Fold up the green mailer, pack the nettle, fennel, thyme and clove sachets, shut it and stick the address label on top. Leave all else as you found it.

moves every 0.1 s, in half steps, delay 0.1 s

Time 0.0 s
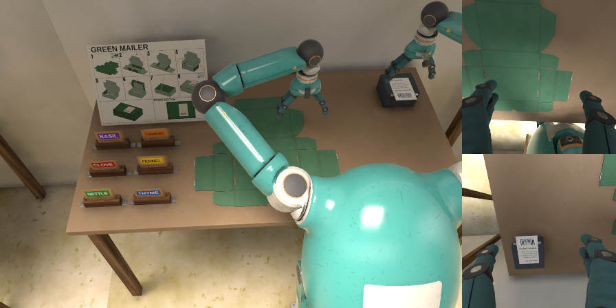C553 R636737502500600500400500497126t500425646i512574647m488574647e689692449 L544740468500600500600500503126t500575645i512426647m488426647e476695443

hold
R500494500 L500496500
R500482500e501498504 L500484500e502508510
R500466500e503492506 L501468499e502504516
R501454499503500500500e501478504 L501456499501500499500e503490511
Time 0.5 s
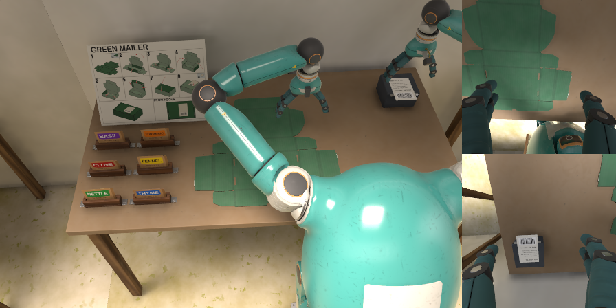C553 R636734502500600500400500497126t500425646i512574647m488574647e689691449 L544737468500600500600500503126t500575645i512426647m488426647e476695444

R501446499e497468500 L499446499503500500500e504480507
R500444497e494466500 L499444499e509476506
R499450499e493464499 L501450499e509472503
R500458500e496464496 L500460500e506470500
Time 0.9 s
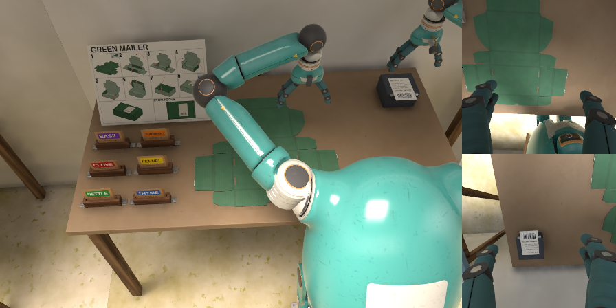C553 R636722501500600502400500497126t500425646i512574647m488574647e688685449 L544725468500600502600500503126t500575645i512426647m488426647e477692446

R500456500e496460496 L500458500e504466496
R501452499503500500500e494456492 L501452499e506460494
R501460499e496460493 L501460499e504466493
R499462499e493462493 L499462499501500501500e504468490
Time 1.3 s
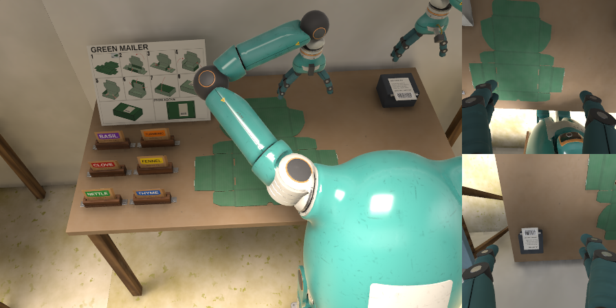C553 R637713501500600503400500497126t500425646i512574647m488574647e687676448 L544716468500600502600500503126t500575645i512426647m488426647e479684445

R499456501e488454489 L500458500503500500500e505462486
R500460500e487454487 L500460500e507462484
R500472500497500500500e486464489 L500470503497500500500e508470486
R500490503e483476492 L500486503e508480486
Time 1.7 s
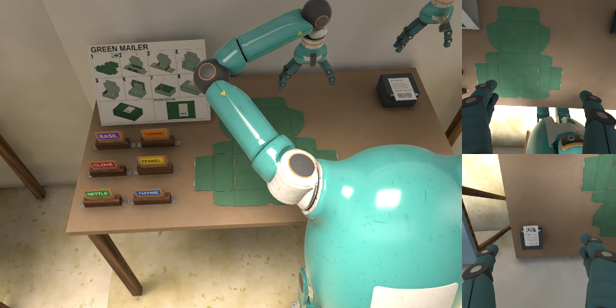C553 R636704501500600503400500497126t500425646i512574647m488574647e685667445 L544707468500600502600500503126t500575645i512426647m488426647e480676442

R502504507497500500500e487492496 L500500506497500500500e506498491
R500510506497500500500 L500506503
hold
R500494500 L500496500
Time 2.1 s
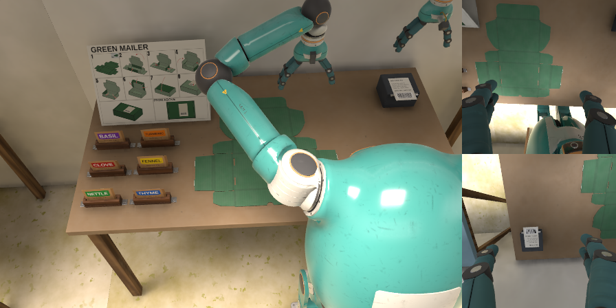C553 R636705502500600499400500497126t500425646i512574647m488574647e682665445 L544707468499600500600501503126t500575645i512426647m488426647e481675440

L500492500
R500496497t500502500i500498500m500498500 L500498500t500497500i500503500m500503500
R500516500t500511500i500489500m500489500 L500516500t500489500i500511500m500511500e494500497
R500538500t500512500i500488500m500488500 L500540500t500488500i500512500m500512500e489500492
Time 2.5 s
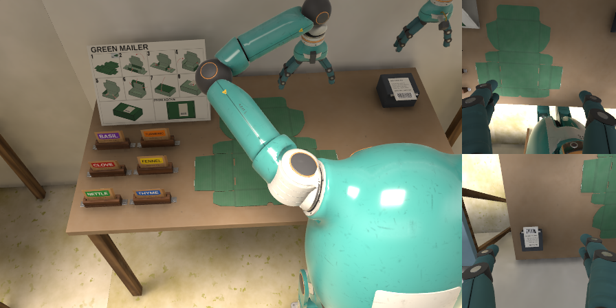C553 R636705502500600500400500497126t500427646i512572647m488572647e682665445 L544707469499600500600501503126t500573646i512428647m488428647e481675440

R500536500t500510499i500489499m500489499 L499534499t500490500i500511500m500511500e490500493
Rt500507499i500490499m500490499 L500510497t500493500i500511500m500511500e496498496
Rt500506500i500489500m500489500 Lt500494500i500511500m500511500e499500499
Rt500506500i500488500m500488500 L500498500t500494500i500511500m500511500
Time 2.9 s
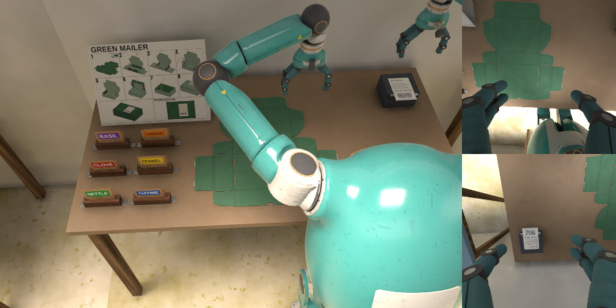C553 R636711502500600500400500497099t500440645i512556646m488556646e684668445 L544713468499600500600501503099t500560646i512444647m488444647e479675439

Rt500506500i500488500m500488500 Lt500494500i500511500m500511500
Rt500508500i500488500m500488500 Lt500493500i500511500m500511500
Rt500508500i500488500m500488500 Lt500492500i500511500m500511500
R501498499t500509500i500488500m500488500 Lt500491500i500512500m500512500 B499501500
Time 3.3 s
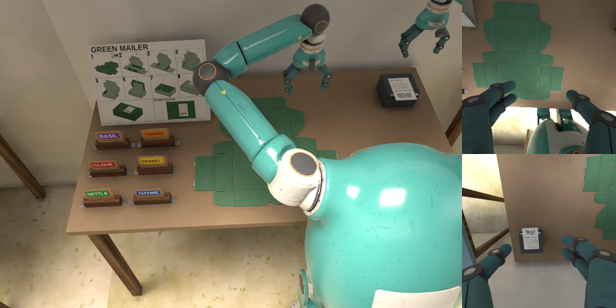C553 R636711502500600500400500497076t500448646i512542647m488542647e684667445 L544713469499600500600501503077t500552646i512457647m488457647e479675439

Rt500509500i500488500m500488500 Lt500491500i500512500m500512500 B497504500
Rt500509500i500495500m500495500 Lt500491500i500512500m500512500 B495509500
Rt500510500i500495500m500495500 Lt500491500i500513500m500513500 B492514500
Rt500512500 Lt500489500i500506500m500506500 B490519500
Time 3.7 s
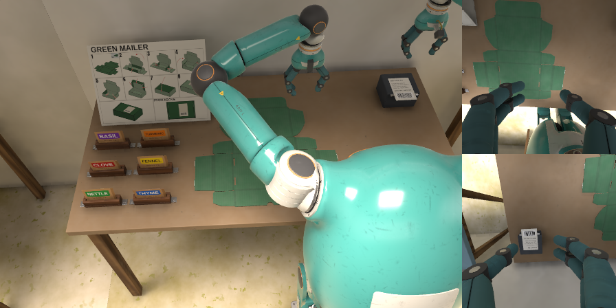C553 R634711500500600500400500497054t500459646i512531647m488531647e682667444 L542713467499600500600501503052t500541646i512471647m488471647e478675438

Rt500502500 Lt500488500i500506500m500506500 B487522501
Rt500510498i500491498m500491498 Lt500487499 B485526501
Rt500502500i500499500m500499500 Lt500496499i500505499m500505499 B483529501
Rt500510498i500494499m500494499 Lt500490497i500509497m500509497 B482532500
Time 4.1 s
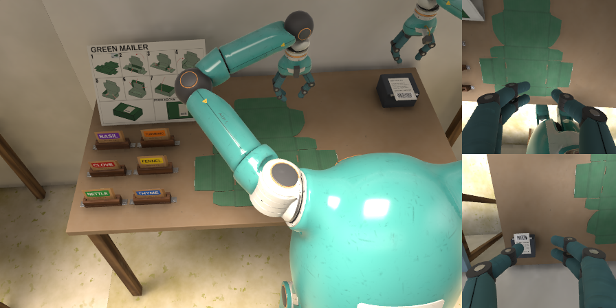C553 R624711494500600500400500497038t500469645i512525646m488525646e673667438 L532713461499600500600501503031t500527646i512479647m488479647e468675432

Rt500501501i500504501m500504501 Lt500497499i500502499m500502499 B481534500
Lt500491498i500504499m500504499 B480535500
Lt500500501i500495501m500495501 B479537501
Rt500499500 B478538501
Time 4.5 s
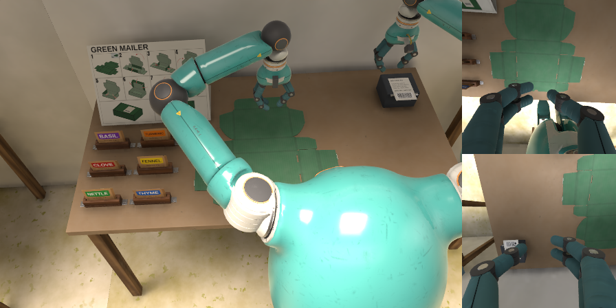C553 R609710485500600500400500497038t500472646i512527647m488527647e659667430 L517713452499600500600501503019t500520644i512484645m488484645e454675424

B478538501
Lt500501501 B478537501
B479536501
B480534500
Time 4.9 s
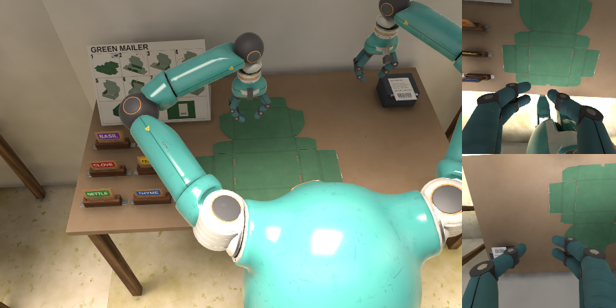C553 R592710475500600500400500497040t500471645i512528647m488528647e642667420 L500713442499600501600501503026t500522645i512479646m488479646e438675414

B482532500
B483530500
B485527501
B487523501
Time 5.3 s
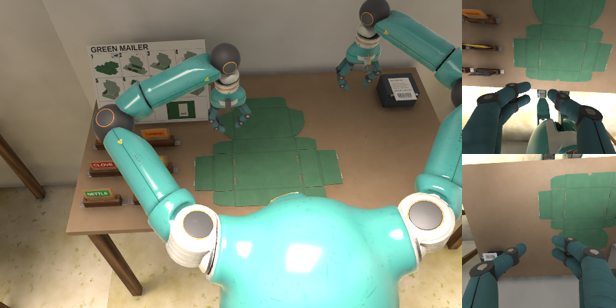C553 R579710467500600500400500497040t500471645i512528647m488528647e628667412 L487713433499600501600501503026t500522646i512479646m488479646e424675405

B489519500
B491516500
B493511500
B496507500
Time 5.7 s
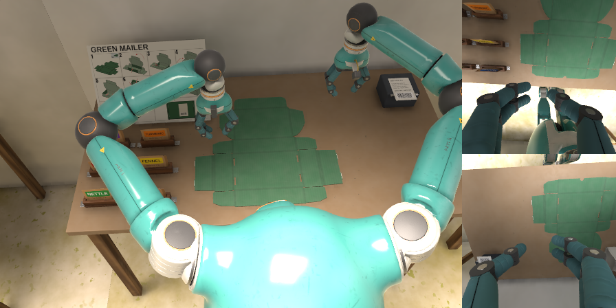C553 R571710462500600500400500497040t500471645i512528647m488528647e619667407 L479713429499600501600501503026t500522646i512479646m488479646e415675399

hold
hold
hold
hold
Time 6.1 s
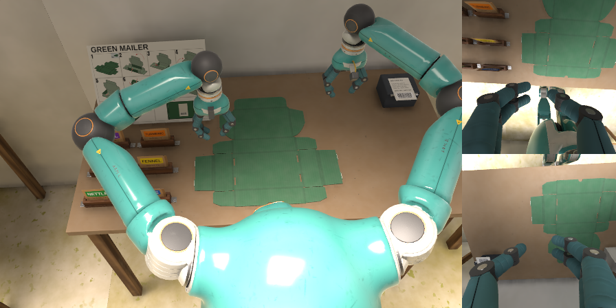C553 R570710462500600500400500497040t500471645i512528647m488528647e618667405 L478713428499600501600501503026t500522646i512479646m488479646e413675398

hold
hold
hold
hold
hold
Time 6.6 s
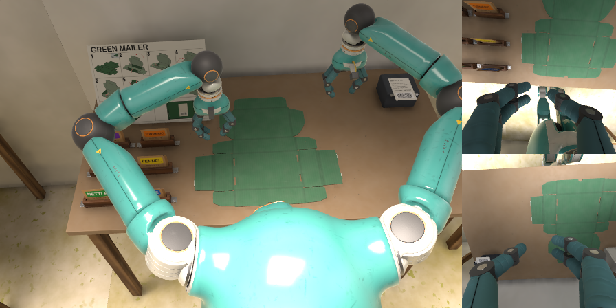C553 R570710462500600500400500497040t500471645i512528647m488528647e618667406 L478713428499600501600501503026t500522646i512479646m488479646e413675398

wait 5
L506504497497500497500
L511508494494498494500
L518514490490496490500
L527518484484494488500
L534522477478492482500e503518506
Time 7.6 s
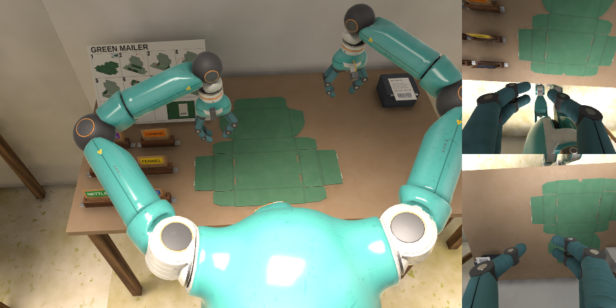C553 R570710462500600500400500497040t500471645i512528647m488528647e618667405 L480714427503600496600497505026t500522646i512479646m488479646e413677399

L542526474474488478500e501520504
L548526471470486476500e502526507
L552524467464484474500e503534508
L559520465458480471500e503540508
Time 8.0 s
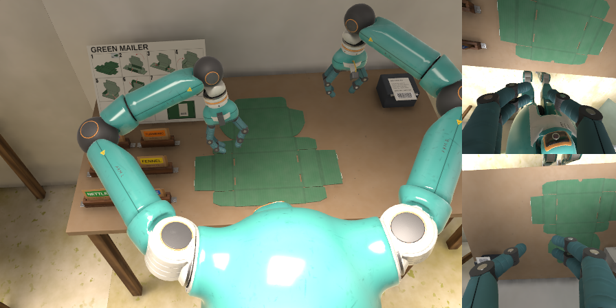C553 R570710462500600500400500497040t500471645i512528647m488528647e618667405 L489720421519596479598484515026t500522646i512479646m488479646e414681400

L566510463453474471500e504542507
L570508465446470470500e506548506
L572498472441466468500e504552504
L572490480436462469500e504556501
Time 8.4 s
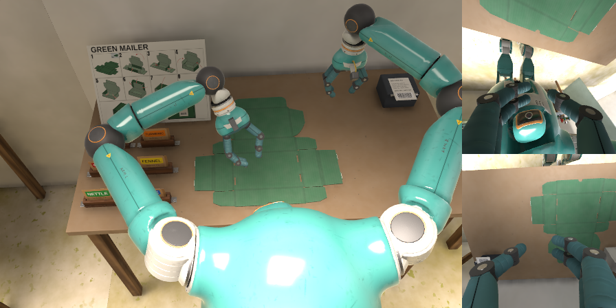C553 R570710462500600500400500497040t500471645i512528647m488528647e618667405 L504722412544577454588474540026t500522646i512479646m488479646e415690402

L572484492427458472500e504562501
L569474509422456472500e506564497
L567472529416452475500e507568496
L564466548410450475500e508568491
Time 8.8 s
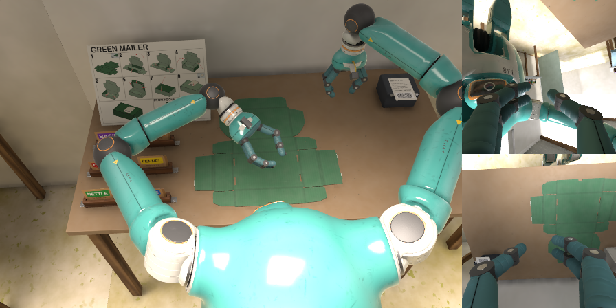C553 R570710462500600500400500497040t500471645i512528647m488528647e618667406 L520718410573536442565488575026t500522646i512479646m488479646e416703402

L559466568403450476500e513570490
L554464588399450478500e517568488
L544468601398452479500e520564488
L536478607398456479500e521560490
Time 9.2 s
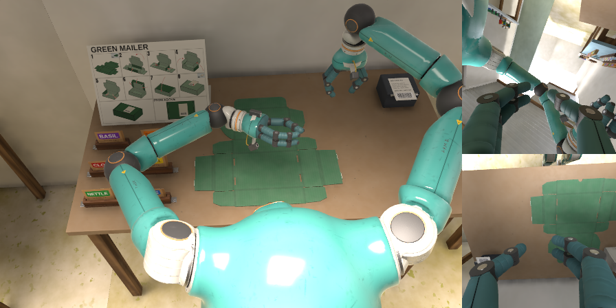C553 R570710462500600500400500497040t500471645i512528647m488528647e618667405 L534709425593487466536539585026t500522646i512479646m488479646e419717401

L526496608395462482500
L519520607391468484500
L513542599388472484500
L513570585385476486500
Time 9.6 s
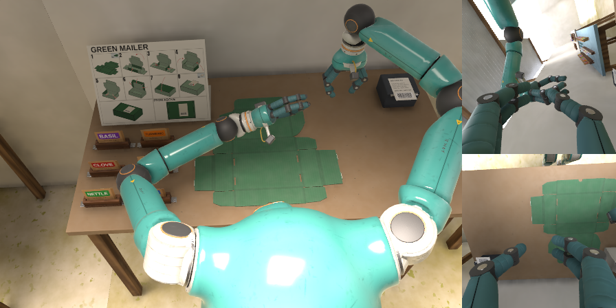C553 R570710462500600500400500497040t500471645i512528647m488528647e618667406 L541708449594467514525588540026t500522646i512479646m488479646e425729399

L512592565384482488500
L515612539381486488500
L519622512381490488500e533554474
L525628483382496489500e535552473
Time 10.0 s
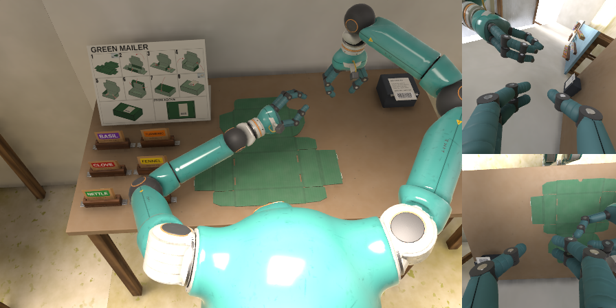C553 R570710462500600500400500497040t500471645i512528647m488528647e618667406 L543728465587488548533587462026t500522646i512479646m488479646e431740395

L530624451384502494500e533548471
L534616427388508495500e532546473
L534596413398512499500e534538477
L527576415412514507500e534528485
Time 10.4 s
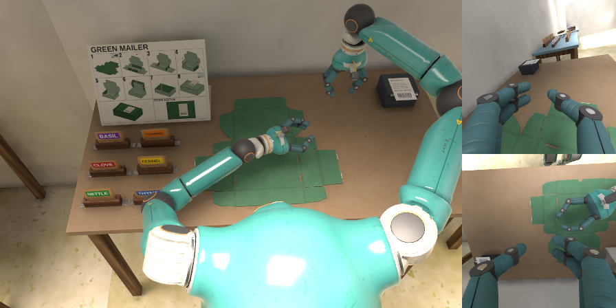C553 R570710462500600500400500497040t500471645i512528647m488528647e618667405 L550755456587525542535526410026t500522646i512479646m488479646e438750389

L519552432435516515500e535512498
L508540463461516526500e537498513
L496530499485518536500e542482529
L484522529501518542500e543470539
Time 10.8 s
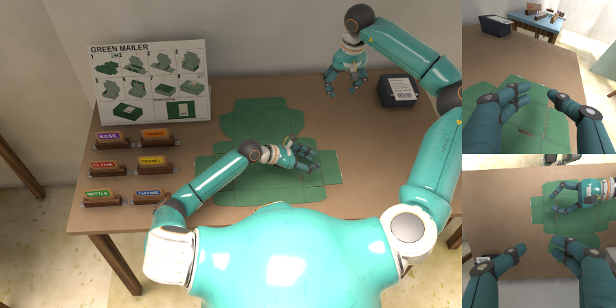C553 R570710462500600500400500497040t500471645i512528647m488528647e618667405 L554769441586549514526481405026t500522646i512479646m488479646e446754388

L474512547511516546500e543462545
L466504553515514548500e542458543
L460496553516514546500e540456539
L460488550513512544500e539456535
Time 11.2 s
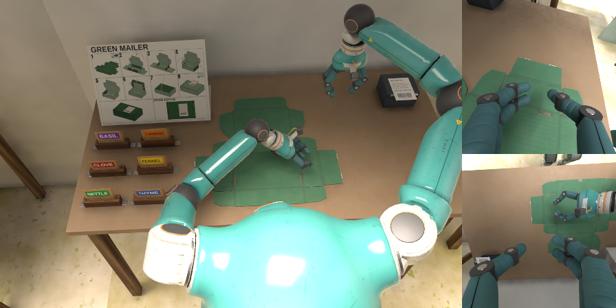C553 R570711462500600500400500497040t500471645i512528647m488528647e618668406 L548773449567574508519494402026t500522646i512479646m488479646e455747396

L462486539509510539500e537458530
L464484532506508537500e533462526
L465478527503508534500e530462524
L469480520502508530500e529468519
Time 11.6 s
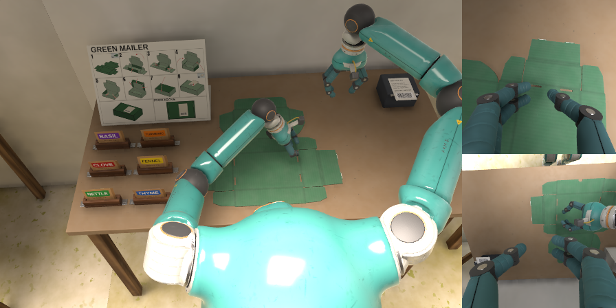C553 R570710462500600500400500497040t500471645i512528647m488528647e618667405 L539770458543590510511506401026t500522646i512479646m488479646e462738403

L473480516500506525500e524472515
L475480512499504521500e520474511
L482484507500502517500e516480510
L487486504500502514500e511484505
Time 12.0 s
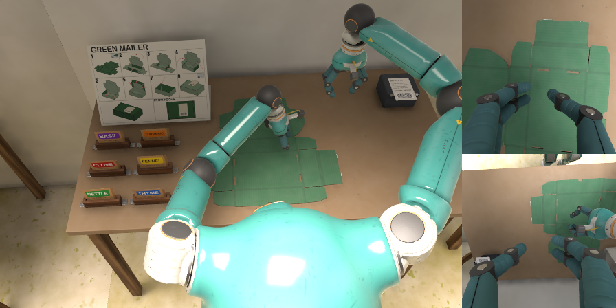C553 R570710462500600500400500497040t500471645i512528647m488528647e618667406 L532766462526596508505507400026t500522646i512479646m488479646e468732406

L489492503499502510500e510490504
L493494502
L497498500500500503500
hold
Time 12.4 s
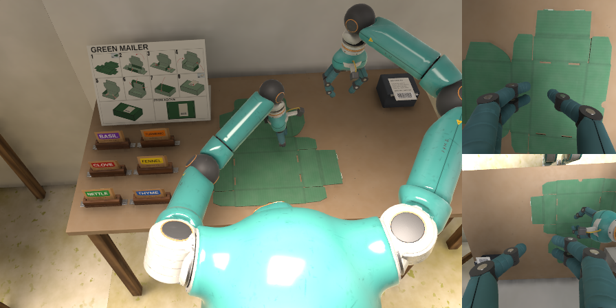C553 R570710462500600500400500497040t500471645i512528647m488528647e618667405 L530764463519598508503507400026t500522646i512479646m488479646e470729407

L501500501500500500500
hold
hold
L500498500
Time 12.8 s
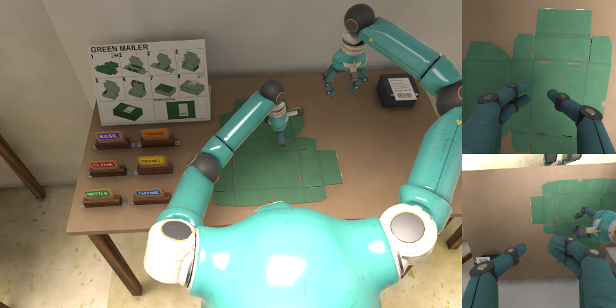C553 R570710462500600500400500497040t500471645i512528647m488528647e618667406 L530764463518598508503507400026t500522646i512479646m488479646e470729407

R497502497499498501500
R493508493496496504500
R490512490494494509500
R486514486492490511500
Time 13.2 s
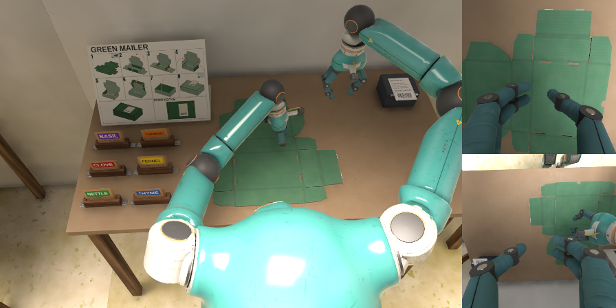C553 R569712461498600498400498495040t500471645i512528647m488528647e618668406 L530763463518598508503507400026t500522646i512479646m488479646e470729407

R481516482490488513500
R477520481488486516500
R474522475486484520500
R471522472486482523500
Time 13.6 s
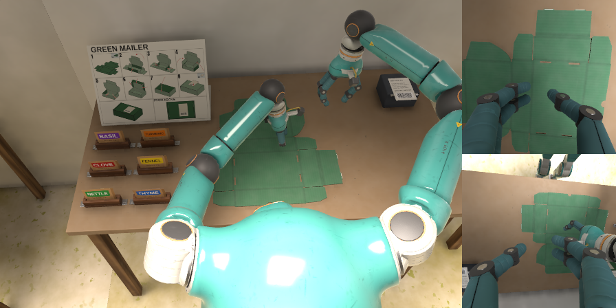C553 R564715457488599490402486486040t500471645i512528647m488528647e619671406 L530763463518598508503507400026t500522646i512479646m488479646e470729407

R470522468485480527500
R467520462484480531500
R465516458484480534500
R464512457482478538500
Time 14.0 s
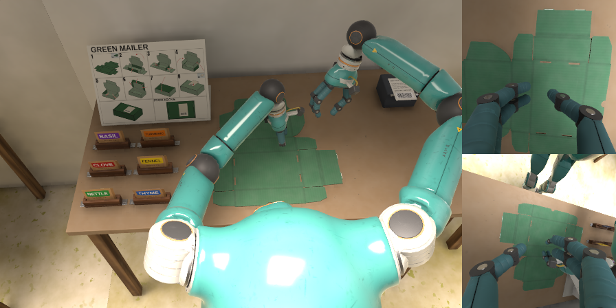C553 R557720449470592476410464475040t500471645i512528647m488528647e622678406 L530763463518598508503507400026t500522646i512479646m488479646e470729407

R465508455482478541500
R467502454481480546500
R467492454482482550500
R471486455484482554500
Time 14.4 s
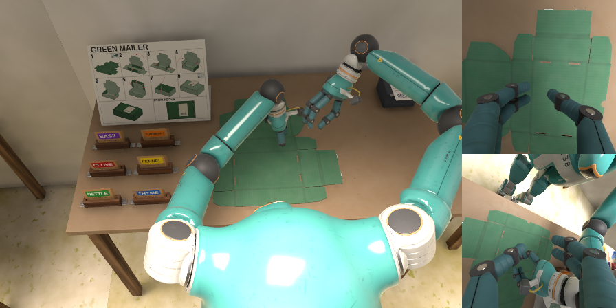C553 R548720439447574459431434469040t500471645i512528647m488528647e625686405 L530763463518598508503507400026t500522646i512479646m488479646e470729407

R475476457485484558500
R481468459486490561500
R488460466486494564500e526552475
R497454472486498567500e525550474
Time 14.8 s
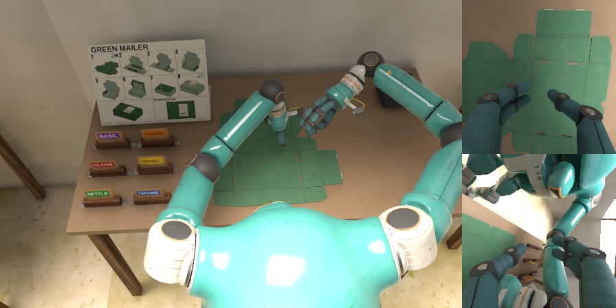C553 R543714429426541447469409472040t500471645i512528647m488528647e630698402 L530763463519598508503507400026t500522646i512479646m488479646e470729407

R507448479487502568500e525554468
R520442488488508570500e526554464
R530440498488514570500e528554460
R543440508488520570500e526554456
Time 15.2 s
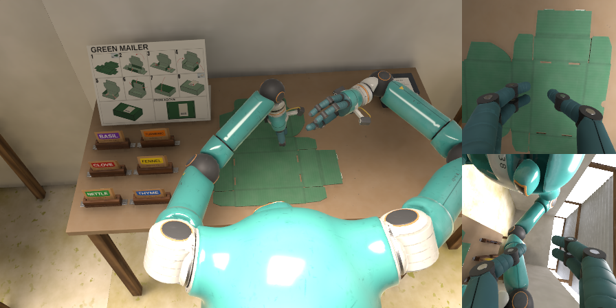C553 R545701426414495448517404480040t500471645i512528647m488528647e636709395 L530763463519598508503507400026t500522646i512479646m488479646e470729407

R557438516487528568500e526550450
R539430540471530556500e515540464
R505424569447524538500e496530493
R485420591430514527500e483522509
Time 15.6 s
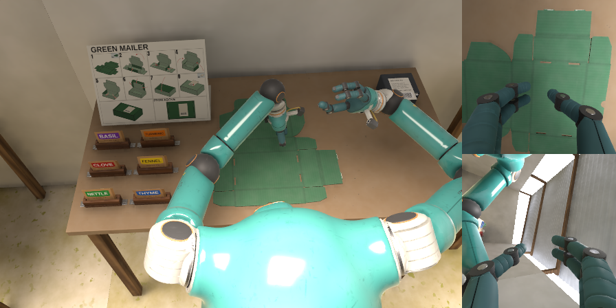C553 R553685433418451471554417487040t500471645i512528647m488528647e641719386 L530763463518598508503507400026t500522646i512479646m488479646e470729407

R483428598421508524500e480518512
R489442601416502524500e479518513
R492462601413496524500e479522513
R490478596411490526500
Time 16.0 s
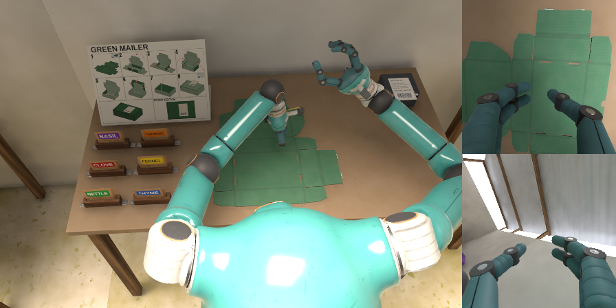C553 R551671455428431511568433530040t500471645i512528647m488528647e637723388 L530763463518598508503507400026t500522646i512479646m488479646e470729407

R485496591410484524500
R477514584407478524500
R469530570406472523500
R459544554406468523500
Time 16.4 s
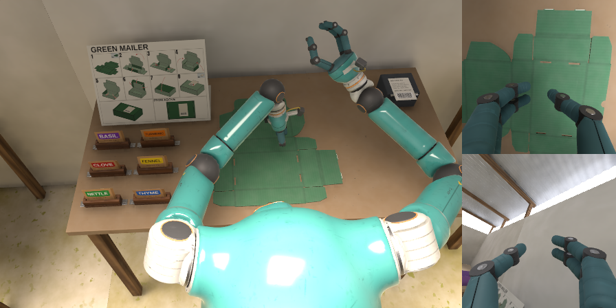C553 R548672475437439547570481569040t500471645i512528647m488528647e632726391 L530763463518598508503507400026t500522646i512479646m488479646e470729407

R447554535406464520500
R437562514408460517500
R429566490408456514500
R427566469412456510500
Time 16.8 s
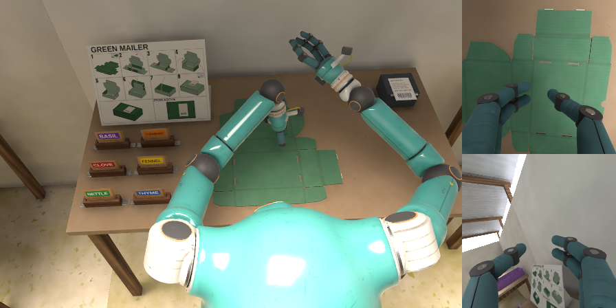C553 R535685481428468561546543577040t500471645i512528647m488528647e627730394 L530763463518598508503507400026t500522646i512479646m488479646e470729407

R461560471453474491500e486520497
R508554489504498467500e498524484
R535554501530508454500e509526476
R540552502537510453500e511524474
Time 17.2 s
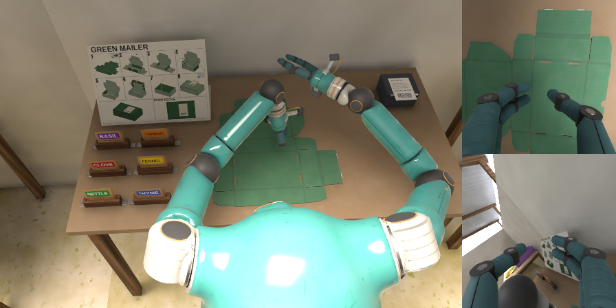C553 R530698476418491557543556571040t500471645i512528647m488528647e624735393 L530763463518598508503507400026t500522646i512479646m488479646e470729407

R541550501539506454500e509524473
R541548498537504453500e508522472
R538550492536502451500e509520473
R534550488536498451500e508520474
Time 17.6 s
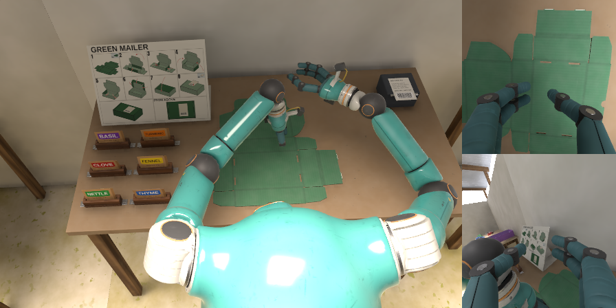C553 R539709476419503559559516579040t500471645i512528647m488528647e626740387 L530763463518598508503507400026t500522646i512479646m488479646e470729407

R532552487537494453500e508518474
R532546484536492454500e508516474
R531546482533492454500e508516474
R532546481532490456500e507516476
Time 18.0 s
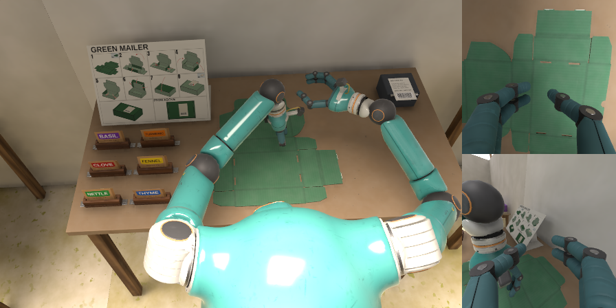C553 R546720472420516557553475581040t500471645i512528647m488528647e628744381 L530763463518598508503507400026t500522646i512479646m488479646e470729407

R532544481532488458500e507514476
R531540480530486460500e507512476
R529540478529484461500e508512477
R531538477529484464500e508512477
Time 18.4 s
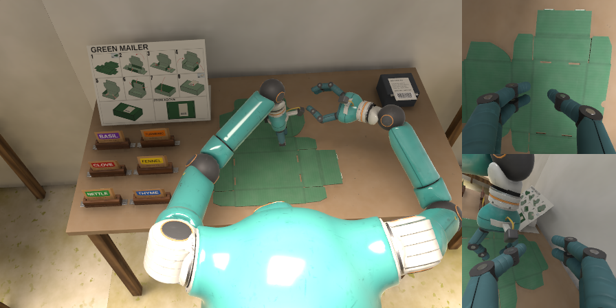C553 R553730467421527555533443575040t500471645i512528647m488528647e629747376 L530763463518598508503507400026t500522646i512479646m488479646e470729407

R528538477528484466500e507512476
R516532471525480466500e505506483
R468528450521466461500e503492506
R424526424516452454500e500480528
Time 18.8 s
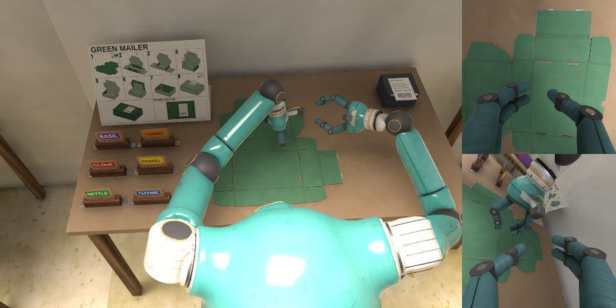C553 R557738461421537549505424565040t500471645i512528647m488528647e631749371 L530763463518598508503508400026t500522646i512479646m488479646e470729407

R414524411515446453500
R429530409512448456500
R448530413512452459500
R463530420511456460500 L500500500
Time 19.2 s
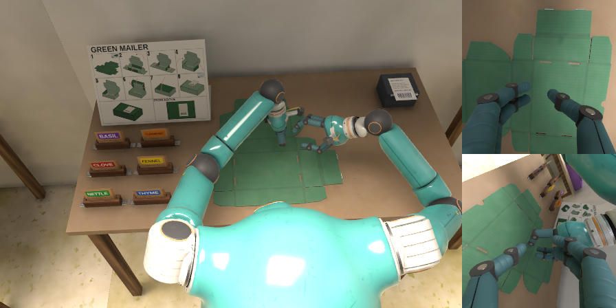C553 R541744441423560523456425549040t500471645i512528647m488528647e631744378 L530763463518598508503507400026t500522646i512479646m488479646e470729407

R476530427511458463500
R488528435509462467500
R496526441508466472500
R502522449507470473500
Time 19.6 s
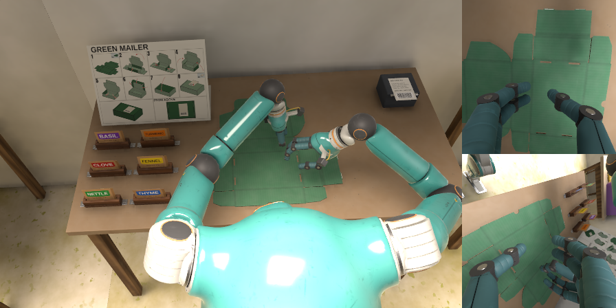C553 R537750426437577508426437525040t500471645i512528647m488528647e631739384 L530763463518598508503507400026t500522646i512479646m488479646e470729407

R506520456507472476500
R508518463507476479500
R508514469504480482500
R507510476503484486500
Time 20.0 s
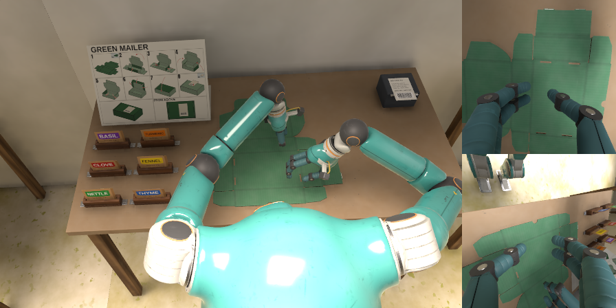C553 R539755416450587501413450506040t500471645i512528647m488528647e631735387 L530763463518598508503507400026t500522646i512479646m488479646e470729407

R507508481503488489500
R507508487503492491500
R504504493503494494500
hold
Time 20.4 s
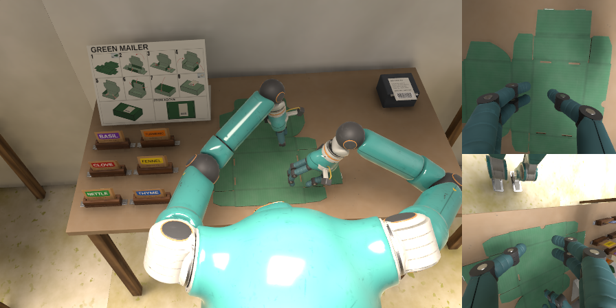C553 R540757413457590499410457498040t500471645i512528647m488528647e630733389 L530763463518598508503507400026t500522646i512479646m488479646e470729407

hold
R494506497 L500506500
R469532486 L503534503
R443562478499498501500 L504566504
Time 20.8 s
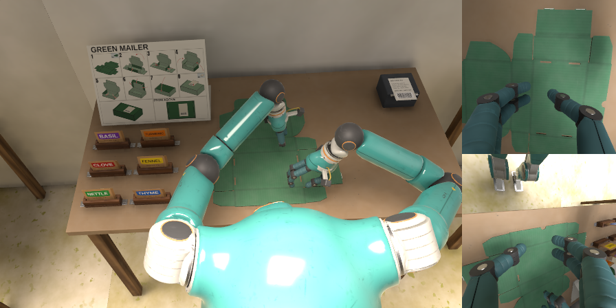C553 R539758412458591499409458497040t500471645i512528647m488528647e630733389 L530764463518598508503508400026t500522646i512479646m488479646e470729407

R447586483 L506584506500498500500
R465596494 L506582506
R482590499 L504566504
R489572500 L503550503
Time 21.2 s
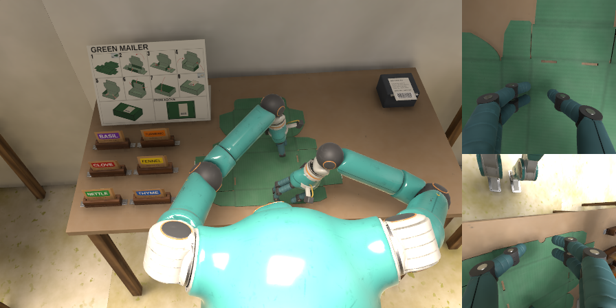C553 R529777409458591498410458496040t500471645i512528647m488528647e623743387 L531781464518598508504507400026t500522646i512479646m488479646e472734404

R494546500 L501536501
R499526501 L500530500
R501518501 L499518499
R500518500
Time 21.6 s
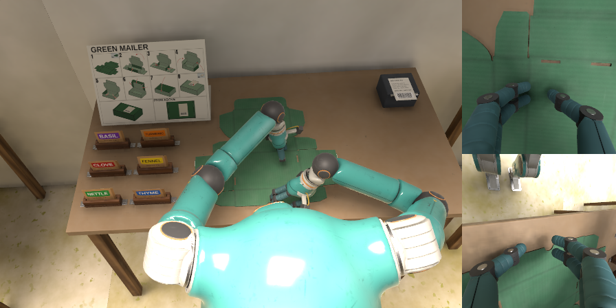C553 R528786409457590498410457496040t500471645i512528647m488528647e622747383 L531787464519598508504508400025t500521645i512479646m488479646e473736403

R500512503
R500508503 Lt500500501i500501500m500501500
Rt500497502 Lt500497499i500503499m500504499
R499506501500500500500t500495502 Lt500495499i500505499m500505499
R499504504
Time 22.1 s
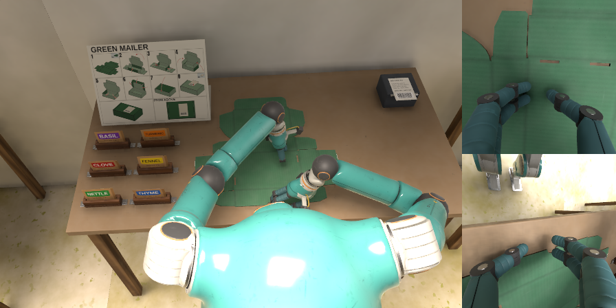C553 R529787409458591498409458496036t500474644i512528647m488528647e622748383 L531787464519598508503507400024t500520644i512480646m488479646e473736403

R499502510t500494502 L499518501t500495499m500505499
R497500517t500493502 L499518501
R498500526t500493502 Lt500498500m500504500
R500500528501500501500t500492502 Lt500500501i500499500
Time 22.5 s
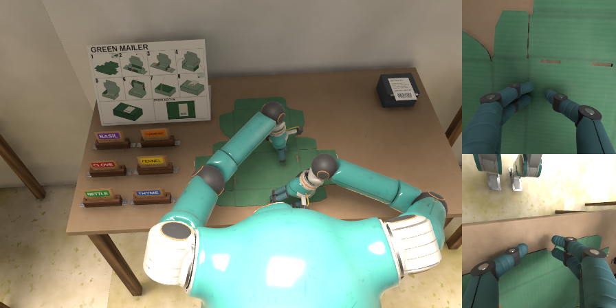C553 R528787410458591498409458496037t500474645i512528647m488528647e622748384 L531787464518598509504508400018t500517643i512484645m488480645e473736403

R502502518510500501500 Lt500501502m500502501
R502502507518500501500 Lt500502502i500498501
R501502504524502501500t500492502 Lt500503502i500498501m500501501
R503502506524500501500 Li500498501
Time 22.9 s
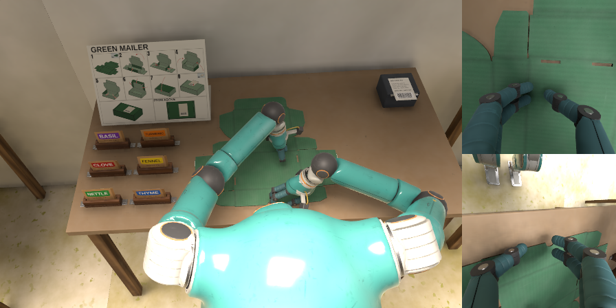C553 R528786412458591503409458494038t500472645i512528647m488528647e622747383 L531787464518598509504508400018t500516643i512483645m488480646e473736403

R503504506524500501500 Lt500504502m500500501
R503504506524500501500 Li500498500
R502504507526500502500t500492502 Lt500505502
R502504507526500502500
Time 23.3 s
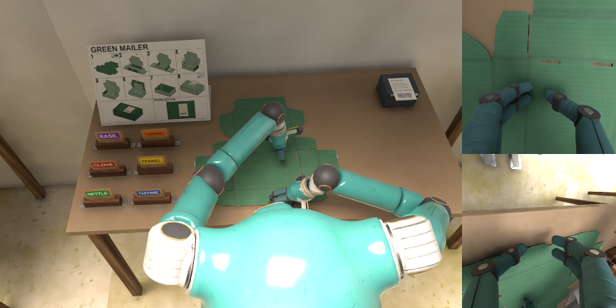C553 R528786411457589518410459487039t500472646i512528647m488528647e624749379 L532787465518598509504508400019t500516643i512481646m488480646e473736403

R502504507524500501500
R502504507524500501500t500491501
R503498508
R503492511
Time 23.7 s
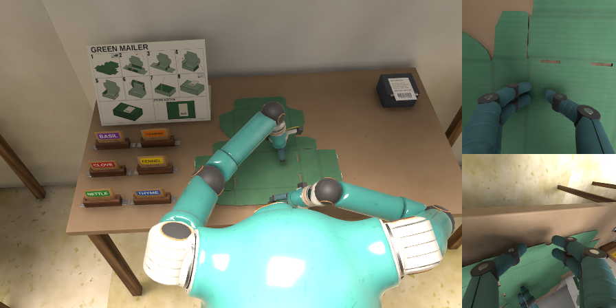C553 R528786410457584533410461481039t500471646i512528647m488528647e625752374 L532787465518598509504509400019t500516643i512480646m488479646e473736403

R502482513
R502474513
R502468516t500497500
R503468520t500499500
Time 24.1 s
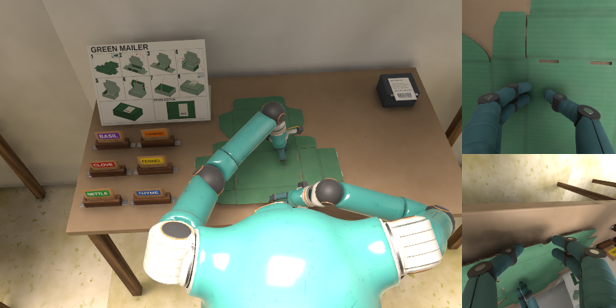C553 R528784411456583534410461480045t500466646i512528647m488528647e625751375 L532787465518598509504509400019t500515643i512480646m488478647e473736403

R502466527
R499466533t500501500
R499468541t500501500
R499474547504498501500t500501500e496486518
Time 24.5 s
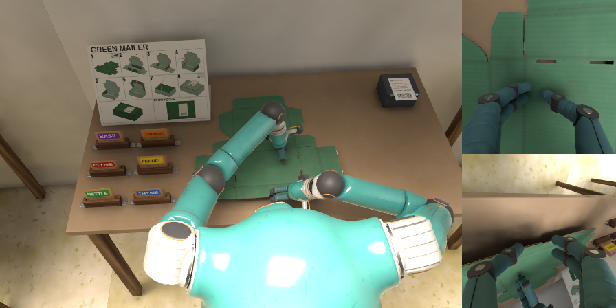C553 R528777414456584534410461480044t500467646i512528647m488528647e625749379 L532787465519598509504509400018t500512641i512480646m488474648e473736403

R504486551504496507500t500501500
R507498551503492514500t500501500
R511504549502490518500
R509508548502490521500
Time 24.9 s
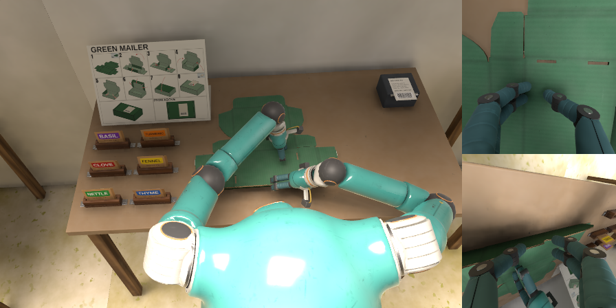C553 R528774422451581533413457478039t500472645i512528647m488528647e626746381 L532787465518598510504510401021t500515643i512480646m488474647e473736403

R506506534502494516500t500496502
R505500518
Rt500495502
hold
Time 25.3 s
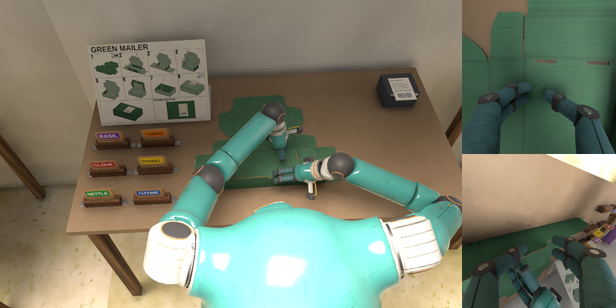C553 R529775427442575531419448474037t500473645i512528647m488528647e630744378 L532787465518598510504510401021t500515643i512480646m488474647e473736403

Rt500494501
hold
R507504518500492503500t500494501
R515508542497476506500t500494501
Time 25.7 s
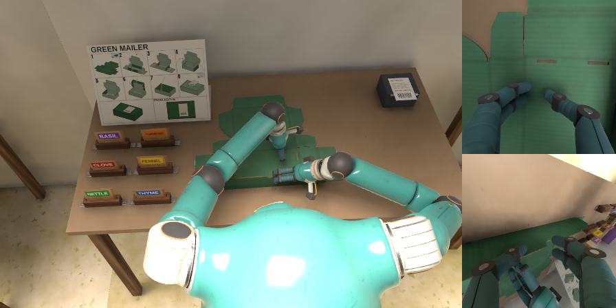C553 R529775428442575531419448474038t500473646i512528647m488528647e630744378 L532787465518598510504510401021t500515643i512480646m488474647e473736403

R522512558494468509500t500494501
R525516558492466511500t500493501
R521518548493470510500
R512520534494480506500
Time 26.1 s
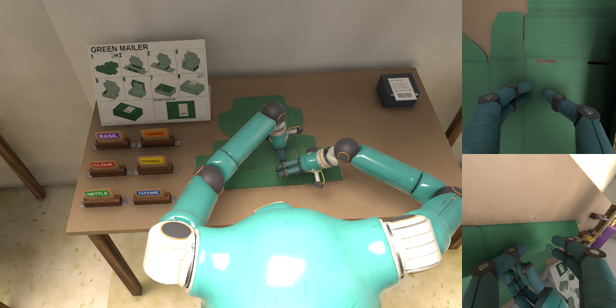C553 R533778435432572514429441461038t500472646i512528647m488528647e632738382 L532787465518598510504510401021t500515643i512480646m488474647e473736403

R505524530499488501500t500490502
R502530530500492497500t500486503
R500516517t500481504
R500490494503504503500t500479504 Lt500504502i500501500m500511498
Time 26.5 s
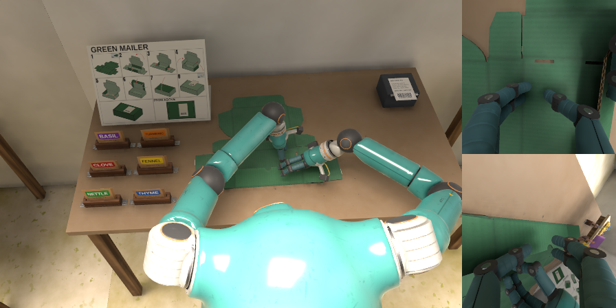C553 R534780439430571504435439455030t500481643i512528647m488528647e630737385 L531787465518598510504510401023t500515643i512480646m488470648e473736403

R501474470503506506500t500477504 Lt500503501i500503500m500512498
R505470452t500479503 Lt500501501m500513498
R506478445496504504500
R505488449493512507500t500493500
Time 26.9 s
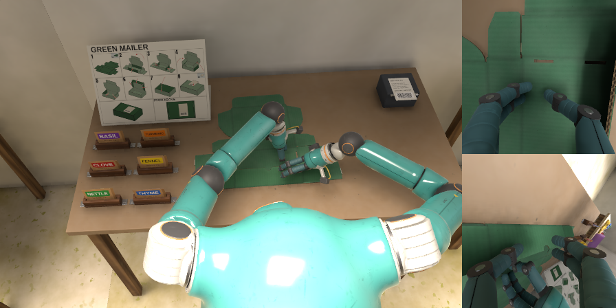C553 R534776433430571507434439456047t500464646i512528647m488528647e634736382 L531787465518598510504509401023t500516643i512482646m488471648e473736403

R503498456489520512500t500499500 L500512494t500502501m500512498
R504502462486526514500t500503500 L500500494i500499500
R525490471483522512500t500509500 L497480486497498500500t500499500i500502499m500514497
R562466485483510506500t500511499 L490454473503498503500t500494498i500505498m500515496
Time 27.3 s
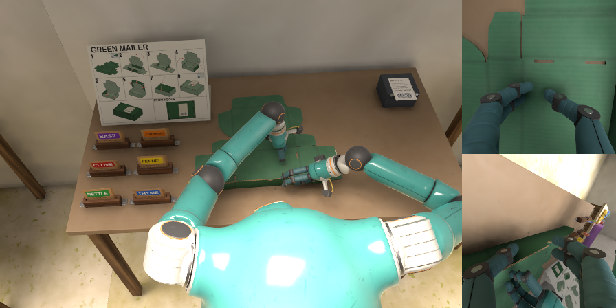C553 R535775424426566513433431471052t500459647i512528647m488528647e640738372 L531787465518598509504509400022t500517644i512483646m488473648e473736403

R583450497484502502500t500499499i500510500m500510500 L484432456510496507500t500503502i500498501m500501501
R588448507484500499500 L479428438513496510500t500505502
R573452531484502499500 L478436428513496510500e462518491
R551458568482504499500 L482450427510496510500e460506498
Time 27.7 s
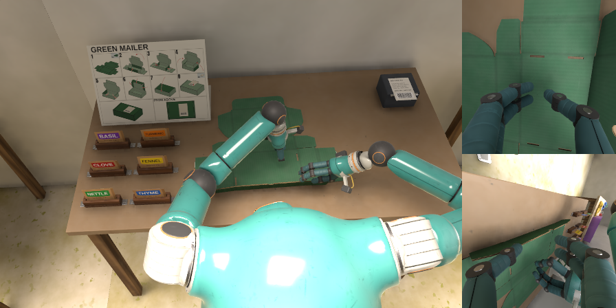C553 R551765422425566509434427483054t500463646i512535647m488535647e650726365 L528774456514598516505515401018t500518645i512482646m488482646e466740401

R536464596480506500500 L490468427507496507500e462494505
R530464601480506500500 L499486429507498504500e463490506
R526470586484506499500 L503496431504500501500e469486506
R518480559490506499500 L504498429503500500500e472482509
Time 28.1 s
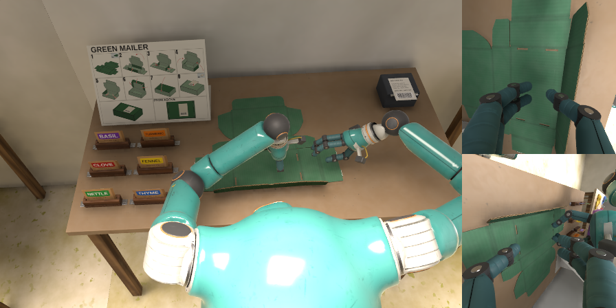C553 R560756440425566503434425495059t500461646i512538647m488538647e646722376 L526766440509597524507524403021t500520645i512481647m488481647e457740402

R510490532494504500500 L503498445503500500500e480484509
R504500513 L502502472e493492504
R501502504
hold
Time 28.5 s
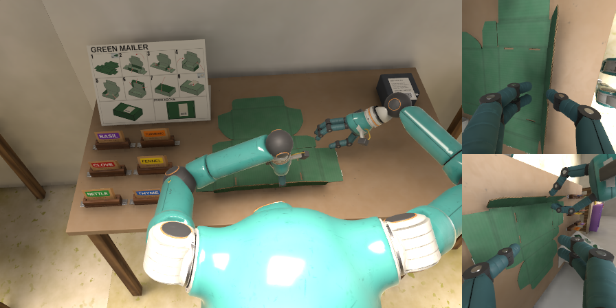C553 R563753448425566501434425501059t500461646i512538647m488538647e643721382 L526766429509596527507526404021t500520645i512481647m488481647e453737403

hold
hold
hold
R500504500 L500504500
hold
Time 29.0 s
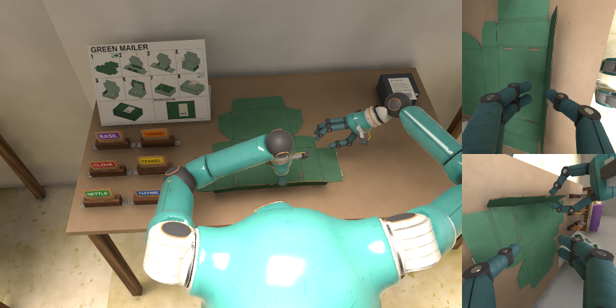C553 R563753448425567501433425501059t500461646i512538647m488538647e643721382 L527766429509596526507526404021t500520645i512481647m488481647e453737403

hold
hold
R489506531499502516500 L501516482504500501500e492494503
R480512561499504530500 L502534466510498501500i500501499m500501499e482490505
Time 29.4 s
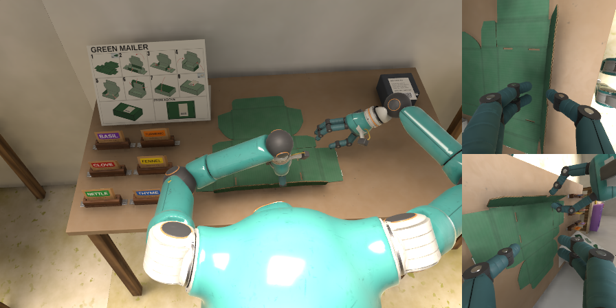C553 R563753449425566501434425501059t500461646i512538647m488538647e643721382 L527766429509596526507526404022t500520645i512481647m488481647e453737403

R480514561500504528500 L501552484t500499501i500501500e482500499
R487508543502504521500 L499558513t500496500i500504500m500505500
R492504523 L497548517t500495500i500504500
L499526507t500494500i500505500m500505500
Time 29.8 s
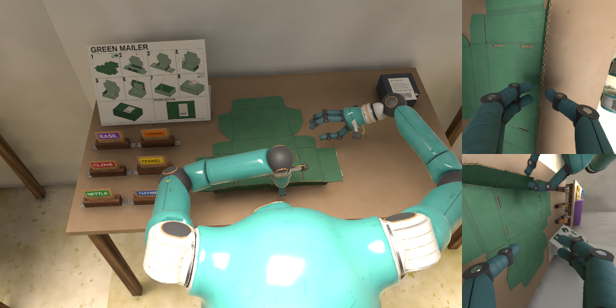C553 R559755460414550503450413502059t500461646i512538647m488538647e635729387 L526777428508595530508530405017t500517646i512483647m488484647e450737403

Lt500495500i500505500m500506500
R501502499500500500500 Lt500495500i500505500m500505500
Lt500495500i500505500m500505500
Lt500495500i500505500m500506500
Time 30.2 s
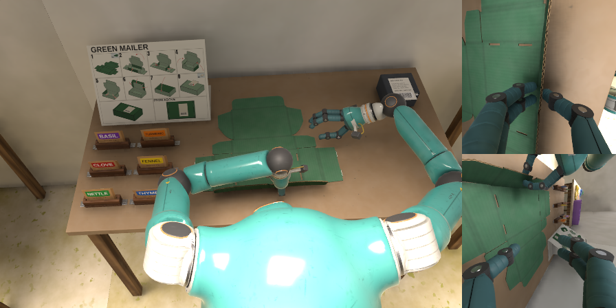C553 R559755460413550504450413502059t500461646i512538647m488538647e634730387 L526779428508595530508530405005t500511646i512489647m488490647e450738402

Lt500494500i500505500m500506500
R500500500 Lt500499499i500503500m500501499
Lt500493496i500504498m500506497
L501502501t500487493i500508496m500510495
Lt500483491i500511494m500513494
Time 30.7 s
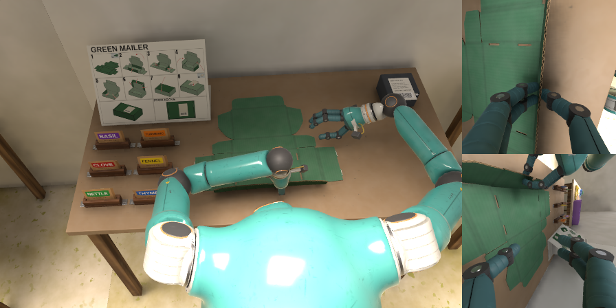C553 R559755460413550504450413502059t500461646i512538647m488538647e634730387 L526779428508595530508530405000t500509646i512493647m488492647e449738402

L500496500
L500470503492500500500t500484492m500513494
L499442507484500499500e507466521
L500422506479500499500e502432535
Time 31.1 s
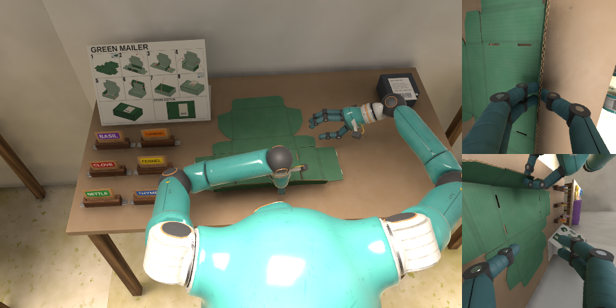C553 R559755460413550504450413502059t500461646i512538647m488538647e634730387 L526777428508596528508528404000t500508645i512493646m488493647e450737403

L499416499479502499500e494408544
L495430476482502499500e486414534
L492456453487504499500e481434523
L489470439492504500500e479450513
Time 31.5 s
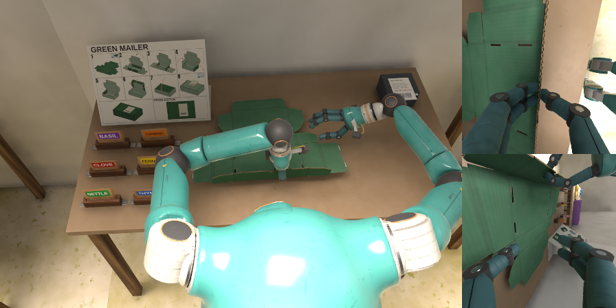C553 R559756461413550503450413502059t500461646i512538647m488538647e634730387 L526760427509599514507514401000t500508645i512493646m488493647e449721410

L488480438492504500500e485476505
L494486461
hold
L500500500
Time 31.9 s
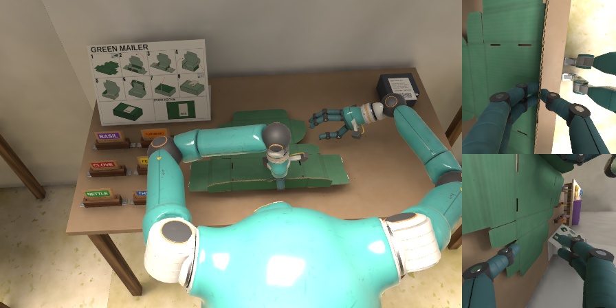C553 R559755460413550504450413502059t500461646i512538647m488538647e634730387 L524756415510599509504509400000t500508645i512493646m488493647e446714412

hold
hold
L500500500
R500498500
R501498501
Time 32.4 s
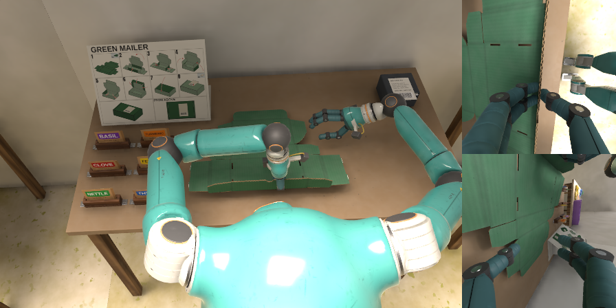C553 R559755460413550504450413502059t500461646i512538647m488538647e634730387 L524755415510599509504508400000t500508645i512493646m488493647e446715412

hold
hold
hold
B501498500
B506493500
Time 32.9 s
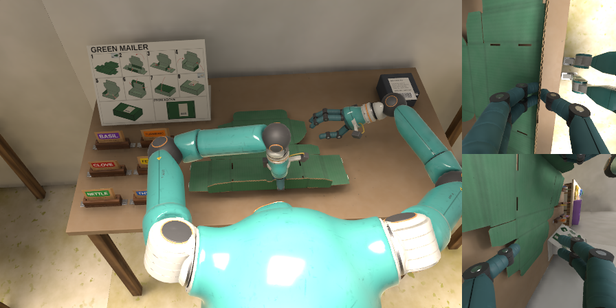C553 R559755461413550504450413502059t500461646i512538647m488538647e634729387 L524756415510599509504508400000t500508645i512493646m488493647e446715412

B512485501
B517478501
R504504504 B521472501
B524469501
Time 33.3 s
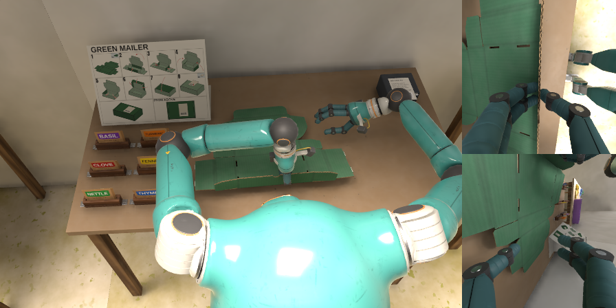C553 R565755466414550503450413502059t500461646i512538647m488538647e639729392 L531756421510599509504508400000t500508645i512492646m488493646e452715416

B525468501
B524469501
B521472501
B517477501
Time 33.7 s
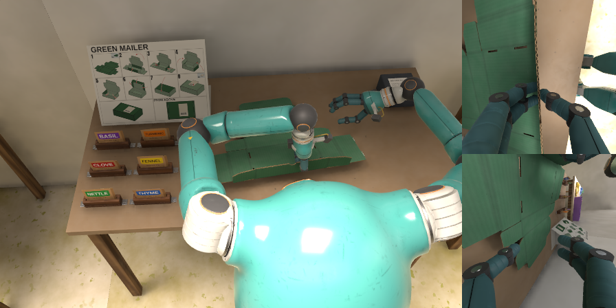C553 R578755478413550503450413502059t500461646i512538647m488538647e652729403 L544756432509599509505508400000t500508645i512492646m488494646e464715427

B512484500
B506492500
Lt500485493i500513495
hold
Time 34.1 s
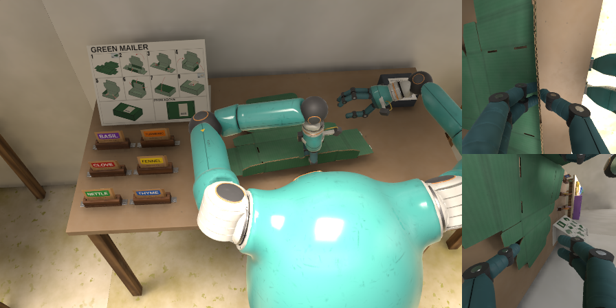C553 R584755483413550503450413502059t500461646i512538647m488538647e659729409 L550756437509599508505508400000t500508645i512492646m488494646e472715433

hold
L500500500500502500500
hold
hold
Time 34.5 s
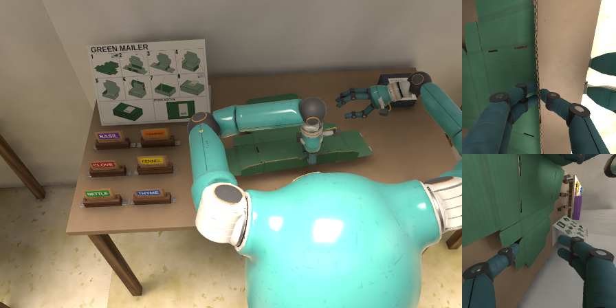C553 R584755482413550503450413502059t500461646i512538647m488538647e659729409 L549756436510599509504508400000t500508645i512492647m488494646e471715432

L500500500
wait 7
L500500503500506500500
L500498506500510500500i500513494m500511495
L502498507500512500500
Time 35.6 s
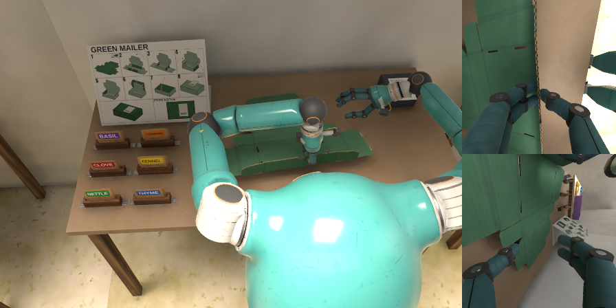C553 R584755482413550503450413502059t500461646i512538647m488538647e659729409 L549756436510599509503508400000t500508645i512492647m488494646e471715433

L502498507500512500500
L502500507500512500500
L502500507500512500500
hold
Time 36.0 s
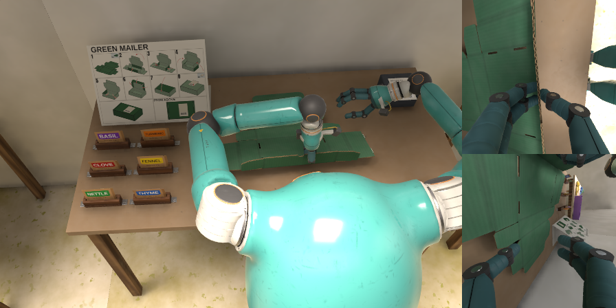C553 R584755482413550503450413502059t500461646i512538647m488538647e659729409 L550755438511599508494508401000t500508645i512492647m488494646e471714433

hold
hold
hold
hold
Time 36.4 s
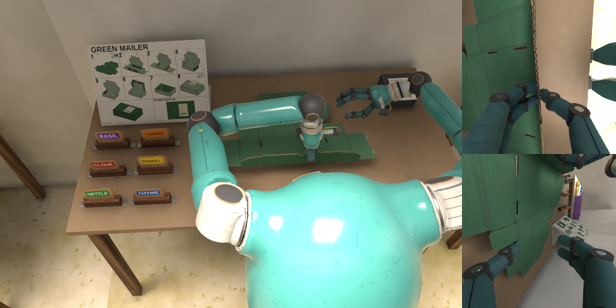C553 R584755482413550503450413502059t500461646i512538647m488538647e659729409 L550755438511599507491508401000t500508645i512492647m488494646e471714433

L500498500i500514493m500510495
hold
hold
hold
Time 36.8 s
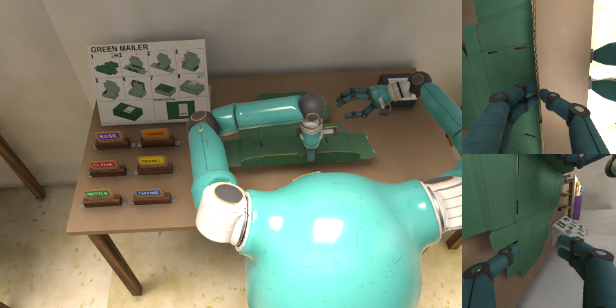C553 R584755482413550503450413502059t500461646i512538647m488538647e659729409 L550755438511599507491508401000t500508645i512492646m488494646e471714433

R493534533500500508500
R486568561500500520500
R481584554499498521500
R482578533502500518500
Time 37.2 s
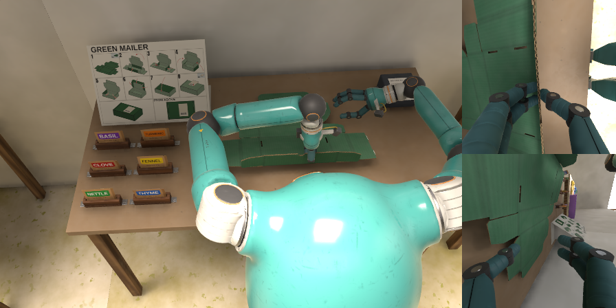C553 R582764490409542502458409502059t500461646i512538647m488538647e652734413 L550755438511599507491508401000t500508645i512492646m488494646e471714433

R485574516502500516500
R483568509500500514500 L500502497
R462544502 L499516496504500499500
R439520497 L498534493510500498500
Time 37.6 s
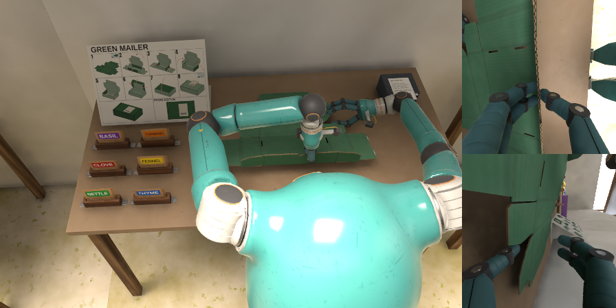C553 R577779493405531502469405501060t500461646i512538647m488538647e637740419 L550756438511599508491509401000t500508645i512492646m488494646e471714433

R429504493 L500554489516500498500
R432502493500502500500e489514495 L500568486518500498500
R457502495 L500572486518500498500
L500566489518500498500
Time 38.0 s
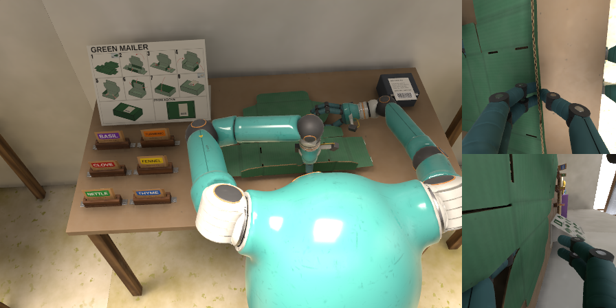C553 R563780492405531502469405501060t500460646i512538647m488538647e632743419 L549768436512597519492520402000t500508645i512491646m488495646e469720430

L500550492516500498500
Rt500501500 L501532496510502498500t500489495i500512495m500507497
L501516499506502500500t500496498i500504498m500502499
Rt500502500 Lt500501500i500499500m500499500
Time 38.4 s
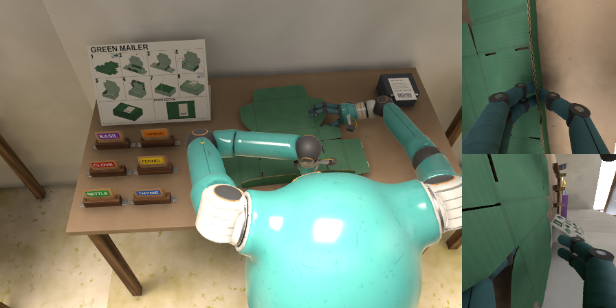C553 R562780492405531503469405500061t500460646i512538647m488538647e632744419 L549778434513595528492529405000t500508645i512491647m488494646e468727428

L500502500500500500500t500502500i500498500m500498500
Lt500503500i500497500m500497500
Lt500504500i500496500m500495500
Lt500512500i500489500m500487501
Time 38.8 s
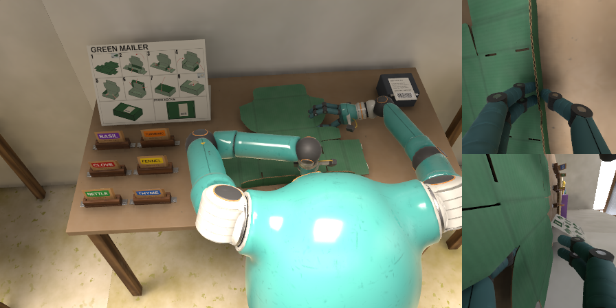C553 R562780492405531502469405501060t500461646i512538647m488538647e632744419 L549778434513595529492530405004t500512646i512488647m488492646e468727427

Rt500501499 Lt500521499i500482500m500480500
Lt500528498i500477500m500474500
Lt500518500
Lt500508500
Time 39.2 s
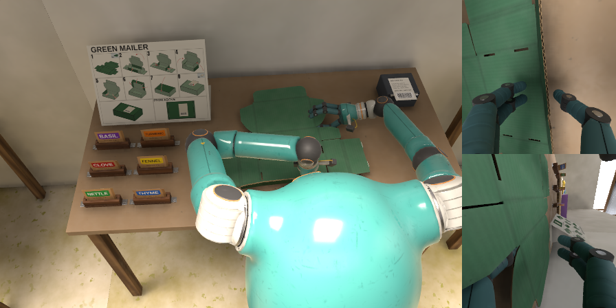C553 R562780492405531503469405501059t500461645i512538647m488538647e632744418 L549778434513595529492530405050t500536645i512469647m488470647e468727427

hold
hold
Rt500500501
L500496500
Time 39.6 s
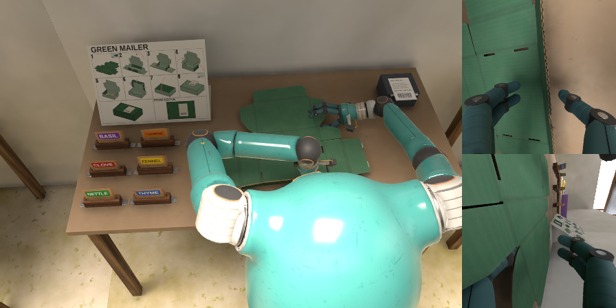C553 R562780492405531503469405501059t500461645i512538647m488538647e632744418 L549778434513595529492530405060t500540645i512462647m488462646e468727427

L500484503492500500500
L500470506483500503500
L500454511476502505500
L497446514475512506500
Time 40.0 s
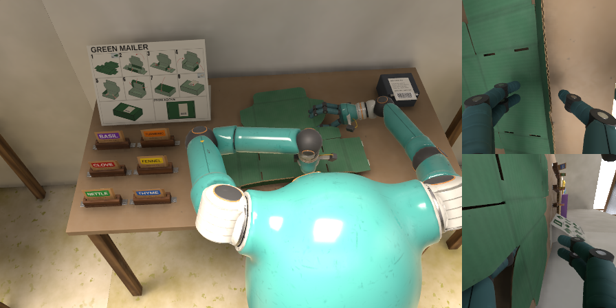C553 R562780492405531503469405501060t500461646i512538647m488538647e632744418 L549774435511597521491522403060t500540645i512462647m488462646e469725428

L488462521489536512500
L479486527507560518500
L475500532516572521500e492456511
Rt500501499 L475502532519574521500e489456509
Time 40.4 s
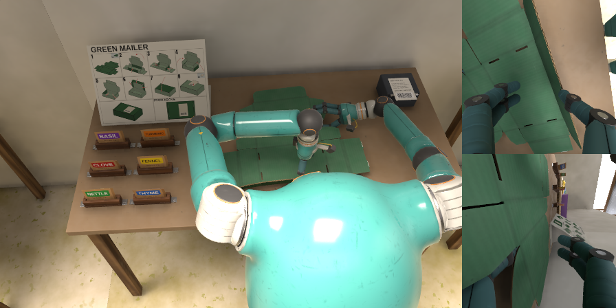C553 R562780492405531503469405501060t500461646i512538647m488538647e632744418 L546767440506599514459516410060t500540645i512462647m488462646e469717431

L474502530519574521500
L474502530520574522500
Rt500501500 L472500532519574521500
L472502532520574519500
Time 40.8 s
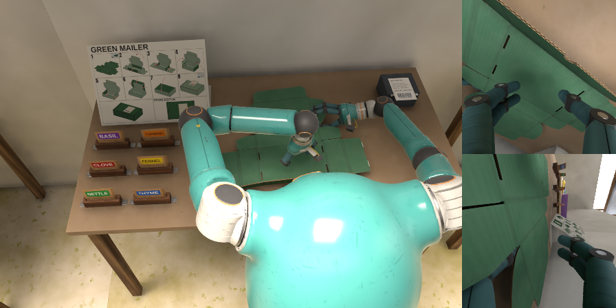C553 R562780492405531503469405501060t500461645i512538647m488538647e632744418 L541767447502596527416516448060t500540645i512462647m488462646e466709433

L475508529520568519500
L479522524519560518500
L487556513519536510500
L494588503517512503500
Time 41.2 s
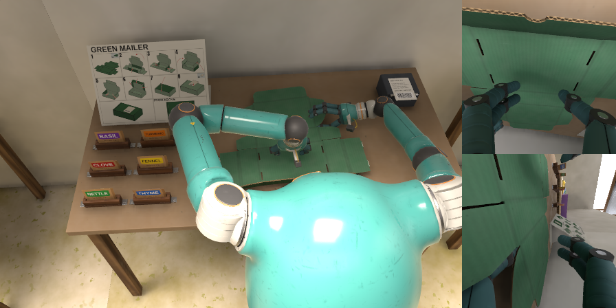C553 R562780492405531503469405501059t500461645i512538647m488538647e632744418 L536771453505592539401508493060t500540645i512462647m488462646e460704432

L500578497511500500500
L501548499e507528496
L501534499e504516499
L500528500501500499500e503516497
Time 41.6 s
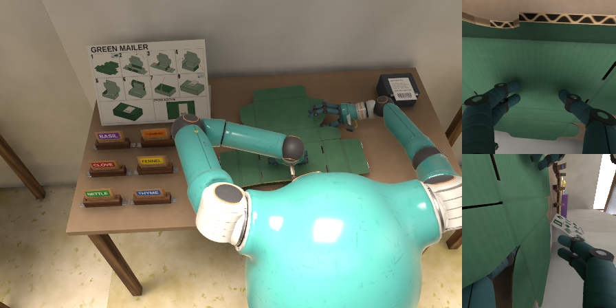C553 R562780492405531503469405501060t500461645i512538647m488538647e632744418 L535785453505589545400508496060t500540645i512462647m488462646e461714430

Rt500501500 L499522499
Rt500503500 Lt500499501
Rt500504500
Rt500506500
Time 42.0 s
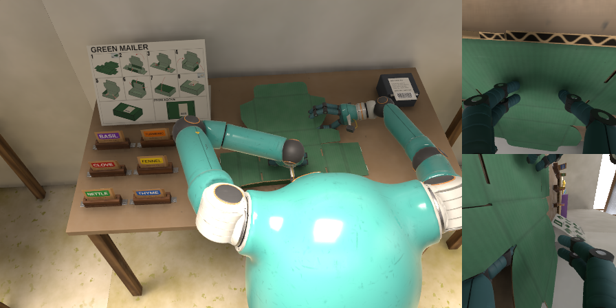C553 R563780492405531503469405501063t500457646i512538647m488538647e632744418 L535787453505588546400508496060t500540645i512462647m488462646e461715430

R496496501500498500500 L499514499t500499501
R486496500500494500500t500507500 L499518499
R476494496501488501500t500507500 L499524499
R483480486504490504500t500508500
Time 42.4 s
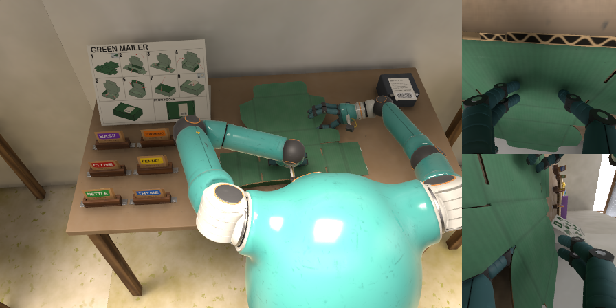C553 R561780491405531500469405500063t500458646i512538647m488538647e631743419 L535787453504588547400507496060t500540645i512462647m488462646e461715430

R493466476511496508500t500509500 L499524499
R501462467523500508500
R501464462533500507500t500508499 Lt500498501i500499500
R501468459540500505500
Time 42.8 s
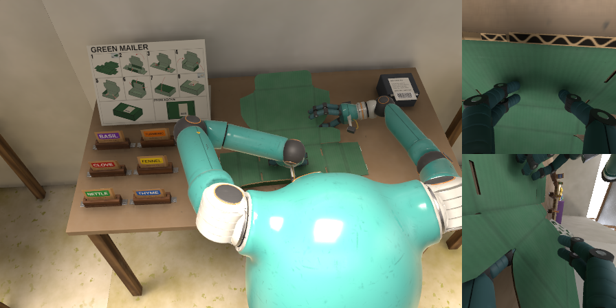C553 R561774486404527501473405486060t500461646i512538647m488538647e635745416 L536787453504588547400507496061t500540645i512462646m488462646e462715430

R501474456540500505500
R502478455540500505500e540522444
R503484453538500504500
R505490452538500504500
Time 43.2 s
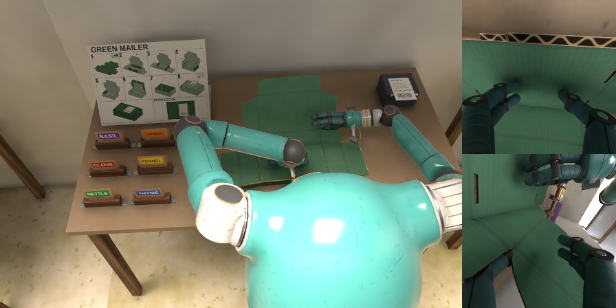C553 R561769477403523508476412459059t500462645i512538647m488538647e644751404 L535787453504588547400507495060t500539645i512462646m488462646e462715430

R505498452540500505500 Li500500501
R506506453540500505500
R506514453538500504500t500504500
R506518453537500502500
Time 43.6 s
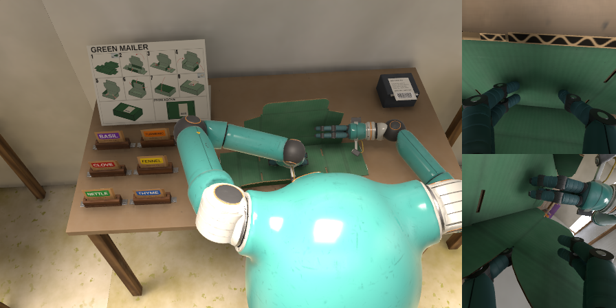C553 R562769467402516514479427435058t500463645i512538647m488538647e647757391 L535787453504588547400507496060t500539645i512462646m488462646e462715430

R505522455531500502500 Li500500501
R506522462523500502500t500502500 Lt500498501
R505520469513500501500
R504518476 L499524499497500497500
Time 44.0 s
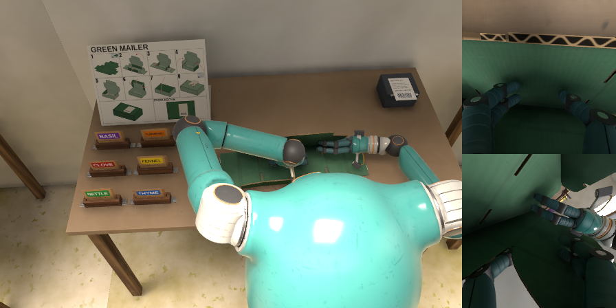C553 R563772459402511516480442421058t500463646i512538647m488538647e646763380 L535787453504588547400507496060t500539645i512462646m488462646e462715430

R503516483497500500500t500501499 Lt500497502i500500502
R500500508490500499500e509492511
R498486537482502499500
R497480552469502498500t500504500i500497500m500497500
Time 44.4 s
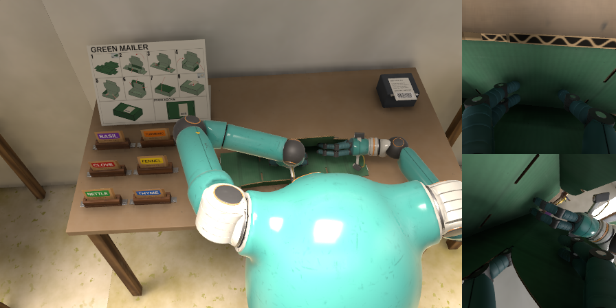C553 R563772459402512515481441422058t500462645i512538647m488538647e647763379 L535786453504588547400507496060t500539646i512462647m488462646e462715430

R495482557456502497500t500507499i500494499m500494499
R494486558452502495500t500499501i500499500m500498500 Lt500498500
R494494558452502495500t500499501i500497500m500497500
R495506559452500495500t500500501i500499500m500499500 Li500499500
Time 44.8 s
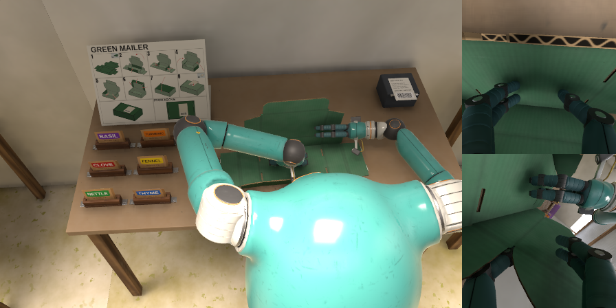C553 R562769471402519512478421443053t500465645i512534646m488535646e647757392 L536787453504588547400507496060t500539646i512462647m488462646e462715430

R498516559455500495500t500507499i500495500m500495500
R508522552463502495500t500515496i500490498m500490498
R523524542474504492500t500523493i500483496m500483496e491470538 Lt500498500
R551522525493506487500t500523492i500482495m500482495e519476512
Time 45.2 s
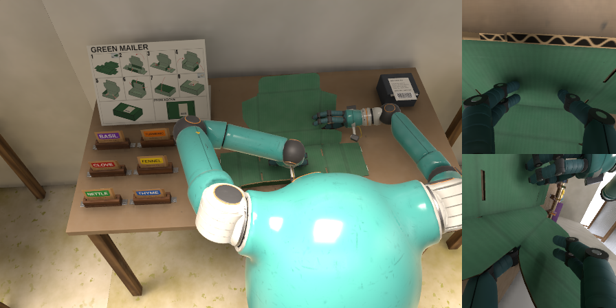C553 R563772482403525505474408470036t500474643i512527645m488527645e642750406 L535787453504588547400507496060t500539646i512461647m488462646e462715430

R572518511511506483500t500492503i500504502m500504502e541484487
R561524500517506483500t500484505m500509503
R535526495514508483500t500483505 Li500501500
R514528491512508484500t500494502m500504501
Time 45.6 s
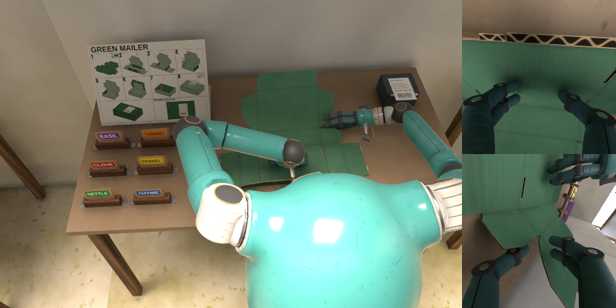C553 R575777483407536511463414466036t500473645i512526646m488527646e647747406 L535787453504588547400507496060t500539645i512462646m488462646e462715430

R508528491511506486500t500500501m500501500
R506518497507504490500t500501500m500499500
Li500501501
hold
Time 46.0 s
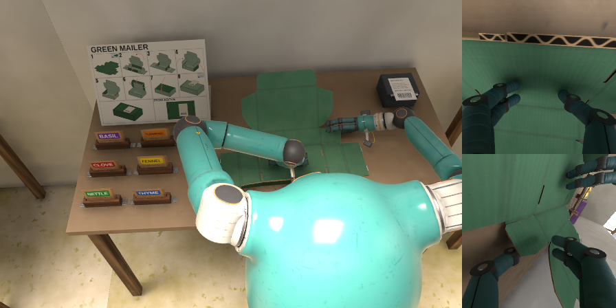C553 R577781482411543518454420462040t500470646i512528647m488528647e652748401 L535787453504588547400507496060t500539645i512462646m488462646e462715430

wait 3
R499504504
Lt500498501
Li500501501
hold
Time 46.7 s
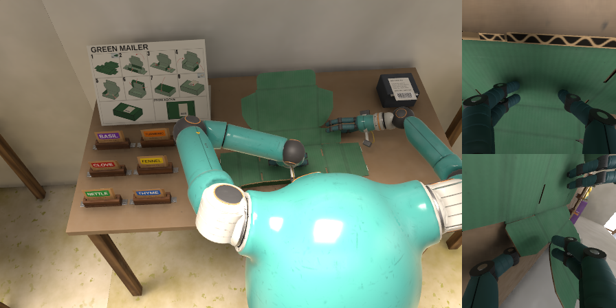C553 R577782482411543518454420462040t500470646i512528647m488528647e651748401 L535787453504588547400507496060t500539645i512462646m488462646e462715430

hold
R505492474484500499500
R508480446472500500500
R495470436473500502500
R475464442482498505500t500501500e529486478
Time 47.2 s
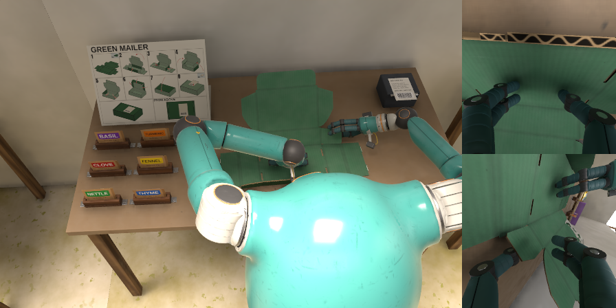C553 R578779475411545512454416473041t500470646i512528647m488528647e655746399 L536787453504588547400507496060t500539645i512462647m488462646e462715430

R453468454490498507500e513496490
R436478469497498509500e493508499
R428496491499498507500t500502499
R428508511499498507500t500502499
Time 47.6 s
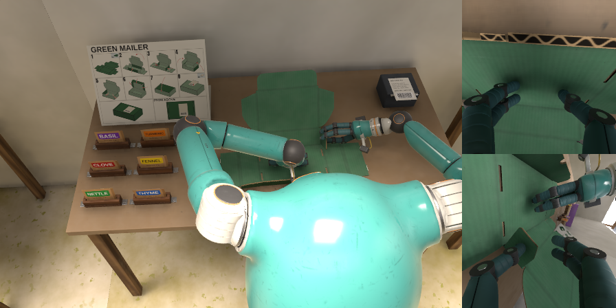C553 R567773466409541509458412477041t500470646i512528647m488528647e658745395 L536787453504588547400507496060t500539646i512462647m488462646e462715430

R442518522499498507500t500502499
R459524525
R474522525
R488516516
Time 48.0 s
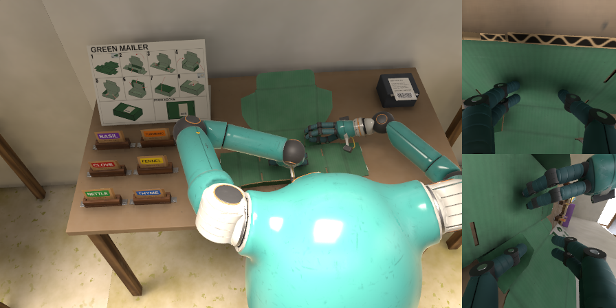C553 R555776470408538508461411477039t500472645i512528647m488528647e649750401 L536787453504588547400507496060t500539646i512462647m488462646e462715430

R524492490
R563472466500502497500t500499501
R587474470498502493500e571466461 L499524501494498497500
R589488480493500490500 L499524501491498497500
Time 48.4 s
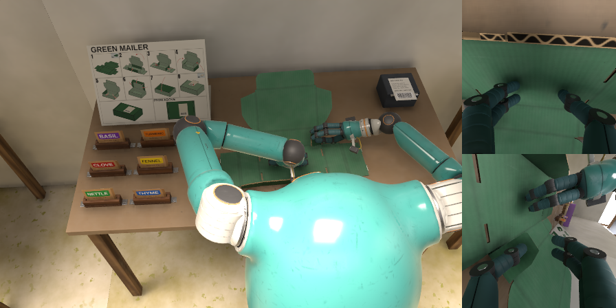C553 R563773466409540509459411477039t500472645i512528647m488528647e653749398 L536787453504588547400507496060t500539646i512462647m488462646e462715430

R569486461480500492500 L499524501489498497500
R547478428467500493500 L499524501487498499500
R538472412463500495500 L497524500486498497500
R534474410463498495500e552452458 L497524500486498497500t500497500
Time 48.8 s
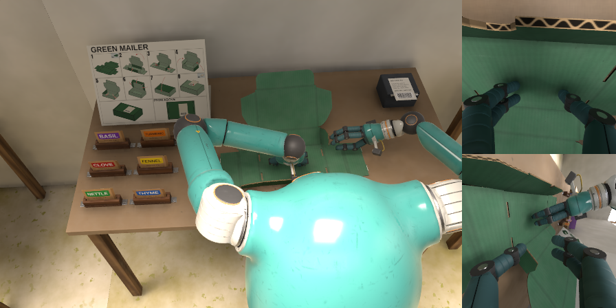C553 R577769455411546502454411493039t500471646i512528647m488528647e666740390 L536787454504591541400506495060t500540646i512462647m488462646e462714430

R527484412472498498500e546458453 L499526499484498499500
R520494413484498499500 L499524499484498499500
R514504411493498499500 L497524497487498499500
R510508421 L499524496t500497501
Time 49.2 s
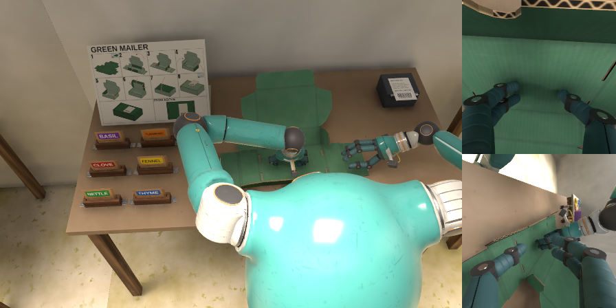C553 R583766435412548494452413508039t500471646i512528647m488528647e676732379 L536787454503595532400505495060t500539645i512462646m488462646e462712431

R502532458 L499524496494498497500
R496556499500500497500
R490570519499500496500
R491564527e478532523
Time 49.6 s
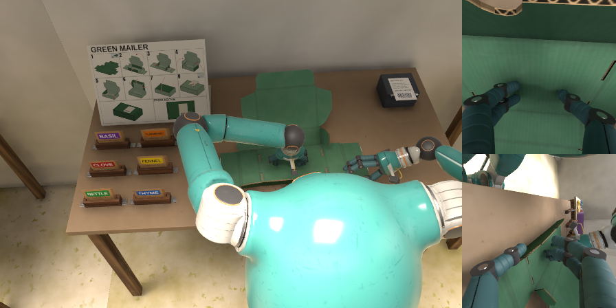C553 R583774428413549494451413508039t500471646i512528647m488528647e678732371 L536787454503595531400505494060t500539646i512462647m488462646e462712431

R494530544e479520536
R495494565501500501500
R481476571500500503500
R463476564500502506500
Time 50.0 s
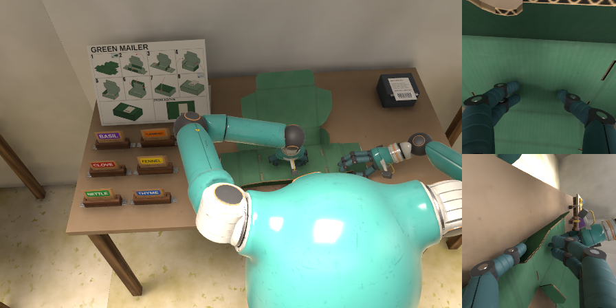C553 R581779438413549493451413508040t500471646i512528647m488528647e673738378 L536787454503595531400505494060t500539646i512462647m488462646e462712431

R443480545499502507500
R433488524499502507500
R429496498500502508500
R432504479502502507500t500501499
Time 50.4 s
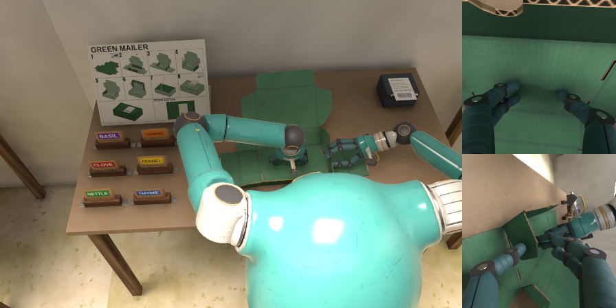C553 R568775445411544493455411509040t500470646i512528647m488528647e665742388 L536787454503595531400505494060t500539646i512462647m488462646e462712431

R447510468500500506500 Li500501500
R465514467
R478514471e503506489
R491508483 L499524496497498497500
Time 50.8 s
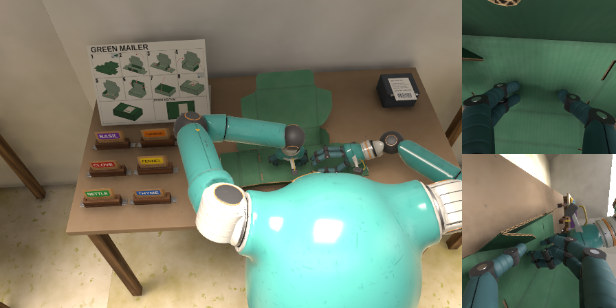C553 R558777439409541494458410508039t500472645i512528647m488528647e662747387 L536787454503595531400505494060t500539646i512462646m488462646e462712431

R523496522 Li500502501
R553484554500500497500t500499501 Lt500498500
R577486550500500492500
R580496524500498492500
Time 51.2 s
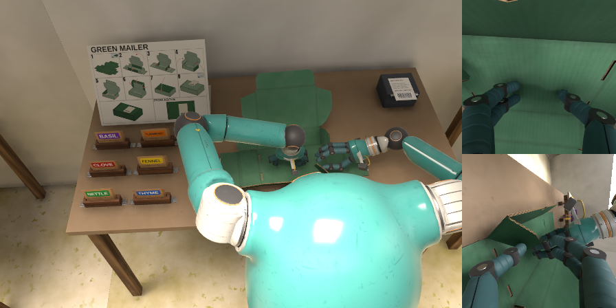C553 R565775444410543494457410508040t500471645i512528647m488528647e663745388 L536787454503595531400505494060t500539645i512462646m488462646e463712431

R551502508 L497524494
R520502502500500497500
hold
hold
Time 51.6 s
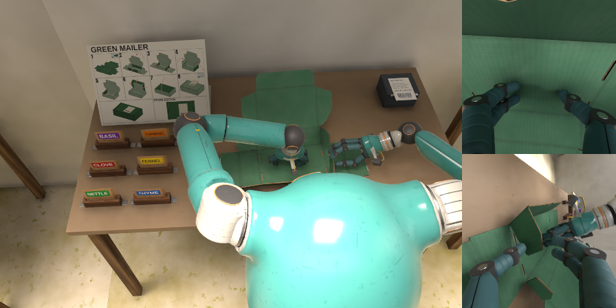C553 R574775446411546493454412508040t500471646i512528647m488528647e667741387 L536787454503595531400505494060t500539645i512462646m488462646e462712431

R499502501 Lt500497501
R500502503t500499500i500501500m500502500
R523498514505498483500t500491500i500510500m500510500
R556494529515494459500t500490500m500510500
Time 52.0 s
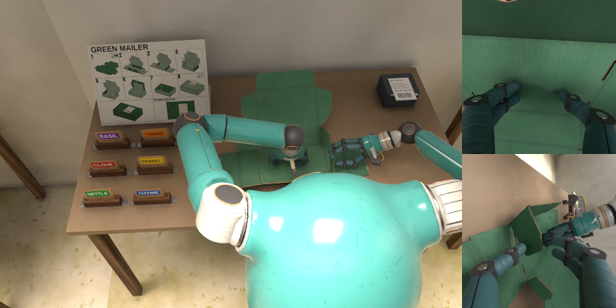C553 R575775446412547493452412508041t500470646i512529647m488529647e667741387 L536787454503595531400505494060t500539645i512462647m488462646e462712431

R577492538522492443500e532410539
R580494538523492439500
R568506533519494443500
R553524526512496450500
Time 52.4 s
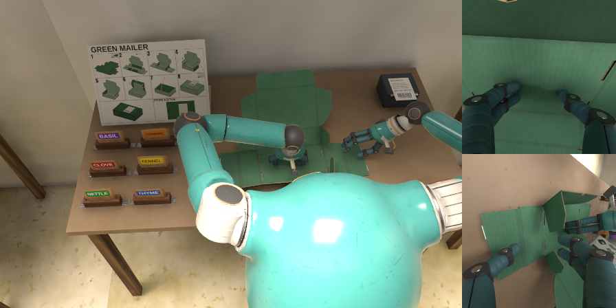C553 R591774453439579499421439492059t500461646i512537647m488537647e673725394 L536787454503595531400505494060t500539646i512462647m488462646e462712431

R534542516508498460500
R517552508504500473500
R504548501503502486500
R501536501
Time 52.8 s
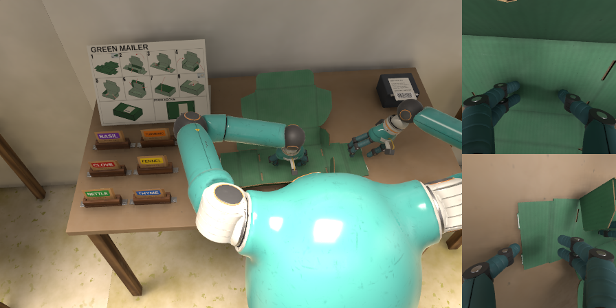C553 R598784456461592503408461489060t500461646i512538647m488538647e672721398 L536787454503595531400505494060t500539646i512462647m488462646e462712431

R500520500
R500512500
hold
hold
R490508499t500496501
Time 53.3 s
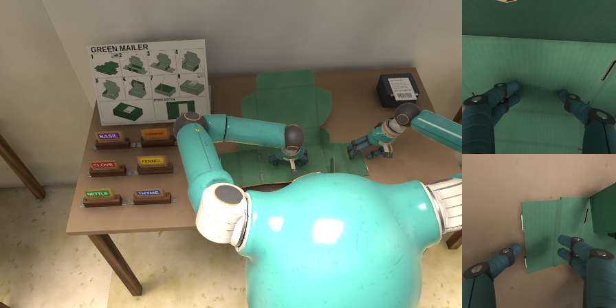C553 R599786456463593504408463489057t500464645i512538647m488538647e671723398 L536787454503595531400505494060t500539646i512462647m488462646e462712431

R482504499t500495501
R474504498 L499522496
R473506496
R483506497497498511500 Lt500498500
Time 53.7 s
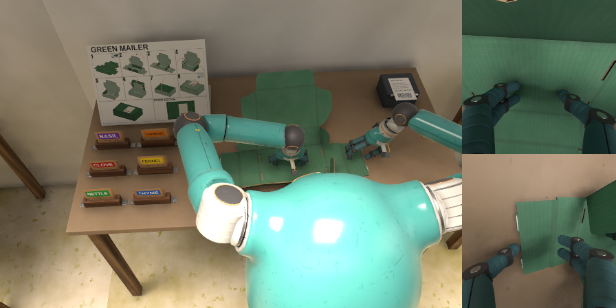C553 R597786456463593504407464489061t500460645i512538647m488538647e670723400 L536787454503595531400505494060t500539646i512462647m488462646e462712431

R496502499496498521500
R503502500496498524500
R503502500498498526500t500501500
R503502500498498526500
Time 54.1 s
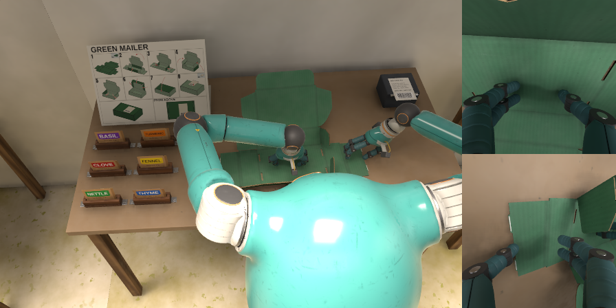C553 R595785456454589503411455489061t500459646i512538647m488538647e671724398 L536787454503595531400505494060t500539645i512462647m488462646e462712431

R503502500496498524500
R503502500496498524500t500501501
R501500499498498526500
R501500499498500526500
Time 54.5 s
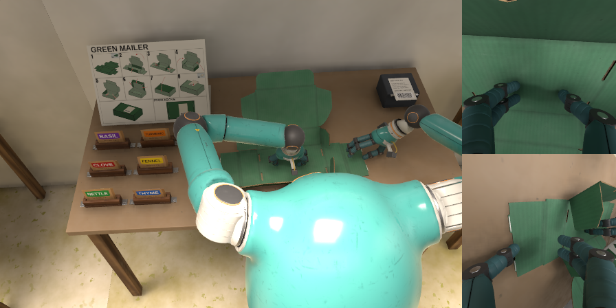C553 R596784456441581501420441488060t500460645i512538647m488538647e672726394 L536787454503595531400505494060t500539645i512462647m488462646e462712431

R500500500496500524500
R497494500497498517500t500501500
R493486499497498509500t500502500 Lt500497501
R490474499 L497522494
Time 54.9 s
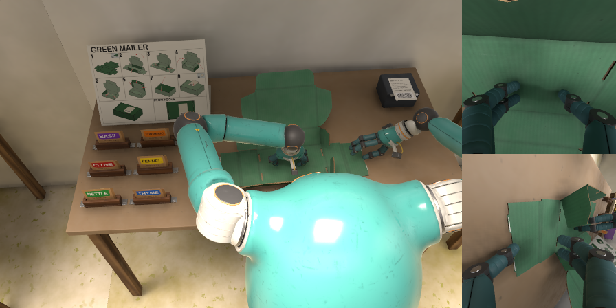C553 R597782456430572500429431489062t500459646i512538647m488538647e673729390 L536787454503595531400505494060t500540645i512462647m488462646e462712431

R486466497t500505500
R476460496
R465458496t500507499
R452462495t500509499e496490516
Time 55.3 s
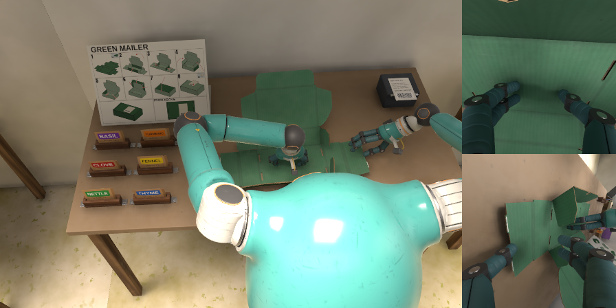C553 R596776455430572499429431489065t500455646i512538647m488538647e674726391 L536787454503595531400505494060t500539646i512462647m488462646e462712431

R445472494t500511499e490496519 Li500501500
R445484494t500512500
R459498494t500509500
R516504498
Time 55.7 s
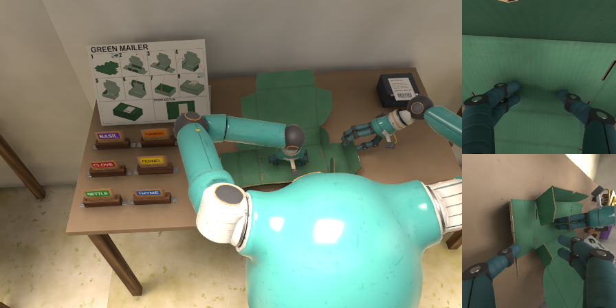C553 R587769455431572500428431488056t500465645i512538647m488538647e672724395 L536787454503595531400505494060t500539646i512462647m488462646e462712431

R575504509t500497501
R592522511t500494501
R572542509
R540534505t500496500
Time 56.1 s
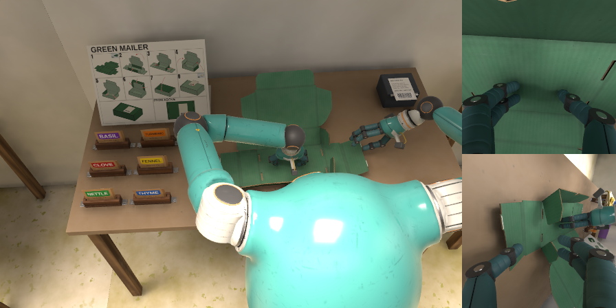C553 R597771455429571499430430489056t500465646i512538647m488538647e675723391 L535787454503595531400505494060t500539646i512461646m488462646e462712431

hold
Lt500498500
hold
R500506503 Li500503500
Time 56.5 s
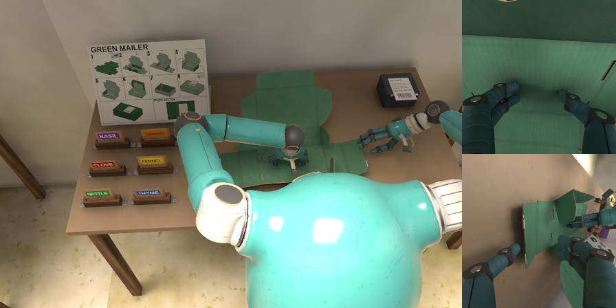C553 R602775456429570499430429489060t500461646i512538647m488538647e675724389 L535787454503595531400505494060t500539646i512461646m488462646e462712431

R500528503 Li500503501
R499548504500500503500 Lt500498501
R487540502499500507500
R475516500499498510500
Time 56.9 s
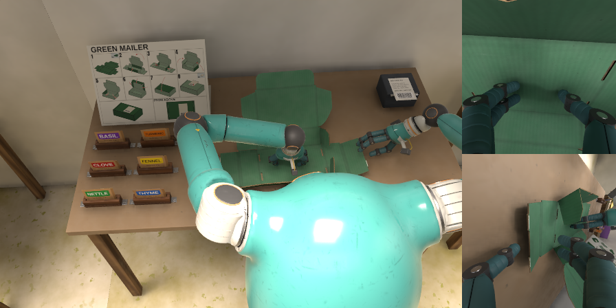C553 R602780456428570499431429489060t500461646i512538647m488538647e674728389 L536787454503595531400505494060t500539645i512462646m488462646e462712431

R463500498499498513500e490516504
R455494498499500516500e490516504
R452480495499500518500 Lt500498500
R452464495498498520500
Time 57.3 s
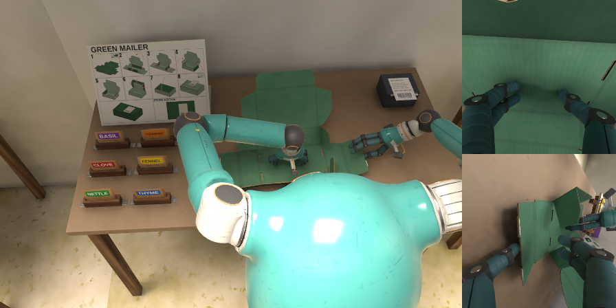C553 R595781456422563498438422489060t500461646i512538647m488538647e671732390 L536787454503595531400505494060t500539646i512462647m488462646e462712431

R448450497497498514500
R442444497499500510500t500501500
R431448494500500506500t500502500
R422454491
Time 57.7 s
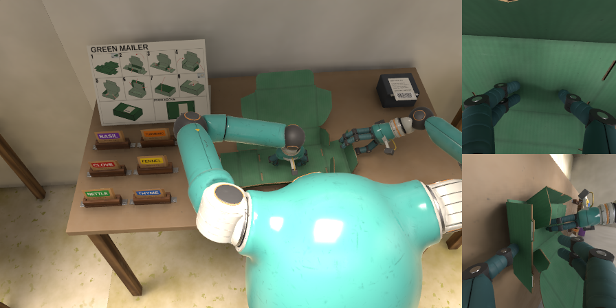C553 R584771455416554497446416489061t500459646i512538647m488538647e670733391 L536787454503595531400505494060t500540645i512462647m488462646e462712431

R416464492499500499500t500502500
R422470491498500493500t500501500 Li500501501
R463446495500500489500e498458537
R506418500501500484500 Lt500498501
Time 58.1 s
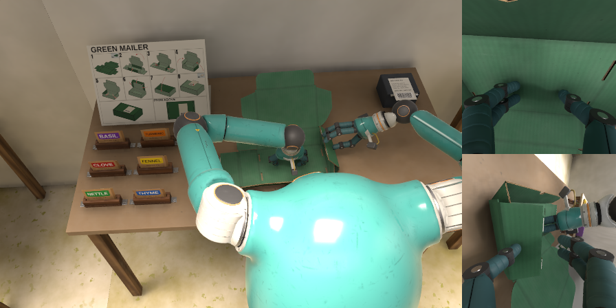C553 R568762453417556497444418489058t500462645i512538647m488538647e666732399 L536787454503595531400505494060t500540645i512462647m488462646e462712431

R521428501501502487500t500499500 Lt500498501i500502500
R513458501500500492500
R506482503
hold
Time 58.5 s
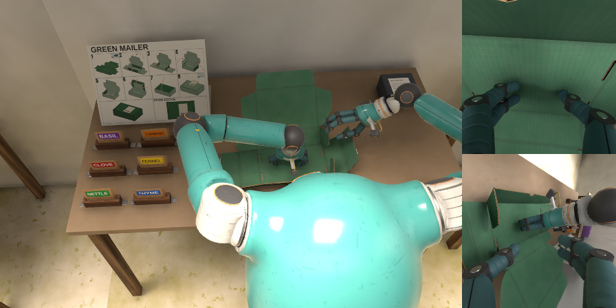C553 R570748453423564498437423489059t500461645i512538647m488538647e669721403 L536787454503595531400505494060t500539645i512462647m488462646e462712431

hold
hold
R493508504501502484500t500502500i500498500m500498500 L497492494
R485514507505504469500t500506500i500495500m500495500 L494460494496498499500t500495500i500505500m500504500
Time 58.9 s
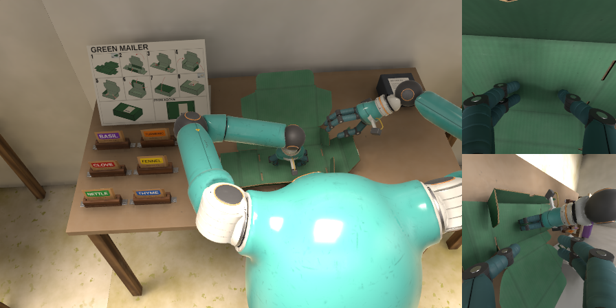C553 R570748453424565497436424489059t500461645i512538647m488538647e669720403 L535787454503595530400505494060t500539646i512462646m488462646e462712431

R480514506506504462500t500502500i500498500m500498500 L480422492490498496500t500494500i500505500m500510500
R480516503505504460500 L462412482481500493500t500494499i500505500m500505500
R480518503504504462500t500498500i500501500m500501500 L457434481484502482500t500495500i500505500m500505500
R482518505504504462500 L463460487488502469500t500496500i500505500m500504500
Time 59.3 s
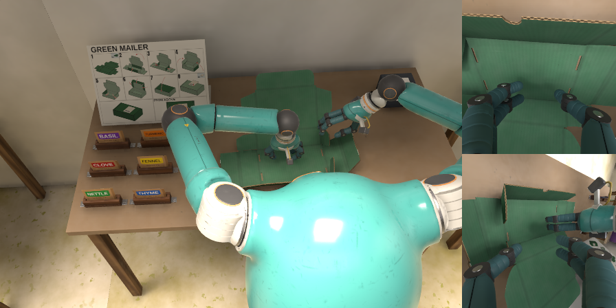C553 R567751455446584502417446488054t500464645i512535647m488535647e663714413 L530771451507597522401508493047t500532645i512468647m488468646e456704430

R482520505504504462500 L466476489491500463500t500491498i500507499m500507499e407490446
R480518506506504462500 L466476489492500462500t500499500i500502500m500502500
R479520505505504463500 L467476488492502462500
R479520505504504462500 L467478488492502459500
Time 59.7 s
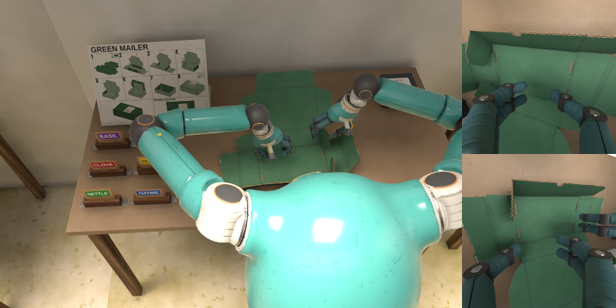C553 R563755456472596507405472489055t500463645i512535647m488535647e652710424 L523765448532593516406534493037t500527645i512473646m488473646e436701419

R476528502504504465500 L464488488492500459500
R469538501504504470500 L462498485492500462500
R453560497 L459506482492500462500
R443580495500500494500 L459510482494500461500
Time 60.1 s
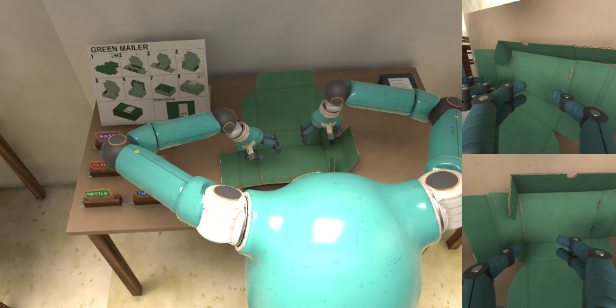C553 R558761457495599510400496491055t500463645i512535647m488535647e636709433 L516762445558581511420559491040t500529646i512472647m488472646e421701403

R460590495 L457512481494500461500
R484588499 L457512481494500461500
R497580500 L459512482494500461500
R500568500 L461510477495500462500
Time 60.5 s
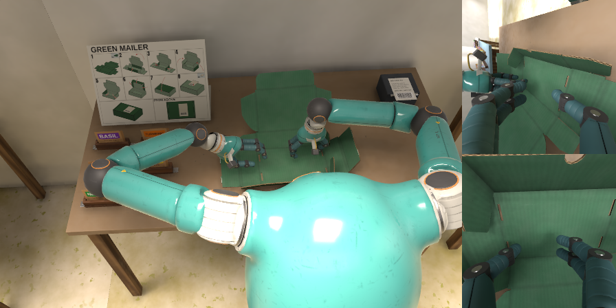C553 R551780456497599510400498491055t500463645i512535647m488535647e627718434 L507764442578561509440579487040t500529646i512472647m488472646e412705387

R500546500 L474508455497500472500
R500526500 L489506431498500484500
R501518499 L500504414e484476448
R501516499 L504510415499500499500e487470456
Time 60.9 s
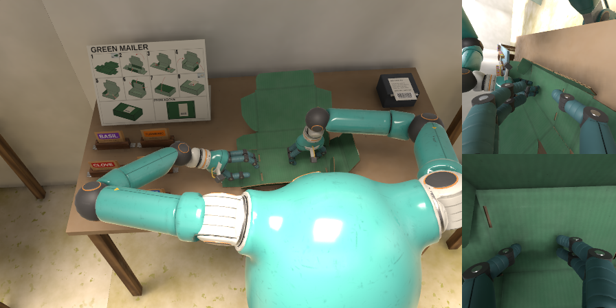C553 R551788456496599511400497491055t500463645i512535647m488535647e626724432 L502765431588547508454587485040t500529646i512472647m488472646e408710374

R501518499 L506534453
L507554498497502503500
R501516499t500500501 L509566520499502504500
Rt500500502i500501500 L507562524500500506500
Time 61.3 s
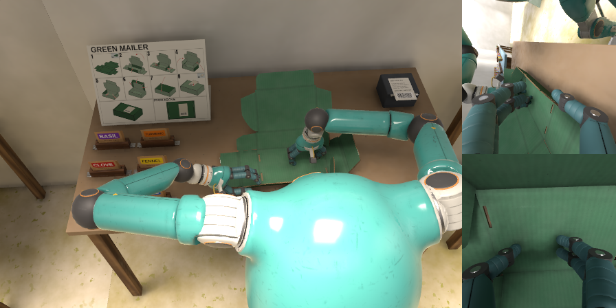C553 R551788456497599511400498491055t500463644i512535646m488535647e626724432 L503773423587549507453587484040t500529646i512472647m488472646e407710369

L506538514499500504500
hold
hold
Rt500499501 L499500501
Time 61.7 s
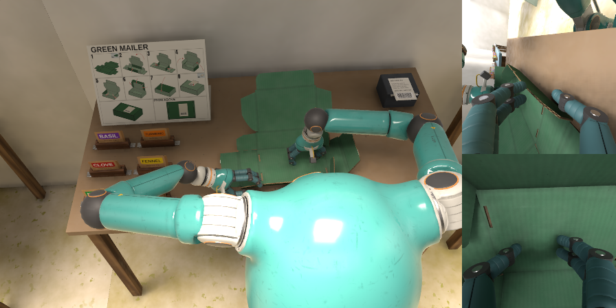C553 R551788456498599511400499491055t500463645i512536646m488535647e625724433 L504780425586550506451586484040t500529646i512472647m488472646e409717373

L499498507
R501518499 L498490534501500499500
R501520499 L498480562501500496500e510506530
R501522499 L511472569500498494500e515508542
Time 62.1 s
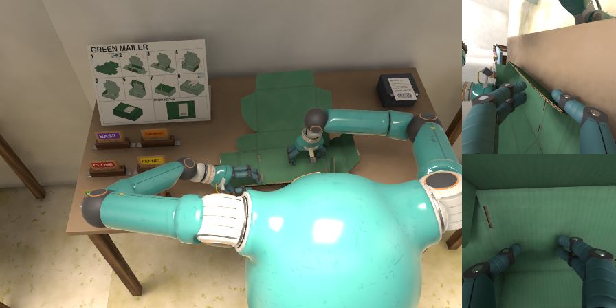C553 R551788456498599511400499491055t500463645i512536646m488535647e625724433 L504778430587550507452586484040t500529646i512472647m488472646e410717374

L528470566500498494500
Rt500499502 L550476551501500493500
R503520500497500506500 L564482537501500493500t500498499
Ri500501501 L572494511501498493500t500497499
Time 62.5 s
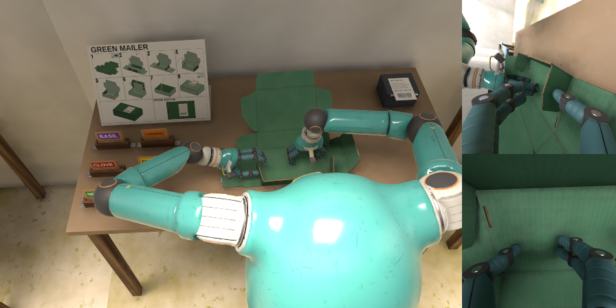C553 R551788456499599511400500491056t500463645i512536646m488535647e625724433 L512773442589545507456589484041t500531646i512472647m488472646e414720383

R504522499 L572504492503498494500e520522525
L558512478501498496500e514518514
L541514475500500497500e510514504
Rt500499501i500499500 L525516477500500497500e506512500
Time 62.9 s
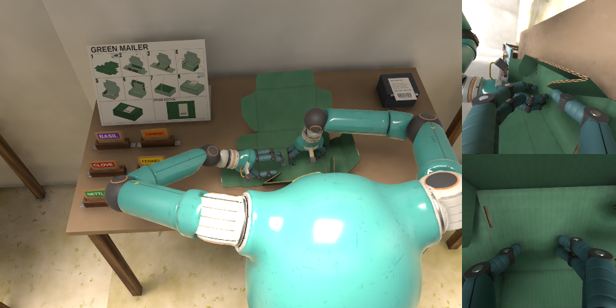C553 R551788456498599511400499491056t500463646i512537647m488535647e625724433 L525774439590542509460590485039t500528645i512472647m488472646e418725389

R501522499 L511510486t500500501
L475496515499500501500
L436478544499500504500t500501501
L413482538502500507500t500501500
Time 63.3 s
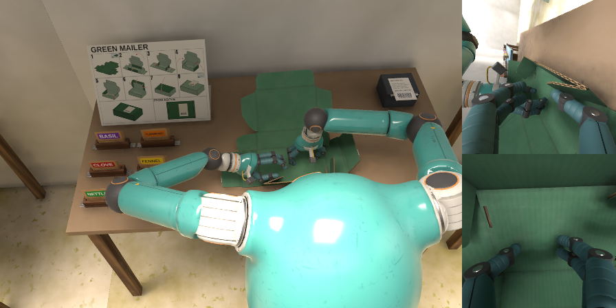C553 R551788456498599511400499491056t500463646i512536647m488535647e625724433 L523774439590542509460590485039t500528646i512472647m488472646e419726388

L413492521506502508500
Ri500499499 L435494529519500507500e484478479
L461490549531500505500
L473488560537500505500
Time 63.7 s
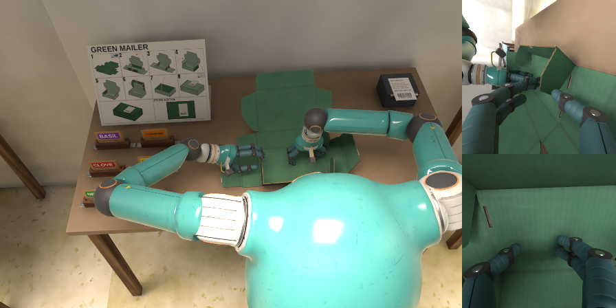C553 R551788456498599511400499491056t500463646i512535646m488535647e625724433 L508771446588546513455589493039t500529646i512472647m488472646e414721383

Ri500501500 L477490561540500505500
L477490561540498505500
L477490561535498504500
Rt500499500 L481494568524500501500e516518521
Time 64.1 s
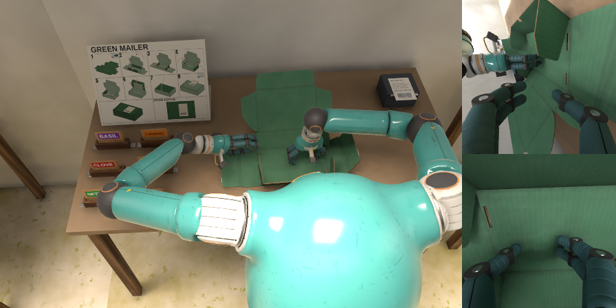C553 R551788456499599511400500491056t500463646i512536646m488535647e625724433 L502769459587543525452586519039t500529646i512472647m488472646e415724383

L487500574513500501500
L491502578
Rt500500501i500500501 L494504578
L494506578
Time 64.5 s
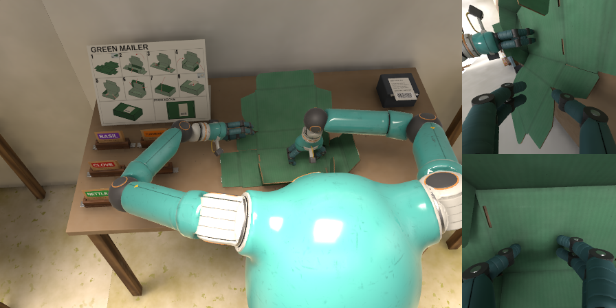C553 R551788456498599511400499491056t500463645i512536646m488535647e625724433 L500768475586541529451583527039t500529646i512472647m488472646e420728390

L494510572
L501526537503498503500e525510526
Rt500500502 L507544498506498506500e506514497
L510554479506498506500e498522479
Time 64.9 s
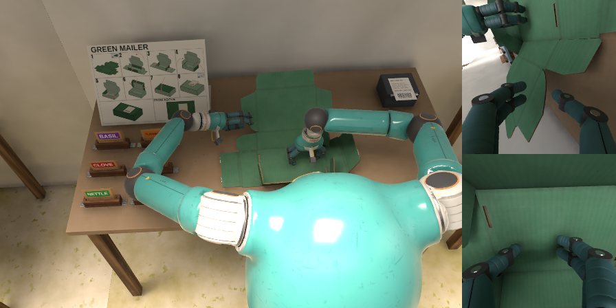C553 R551788456498599511400499491056t500463645i512536647m488535647e625724433 L499772486586542530450582527039t500529646i512472647m488472646e428731399

Ri500501500 L509550476504498504500e497522477
L505526457493498502500e481502471
L500500439480500498500e465480467
L507474438476500493500
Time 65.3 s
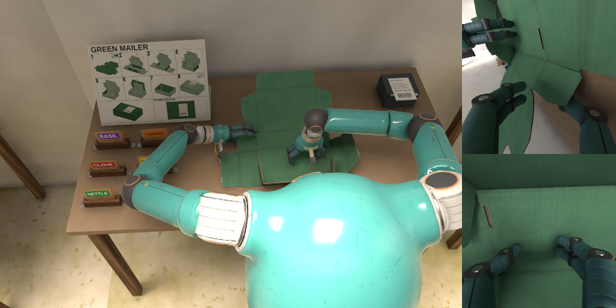C553 R551788456498599511400499491056t500463646i512536647m488535647e625724433 L501779478585544530448582525040t500529646i512472647m488472646e427734394

Rt500500501 L526462447477502492500
L546458461487504493500
L560466475496504493500
L571484493500502492500e516506521
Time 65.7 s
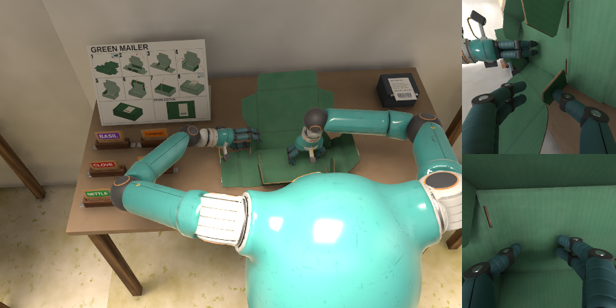C553 R551788456498599511400499491056t500463646i512536647m488535647e625724433 L507772467587543524453587516041t500530646i512472647m488472646e421728391

L574500510501502493500
L565516524500502494500t500498499
L550528532500500494500
L532528531500500497500t500499500
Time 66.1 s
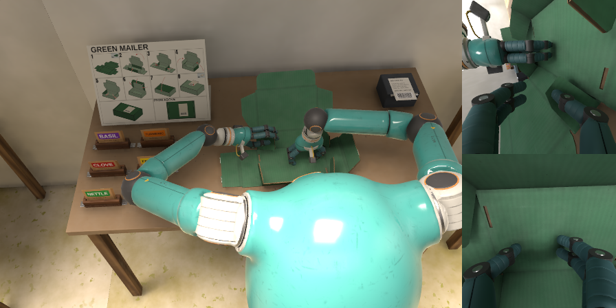C553 R551788456498599511400499491056t500463646i512536647m488535647e625724433 L522773469590539522458589516039t500529645i512472647m488472646e427732396

L513520521
L479492490500500503500
L444466463
L419472466500498506500t500501500e440454453
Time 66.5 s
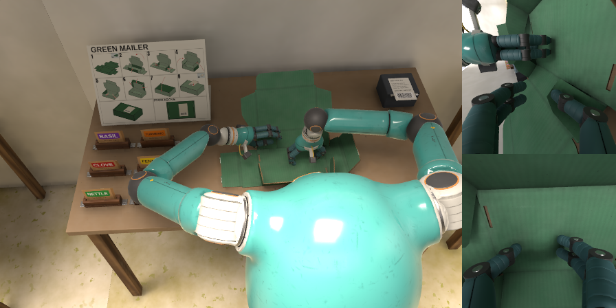C553 R551788456498599511400499491055t500463646i512536647m488535647e625724433 L521773470589539523457589516038t500528645i512472647m488472646e430735398

L419492483499498507500
L449502495497500506500t500501500
L482502502
L499502504500500500500
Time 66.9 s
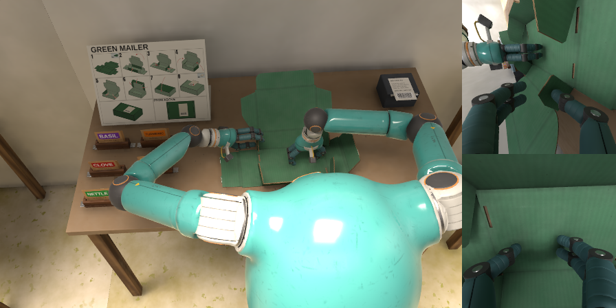C553 R551788456498599511400499491056t500463646i512536647m488535647e625724433 L508771466587543523454587515039t500529645i512472647m488472646e420728390

hold
hold
Rt500499501 L482502499467490499500t500505500i500495500m500495500
Ri500499500 L462502496436480500500
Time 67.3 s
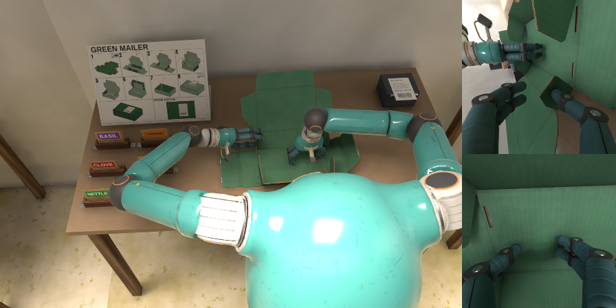C553 R551788456498599511400499491056t500463646i512536647m488535647e625724433 L508771466587543523454588513040t500529645i512472647m488472646e420728390

L453502497425476500500e489448517
L458504498424476499500t500504500i500496500m500496500e496456521
L466510501424476499500t500511500i500489500m500489500e505470527
L475516503424476499500e513484532
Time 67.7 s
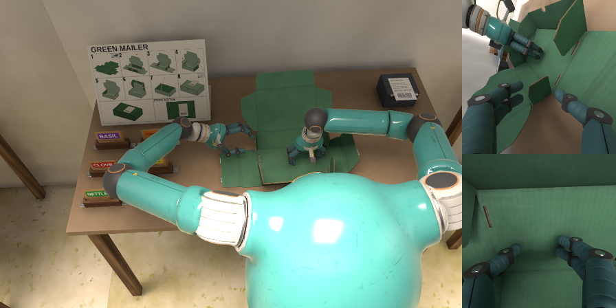C553 R551788456498599511400499491056t500463646i512536647m488535647e625724433 L498771465585552512458580457051t500535645i512466647m488466646e419718394

L489524509424476499500e523498539
Rt500500501 L499532513424476499500
L504538513424476499500e543528542
L506536514426478498500e546538536
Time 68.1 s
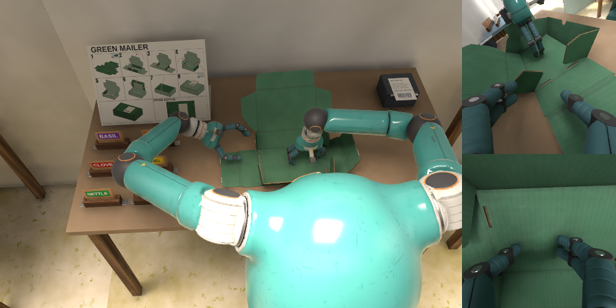C553 R551788456498599511400499491056t500463645i512536647m488535647e625724433 L496777466585553497471542414069t500544645i512458647m488458646e423718401

L506530511436480500500e543538530
L506528508448484499500e537534522
Ri500500501 L502514507470490499500e521518512
L500508503489496500500e509508503
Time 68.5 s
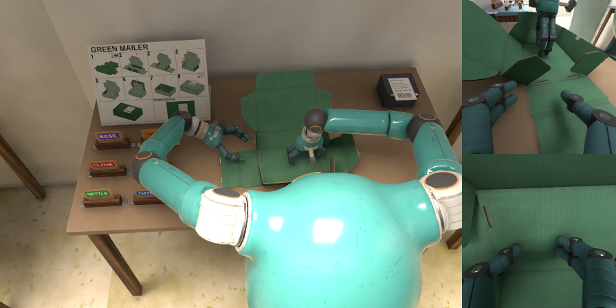C553 R551788456498599511400499491056t500463645i512536647m488535647e625724433 L497783468586548487484502401069t500544645i512457647m488458646e433725408

hold
Ri500501500
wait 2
L500502503
L501502504
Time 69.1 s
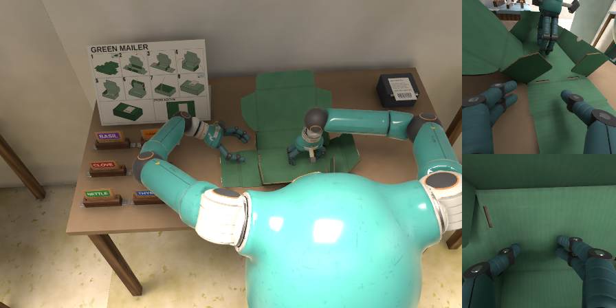C553 R551788456498599511400499491056t500463645i512536647m488535647e625724433 L497783468586548486485500401069t500544645i512457647m488458646e434726408

L501502504
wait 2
Rt500500501 Lt500501500i500499500m500499500
Lt500510501i500490501m500490501
Lt500531497i500474498m500474498
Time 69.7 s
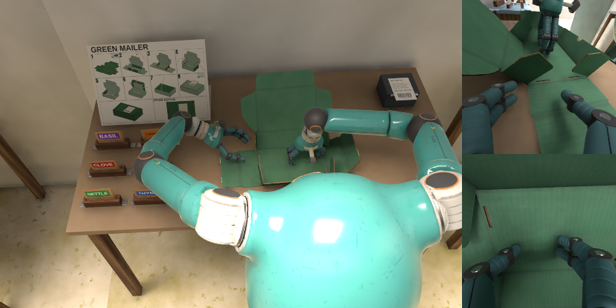C553 R551788456498599511400499491056t500463645i512536647m488535647e625724433 L497783468586548486485500401071t500545645i512457647m488457647e434726409

Lt500546488i500456490m500455490
Lt500544481i500456484m500456484
Lt500529483i500470486m500470486
Li500482489m500482489
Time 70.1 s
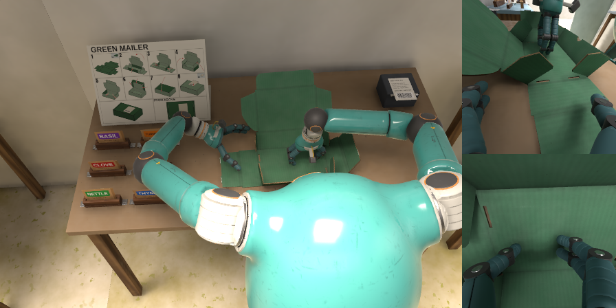C553 R551788456498599511400499491056t500463645i512536647m488535647e625724433 L497783468586548486485500401126t500592634i512411637m488410637e434726409

hold
hold
hold
L527506504498500490500t500501499i500499499
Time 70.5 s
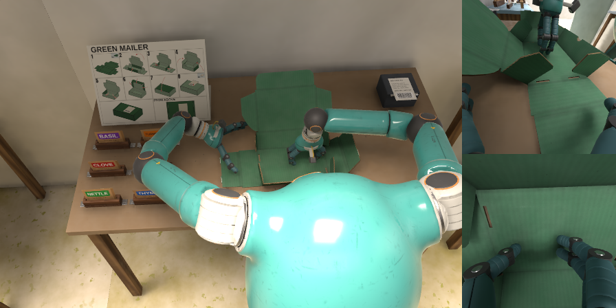C553 R551788456498599511400499491056t500463645i512536647m488535647e625724433 L497783468586548486485500401126t500601626i512399629m488398629e434726409

L552512506497500480500e535546504
Ri500501500 L565518505497500477500e547558503
L559516499498500479500e542554496
L539502477501500487500
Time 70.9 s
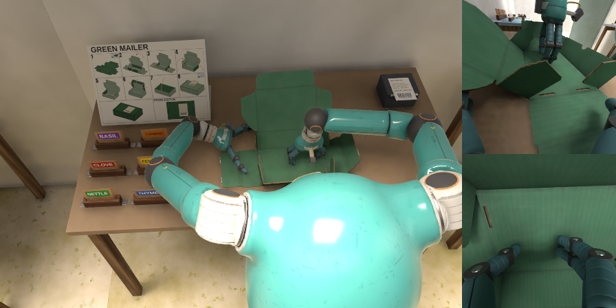C553 R551788456498599511400499491056t500463645i512536647m488535647e625724433 L508785469592537486484500401126t500602626i512398629m488398629e440734410

L516494449508502497500
Rt500500501 L505492441514500503500
L507498443514496503500i500499499
Ri500501500 L511500460510490498500
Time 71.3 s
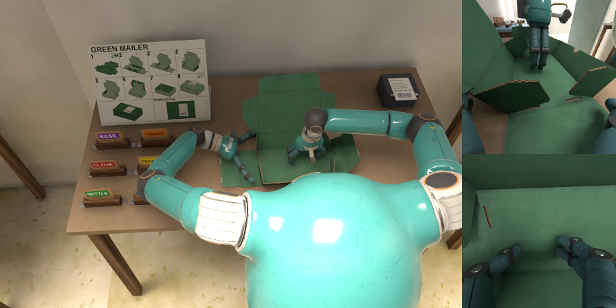C553 R551788456498599511400499491056t500463645i512536647m488535647e625724433 L512785458593535488484507402126t500602626i512398629m488398629e435738402

L515502476504486496500
L524502490501476493500i500498499
L530500498497470489500
L526494502483476489500
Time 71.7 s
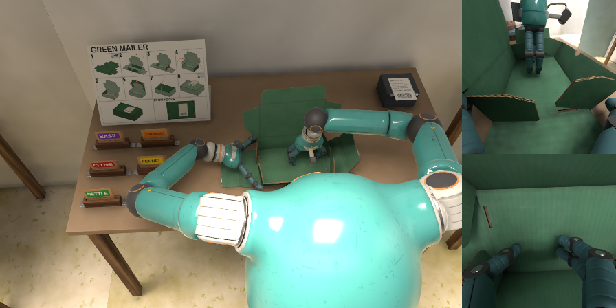C553 R551788456498599511400499491056t500463645i512536646m488535647e625724433 L516784454595532503499511401126t500602625i512395627m488398629e429740391

L517488508473486491500i500503502m500505503
L510490510479494493500i500504503m500506503
L504496507m500505503e500492511
L501500504t500497503i500502502m500501501e500492508
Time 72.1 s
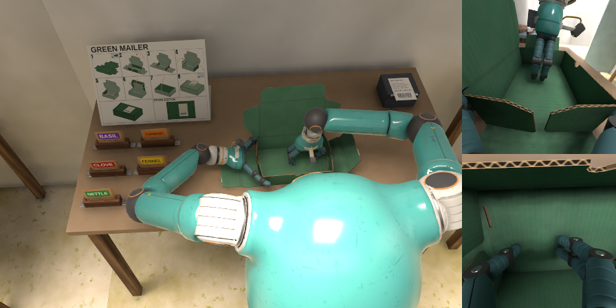C553 R551788456498599511400499491056t500463645i512536646m488535647e625724433 L518783455596527508509498400126t500602625i512398628m488404632e428742389

Lt500495504i500502502m500500501e500496506
Li500503502m500501501
Li500504503
L501500504
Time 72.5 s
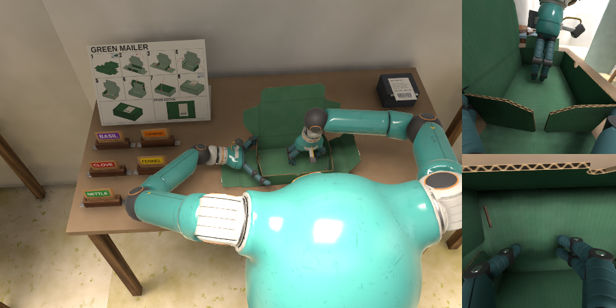C553 R551788456498599511400499491056t500463645i512536646m488535647e625724433 L518783455596527508509498400126t500600627i512399629m488404633e428741389

Li500501501
Lt500496504m500501501
L503500503497500500500i500502502
Lt500496503
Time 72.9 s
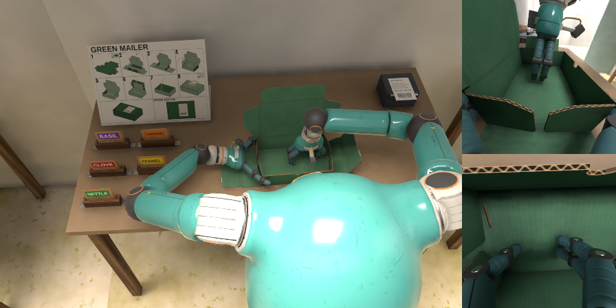C553 R551788456498599511400499491056t500463645i512536646m488535647e625724433 L517782455596527508508498400126t500600628i512399629m488405634e428741389

R503514497t500504501i500497500m500496500 Lt500497502
R507476496494498509500t500505500i500495500m500495500 Lm500502501
R515430493493498513500t500505500m500495500
R535404495495498517500t500505500i500495500m500495500e568450493 Li500503501m500501500
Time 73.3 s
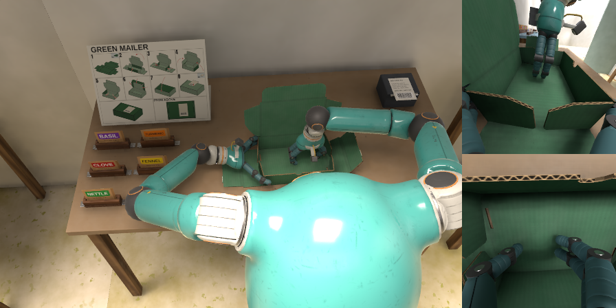C553 R552784456496600508401497490049t500466646i512533646m488532647e627723433 L518783455596527507508497400126t500598629i512400630m488406635e428741389

R559412493495498520500t500499500i500501500m500502500 L500502500i500503502
R576424493496498521500m500503500 Lt500498502
R588436496498498523500i500502500 Lt500497502i500502501m500501500
R598454497496496524500 Li500502502m500501501
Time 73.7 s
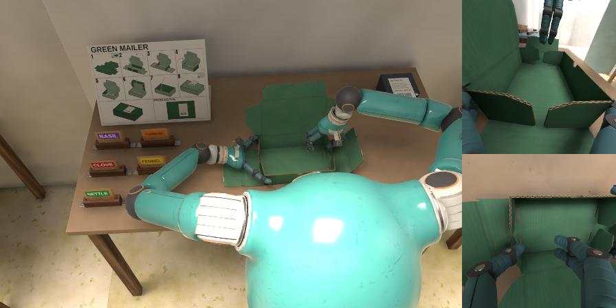C553 R565765454481598506402481489048t500467646i512533646m488532647e644713428 L518782455596527507509497400126t500597630i512402631m488407635e428740390

R606472497496496524500 Lt500498502i500503502m500502501
R610486498496498524500 Li500503502
R612496497496498524500 Lt500498501i500504502m500502501
R612508494496498524500 Lt500495503i500505503m500504502
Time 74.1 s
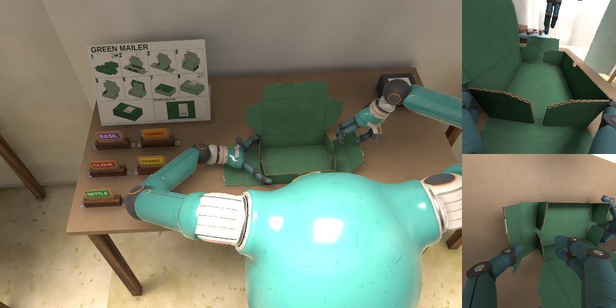C553 R587759453462593503408463488049t500466646i512533646m488533647e668707410 L518782455596527507509497400126t500595631i512403632m488409636e428740390

R607522492498498523500 Lt500495504i500505503m500504502
R597542491499498518500 Lt500495504m500505503
R585556490499498513500 Lm500505503
R564562492e512504470 Lt500498501i500502501m500505503
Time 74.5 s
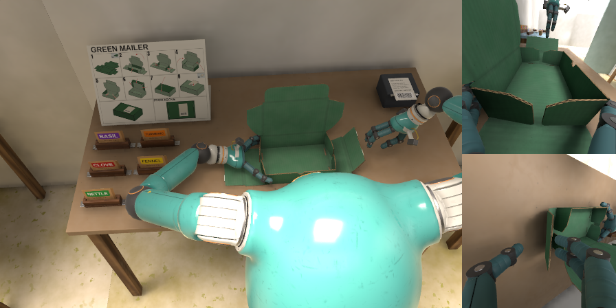C553 R609765451448585501415448488049t500466646i512533646m488533647e680702390 L518782455596527507509497400126t500593633i512407634m488411637e428740390

R544558495 Lt500500501i500501500m500504502
R521536498 Lt500501500i500499499m500502501
R507514498 Lm500501500
Lt500499500i500500501m500499499
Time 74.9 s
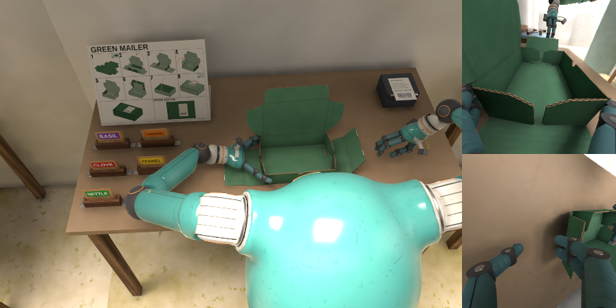C553 R617775450447584501416447488049t500466646i512533646m488533647e682704386 L518782455596527507509497400126t500594633i512407634m488412637e428740390

hold
Lm500499500
Li500502501
R499500499 Lm500499500
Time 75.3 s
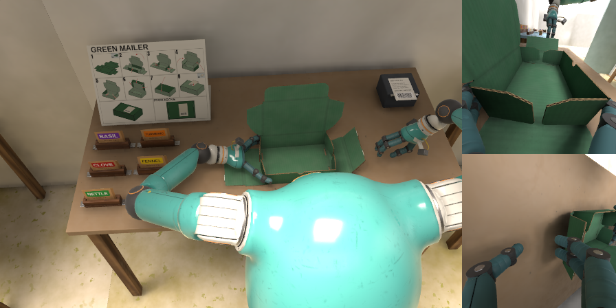C553 R617775450447585501416447488049t500466646i512533646m488533647e682704386 L518782455596527507509497400126t500594632i512406634m488410636e428740390

hold
Li500501500
R500500500 Lt500501500
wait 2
R469520495500502500500
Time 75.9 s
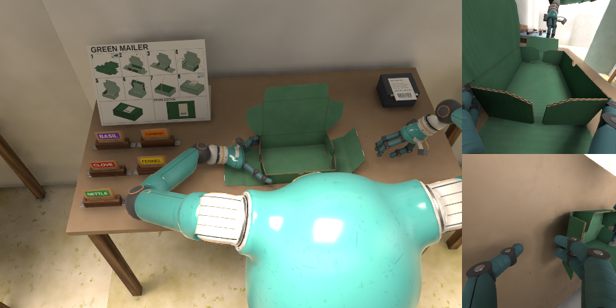C553 R617775450447585501416447488049t500466646i512533646m488533647e682704386 L518782455596527507509497400126t500595632i512407634m488409636e428741390

R436536491500502503500 Lt500499501
R411524489499502510500
R401500490499500516500 Lt500498501i500501501m500501500
R398480490499498518500 Lt500496502i500504503m500503502
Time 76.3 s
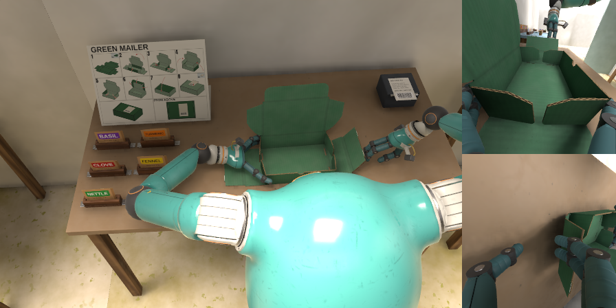C553 R605779448444583501417445489049t500466646i512533646m488533647e680710389 L518783455596527507509496400126t500596632i512407634m488409636e428741390

R404472490497498517500e479524530 Lt500494504i500507504m500506503
R414478492500500508500 Lt500491505i500511506m500509504
R422488491500500497500 Lt500489506i500512507m500511505
R436500491500502483500 L499502499t500492505i500508505m500507504
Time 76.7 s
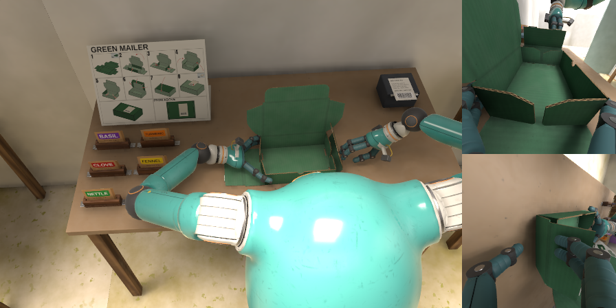C553 R584775447436577500423437489049t500466646i512532646m488532647e675716395 L518782455596527507509497400126t500592634i512411636m488414638e428740390

R453510494502502469500 Lm500507504
R467518496504502462500i500504501
R474522498504504462500t500503500i500500501m500497500 Lt500496502
R477524498504504462500t500505499i500497500 Lt500498502i500501501m500504503
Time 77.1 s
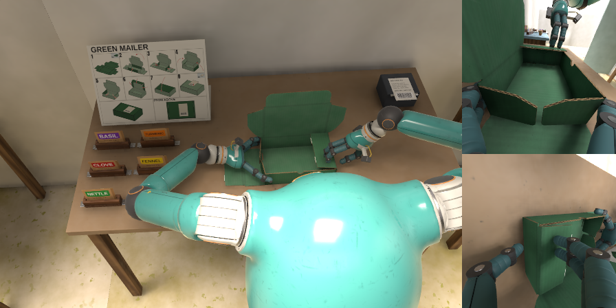C553 R574776446452588502413453489049t500466646i512532646m488533647e667718407 L517782455596527507508497400126t500589636i512416640m488417640e428740390

R479522496504504459500t500506499i500495500m500496499 Lt500499501i500499499m500502501
R484520499504504462500 Lt500500501i500497498m500501501
R490520499504504467500 Li500497498m500499500
R494520500502502472500t500504500i500495500m500496500 Lt500499500i500497498
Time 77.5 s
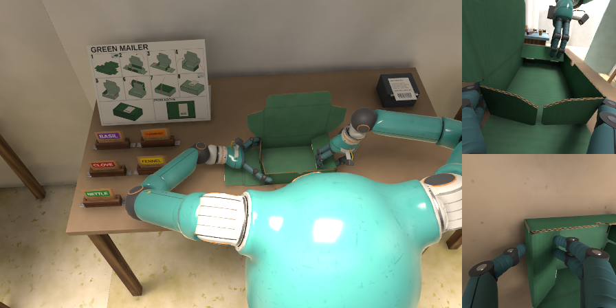C553 R570780445479598505403479490041t500472645i512530646m488529646e654720419 L517782455596527507509497400126t500591635i512415639m488416640e428740390

R497520500501502476500i500495500 L500500500t500499500i500499499m500499499
R500516500501502484500 Li500499499
R501514499501500490500t500505499i500496500m500496500 Lm500499499
R503512500501500493500t500506499i500495500m500496500 Lt500499501i500502502m500501501
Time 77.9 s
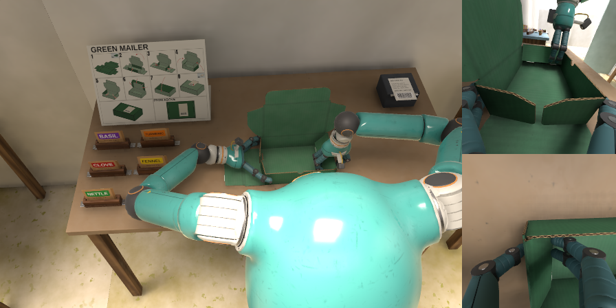C553 R570784445496600507400497492035t500474645i512526646m488526646e646721425 L517783455596527507508496400126t500591635i512412637m488413639e428740390

R503510500t500507498i500495499m500495499 Lt500498502i500506504m500503502
R503508500t500507498i500494499m500495499 Li500508504m500504502
R503508500t500508498i500494499m500495499 Li500505503
R503506500t500508498i500494499m500495499 Li500502501
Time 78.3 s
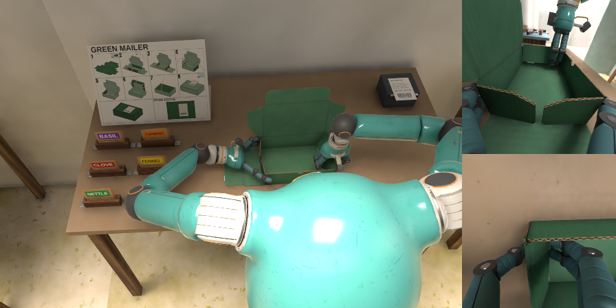C553 R570785445500600508400500492026t500478644i512522645m488521645e644722425 L517782455596527507509496400126t500591635i512414638m488414639e428740390

R503504500t500508498i500494499m500495499 Li500499500m500501501
R503502500499498504500t500508498i500493499m500494499 Lt500498501m500500501
R503502500t500508498i500492498m500493498 Li500499500m500499500
R503502500500500506500t500509498i500491498m500492498 Lt500499501i500499500
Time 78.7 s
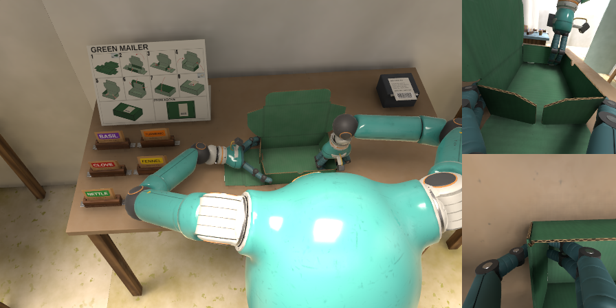C553 R571786445499600507400500491020t500482643i512520646m488519645e645722425 L517782455596527507509496400126t500591635i512413638m488414639e428740390

R504500501499500510500t500510497i500490497m500492497
R507500501497498517500t500510497i500489497m500491497 Li500499499
R507500501498498523500t500511497i500487496m500489497
R506500500499498524500t500511496i500486495m500488496
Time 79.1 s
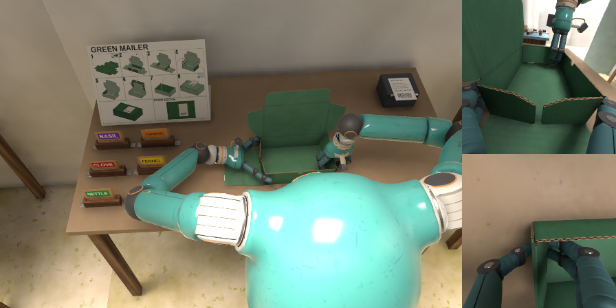C553 R572786445492599506401492491018t500484643i512519646m488518645e649722422 L517782455596527507509496400126t500591635i512412638m488413639e428740390

R506500500499498524500t500512496i500485495m500487496 Lt500499500
R506498500498498523500t500512496i500484495m500486495
R503498500498498520500t500513495i500484494m500486494
R501498501499498518500t500513495i500483493m500484494
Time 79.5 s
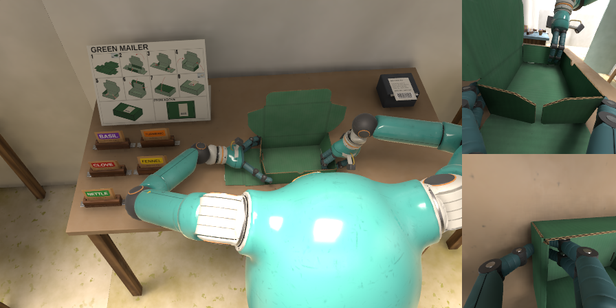C553 R573786445475597505404476490015t500486643i512518647m488517646e657722416 L517782455596527507509496400126t500591635i512411637m488413639e428740390

R501500501499498516500
R500504500500500503500t500514494i500481492m500483493
R500510500500502489500
R497512500501502482500t500515494i500480492m500482492
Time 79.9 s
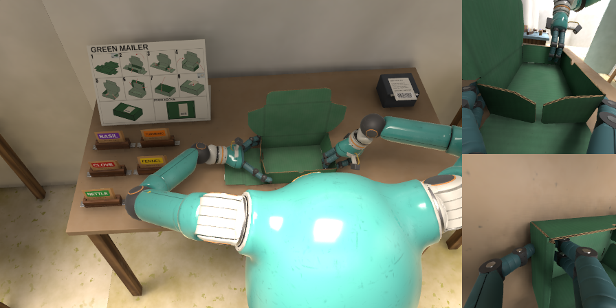C553 R573786445467594504406467490014t500486643i512518647m488516646e660722412 L517782455596527507509497400126t500591635i512411637m488413639e428740390

R497514500501502482500
R499514499501500487500
R499512499
hold
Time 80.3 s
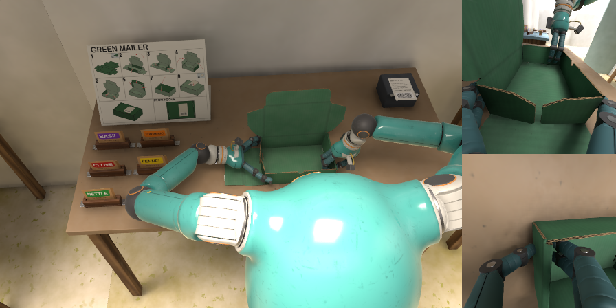C553 R573787445478597506403479490008t500488642i512514646m488513645e656722416 L517782455596527507509497400126t500590635i512411637m488413639e428740390

hold
hold
hold
L500498500
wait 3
R500508500499500510500
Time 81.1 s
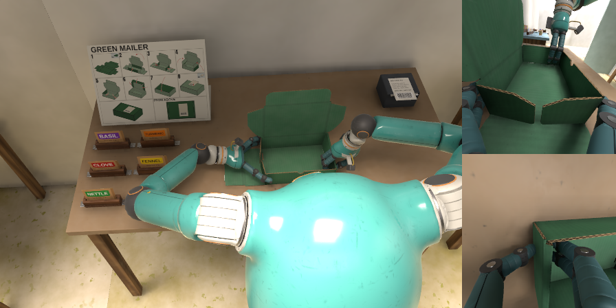C553 R573787445479598506403479490008t500488642i512514645m488513645e656722417 L517782455596527507509496400126t500590635i512411637m488413639e428740389

R503504500498500520500t500512496i500484492m500485493
R503500500498498523500
R503496500498498523500
R503492500496498524500
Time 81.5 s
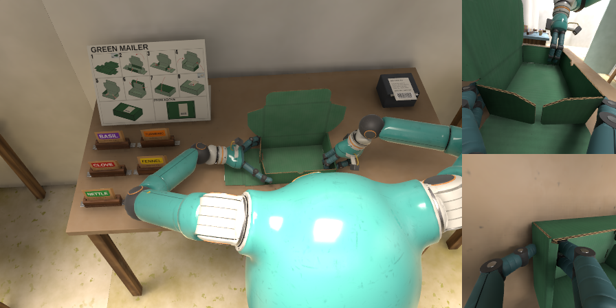C553 R573787445466594504406467490008t500489642i512514646m488513645e660722413 L517782455596527507509496400126t500590635i512411637m488413639e428740389

R503492500498498520500
R500502500500500500500t500510497i500482491m500483491
R496510499502502480500
R493514499502502469500
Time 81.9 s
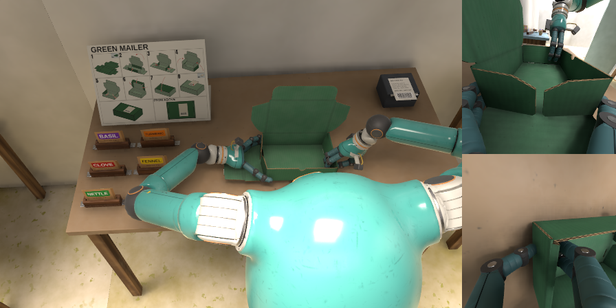C553 R573786445461592503408462490008t500489642i512514646m488513645e663722409 L517782455596527507509497400126t500590635i512411637m488413639e428740390

R493512499502502469500
R497512500501502479500
Ri500484493m500486493e486498512
hold
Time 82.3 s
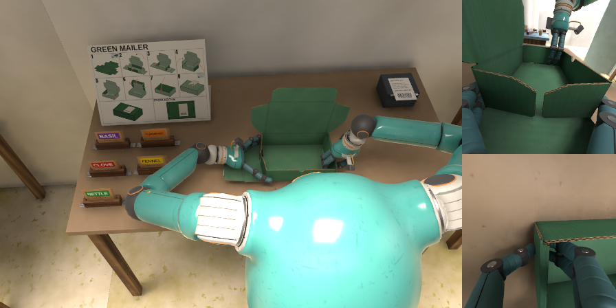C553 R573787445479598506403479490007t500488642i512513644m488512644e656722416 L517782455596527507509497400126t500591635i512411637m488413639e428740390

hold
L473492499503502508500m500500499
L445480494506506517500t500503498i500496498m500496498
L432464481503504528500t500508494i500491495m500489494
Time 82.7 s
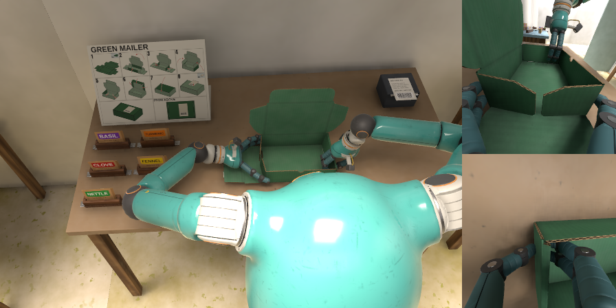C553 R572787445479598505403479490007t500489642i512513645m488512644e656722417 L513781454595531507508498400126t500591635i512411637m488413638e427739389

L437456467499502533500t500511491i500488492m500486491
L457464470498500526500m500490492
L477480483499500516500i500495496
L491494494t500502498
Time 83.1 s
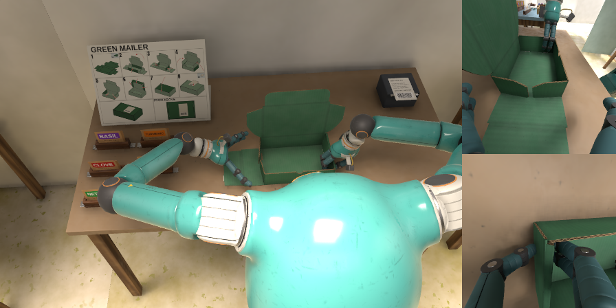C553 R572787445479598506403480490006t500489642i512513645m488513644e655722417 L502774449587549506507500400126t500601627i512400630m488400630e416722385

L497498500
hold
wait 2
Rt500509497i500483492m500485493 Lt500496503i500502502m500501501
Lt500488511i500511509m500510508
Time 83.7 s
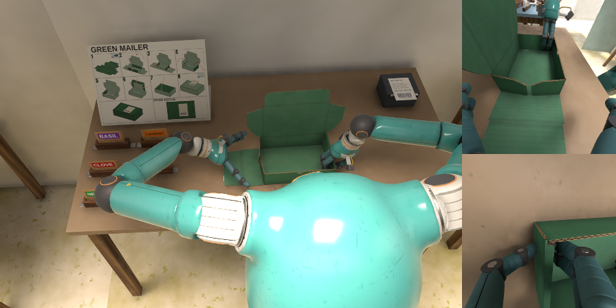C553 R572787445479598505403480490006t500489642i512513645m488513644e655722417 L501773448586550506507500400126t500602626i512399630m488400630e415720385

Lt500479516i500521514m500520513
Lt500478516i500523514m500523514
Lt500484510i500517509
Lm500509505
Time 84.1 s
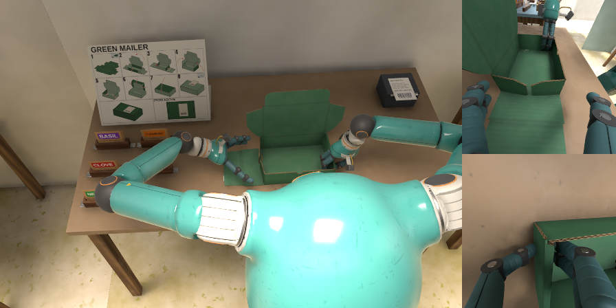C553 R572787445479598506403480490006t500489642i512513645m488512644e655722417 L501773448586550506507500400126t500581643i512420644m488420643e415720385

hold
hold
L520474505523522511500t500495500i500505500m500505500
L540446511546544519500t500488500i500513500m500512500
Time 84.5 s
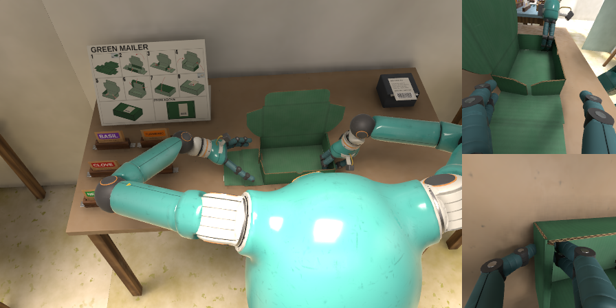C553 R572787445479598506403480490006t500489642i512513645m488512644e655722417 L501773448586551505505502400126t500575646i512426646m488426647e415720385

L548432513556552523500t500489500i500512500m500512500
Rt500508498m500484493 L548438513554552525500t500491500i500512500m500511500e519462558
L560458519554552525500t500493500i500512500m500511500e534472569
L575480526556552523500t500494500i500512500m500511500
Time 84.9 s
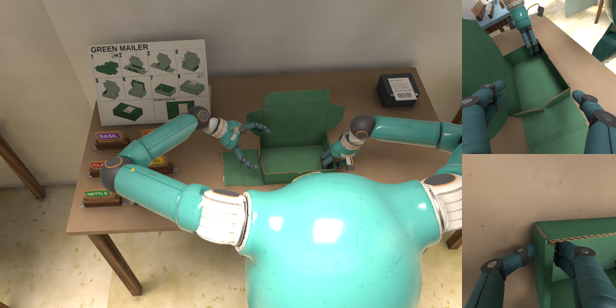C553 R572787445479598506403480490006t500489642i512513645m488512644e655722417 L512760451576565497464538415104t500562646i512441647m488441647e418713395

L588496530556550523500t500494500i500512500m500511500
L594506532556550523500t500493500i500512500m500511500
L595510534556550523500t500493500i500511500m500511500
L594512532553550523500t500492500i500505500m500504500
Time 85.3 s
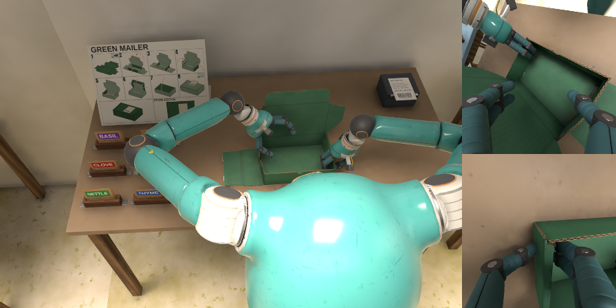C553 R572787445479598506403480490006t500489642i512513645m488512644e655722417 L531760457563578500430556456081t500554646i512456647m488454647e431713412

L594516532547544520500t500491499i500504500m500505500
L593522534538534518500t500491499m500504500e590496556
L590536534523518508500t500502500i500501500m500501500e588508544
L581546531509506503500t500495500i500507499m500507499
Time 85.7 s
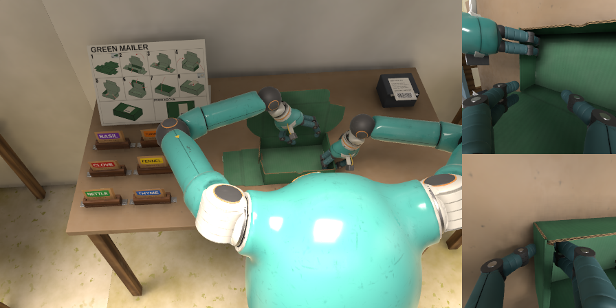C553 R572787445479598506403480490006t500489642i512513645m488512644e655722417 L551764464553585508415553497066t500544645i512461647m488460647e451713426

L555548509t500496500i500501500m500502500
L529542487
L510526484t500497500i500501500m500501500
Li500499500m500499500
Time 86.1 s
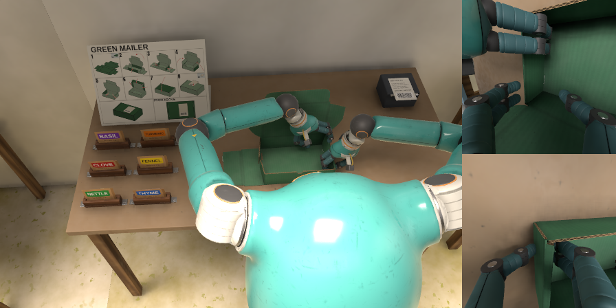C553 R572787445479598506403480490006t500489642i512513645m488512644e655722417 L561773465552585509415552499060t500541645i512463646m488463647e463717430

hold
hold
L499516501
R501512499500500497500 L499528501
R501512499500500492500 L497530500
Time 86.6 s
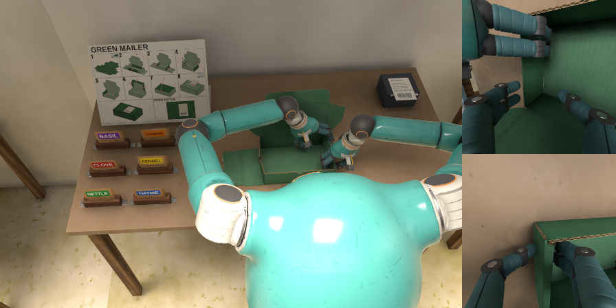C553 R572787445479598506403480490006t500489642i512513645m488512644e655722417 L561774465552585509415553499060t500539646i512463646m488462647e463719429

R499514499498502487500 L496524501
R499516499498502487500 L494528500
R499516499500502486500 L494530500m500502500
R497514500500502489500 L494532500i500505501m500504500
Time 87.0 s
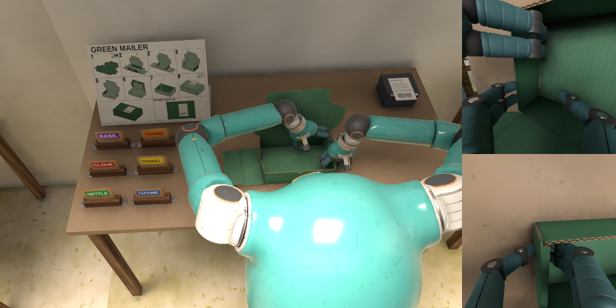C553 R572787445487599506401487491004t500489642i512510643m488509643e652722420 L561778465554583510416554499064t500539646i512458646m488459646e462721428

R497514500498500490500t500511496i500488494m500489494 L494530500i500508502
R499514499498500493500 Li500511502m500508501
L496526499i500514502m500510501
L496526499i500516501m500512501
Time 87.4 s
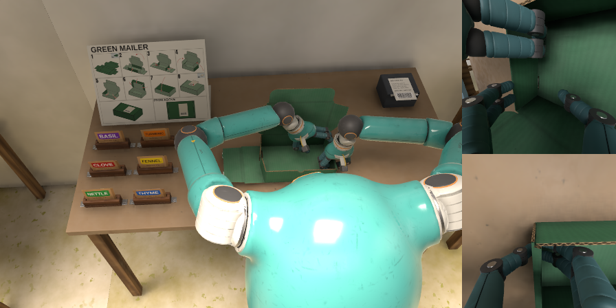C553 R572787445494600507401495491003t500487643i512508642m488507642e648722423 L561779465556582510417556499068t500539646i512453646m488455646e462722427

Rt500513496i500490496m500491496 Li500518501m500514500
Li500519500m500515500
Li500520500m500515500
Li500520500m500515500
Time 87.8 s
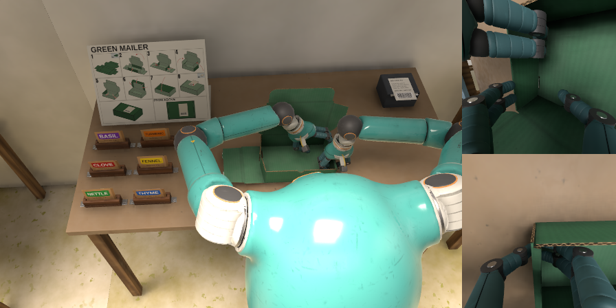C553 R572788445495600507400495491004t500487643i512508642m488508642e648722423 L561778465556582510418557499065t500539646i512455646m488457646e461722427

Li500519500
R500512500 L494532500m500513499
R500514500499500499500 L493536499i500518499
R500514500499500496500 L492540500i500519499
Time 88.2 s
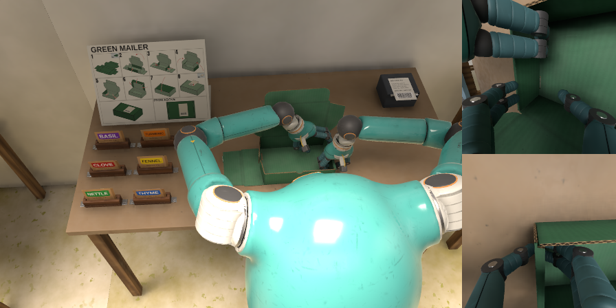C553 R572788445495600507400495491004t500487644i512509643m488508642e648722423 L561778465557582510418557500062t500539646i512459647m488461647e461722427

R500514500499500496500 L490540499
R500514500499500496500 L490540499
R500514500499500496500t500512495i500491496m500491496 Li500519499
R501512499499500501500t500505498i500496498m500496498 Lm500512500
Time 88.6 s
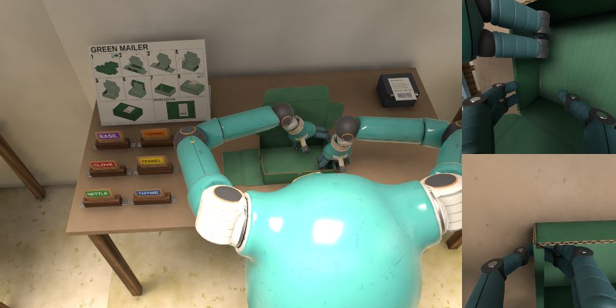C553 R572788445498600507400499491004t500487644i512509643m488508642e646722424 L561778465557581510418557500061t500539646i512460646m488462646e461723427

R503508500497500511500t500499500i500501500m500501500 Li500520499
R503504500496498518500t500498500i500502500m500502500
R503500500498498520500t500498500i500503500m500503500 Li500521499
R504494501498498520500t500497500i500504500m500504500 Lm500513499
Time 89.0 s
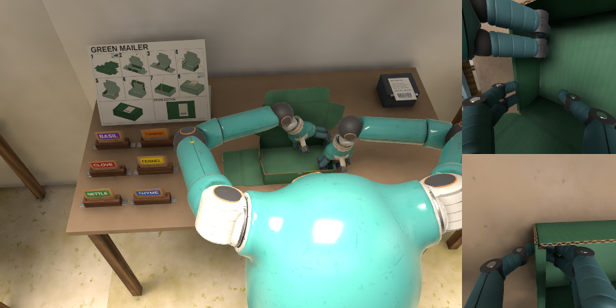C553 R572788445492599506401492491008t500485644i512510643m488510642e649723422 L561778465557581510418558500061t500539646i512460646m488461647e461723427

R504492504499498518500t500497500
R504496504499500513500t500497500i500503501m500502501 Li500522499
Rt500496501i500505502m500505503
Rt500496501i500506503m500506503
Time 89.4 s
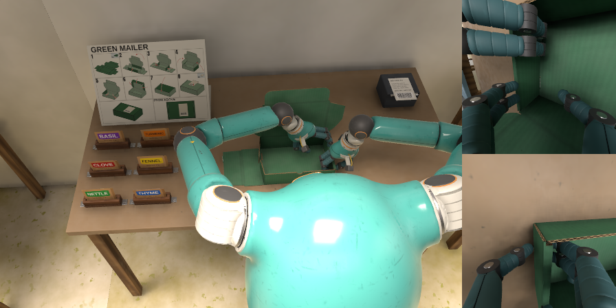C553 R572787445479598505402480490015t500482644i512514643m488513642e655722417 L561778465557581510418558500061t500539646i512460646m488462647e461723427

Ri500506502m500506502 Li500523498
Rt500498501m500505502
Ri500503501 Lm500513499
Li500524498
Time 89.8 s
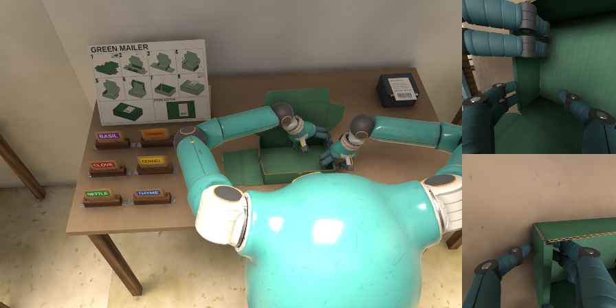C553 R572787445479598505403479491025t500478645i512520646m488520646e655722417 L561778465557581510418558500061t500539646i512460646m488462646e461723427

R501502504
hold
R501502504
Li500524498
Li500525498
L492536500
L494526500
L496516499i500525498
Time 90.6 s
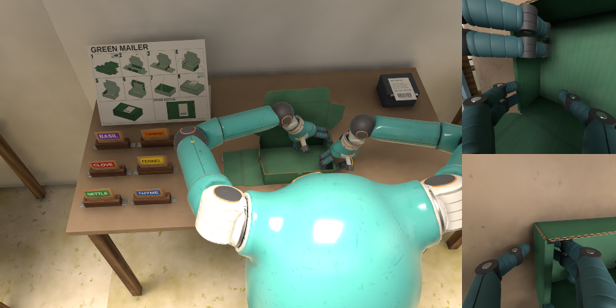C553 R572787445479598505403479491027t500477645i512522646m488521647e655722417 L561778465557582510418557500060t500539646i512461646m488463647e461723427

L496512499
L496508501m500509499
L494506500i500519497m500506499
L494498500i500516497m500504500
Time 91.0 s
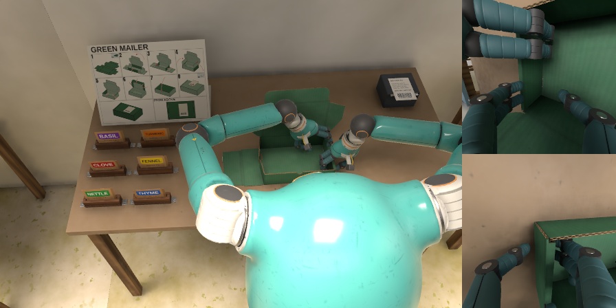C553 R573787446479598505403479491027t500477645i512522646m488521647e656722417 L562776465555583509416555499052t500539646i512469647m488470646e463721428

L497484500i500512497m500497500
L497474500i500507498m500492501
L500480500i500499500m500491501
Li500485502m500493500
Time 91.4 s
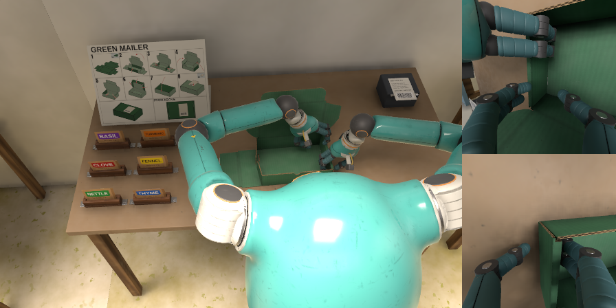C553 R572787446479598505403479491028t500477645i512522647m488522647e655722417 L561772465553584510415553499048t500539646i512480645m488467647e462719429

L500502500i500483502
hold
Li500493500
hold
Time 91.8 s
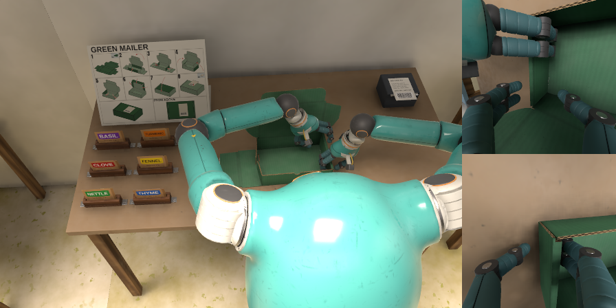C553 R572787446479598505403479491028t500477645i512522647m488522647e655722417 L561772465552585509415553499059t500539646i512464647m488462646e463718429

L500506497
L500508497
hold
hold
hold
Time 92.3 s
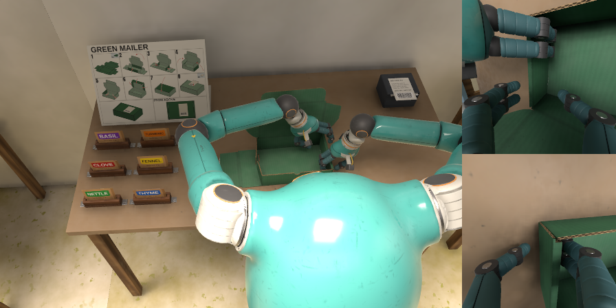C553 R572787446479598505403479491028t500477645i512522647m488522647e655722417 L561772464552585509415553499060t500539646i512462647m488462646e463718429

R491498497t500499500i500501500m500501500 L465474496
R484490496 L426446490500498500500e429460484
R487472496 L399444481499498504500
R496460496t500499500 L391462469497498509500
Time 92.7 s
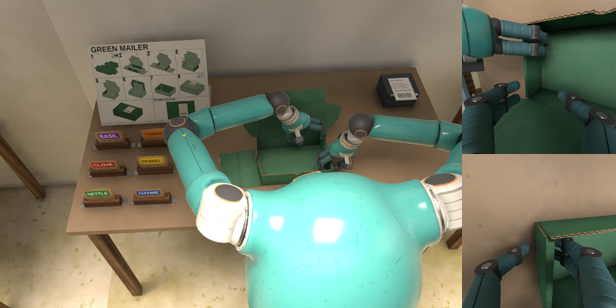C553 R571785445479598505403479491029t500477645i512523647m488523647e654722418 L551765463552585510415552498060t500539646i512462647m488462646e455714428

R503454497 L381478465497500509500
R503454497 L375490465499500507500
R501454499 L371502470499500501500
R500458497 L369512474e411474411
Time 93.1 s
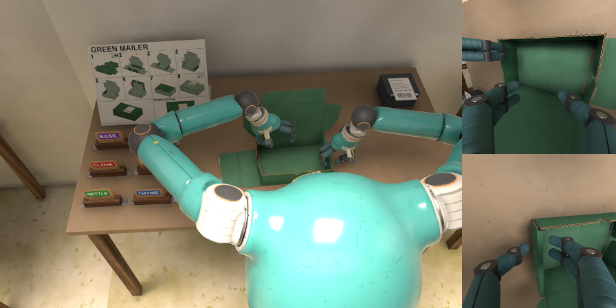C553 R571775445479598505403479491030t500476646i512523647m488523647e655717419 L525760456547588510412548497060t500539646i512462647m488462646e434707417

R500474497 L372518477499502496500e422472408
L377522478e436474411
L389538485e453486427
L404552490e469496445
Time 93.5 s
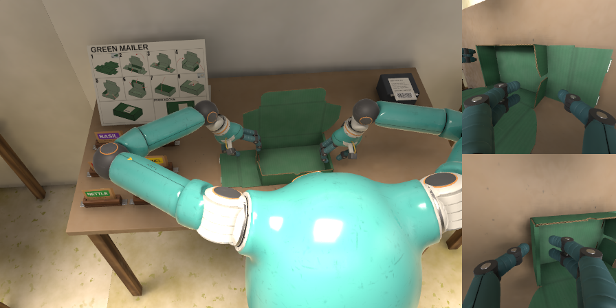C553 R571770444479598505403479491030t500476646i512523647m488523647e656714420 L497764451549586510413550498060t500539646i512462647m488462646e417701397

L425564494499500507500
R493498504501500499500t500496500i500504500m500504500 L445564497500498514500
R456502516507500487500t500495500i500505500m500505500 L470564499499498518500
R417508528512502479500 L486558500499498518500
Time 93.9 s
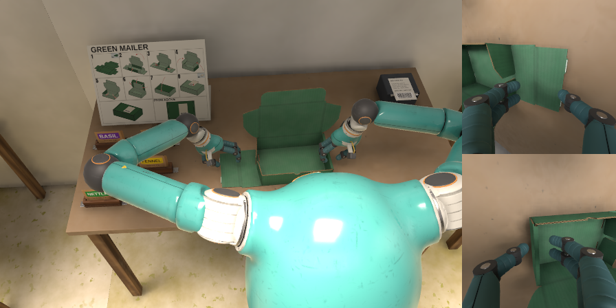C553 R570770445481598506402481491034t500474646i512525647m488525647e655714421 L482778450543590510410544497060t500539646i512462647m488462646e413702389

R407528533511502480500 L494544500499500513500
R424552530508502486500 L497530500
R454572519504502493500 L501516499
R478578512 L504514499t500503501
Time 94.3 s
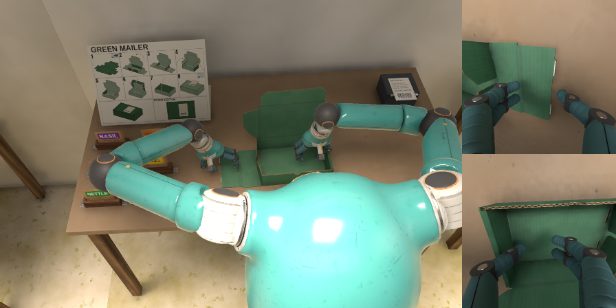C553 R552778452494599514401495491040t500471646i512528647m488528647e632718432 L481785450536593509407537496057t500536645i512462647m488462646e414705392

R490560507
R497534503 Lt500505501
R500518503
R500520500 Lt500506501
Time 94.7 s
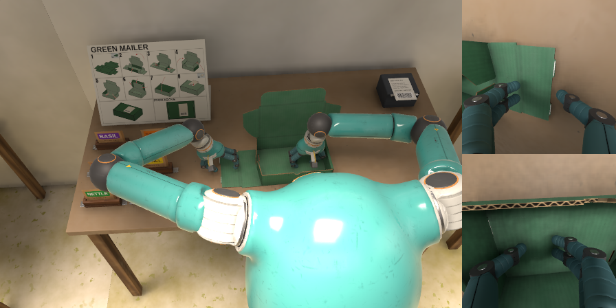C553 R551788453494599514400496491039t500471645i512528647m488528647e628725431 L481785450535593509407536496057t500537645i512462647m488462646e414706392

R500520500 Lt500506502
Rt500499501
Lt500506502
Rt500499502
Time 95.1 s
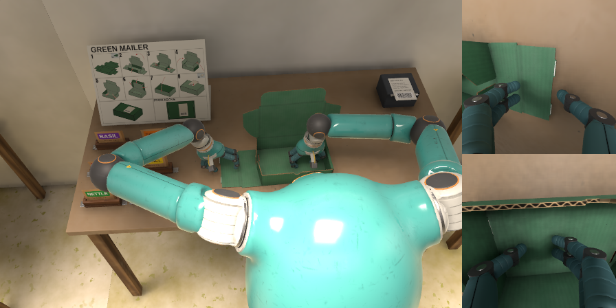C553 R551788453495599514400497491039t500472644i512528647m488528647e627725432 L481785450535593510407535496058t500537645i512462647m488462646e415706392

L504512499t500507502
R500522500t500498502 L514510500
R500526500t500498502 L524506498t500507501
L531508499t500506501
L531510499498500493500t500502501
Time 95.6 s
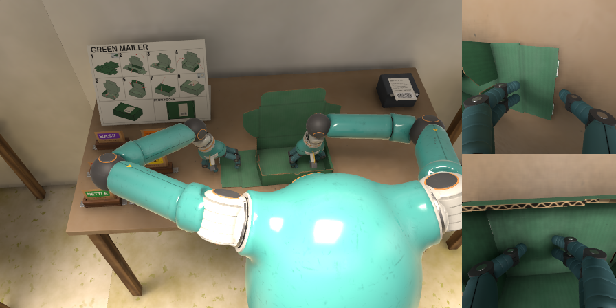C553 R551788453496599515400497491039t500472645i512528646m488528647e627725432 L483784450534593510406535496063t500543646i512462647m488462646e415706393

Rt500498503 L521510498498500484500t500499501
L510508498500502477500t500497501
L501508499501502473500t500495500
Rt500497503 L501508499501502470500t500494500
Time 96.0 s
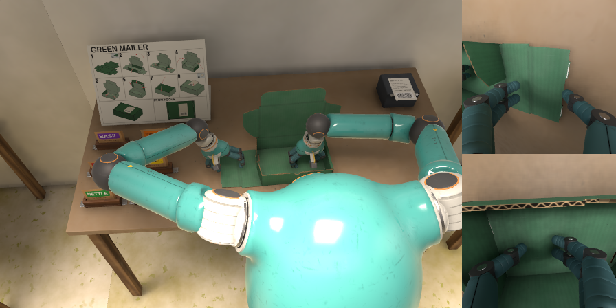C553 R551788453496599515400498491039t500472645i512528647m488528647e627725432 L485783450540591510408540497067t500546646i512462647m488462646e415707393

L501506499501502470500t500495500
L501504499501502470500t500497500
L503502500500500472500
Rt500497502 L504502501501500473500t500497501
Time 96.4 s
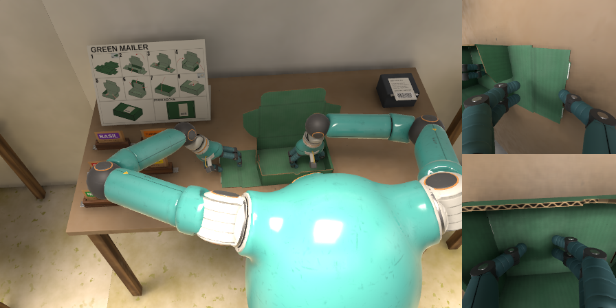C553 R550788453497599515400498491039t500471646i512528647m488528647e627725432 L484782450555583510416555499061t500540645i512462647m488462646e413708387

L506500500501502473500e497518483
L506500500501502473500
L508494500500502480500
L513488501
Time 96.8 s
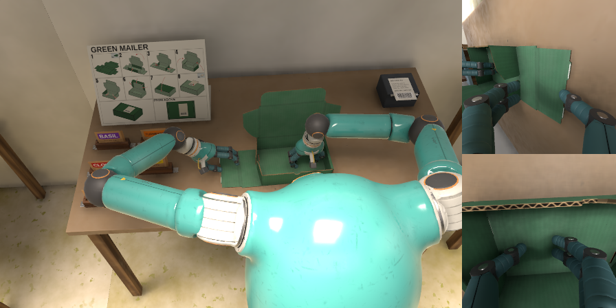C553 R550788453497599515400498491040t500471646i512528647m488528647e627725432 L483781450567574511426567500062t500541646i512462647m488462646e411710383

Rt500497501 L517476503t500494500
L520464502t500492499
L528458502t500490499
L541458504t500488499
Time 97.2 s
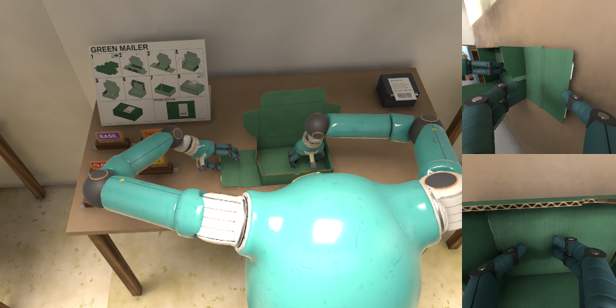C553 R550788453497599515400498491040t500471645i512528647m488528647e627725432 L484777450569572510428569500066t500545646i512462647m488462646e411709383

L551462505t500486499
L559470505t500485499
L559484505t500486499
Rt500499502 L544498503
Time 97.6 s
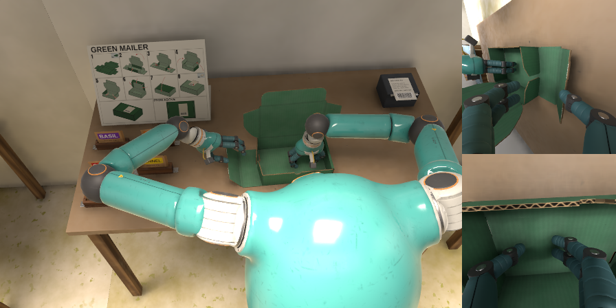C553 R550788453497599515400498491041t500469645i512528647m488528647e627725432 L491768450568572510427569500058t500537645i512462647m488462646e411706385

Rt500499502 L483500500t500501501e494492489
L422504497t500507501
Ri500499500 L408524495t500508501
L426542496
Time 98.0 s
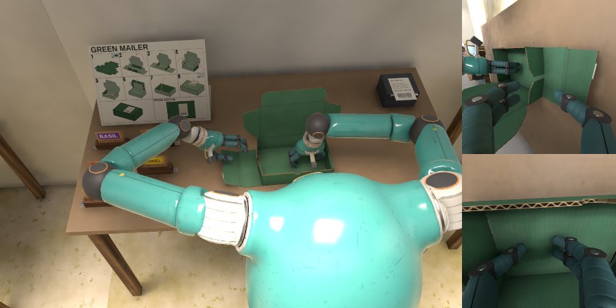C553 R551788453497599515400498491040t500471645i512528647m488528647e627725432 L489768450570571510429570500054t500533645i512462647m488462646e411705384

Rt500499502 L459534499
hold
hold
hold
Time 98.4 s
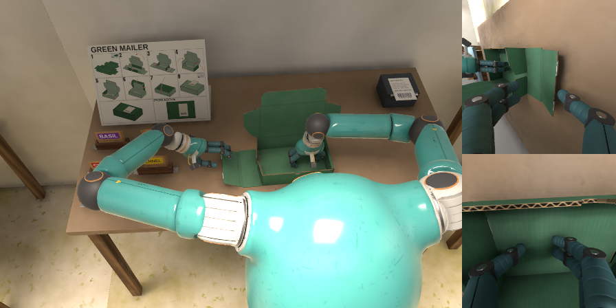C553 R551788453497599515400498491040t500471645i512528647m488528647e627725432 L478773449570570510429571500059t500539646i512462647m488462646e409706380

L500502503
Rt500499502
L500502506
L499502507
hold
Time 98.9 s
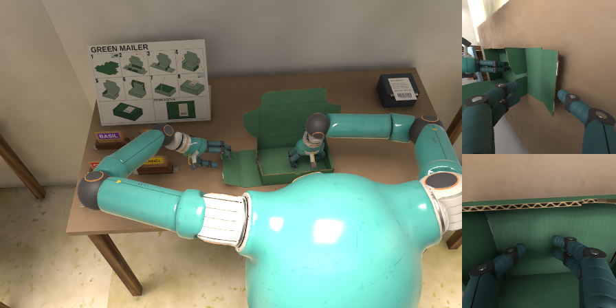C553 R551788453497599515400498491040t500471646i512528647m488528647e627725432 L478773449570571510429571500059t500539646i512462647m488462646e409706380

hold
hold
L501528501500500497500
L506550500
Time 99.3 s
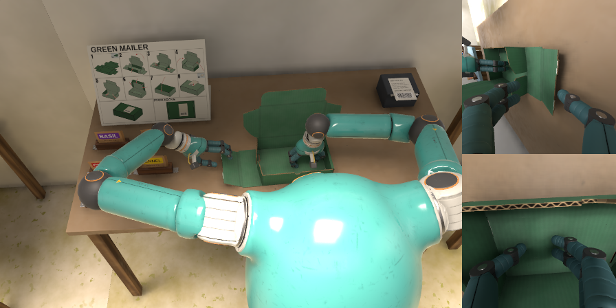C553 R551788453497599515400498491040t500471646i512528647m488528647e627725432 L478774450570570510429571500059t500539646i512462647m488462646e410707380

L516540501500500494500
L526516505501500490500
L538502506501500487500e507518510
L547494506501500484500
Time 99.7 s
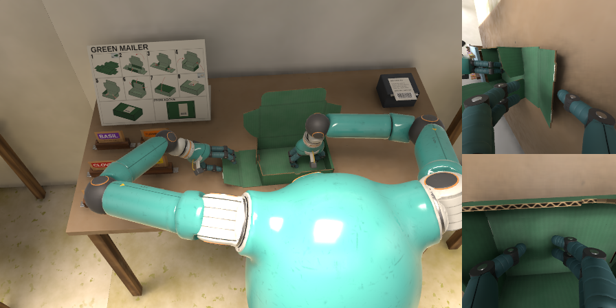C553 R551788453497599515400498491040t500471646i512528647m488528647e627725432 L483780450574566510433575501059t500539646i512462647m488462646e411713381

L548478508501500482500
L547464506501502482500
L550452506501502484500
Rt500500501 L558444506500500489500
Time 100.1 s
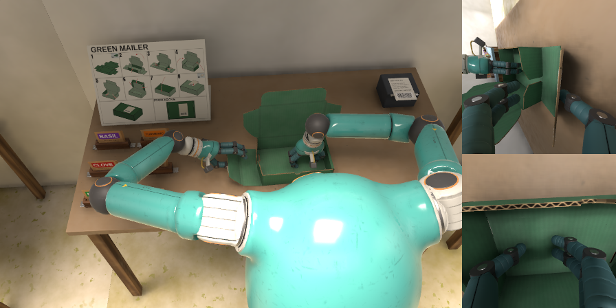C553 R551788453497599515400498491040t500470646i512528647m488528647e627725432 L493774450582556510443582502061t500540646i512462647m488462646e412717382

L571446507500500494500e509486528
L579456510e513484541
L585468510500500503500
L578472509499500507500t500501500
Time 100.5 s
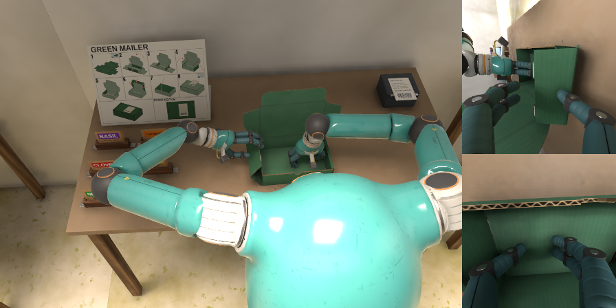C553 R551788453497599515400498491040t500470645i512528647m488528647e627725432 L507763452583554510445584502057t500537645i512462647m488462646e414713388

L534444505499500513500
L487420502497498517500t500496500i500504500m500504500
L448440494498498523500t500496500i500503500m500503500
L426480487496498527500t500488498i500509499m500509499
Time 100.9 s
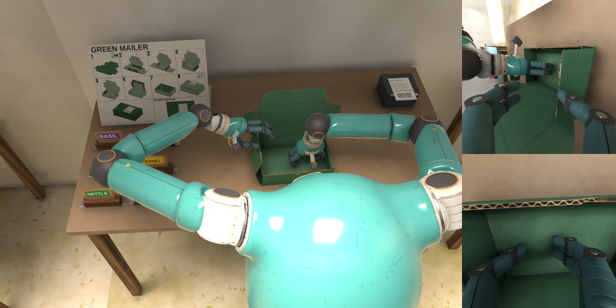C553 R551788453497599515400498491040t500471645i512528647m488528647e627725432 L511750452577563511437577501056t500537645i512464647m488463646e415704394

L412514485496498530500t500480495i500516497m500516497e481448462
Rt500500502 L405534480498498528500t500480495i500516497m500516497
L405546478499500524500t500508502i500496501m500496501
L409556476496500518500i500490502
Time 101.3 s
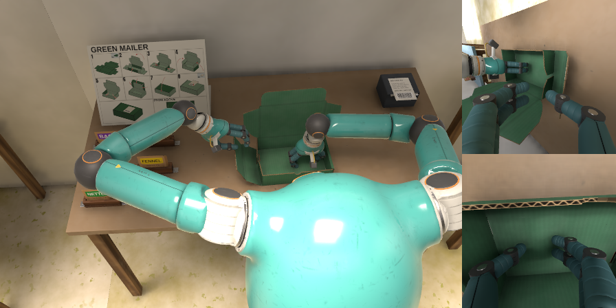C553 R551788453497599515400498491040t500471645i512528647m488528647e627724432 L492753447562578511422562499022t500517641i512478644m488478644e411693386

L413562477499500513500
L422568477500500508500
L440572481499498507500
L460568487499498507500
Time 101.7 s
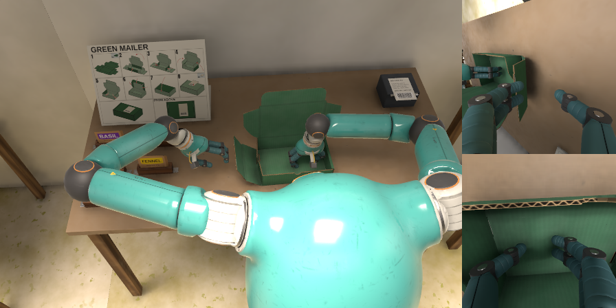C553 R551788453497599515400498491040t500471646i512528647m488528647e627724432 L474767442555583510417555498049t500534645i512468646m488468646e408691377

L480544495499500504500
L494518500
hold
hold
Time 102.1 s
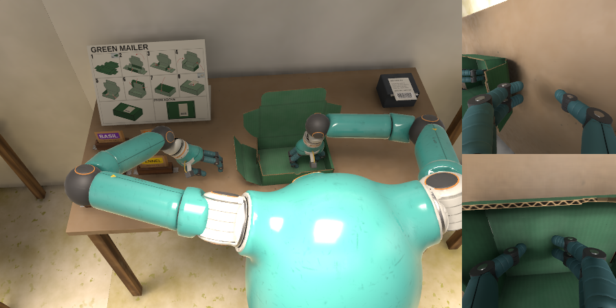C553 R551788453497599515400498491040t500471646i512528647m488528647e627724432 L470775440553584510415553498049t500534645i512468646m488467646e408693376

L520514508e505508518
L544526512500502500500
Rt500500501 L575518514500502492500
L596498512501502484500
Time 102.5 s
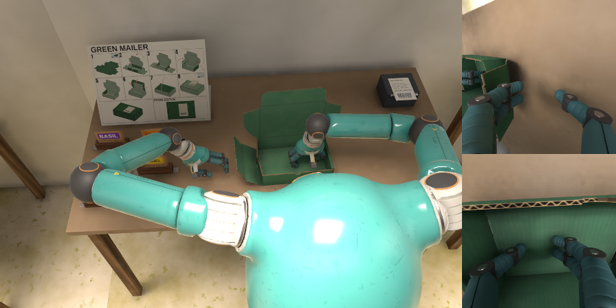C553 R551788453497599515400498491040t500471646i512528647m488528647e627725432 L477778441553584510416554498049t500534645i512468646m488467646e408696379

L602482510501502482500
L596472510501500484500
Ri500501500 L586476508
L577488507500500503500e526512550
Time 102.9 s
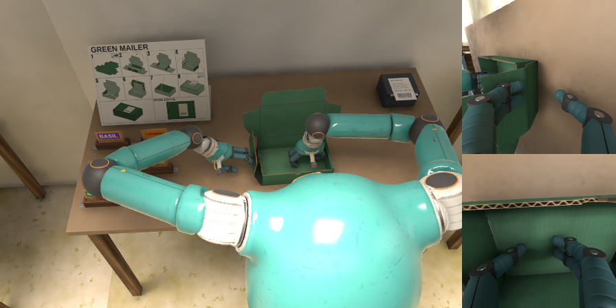C553 R551788453497599515400498491040t500471645i512528647m488528647e627725432 L498773443563577510423563499049t500534645i512468646m488468646e412703387

L561502506499500518500e534502563
L545512505496498533500i500498500
L533520504496496538500i500495501
L526522505498496540500t500497500i500498501m500503500
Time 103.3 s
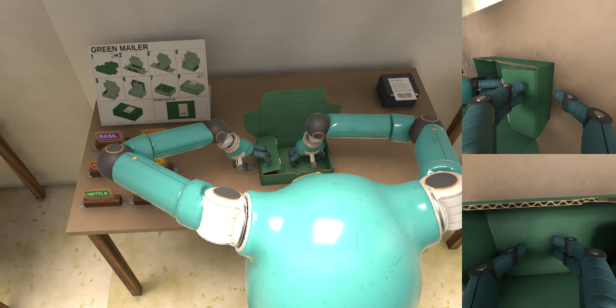C553 R551788453497599515400498491040t500471645i512528647m488528647e627725432 L510774444550586509414551498048t500534645i512470645m488467646e418704399

L521524504496496541500t500495500i500503501
L518524504496496541500t500495499i500506500m500504500
Rt500500502 L514522505496498538500
L510522504498498534500
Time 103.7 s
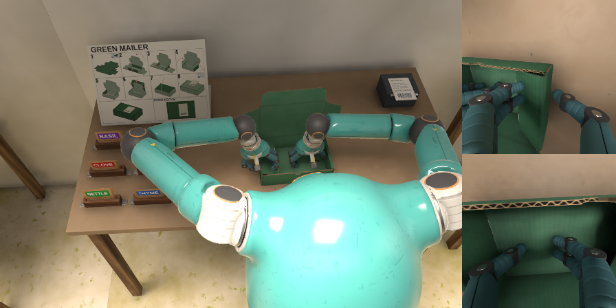C553 R551788453497599515400498491040t500471645i512528647m488528647e627725432 L514778444524597508403524495042t500529645i512470646m488471646e430706413

L506522503499498530500t500496500i500505500m500504500
L501520501499498524500
L499516501499498518500t500496500i500504500
L497514503499500513500t500496499i500504500m500503499
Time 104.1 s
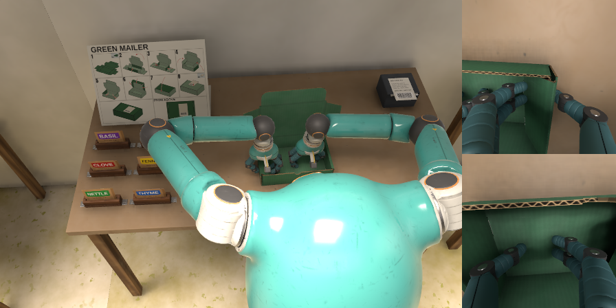C553 R551788453497599515400498491040t500471646i512528647m488528647e627725432 L515782444504600508400504494035t500526645i512475646m488474646e441708422

L497512503t500496499i500504500m500503499
L496510501i500504500m500503500
L493510502
L494510503t500498500i500503500m500502500
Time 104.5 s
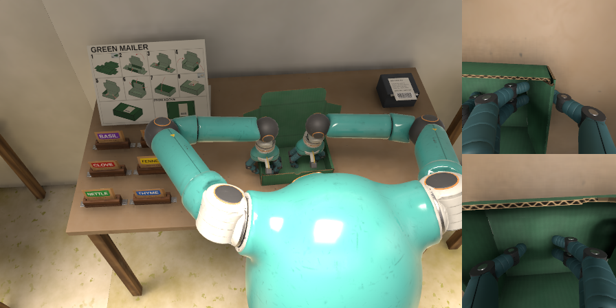C553 R551788453497599515400498491040t500471646i512528647m488528647e627725432 L514784444500600507400501494028t500523644i512478646m488477646e444708423

L496506501t500498500i500503500m500502500
L496504501t500498500i500503500m500502500
Lt500498500i500503500m500502500
L494502503500500497500t500498500i500504499m500503499
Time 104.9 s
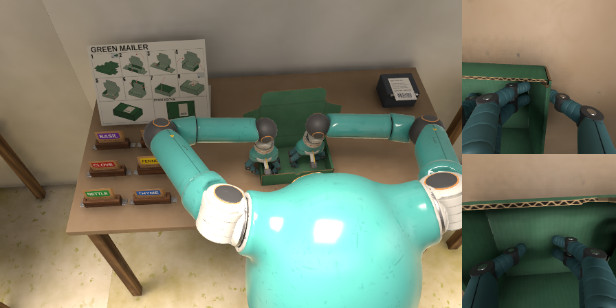C553 R551788453497599515400498491040t500471646i512528647m488528647e627725432 L513784444500600507400501494024t500520644i512479646m488479646e443709423

L494502503500500494500t500497500i500505499m500504499
Rt500499502 L493502502500500492500t500496499i500506499m500504499
L493502502501500484500t500496499i500507499m500505499
L493500502501502479500t500496499i500508498m500506499
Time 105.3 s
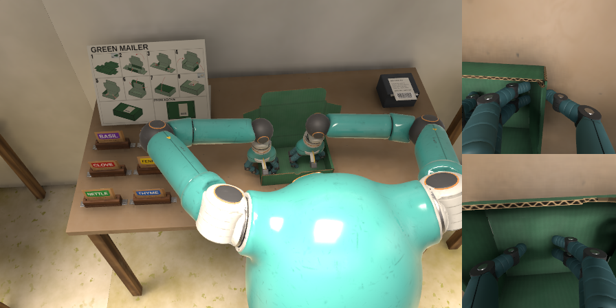C553 R551788453497599515400498491039t500471646i512528647m488528647e627725432 L513784444505600508400506494020t500517643i512480646m488480646e441709421

Rt500499501 L490500502501502476500t500496499i500509498m500507499
L490500502501502476500t500495499i500510497m500508498
Rt500499501 L493500502501502479500t500495499i500511497m500509498
L493500502500500480500t500494498i500513496m500511496
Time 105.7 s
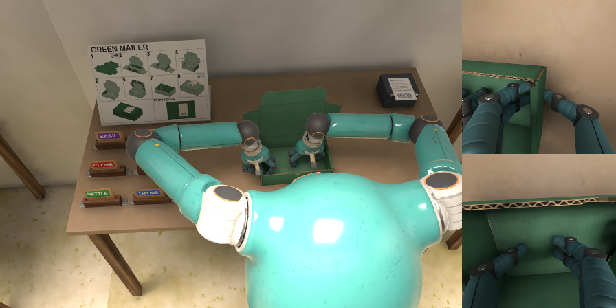C553 R551788453497599515400498491040t500471645i512528647m488528647e627725432 L512784444522597508403523495016t500514643i512480647m488481646e433709415

L494500503500500480500t500493498i500514496m500511496
L494500503501500484500t500492497m500512496
L496502501501500499500t500491497i500514495m500512496
Rt500499502 L497506503500500511500i500515494m500513495
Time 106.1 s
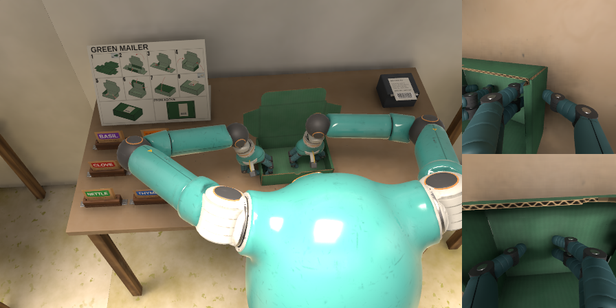C553 R551788453497599515400498491040t500471645i512528647m488528647e627725432 L512784443533594509406533496014t500513643i512482647m488482646e427710409

Ri500499500 L500510503499500518500t500491497i500516494m500514495
L500514503498498520500t500491496i500516494e529498528
Ri500499500
Ri500501500 L497512503499500504500t500490496m500512495
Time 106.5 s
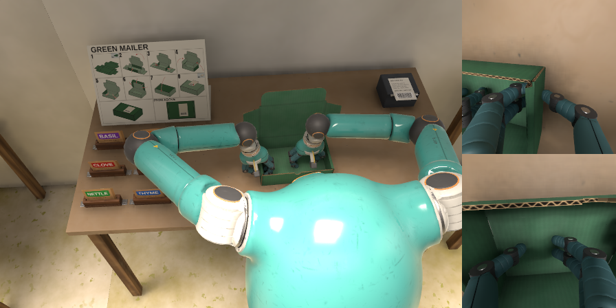C553 R551788453497599515400498491040t500471645i512528647m488528647e627725432 L512785444521597509403522495009t500511642i512485646m488485645e432710413

Rt500499502i500501500 Lt500489496i500515494m500513495
L499510501499500501500
L500510503t500489496i500516494m500514495
Lt500488495
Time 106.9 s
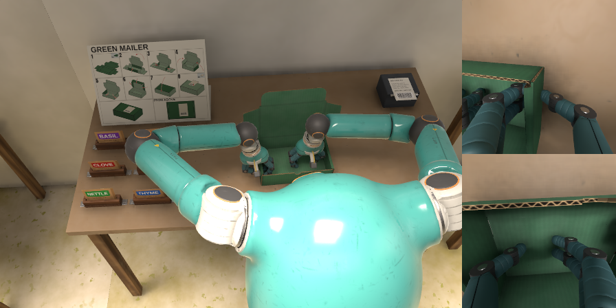C553 R551788453497599515400498491040t500471646i512528647m488528647e627724432 L512785443521597509402521495006t500510642i512486645m488486645e432709414

L500508503500500497500i500516493m500515494
L499502501500500486500t500487494i500516493
L496496501501502476500
L496492501501502470500
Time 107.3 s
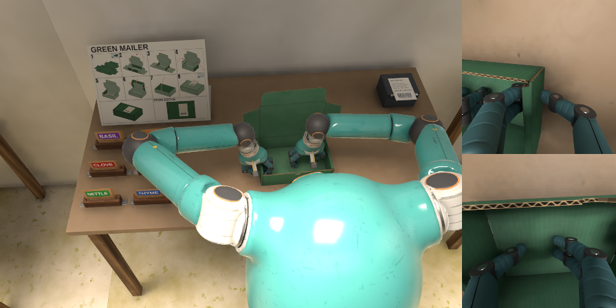C553 R551788453497599515400498491040t500471646i512528647m488528647e627725432 L511785443527596509404527495005t500509642i512487646m488487645e431709412

L497488503502502474500
Li500518492m500516493
L500490503500500494500
hold
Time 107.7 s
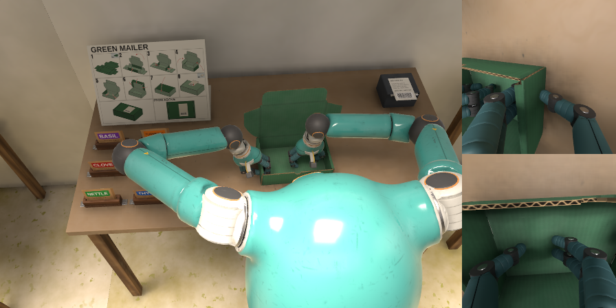C553 R551788453497599515400498491040t500471646i512528646m488528647e627724432 L511784443539592509408539497005t500509641i512487646m488487646e425710406

R500520500496498507500t500494502i500504501m500504500 L500496503500500503500
R499496501496498513500t500494501i500505500 L503502503499500513500
R493474504495498520500t500493501i500504500 L506506503499500521500
R485462510493496530500i500501500 L504508501499498527500
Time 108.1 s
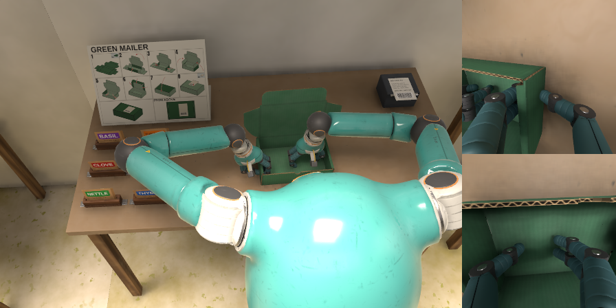C553 R550787453492599513401493491048t500466647i512532647m488531647e628724432 L511785444533594509406534496004t500509641i512487646m488487646e426710408

R479462510492496537500t500500499 L504510499499498524500
R478466512492496540500t500502499e541502484
R478468515492496540500t500503499
R478470515491496538500 L500508500499500501500
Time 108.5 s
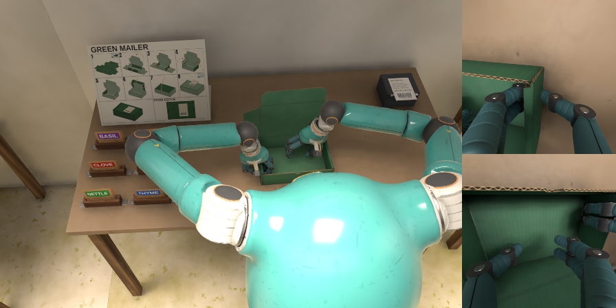C553 R545778456466594507406467489049t500466646i512532647m488532647e635724429 L512785444521597509402521495003t500509642i512488645m488488645e432710414

R466470515492496534500
R439474511495496523500
R418484507497498511500
R415492507
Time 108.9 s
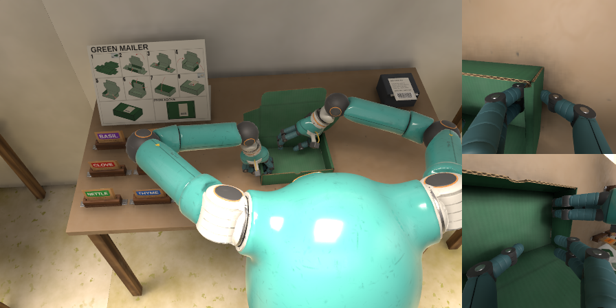C553 R534771458447585501416448489048t500467646i512532647m488532647e636726428 L512785444520598509402520495003t500509642i512489645m488488645e432710414

R429506504
R449518501 Lt500488495
R469524498
R486516497
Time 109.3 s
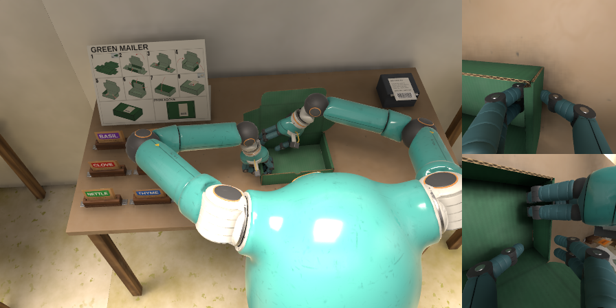C553 R520773459447585501416447489048t500467646i512532647m488532647e623728432 L512785444520598509402520495003t500509642i512489645m488488645e433710414

hold
R500502500
hold
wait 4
R506514500
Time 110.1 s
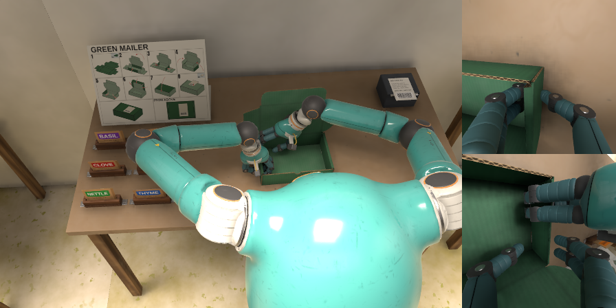C553 R519774458447585502416447489048t500467646i512532647m488532647e621729432 L512785444520598509402520495003t500509642i512489645m488489645e432710414

R508526500 L501508499499500501500
R507530501 L501510499499500507500
R506524503 L503512500497500511500
R507526501 L503512500497498514500
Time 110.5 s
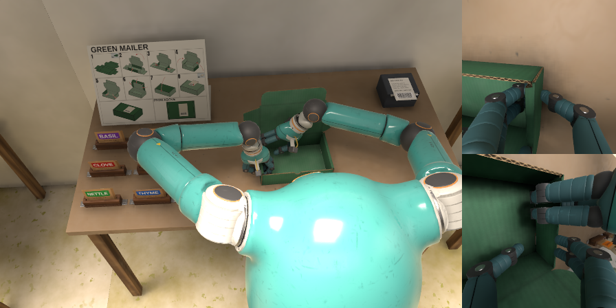C553 R520778458446584502416447488049t500467646i512533646m488532647e622731430 L512785444516598509402517495003t500509642i512489645m488489645e433710415

R504530501 L503514500497498514500
R504530501i500495501 L503516500499500513500
R504530501m500496500 L503516500499500510500
Ri500491501m500494500 L500516500497500506500
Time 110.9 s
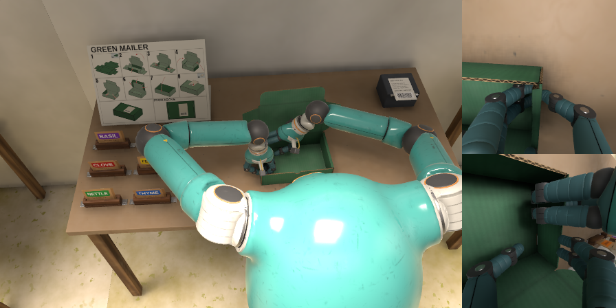C553 R521779459444583502418444488053t500467646i512538646m488537647e623732429 L512786444507599508400507494003t500510642i512490645m488490644e438710419

Ri500489500m500493499 Lt500485492i500514494m500512495
Ri500487500m500491499
Ri500486500m500490499 L500514500
Ri500485500m500490499 L500514500
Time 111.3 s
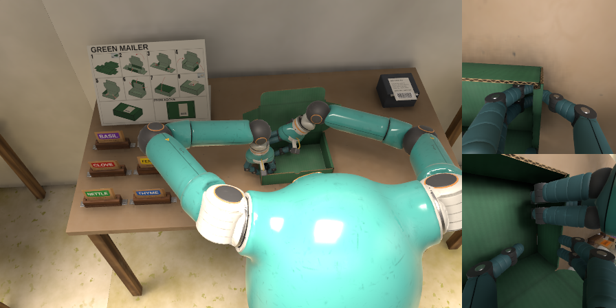C553 R521779459443582501418444488053t500467646i512538646m488536647e624732429 L512786444505600508400505494003t500510641i512490645m488489644e440710420

Ri500484500m500489499
R503530500i500484500m500489499 L500514500499500501500
R504534501i500483500m500489499 L500516500499500504500
R504536501i500482500m500488499 L500516500499500507500
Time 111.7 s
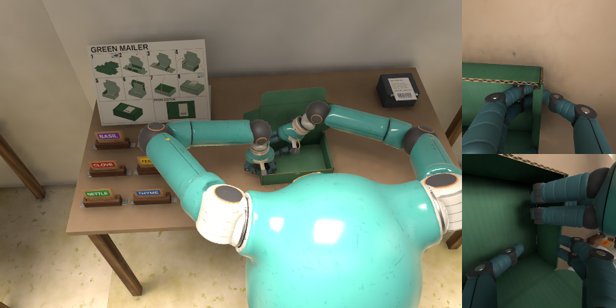C553 R521779459443582501419443488052t500467646i512537646m488535647e624732429 L512786444504600508400504494003t500510641i512490645m488489644e440710420

R506538500i500481499 L500518500499500507500
Ri500480499m500487499 L500516500499500501500t500492497i500508497m500507498
R504538501i500479499m500486499 L499514499497500492500t500499500i500501500m500501500
R504538501i500478499 L497510500498500484500t500501500i500499500m500499500
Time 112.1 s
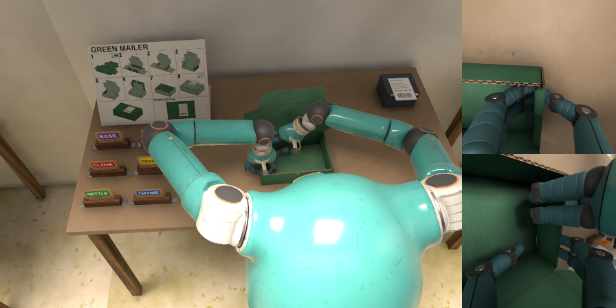C553 R521779459442581501419442488052t500467646i512537647m488535647e624733428 L512786444502600508400502494004t500511641i512489645m488489644e442710421

Ri500477498m500485498 L497506500500502480500t500502500i500497500m500497500
Ri500475497 L497498500500502480500t500503500i500496500m500496500
Ri500474497m500483497 L497494500500502480500t500503500i500496500m500496500
Ri500474496m500483497 L497494503501500484500
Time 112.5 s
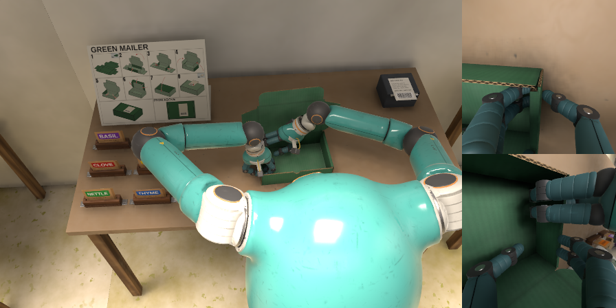C553 R521779459441581501419442488052t500467646i512537647m488535647e624733429 L512786443515599508401515494011t500514642i512486645m488486645e436710417

Ri500474496m500483497 Lt500504502i500495501m500496501
Ri500474496 L499500504500500497500t500505502i500495501m500495501
Ri500474496m500484497 Lt500506502i500495501m500495501
Ri500473496 Lt500505502m500496501
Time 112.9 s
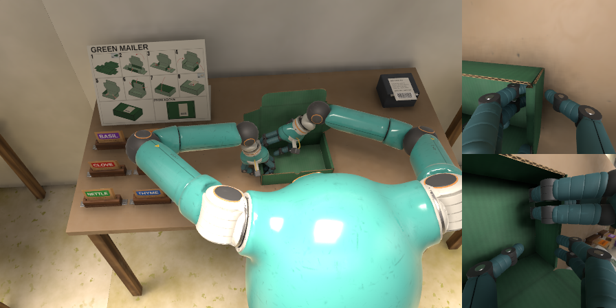C553 R521779459441581501419442488050t500467646i512535647m488533647e624733429 L512785444520598508402521495020t500519644i512481646m488481645e432710414

Ri500473495m500484496 Lt500502502i500500501m500499501
Ri500473495 L499500501500500497500t500497501i500504501m500503501
Ri500473495 L499494501
Ri500473495 L500492503500502494500t500495500i500505500m500505500
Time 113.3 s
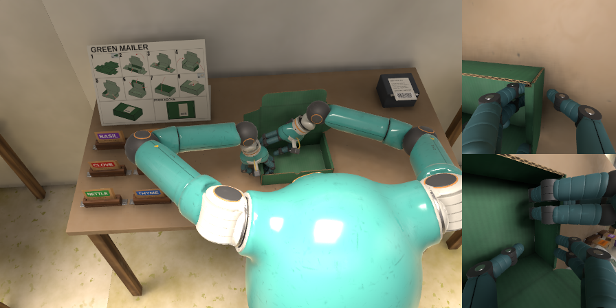C553 R520779458441581501420442488048t500467646i512534646m488531646e624733429 L512785443521597509403522495022t500520645i512481647m488480647e432710414

R510542501m500486497 L499494504t500495500i500506500m500505500e494490497
Ri500473495 Lt500495500i500506500m500505500e496490499
Lt500495500i500506500m500505500
Rm500487497 L500502503t500495500i500501499m500505500
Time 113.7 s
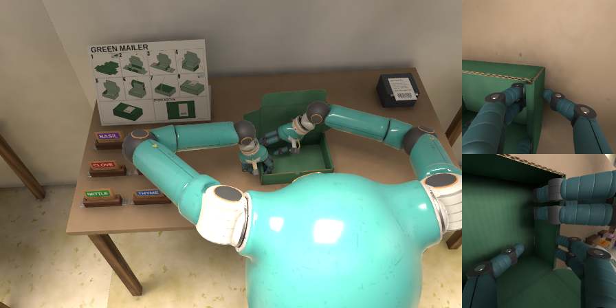C553 R520779459441581501419442488048t500467646i512533646m488531646e624733429 L512783444523597508403524496011t500514645i512487647m488486647e431708413

Ri500472495 Lt500495500m500505500
R513544501 L500504503500500503500t500494497i500507497m500504498
L500506503500498506500t500486493i500514495m500511495
L501508504499498510500t500479487i500520491m500517491
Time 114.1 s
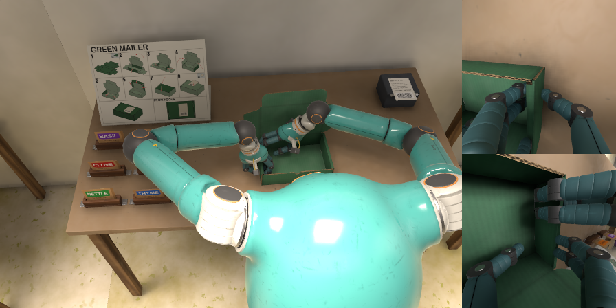C553 R520779459441581501420442488048t500467646i512534646m488531646e624733429 L512784444522597509403522495006t500511645i512488646m488488647e431708413

R513544501 L503512503496500516500t500478488i500519492m500518492
Ri500471494m500488498 L503516503496500518500i500519492
Ri500470494 L501518501498498520500
L501524501498498520500
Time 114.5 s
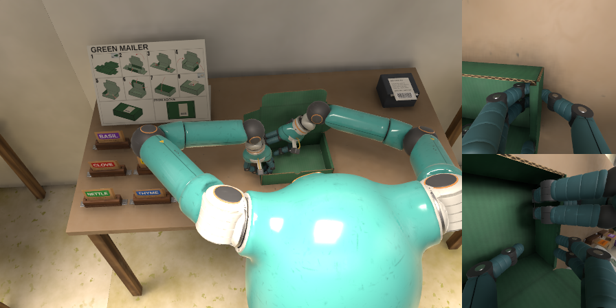C553 R521779458441581501420442488048t500467646i512534647m488531646e624733428 L512784444511599508401512494003t500510644i512490646m488490646e436708417

L501528501498498520500
L500528503497498514500
Ri500469493
Ri500468493
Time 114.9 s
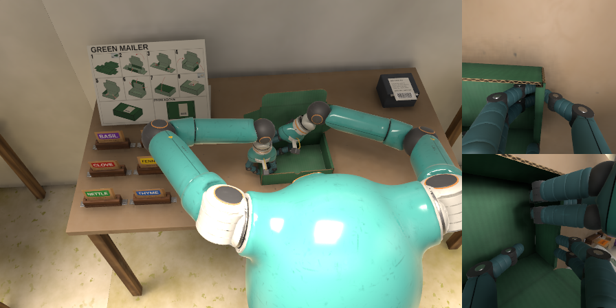C553 R521779458441581501420442488049t500467646i512534647m488532647e624733428 L512785444500600508400501493003t500511644i512491645m488491645e442709422

Rm500488498 L497526503499500501500
hold
Ri500467493
R508534500i500467492 L497524503
R504522501 L497520503
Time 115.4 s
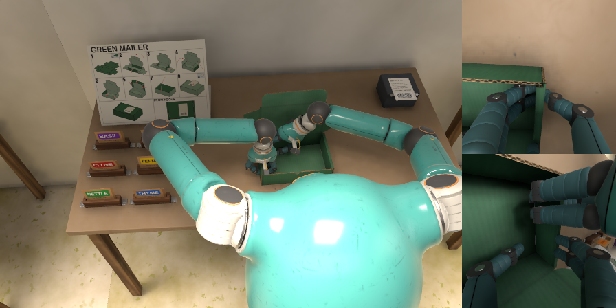C553 R521779458441581501420441489049t500467646i512534647m488532647e624733428 L512785444500600508400500493003t500511644i512491645m488491645e443709422

R501514501i500467492m500489498 L497516503
R503512500 L497512503t500480489i500516493m500514494
R503508500m500495499 L499510501t500491496i500508497m500507497
R503504500m500499500 L499510501t500501500i500501500m500501500
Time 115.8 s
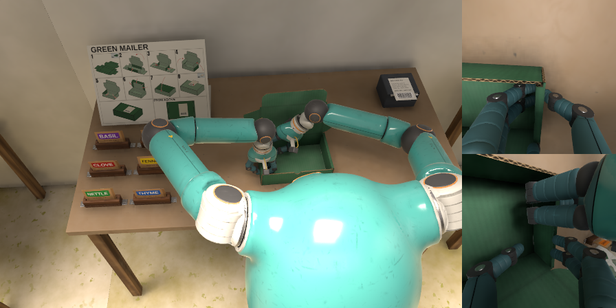C553 R520777458443582501418444489042t500467646i512528647m488524646e623732430 L512784444500600507400500493003t500511644i512490645m488490645e442709422

R504492501i500476492m500508501 L497508503t500502500i500499500m500499500
R501476501i500494497m500509501 Lt500502500i500497500m500497500
R499470501i500520505m500508501 Lt500503500i500496500m500496500
Ri500525506
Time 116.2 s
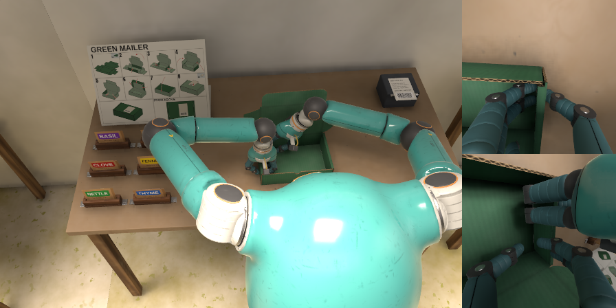C553 R520774459446584502416447489032t500467646i512505640m488527646e622729431 L512785444499600507400500493008t500514645i512489646m488489645e443709423

Ri500520504 L500504497500502489500t500509501i500490501m500490501
L497500497501502473500
L494498497501502470500
L496498499501502476500
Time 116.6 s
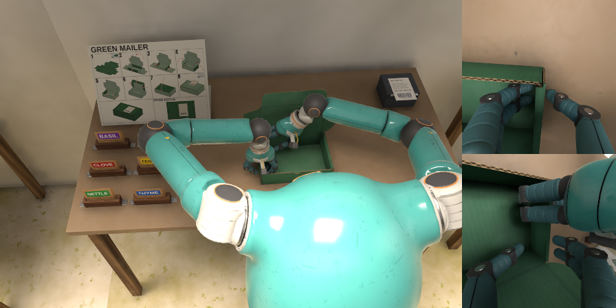C553 R520772459447585502416447488047t500467646i512530647m488531646e622728432 L512784444508599508401509494024t500521645i512480646m488480646e438709419

R500504497 L499500499500502486500
Lt500501500i500499500
L501504499499500499500
hold
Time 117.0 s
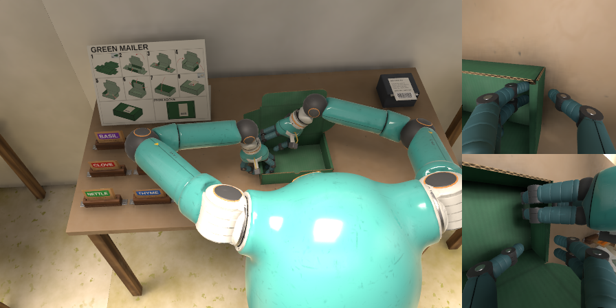C553 R520772458447585502416447488047t500467646i512532647m488531646e622728432 L512783444520598508402520495029t500524646i512477647m488477646e432708414

hold
R500504500 L499504499
hold
R500506500
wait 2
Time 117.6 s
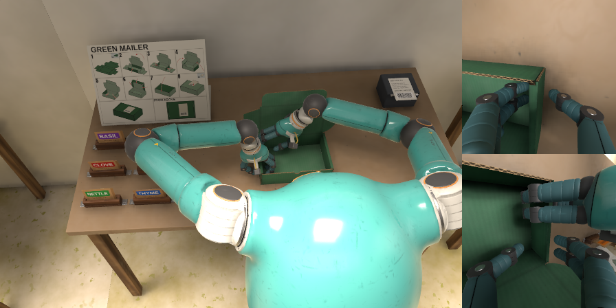C553 R520773459447585502416447489047t500467646i512532647m488531646e622728431 L512784444520598508402521495030t500524646i512477647m488477646e432709414

hold
R544486492 L499484499t500502500i500498500m500498501
R586472486499502499500t500505500i500496500m500496500 L499464499
R606476477500504489500i500495500m500495500e589468483 L500452497m500498500
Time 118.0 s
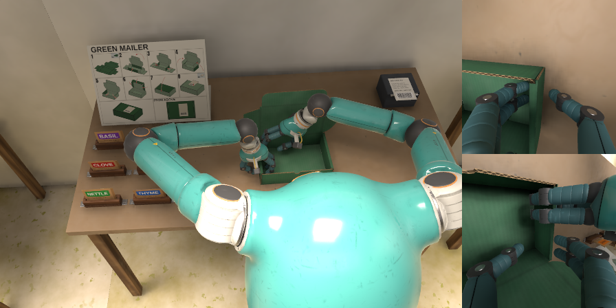C553 R526771458447585502416447489047t500467646i512532647m488531646e625728431 L511781444520598508402521495031t500525646i512476647m488477647e432708414

R604486470501502479500t500505500i500495500 L500452497
R601492467501502476500t500506500i500495500m500495500 L497454497
R600494469501502473500t500501500i500499500m500499500 L501456501500500497500t500504500i500496500m500496500
R594500471501502473500t500507498i500495499m500495499 L533456521501500487500t500512500i500488500m500488500
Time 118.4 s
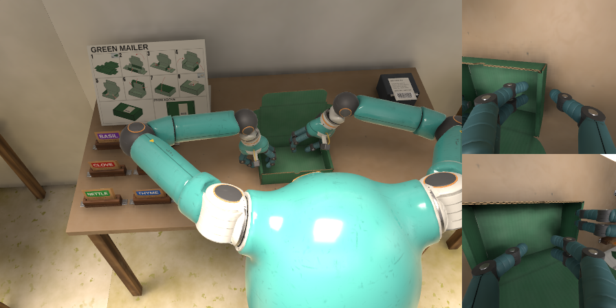C553 R549767451459591504409460491034t500474646i512526647m488526646e643721427 L511771443521598508402521495034t500526646i512475647m488475646e430702414

R584508476501502476500t500502500i500498500m500498500 L569462541501502476500t500512500i500488500m500487500e526498525
R575516480501500479500t500506498i500496499m500497499 L590478551501504470500
R562526485500500480500t500502501i500498501m500498501 L594494549501504470500
R535548492t500504501i500496501m500496501 L596502548502504472500i500498500
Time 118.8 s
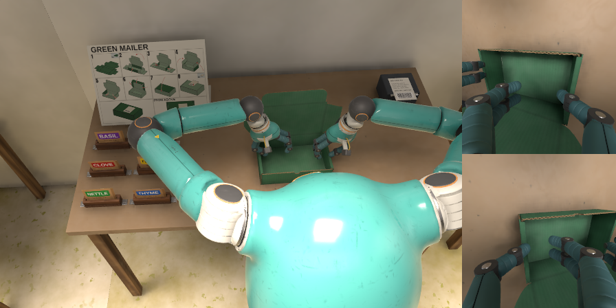C553 R567769446475597506403476491027t500479644i512522646m488523646e653715422 L526764452537592508407537497058t500538646i512463647m488463647e435702418

R513570498i500496501 L597508546502502474500
R500574500t500505500i500494500m500495500 L598518539501502482500
R499560501t500506500i500494500m500494500 L597526532501500490500
R500536500t500506500i500494500m500494500 L577530521501500496500
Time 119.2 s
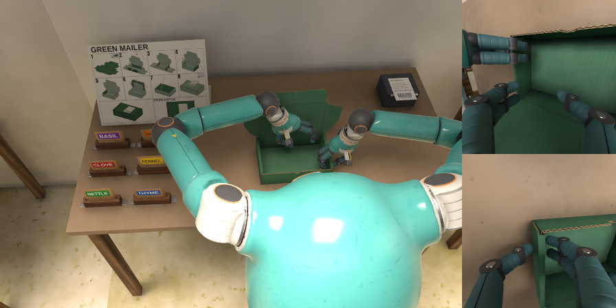C553 R570783446479598505403479491018t500483646i512517647m488518647e654720419 L548766461551585508414552499059t500538646i512462647m488462646e448711425

Rt500505500i500494500m500494500 L550530512
Rt500499500i500494500m500494500 L527528507e526512505
Ri500498500m500494500 L514526503e514510503
Ri500499499m500494500 L507516501e506506500
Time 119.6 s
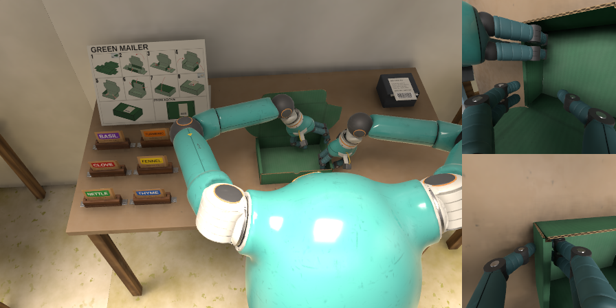C553 R570786446479598505403479491009t500486646i512512648m488512647e654722418 L558772464552585508415552499059t500538646i512462647m488462646e459715429

Rt500503499i500497499m500498499
Rt500512495i500490496m500493496 L500500500
Rt500521490i500484493m500486493
Rt500524487i500481491m500482491
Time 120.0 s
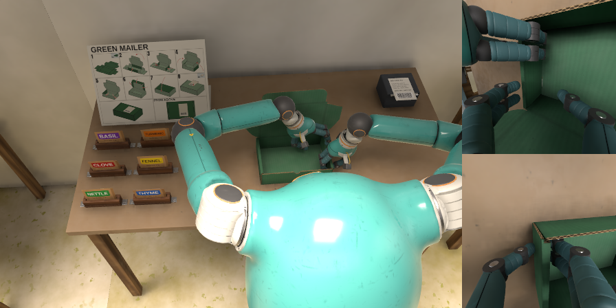C553 R570786446479598505403479491005t500487645i512509647m488509646e654722418 L559774464552585509415552499059t500538646i512462647m488462646e460716429

Rt500523488
R497498500 L499498499
R497496500 L500498497
Ri500481491
hold
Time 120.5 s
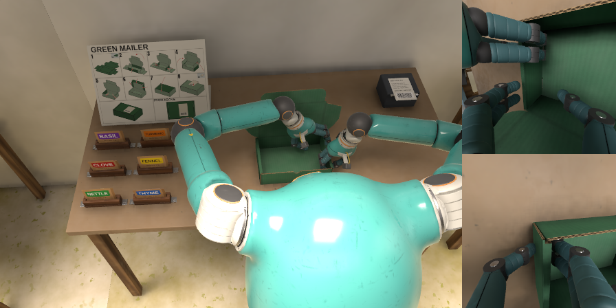C553 R570785446479598505403479491004t500488645i512509646m488509646e654722419 L558773463552585509415552499059t500538646i512462647m488462646e460716429

hold
R501506501 L500510500
R501510501 L499522499
R500508500 L499526499
L497522500
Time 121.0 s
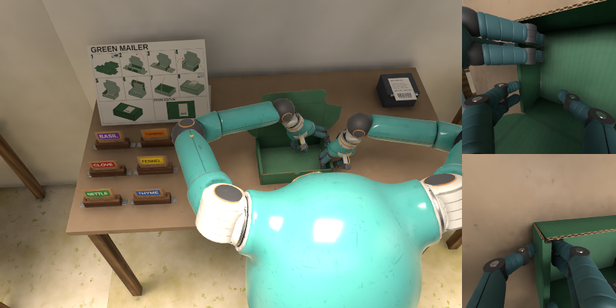C553 R570786446479598505403479491003t500488645i512509646m488509646e654723418 L558776463552585509415552499059t500538646i512462647m488462646e460717429

R499506499500502497500 L496520499
R499508499501502493500 L494524500
R499512499500500489500 L494526500i500503500m500502500
R497516500500500486500 L494528500
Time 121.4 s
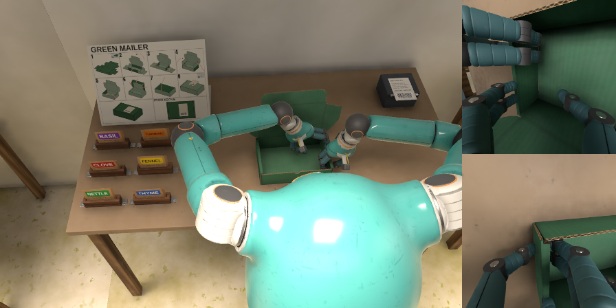C553 R570786446482598507402483492003t500488645i512509646m488509646e653723419 L558778463554584509416554500063t500538646i512457646m488459646e460719428

R496520499500502483500 L494530500i500507501m500505501
R497522497500502483500 L494532500i500509501m500506501
R499526499498502484500 L496532499i500510502m500508501
R499528499498502484500 Li500512502m500509501
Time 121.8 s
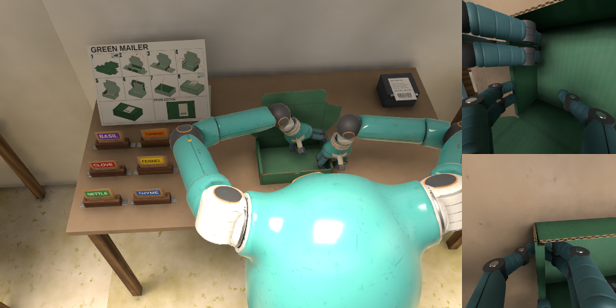C553 R570786446493599508400494492003t500488645i512508645m488508645e647722423 L557779463556582509417556500066t500538646i512455646m488456646e459720427

R499528499 Li500514501m500511500
R499526499499500496500 Li500516501m500512500
R501526499 Li500517501m500513500
L497530500497500511500i500518501m500514500
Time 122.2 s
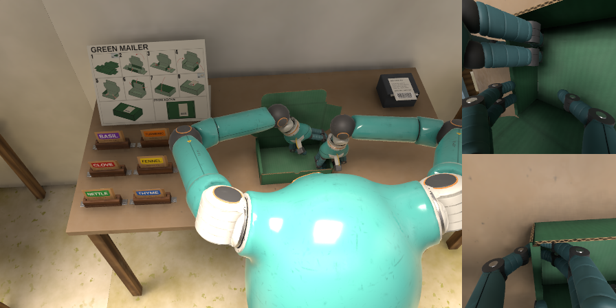C553 R569787446499600508400500493003t500487644i512507645m488507645e643723425 L558779463557582509418557500065t500538646i512455646m488457646e458721427

Li500519501m500514500
Li500520501m500515500
L496530499i500521500
R501522499 L496522499i500521500m500515500
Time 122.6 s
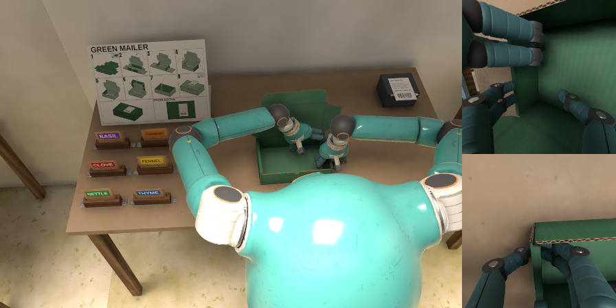C553 R569787446499600508400500493003t500487644i512507645m488507645e643723425 L558779463557581509418558500063t500538646i512457647m488459647e458721427

R501518499 L496514499i500521499m500515499
R500514500 L497512500i500521499
R500510500t500518492i500487495m500488495 L497510500i500520498
R500508500t500506498i500495499m500496499 L494508500m500512498
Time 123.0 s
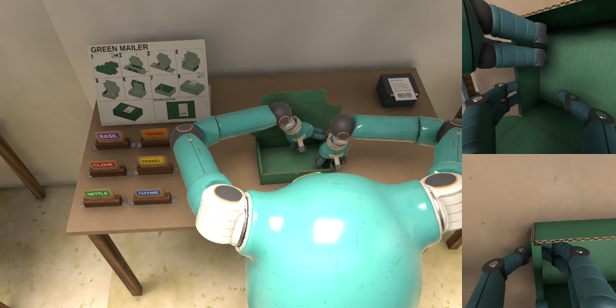C553 R569786446499600508400500493003t500487644i512507645m488507645e643723426 L559778463556583509417556500058t500538646i512462647m488464647e459720427

R499508499t500499500i500501500m500501500 L494502500m500510498
R499508499t500498500i500502500m500502500 L492486500
Rt500497499i500503499m500502499 L486470497t500496500i500510499m500506499
R503504500499500499500t500496500i500503499m500502499 L459462485500500511500t500495499i500499499m500498500
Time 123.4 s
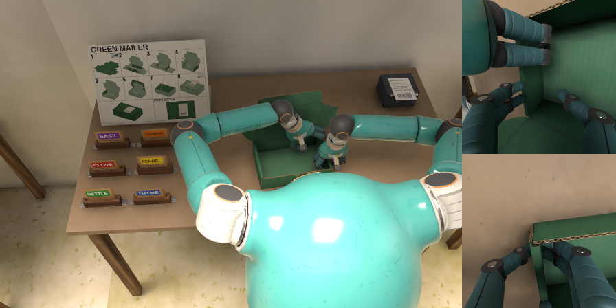C553 R569787446499600508400500493008t500485645i512510646m488511646e643723426 L558775463553584508415553499049t500538646i512473647m488472646e459719428

R503496500499500501500t500490500i500511500m500511500 L432472473499498521500t500495500i500492501m500495501e460450495
R504468499499500510500t500490501i500511501m500514501 L436492471501496531500t500495500i500492500m500495501
R506436497499498518500t500495500m500509501 L457510475502496535500t500495500
R507422498498498523500t500499501i500505501 L470520479504496540500t500498500i500504500m500503500
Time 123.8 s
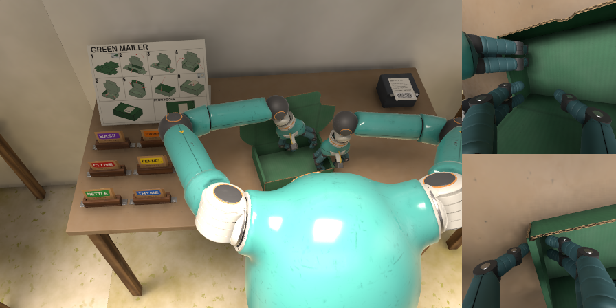C553 R569782446495600507400495492028t500475645i512519646m488522646e645721425 L545770458538592510408538498047t500532646i512468647m488468647e453709428

R508422500493502524500e544458484 L471522481504496540500t500492498i500511499m500510499
R514428511478520526500 L470522479502496538500t500498500i500501500m500501500
R522436524460540530500 L467524479502496535500t500491498i500505499m500506499
R526438531450550532500 L460538484500498523500t500502501i500498500m500499500
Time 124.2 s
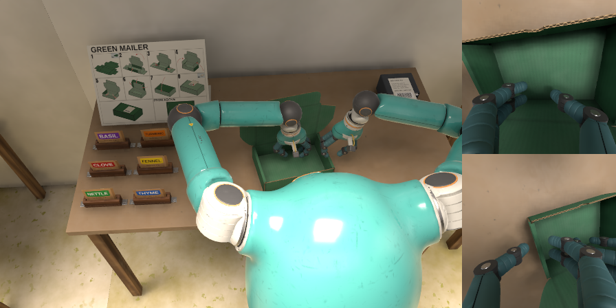C553 R571765447476597498403476504030t500475646i512522646m488523646e655713421 L538774454511598514401511495037t500527645i512473646m488473646e459705431

R526440531448552533500 L457554487
R522440532448552533500 L464554491
R522442535450552532500 L477542495500500500500
R520444539450550532500 L490532499t500501500
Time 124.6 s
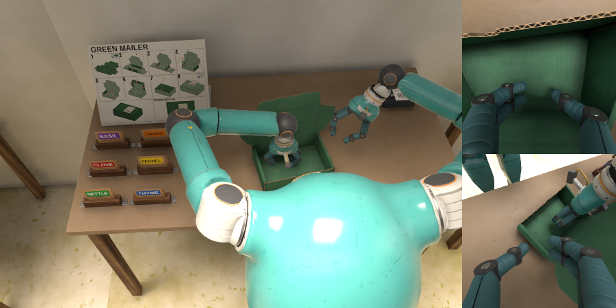C553 R576751454448583479422464551030t500476646i512523646m488523646e661711416 L530784452504599514400505495039t500528646i512472646m488473646e458708430

R516448544448552533500 L497526497
R515448545448552533500 L501516499
R512450545451550533500
R502458547455546529500
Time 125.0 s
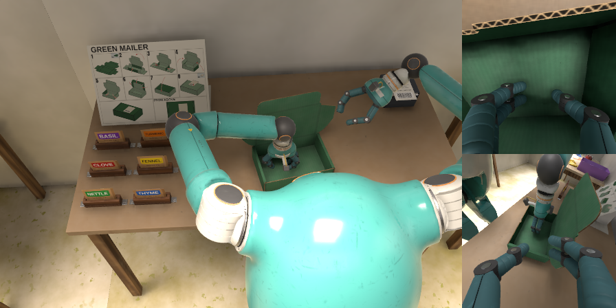C553 R579738463422558478457476587030t500476646i512523646m488523646e664712413 L529787452503599514400504495039t500529645i512472646m488473646e457710430

R491466550461540526500
R477476553466534523500e489510509
R471482550473530519500e486510512 Li500500501
R481490531485518510500 Lt500501501
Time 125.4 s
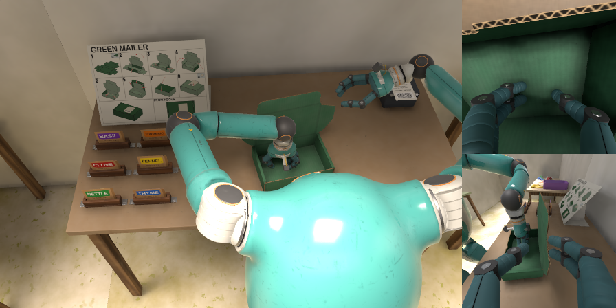C553 R576731474408537489487497599030t500476646i512523646m488523646e663715413 L529787452503599514400504495039t500529645i512472646m488473646e457710430

hold
R499502501499500501500 Li500499501
R500502500
R500502500500500500500 Lt500500501
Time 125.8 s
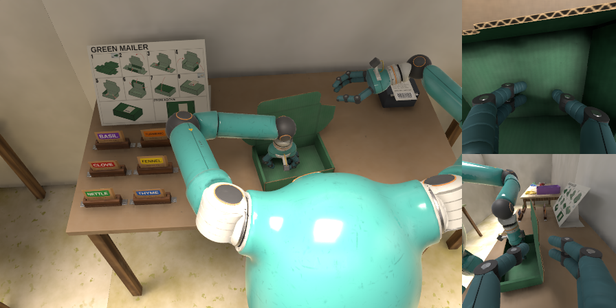C553 R574730477406534492492502600030t500476646i512523646m488523646e662716414 L529787452503599514400504495039t500529645i512473647m488473646e457710430

L499510499t500497501i500502500m500502500
L497496494500498497500t500493499i500506499m500505499
L494476489500494497500t500485496i500513497m500511498
L485444478501482499500t500482494i500515496m500515497e479466496
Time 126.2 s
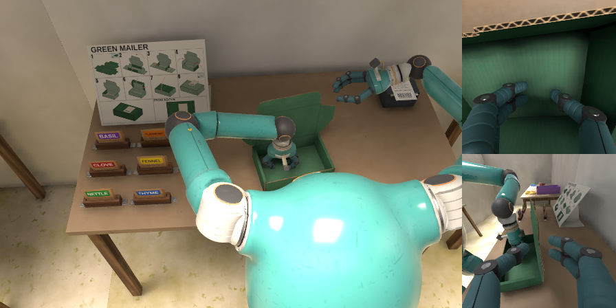C553 R574730477406534492493502600030t500476646i512523646m488523646e662717414 L529786451504599514400504494032t500525645i512476646m488476646e457710430

R501500499501498499500t500498499i500502500m500502500 L474424461500472500500t500501501i500500501m500500501e469452492
R507504490506490497500 L458424451496478499500
R512510481513480496500t500499500 L447436449491492497500m500494502
R519514471521468495500i500501500 L450464460493500490500i500497501
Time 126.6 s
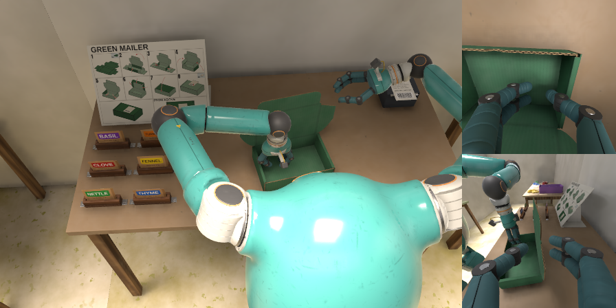C553 R575730475407536489487499599033t500474645i512524646m488524646e662716414 L522771442503599513402505479024t500521645i512480646m488479646e450701427

R522518463527460492500t500495500i500505500m500505500 L460492472497502483500
R506520459531460491500t500495500i500506500 L467506479498502479500
R488520461535466492500 L470512482500504480500i500501500
R471522461537470494500i500502500 L480534489498502487500t500497499i500503499m500503499
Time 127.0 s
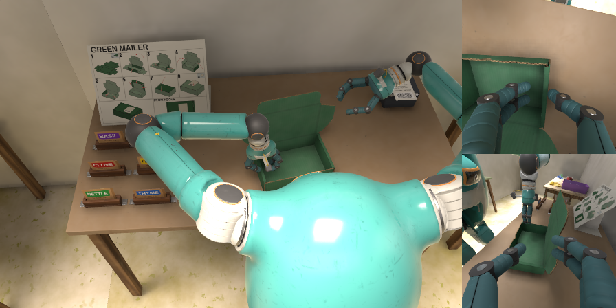C553 R578734467415544473461480590042t500470645i512529646m488529646e660716415 L514768436515598511403517480027t500523645i512479647m488478646e435699418

R464524462537472494500 L494556497500500494500t500498500i500503500m500503500
R461526462537472494500e494500506 L501556499t500496500i500505500m500504500
R461524462537474494500 L501544499t500497501m500504501
R461522462537474494500 L500534500t500496500i500505500m500504500
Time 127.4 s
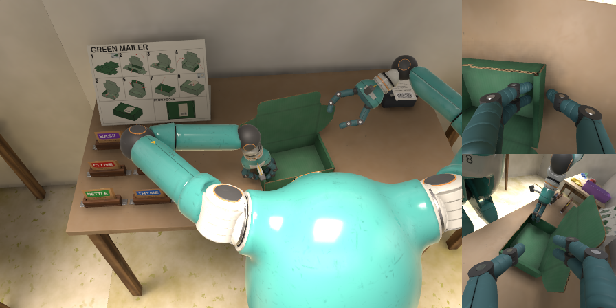C553 R570739458423556469442459570043t500469645i512530646m488529646e659717416 L512778435519598511404521481020t500519645i512483647m488482646e430704413

R461522462537474494500 L500530500t500496500i500505500m500505500
R464522465534476494500 L500520500t500496500i500505500m500505500
R470518471530480495500 L500508500t500496500i500505500m500505500
R481510482517488497500 Lt500496500i500505500m500505500
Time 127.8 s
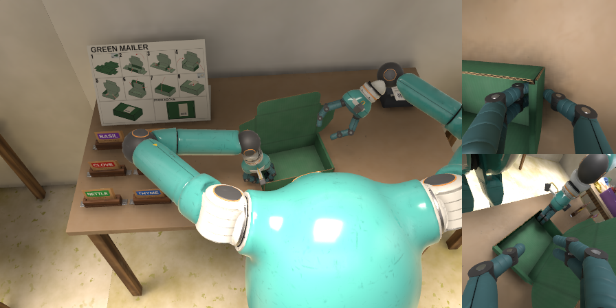C553 R562744451432567472429447546043t500469645i512530646m488529646e658718417 L512784435519598511404521481010t500515645i512488647m488487647e431708413

Lt500501500i500501500m500505500
Lt500496498i500504498m500503498
R497504500501500501500t500498500i500502500m500503500 Lt500487494i500510495m500509495
R476518507514494497500 L500500508500504500500t500478489i500516492m500515492
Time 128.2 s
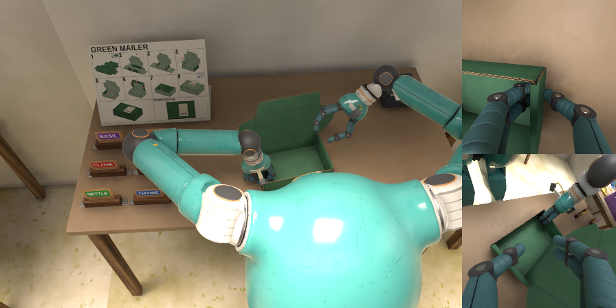C553 R561745449433569473427445541043t500469645i512530646m488530646e657718418 L512784435519598511404521481007t500514645i512490646m488490646e431708413

R454532514528490494500t500498500 L502500518500510500500t500477488i500517492m500516492
R442538517534488491500 L502500527500514500500
R441540515537486491500 L502500532500516500500t500479489m500516492
R441540515537486491500 L503500534500516500500
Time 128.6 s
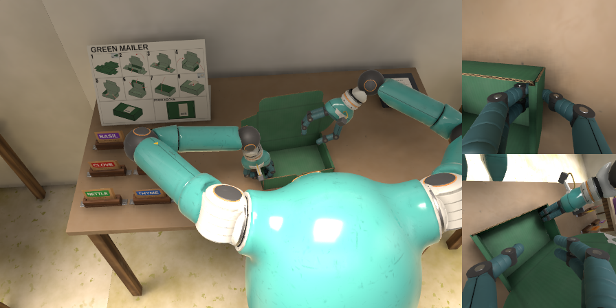C553 R551752452439577483421443523047t500467645i512532646m488532646e651720422 L512784440519598510403521488004t500511644i512491646m488491646e432708414

R442540514535488492500 L505500532500516500500
R442540517535488492500 L505500524500512500500e510490513
R441542518534488491500 L502500518500508500500
R433548524523492494500
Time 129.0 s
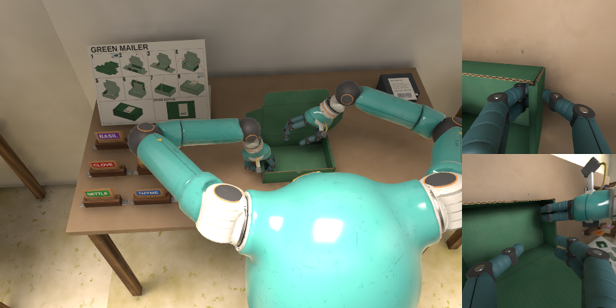C553 R539761456445583498417445500048t500467645i512532646m488532646e641722427 L513784446520598508402520498004t500512644i512491646m488491646e434706417

R427552527511496497500e431518520
R431552520e435518512
R446544509
R470528502
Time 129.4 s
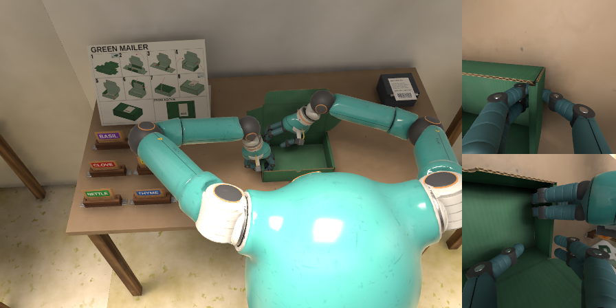C553 R524772461447585503415447492048t500467645i512532646m488532646e627726431 L513784447520598507402520499004t500512644i512491646m488491646e435706417

hold
hold
hold
hold
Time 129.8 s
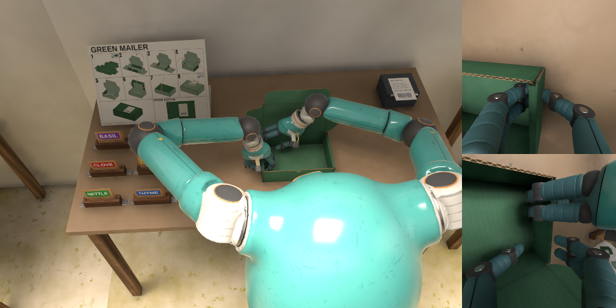C553 R522774461447585503415447493048t500467645i512532646m488532646e623728431 L513784446520598507402520499004t500512644i512491646m488491646e435706417

R501514501
R504526504500502500500
R506530503 L500502500500500503500
R504524501 L500506500500500506500
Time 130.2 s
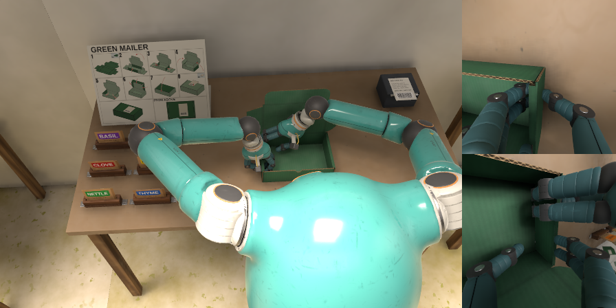C553 R522778462447585504415447493048t500467645i512532646m488532646e623729431 L513784446520598507402520499004t500512644i512491646m488491646e435706417

R506522500 L503508500500500511500
R506528500 L503514500499500516500
R506532500i500496501 L503518500499500516500
R506536500i500493501m500497501 L503524500499500516500
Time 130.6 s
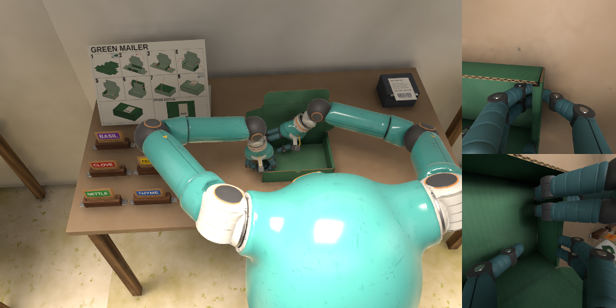C553 R523779462445583504417445493052t500467645i512538646m488536646e624730429 L513784446511599508401512499003t500512644i512492645m488492645e438705420

R504534499i500490501m500494501 L503528500497500517500
Ri500487500m500491500 L501532501497500514500
R501530499i500484500m500489500 L500532500499500510500
Ri500482500m500487499 L500530500
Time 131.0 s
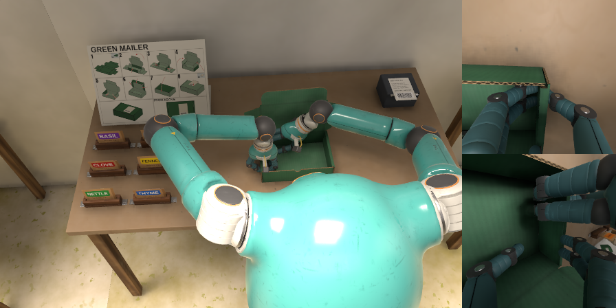C553 R524780462443582504418443493056t500467645i512541647m488539647e625732428 L514785446501600508400501499003t500513644i512493644m488493643e444706423

Ri500481499m500486499
Ri500479499m500485499
Ri500478499m500484499
Ri500477498m500484498 L497528500
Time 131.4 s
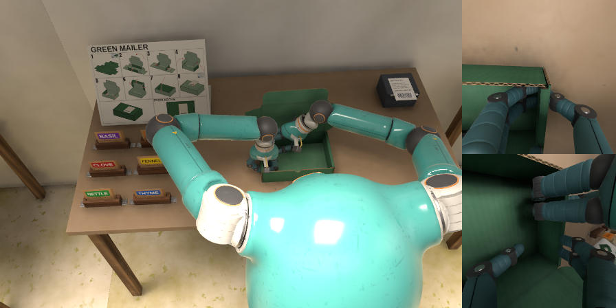C553 R523780462442581504419442493054t500467645i512539647m488537647e626732428 L514785446500600508400500498003t500513644i512493644m488493643e445706424

Ri500477498m500484498
Ri500477498
Rm500485497
Ri500477497
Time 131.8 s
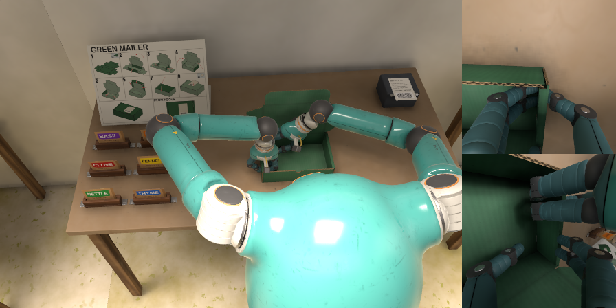C553 R523779462442581504419442493050t500467645i512536647m488533647e626732428 L514785446500600508400500499003t500513644i512493644m488493643e445706424

Ri500476497m500486497 Lt500480491i500513495m500512496
L494524500t500491496i500506498m500506498
Ri500474496m500500501 L496520499t500501500i500500501m500500501
Ri500473496m500509502 L496514499t500502500i500499500m500499500
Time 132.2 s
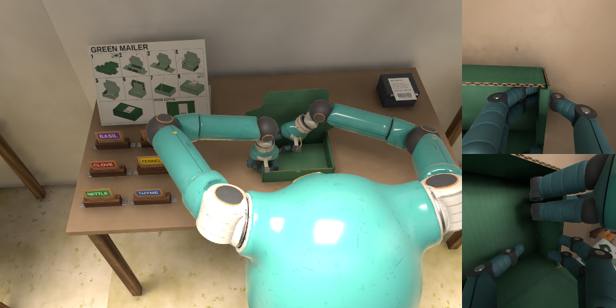C553 R523779462442581504419442493045t500467645i512538647m488521644e625732429 L514786446500600508400500499004t500514644i512492644m488493643e445706424

Ri500470495m500510502 L497502500t500499500
Ri500468494m500507501 L497492500500500494500t500501500i500499499m500499499
Ri500467493 L496492501498500487500t500503500i500497500m500497500
Ri500466493 L496494501498502482500t500509500i500488501m500488501
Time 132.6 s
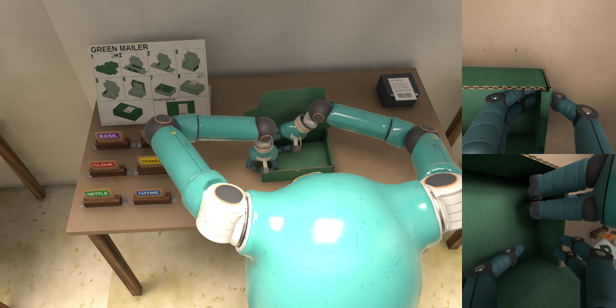C553 R523779462442582503418443493051t500467645i512539647m488531647e625732429 L514786446503600508400503499009t500516644i512490644m488490644e444706424

Ri500466493 L494496503500502480500t500508501i500488502m500488502
R504528499i500466493 L496490501500502483500t500505501
R504520499i500466492 L496484501500500489500m500495502
R504514499i500467492m500502500 L499476501498500493500
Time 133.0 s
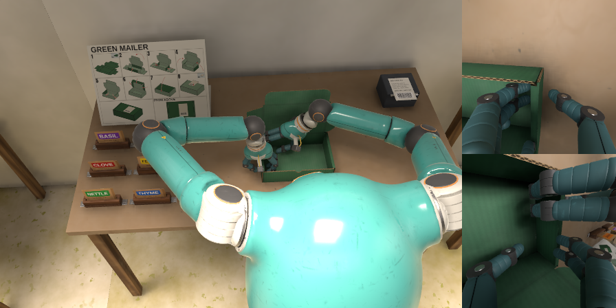C553 R523779462443582503418443493048t500467645i512535647m488530646e625732429 L513783446515599507401515500028t500524645i512479646m488479646e437706419

R504512499i500467492m500503500 L499468501i500499500
R506510500 L499462499
R506510500i500473492m500501500 L499462499500500500500
R500488500i500500499 L499460499
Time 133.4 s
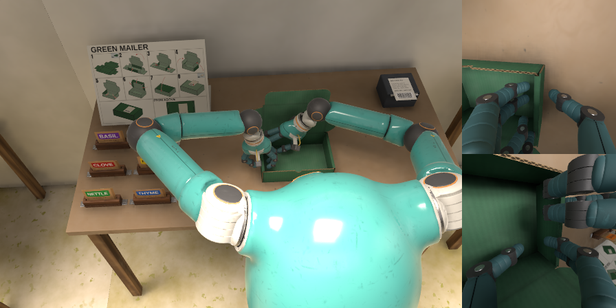C553 R523779462446584503416446494037t500467645i512509642m488534646e625731430 L513775446517598507402517500030t500524645i512478646m488477647e435702418

R499466499i500522505m500498500 L497462497
R521446493i500525506 L499474499
R553432482t500501500i500511504
R583428480486510506500t500505500i500500501m500495500
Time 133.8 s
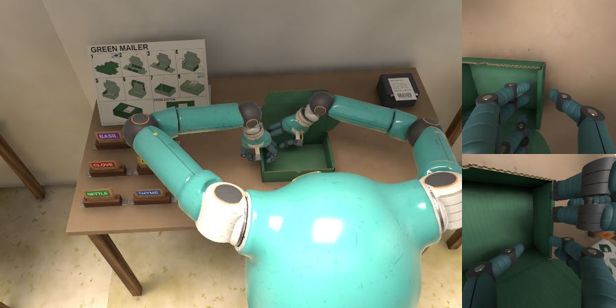C553 R526770461447585504415447493045t500467645i512526646m488532646e626727431 L512768446517598507402517500030t500524645i512477646m488477647e434697417

R600430480465524513500
R609434480449536518500t500505500m500495500e602480454
R611434480441542521500t500505500i500499500m500495500e604478444 Lt500502500i500498500m500498500
R609438488438542521500t500504500m500495500 L516504504501500504500t500505500i500495500m500495500
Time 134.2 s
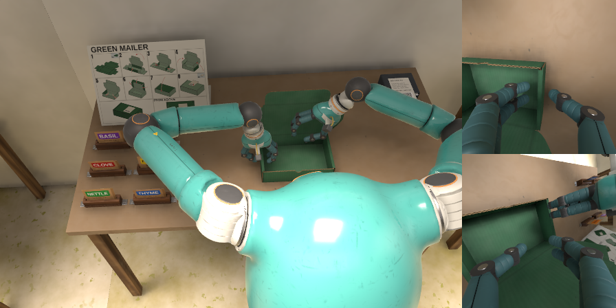C553 R548754456438579495423441525036t500472645i512523646m488527646e646721424 L513768446517598507402517500030t500524645i512477646m488477647e434697417

R602444501437544522500t500503499i500497499m500497499 L538504512504498510500i500495500
R594450521437544522500t500501500i500500501m500499500 L565510521507498515500e579504557
R580458538438544524500t500503500i500498500m500498500 L581520528510496518500
R573462548438544524500t500507498i500496499m500495499 L573544528509498514500
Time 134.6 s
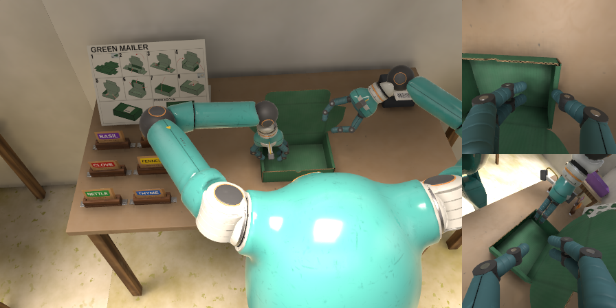C553 R568741457423562485449453572030t500476645i512522646m488524646e663717412 L522770449509599511400509499039t500529645i512473646m488472647e443698424

R572464550437544522500t500499500i500501500m500499500 L550574523
R549468550445540519500t500497501 L524580515
R518474551455534518500m500502501 L509564506500500500500
R492482551463528515500 L500544500
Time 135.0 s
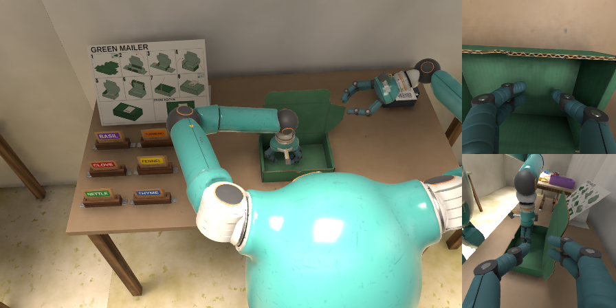C553 R581733468410543489481484597028t500477645i512522646m488522646e667717407 L532783454504599514400504499040t500529645i512472646m488472647e458706431

R481486554466524512500 L499530499
R482492538478516509500 L499518499
R492500517
hold
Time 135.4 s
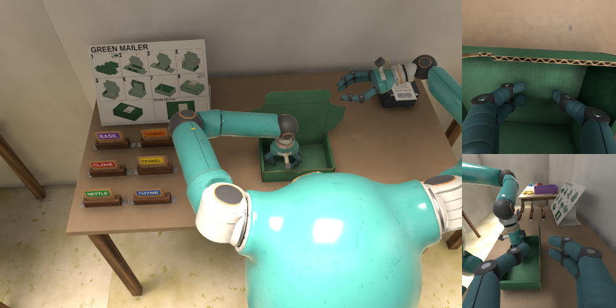C553 R577729477406534495496503600030t500476646i512523646m488523647e663718412 L532787454504599515400504499040t500529645i512472646m488472647e459710430

Lt500500501
hold
R499500501 Li500499501
Lt500500502
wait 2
Lt500501501
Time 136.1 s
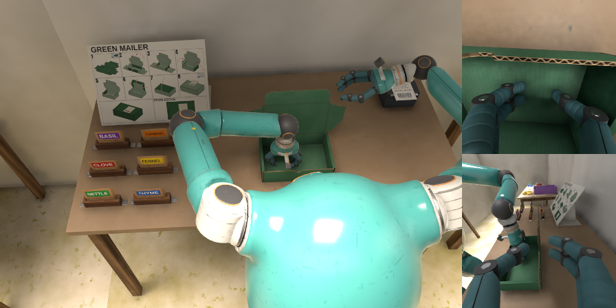C553 R577730477406534495496503600030t500476646i512523646m488523647e662719412 L532787454503599514400503499039t500528646i512472647m488472647e460710431

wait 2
R462500499t500501500m500499500e492498511 L500512500
R426500496t500506498i500496499m500496499e481500520
R431500494t500504500i500497500m500497500 L497510500t500501501
R453500497t500504500i500496500m500495500
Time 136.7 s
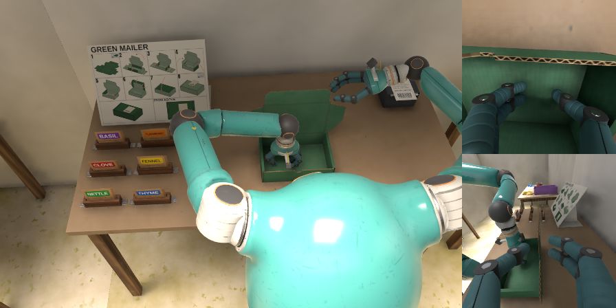C553 R570730477406534495496503600027t500477645i512522646m488522646e660719414 L532787454503599514400503499040t500529646i512473647m488472647e460710431

R476502499t500503501i500496501
R489502500t500504500i500496500m500495500
R494502500503500500500t500505500i500495500m500495500
R494502500508500500500t500505500i500495500m500495500
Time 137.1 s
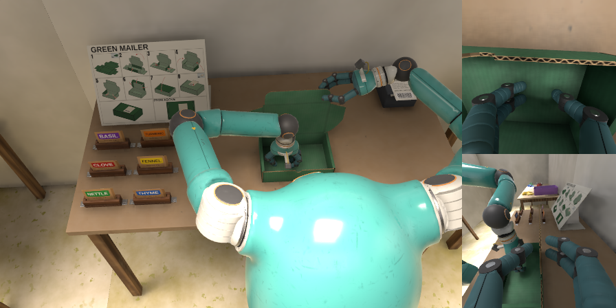C553 R563730476406534495496503600018t500482645i512518647m488517646e658719416 L532787454503599514400504499039t500529646i512472647m488472647e460710431

R497500497521500501500t500505500i500495500m500495500
R500500494534500502500t500505500i500495500m500495500
R501504487551502502500t500505500i500495500m500495500 Lt500502501
R502508480562502502500t500505500i500495500m500495500
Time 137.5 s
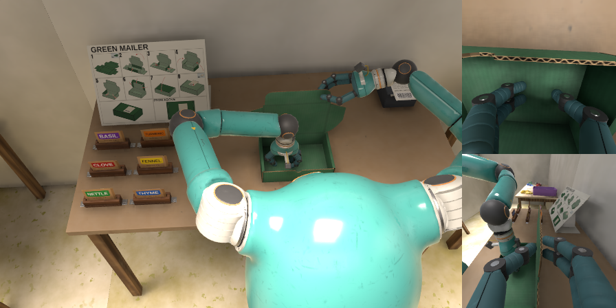C553 R562729475406534500496487599006t500489645i512512647m488511647e659721414 L532787454503599514400504499039t500529646i512472647m488472647e460710431

R501508476568500502500t500501500i500499500m500495500e527528454 Lt500502500i500499500
R501510476569500503500t500506497i500493497m500496498e522534452
R501514479569500503500t500514492i500485493m500491495
R501520482569500503500t500522488i500477489m500486492 Lt500502501
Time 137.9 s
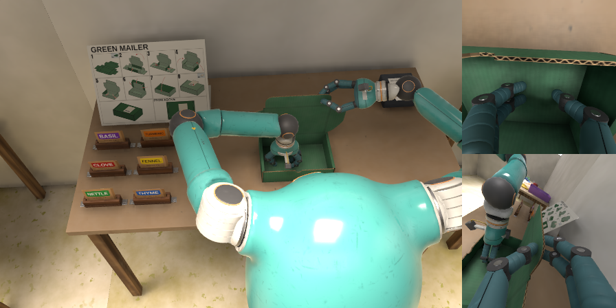C553 R562731471405528517497442581002t500491646i512514648m488505646e665727404 L532787454504599514400504499040t500529645i512472647m488472647e460710431

R503524483571500502500t500522488i500474488m500487493
R504526484571500502500i500473487
R504530490569500500500t500520489
R506534494569502500500e461578448
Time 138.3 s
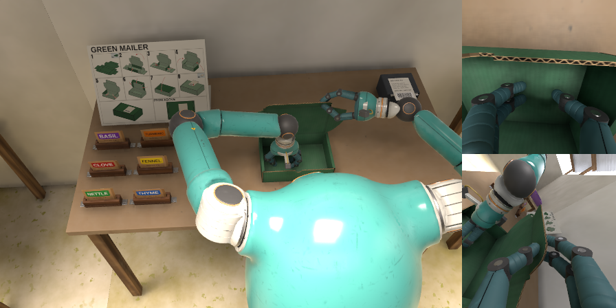C553 R562733466405513527499409542000t500493644i512515648m488504645e663741393 L532787454504599514400504499040t500529645i512472647m488472647e460710430

R506536497571502502500e450578449
R507536498569502500500e438576454
R507532507564502500500e434564467
R507530513555500500500
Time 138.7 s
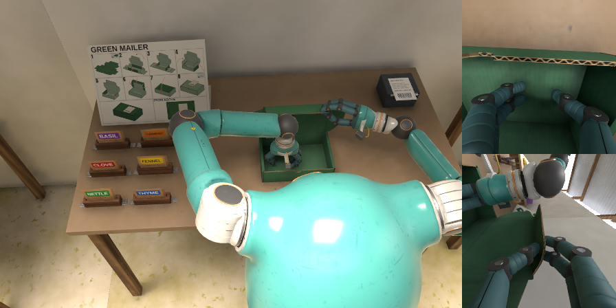C553 R562738465405496530501400491000t500494644i512513647m488505645e653757383 L532787454504599514400504499040t500529645i512472647m488472647e460710431

R507528518552500501500i500476488m500485492
R506528517552502501500 L499510499t500504502
R506526517552502501500
R505522515544500501500t500515492i500483492m500488494
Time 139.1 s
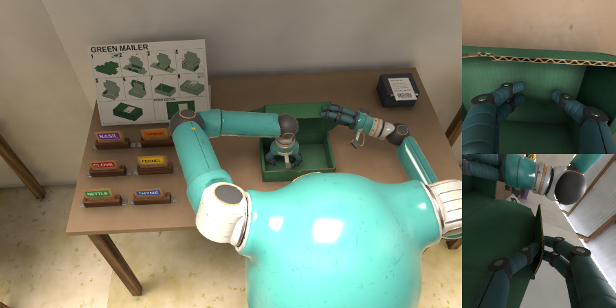C553 R562742467405483526502412452000t500493645i512511647m488505645e639766381 L532787454504599515400504499039t500528645i512471647m488472647e460710431

R504508507503500500500t500505498i500494498m500496499 Lt500505501i500501500
R504494499459500499500t500499500i500501500m500501500
R504486493438500498500t500498500i500502500m500502500e565470496
R501486493438500498500t500497499i500503499m500502499 Lt500505501
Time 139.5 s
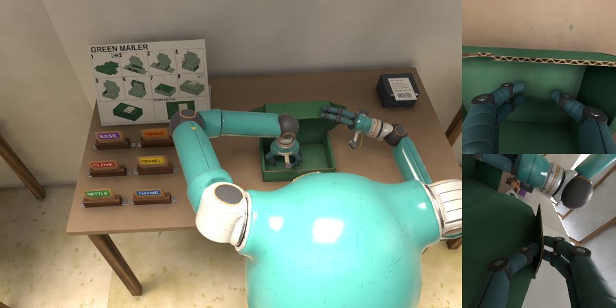C553 R562743468405482526502415448000t500492645i512512648m488507646e637767381 L532787454504599514400504499039t500528645i512472647m488472647e460710431

R500492497459498499500t500496500i500503499m500502499 Lt500505501
R500500500483498500500t500489501i500508499m500510500 Lt500505501
Rt500490501i500507499m500511500
R499502501497500500500i500505498m500511499
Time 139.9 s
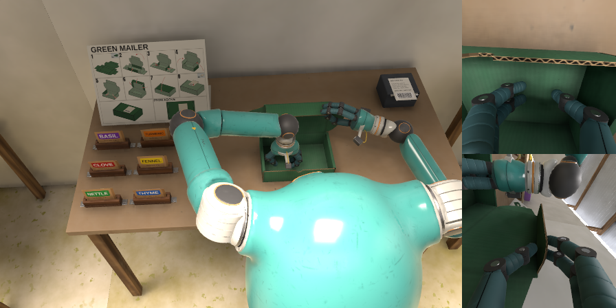C553 R562741467405491530501403475012t500487645i512520648m488513646e647762382 L532787454504599515400504499039t500529645i512472647m488472647e460710431

Rt500496500m500504500
Ri500498499m500500501
R500502500t500499500i500496499 Lt500505502
Ri500495499
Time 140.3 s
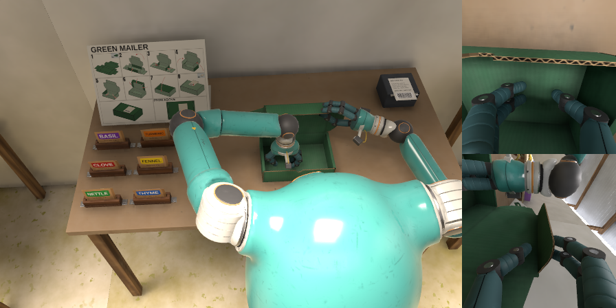C553 R562741467405492530501403476028t500479646i512527646m488521647e647762382 L532787454504599515400504499039t500529645i512472647m488472647e460710431

Ri500494499m500499500 Lt500506502
R501504501i500494499
Ri500493499 Lt500506501
Ri500493499
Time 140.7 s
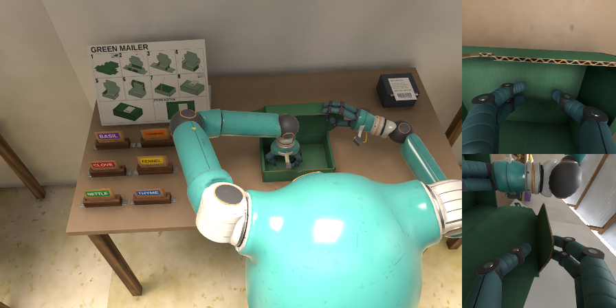C553 R562742467405492530501403476027t500479646i512525646m488520647e647762382 L532787454504599515400504499039t500529646i512472647m488472647e460709431

R500502500i500493499
Ri500493499
Ri500493499
R501498501493500499500
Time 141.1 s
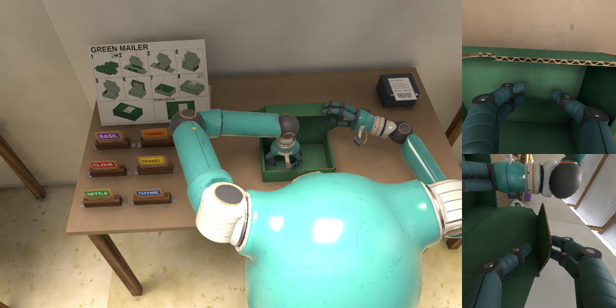C553 R562742467405492530501403476025t500479646i512522647m488520647e647762381 L532787454504599515400504499040t500529645i512472647m488472647e460710431

R501488501467500499500
R500480503446500498500
R501476501438500498500
R507478501438498498500e560428536 L496504499
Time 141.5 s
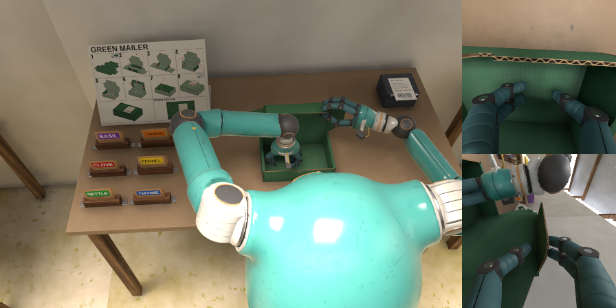C553 R563739467405501531500400503023t500479646i512519646m488520647e653756384 L532787454504599515400504499040t500529645i512472647m488472647e460710431

R524480501442498500500i500499500 L496486499t500506502
R547484503453500499500t500494500i500508501m500505500 L491460497t500500501i500501500m500501500
R571486502470498496500t500486500i500518501m500514500 L484426496503500497500t500487497i500508498m500509498e473450496
R576494501487492490500t500479500i500525501m500521500 L474410489t500496499i500501500m500501500e463438492
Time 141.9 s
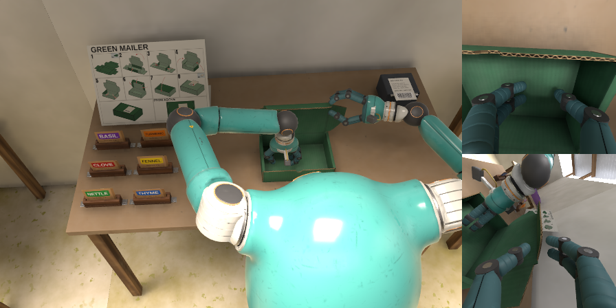C553 R570735467405514528498409541029t500476646i512521646m488523647e665742389 L531781453504599514400504499042t500532647i512473647m488473647e458707431

R552498509510482479500t500475500i500528500m500526500 L466402486503498497500t500495499i500502500m500503500e456436485
R524498518525474468500t500475500i500528500m500527500 L454410484501496499500t500495499i500503500m500503500
R512496520532472464500t500481499i500518499 L426434481501486499500t500496499i500502499m500502499
R510498518532472464500 L401464476499474499500t500501500i500499500m500499500
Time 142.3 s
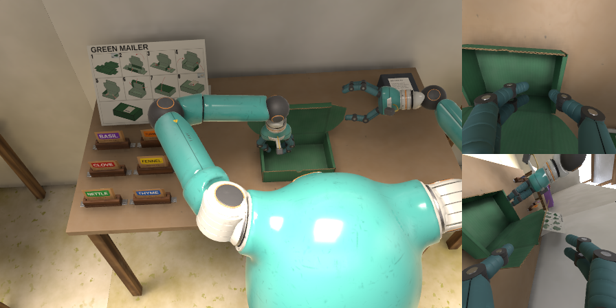C553 R581734469406529516477408530090t500446646i512554648m488553648e668735392 L522761450506598517400506497028t500523645i512477646m488478646e449694428

R512500517533472465500m500504499 L381486471496464499500t500505501i500497501m500496501
R512498517533472465500 L371498470494458497500i500497501
R512498517532472464500 L365504470494456497500m500498500e409474398
R510496518532470464500 L365504470493458499500e419466391
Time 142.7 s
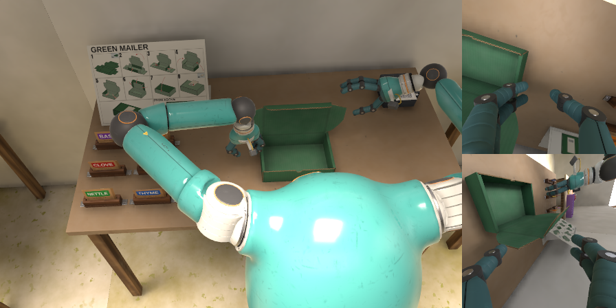C553 R584735473413550506450413500102t500440645i512559647m488559647e666727403 L496758444503599516405508469034t500526645i512475647m488475647e428689412

R512498517532472464500 L365504470493458499500e433466388
R512500517532472467500 L365504470494458497500e446464384
R510500513529474470500 L365504470494458497500
R506498511524480476500 L367502471494456500500
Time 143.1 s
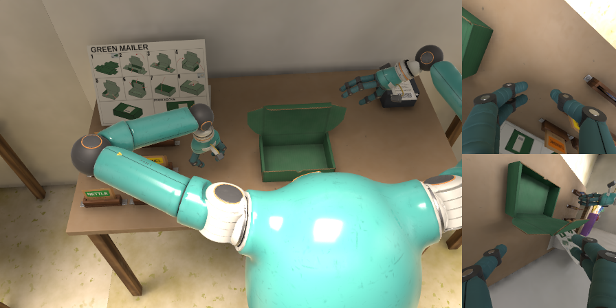C553 R587734476428569503434432468103t500439645i512559647m488559647e663718411 L467758438501599512420508441035t500527645i512475647m488474646e413681388

R504504507511490486500 L365504470493456499500
L367502471494458497500
L367502471494458497500
L367502471496458499500
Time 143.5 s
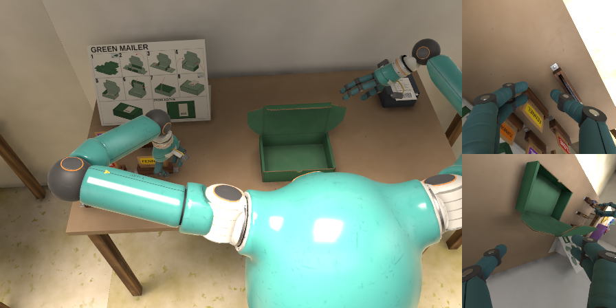C553 R588735478434575504431441458103t500439645i512559647m488559647e662715413 L437759432499600508443506418035t500527645i512475647m488474646e408674366

L365502470494458500500
L365502470493458499500
R500500500 L367502471494458497500
L374504472496460499500
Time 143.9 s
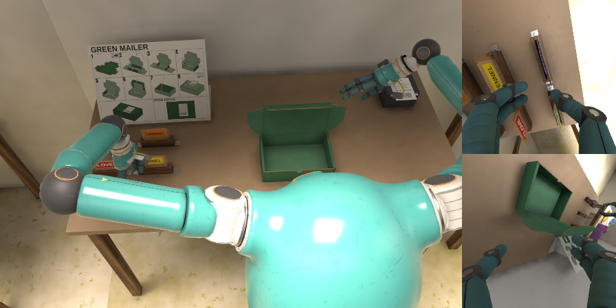C553 R588734477434575504431441459103t500439645i512559647m488559647e662715413 L408759425499600504472503404035t500527645i512475647m488474646e409669357

L393510475496466499500
L416514480497472500500
L428516486497476500500
L440516487497480500500
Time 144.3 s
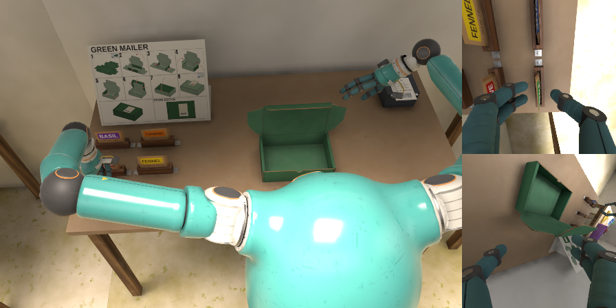C553 R588734477434575504431441459103t500439645i512559647m488559647e662715413 L386761420500600501496501400035t500527645i512475647m488474646e409670356

L466510492
hold
L500500500
hold
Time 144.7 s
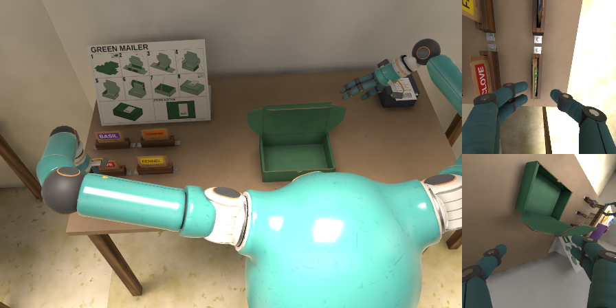C553 R588734477434575504431441459103t500439645i512559647m488559647e662715413 L380763419500600500503500400035t500527645i512475647m488474646e408672359

L500508503t500499500
L502534507t500496499i500503499m500503499
L503552508t500495500i500505500m500505500
L502542507
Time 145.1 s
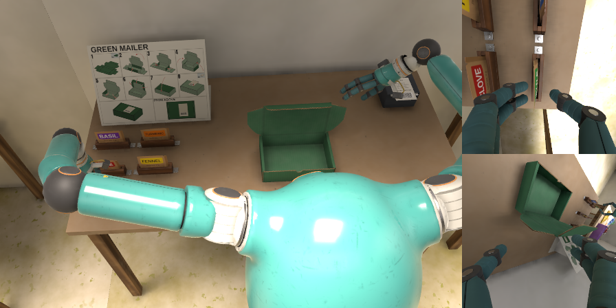C553 R588734477434575504431441459103t500439645i512559647m488559647e662715413 L380767420500600500502500400032t500525645i512476646m488476646e408673360

L500524503t500496501i500504501m500504501
L500514500t500496500i500505500m500504500
L500510500t500495500i500505500m500505500
Lt500495500i500506500m500505500
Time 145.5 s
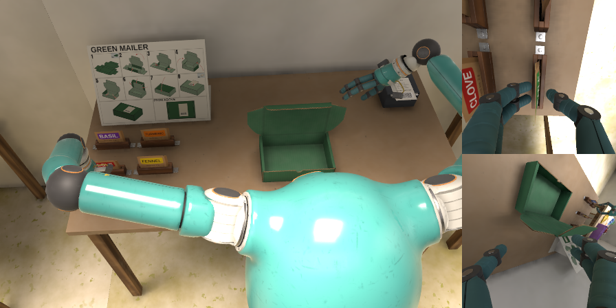C553 R588734477434575504431441459103t500439645i512559647m488559647e662715413 L380773420500600500502500400021t500520646i512481647m488481647e407676363

Lt500495500i500505500m500505500
Lt500495500i500505500m500505500
Lt500495500i500505500m500505500
Lt500495500i500505500m500505500
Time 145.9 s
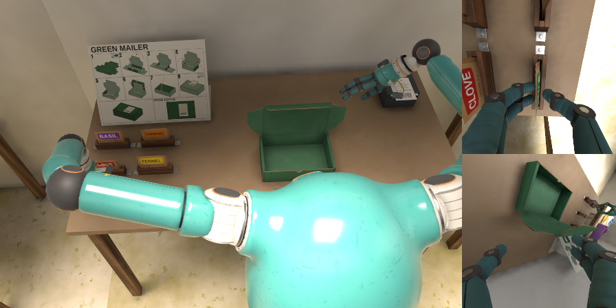C553 R588734477434575504431441459103t500439645i512559647m488559647e662715413 L380773421500600500502500400009t500513646i512487647m488487647e407676363

Lt500495500i500505500m500505500
Lt500495500i500506500m500505500
Lt500499500m500505500
Lt500497498i500503498m500502498
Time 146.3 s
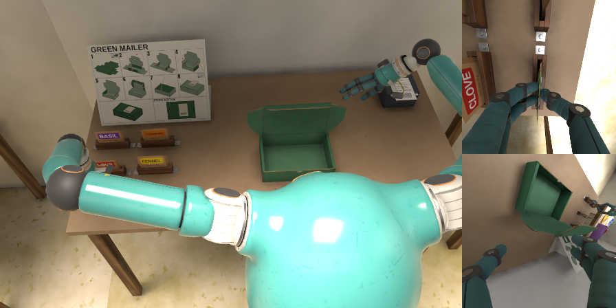C553 R588734477434575504431441459103t500439645i512559647m488559647e662715413 L380773421500600500502500400001t500509646i512492648m488491647e407676363

Lt500493496i500504497m500504497
Lt500489495i500506497m500506497
Li500507497
L500492500
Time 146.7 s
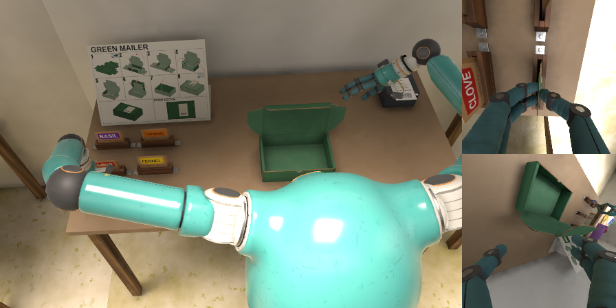C553 R588734477434575504431441459103t500439645i512559647m488559647e662715413 L380773421500600500502500400000t500508645i512492647m488492646e407676363

L501468501
L503440500
L507416501
L521412504503506497500
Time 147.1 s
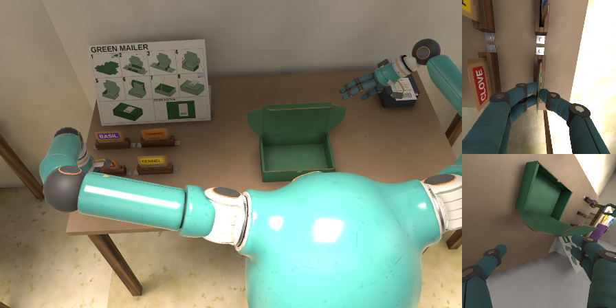C553 R587734477434575504431441459103t500439645i512559647m488559647e662715413 L380764421500600500502500400000t500508645i512492647m488492646e408674361

L555430512506518494500
L588454518510528490500e507482467
L608472524514534488500
L618484525515536487500
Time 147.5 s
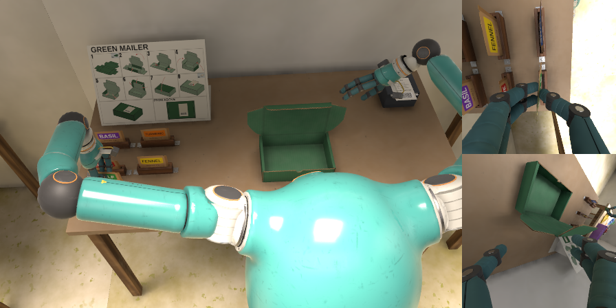C553 R588735477434575504431441459103t500439645i512559647m488559647e662715413 L395750424505600506488506401000t500508645i512492647m488492646e409668354

L625494523514538486500
L631500529514540486500
L633504529517542486500
L633506529517542486500
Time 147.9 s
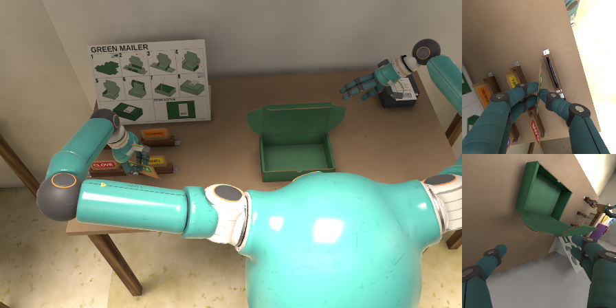C553 R588734477434575504431441459103t500439645i512559647m488559647e662715413 L422749429517598513461519410000t500508645i512492647m488492646e410667352

L633504529517542486500
L632504530517540486500
L631504529517540486500
L632506530515542484500
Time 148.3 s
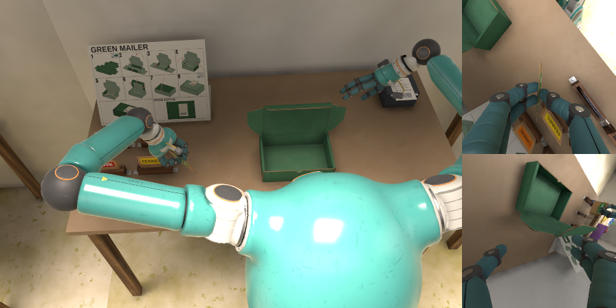C553 R588734477434575504431441459103t500439645i512559647m488559647e662715413 L452750436531593517438534429000t500508645i512492647m488492646e409670359

L632506530515542484500
L632506530517540486500e506530583
L633506529517540486500
L633506529517542486500
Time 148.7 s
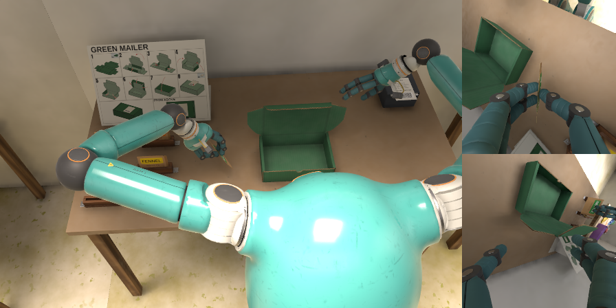C553 R587735477434575504431441459103t500439645i512559647m488559647e662715414 L481752442546587516424548456000t500508645i512492647m488492646e409677375

L632508530517542486500
L631508532517540486500
L632506530517540486500e554546599
L629510527514536486500e562544594
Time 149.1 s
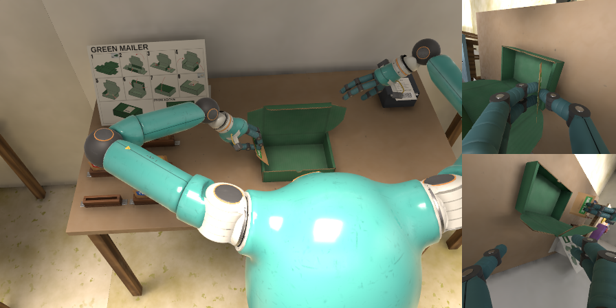C553 R588734477434575504431441459103t500439645i512559647m488559647e662715414 L510753448559580509421560487000t500508645i512492647m488492646e417687397

L618524525507522484500e564550581
L605540521500510483500e562558565
L598546520495502482500e560562553
L588550518495500485500e557562541
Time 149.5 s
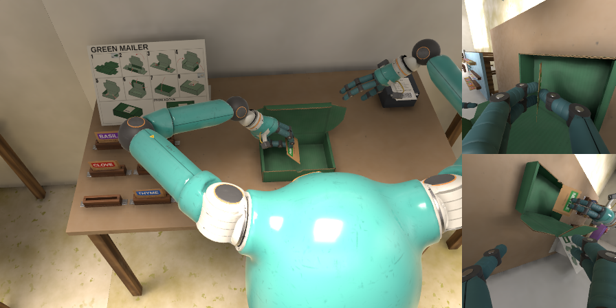C553 R588734477434575504431441459103t500439645i512559647m488559647e662715414 L535759453569572502428569501000t500508645i512492647m488492646e431698415

L560566510497498492500e544558526
L533574504499498496500e530552512
L518572498e523546505
L514562500e520538502
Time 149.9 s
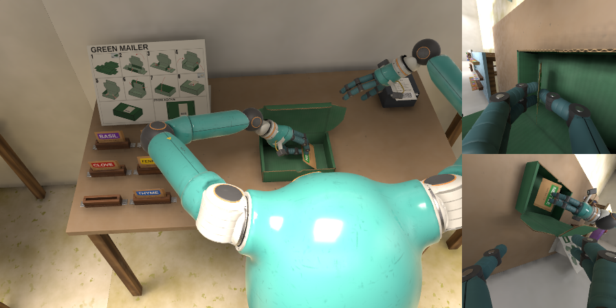C553 R588735477434575504431441459103t500439645i512559647m488559647e662715414 L547773455573568501432573499000t500508645i512492647m488492646e441710421

L511548500
L508536500t500495498i500505498m500505498
L503520500t500499500i500501500m500501500
Lt500501500i500499500m500499500
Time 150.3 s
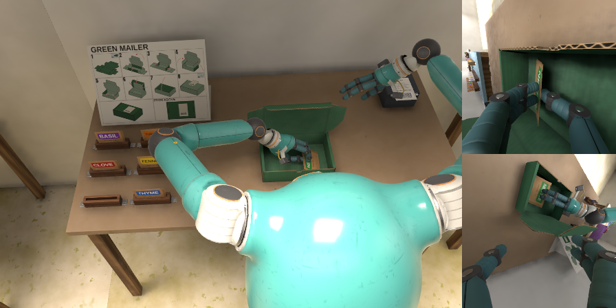C553 R588734477434575504431441459103t500439645i512559647m488559647e662715414 L550782455573568501432573499000t500508645i512493646m488492646e445717421

L500500500t500502499i500497500m500497500
Lt500502499i500496500m500496500
Lt500505499i500494500m500494500
Lt500513500i500487500m500487500
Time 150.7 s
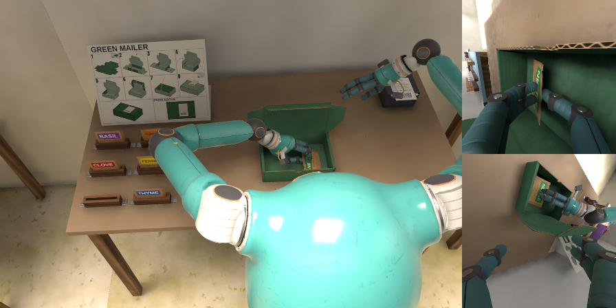C553 R588734477434575504431441459103t500439645i512559647m488559647e662715414 L549783455573568501432573499005t500511645i512489647m488489646e445718421

Lt500514500i500487500m500487500
hold
Lt500505500
hold
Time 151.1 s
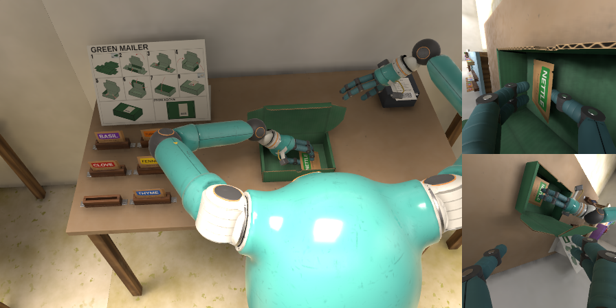C553 R588734477434575504431441459103t500439645i512559647m488559647e662715414 L549783455573568501432573499032t500525645i512476647m488476647e445718421

hold
hold
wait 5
L489502500500500511500
L479502499499500521500
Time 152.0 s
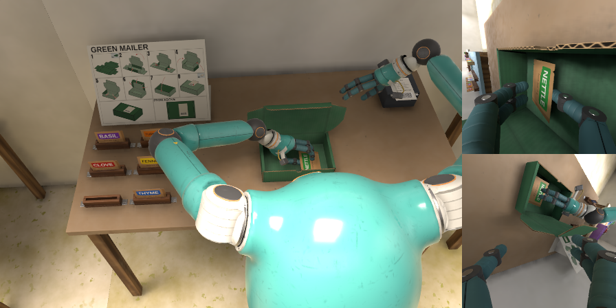C553 R588734477434575504431441459103t500439645i512559647m488559647e662715414 L549783455573569501431573498034t500526645i512475647m488475647e445718421

L475494500499500527500
L472486500501500531500t500501500i500499500m500499500
L472464500506500534500
L469442498509500534500i500499500e509412517
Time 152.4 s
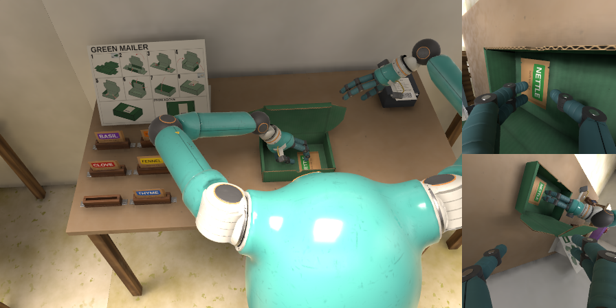C553 R588734477434575504431441459103t500439645i512559647m488559647e662715414 L543781455557582502418557499035t500527645i512475647m488475647e447708425

L456428491513498529500
L442428483515498522500
R499500499501500499500 L422438477513494515500
L408452478509484511500
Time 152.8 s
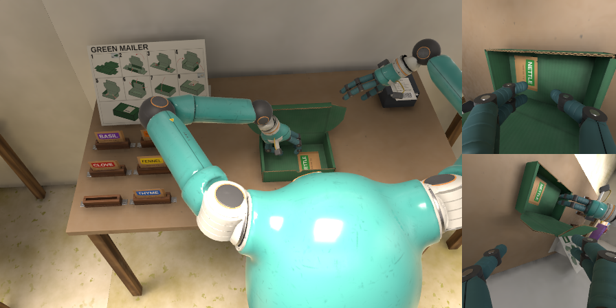C553 R588734477434575504431441459103t500439645i512559647m488559647e662715414 L532766452540591511408540502036t500527645i512474647m488474647e444690425

L394472486497468509500
L383486498489456506500e437468433
L376494502485448507500
L377492501485446507500
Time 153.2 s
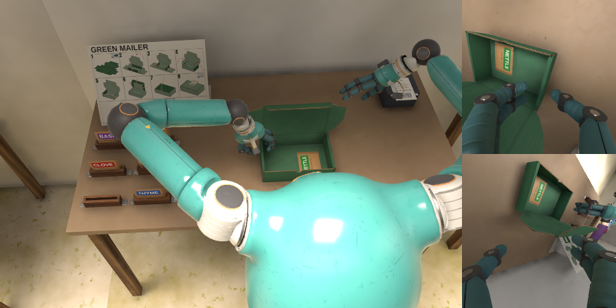C553 R588734477434575504430441458103t500439645i512559647m488559647e662715413 L508761451531593518409534477036t500527645i512474647m488474647e429682412

L377494501485446507500
L377494504486448506500
L377494504486448506500
L380496504485446507500
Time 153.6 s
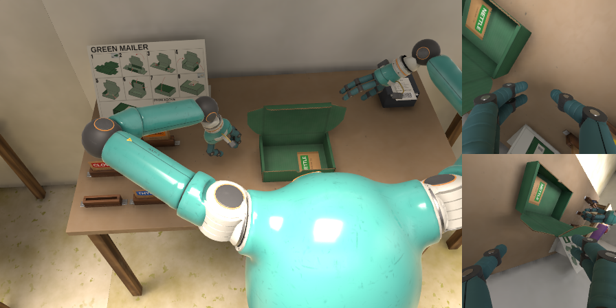C553 R587735477434575504431441458103t500439645i512559647m488559647e662715413 L481759451519597517425526440036t500527645i512474647m488474647e418678397

L378498502485446507500e482484455
L377500504486446506500
L377500504486448506500
L378502502485448507500
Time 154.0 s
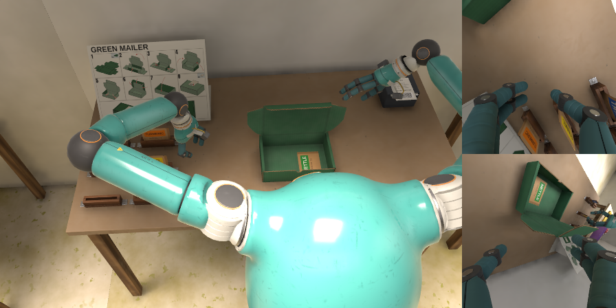C553 R588735477434575504430441458103t500439645i512559647m488559647e662715414 L454759452509599512454515412036t500527645i512474647m488474647e413675386

L384504505486450506500
L393504505487454507500
L418508501490464504500
L443512501493474504500
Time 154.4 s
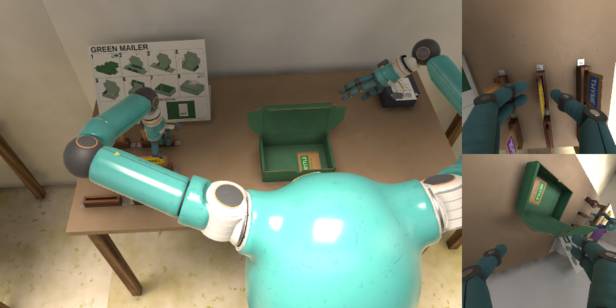C553 R587734477434575504430441458103t500439645i512559647m488559647e662715414 L430760452502600504488504401036t500527645i512474647m488474647e412676382

L455516501496480504500
L459518502494484503500t500497500i500503500m500503500e503502508
L475538500496490501500i500503499m500502499e505510518
L494554503i500503500m500503500e505514518
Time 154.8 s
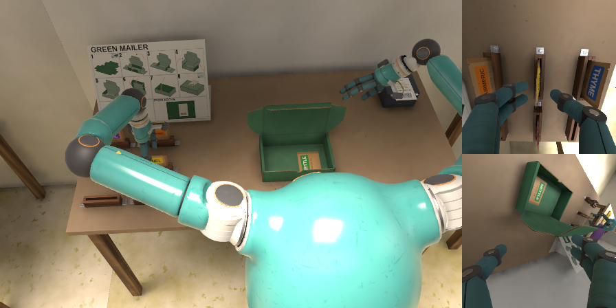C553 R587734477434575504430441458103t500439645i512559647m488559647e662715414 L420764452500600500502500400033t500526645i512476647m488475647e412677384

L500548500t500496500i500505500m500505500
L500526500t500496500
L500512500t500496500i500505500m500504500
L500510500t500496500i500505500m500505500
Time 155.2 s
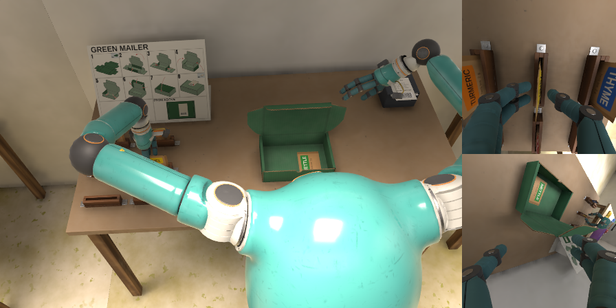C553 R587735477434575504430441458103t500439645i512559647m488559647e662715413 L420772452500600500502500400024t500521645i512480647m488480646e413680387

Lt500496500i500505500
Lt500496500i500505500m500505500
L501500501t500496500i500505500m500505500
Lt500496500i500505500m500505500
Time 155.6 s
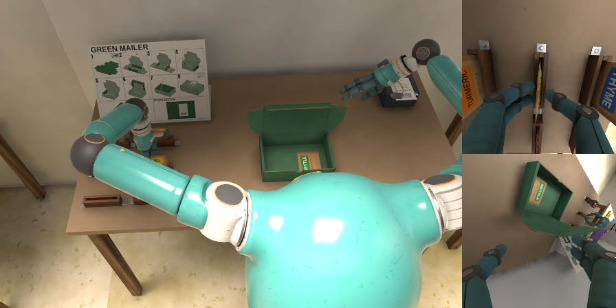C553 R587735477434575504430441458103t500439645i512559647m488559647e662715413 L420773452500600500502500400014t500517645i512486647m488485646e413680387

Lt500496500i500505500m500505500
Lt500496500i500505500m500505500
Lt500496500i500505500m500505500
Lt500496500i500505500m500505500
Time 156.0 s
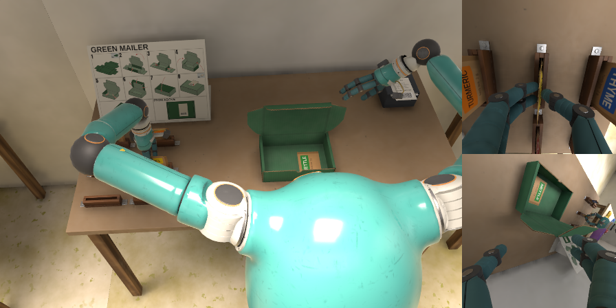C553 R587734477434575504430441458103t500439645i512559647m488559647e662715413 L420773453500600500502500400003t500512645i512492647m488491647e413680387

Lt500498500m500505500
Lt500497499i500503499m500502499
Lt500494497i500505497m500504497
Lt500491495i500507496m500506496
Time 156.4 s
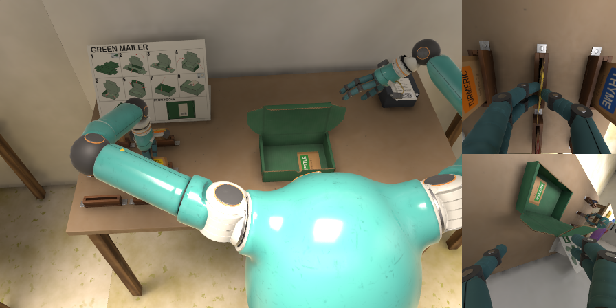C553 R588734477434575504430441458103t500439645i512559647m488559647e662715413 L420773453500600500502500400000t500511646i512494647m488493647e413680387

L501496499i500506497
L504472496t500491496i500507497
L507446496m500506498
L507422496
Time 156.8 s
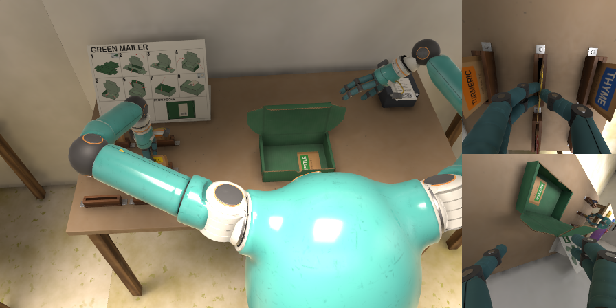C553 R587735477434575504430441458103t500439645i512559647m488559647e662715413 L420769452500600500502500400000t500509644i512495646m488494646e413679386

L514410497501504499500
L540422499508516494500
L568446499513530490500
L588470498514540488500
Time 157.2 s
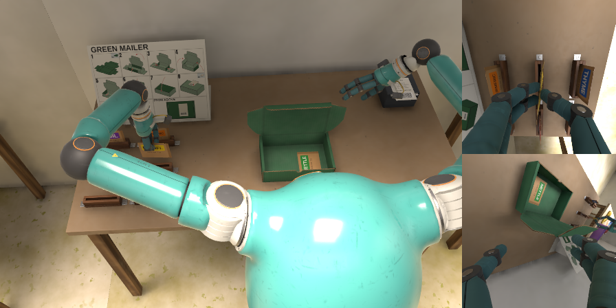C553 R587734477434575504430441458103t500439645i512559647m488559647e662715413 L427752452503600504494504400000t500509645i512495646m488494646e411674380

L599484498517544486500
L607496498517546483500
L613504498517548483500e500496508
L615506499520550483500e505498518
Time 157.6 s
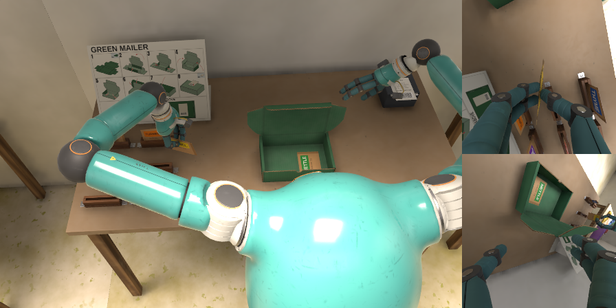C553 R587735477434575504430441458103t500439645i512559647m488559647e662715413 L449749451516598513463518409000t500509645i512495646m488494646e411673378

L615504499520550483500
L615508499520550483500
L613506501520550483500
L615506499520550483500
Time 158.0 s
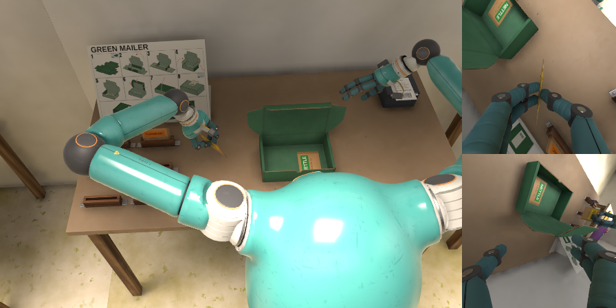C553 R588734477434575504430441458103t500439645i512559647m488559647e662715413 L474750451534593518436536432000t500509645i512495646m488494646e412674383

L615508499520550483500e518514551
L615508499520550483500
L613508501520548483500
L613508501518548481500
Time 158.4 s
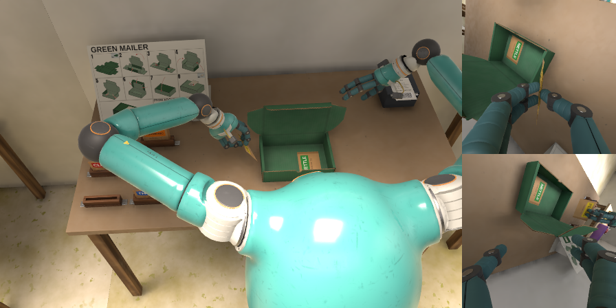C553 R588734477434575504430442458103t500439645i512559647m488559647e662715413 L500752451551585515422552466000t500509645i512495646m488494646e417678394

L612510502518548481500
L610518507514540483500e546544570
L606526511510528481500e554548568
L601538514501514482500e553558560
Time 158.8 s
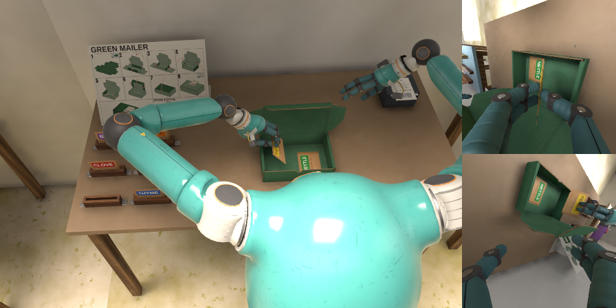C553 R587735477434575504430441458103t500439645i512559647m488559647e662715413 L524755452564576505424565498000t500509645i512495646m488494646e425687409

L592548517495504482500e555566550
L572562514496500487500e550564537
L548572508497498492500e540558525
L530572504
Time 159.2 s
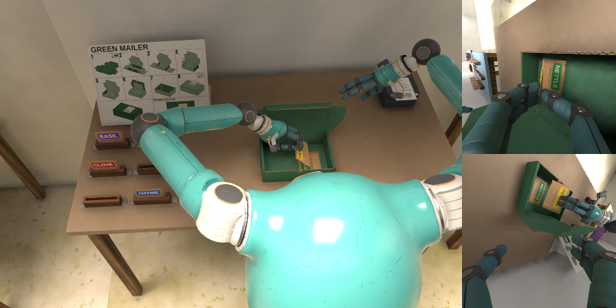C553 R588734477434575504430442458103t500439645i512559647m488559647e662715413 L542766455572569501431572499000t500509645i512495646m488494646e437700420

L518564501
L514552500
L510542498t500494498i500505498m500505498
L504524501t500498499i500502499m500502499
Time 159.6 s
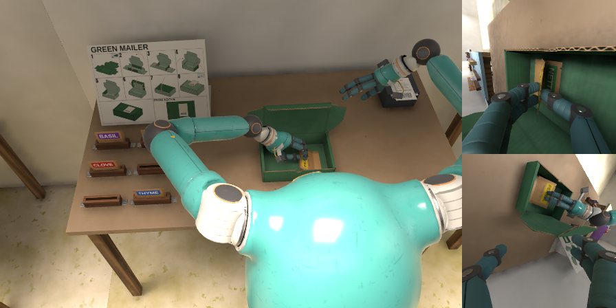C553 R587734477434575504430441458103t500439645i512559647m488559647e662715413 L547779455573568501432573498000t500509645i512495646m488494646e443710422

Lt500501500i500499500m500499500
Lt500502499i500498500m500497500
Lt500502499i500496500m500496500
Lt500503500i500495500m500495500
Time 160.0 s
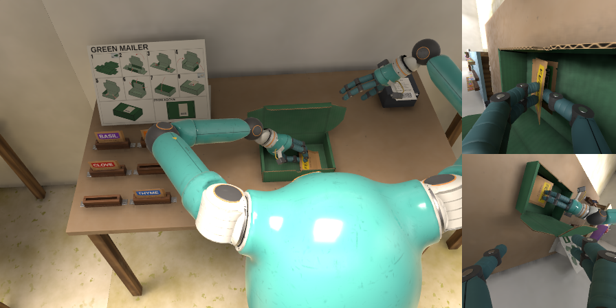C553 R588734477434575504430441458103t500439645i512559647m488559647e662715413 L547781455573568501432573498002t500512645i512493646m488492646e444712422

Lt500512500i500486500m500487500
Lt500513500i500484500m500485500
Lt500510500
hold
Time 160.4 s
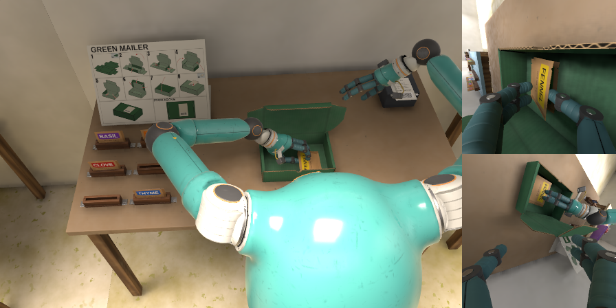C553 R588734477434575504430441458103t500439645i512559647m488559647e662715413 L547781455573568501432573498027t500523645i512479646m488479646e444712422

hold
hold
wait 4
L490502499500502511500
L479502499499502521500
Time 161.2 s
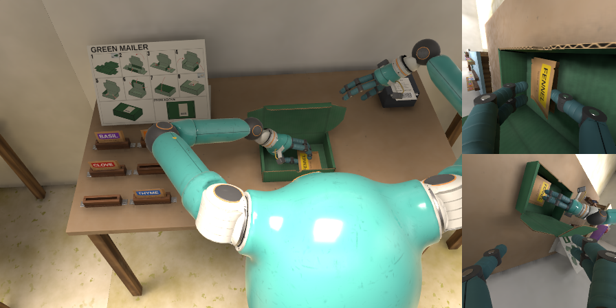C553 R587734477434575504430441458103t500439645i512559647m488559647e662715413 L547781455573568501432573498034t500526645i512475646m488475646e444712422

L473494499499500527500e513436521
L473486499501500531500t500501500i500499500m500499500
L472464500506500534500
L470444499509498534500
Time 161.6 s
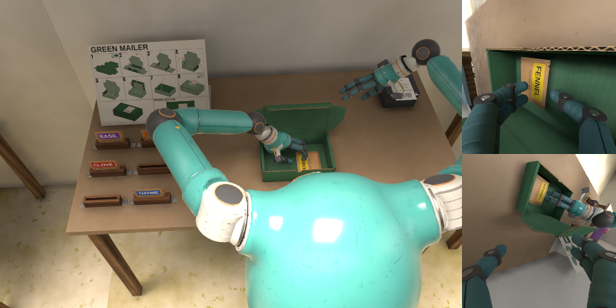C553 R587735477434575504430441458103t500439645i512559647m488559647e662715414 L541780455559580501420559499034t500526645i512475646m488475646e447700426

L457432489513498529500
L442432480516498524500
L422442472512490517500e448430456
L405456469506478511500e435446440
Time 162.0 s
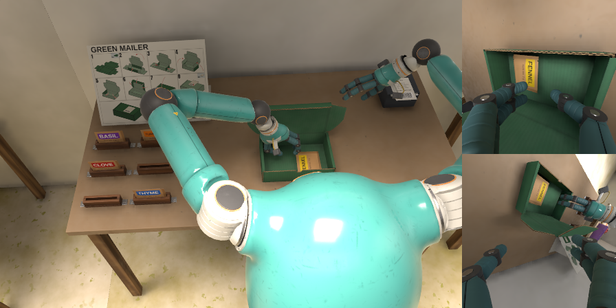C553 R588734477434575504431441458103t500439645i512559647m488559647e662715414 L532767453541591510409541502036t500527645i512474646m488474646e445682425

L391474469497464509500e427466429
L382488472487454507500e427478423
L378494474485448507500e431484419
L378494474485446507500e439486416
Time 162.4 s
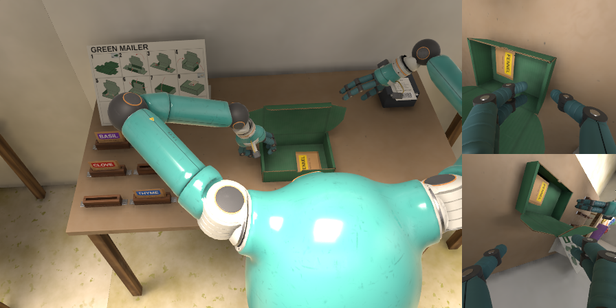C553 R587735477434575504431441458103t500439645i512559647m488559647e662715413 L509761446531593518408534479036t500527645i512474646m488474646e430673410

L379494472486446506500e446488412
L378492474486446506500
L378496471485448507500
L381498468485448507500
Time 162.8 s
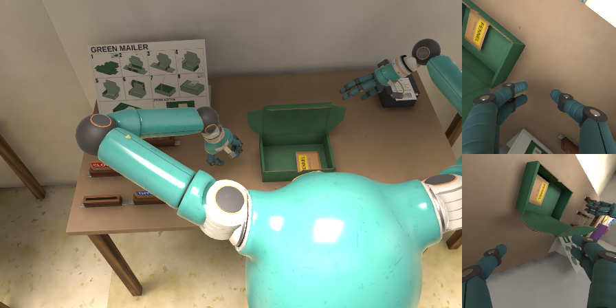C553 R587734477434575504431441458103t500439645i512559647m488559647e662715413 L482759441520596518424527441036t500527645i512474646m488474646e417670391

L383498465485446507500
L383500462486446506500
L385500461486448506500
L385502461485448507500
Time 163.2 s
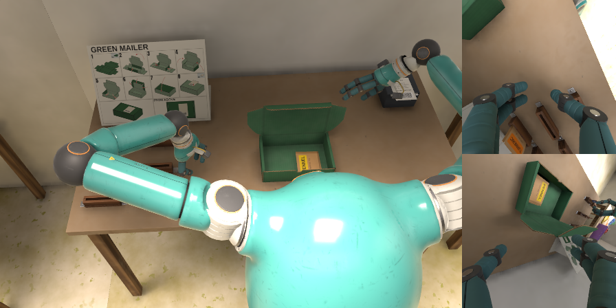C553 R587735477434575504431441458103t500439645i512559647m488559647e662715413 L456759433509599513453516413036t500527645i512474646m488474646e410670372

L390504464485450507500
L398508465486454506500
L412514470490460504500
L429524476492468506500t500497500i500503500m500503500
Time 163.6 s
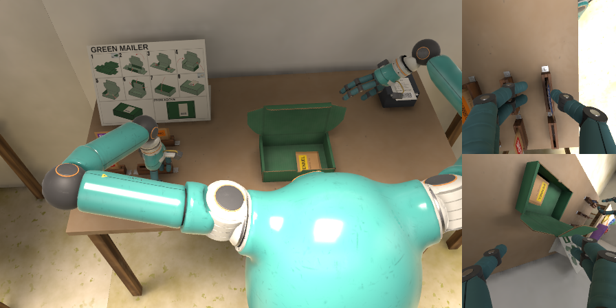C553 R587735477434575504431441458103t500439645i512559647m488559647e662715413 L432760425502600504487504401036t500527645i512474646m488474646e409671359

L460544487494482503500t500498500i500502500m500501500
L487556496i500503500m500502500
L499546501t500496500i500505500m500504500
L501526501
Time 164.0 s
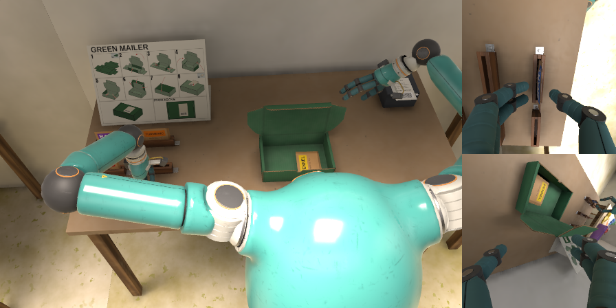C553 R587735477434575504430441458103t500439645i512559647m488559647e662715413 L422769422500600500503500400032t500525645i512476646m488476646e408672360

L501514501i500505500m500504500
L501510499t500496500i500505500m500504500
Li500505500m500504500
Lt500496500i500505500m500504500
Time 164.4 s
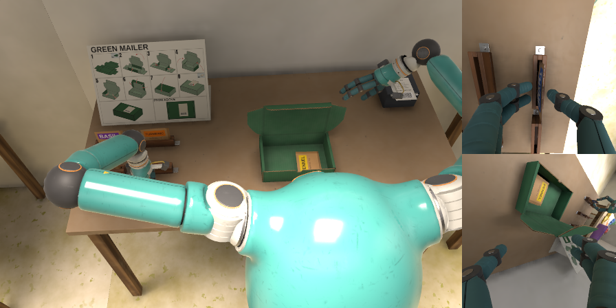C553 R587734477434575504430441458103t500439645i512559647m488559647e662715413 L422773422500600500502500400022t500521645i512482646m488480646e408672362

Lt500497500i500505500m500504500
Lt500496500i500505500m500504500
Li500505500m500504500
Lt500496500i500505500m500504500
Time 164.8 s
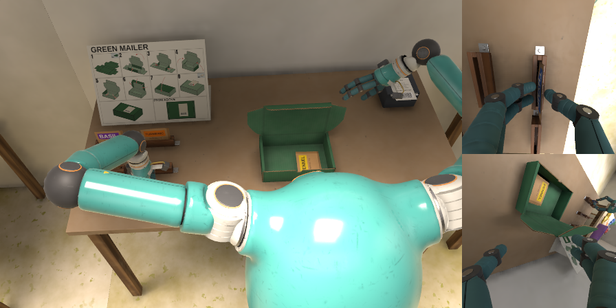C553 R588734477434575504430441458103t500439645i512559647m488559647e662715413 L422773422500600500502500400013t500516645i512488647m488485646e408672362

Lt500497501i500505500m500504501
Lt500496501i500505500m500504501
Lt500496500i500504500m500505500
Lt500497500i500501500m500506500
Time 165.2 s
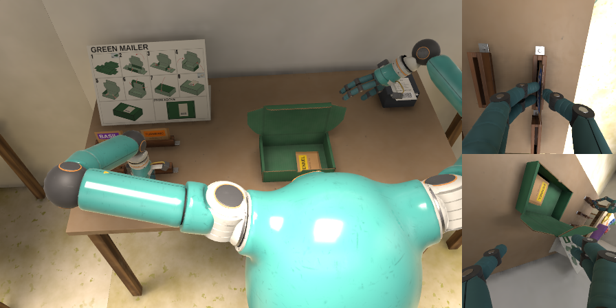C553 R587734477434575504430441458103t500439645i512559647m488559647e662715413 L422773422500600500502500400004t500512646i512493647m488489647e408672362

Lt500497499i500503499m500502499
Lt500494497i500505497m500503498
L500496500t500491495i500508496m500505496
L500474500t500491496m500506497
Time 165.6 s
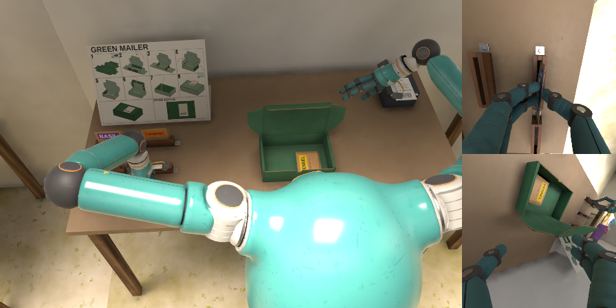C553 R587735477434575504430441458103t500439645i512559647m488559647e662715413 L422773422500600500502500400000t500510646i512494647m488493647e408672362

L501446501i500508497
L504420501
L513410504501506499500
L538424509506518494500m500506498
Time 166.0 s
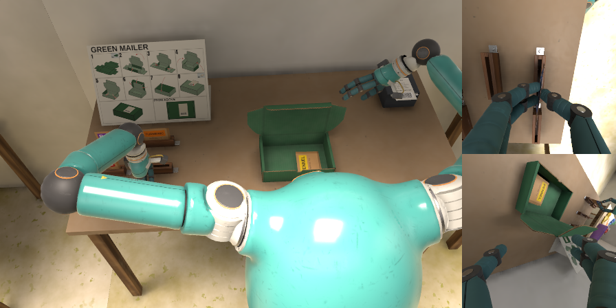C553 R587734477434575504430441458103t500439645i512559647m488559647e662715413 L422762422500600500502500400000t500509645i512495646m488493646e408671357

L567446517510530490500
L588470524515538487500
L600486529517542486500
L608498532518546484500
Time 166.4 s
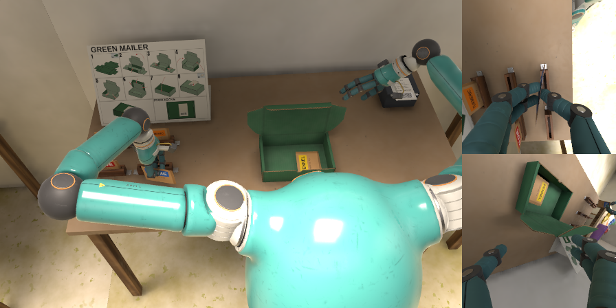C553 R588735477434575504430441458103t500439645i512559647m488559647e662715413 L436750425507599507483508402000t500509645i512495646m488493646e409669354

L611504532520550483500
L611506532520550483500
L612506533520550483500
L612506533520550483500e511500569
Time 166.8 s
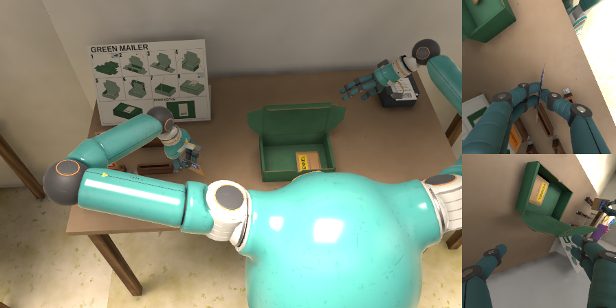C553 R587734477434575504430441458103t500439645i512559647m488559647e662715413 L460750432522596516451525416000t500509645i512495646m488493646e409670364

L611506535520548483500
L611506535520548483500
L612508533518550481500
L612508533520550483500
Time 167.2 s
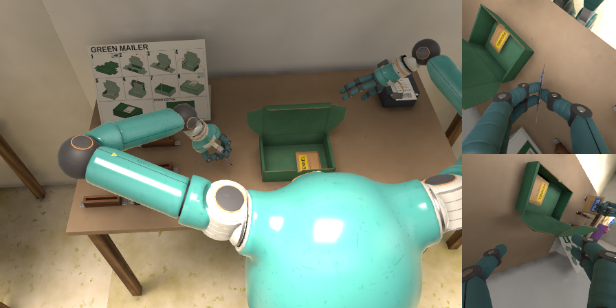C553 R588734477434575504430441458103t500439645i512559647m488559647e662715413 L485751440540590517429542444000t500509645i512495646m488493646e413671381

L612508533520550483500
L614508535520550483500e543532588
L612510533518548481500e550538587
L608518532515538481500e552550578
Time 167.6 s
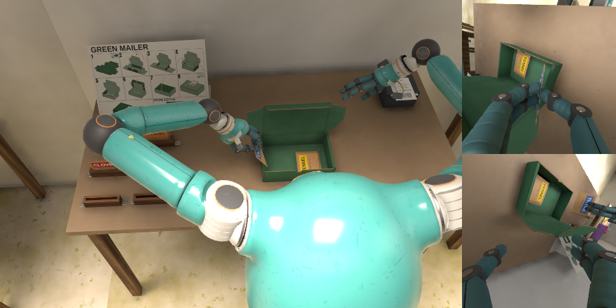C553 R587734477434575504430442458103t500439645i512559647m488559647e662715413 L509753447556582511421557480000t500509645i512495646m488493646e421677400

L602532529508526480500e552562570
L597542527501514479500e553570560
L588558521495504479500e552580550
L564566514497500486500e542570535
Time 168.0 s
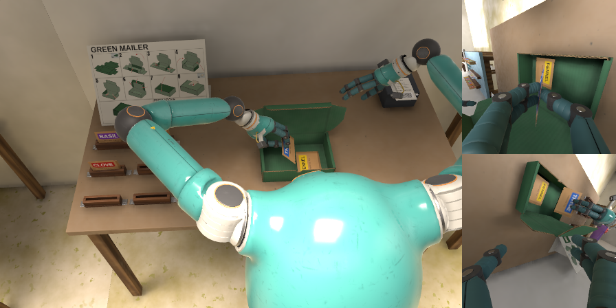C553 R587735477434575504430441458103t500439645i512559647m488559647e662715413 L532759453569572502428569500000t500509645i512495646m488493646e433690416

L540574505
L521564501
L514548500
L508540500
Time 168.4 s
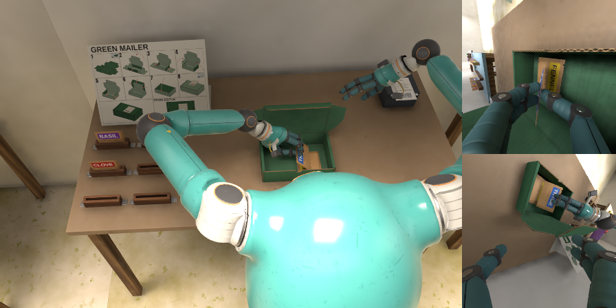C553 R588734477434575504430441458103t500439645i512559647m488559647e662715413 L543773455573568501432573499000t500509645i512495646m488493646e441703422

L506532500t500494498i500506497m500504498
L503520500t500498499i500502499m500501499
Lt500500499i500499500m500499500
L500500500t500501499i500498500m500498500
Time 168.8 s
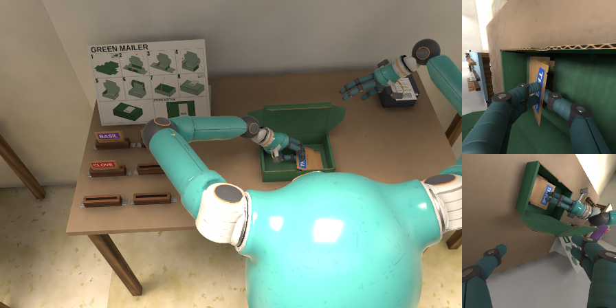C553 R587734477434575504430441458103t500439645i512559647m488559647e662715413 L544780455573568501432573499000t500510646i512495646m488493646e443708422

Lt500502499i500497500m500496500
Lt500503500i500496500m500495500
Lt500512500i500484500m500488500
Lt500514500i500483500m500486500
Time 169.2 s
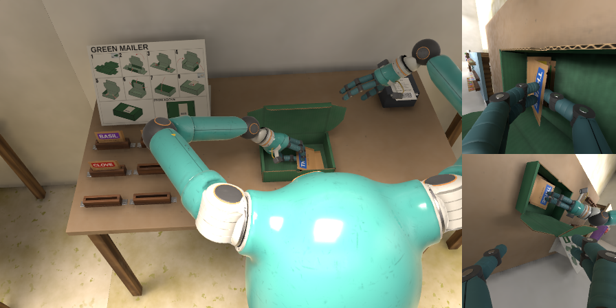C553 R588734477434575504430441458103t500439645i512559647m488559647e662715413 L544780455573568501432573499005t500513645i512492646m488489646e443708422

Lt500510500
hold
hold
hold
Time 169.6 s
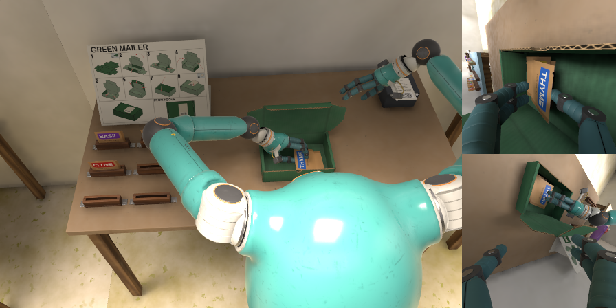C553 R587734477434575504430441458103t500439645i512559647m488559647e662715413 L544780455573568501432573499032t500526645i512476646m488476646e443708422

hold
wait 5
L489502500499500510500
L479502499499500521500e514446517
L473494499499500527500e522428521
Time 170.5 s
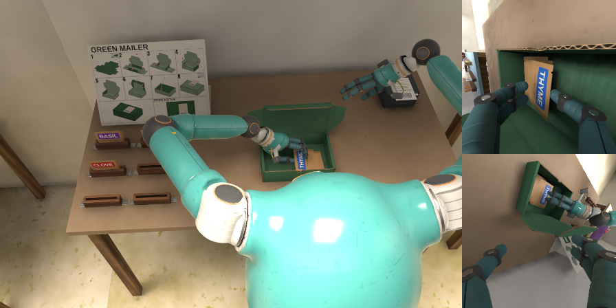C553 R587735477434575504430441458103t500439645i512559647m488559647e662715413 L543780455570572501428570499034t500526645i512475646m488475646e443706423

L473486499501500531500t500501500i500499500m500499500
L472470500503500534500
L470448499509500534500
L457436489515498531500
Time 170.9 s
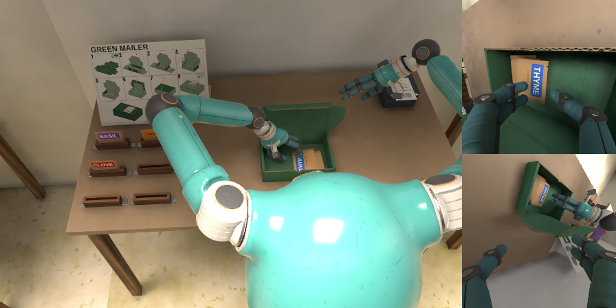C553 R587735477434575504430441458103t500439645i512559647m488559647e662715413 L537775455552585503414552500035t500527645i512474647m488475646e448689427

L442434477517496525500
L418446476513488518500e454424453
L394462481504478510500e431450436
L378480488496468507500e422472428
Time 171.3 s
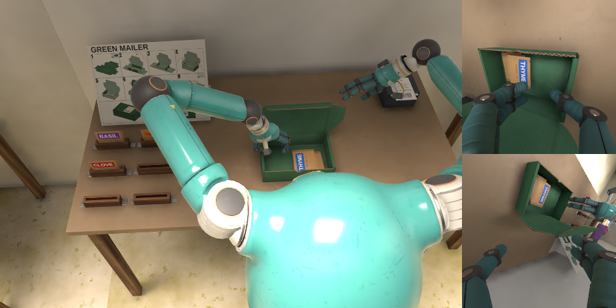C553 R588735477434575504431441458103t500439645i512559647m488559647e662715413 L521763451537592515407537499035t500527645i512474647m488475646e444669421

L368490495490460507500e424486424
L366494498487456504500e429494421
L363496498487456504500e435498418
L364494500489458506500e445498419
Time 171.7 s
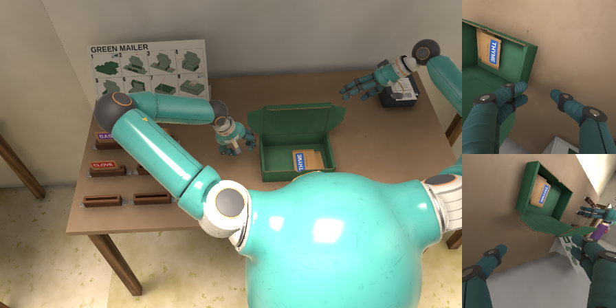C553 R588735477434575504430441458103t500439645i512559647m488559647e662715413 L493761450529594518411533469035t500527645i512474647m488475646e428665404

L364492500489458506500
L364496500486456506500
L364494500486456506500
L363494501489456506500
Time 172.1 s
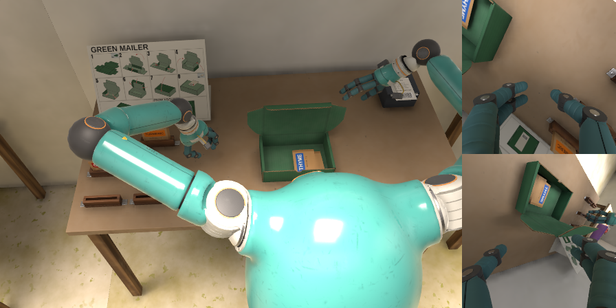C553 R587735477434575504431441458103t500439645i512559647m488559647e662715413 L463759450519597517425526439035t500527645i512474647m488475646e417666387

L364498500489456506500
L364500500489458506500e491504472
L363502501489458506500e493506482
L364500502489456506500e494510492
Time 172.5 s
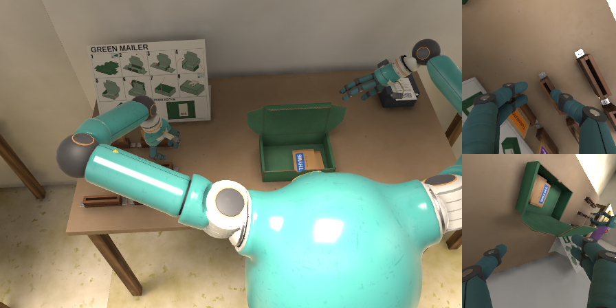C553 R587734477434575504430441458103t500439645i512559647m488559647e662715413 L433759450511598514448517416035t500527645i512474647m488475646e412668377

L364502500486456506500
L364500502489456506500
L368504501489458506500
L388508501490464504500
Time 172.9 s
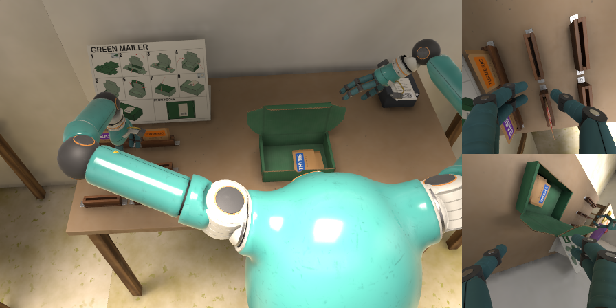C553 R588734477434575504430441458103t500439645i512559647m488559647e662715413 L403759450504600507478508403035t500527645i512474647m488475646e412670378

L410512502492472506500
L424516501493476504500
L434522500494478503500t500497500i500503500m500502500e512526542
L458540501497486503500t500498500i500502500m500501500e511528535
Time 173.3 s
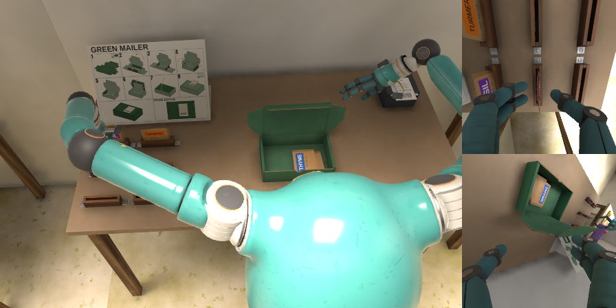C553 R588734477434575504430441458103t500439645i512559647m488559647e662715413 L383762450501600501499501400035t500527645i512474647m488475646e413675386

L484554502t500498500i500503500m500502500e506528525
L499548499t500496500i500505500m500504500
L501526501
L501512501t500496500i500505500m500504500
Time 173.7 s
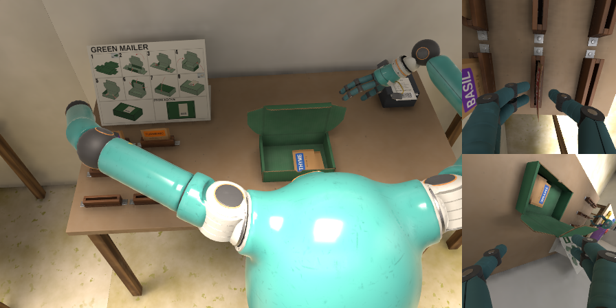C553 R587735477434575504430441458103t500439645i512559647m488559647e662715413 L380771450500600500503500400028t500523645i512479647m488478646e415681392

L500510500t500496500i500505500m500504500
L500506500t500496500i500505500
Lt500496500i500505500m500504500
Lt500496500i500505500
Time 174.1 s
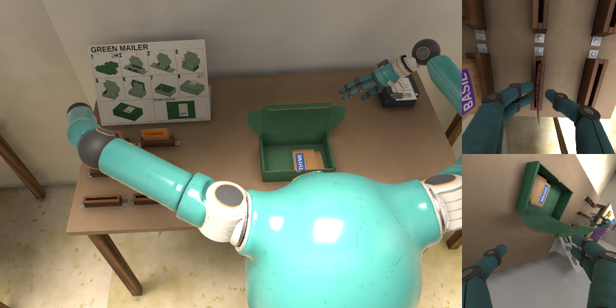C553 R587734477434575504430441458103t500439645i512559647m488559647e662715413 L380773450500600500503500400018t500518645i512484647m488482646e415682393

Lt500496501i500505500m500504501
Lt500496501i500505500m500504501
Lt500495500i500505500m500504500
Lt500494500i500505500m500506500
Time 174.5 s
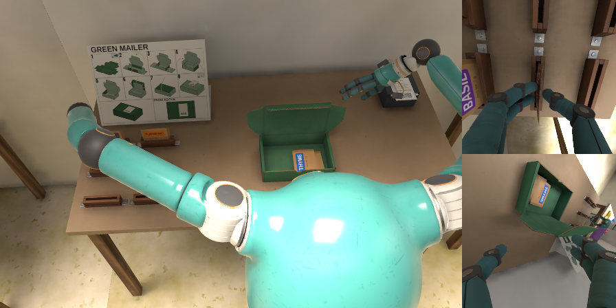C553 R587734477434575504430441458103t500439645i512559647m488559647e662715413 L380773450500600500503500400008t500513646i512490647m488486647e415682393

Lt500494500i500505500m500505500
Lt500497500i500501500m500505500
Lt500500499m500506499
Lt500496498i500504498m500502499
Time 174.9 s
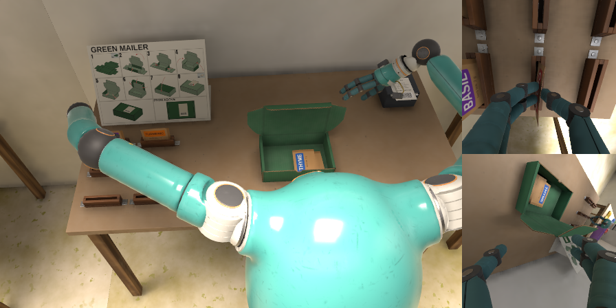C553 R588734477434575504430441458103t500439645i512559647m488559647e662715413 L380773450500600500503500400001t500509646i512492647m488491647e415682393

Lt500491496i500507497m500504498
L500496500t500488495i500509496m500505497
L497474503m500507497
L497446506i500509496
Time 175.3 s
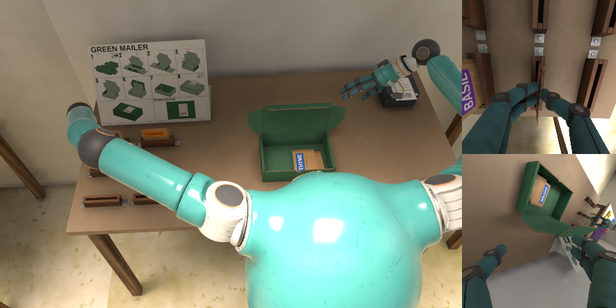C553 R587735477434575504430441458103t500439645i512559647m488559647e662715413 L380772450500600500503500400000t500508645i512493647m488492646e415682393

L503420506500502500500
L514408503501504499500
L550424501506514494500
L585448499510526493500e486458442
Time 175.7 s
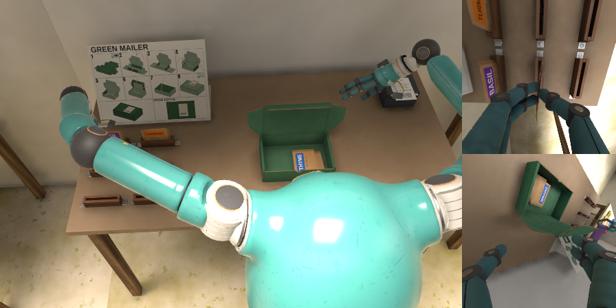C553 R587734477434575504430441458103t500439645i512559647m488559647e662715413 L382755451501600502500502400000t500508645i512493647m488492646e414675388

R500500500 L606468500513534490500e489472442
L617480499515536487500e491482449
L626494499514538486500
L633500501515542484500
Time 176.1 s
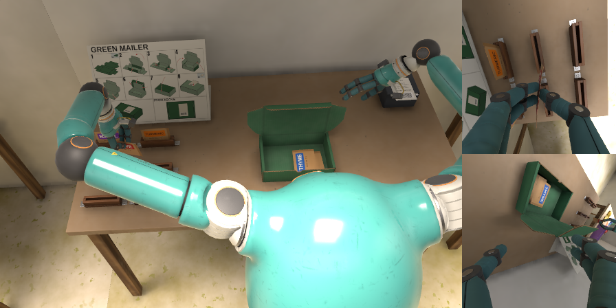C553 R588735477434575504431441458103t500439645i512559647m488559647e662715413 L406749451510599510476512404000t500508645i512493647m488492646e412669376

L636506500515544484500
L637506499517542486500
L637504499517542486500
L637504499515542484500
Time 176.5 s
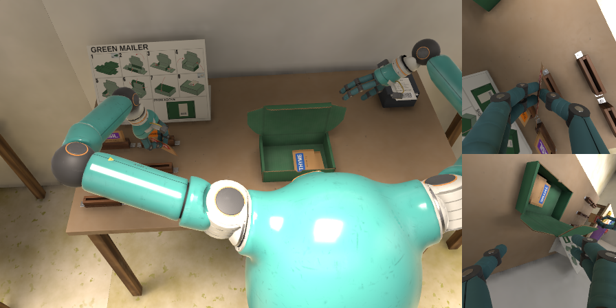C553 R587734477434575504430441458103t500439645i512559647m488559647e662715413 L436750451524596516449527418000t500508645i512493647m488492646e411669372

L636506500515542484500e510496532
L634506502515542484500e513492541
L634506502517542486500e515496551
L636506500517542486500e521502559
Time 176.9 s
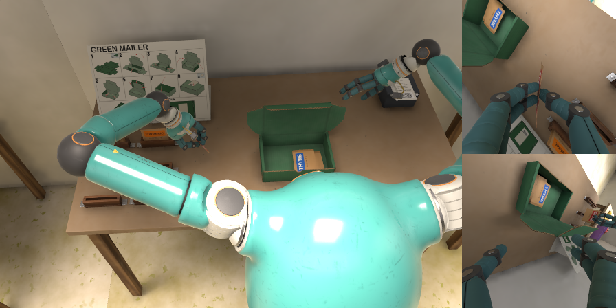C553 R588735477434575504430441458103t500439645i512559647m488559647e662715413 L466751451539590517430541442000t500507645i512493647m488492646e413668378

L637506502517542483500e525504566
L636508500515542484500e532512576
L636508500517542486500e538516579
L636508503517542486500e545520583
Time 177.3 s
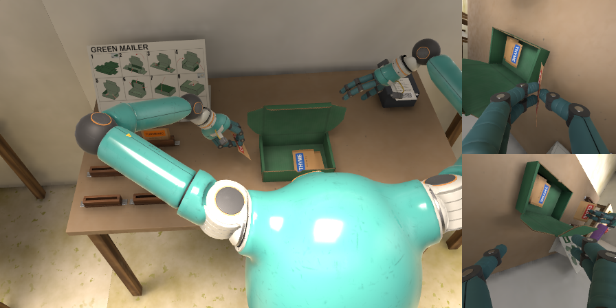C553 R587734477434575504430441458103t500439645i512559647m488559647e662715413 L496752451553584513421555471000t500507645i512493647m488492646e418669393

L636506503515540484500e552526584
L630514503514538483500e555540581
L615530514507524479500
L592554520497508477500
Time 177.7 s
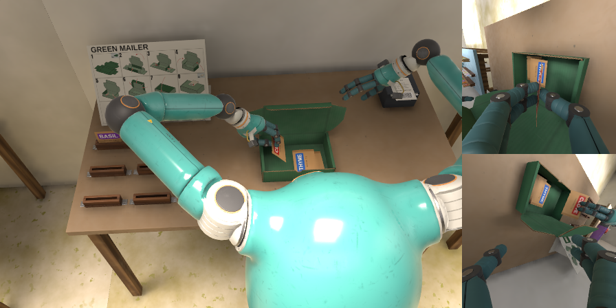C553 R588734477434575504430441458103t500439645i512559647m488559647e662715413 L525754451565576504424565501000t500507645i512493647m488492646e430675411

L570570517494500483500
L551574513497498489500
L535566506e530556521
L521556501e523540514
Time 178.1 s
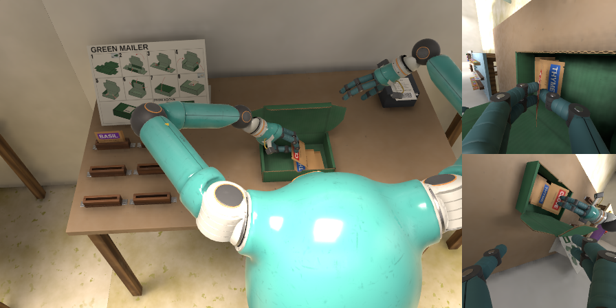C553 R588734477434575504430442458103t500439645i512559647m488559647e662715413 L539769455573568501432573499000t500507645i512493647m488492646e439692421

L513544501e517530508
L507540498499500499500t500493497i500507497m500506497e513526507
L504518501t500498499i500502499m500502499e507512504
Lt500501500i500499500m500499500e501504501
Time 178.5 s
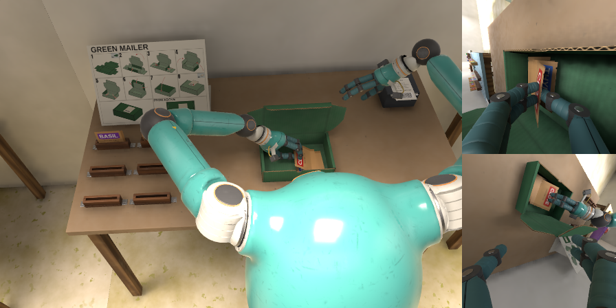C553 R587734477434575504430441458103t500439645i512559647m488559647e662715413 L542778455574568501432574499000t500508646i512493647m488492646e443700423

Lt500502500i500498500m500498500
Lt500502499i500497500m500496500
Lt500503499i500496500m500495500
Lt500511500i500488500m500488500
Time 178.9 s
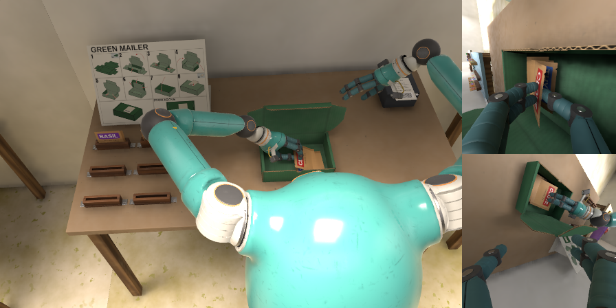C553 R588734477434575504430441458103t500439645i512559647m488559647e662715413 L542778455574568501432574499004t500511645i512490647m488489646e443700424

Lt500515500i500485500m500487500
hold
hold
hold
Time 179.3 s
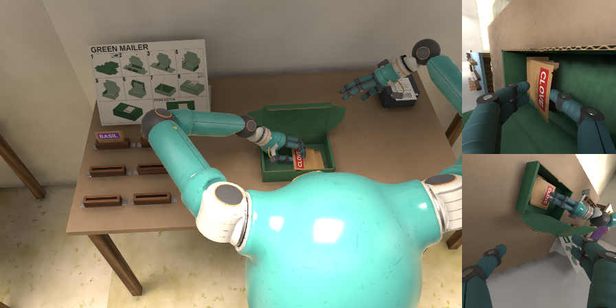C553 R588734477434575504430441458103t500439645i512559647m488559647e662715413 L542778455573568501432573499031t500525645i512476647m488476646e443700424

hold
hold
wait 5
L490502499500500511500
L479502499500500523500
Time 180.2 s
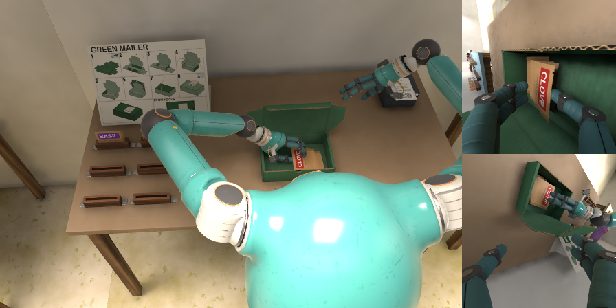C553 R587734477434575504430441458103t500439645i512559647m488559647e662715413 L542778455573568501432573499034t500526645i512475647m488475646e443700424

L475494500500500528500
L472488500499500530500t500501500i500499500m500499500
L472470500503500534500
L469452498508498535500
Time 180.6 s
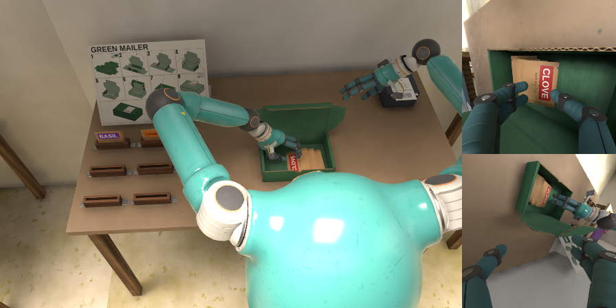C553 R588734477434575504430441458103t500439645i512559647m488559647e662715413 L536777455557582501418557499035t500527645i512475647m488475646e449685427

L457438487515498531500
L443434476519498524500t500504500i500496500m500495500e528368463
L430432477514498511500t500513500i500487500m500487500e454428444
L419434486506500497500t500520500i500480500m500480500e374500426
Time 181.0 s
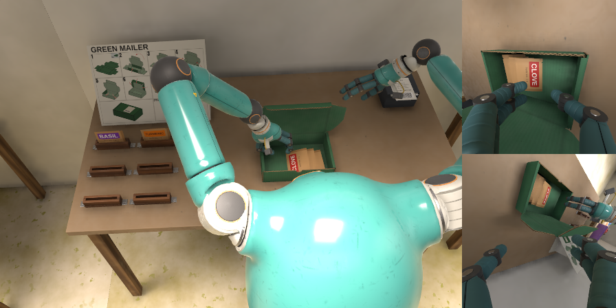C553 R588734477434575504431441458103t500439645i512559647m488559647e662715413 L526763451540591512409540504040t500529645i512472647m488472647e458658424

L408438495498502487500t500525500i500475500m500475500e351540412
L411440503495504485500t500522500i500478500m500477500e374542409
L433436527501512482500e418534429
R500502500 L454438553508520483500i500493499
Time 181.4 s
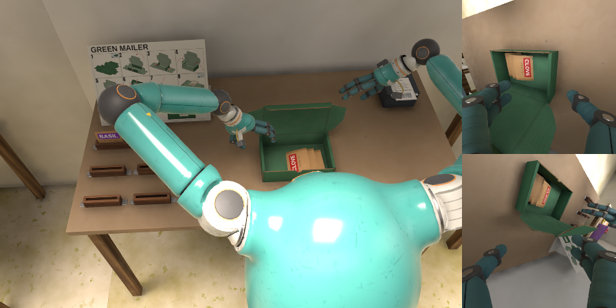C553 R587734477434575504430441458103t500439645i512559647m488559647e662715413 L507750451548587511412548505095t500557646i512445647m488445647e431661406

R484498499 L472434575515526484500
R465500496501500501500 L479440585518528484500
R442496494 L483438587521528484500
R428494491503500500500 L493444579520526486500e516520529
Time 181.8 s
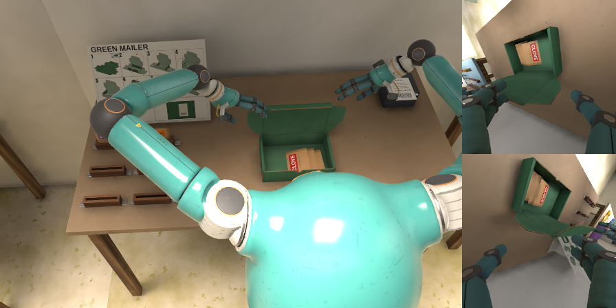C553 R582734477434575505431442458103t500439645i512559647m488559647e661715414 L501736467560579510422556527102t500560646i512441647m488441647e425668402

R436494491503500500500 L526470550514516491500e525510535
R457496495504500501500 L561498520506506497500e529500533
R480500498 L565510502e527496529
L550506501
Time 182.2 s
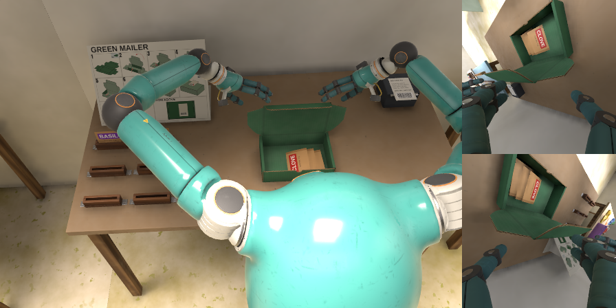C553 R570733476434575507431443457103t500439645i512559647m488559647e656716418 L508731476566575510428558539103t500560646i512441647m488441647e430670409

L524504501
hold
hold
hold
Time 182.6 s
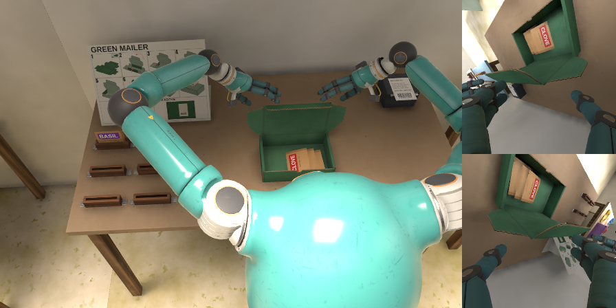C553 R570733476434575507431443456103t500439645i512559647m488559647e656717419 L513731476566575510428558539103t500560646i512441647m488441647e433670412

hold
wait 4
R501520499500498500500i500501500 L501520501
R503540494503498500500t500499500i500502500m500502500 L501538499504500499500t500501500i500499500m500499500
R504544479516500504500 L501542482517500497500
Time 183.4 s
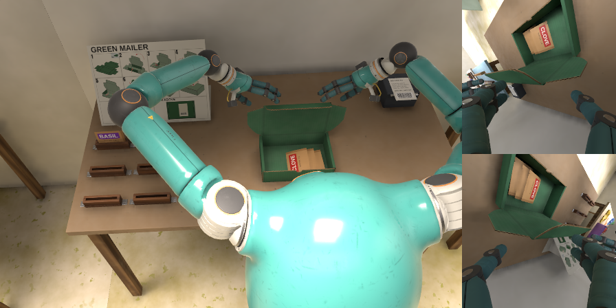C553 R570734475434575507431443456103t500439645i512559647m488559647e656717418 L513733476566575510428558539103t500560646i512441647m488441647e433671412

R504532465528502508500i500501500m500501500 L501532465528498494500
R504532473520506508500 L501532473520494491500
R503534494506508508500t500505500i500495500m500496500 L500534494506492491500t500495500i500504500m500504500e490516493
R500528506499512504500i500494501m500495500 L500528506500488494500i500505500
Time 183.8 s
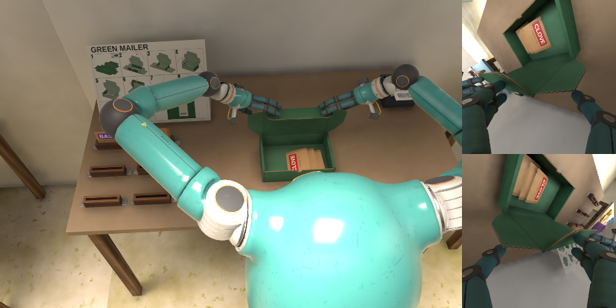C553 R571742470431570518433446450106t500438645i512563646m488561647e662724409 L513741472568570522430555545104t500561646i512440646m488440647e427674408

R500514503499516501500t500505501i500499501m500495500 L500516503500484500500t500495500i500501500m500504500
R501506496500518500500m500495500 L499508496503484503500m500504500
R500504492501520501500t500501500i500501500m500495500 L501506493504482501500m500505500
R498504490503522503500t500501500m500495500 L503508491504478499500t500499500
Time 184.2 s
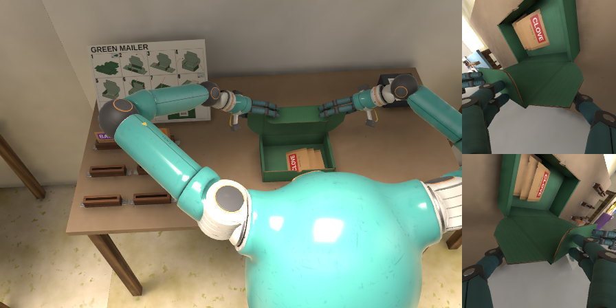C553 R571746471432569525429444457097t500444646i512561647m488555647e663727406 L513744472567568529427556538097t500556645i512440646m488444647e427673407

R500506486503526506500i500497500 L503508489503472497500t500494500m500499500
R500504483503528508500t500512501i500489502m500490501 L504508484503472494500t500496500i500506501m500503500
R500504483500526508500t500522500i500481502m500483500 L504506484500472494500t500497501i500508502m500506501
R497504486496522510500t500524499i500480501m500481499 L500504489496476493500e561434517
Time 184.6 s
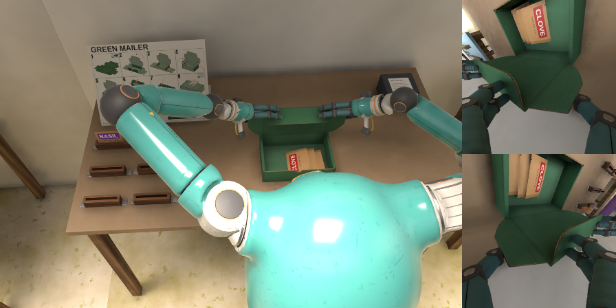C553 R571747469435565539424443470092t500446646i512559647m488550647e666729400 L514745470564564543423558526094t500553645i512439646m488445646e433660408

R496504490493520510500t500516499 L500504492493478493500t500497501i500506501e537468511
R496506490490518510500t500510498i500487499m500484498 L503506491490480490500m500504500
R494504489486516512500t500505499i500493499m500486499 L506504491488484489500m500505500
R494506489483512517500t500507498i500492498m500484498 L508504489484488482500i500503500m500506500
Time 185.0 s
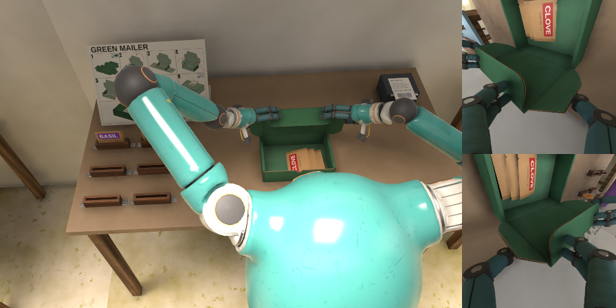C553 R570747466437562547425436484064t500461646i512545648m488541646e666733397 L514746467561562550424564512088t500551646i512446647m488447647e442651410

R494506492482506522500t500501499i500499499m500489499 L511504488483492475500t500498499i500503500
R494506494482500522500m500493500 L513504493484498473500t500497499i500503500m500506500
R494506497485498521500 L513502496487502473500t500496500i500503500m500506500
R494506497488496521500t500501500 L511502497490504476500t500496500i500503500
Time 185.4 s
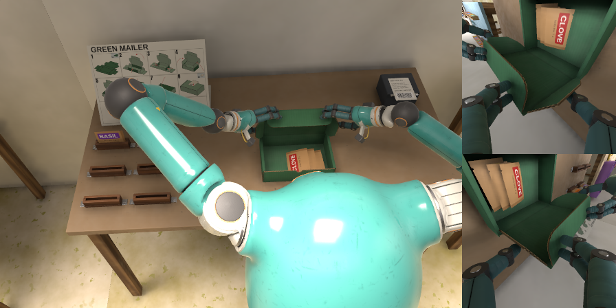C553 R569747464430557543435424495060t500462645i512541646m488538646e666736394 L516746465567557547435576501083t500550645i512449647m488451647e433661408

R494506497490496519500i500501500m500495500 L513502498494504480500t500495500i500504500m500504500
R494506500492496514500t500499501i500502500m500496500 L510500501495504485500t500495500m500504500
R494506500493496513500t500497501i500501500m500497500 L503500503498504487500t500495500i500503500m500505500e464600468
R494506500495496511500e499506496 L500500503498502487500t500494500i500503500
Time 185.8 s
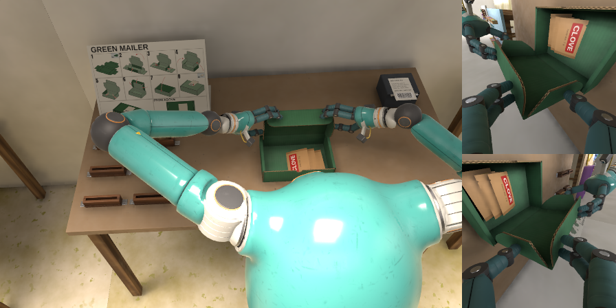C553 R568747463422549538446416498061t500462645i512542646m488538646e666739391 L518746464576550541446584498078t500548645i512452647m488454646e421682402

R494506500495496511500 L501498501497502486500
R497504500494498509500t500501500i500499500m500496500 L501498501497502489500t500494500i500504500m500505500
Rt500503500i500498500m500495500 Li500504500m500505500
Rm500494500 Li500504500m500505500
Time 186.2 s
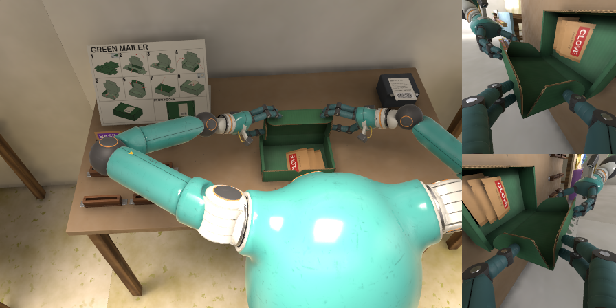C553 R567747463417544535453412500063t500460645i512543646m488538646e666740390 L518746465581544539453588497075t500547645i512453647m488456646e417696397

R497504500500498500500t500505499i500496500m500492499 Lt500494500i500504500m500505500
Ri500496500 Lt500493500i500504500m500505500
Rt500504500m500493500 Lm500505500
Rt500501500i500499500m500495500 Li500504500m500506500
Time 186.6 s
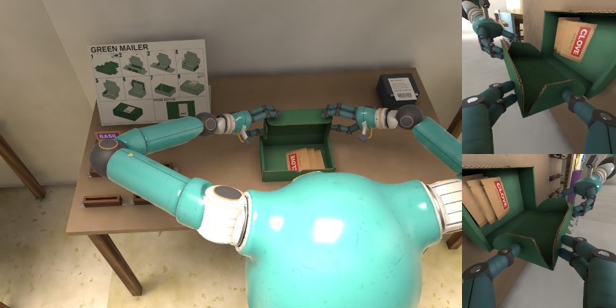C553 R567747463417544535453412500061t500462645i512541646m488538646e666740389 L518746465581544539453588497072t500546645i512455647m488458647e416697396

R497504500 Lt500494500
Lt500494500i500504500
Rt500500501m500496500
Ri500501500
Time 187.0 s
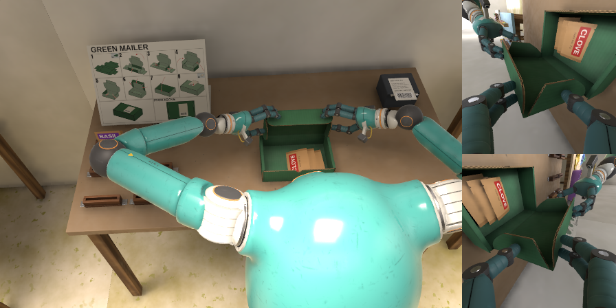C553 R567747463417544535453411500061t500461645i512541646m488538646e666740389 L518746464581544539453588497070t500544645i512456647m488458647e416697396

hold
Rt500499500
R496502501496498501500m500497500 L501498501497502497500
R496496504490494504500t500497500i500501500m500501500 L500494506491508494500t500497500i500502500m500503500
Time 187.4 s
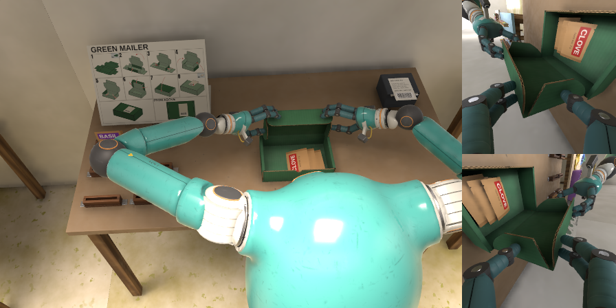C553 R567747463417544535454411500061t500461646i512542646m488538647e666740389 L518746464581544539454589497069t500544646i512457647m488459647e416697396

R496492507485490505500t500494500i500503500m500505500 L500490508487510493500t500501500i500499500m500498500
R496490507483488506500t500494500m500507500 L503488508484510493500t500502500i500498500m500496500
R497490506482496507500t500495500i500502500m500506500 L503488506483504492500t500502500
R497494503480514506500t500496500i500501500 L503490503481486493500
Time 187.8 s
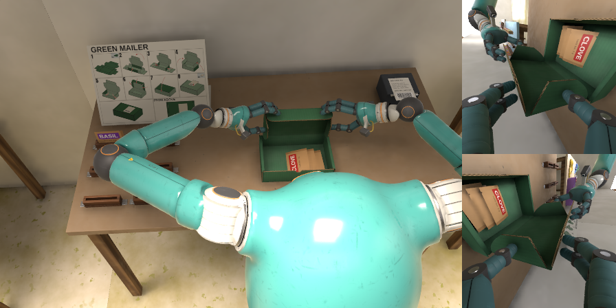C553 R567745464413544525457410507071t500455646i512544646m488543647e664739393 L518744466585544529457590491074t500547645i512455647m488457647e417702397

R498500493489518503500t500499500i500499500m500499500 L501500493489480497500t500497500i500501500m500502500
R501512476507506501500t500505500i500496500m500496500 L500510477507492498500t500490500i500506500m500507500
R502524466524492501500t500511500i500493500m500492500 L499522466524508498500t500483499i500511499m500512499
R501530465530482501500t500513499i500490500m500490500 L501526465530518498500t500483499i500513499m500511499
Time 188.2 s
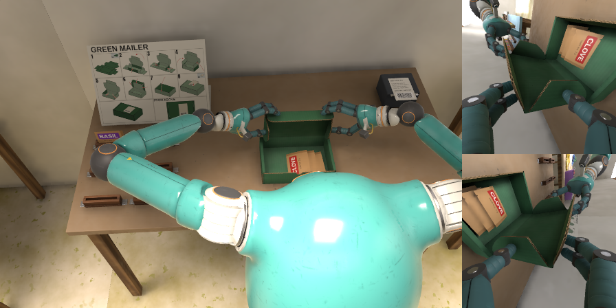C553 R567747461415542530459410512070t500456645i512545646m488542647e666739391 L518745463584542534460591487070t500545646i512456647m488460647e416700395

R499530466528476500500t500509499m500494499 L502528466530524501500t500486499i500513499m500510499
R501532470527472498500t500505499m500494499 L501532467528528502500t500493499i500509499
R501534470527470495500t500502500i500496500 L501536470526530505500t500499500i500504500m500506500
R501536473525472491500t500500501i500498499m500495500 L502540472523528511500
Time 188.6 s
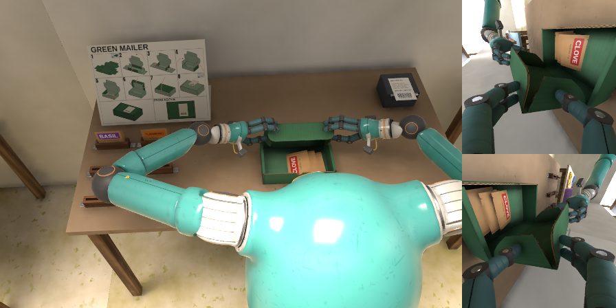C553 R567752453410537523459410485060t500463645i512539647m488541646e666744383 L518750455589536527459590514055t500534645i512463646m488461646e414713388

R500538475524474484500t500499501i500499500m500496501 L501542473523526517500t500502500i500501500m500506500
R501536476524478478500t500499500i500501500 L501538476523522522500t500502500m500505500
R502532477524482478500m500498500 L500534477522518524500t500502500i500499500m500504500
R501526482519486480500t500499500i500501500 L498528482517512522500t500502500m500503500
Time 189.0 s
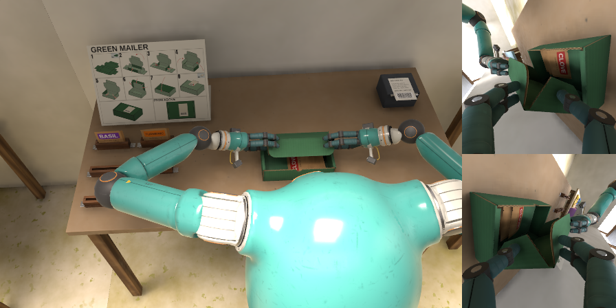C553 R568760447411544514454420462062t500460646i512538647m488540646e666745381 L518757449588543518453580537059t500538645i512463647m488461646e415718386

R501518487514492486500i500501500m500499500 L498522487512508517500e497476509
R500510494507496493500i500501500 L500512494506504508500m500502500
hold
hold
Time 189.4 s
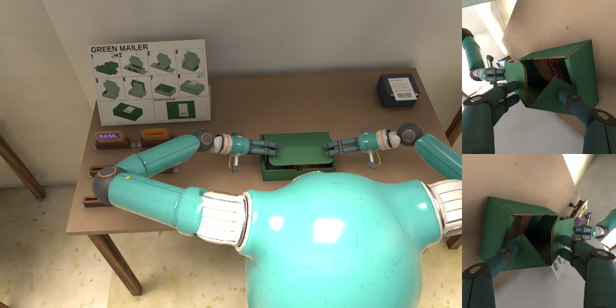C553 R568763445415550514450428453064t500458646i512539646m488540646e667744380 L517761447585550518448573545062t500540645i512461647m488461646e414714387

Ri500501500
R500498500
R515482495487500499500 Lt500500501
R534464491472502498500
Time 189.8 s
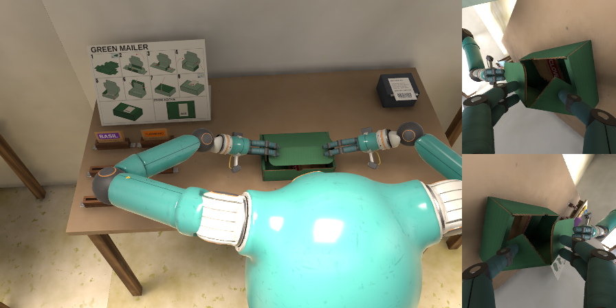C553 R569762444415550513450427454064t500459646i512540646m488539646e667744380 L517761447585550518448573545062t500540645i512461647m488461646e414714388

R530460498462514491500t500498500i500502500m500503500 Li500501500
R511466508456528482500
R497470514454536478500
R495472517454538475500
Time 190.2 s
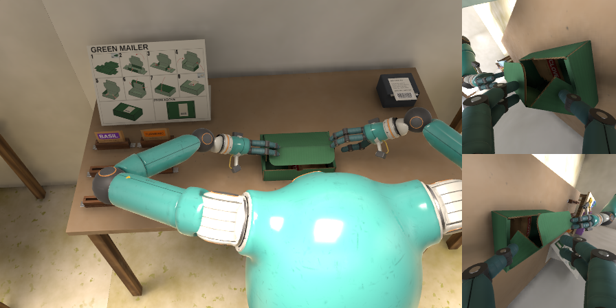C553 R574755445421561509438423484066t500458646i512541646m488541646e672734386 L517761447585550518448572545062t500540646i512461647m488461646e414714388

R496472518454540475500 Li500501500
R495472517454540475500
R492474514454542475500
R485478510457542475500
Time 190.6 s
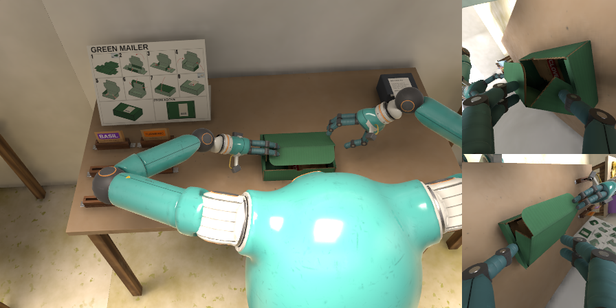C553 R573749448437577506427438528067t500457646i512541646m488542646e669724400 L517761447585550518448572545062t500540646i512461647m488461646e414714388

R472484500463546472500
R460490492468548469500
R453494488471550469500
R452494490471550469500
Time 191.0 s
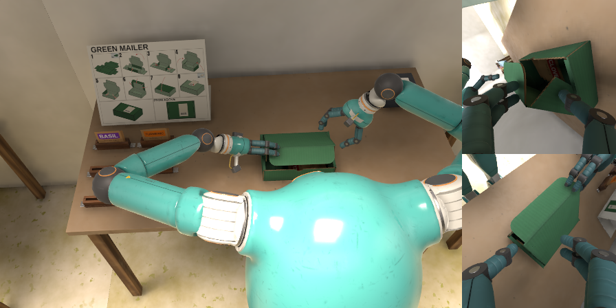C553 R567746448457590503432466565067t500457646i512542646m488542646e659717415 L517761447585550518448572545062t500540646i512461647m488461646e414714388

R452494490471550469500
R452496490471550469500
R438506490474550472500
R421520490478550476500
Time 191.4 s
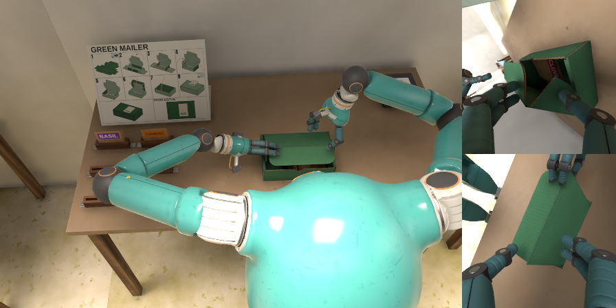C553 R557745446480598495457496590067t500457646i512542646m488542646e641712430 L517761447585550518448572545062t500540646i512461647m488461646e414714388

R408530489484550479500e392494534
R406532490486550480500e396480527
R431532494490536487500e424488515
R463532498497516494500 L497500500
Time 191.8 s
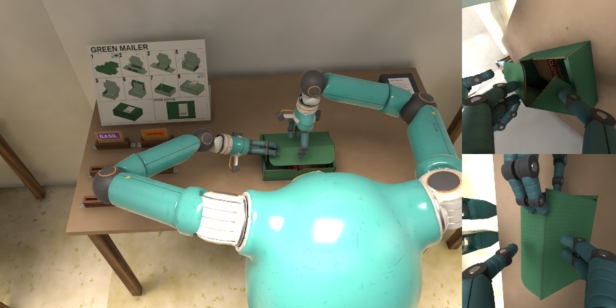C553 R538751443493599489492511599067t500457646i512542646m488542646e618709438 L517761447585550518448573545062t500540646i512461647m488461646e414714388

R484532499500504500500 L474490495
R492530500 L442478488t500499499m500503500
R493522499 L418478504t500494499i500505500m500506500
L410484533t500493499i500506500m500506500
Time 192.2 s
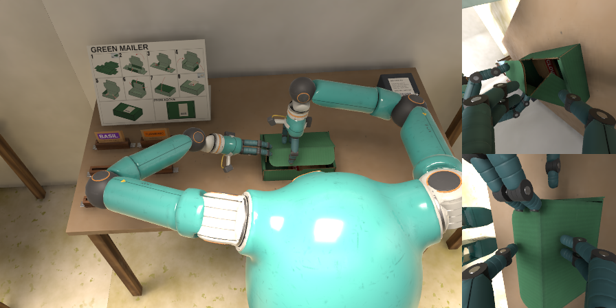C553 R535758443494599489496511599068t500457646i512542646m488543646e612711438 L509758445585550518447572545060t500539646i512461647m488463646e412711383

Rm500499501 L437500562494496486500t500495500e509528503
Rm500498501 L476516582487492471500t500496500i500505500m500505500e530570532
L509528595482490458500t500496500i500505500m500504500e556606551
L526536600481490456500t500499500i500502500m500501500e580626558
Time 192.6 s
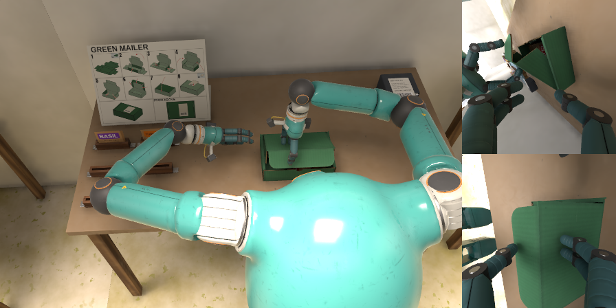C553 R534758443494599489496511599068t500457646i512542646m488542647e612711438 L498759460590539518457582538047t500533645i512468647m488469646e413717382

L541546598485498472500t500489498i500508498m500508499e600604575
L557560594489510492500t500499500i500502499m500501500
L572546567493516504500i500501500
L580532530494514509500t500503501i500499501
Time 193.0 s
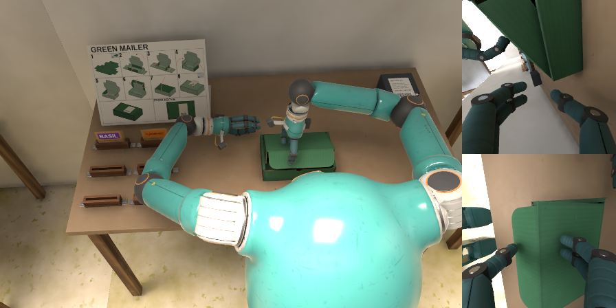C553 R534758443494599489496511599067t500457646i512542646m488542647e612711438 L509768480596525512473592530037t500527645i512473646m488473646e434738399

L578518509496512507500
L578512503497514506500
L557508502496510504500
Rm500498500
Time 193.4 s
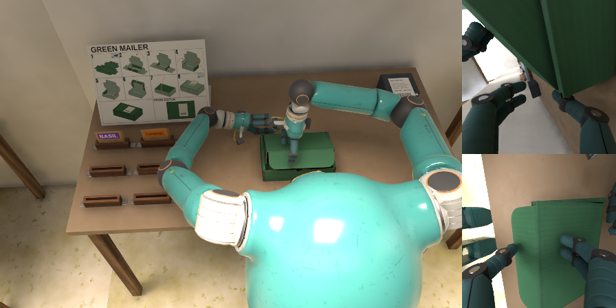C553 R534758443493599489496511599067t500457646i512542646m488542647e612711438 L526772481596529500473591530040t500529645i512472647m488472646e448739411

hold
L497500500
hold
hold
R500502500506500500500t500502500i500498500m500497500 L511502486499504501500e493496502
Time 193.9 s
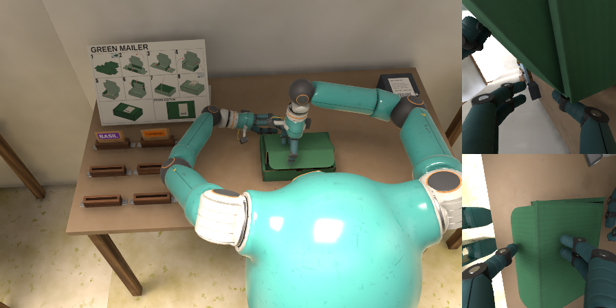C553 R534758443493599489496511599067t500457646i512542646m488542647e612712438 L527773481596529500472591529040t500529645i512472647m488472646e450739412

R501504501514502500500t500505499i500496500m500496499 L519504474499508501500
R501506501521502501500t500513498i500490499m500491499 L515502481499506501500
R501508501527500501500t500522496i500483498m500483498 L507500493
R500510503528500500500t500524495i500482497m500481497
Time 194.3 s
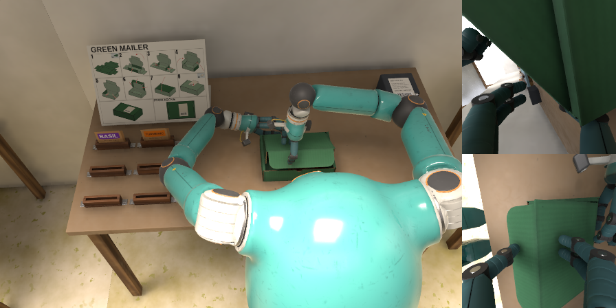C553 R534759444493600498497502600059t500462645i512537646m488538646e613711438 L530773478595530496472591530040t500529645i512472647m488472646e449739412

R499512504527500501500t500512498i500491499m500488499
R500510506524500501500t500508499i500492500m500490499
R502510507523502500500t500503501i500498501m500495500
R502508507521502501500t500500501i500501501m500499501
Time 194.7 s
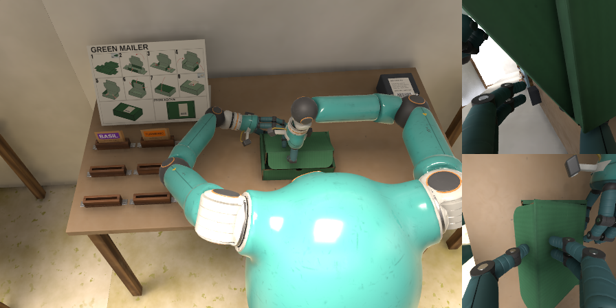C553 R534761444493598518496482598031t500476643i512523645m488525645e614711438 L530773478595530496472591530041t500530645i512472647m488472646e449739412

R500508508521500501500t500501501m500502501 Lt500499500
R502508510520500500500t500501500m500501500
R502508510520502500500
R502510510521502501500
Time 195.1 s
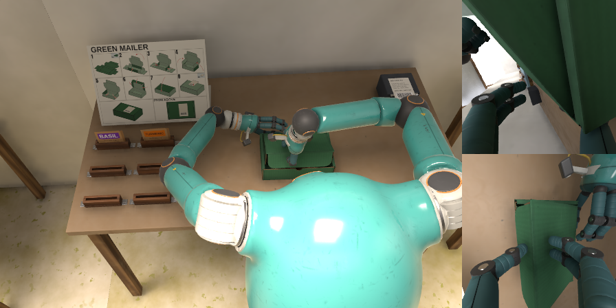C553 R534762445492594532496467594033t500474645i512523646m488524646e613711438 L530773478595530496472591530041t500530645i512472647m488472646e449738412

R500512508520500500500e497500500
R500524497514500500500e494508497 Lt500498500
R501536487508502500500e494520494
R501538484494502500500t500501500i500503500m500503500e500524494
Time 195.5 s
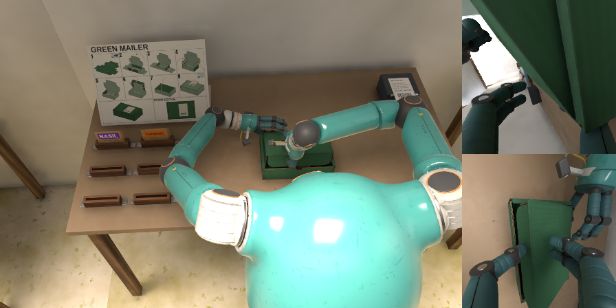C553 R534764446492589544496456590033t500473644i512523646m488524645e613712438 L530773478595531497472591530041t500530646i512472647m488472646e450738412

R501526487484500499500t500494501i500508501m500507501 Lt500497500
R501516490484500499500t500490501i500510501m500510501 Lt500498500
R501510493490500499500t500491501i500508501m500508501 L500500497
R501506493492500500500m500506501
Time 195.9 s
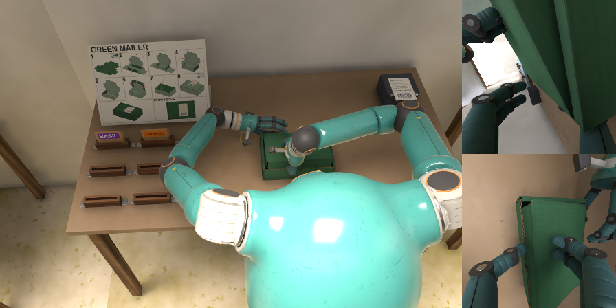C553 R535769442492592538497462592044t500469645i512530646m488531646e613715437 L530773478595531496472591530040t500529646i512472647m488472646e449738412

R501506493
R501506493493500499500i500501500
R500508492493500499500t500501500i500499500m500501500
R500518492492500500500t500505499i500495499m500495499 Lt500499499
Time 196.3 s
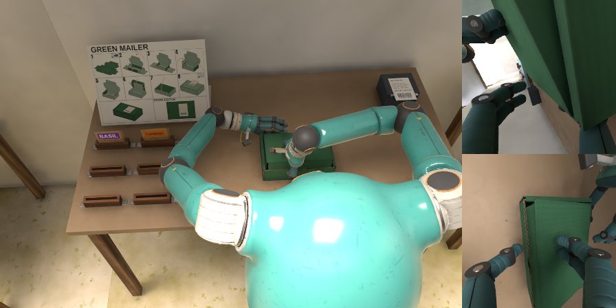C553 R535770441492594534497465594055t500464646i512535647m488537647e613716437 L530773478595531496472591530040t500529646i512472647m488472646e449738412

R500530489492500500500t500506499i500494499
R501532490490500499500t500505499 Lt500501500
R501526496490500499500t500505500i500494500m500493500
R501516499t500497501i500501501m500496501
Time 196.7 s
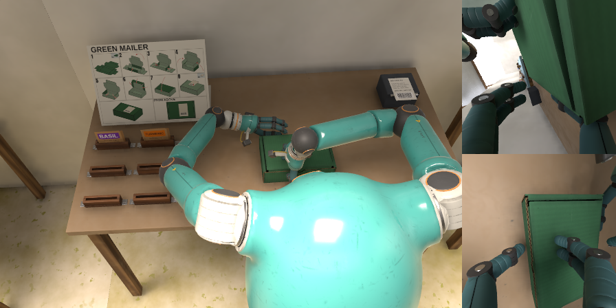C553 R535774439493595530497470595047t500470645i512532646m488536646e613719436 L530773478595530496472591529039t500528645i512472647m488472646e449739412

Rm500495501
R500504497497500500500
Ri500501500m500495500
R500500500t500495500i500504500m500498500 L494500500500498500500
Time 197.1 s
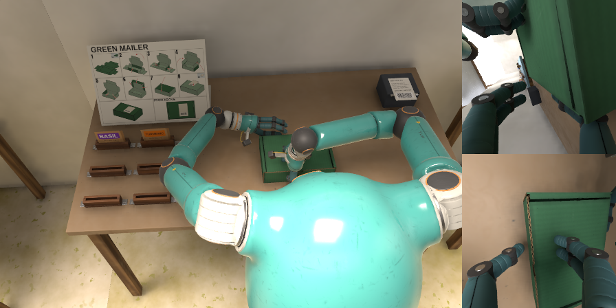C553 R535776439493596528497472596049t500467646i512532647m488536647e613720436 L530773478595530496472591529040t500529646i512472647m488472646e449738412

R501476499 L465494505503488497500
R503448503t500505500i500495500m500494500 L431488508506478494500
R514442517504498501500t500512500i500487500m500488500 L405486503506476494500
R532454533510498504500t500512500m500487500e544464503 L397482492506480494500e432494440
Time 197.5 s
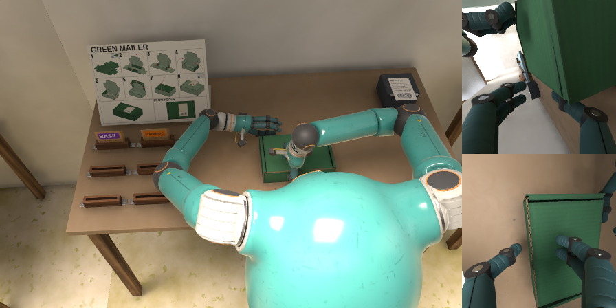C553 R535770439493596527497473596052t500465646i512534647m488533647e614717437 L523772479596529504471591529040t500529646i512472647m488472646e443739407

R555472556516496507500t500503499i500497499m500497499e575470494 L410466469506482494500e424484429
R569482572521494510500t500511497i500491498m500491498e594478483 L434448450504484496500t500505500i500496500m500496500
R576488576523494511500t500503499i500497499m500497499e604484473 L457450447493484499500t500513500i500488500m500488500
R578488578523496511500t500511497i500491498m500491498e601484464 L471460458477482500500t500520500i500480500m500480500
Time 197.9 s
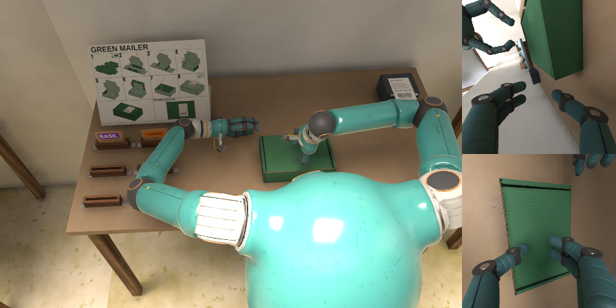C553 R545763450487592537496463593029t500476645i512523646m488523646e628711435 L504764473595525519470591528041t500530646i512471647m488471646e427736392

R575486581524496509500t500499502i500500501m500500501 L484472476463480503500t500525500i500475500m500475500
R575488581524494509500t500503500i500497500m500497500 L493482487453480508500t500519500i500480500m500480500
R576490579523494508500t500496502i500503501m500503501 L497488492448480508500
R576488579523494508500 L497488492448480508500
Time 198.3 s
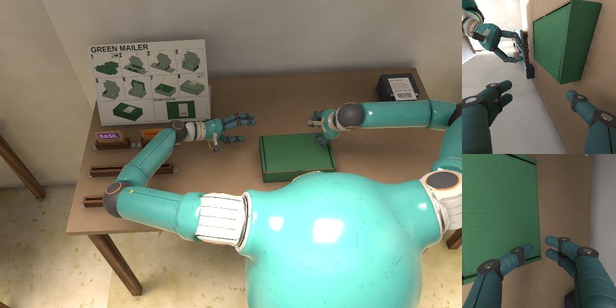C553 R562760467479583551496447585019t500482645i512518646m488518646e649708426 L499758467591534526465594501092t500555646i512446647m488446647e417725385

R575488578523494511500 L497488492449480507500e485430516
R576488579523494511500e556484451 L497488492448480508500e490432519
R576488579523496511500e545484457 L497488492448480508500e496438518
R572488578524496509500e535488464 L497486492449480509500
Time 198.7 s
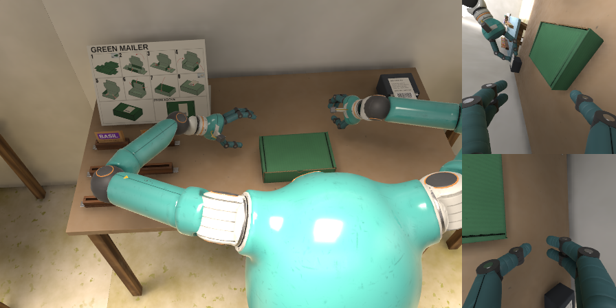C553 R578758485470572562496434575023t500479645i512520646m488520646e663705416 L499756465584548524463584460100t500559646i512442647m488442647e414711388

R558494561519496507500e524496473 L497490492448480508500
R540494542513496507500 L496488493448478508500
R520494522507498504500 L496486493449478509500
R507502507 L496488493449480509500
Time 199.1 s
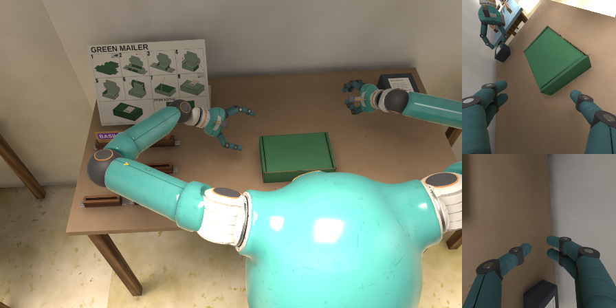C553 R591755498464561571498424565024t500479645i512520646m488520646e668703410 L498753464578560516468560427101t500559646i512442647m488442647e415700392

L496488493449480509500
L497490494453480508500
L499494496470488505500
hold
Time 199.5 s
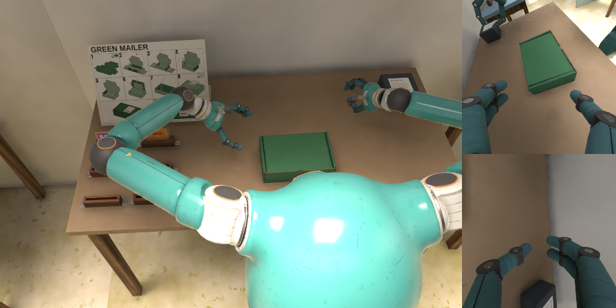C553 R592755499464560571498423564024t500479645i512520646m488520646e668703409 L497750462572569504478528406101t500559646i512442647m488442647e417695397

hold
hold
hold
B500499500
B500495500
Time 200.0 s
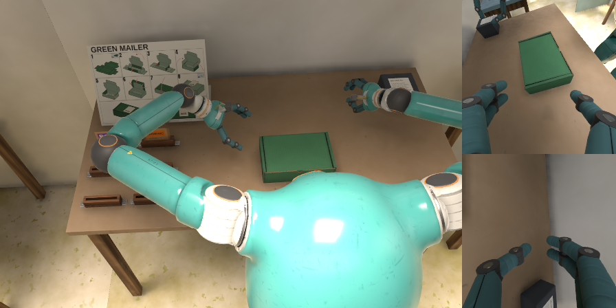C553 R592755499464560571498423564024t500479645i512520646m488520646e668703409 L497750461572569501480523405101t500559646i512442647m488442647e418694398

B500490500
B500485500
B500480500
B500475500
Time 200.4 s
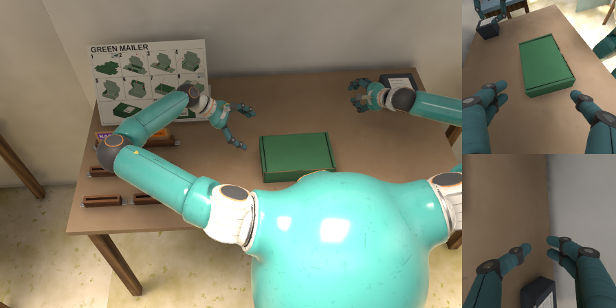C553 R596755499464561571498423564024t500479645i512520646m488520646e672703409 L501750462572569501480523405101t500559646i512442647m488442647e421694398

B500472500
B500469500
B500466500
B500464500
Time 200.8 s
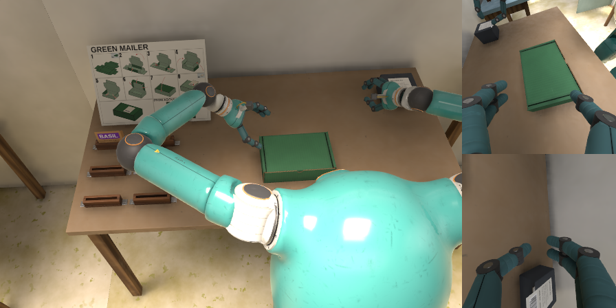C553 R609755500464561571498423564024t500479645i512520646m488520646e684703410 L514750462572569501480523405101t500559646i512442647m488442647e433694399

B500463500
B500464500
B500464500
B500465500
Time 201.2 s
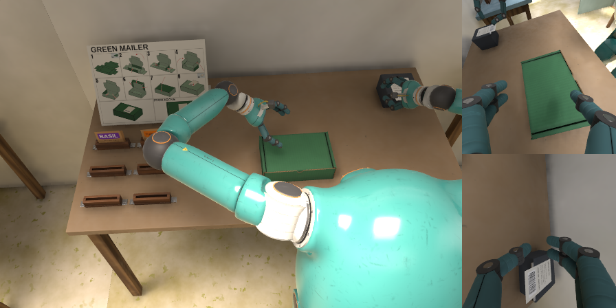C553 R625755500464560571499423564024t500479645i512520646m488520646e699703410 L530750463572569501480523405101t500559646i512442647m488442647e449694399

B500467500
B500470500
B500473500
B500477500
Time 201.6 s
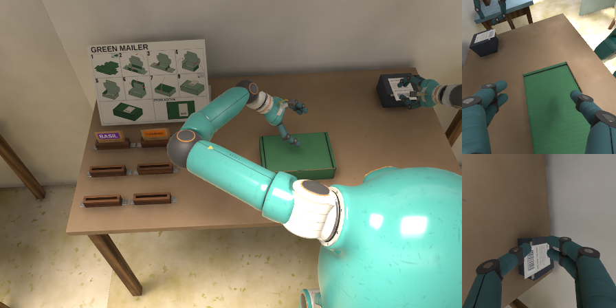C553 R639755501464560571499423564024t500479645i512520646m488520646e714703411 L544750463572570501480523405101t500559646i512442647m488442647e463694400

B500482500
B500486500
B500491500
hold
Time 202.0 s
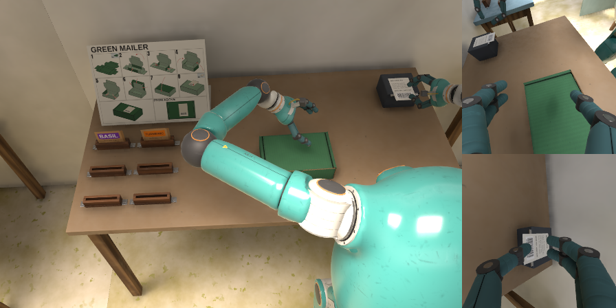C553 R646755501464560571499423564024t500479645i512520646m488520646e722703411 L551750463572570501480523405101t500559646i512442647m488442647e472694400

hold
L497500500
hold
hold
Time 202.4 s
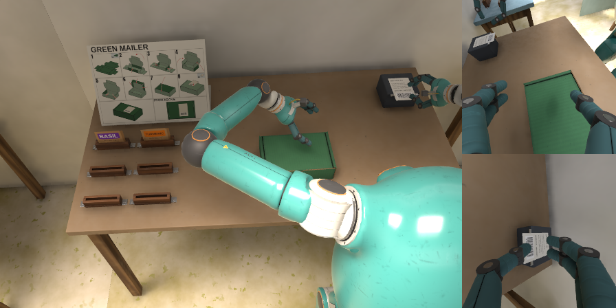C553 R646755501464561571498423564024t500479645i512520646m488520646e723703411 L551750463572569501480523405101t500559646i512442647m488442647e472694400

hold
hold
hold
hold
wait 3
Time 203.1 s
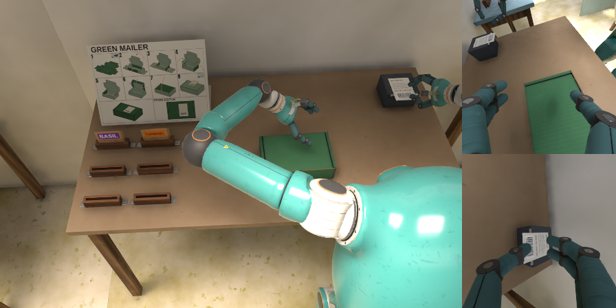C553 R647755501464561571498423564024t500479645i512520646m488520646e723703411 L552750464572569501480523405101t500559646i512442647m488442647e473694400

hold
R507532501516500501500
R514562503533498501500
R517574503537498502500
R514564505535500501500
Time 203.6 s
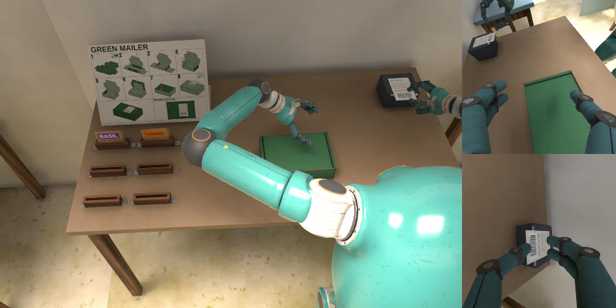C553 R648764502463549579498415552024t500479645i512520646m488520646e724712408 L552750463572569501480523405101t500559646i512442647m488442647e473695400

R509554508530500501500
R504542513524500501500t500503500i500497500m500497500
R500524520t500505498i500497499m500497499
R499508527t500502500i500498500m500498500
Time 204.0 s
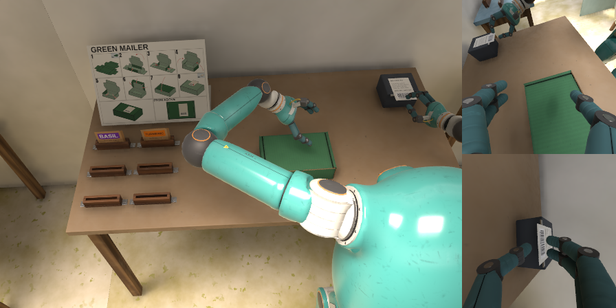C553 R649774504462533587499406535021t500481645i512519646m488519646e720735398 L552750463572569502480523405101t500559646i512442647m488442647e473694400

R498498531t500505498i500497499m500497499
R499502527t500510497i500492498m500492498
R500500517t500501500i500499500m500499500
Rt500504499i500497499m500497499
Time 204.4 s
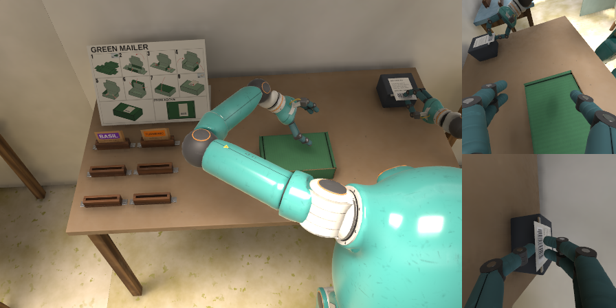C553 R649774510462532587499406535008t500488643i512513645m488514645e717736401 L552750464572569501480523405101t500559646i512442647m488442647e473694400

Rt500494503i500504502m500504502
Rt500500502i500499501m500499501
Rt500501502i500498502m500498502
Rt500504500i500496500m500496500
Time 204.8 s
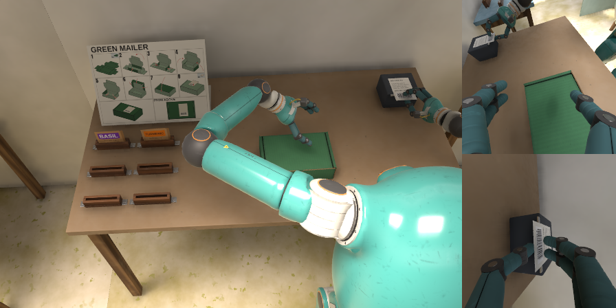C553 R649774510462533587499406535012t500486645i512515646m488515646e717736402 L552750463572569501480523405101t500559646i512442647m488442647e473694400

Rt500505500i500495500m500495500
Rt500505500i500495500m500495500
Rt500505500i500495500m500495500
Rt500504500i500495500m500495500
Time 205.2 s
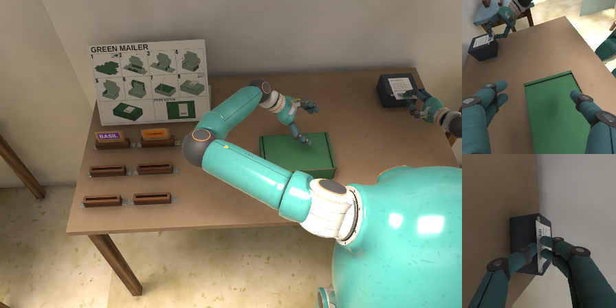C553 R649774510462533587499406535001t500492645i512509647m488510647e717736402 L552750463572569501480523405101t500559646i512442647m488442647e473694400

Rt500503499i500497499m500497499
R499500501t500511494i500492496m500491495
Rt500518489i500487493m500485492
Rt500519488i500485492m500484492
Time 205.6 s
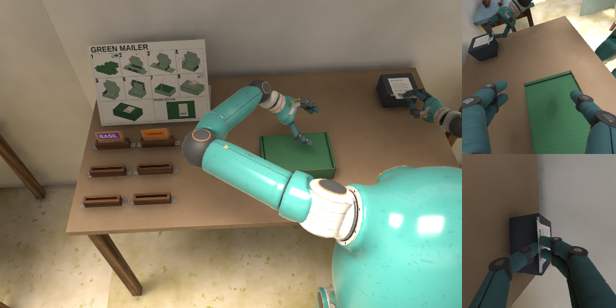C553 R649774510463532587499406535000t500493645i512507646m488509647e717736402 L552750463572569501480523405101t500559646i512442647m488442647e473694400

Rt500519489i500484492m500484492
Ri500485493
Rt500518490m500484493
hold
hold
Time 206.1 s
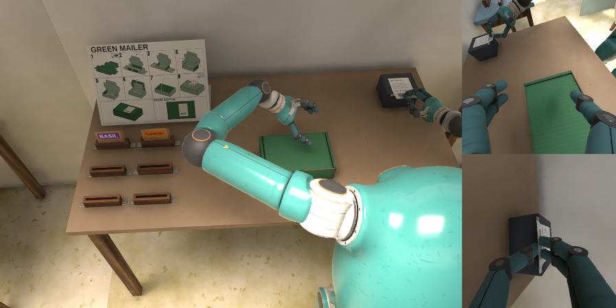C553 R649774510462532587499406534000t500495644i512507646m488508646e716736402 L552750464572569501480523405101t500559646i512442647m488442647e473694400

R500486497501500499500
R500468497503500500500e513478504
R500448497507500501500
R501436496511500500500
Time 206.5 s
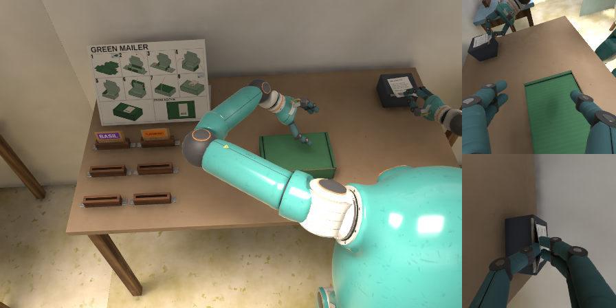C553 R649770510463531587499406533000t500495644i512506646m488507646e718734402 L552750464572569501480523405101t500559646i512442647m488442647e473695400

R500424494513500501500t500515492i500487494m500486494
R493420487511500500500t500511494i500490495m500489495
R464444468508500500500
R431474450e490512504
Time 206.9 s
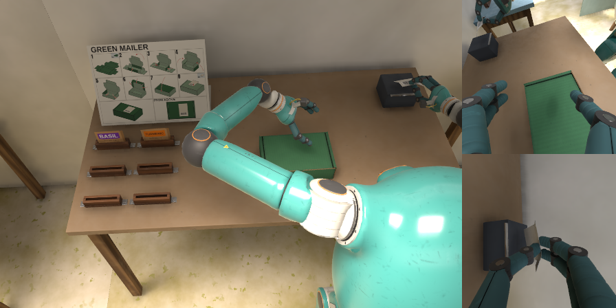C553 R648754508463524590499403525000t500495644i512506646m488507646e721730401 L552750464572569502480523405101t500559646i512442647m488442647e473694400

R413494441t500512494i500489495m500488495
R408496439500498500500i500490495m500489495
R408500439
R408498439
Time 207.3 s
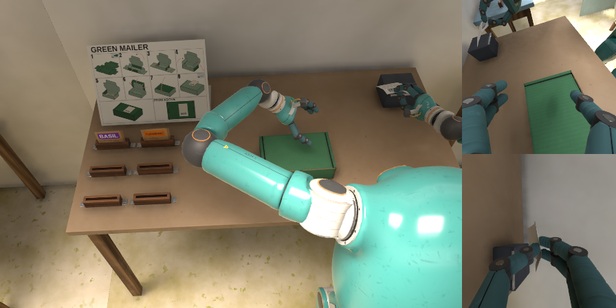C553 R629752495462523590499403524000t500495644i512506646m488507646e717735403 L552750464572569501480523405101t500559646i512442647m488442647e473694400

R408498439e445544517
R408498439500498500500e441542518
R408498439e434544514
R410500438e425546511
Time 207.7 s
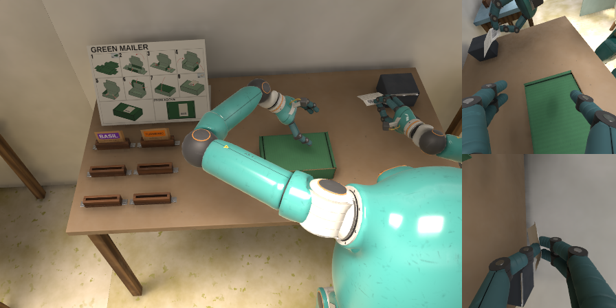C553 R609751482461523589498403524000t500495644i512506646m488507646e705744406 L552750464572569501480523405101t500559646i512442647m488442647e473694400

R410498441e420542508
R416500443499498501500e422538506
R446498464e449522504
hold
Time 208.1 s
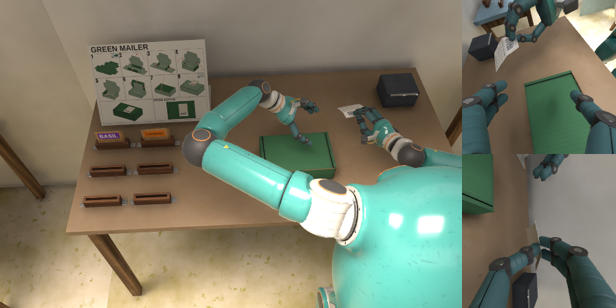C553 R590751470460523589499403525000t500495644i512506646m488507646e688754408 L552750463572569501480523405101t500559646i512442647m488442647e473694400

hold
hold
hold
hold
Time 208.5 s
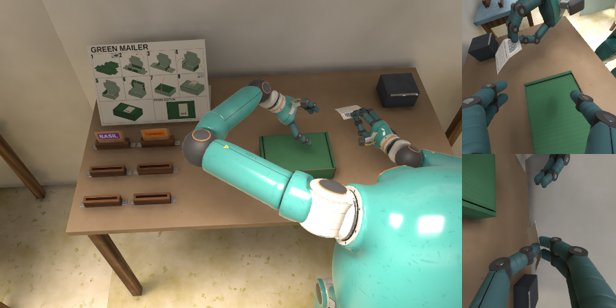C553 R590751469460523589499403524000t500495644i512506646m488507646e686755409 L552750464572569502480523405101t500559646i512442647m488442647e473694400

B499501500
B497505500
R499500499 B494511500
B491517500
B488523500
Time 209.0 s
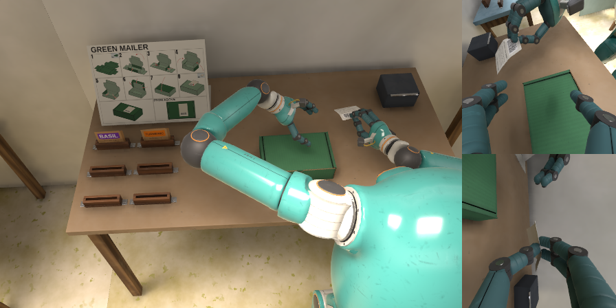C553 R588751468460523589499403525000t500495644i512506646m488507646e684755407 L550750462572570501480523405101t500559646i512442647m488442647e470694399

B486527500
B484530500
B482533500
Rt500511495 B481535499
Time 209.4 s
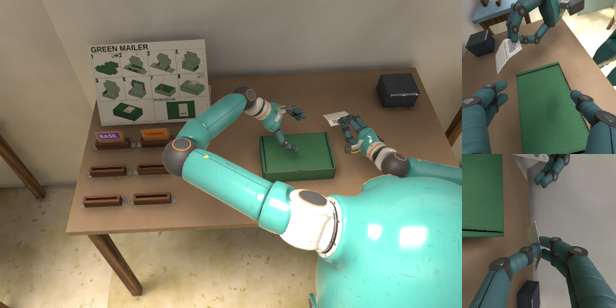C553 R577751462460523589499403525000t500495644i512506646m488507646e673755401 L539750456572569501480523405101t500559646i512442647m488442647e460694393

B481536499
B481536500
B481535500
B482533500
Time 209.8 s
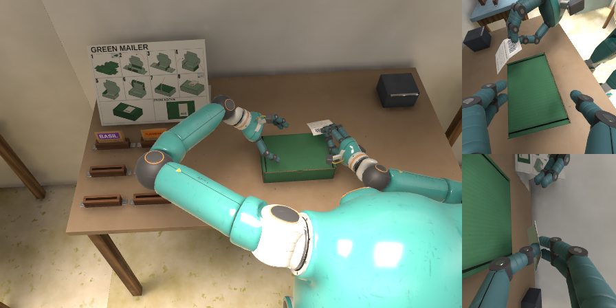C553 R562751453460523589499403524000t500495644i512506646m488507646e658755392 L524750447572569501479523405101t500559646i512442647m488442647e444694384

B484530500
B486526500
B488522500
B491516500
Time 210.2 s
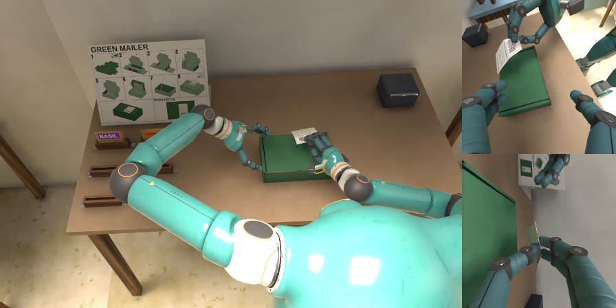C553 R549751445460523589498403524000t500495644i512506646m488507646e645755384 L510750439572569501480523405101t500559646i512442647m488442647e431694376

B494511500
hold
hold
hold
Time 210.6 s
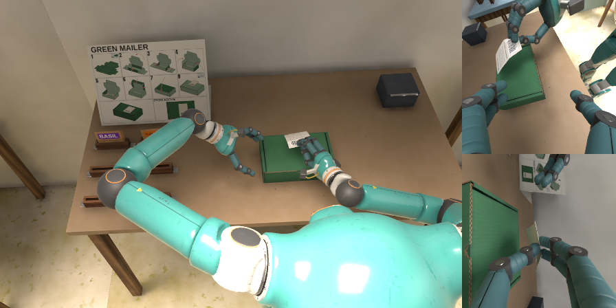C553 R543751442460523589498403524000t500495644i512506646m488507646e640755381 L505750436572569501480523405101t500559646i512442647m488442647e426694373

hold
hold
hold
hold
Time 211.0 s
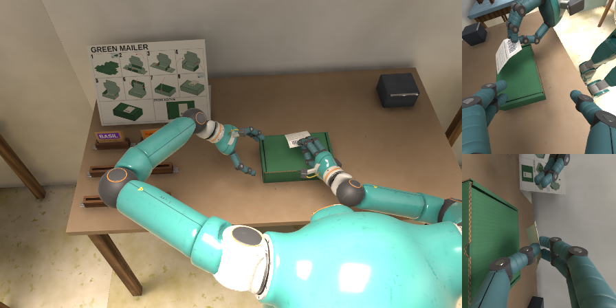C553 R544751442460523589499403524000t500495644i512506646m488507646e640755382 L506750437572569501479523405101t500559646i512442647m488442647e427694373

hold
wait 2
R500506503 L506502506497500500500
R503532511507500501500 L532514533484504502500
R506560517511500500500 L558526564472510503500
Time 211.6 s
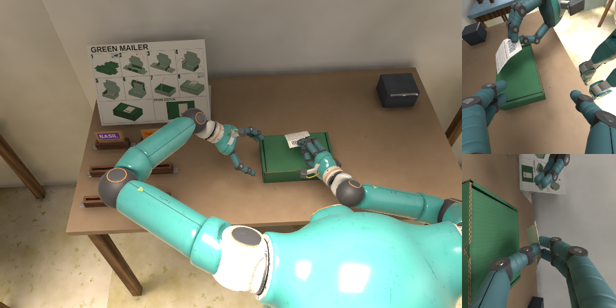C553 R544751442460523589499403524000t500495644i512506646m488507646e640755381 L506750437572569501479522405101t500559646i512442647m488442647e427695374

R507566515506500500500t500512494i500489495m500487494e508516477 L571530574469512503500
R503554511497500500500t500511495i500490496m500488494 L568526571470510505500
R501542504484500499500 L549520550479506505500
R500532497473500499500 L527510526489504503500
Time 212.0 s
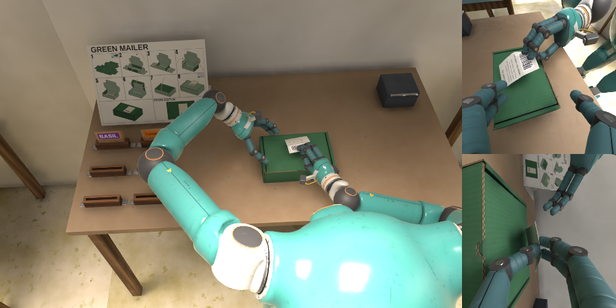C553 R545763446460519590499402521000t500495644i512506646m488507646e642758377 L519756451570569480472501404101t500559646i512442647m488442647e448703396

R500520497469498498500 L527514512
R499516499469498498500 L547530506
R500512500469500498500 L557538505500498500500e536516515
R500510500470500499500 L552538503
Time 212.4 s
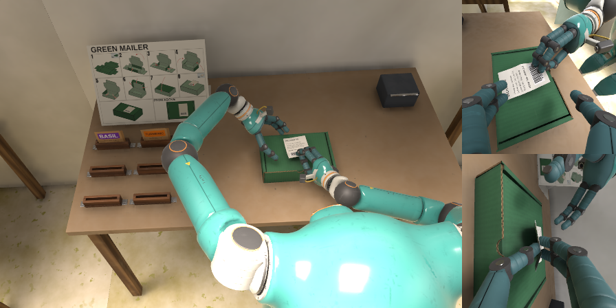C553 R545769445460538583497409541000t500495645i512506646m488507646e642756380 L528760454568569475470496405101t500559646i512442647m488442647e459706402

R500506500479500499500 L534532502
R499504499490500499500 L514532500
L504528501
L503528500
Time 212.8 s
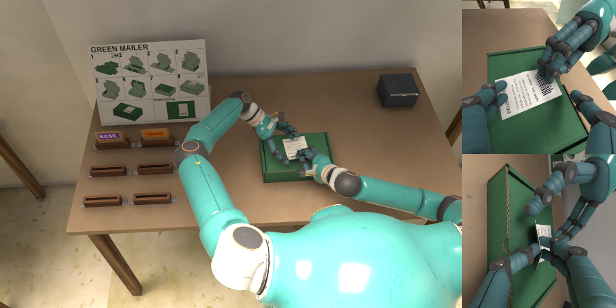C553 R545771445461551577497416554000t500495645i512506646m488507646e641753383 L535768455568569475470495405101t500559646i512442647m488442647e465710403

L500522500
Ri500489495m500489495 L500520497
hold
hold
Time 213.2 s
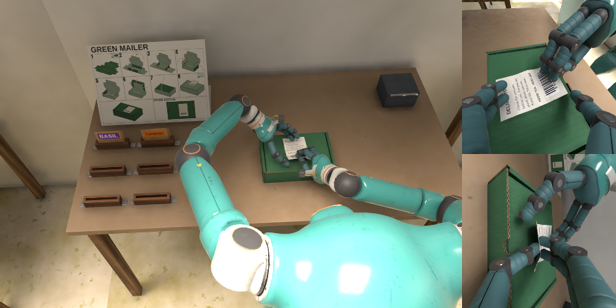C553 R545771445461551577497416554000t500495645i512506646m488507646e641753383 L536770455570568477471498404100t500559646i512442647m488443646e465712403

Lm500497501
Lm500496501
R500498503 Lm500495501
R501496504
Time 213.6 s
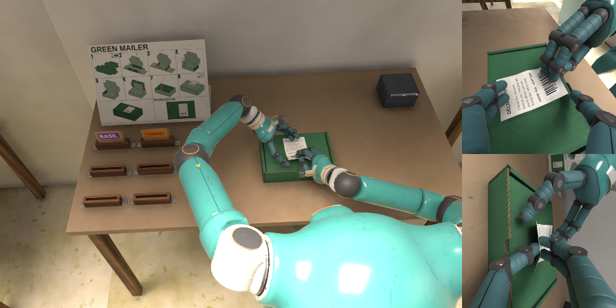C553 R545771444461551577497416554000t500495645i512506646m488507646e641753383 L536770455570568478471499404099t500559646i512442647m488444646e465712403

Lm500494500
hold
Rt500513493i500487494m500488495 Lm500494500
Lm500493500
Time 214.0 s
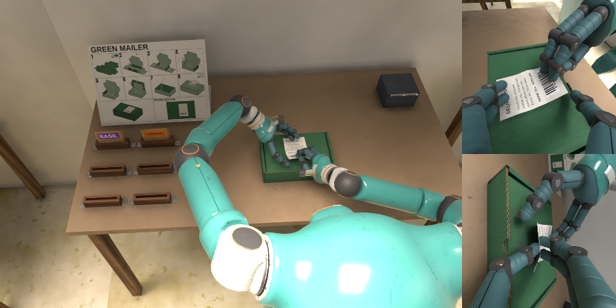C553 R545771445461551577497416554000t500494645i512506646m488506646e641753383 L536770455570568478471499404100t500559646i512442647m488444647e465712403

R500500503m500488494 L500514497
Rt500511494i500489494m500490495 L500500497
L500492494497500503500m500492499
L504498484511494500500
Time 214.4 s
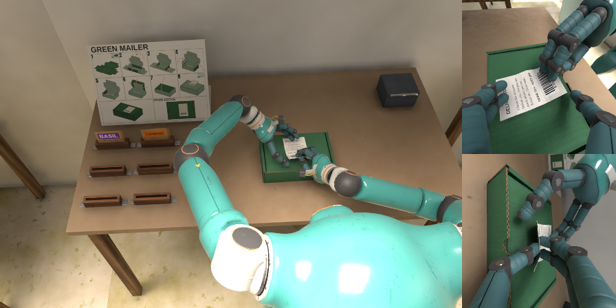C553 R545771445461551576497416554000t500494645i512506646m488506646e641753383 L536769455569569478471498404101t500559646i512442647m488442647e464712403

L507506470527490498500m500500499
L505514460534486497500m500504500e424492455
Rt500508496i500492497m500493497 L505516466532488495500e438492460
R499500501t500502499i500498499m500498499 L505520480518492495500
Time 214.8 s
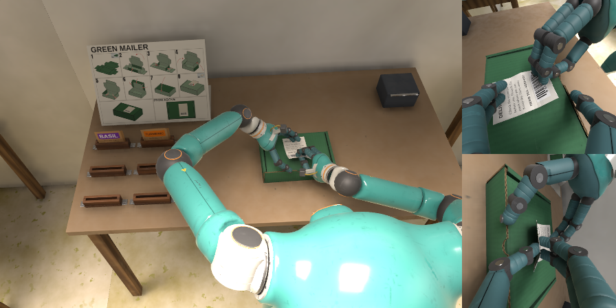C553 R545771445461551577497416554000t500494645i512506646m488506646e641753383 L537771450571570494477515404102t500559646i512442647m488438646e452710397

R500502503t500499500i500501500m500501500 L503526491
R500496503t500498500i500502500m500502500 L500522500500500500500
R500498503t500497500i500503500m500504500 L500522500
R500500503t500495500i500505500m500505500 L499520499m500501501
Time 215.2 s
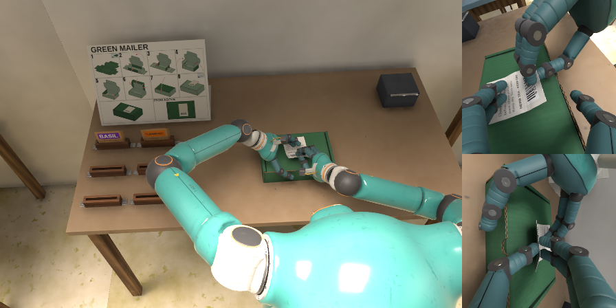C553 R545770445461551577497416554000t500493645i512508646m488507646e641753384 L537774448572569503481524405101t500560646i512442647m488440646e448711393

R500500503t500492500i500505500m500506500 Lm500502501
R500498503t500492500i500504500
R500498503499500499500t500494500 Lm500504502
R500498497493500499500
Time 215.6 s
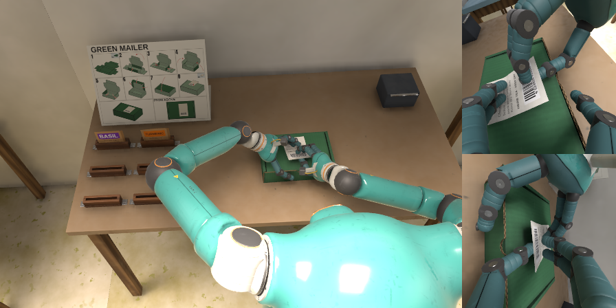C553 R545770446461551577497416554011t500485645i512513646m488513646e641752384 L538775448573568504481526405102t500560646i512442647m488439646e448712393

R500498489489500500500e502490510 Lm500504502
R500498483489498500500t500500501i500501500
R500498480487498499500t500501500 Lm500504502
R501498479487500499500t500502499 L499518499m500504501
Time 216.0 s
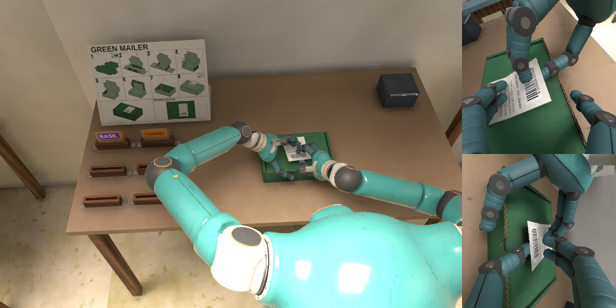C553 R545770445461555574496419559016t500481646i512514646m488514646e641751386 L538774448573568505481527405101t500560646i512442647m488440646e447712393

R500498477486500500500t500502499
R500498477489498500500t500502499
R501494476492498500500t500502499
R502494474t500502499
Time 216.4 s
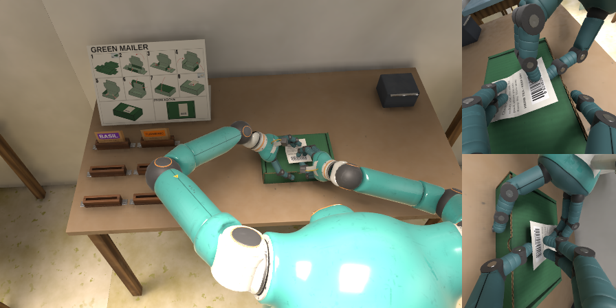C553 R545770442461561569496424565014t500483646i512514646m488514646e640750387 L538774448573568504481527406101t500560646i512442647m488442646e448712393

R501496473
R500496475 Lm500501502
R500496480t500501499 Lm500504502
R501498487
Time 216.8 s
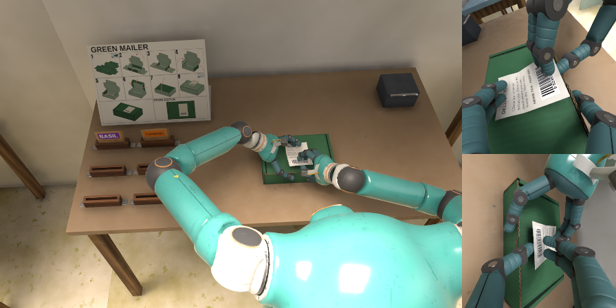C553 R546769437461563568496426567012t500485646i512514646m488514646e641751386 L538775448573568505481527406104t500560646i512442647m488437646e448712393

Lt500498500m500505502
Lt500495500i500503500m500506501
Lt500491501i500506501m500509502
Rt500499500 Lt500489501i500508501m500512502
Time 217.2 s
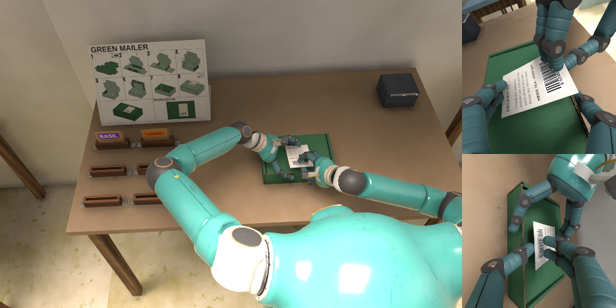C553 R546768435461563567496426567012t500485645i512514646m488514646e641751385 L538775448573569504481526405103t500559646i512442647m488435646e448712393

Lm500512502
R500502503 Lt500492501i500502500m500511502
R500504503 Lt500494501i500499500m500510503
Lt500496500i500497499m500509502
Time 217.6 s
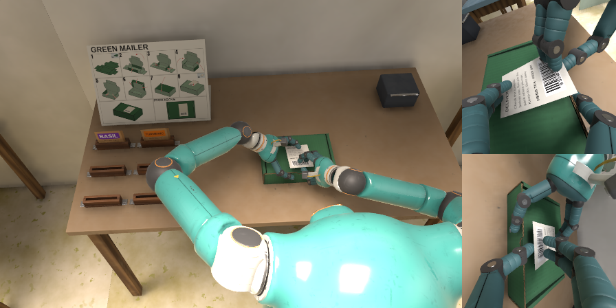C553 R546769435461563567496426567013t500484645i512514646m488514646e641751385 L538775447573569504481526405098t500556646i512449648m488434645e448712393

Lt500498500i500496499m500508502
Lt500499500i500496500m500507502
Lt500501500i500496500m500506502
R500502503504500499500t500501500i500499500m500499500
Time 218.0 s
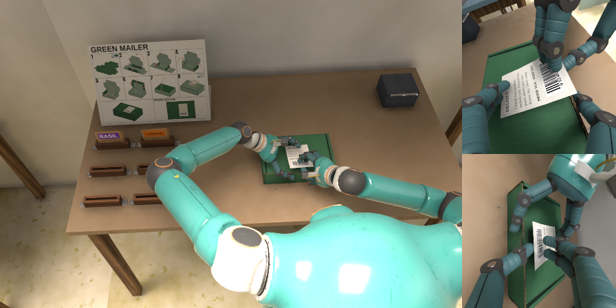C553 R546769435461563567496426567013t500484645i512514646m488514646e641751385 L538775447573569504481526405100t500557646i512445647m488434646e448712393

R500504506511502500500t500502500m500498500 Li500498499m500505501
R499506507514502503500 Lt500498500i500500499m500506501
R499506507516500501500t500502499i500498499 Li500501500
R499506504516500501500t500502499m500498499e505508489 Lt500497500m500507502
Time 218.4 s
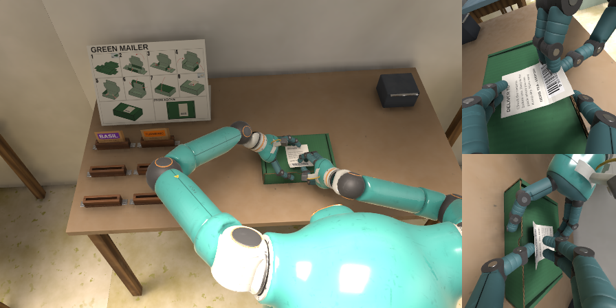C553 R546769436462558572496421562010t500486645i512514646m488513646e641753383 L538775448573569504481526405102t500558646i512443647m488434645e448712393

R500508500516500501500i500498500
R501506496516500501500 L497508500t500498500
R501506496516500501500t500501500 L497502500t500501500i500498500m500506502
R500506497513500501500 L494494500t500504500i500496499m500505501
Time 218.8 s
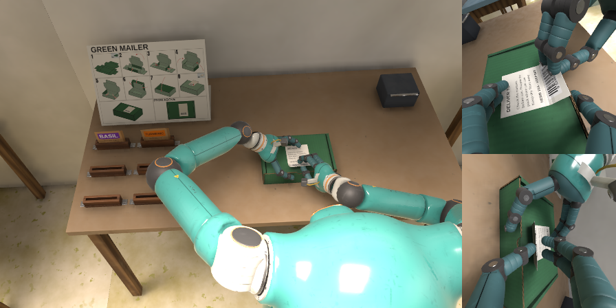C553 R546770437461549578497415552008t500487644i512512646m488511645e642755380 L538775448573569504481526405101t500557646i512444647m488434645e448712393

Rt500501500 L493486499t500504500
L486482497i500497500m500504501
L473484496
L455492495i500499500
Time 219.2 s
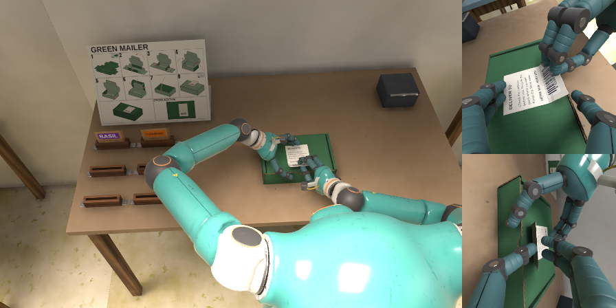C553 R546771436461544581497412547006t500488644i512511646m488511645e642756378 L536772447572569503481523405105t500561646i512440646m488439646e447710393

L439498497
L449506498
L475514500e491502492
L494518500e500504500
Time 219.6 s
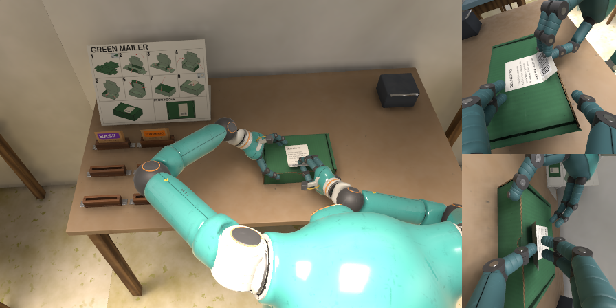C553 R546771436461544581497412547006t500488644i512511646m488511645e642756378 L525771447572569502481523405105t500562646i512439647m488440647e441710388

Rm500499500 L497520500500500500500e503508500
R500500500 L499514499
Rt500501500 L499510499
Ri500499500
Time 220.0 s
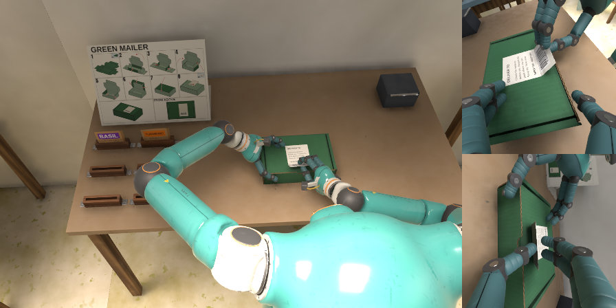C553 R546770436461544581497412547006t500488645i512511646m488511645e642756378 L524774447572569502481524405105t500562646i512439647m488439647e441711388

hold
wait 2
Rt500501500
R499498499
Ri500499500m500499501 Lm500501500
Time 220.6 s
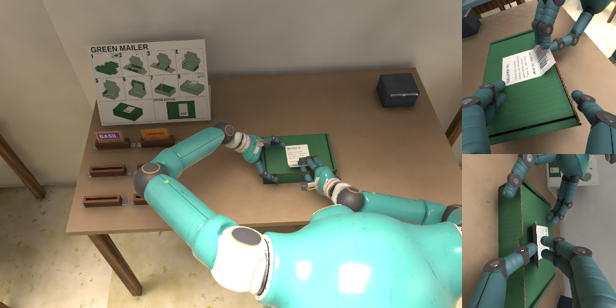C553 R546771436461544581497412547005t500489645i512511646m488510645e642756378 L524774447572569503481525405106t500562646i512439647m488439647e441711388

hold
Rt500501500m500499500
Ri500499500m500498500
Rt500501500
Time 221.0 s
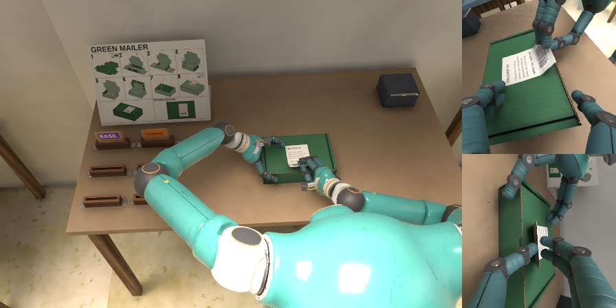C553 R546770436461544581497412547003t500490644i512510646m488510646e642756378 L524774447572569503481524405106t500562646i512439647m488439646e441711388

Rt500501500i500499500
R500502503t500504499i500496499m500497499 Lm500502501
Rt500506498i500495498m500496498
Rm500496498
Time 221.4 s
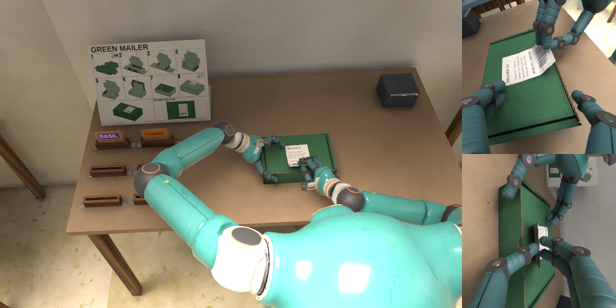C553 R546770436461544581497412547000t500492644i512509646m488508646e642756378 L524774447572569503481524405106t500562646i512439647m488438646e441711388

Rt500505498i500494498m500496498
hold
Rt500505498m500496499
hold
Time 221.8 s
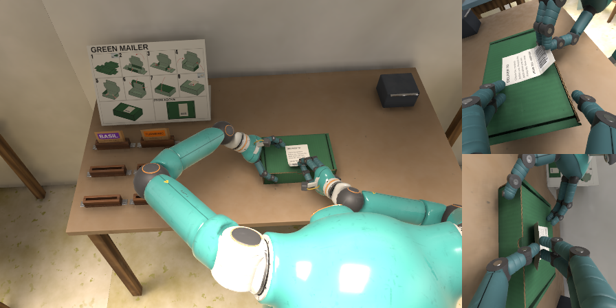C553 R546771436461544581497412547000t500493644i512508646m488506645e642756378 L524774447572569503481525405106t500562646i512439647m488439646e441711388

Lm500503501
Rt500506498
R500496506499500499500
R502486510494502500500
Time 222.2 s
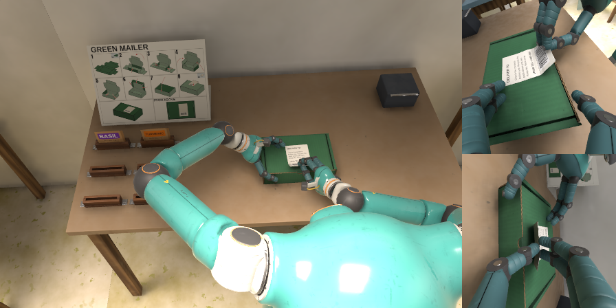C553 R546771436461544581497412547000t500493644i512507646m488506646e642756378 L524774447572569503481525405106t500562646i512439647m488439646e441711388

R502474516492502500500i500494498e498480528
R499464518493500499500t500506497
R499460518493500499500m500496499 Lm500504501
R499460518492500500500
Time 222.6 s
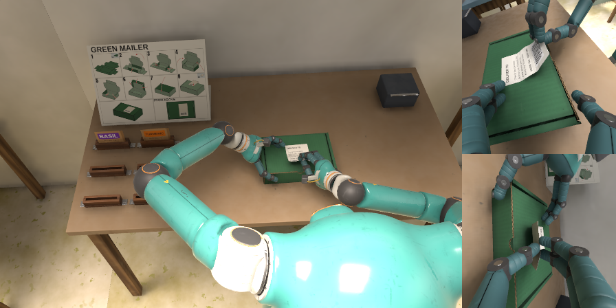C553 R546766439462548579497414551000t500493644i512508646m488506646e642753383 L524774447572569503481525405106t500562646i512439647m488438647e441711388

R499462513m500496498
R500468508m500495498 Lm500504501
R500478506
R500488503 Lm500505501
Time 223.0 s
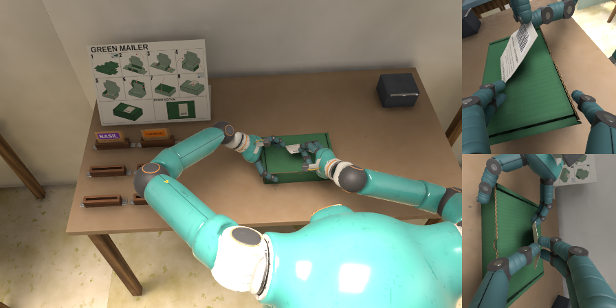C553 R546758441461551577497416554000t500493644i512506646m488506646e640749388 L524774447572569503481525405106t500562646i512439647m488438647e441711388

R499496501
hold
hold
R500500500511498500500 L496496499
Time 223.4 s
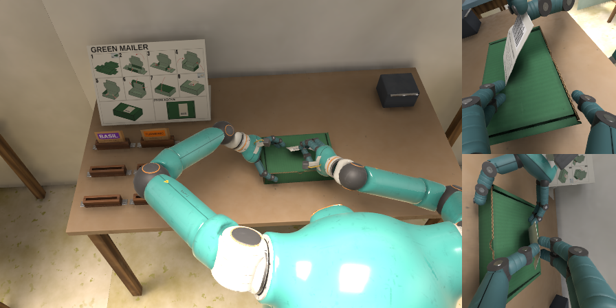C553 R546756442462551577497416554000t500493644i512506646m488506646e640749388 L524774447572569503481525405106t500562646i512439647m488439647e441711388

R500498500523498500500e513508487 L492486500t500497500i500503500m500506500
R500498500527498501500 L492472503493502502500i500503501m500503501
R501498501528498502500 L494464506487504502500t500496501i500503501
R500508506528500502500 L496462510482504502500t500499500i500501500m500499500
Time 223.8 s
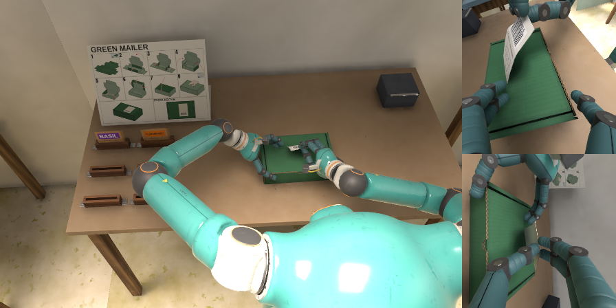C553 R546755442460540583497410543000t500493644i512506646m488506646e642750386 L523771447572570501480522405100t500560645i512441647m488443647e440709388

R499516510528500502500 L497460511479506502500t500499501i500502500m500502500
R499518513528500502500e505518474 L499462516477508503500t500501499i500499499m500499499
R500520511526500502500e505516477 L502466518477508503500
R500528508516500501500e502514480 L505474524480508503500
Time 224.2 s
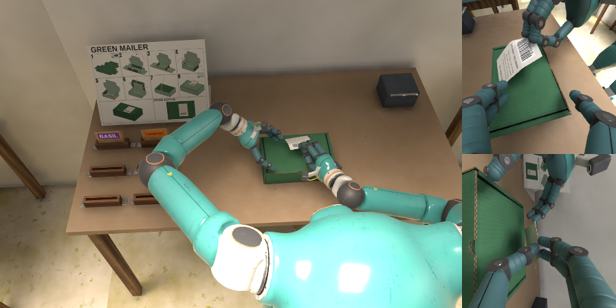C553 R546757444460521589498403522000t500493644i512506646m488506646e643754380 L522763449571570488476508403098t500558646i512443647m488443647e446706393

R500536503503500500500 L507480524483508503500t500501500
R501536499487500499500 L507488515490506502500
R501536490473500499500 L503498506497502500500
R501526490470500499500
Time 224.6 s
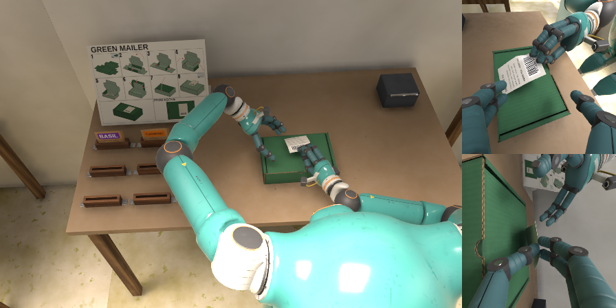C553 R546764445460518590498402519000t500493644i512506646m488506646e643757377 L524758453568569476471496405101t500560645i512441646m488441647e455704400

R500518492472500498500 L503502500
R499514496472500498500 L530516501
R500512497473500496500e498480526 L557530502
R501510499474500498500e499480527 L562536502
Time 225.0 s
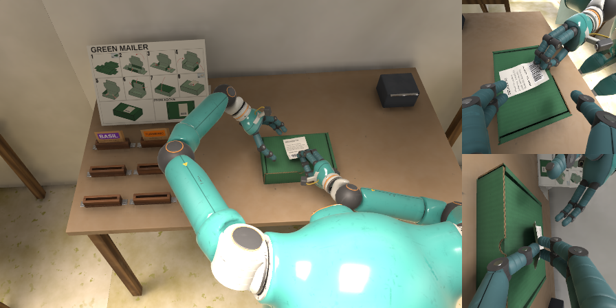C553 R546769443460538584497408540000t500493644i512506646m488506646e643755380 L526759453569569476471496405101t500560645i512441646m488441647e457705400

R500508500476500499500 L552532503
R499506499484500499500 L531530502
L513528501
L503528500
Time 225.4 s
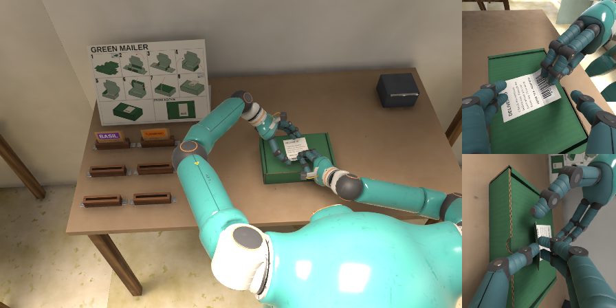C553 R546771443461551577496416554000t500493644i512506646m488506646e642752384 L537766454568569476470496405101t500560645i512441646m488441647e464710403

L503526500e510508501
L503518500
hold
hold
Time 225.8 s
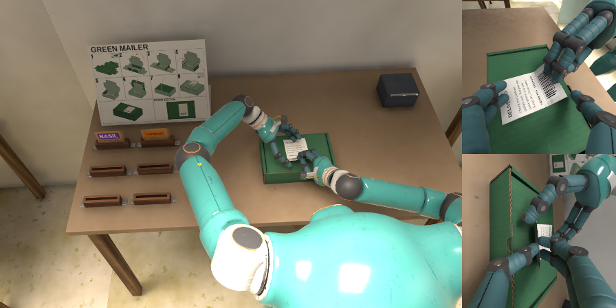C553 R546771443461551577496416554000t500493644i512506646m488506646e642751384 L538770454569569477471497404100t500560645i512441646m488444646e465711403

Lm500497500
Rt500505498i500497499m500496498 Lm500496501
R499496501t500502499i500499499m500499499
R497494503499498501500t500499500i500501500m500501500 L500514497m500495501
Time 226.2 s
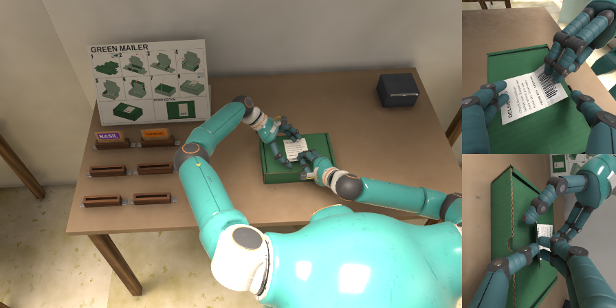C553 R546771442461551576496416554000t500493644i512506646m488506646e642751384 L538770454569569478471499404100t500560645i512441646m488444646e465711403

R499494504t500498500i500502500m500502500
R500492503t500496500i500503500m500503500 Lm500494500
R499492501499500499500t500496500i500505500m500505500
R499494501497500500500t500496500m500505500 Lm500493500
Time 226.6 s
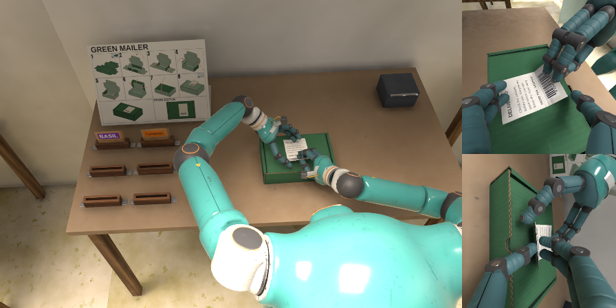C553 R546770443460552576496417555003t500488645i512509646m488509646e643751384 L537770454569569478471499404100t500560645i512441646m488444647e465711403

R499496499494500500500t500495500i500505501m500506501 Lm500492500
R499498496490500499500t500495500i500504501
R499498496487500499500t500496500 Lm500491499
R497498494486500500500 Lm500491499
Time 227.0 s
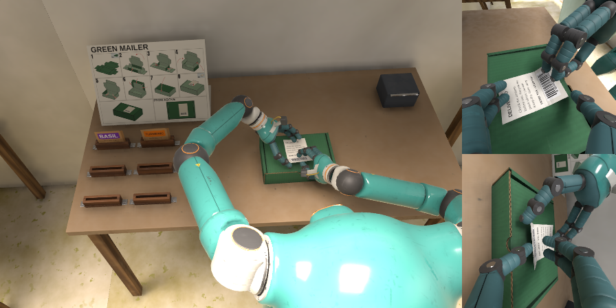C553 R546770442461556573495420559016t500481646i512514646m488514647e642750386 L537770454569569478471499404100t500560645i512441646m488444647e464711403

R498498493486500500500m500501500
R498498490489498500500t500501499 Lm500490499
R498496490492498500500t500502499 Lm500489499
R498496493
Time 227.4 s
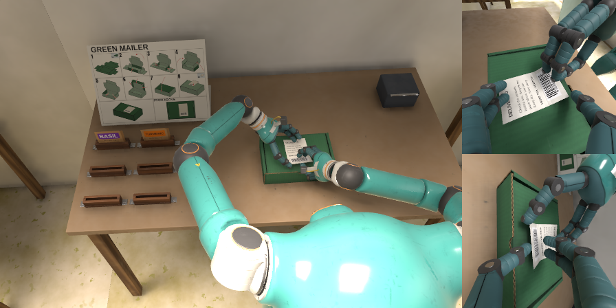C553 R546770441461562568495425566018t500480646i512515647m488515647e642748387 L538770454570568478471499404100t500560645i512441646m488444647e464711403

Rt500503500 Lm500489498
Rt500502500
hold
hold
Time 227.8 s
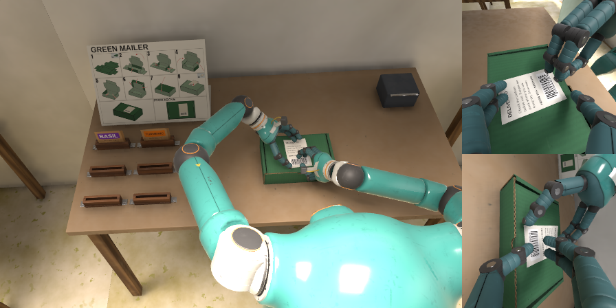C553 R546770440461563567495426567015t500483645i512515647m488515647e641748388 L538770454569568478471499404101t500560645i512441646m488442647e465711403

R501502504
R502504507
hold
hold
hold
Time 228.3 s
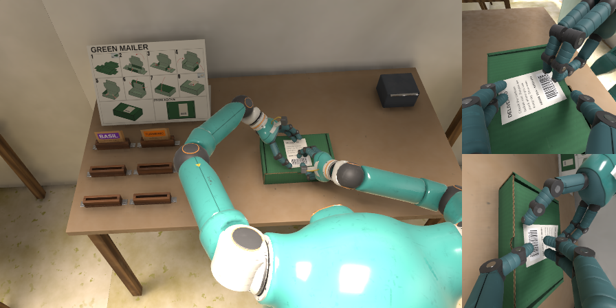C553 R546770441461563567495426567015t500483645i512515647m488515647e642748388 L538770454569568478471499404101t500560645i512441646m488442647e465711403

R507496496i500501500
R515490487t500496500i500505500m500504500
R535486489
R555484498m500504500e554482488 L500514500
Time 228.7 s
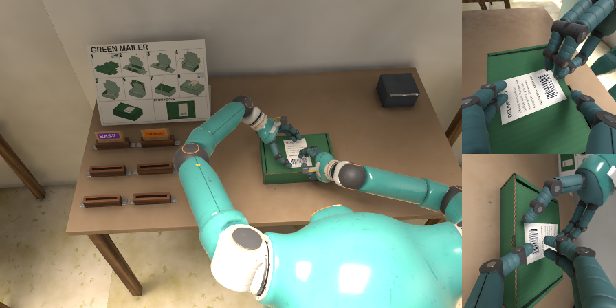C553 R547769439461563567495426567017t500482645i512516647m488516647e643748387 L538770454569568478471499404101t500560645i512441646m488442647e465711403

R579480504t500490500i500510500m500510500e576468482 L500506500
R598478511500500500500t500486500i500514500m500514500e593456473 L500496500
R602474521e596442467 L500488500
R602470527501500499500t500494500e591432466 L499480499496498501500m500498499
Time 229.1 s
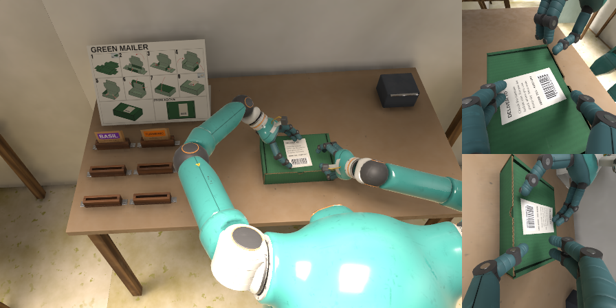C553 R564765440461563567495426567037t500472646i512526647m488526647e658742383 L538769454569569477471497404104t500560645i512441646m488436646e464711403

R600466529e583426463 L490486490496490499500m500506501
R595474528e574428461 L480502481493482499500m500508501
R573478523 L483510486496486499500
R547488515 L493518493
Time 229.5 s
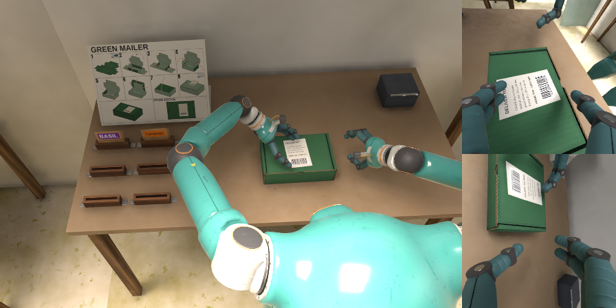C553 R586758446461563567496426567049t500466646i512533647m488533647e676726375 L536767452570568480478494403103t500560645i512441646m488438646e459709401

R524496507500500500500 L500522497
L501518501
L500516500
L500514497m500499501
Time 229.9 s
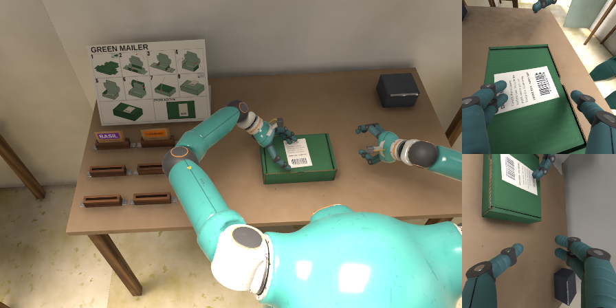C553 R592756448461563568496425567050t500466646i512533647m488533647e681721372 L535769452572567482480495402101t500560645i512441646m488442646e458711400

R500502503 L500500497
L500486492
L504484462
L506492433499500501500e453482474
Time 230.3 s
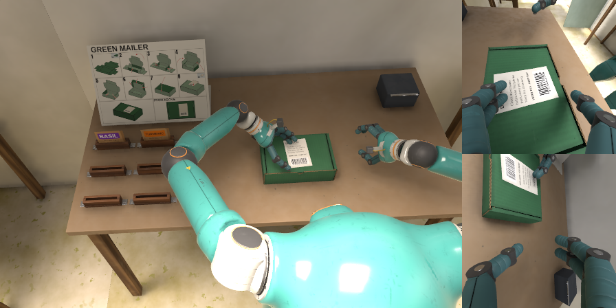C553 R592757448461563567496426567050t500466646i512533647m488533647e681721372 L535768451571568481480495402101t500560645i512441646m488441647e457710399

L503508445e466492481
L501516479e490504493
L501522499e504512499
L501518501e506510500
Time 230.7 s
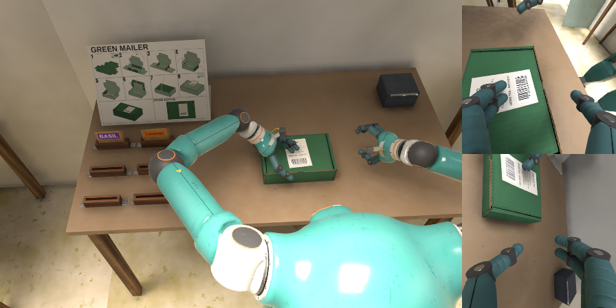C553 R592756448461563568496426567050t500466646i512533647m488533647e681721372 L536769441571568481480494402101t500560645i512441646m488441647e450709396

L500516500
L500514497
L499500499m500498500
L501486493
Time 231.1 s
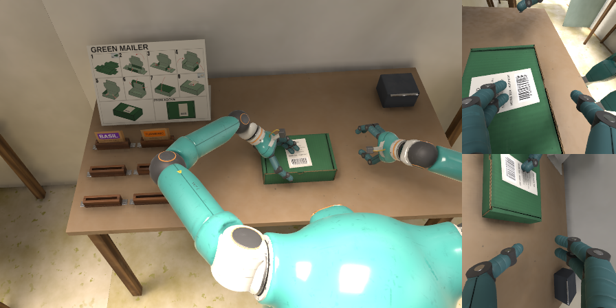C553 R592756448461563568495425567050t500466646i512533647m488533647e681721372 L536770441571568483480496402101t500560645i512441646m488443647e450709396

L505484463
L509490433
L505508446
L501516479
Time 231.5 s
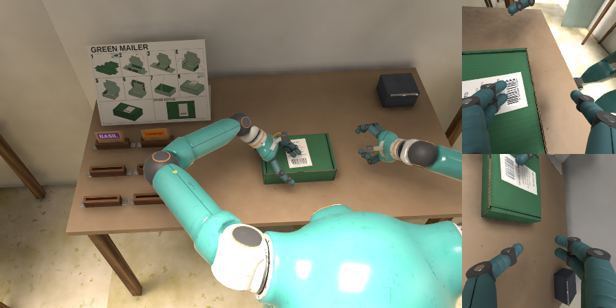C553 R592756448461563568496425567050t500466646i512533647m488533647e681721372 L537767434571568481480494402101t500560645i512441646m488441647e446707393

L499520499
L500518503e504504501
L500516500m500499500
hold
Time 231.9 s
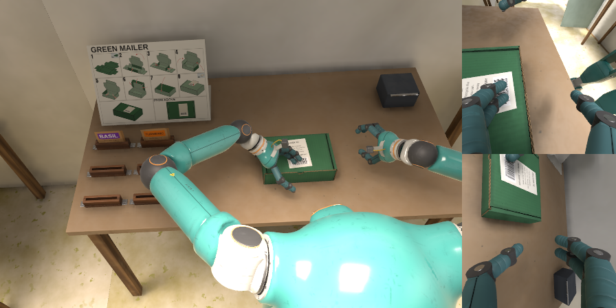C553 R592756448461563568496425567050t500466646i512533647m488533647e681721372 L537770432571568482480495402100t500560645i512441646m488443647e445708392

hold
Lm500498500
Lm500497500
hold
hold
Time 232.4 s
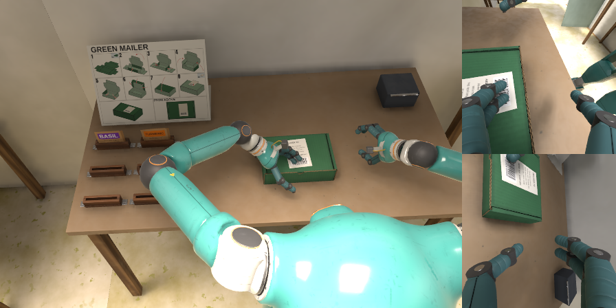C553 R592756448461563568496426567050t500466646i512533647m488533647e681721372 L537770431572568483480496402100t500560645i512441646m488443646e445708392

Lm500496500
R500500500
hold
R500500500
Lm500495500
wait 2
L500502500
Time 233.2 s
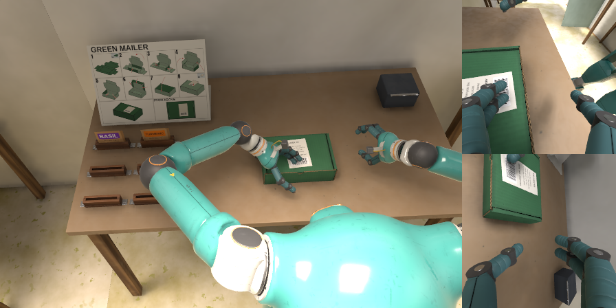C553 R592756447461563568496426567050t500466646i512533647m488533647e681721372 L537770431572568483480496402101t500560645i512441646m488443646e445708392

L500494500m500494500
L499486501
L506480503m500499500
L540488505m500503500
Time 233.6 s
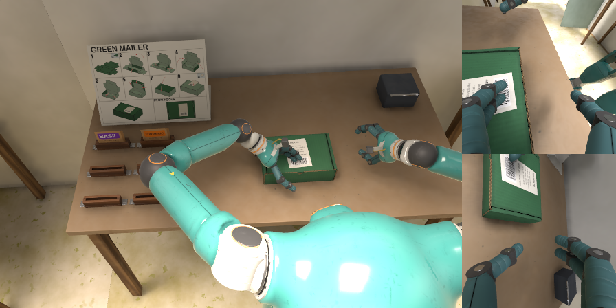C553 R592756448461563568496426567050t500466646i512533647m488533647e681721372 L537768431571568482480494402103t500560645i512441646m488438646e445707392

L571500507m500504500
L555512506
L520518502
L499522499
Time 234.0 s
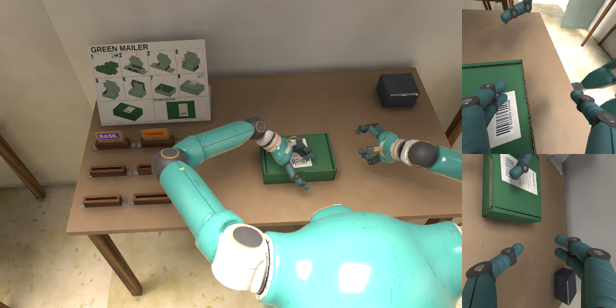C553 R592756448461563568496426567050t500466646i512533647m488533647e681721372 L547768433571568481480494402101t500560645i512441646m488441646e452708397

L497520497
Le501500501
L499510499
L499498499
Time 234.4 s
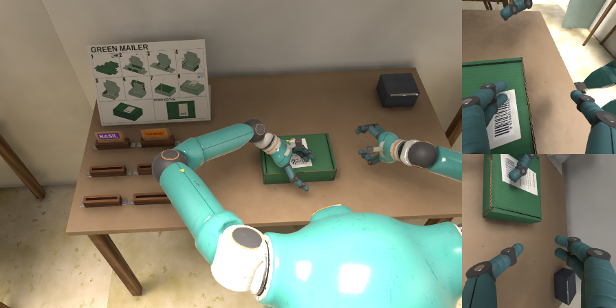C553 R592756447461563568496425567050t500466646i512533647m488533647e681721372 L547770433571568482480496402101t500560645i512441646m488441646e452709397

L499484504m500500501
L496480538
L493488568
L497506550
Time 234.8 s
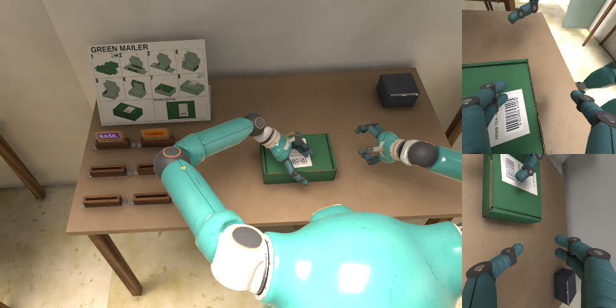C553 R592756447461563568496425567050t500466646i512533647m488533647e681721372 L546767438571568481480494402101t500560645i512441646m488441647e453708398

L499516518
L500520503
L500518500
L499516499
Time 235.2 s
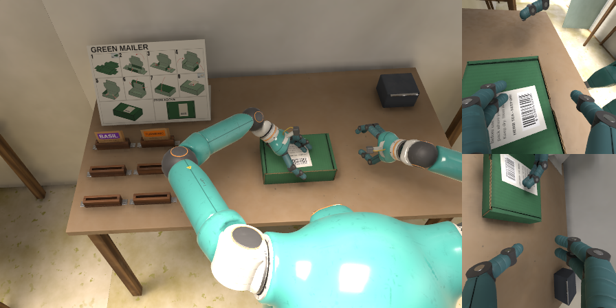C553 R592756447461563568495425566050t500466646i512533647m488533647e681721372 L546769443571568481480495402101t500560645i512441646m488442647e457710400

L500512497m500499500
L500500497m500498500
L499486504
L496482538e524488515
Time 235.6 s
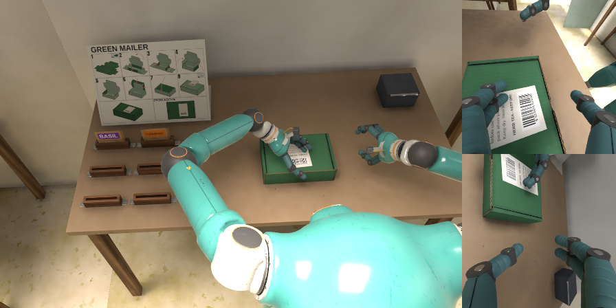C553 R592757447461563567496426567050t500466646i512533647m488533647e681721372 L546769443571568482480495402101t500560645i512441646m488442647e457711399

L494488567e549496525
L497506550e541506518
L499516518m500501500
L499520501
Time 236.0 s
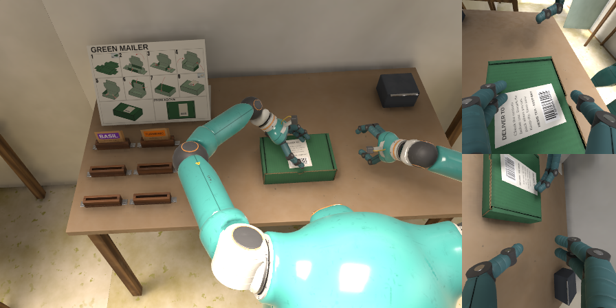C553 R592756448461563568496426567050t500466646i512533647m488533647e681721372 L546768452571568481480494402101t500560645i512441646m488441647e464710403

L499520499
hold
L499516499
Lm500499500
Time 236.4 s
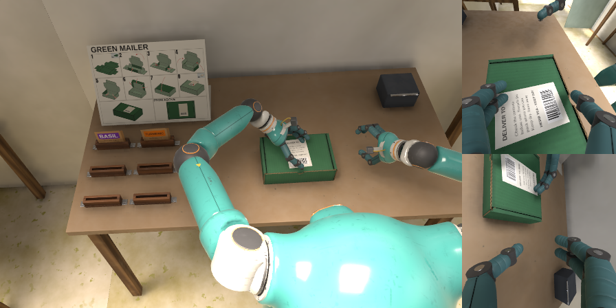C553 R592756447461563568496426567050t500466646i512533647m488533647e681721372 L546769453572568482480496402101t500560645i512441646m488442646e465711403

hold
hold
L497482497m500498501
L490450496
L459436491
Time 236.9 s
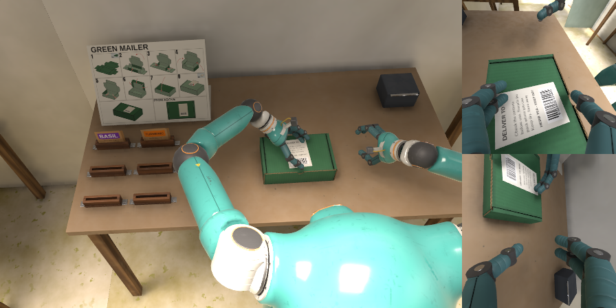C553 R592757447461563567496426567050t500466646i512533647m488533647e681721372 L545769452571568482480495402101t500560645i512441646m488441646e464711403

L420448482m500501500e436462471
L401460476e426466462
L396460478e430470457
L398464476e436474454
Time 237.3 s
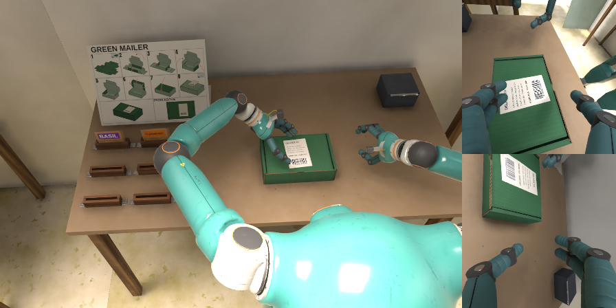C553 R592756447461563568495425567050t500466646i512533647m488533647e681721372 L531757449571568482480495402101t500560645i512441646m488441647e451703398

L401460476e443472453
L408464478e453476457
L420468482e463478464
L452484490
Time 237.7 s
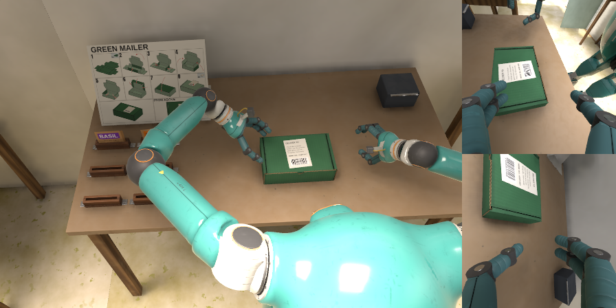C553 R592756448461563568496425566050t500466646i512533647m488533647e681721372 L510748444571568482480494402101t500560645i512441646m488442647e439697388

hold
hold
hold
hold
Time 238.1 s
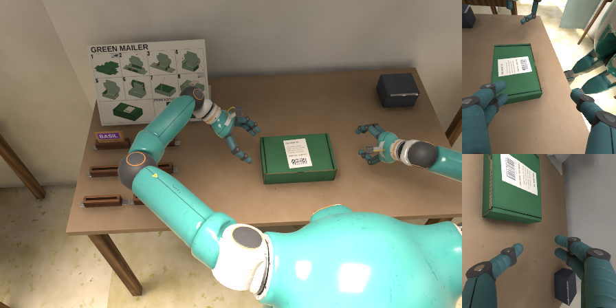C553 R592756448461563568496426567050t500466646i512533647m488533647e681721372 L503746443571568481480494402101t500560645i512441646m488442647e436696385

L500500500
L521514498
L559536496
L586554494
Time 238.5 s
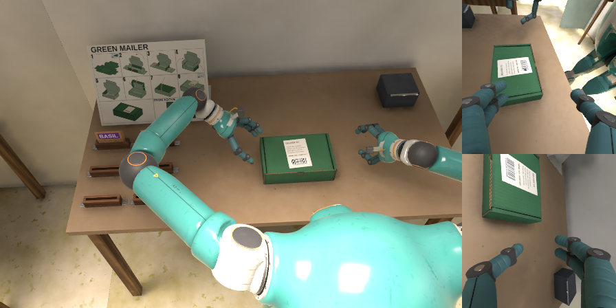C553 R592756448461563568495425567050t500466646i512533647m488533647e681721372 L507748443571568481480494402101t500560645i512441646m488442647e436696386

L595558494
L589558494e537530530
L579556496e537528528
L558550498e533528521
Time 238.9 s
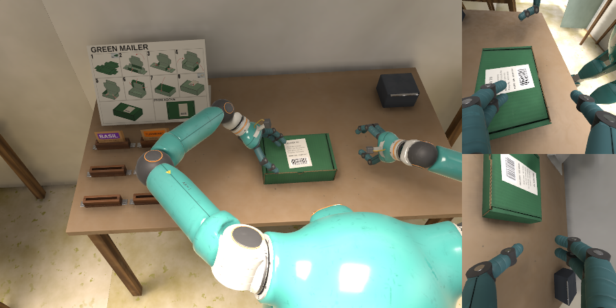C553 R592756448461563568496426567050t500466646i512533647m488533647e681721372 L526760442571568481480494402101t500560645i512441646m488442647e444703392

L532546498e521526510
L511538500e513520504
L503532500
L500520500
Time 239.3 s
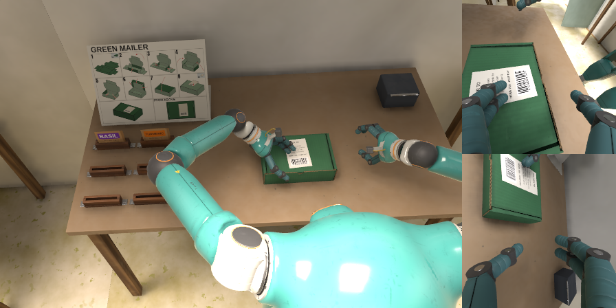C553 R592756448461563568495426567050t500466646i512533647m488533647e681721372 L533769441571568481480494402101t500560645i512441646m488442647e449709395

hold
L500516497m500498500
Lm500498500
Lm500497500
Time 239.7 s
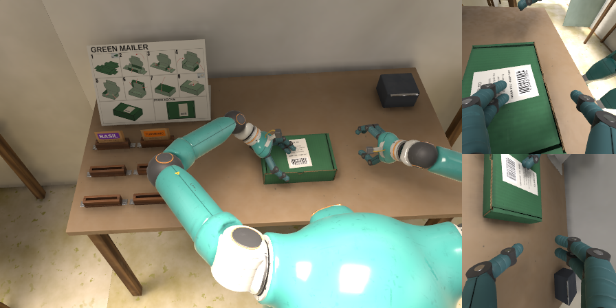C553 R592756447461563568495426567050t500466646i512533647m488533647e681721372 L533770442572568483480497402100t500560645i512441646m488444646e449709394

hold
Lm500496501
L499496499
L499464499m500495501
L479438502
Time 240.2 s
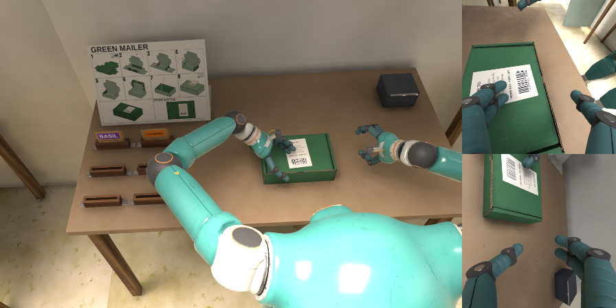C553 R592757447461563567496426567050t500466646i512533647m488533647e681721372 L533769441571568482480495402101t500560645i512441646m488441647e448709394

L439432505m500501500
L411442503e458460471
L402444503e460462470
L407446504e466468469
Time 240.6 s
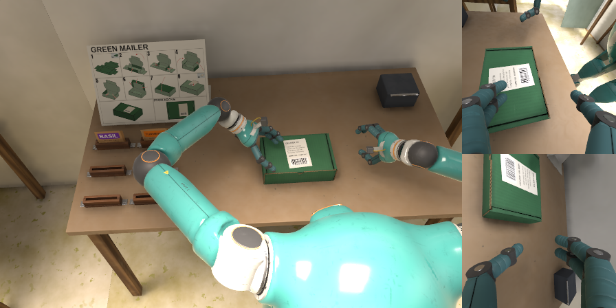C553 R592756447461563568495426567050t500466646i512533647m488533647e681721372 L519755442571568482480494402102t500560645i512441646m488441647e442702391

L414450506e473472474
L438464504
L473484502
L494498500
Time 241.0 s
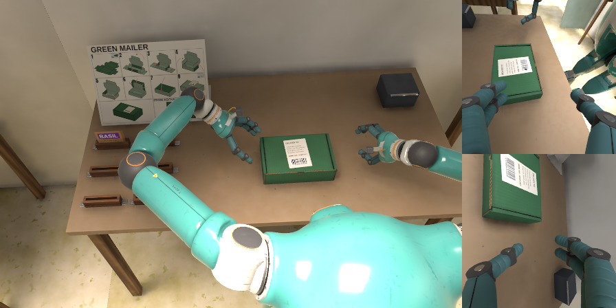C553 R592756447461563568495426567050t500466646i512533647m488533647e681721372 L503746443571568481480494402101t500560645i512441646m488441647e436696385

hold
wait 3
L503502500
hold
L501502501
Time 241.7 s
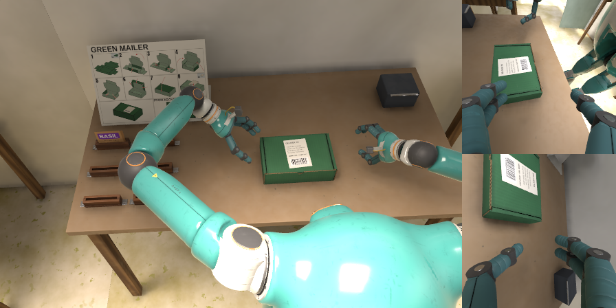C553 R592756448461563568496426567050t500466646i512533647m488533647e681721372 L503746443571568481480494402101t500560645i512441646m488441647e436696385

hold
hold
hold
hold
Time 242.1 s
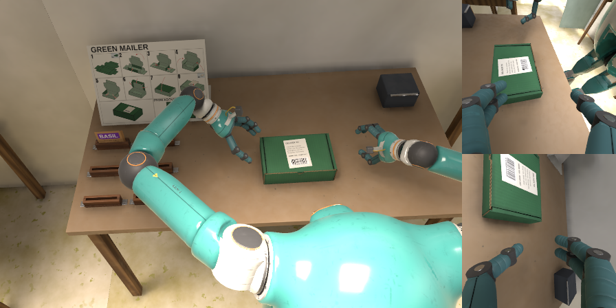C553 R592756448461563568496426567050t500466646i512533647m488533647e681721372 L503746443571568481480494402101t500560645i512441646m488441647e436696386

hold
hold
hold
hold
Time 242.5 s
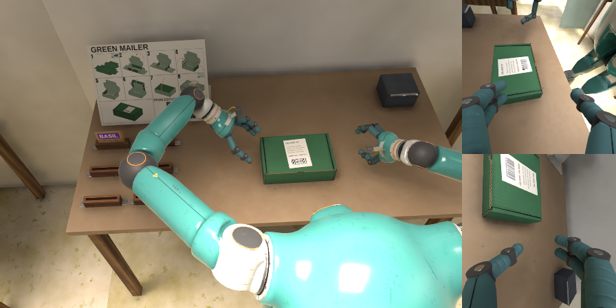C553 R592756448461563568496426567050t500466646i512533647m488533647e681721372 L503746443571568481480494402101t500560645i512441646m488441647e436696386

done
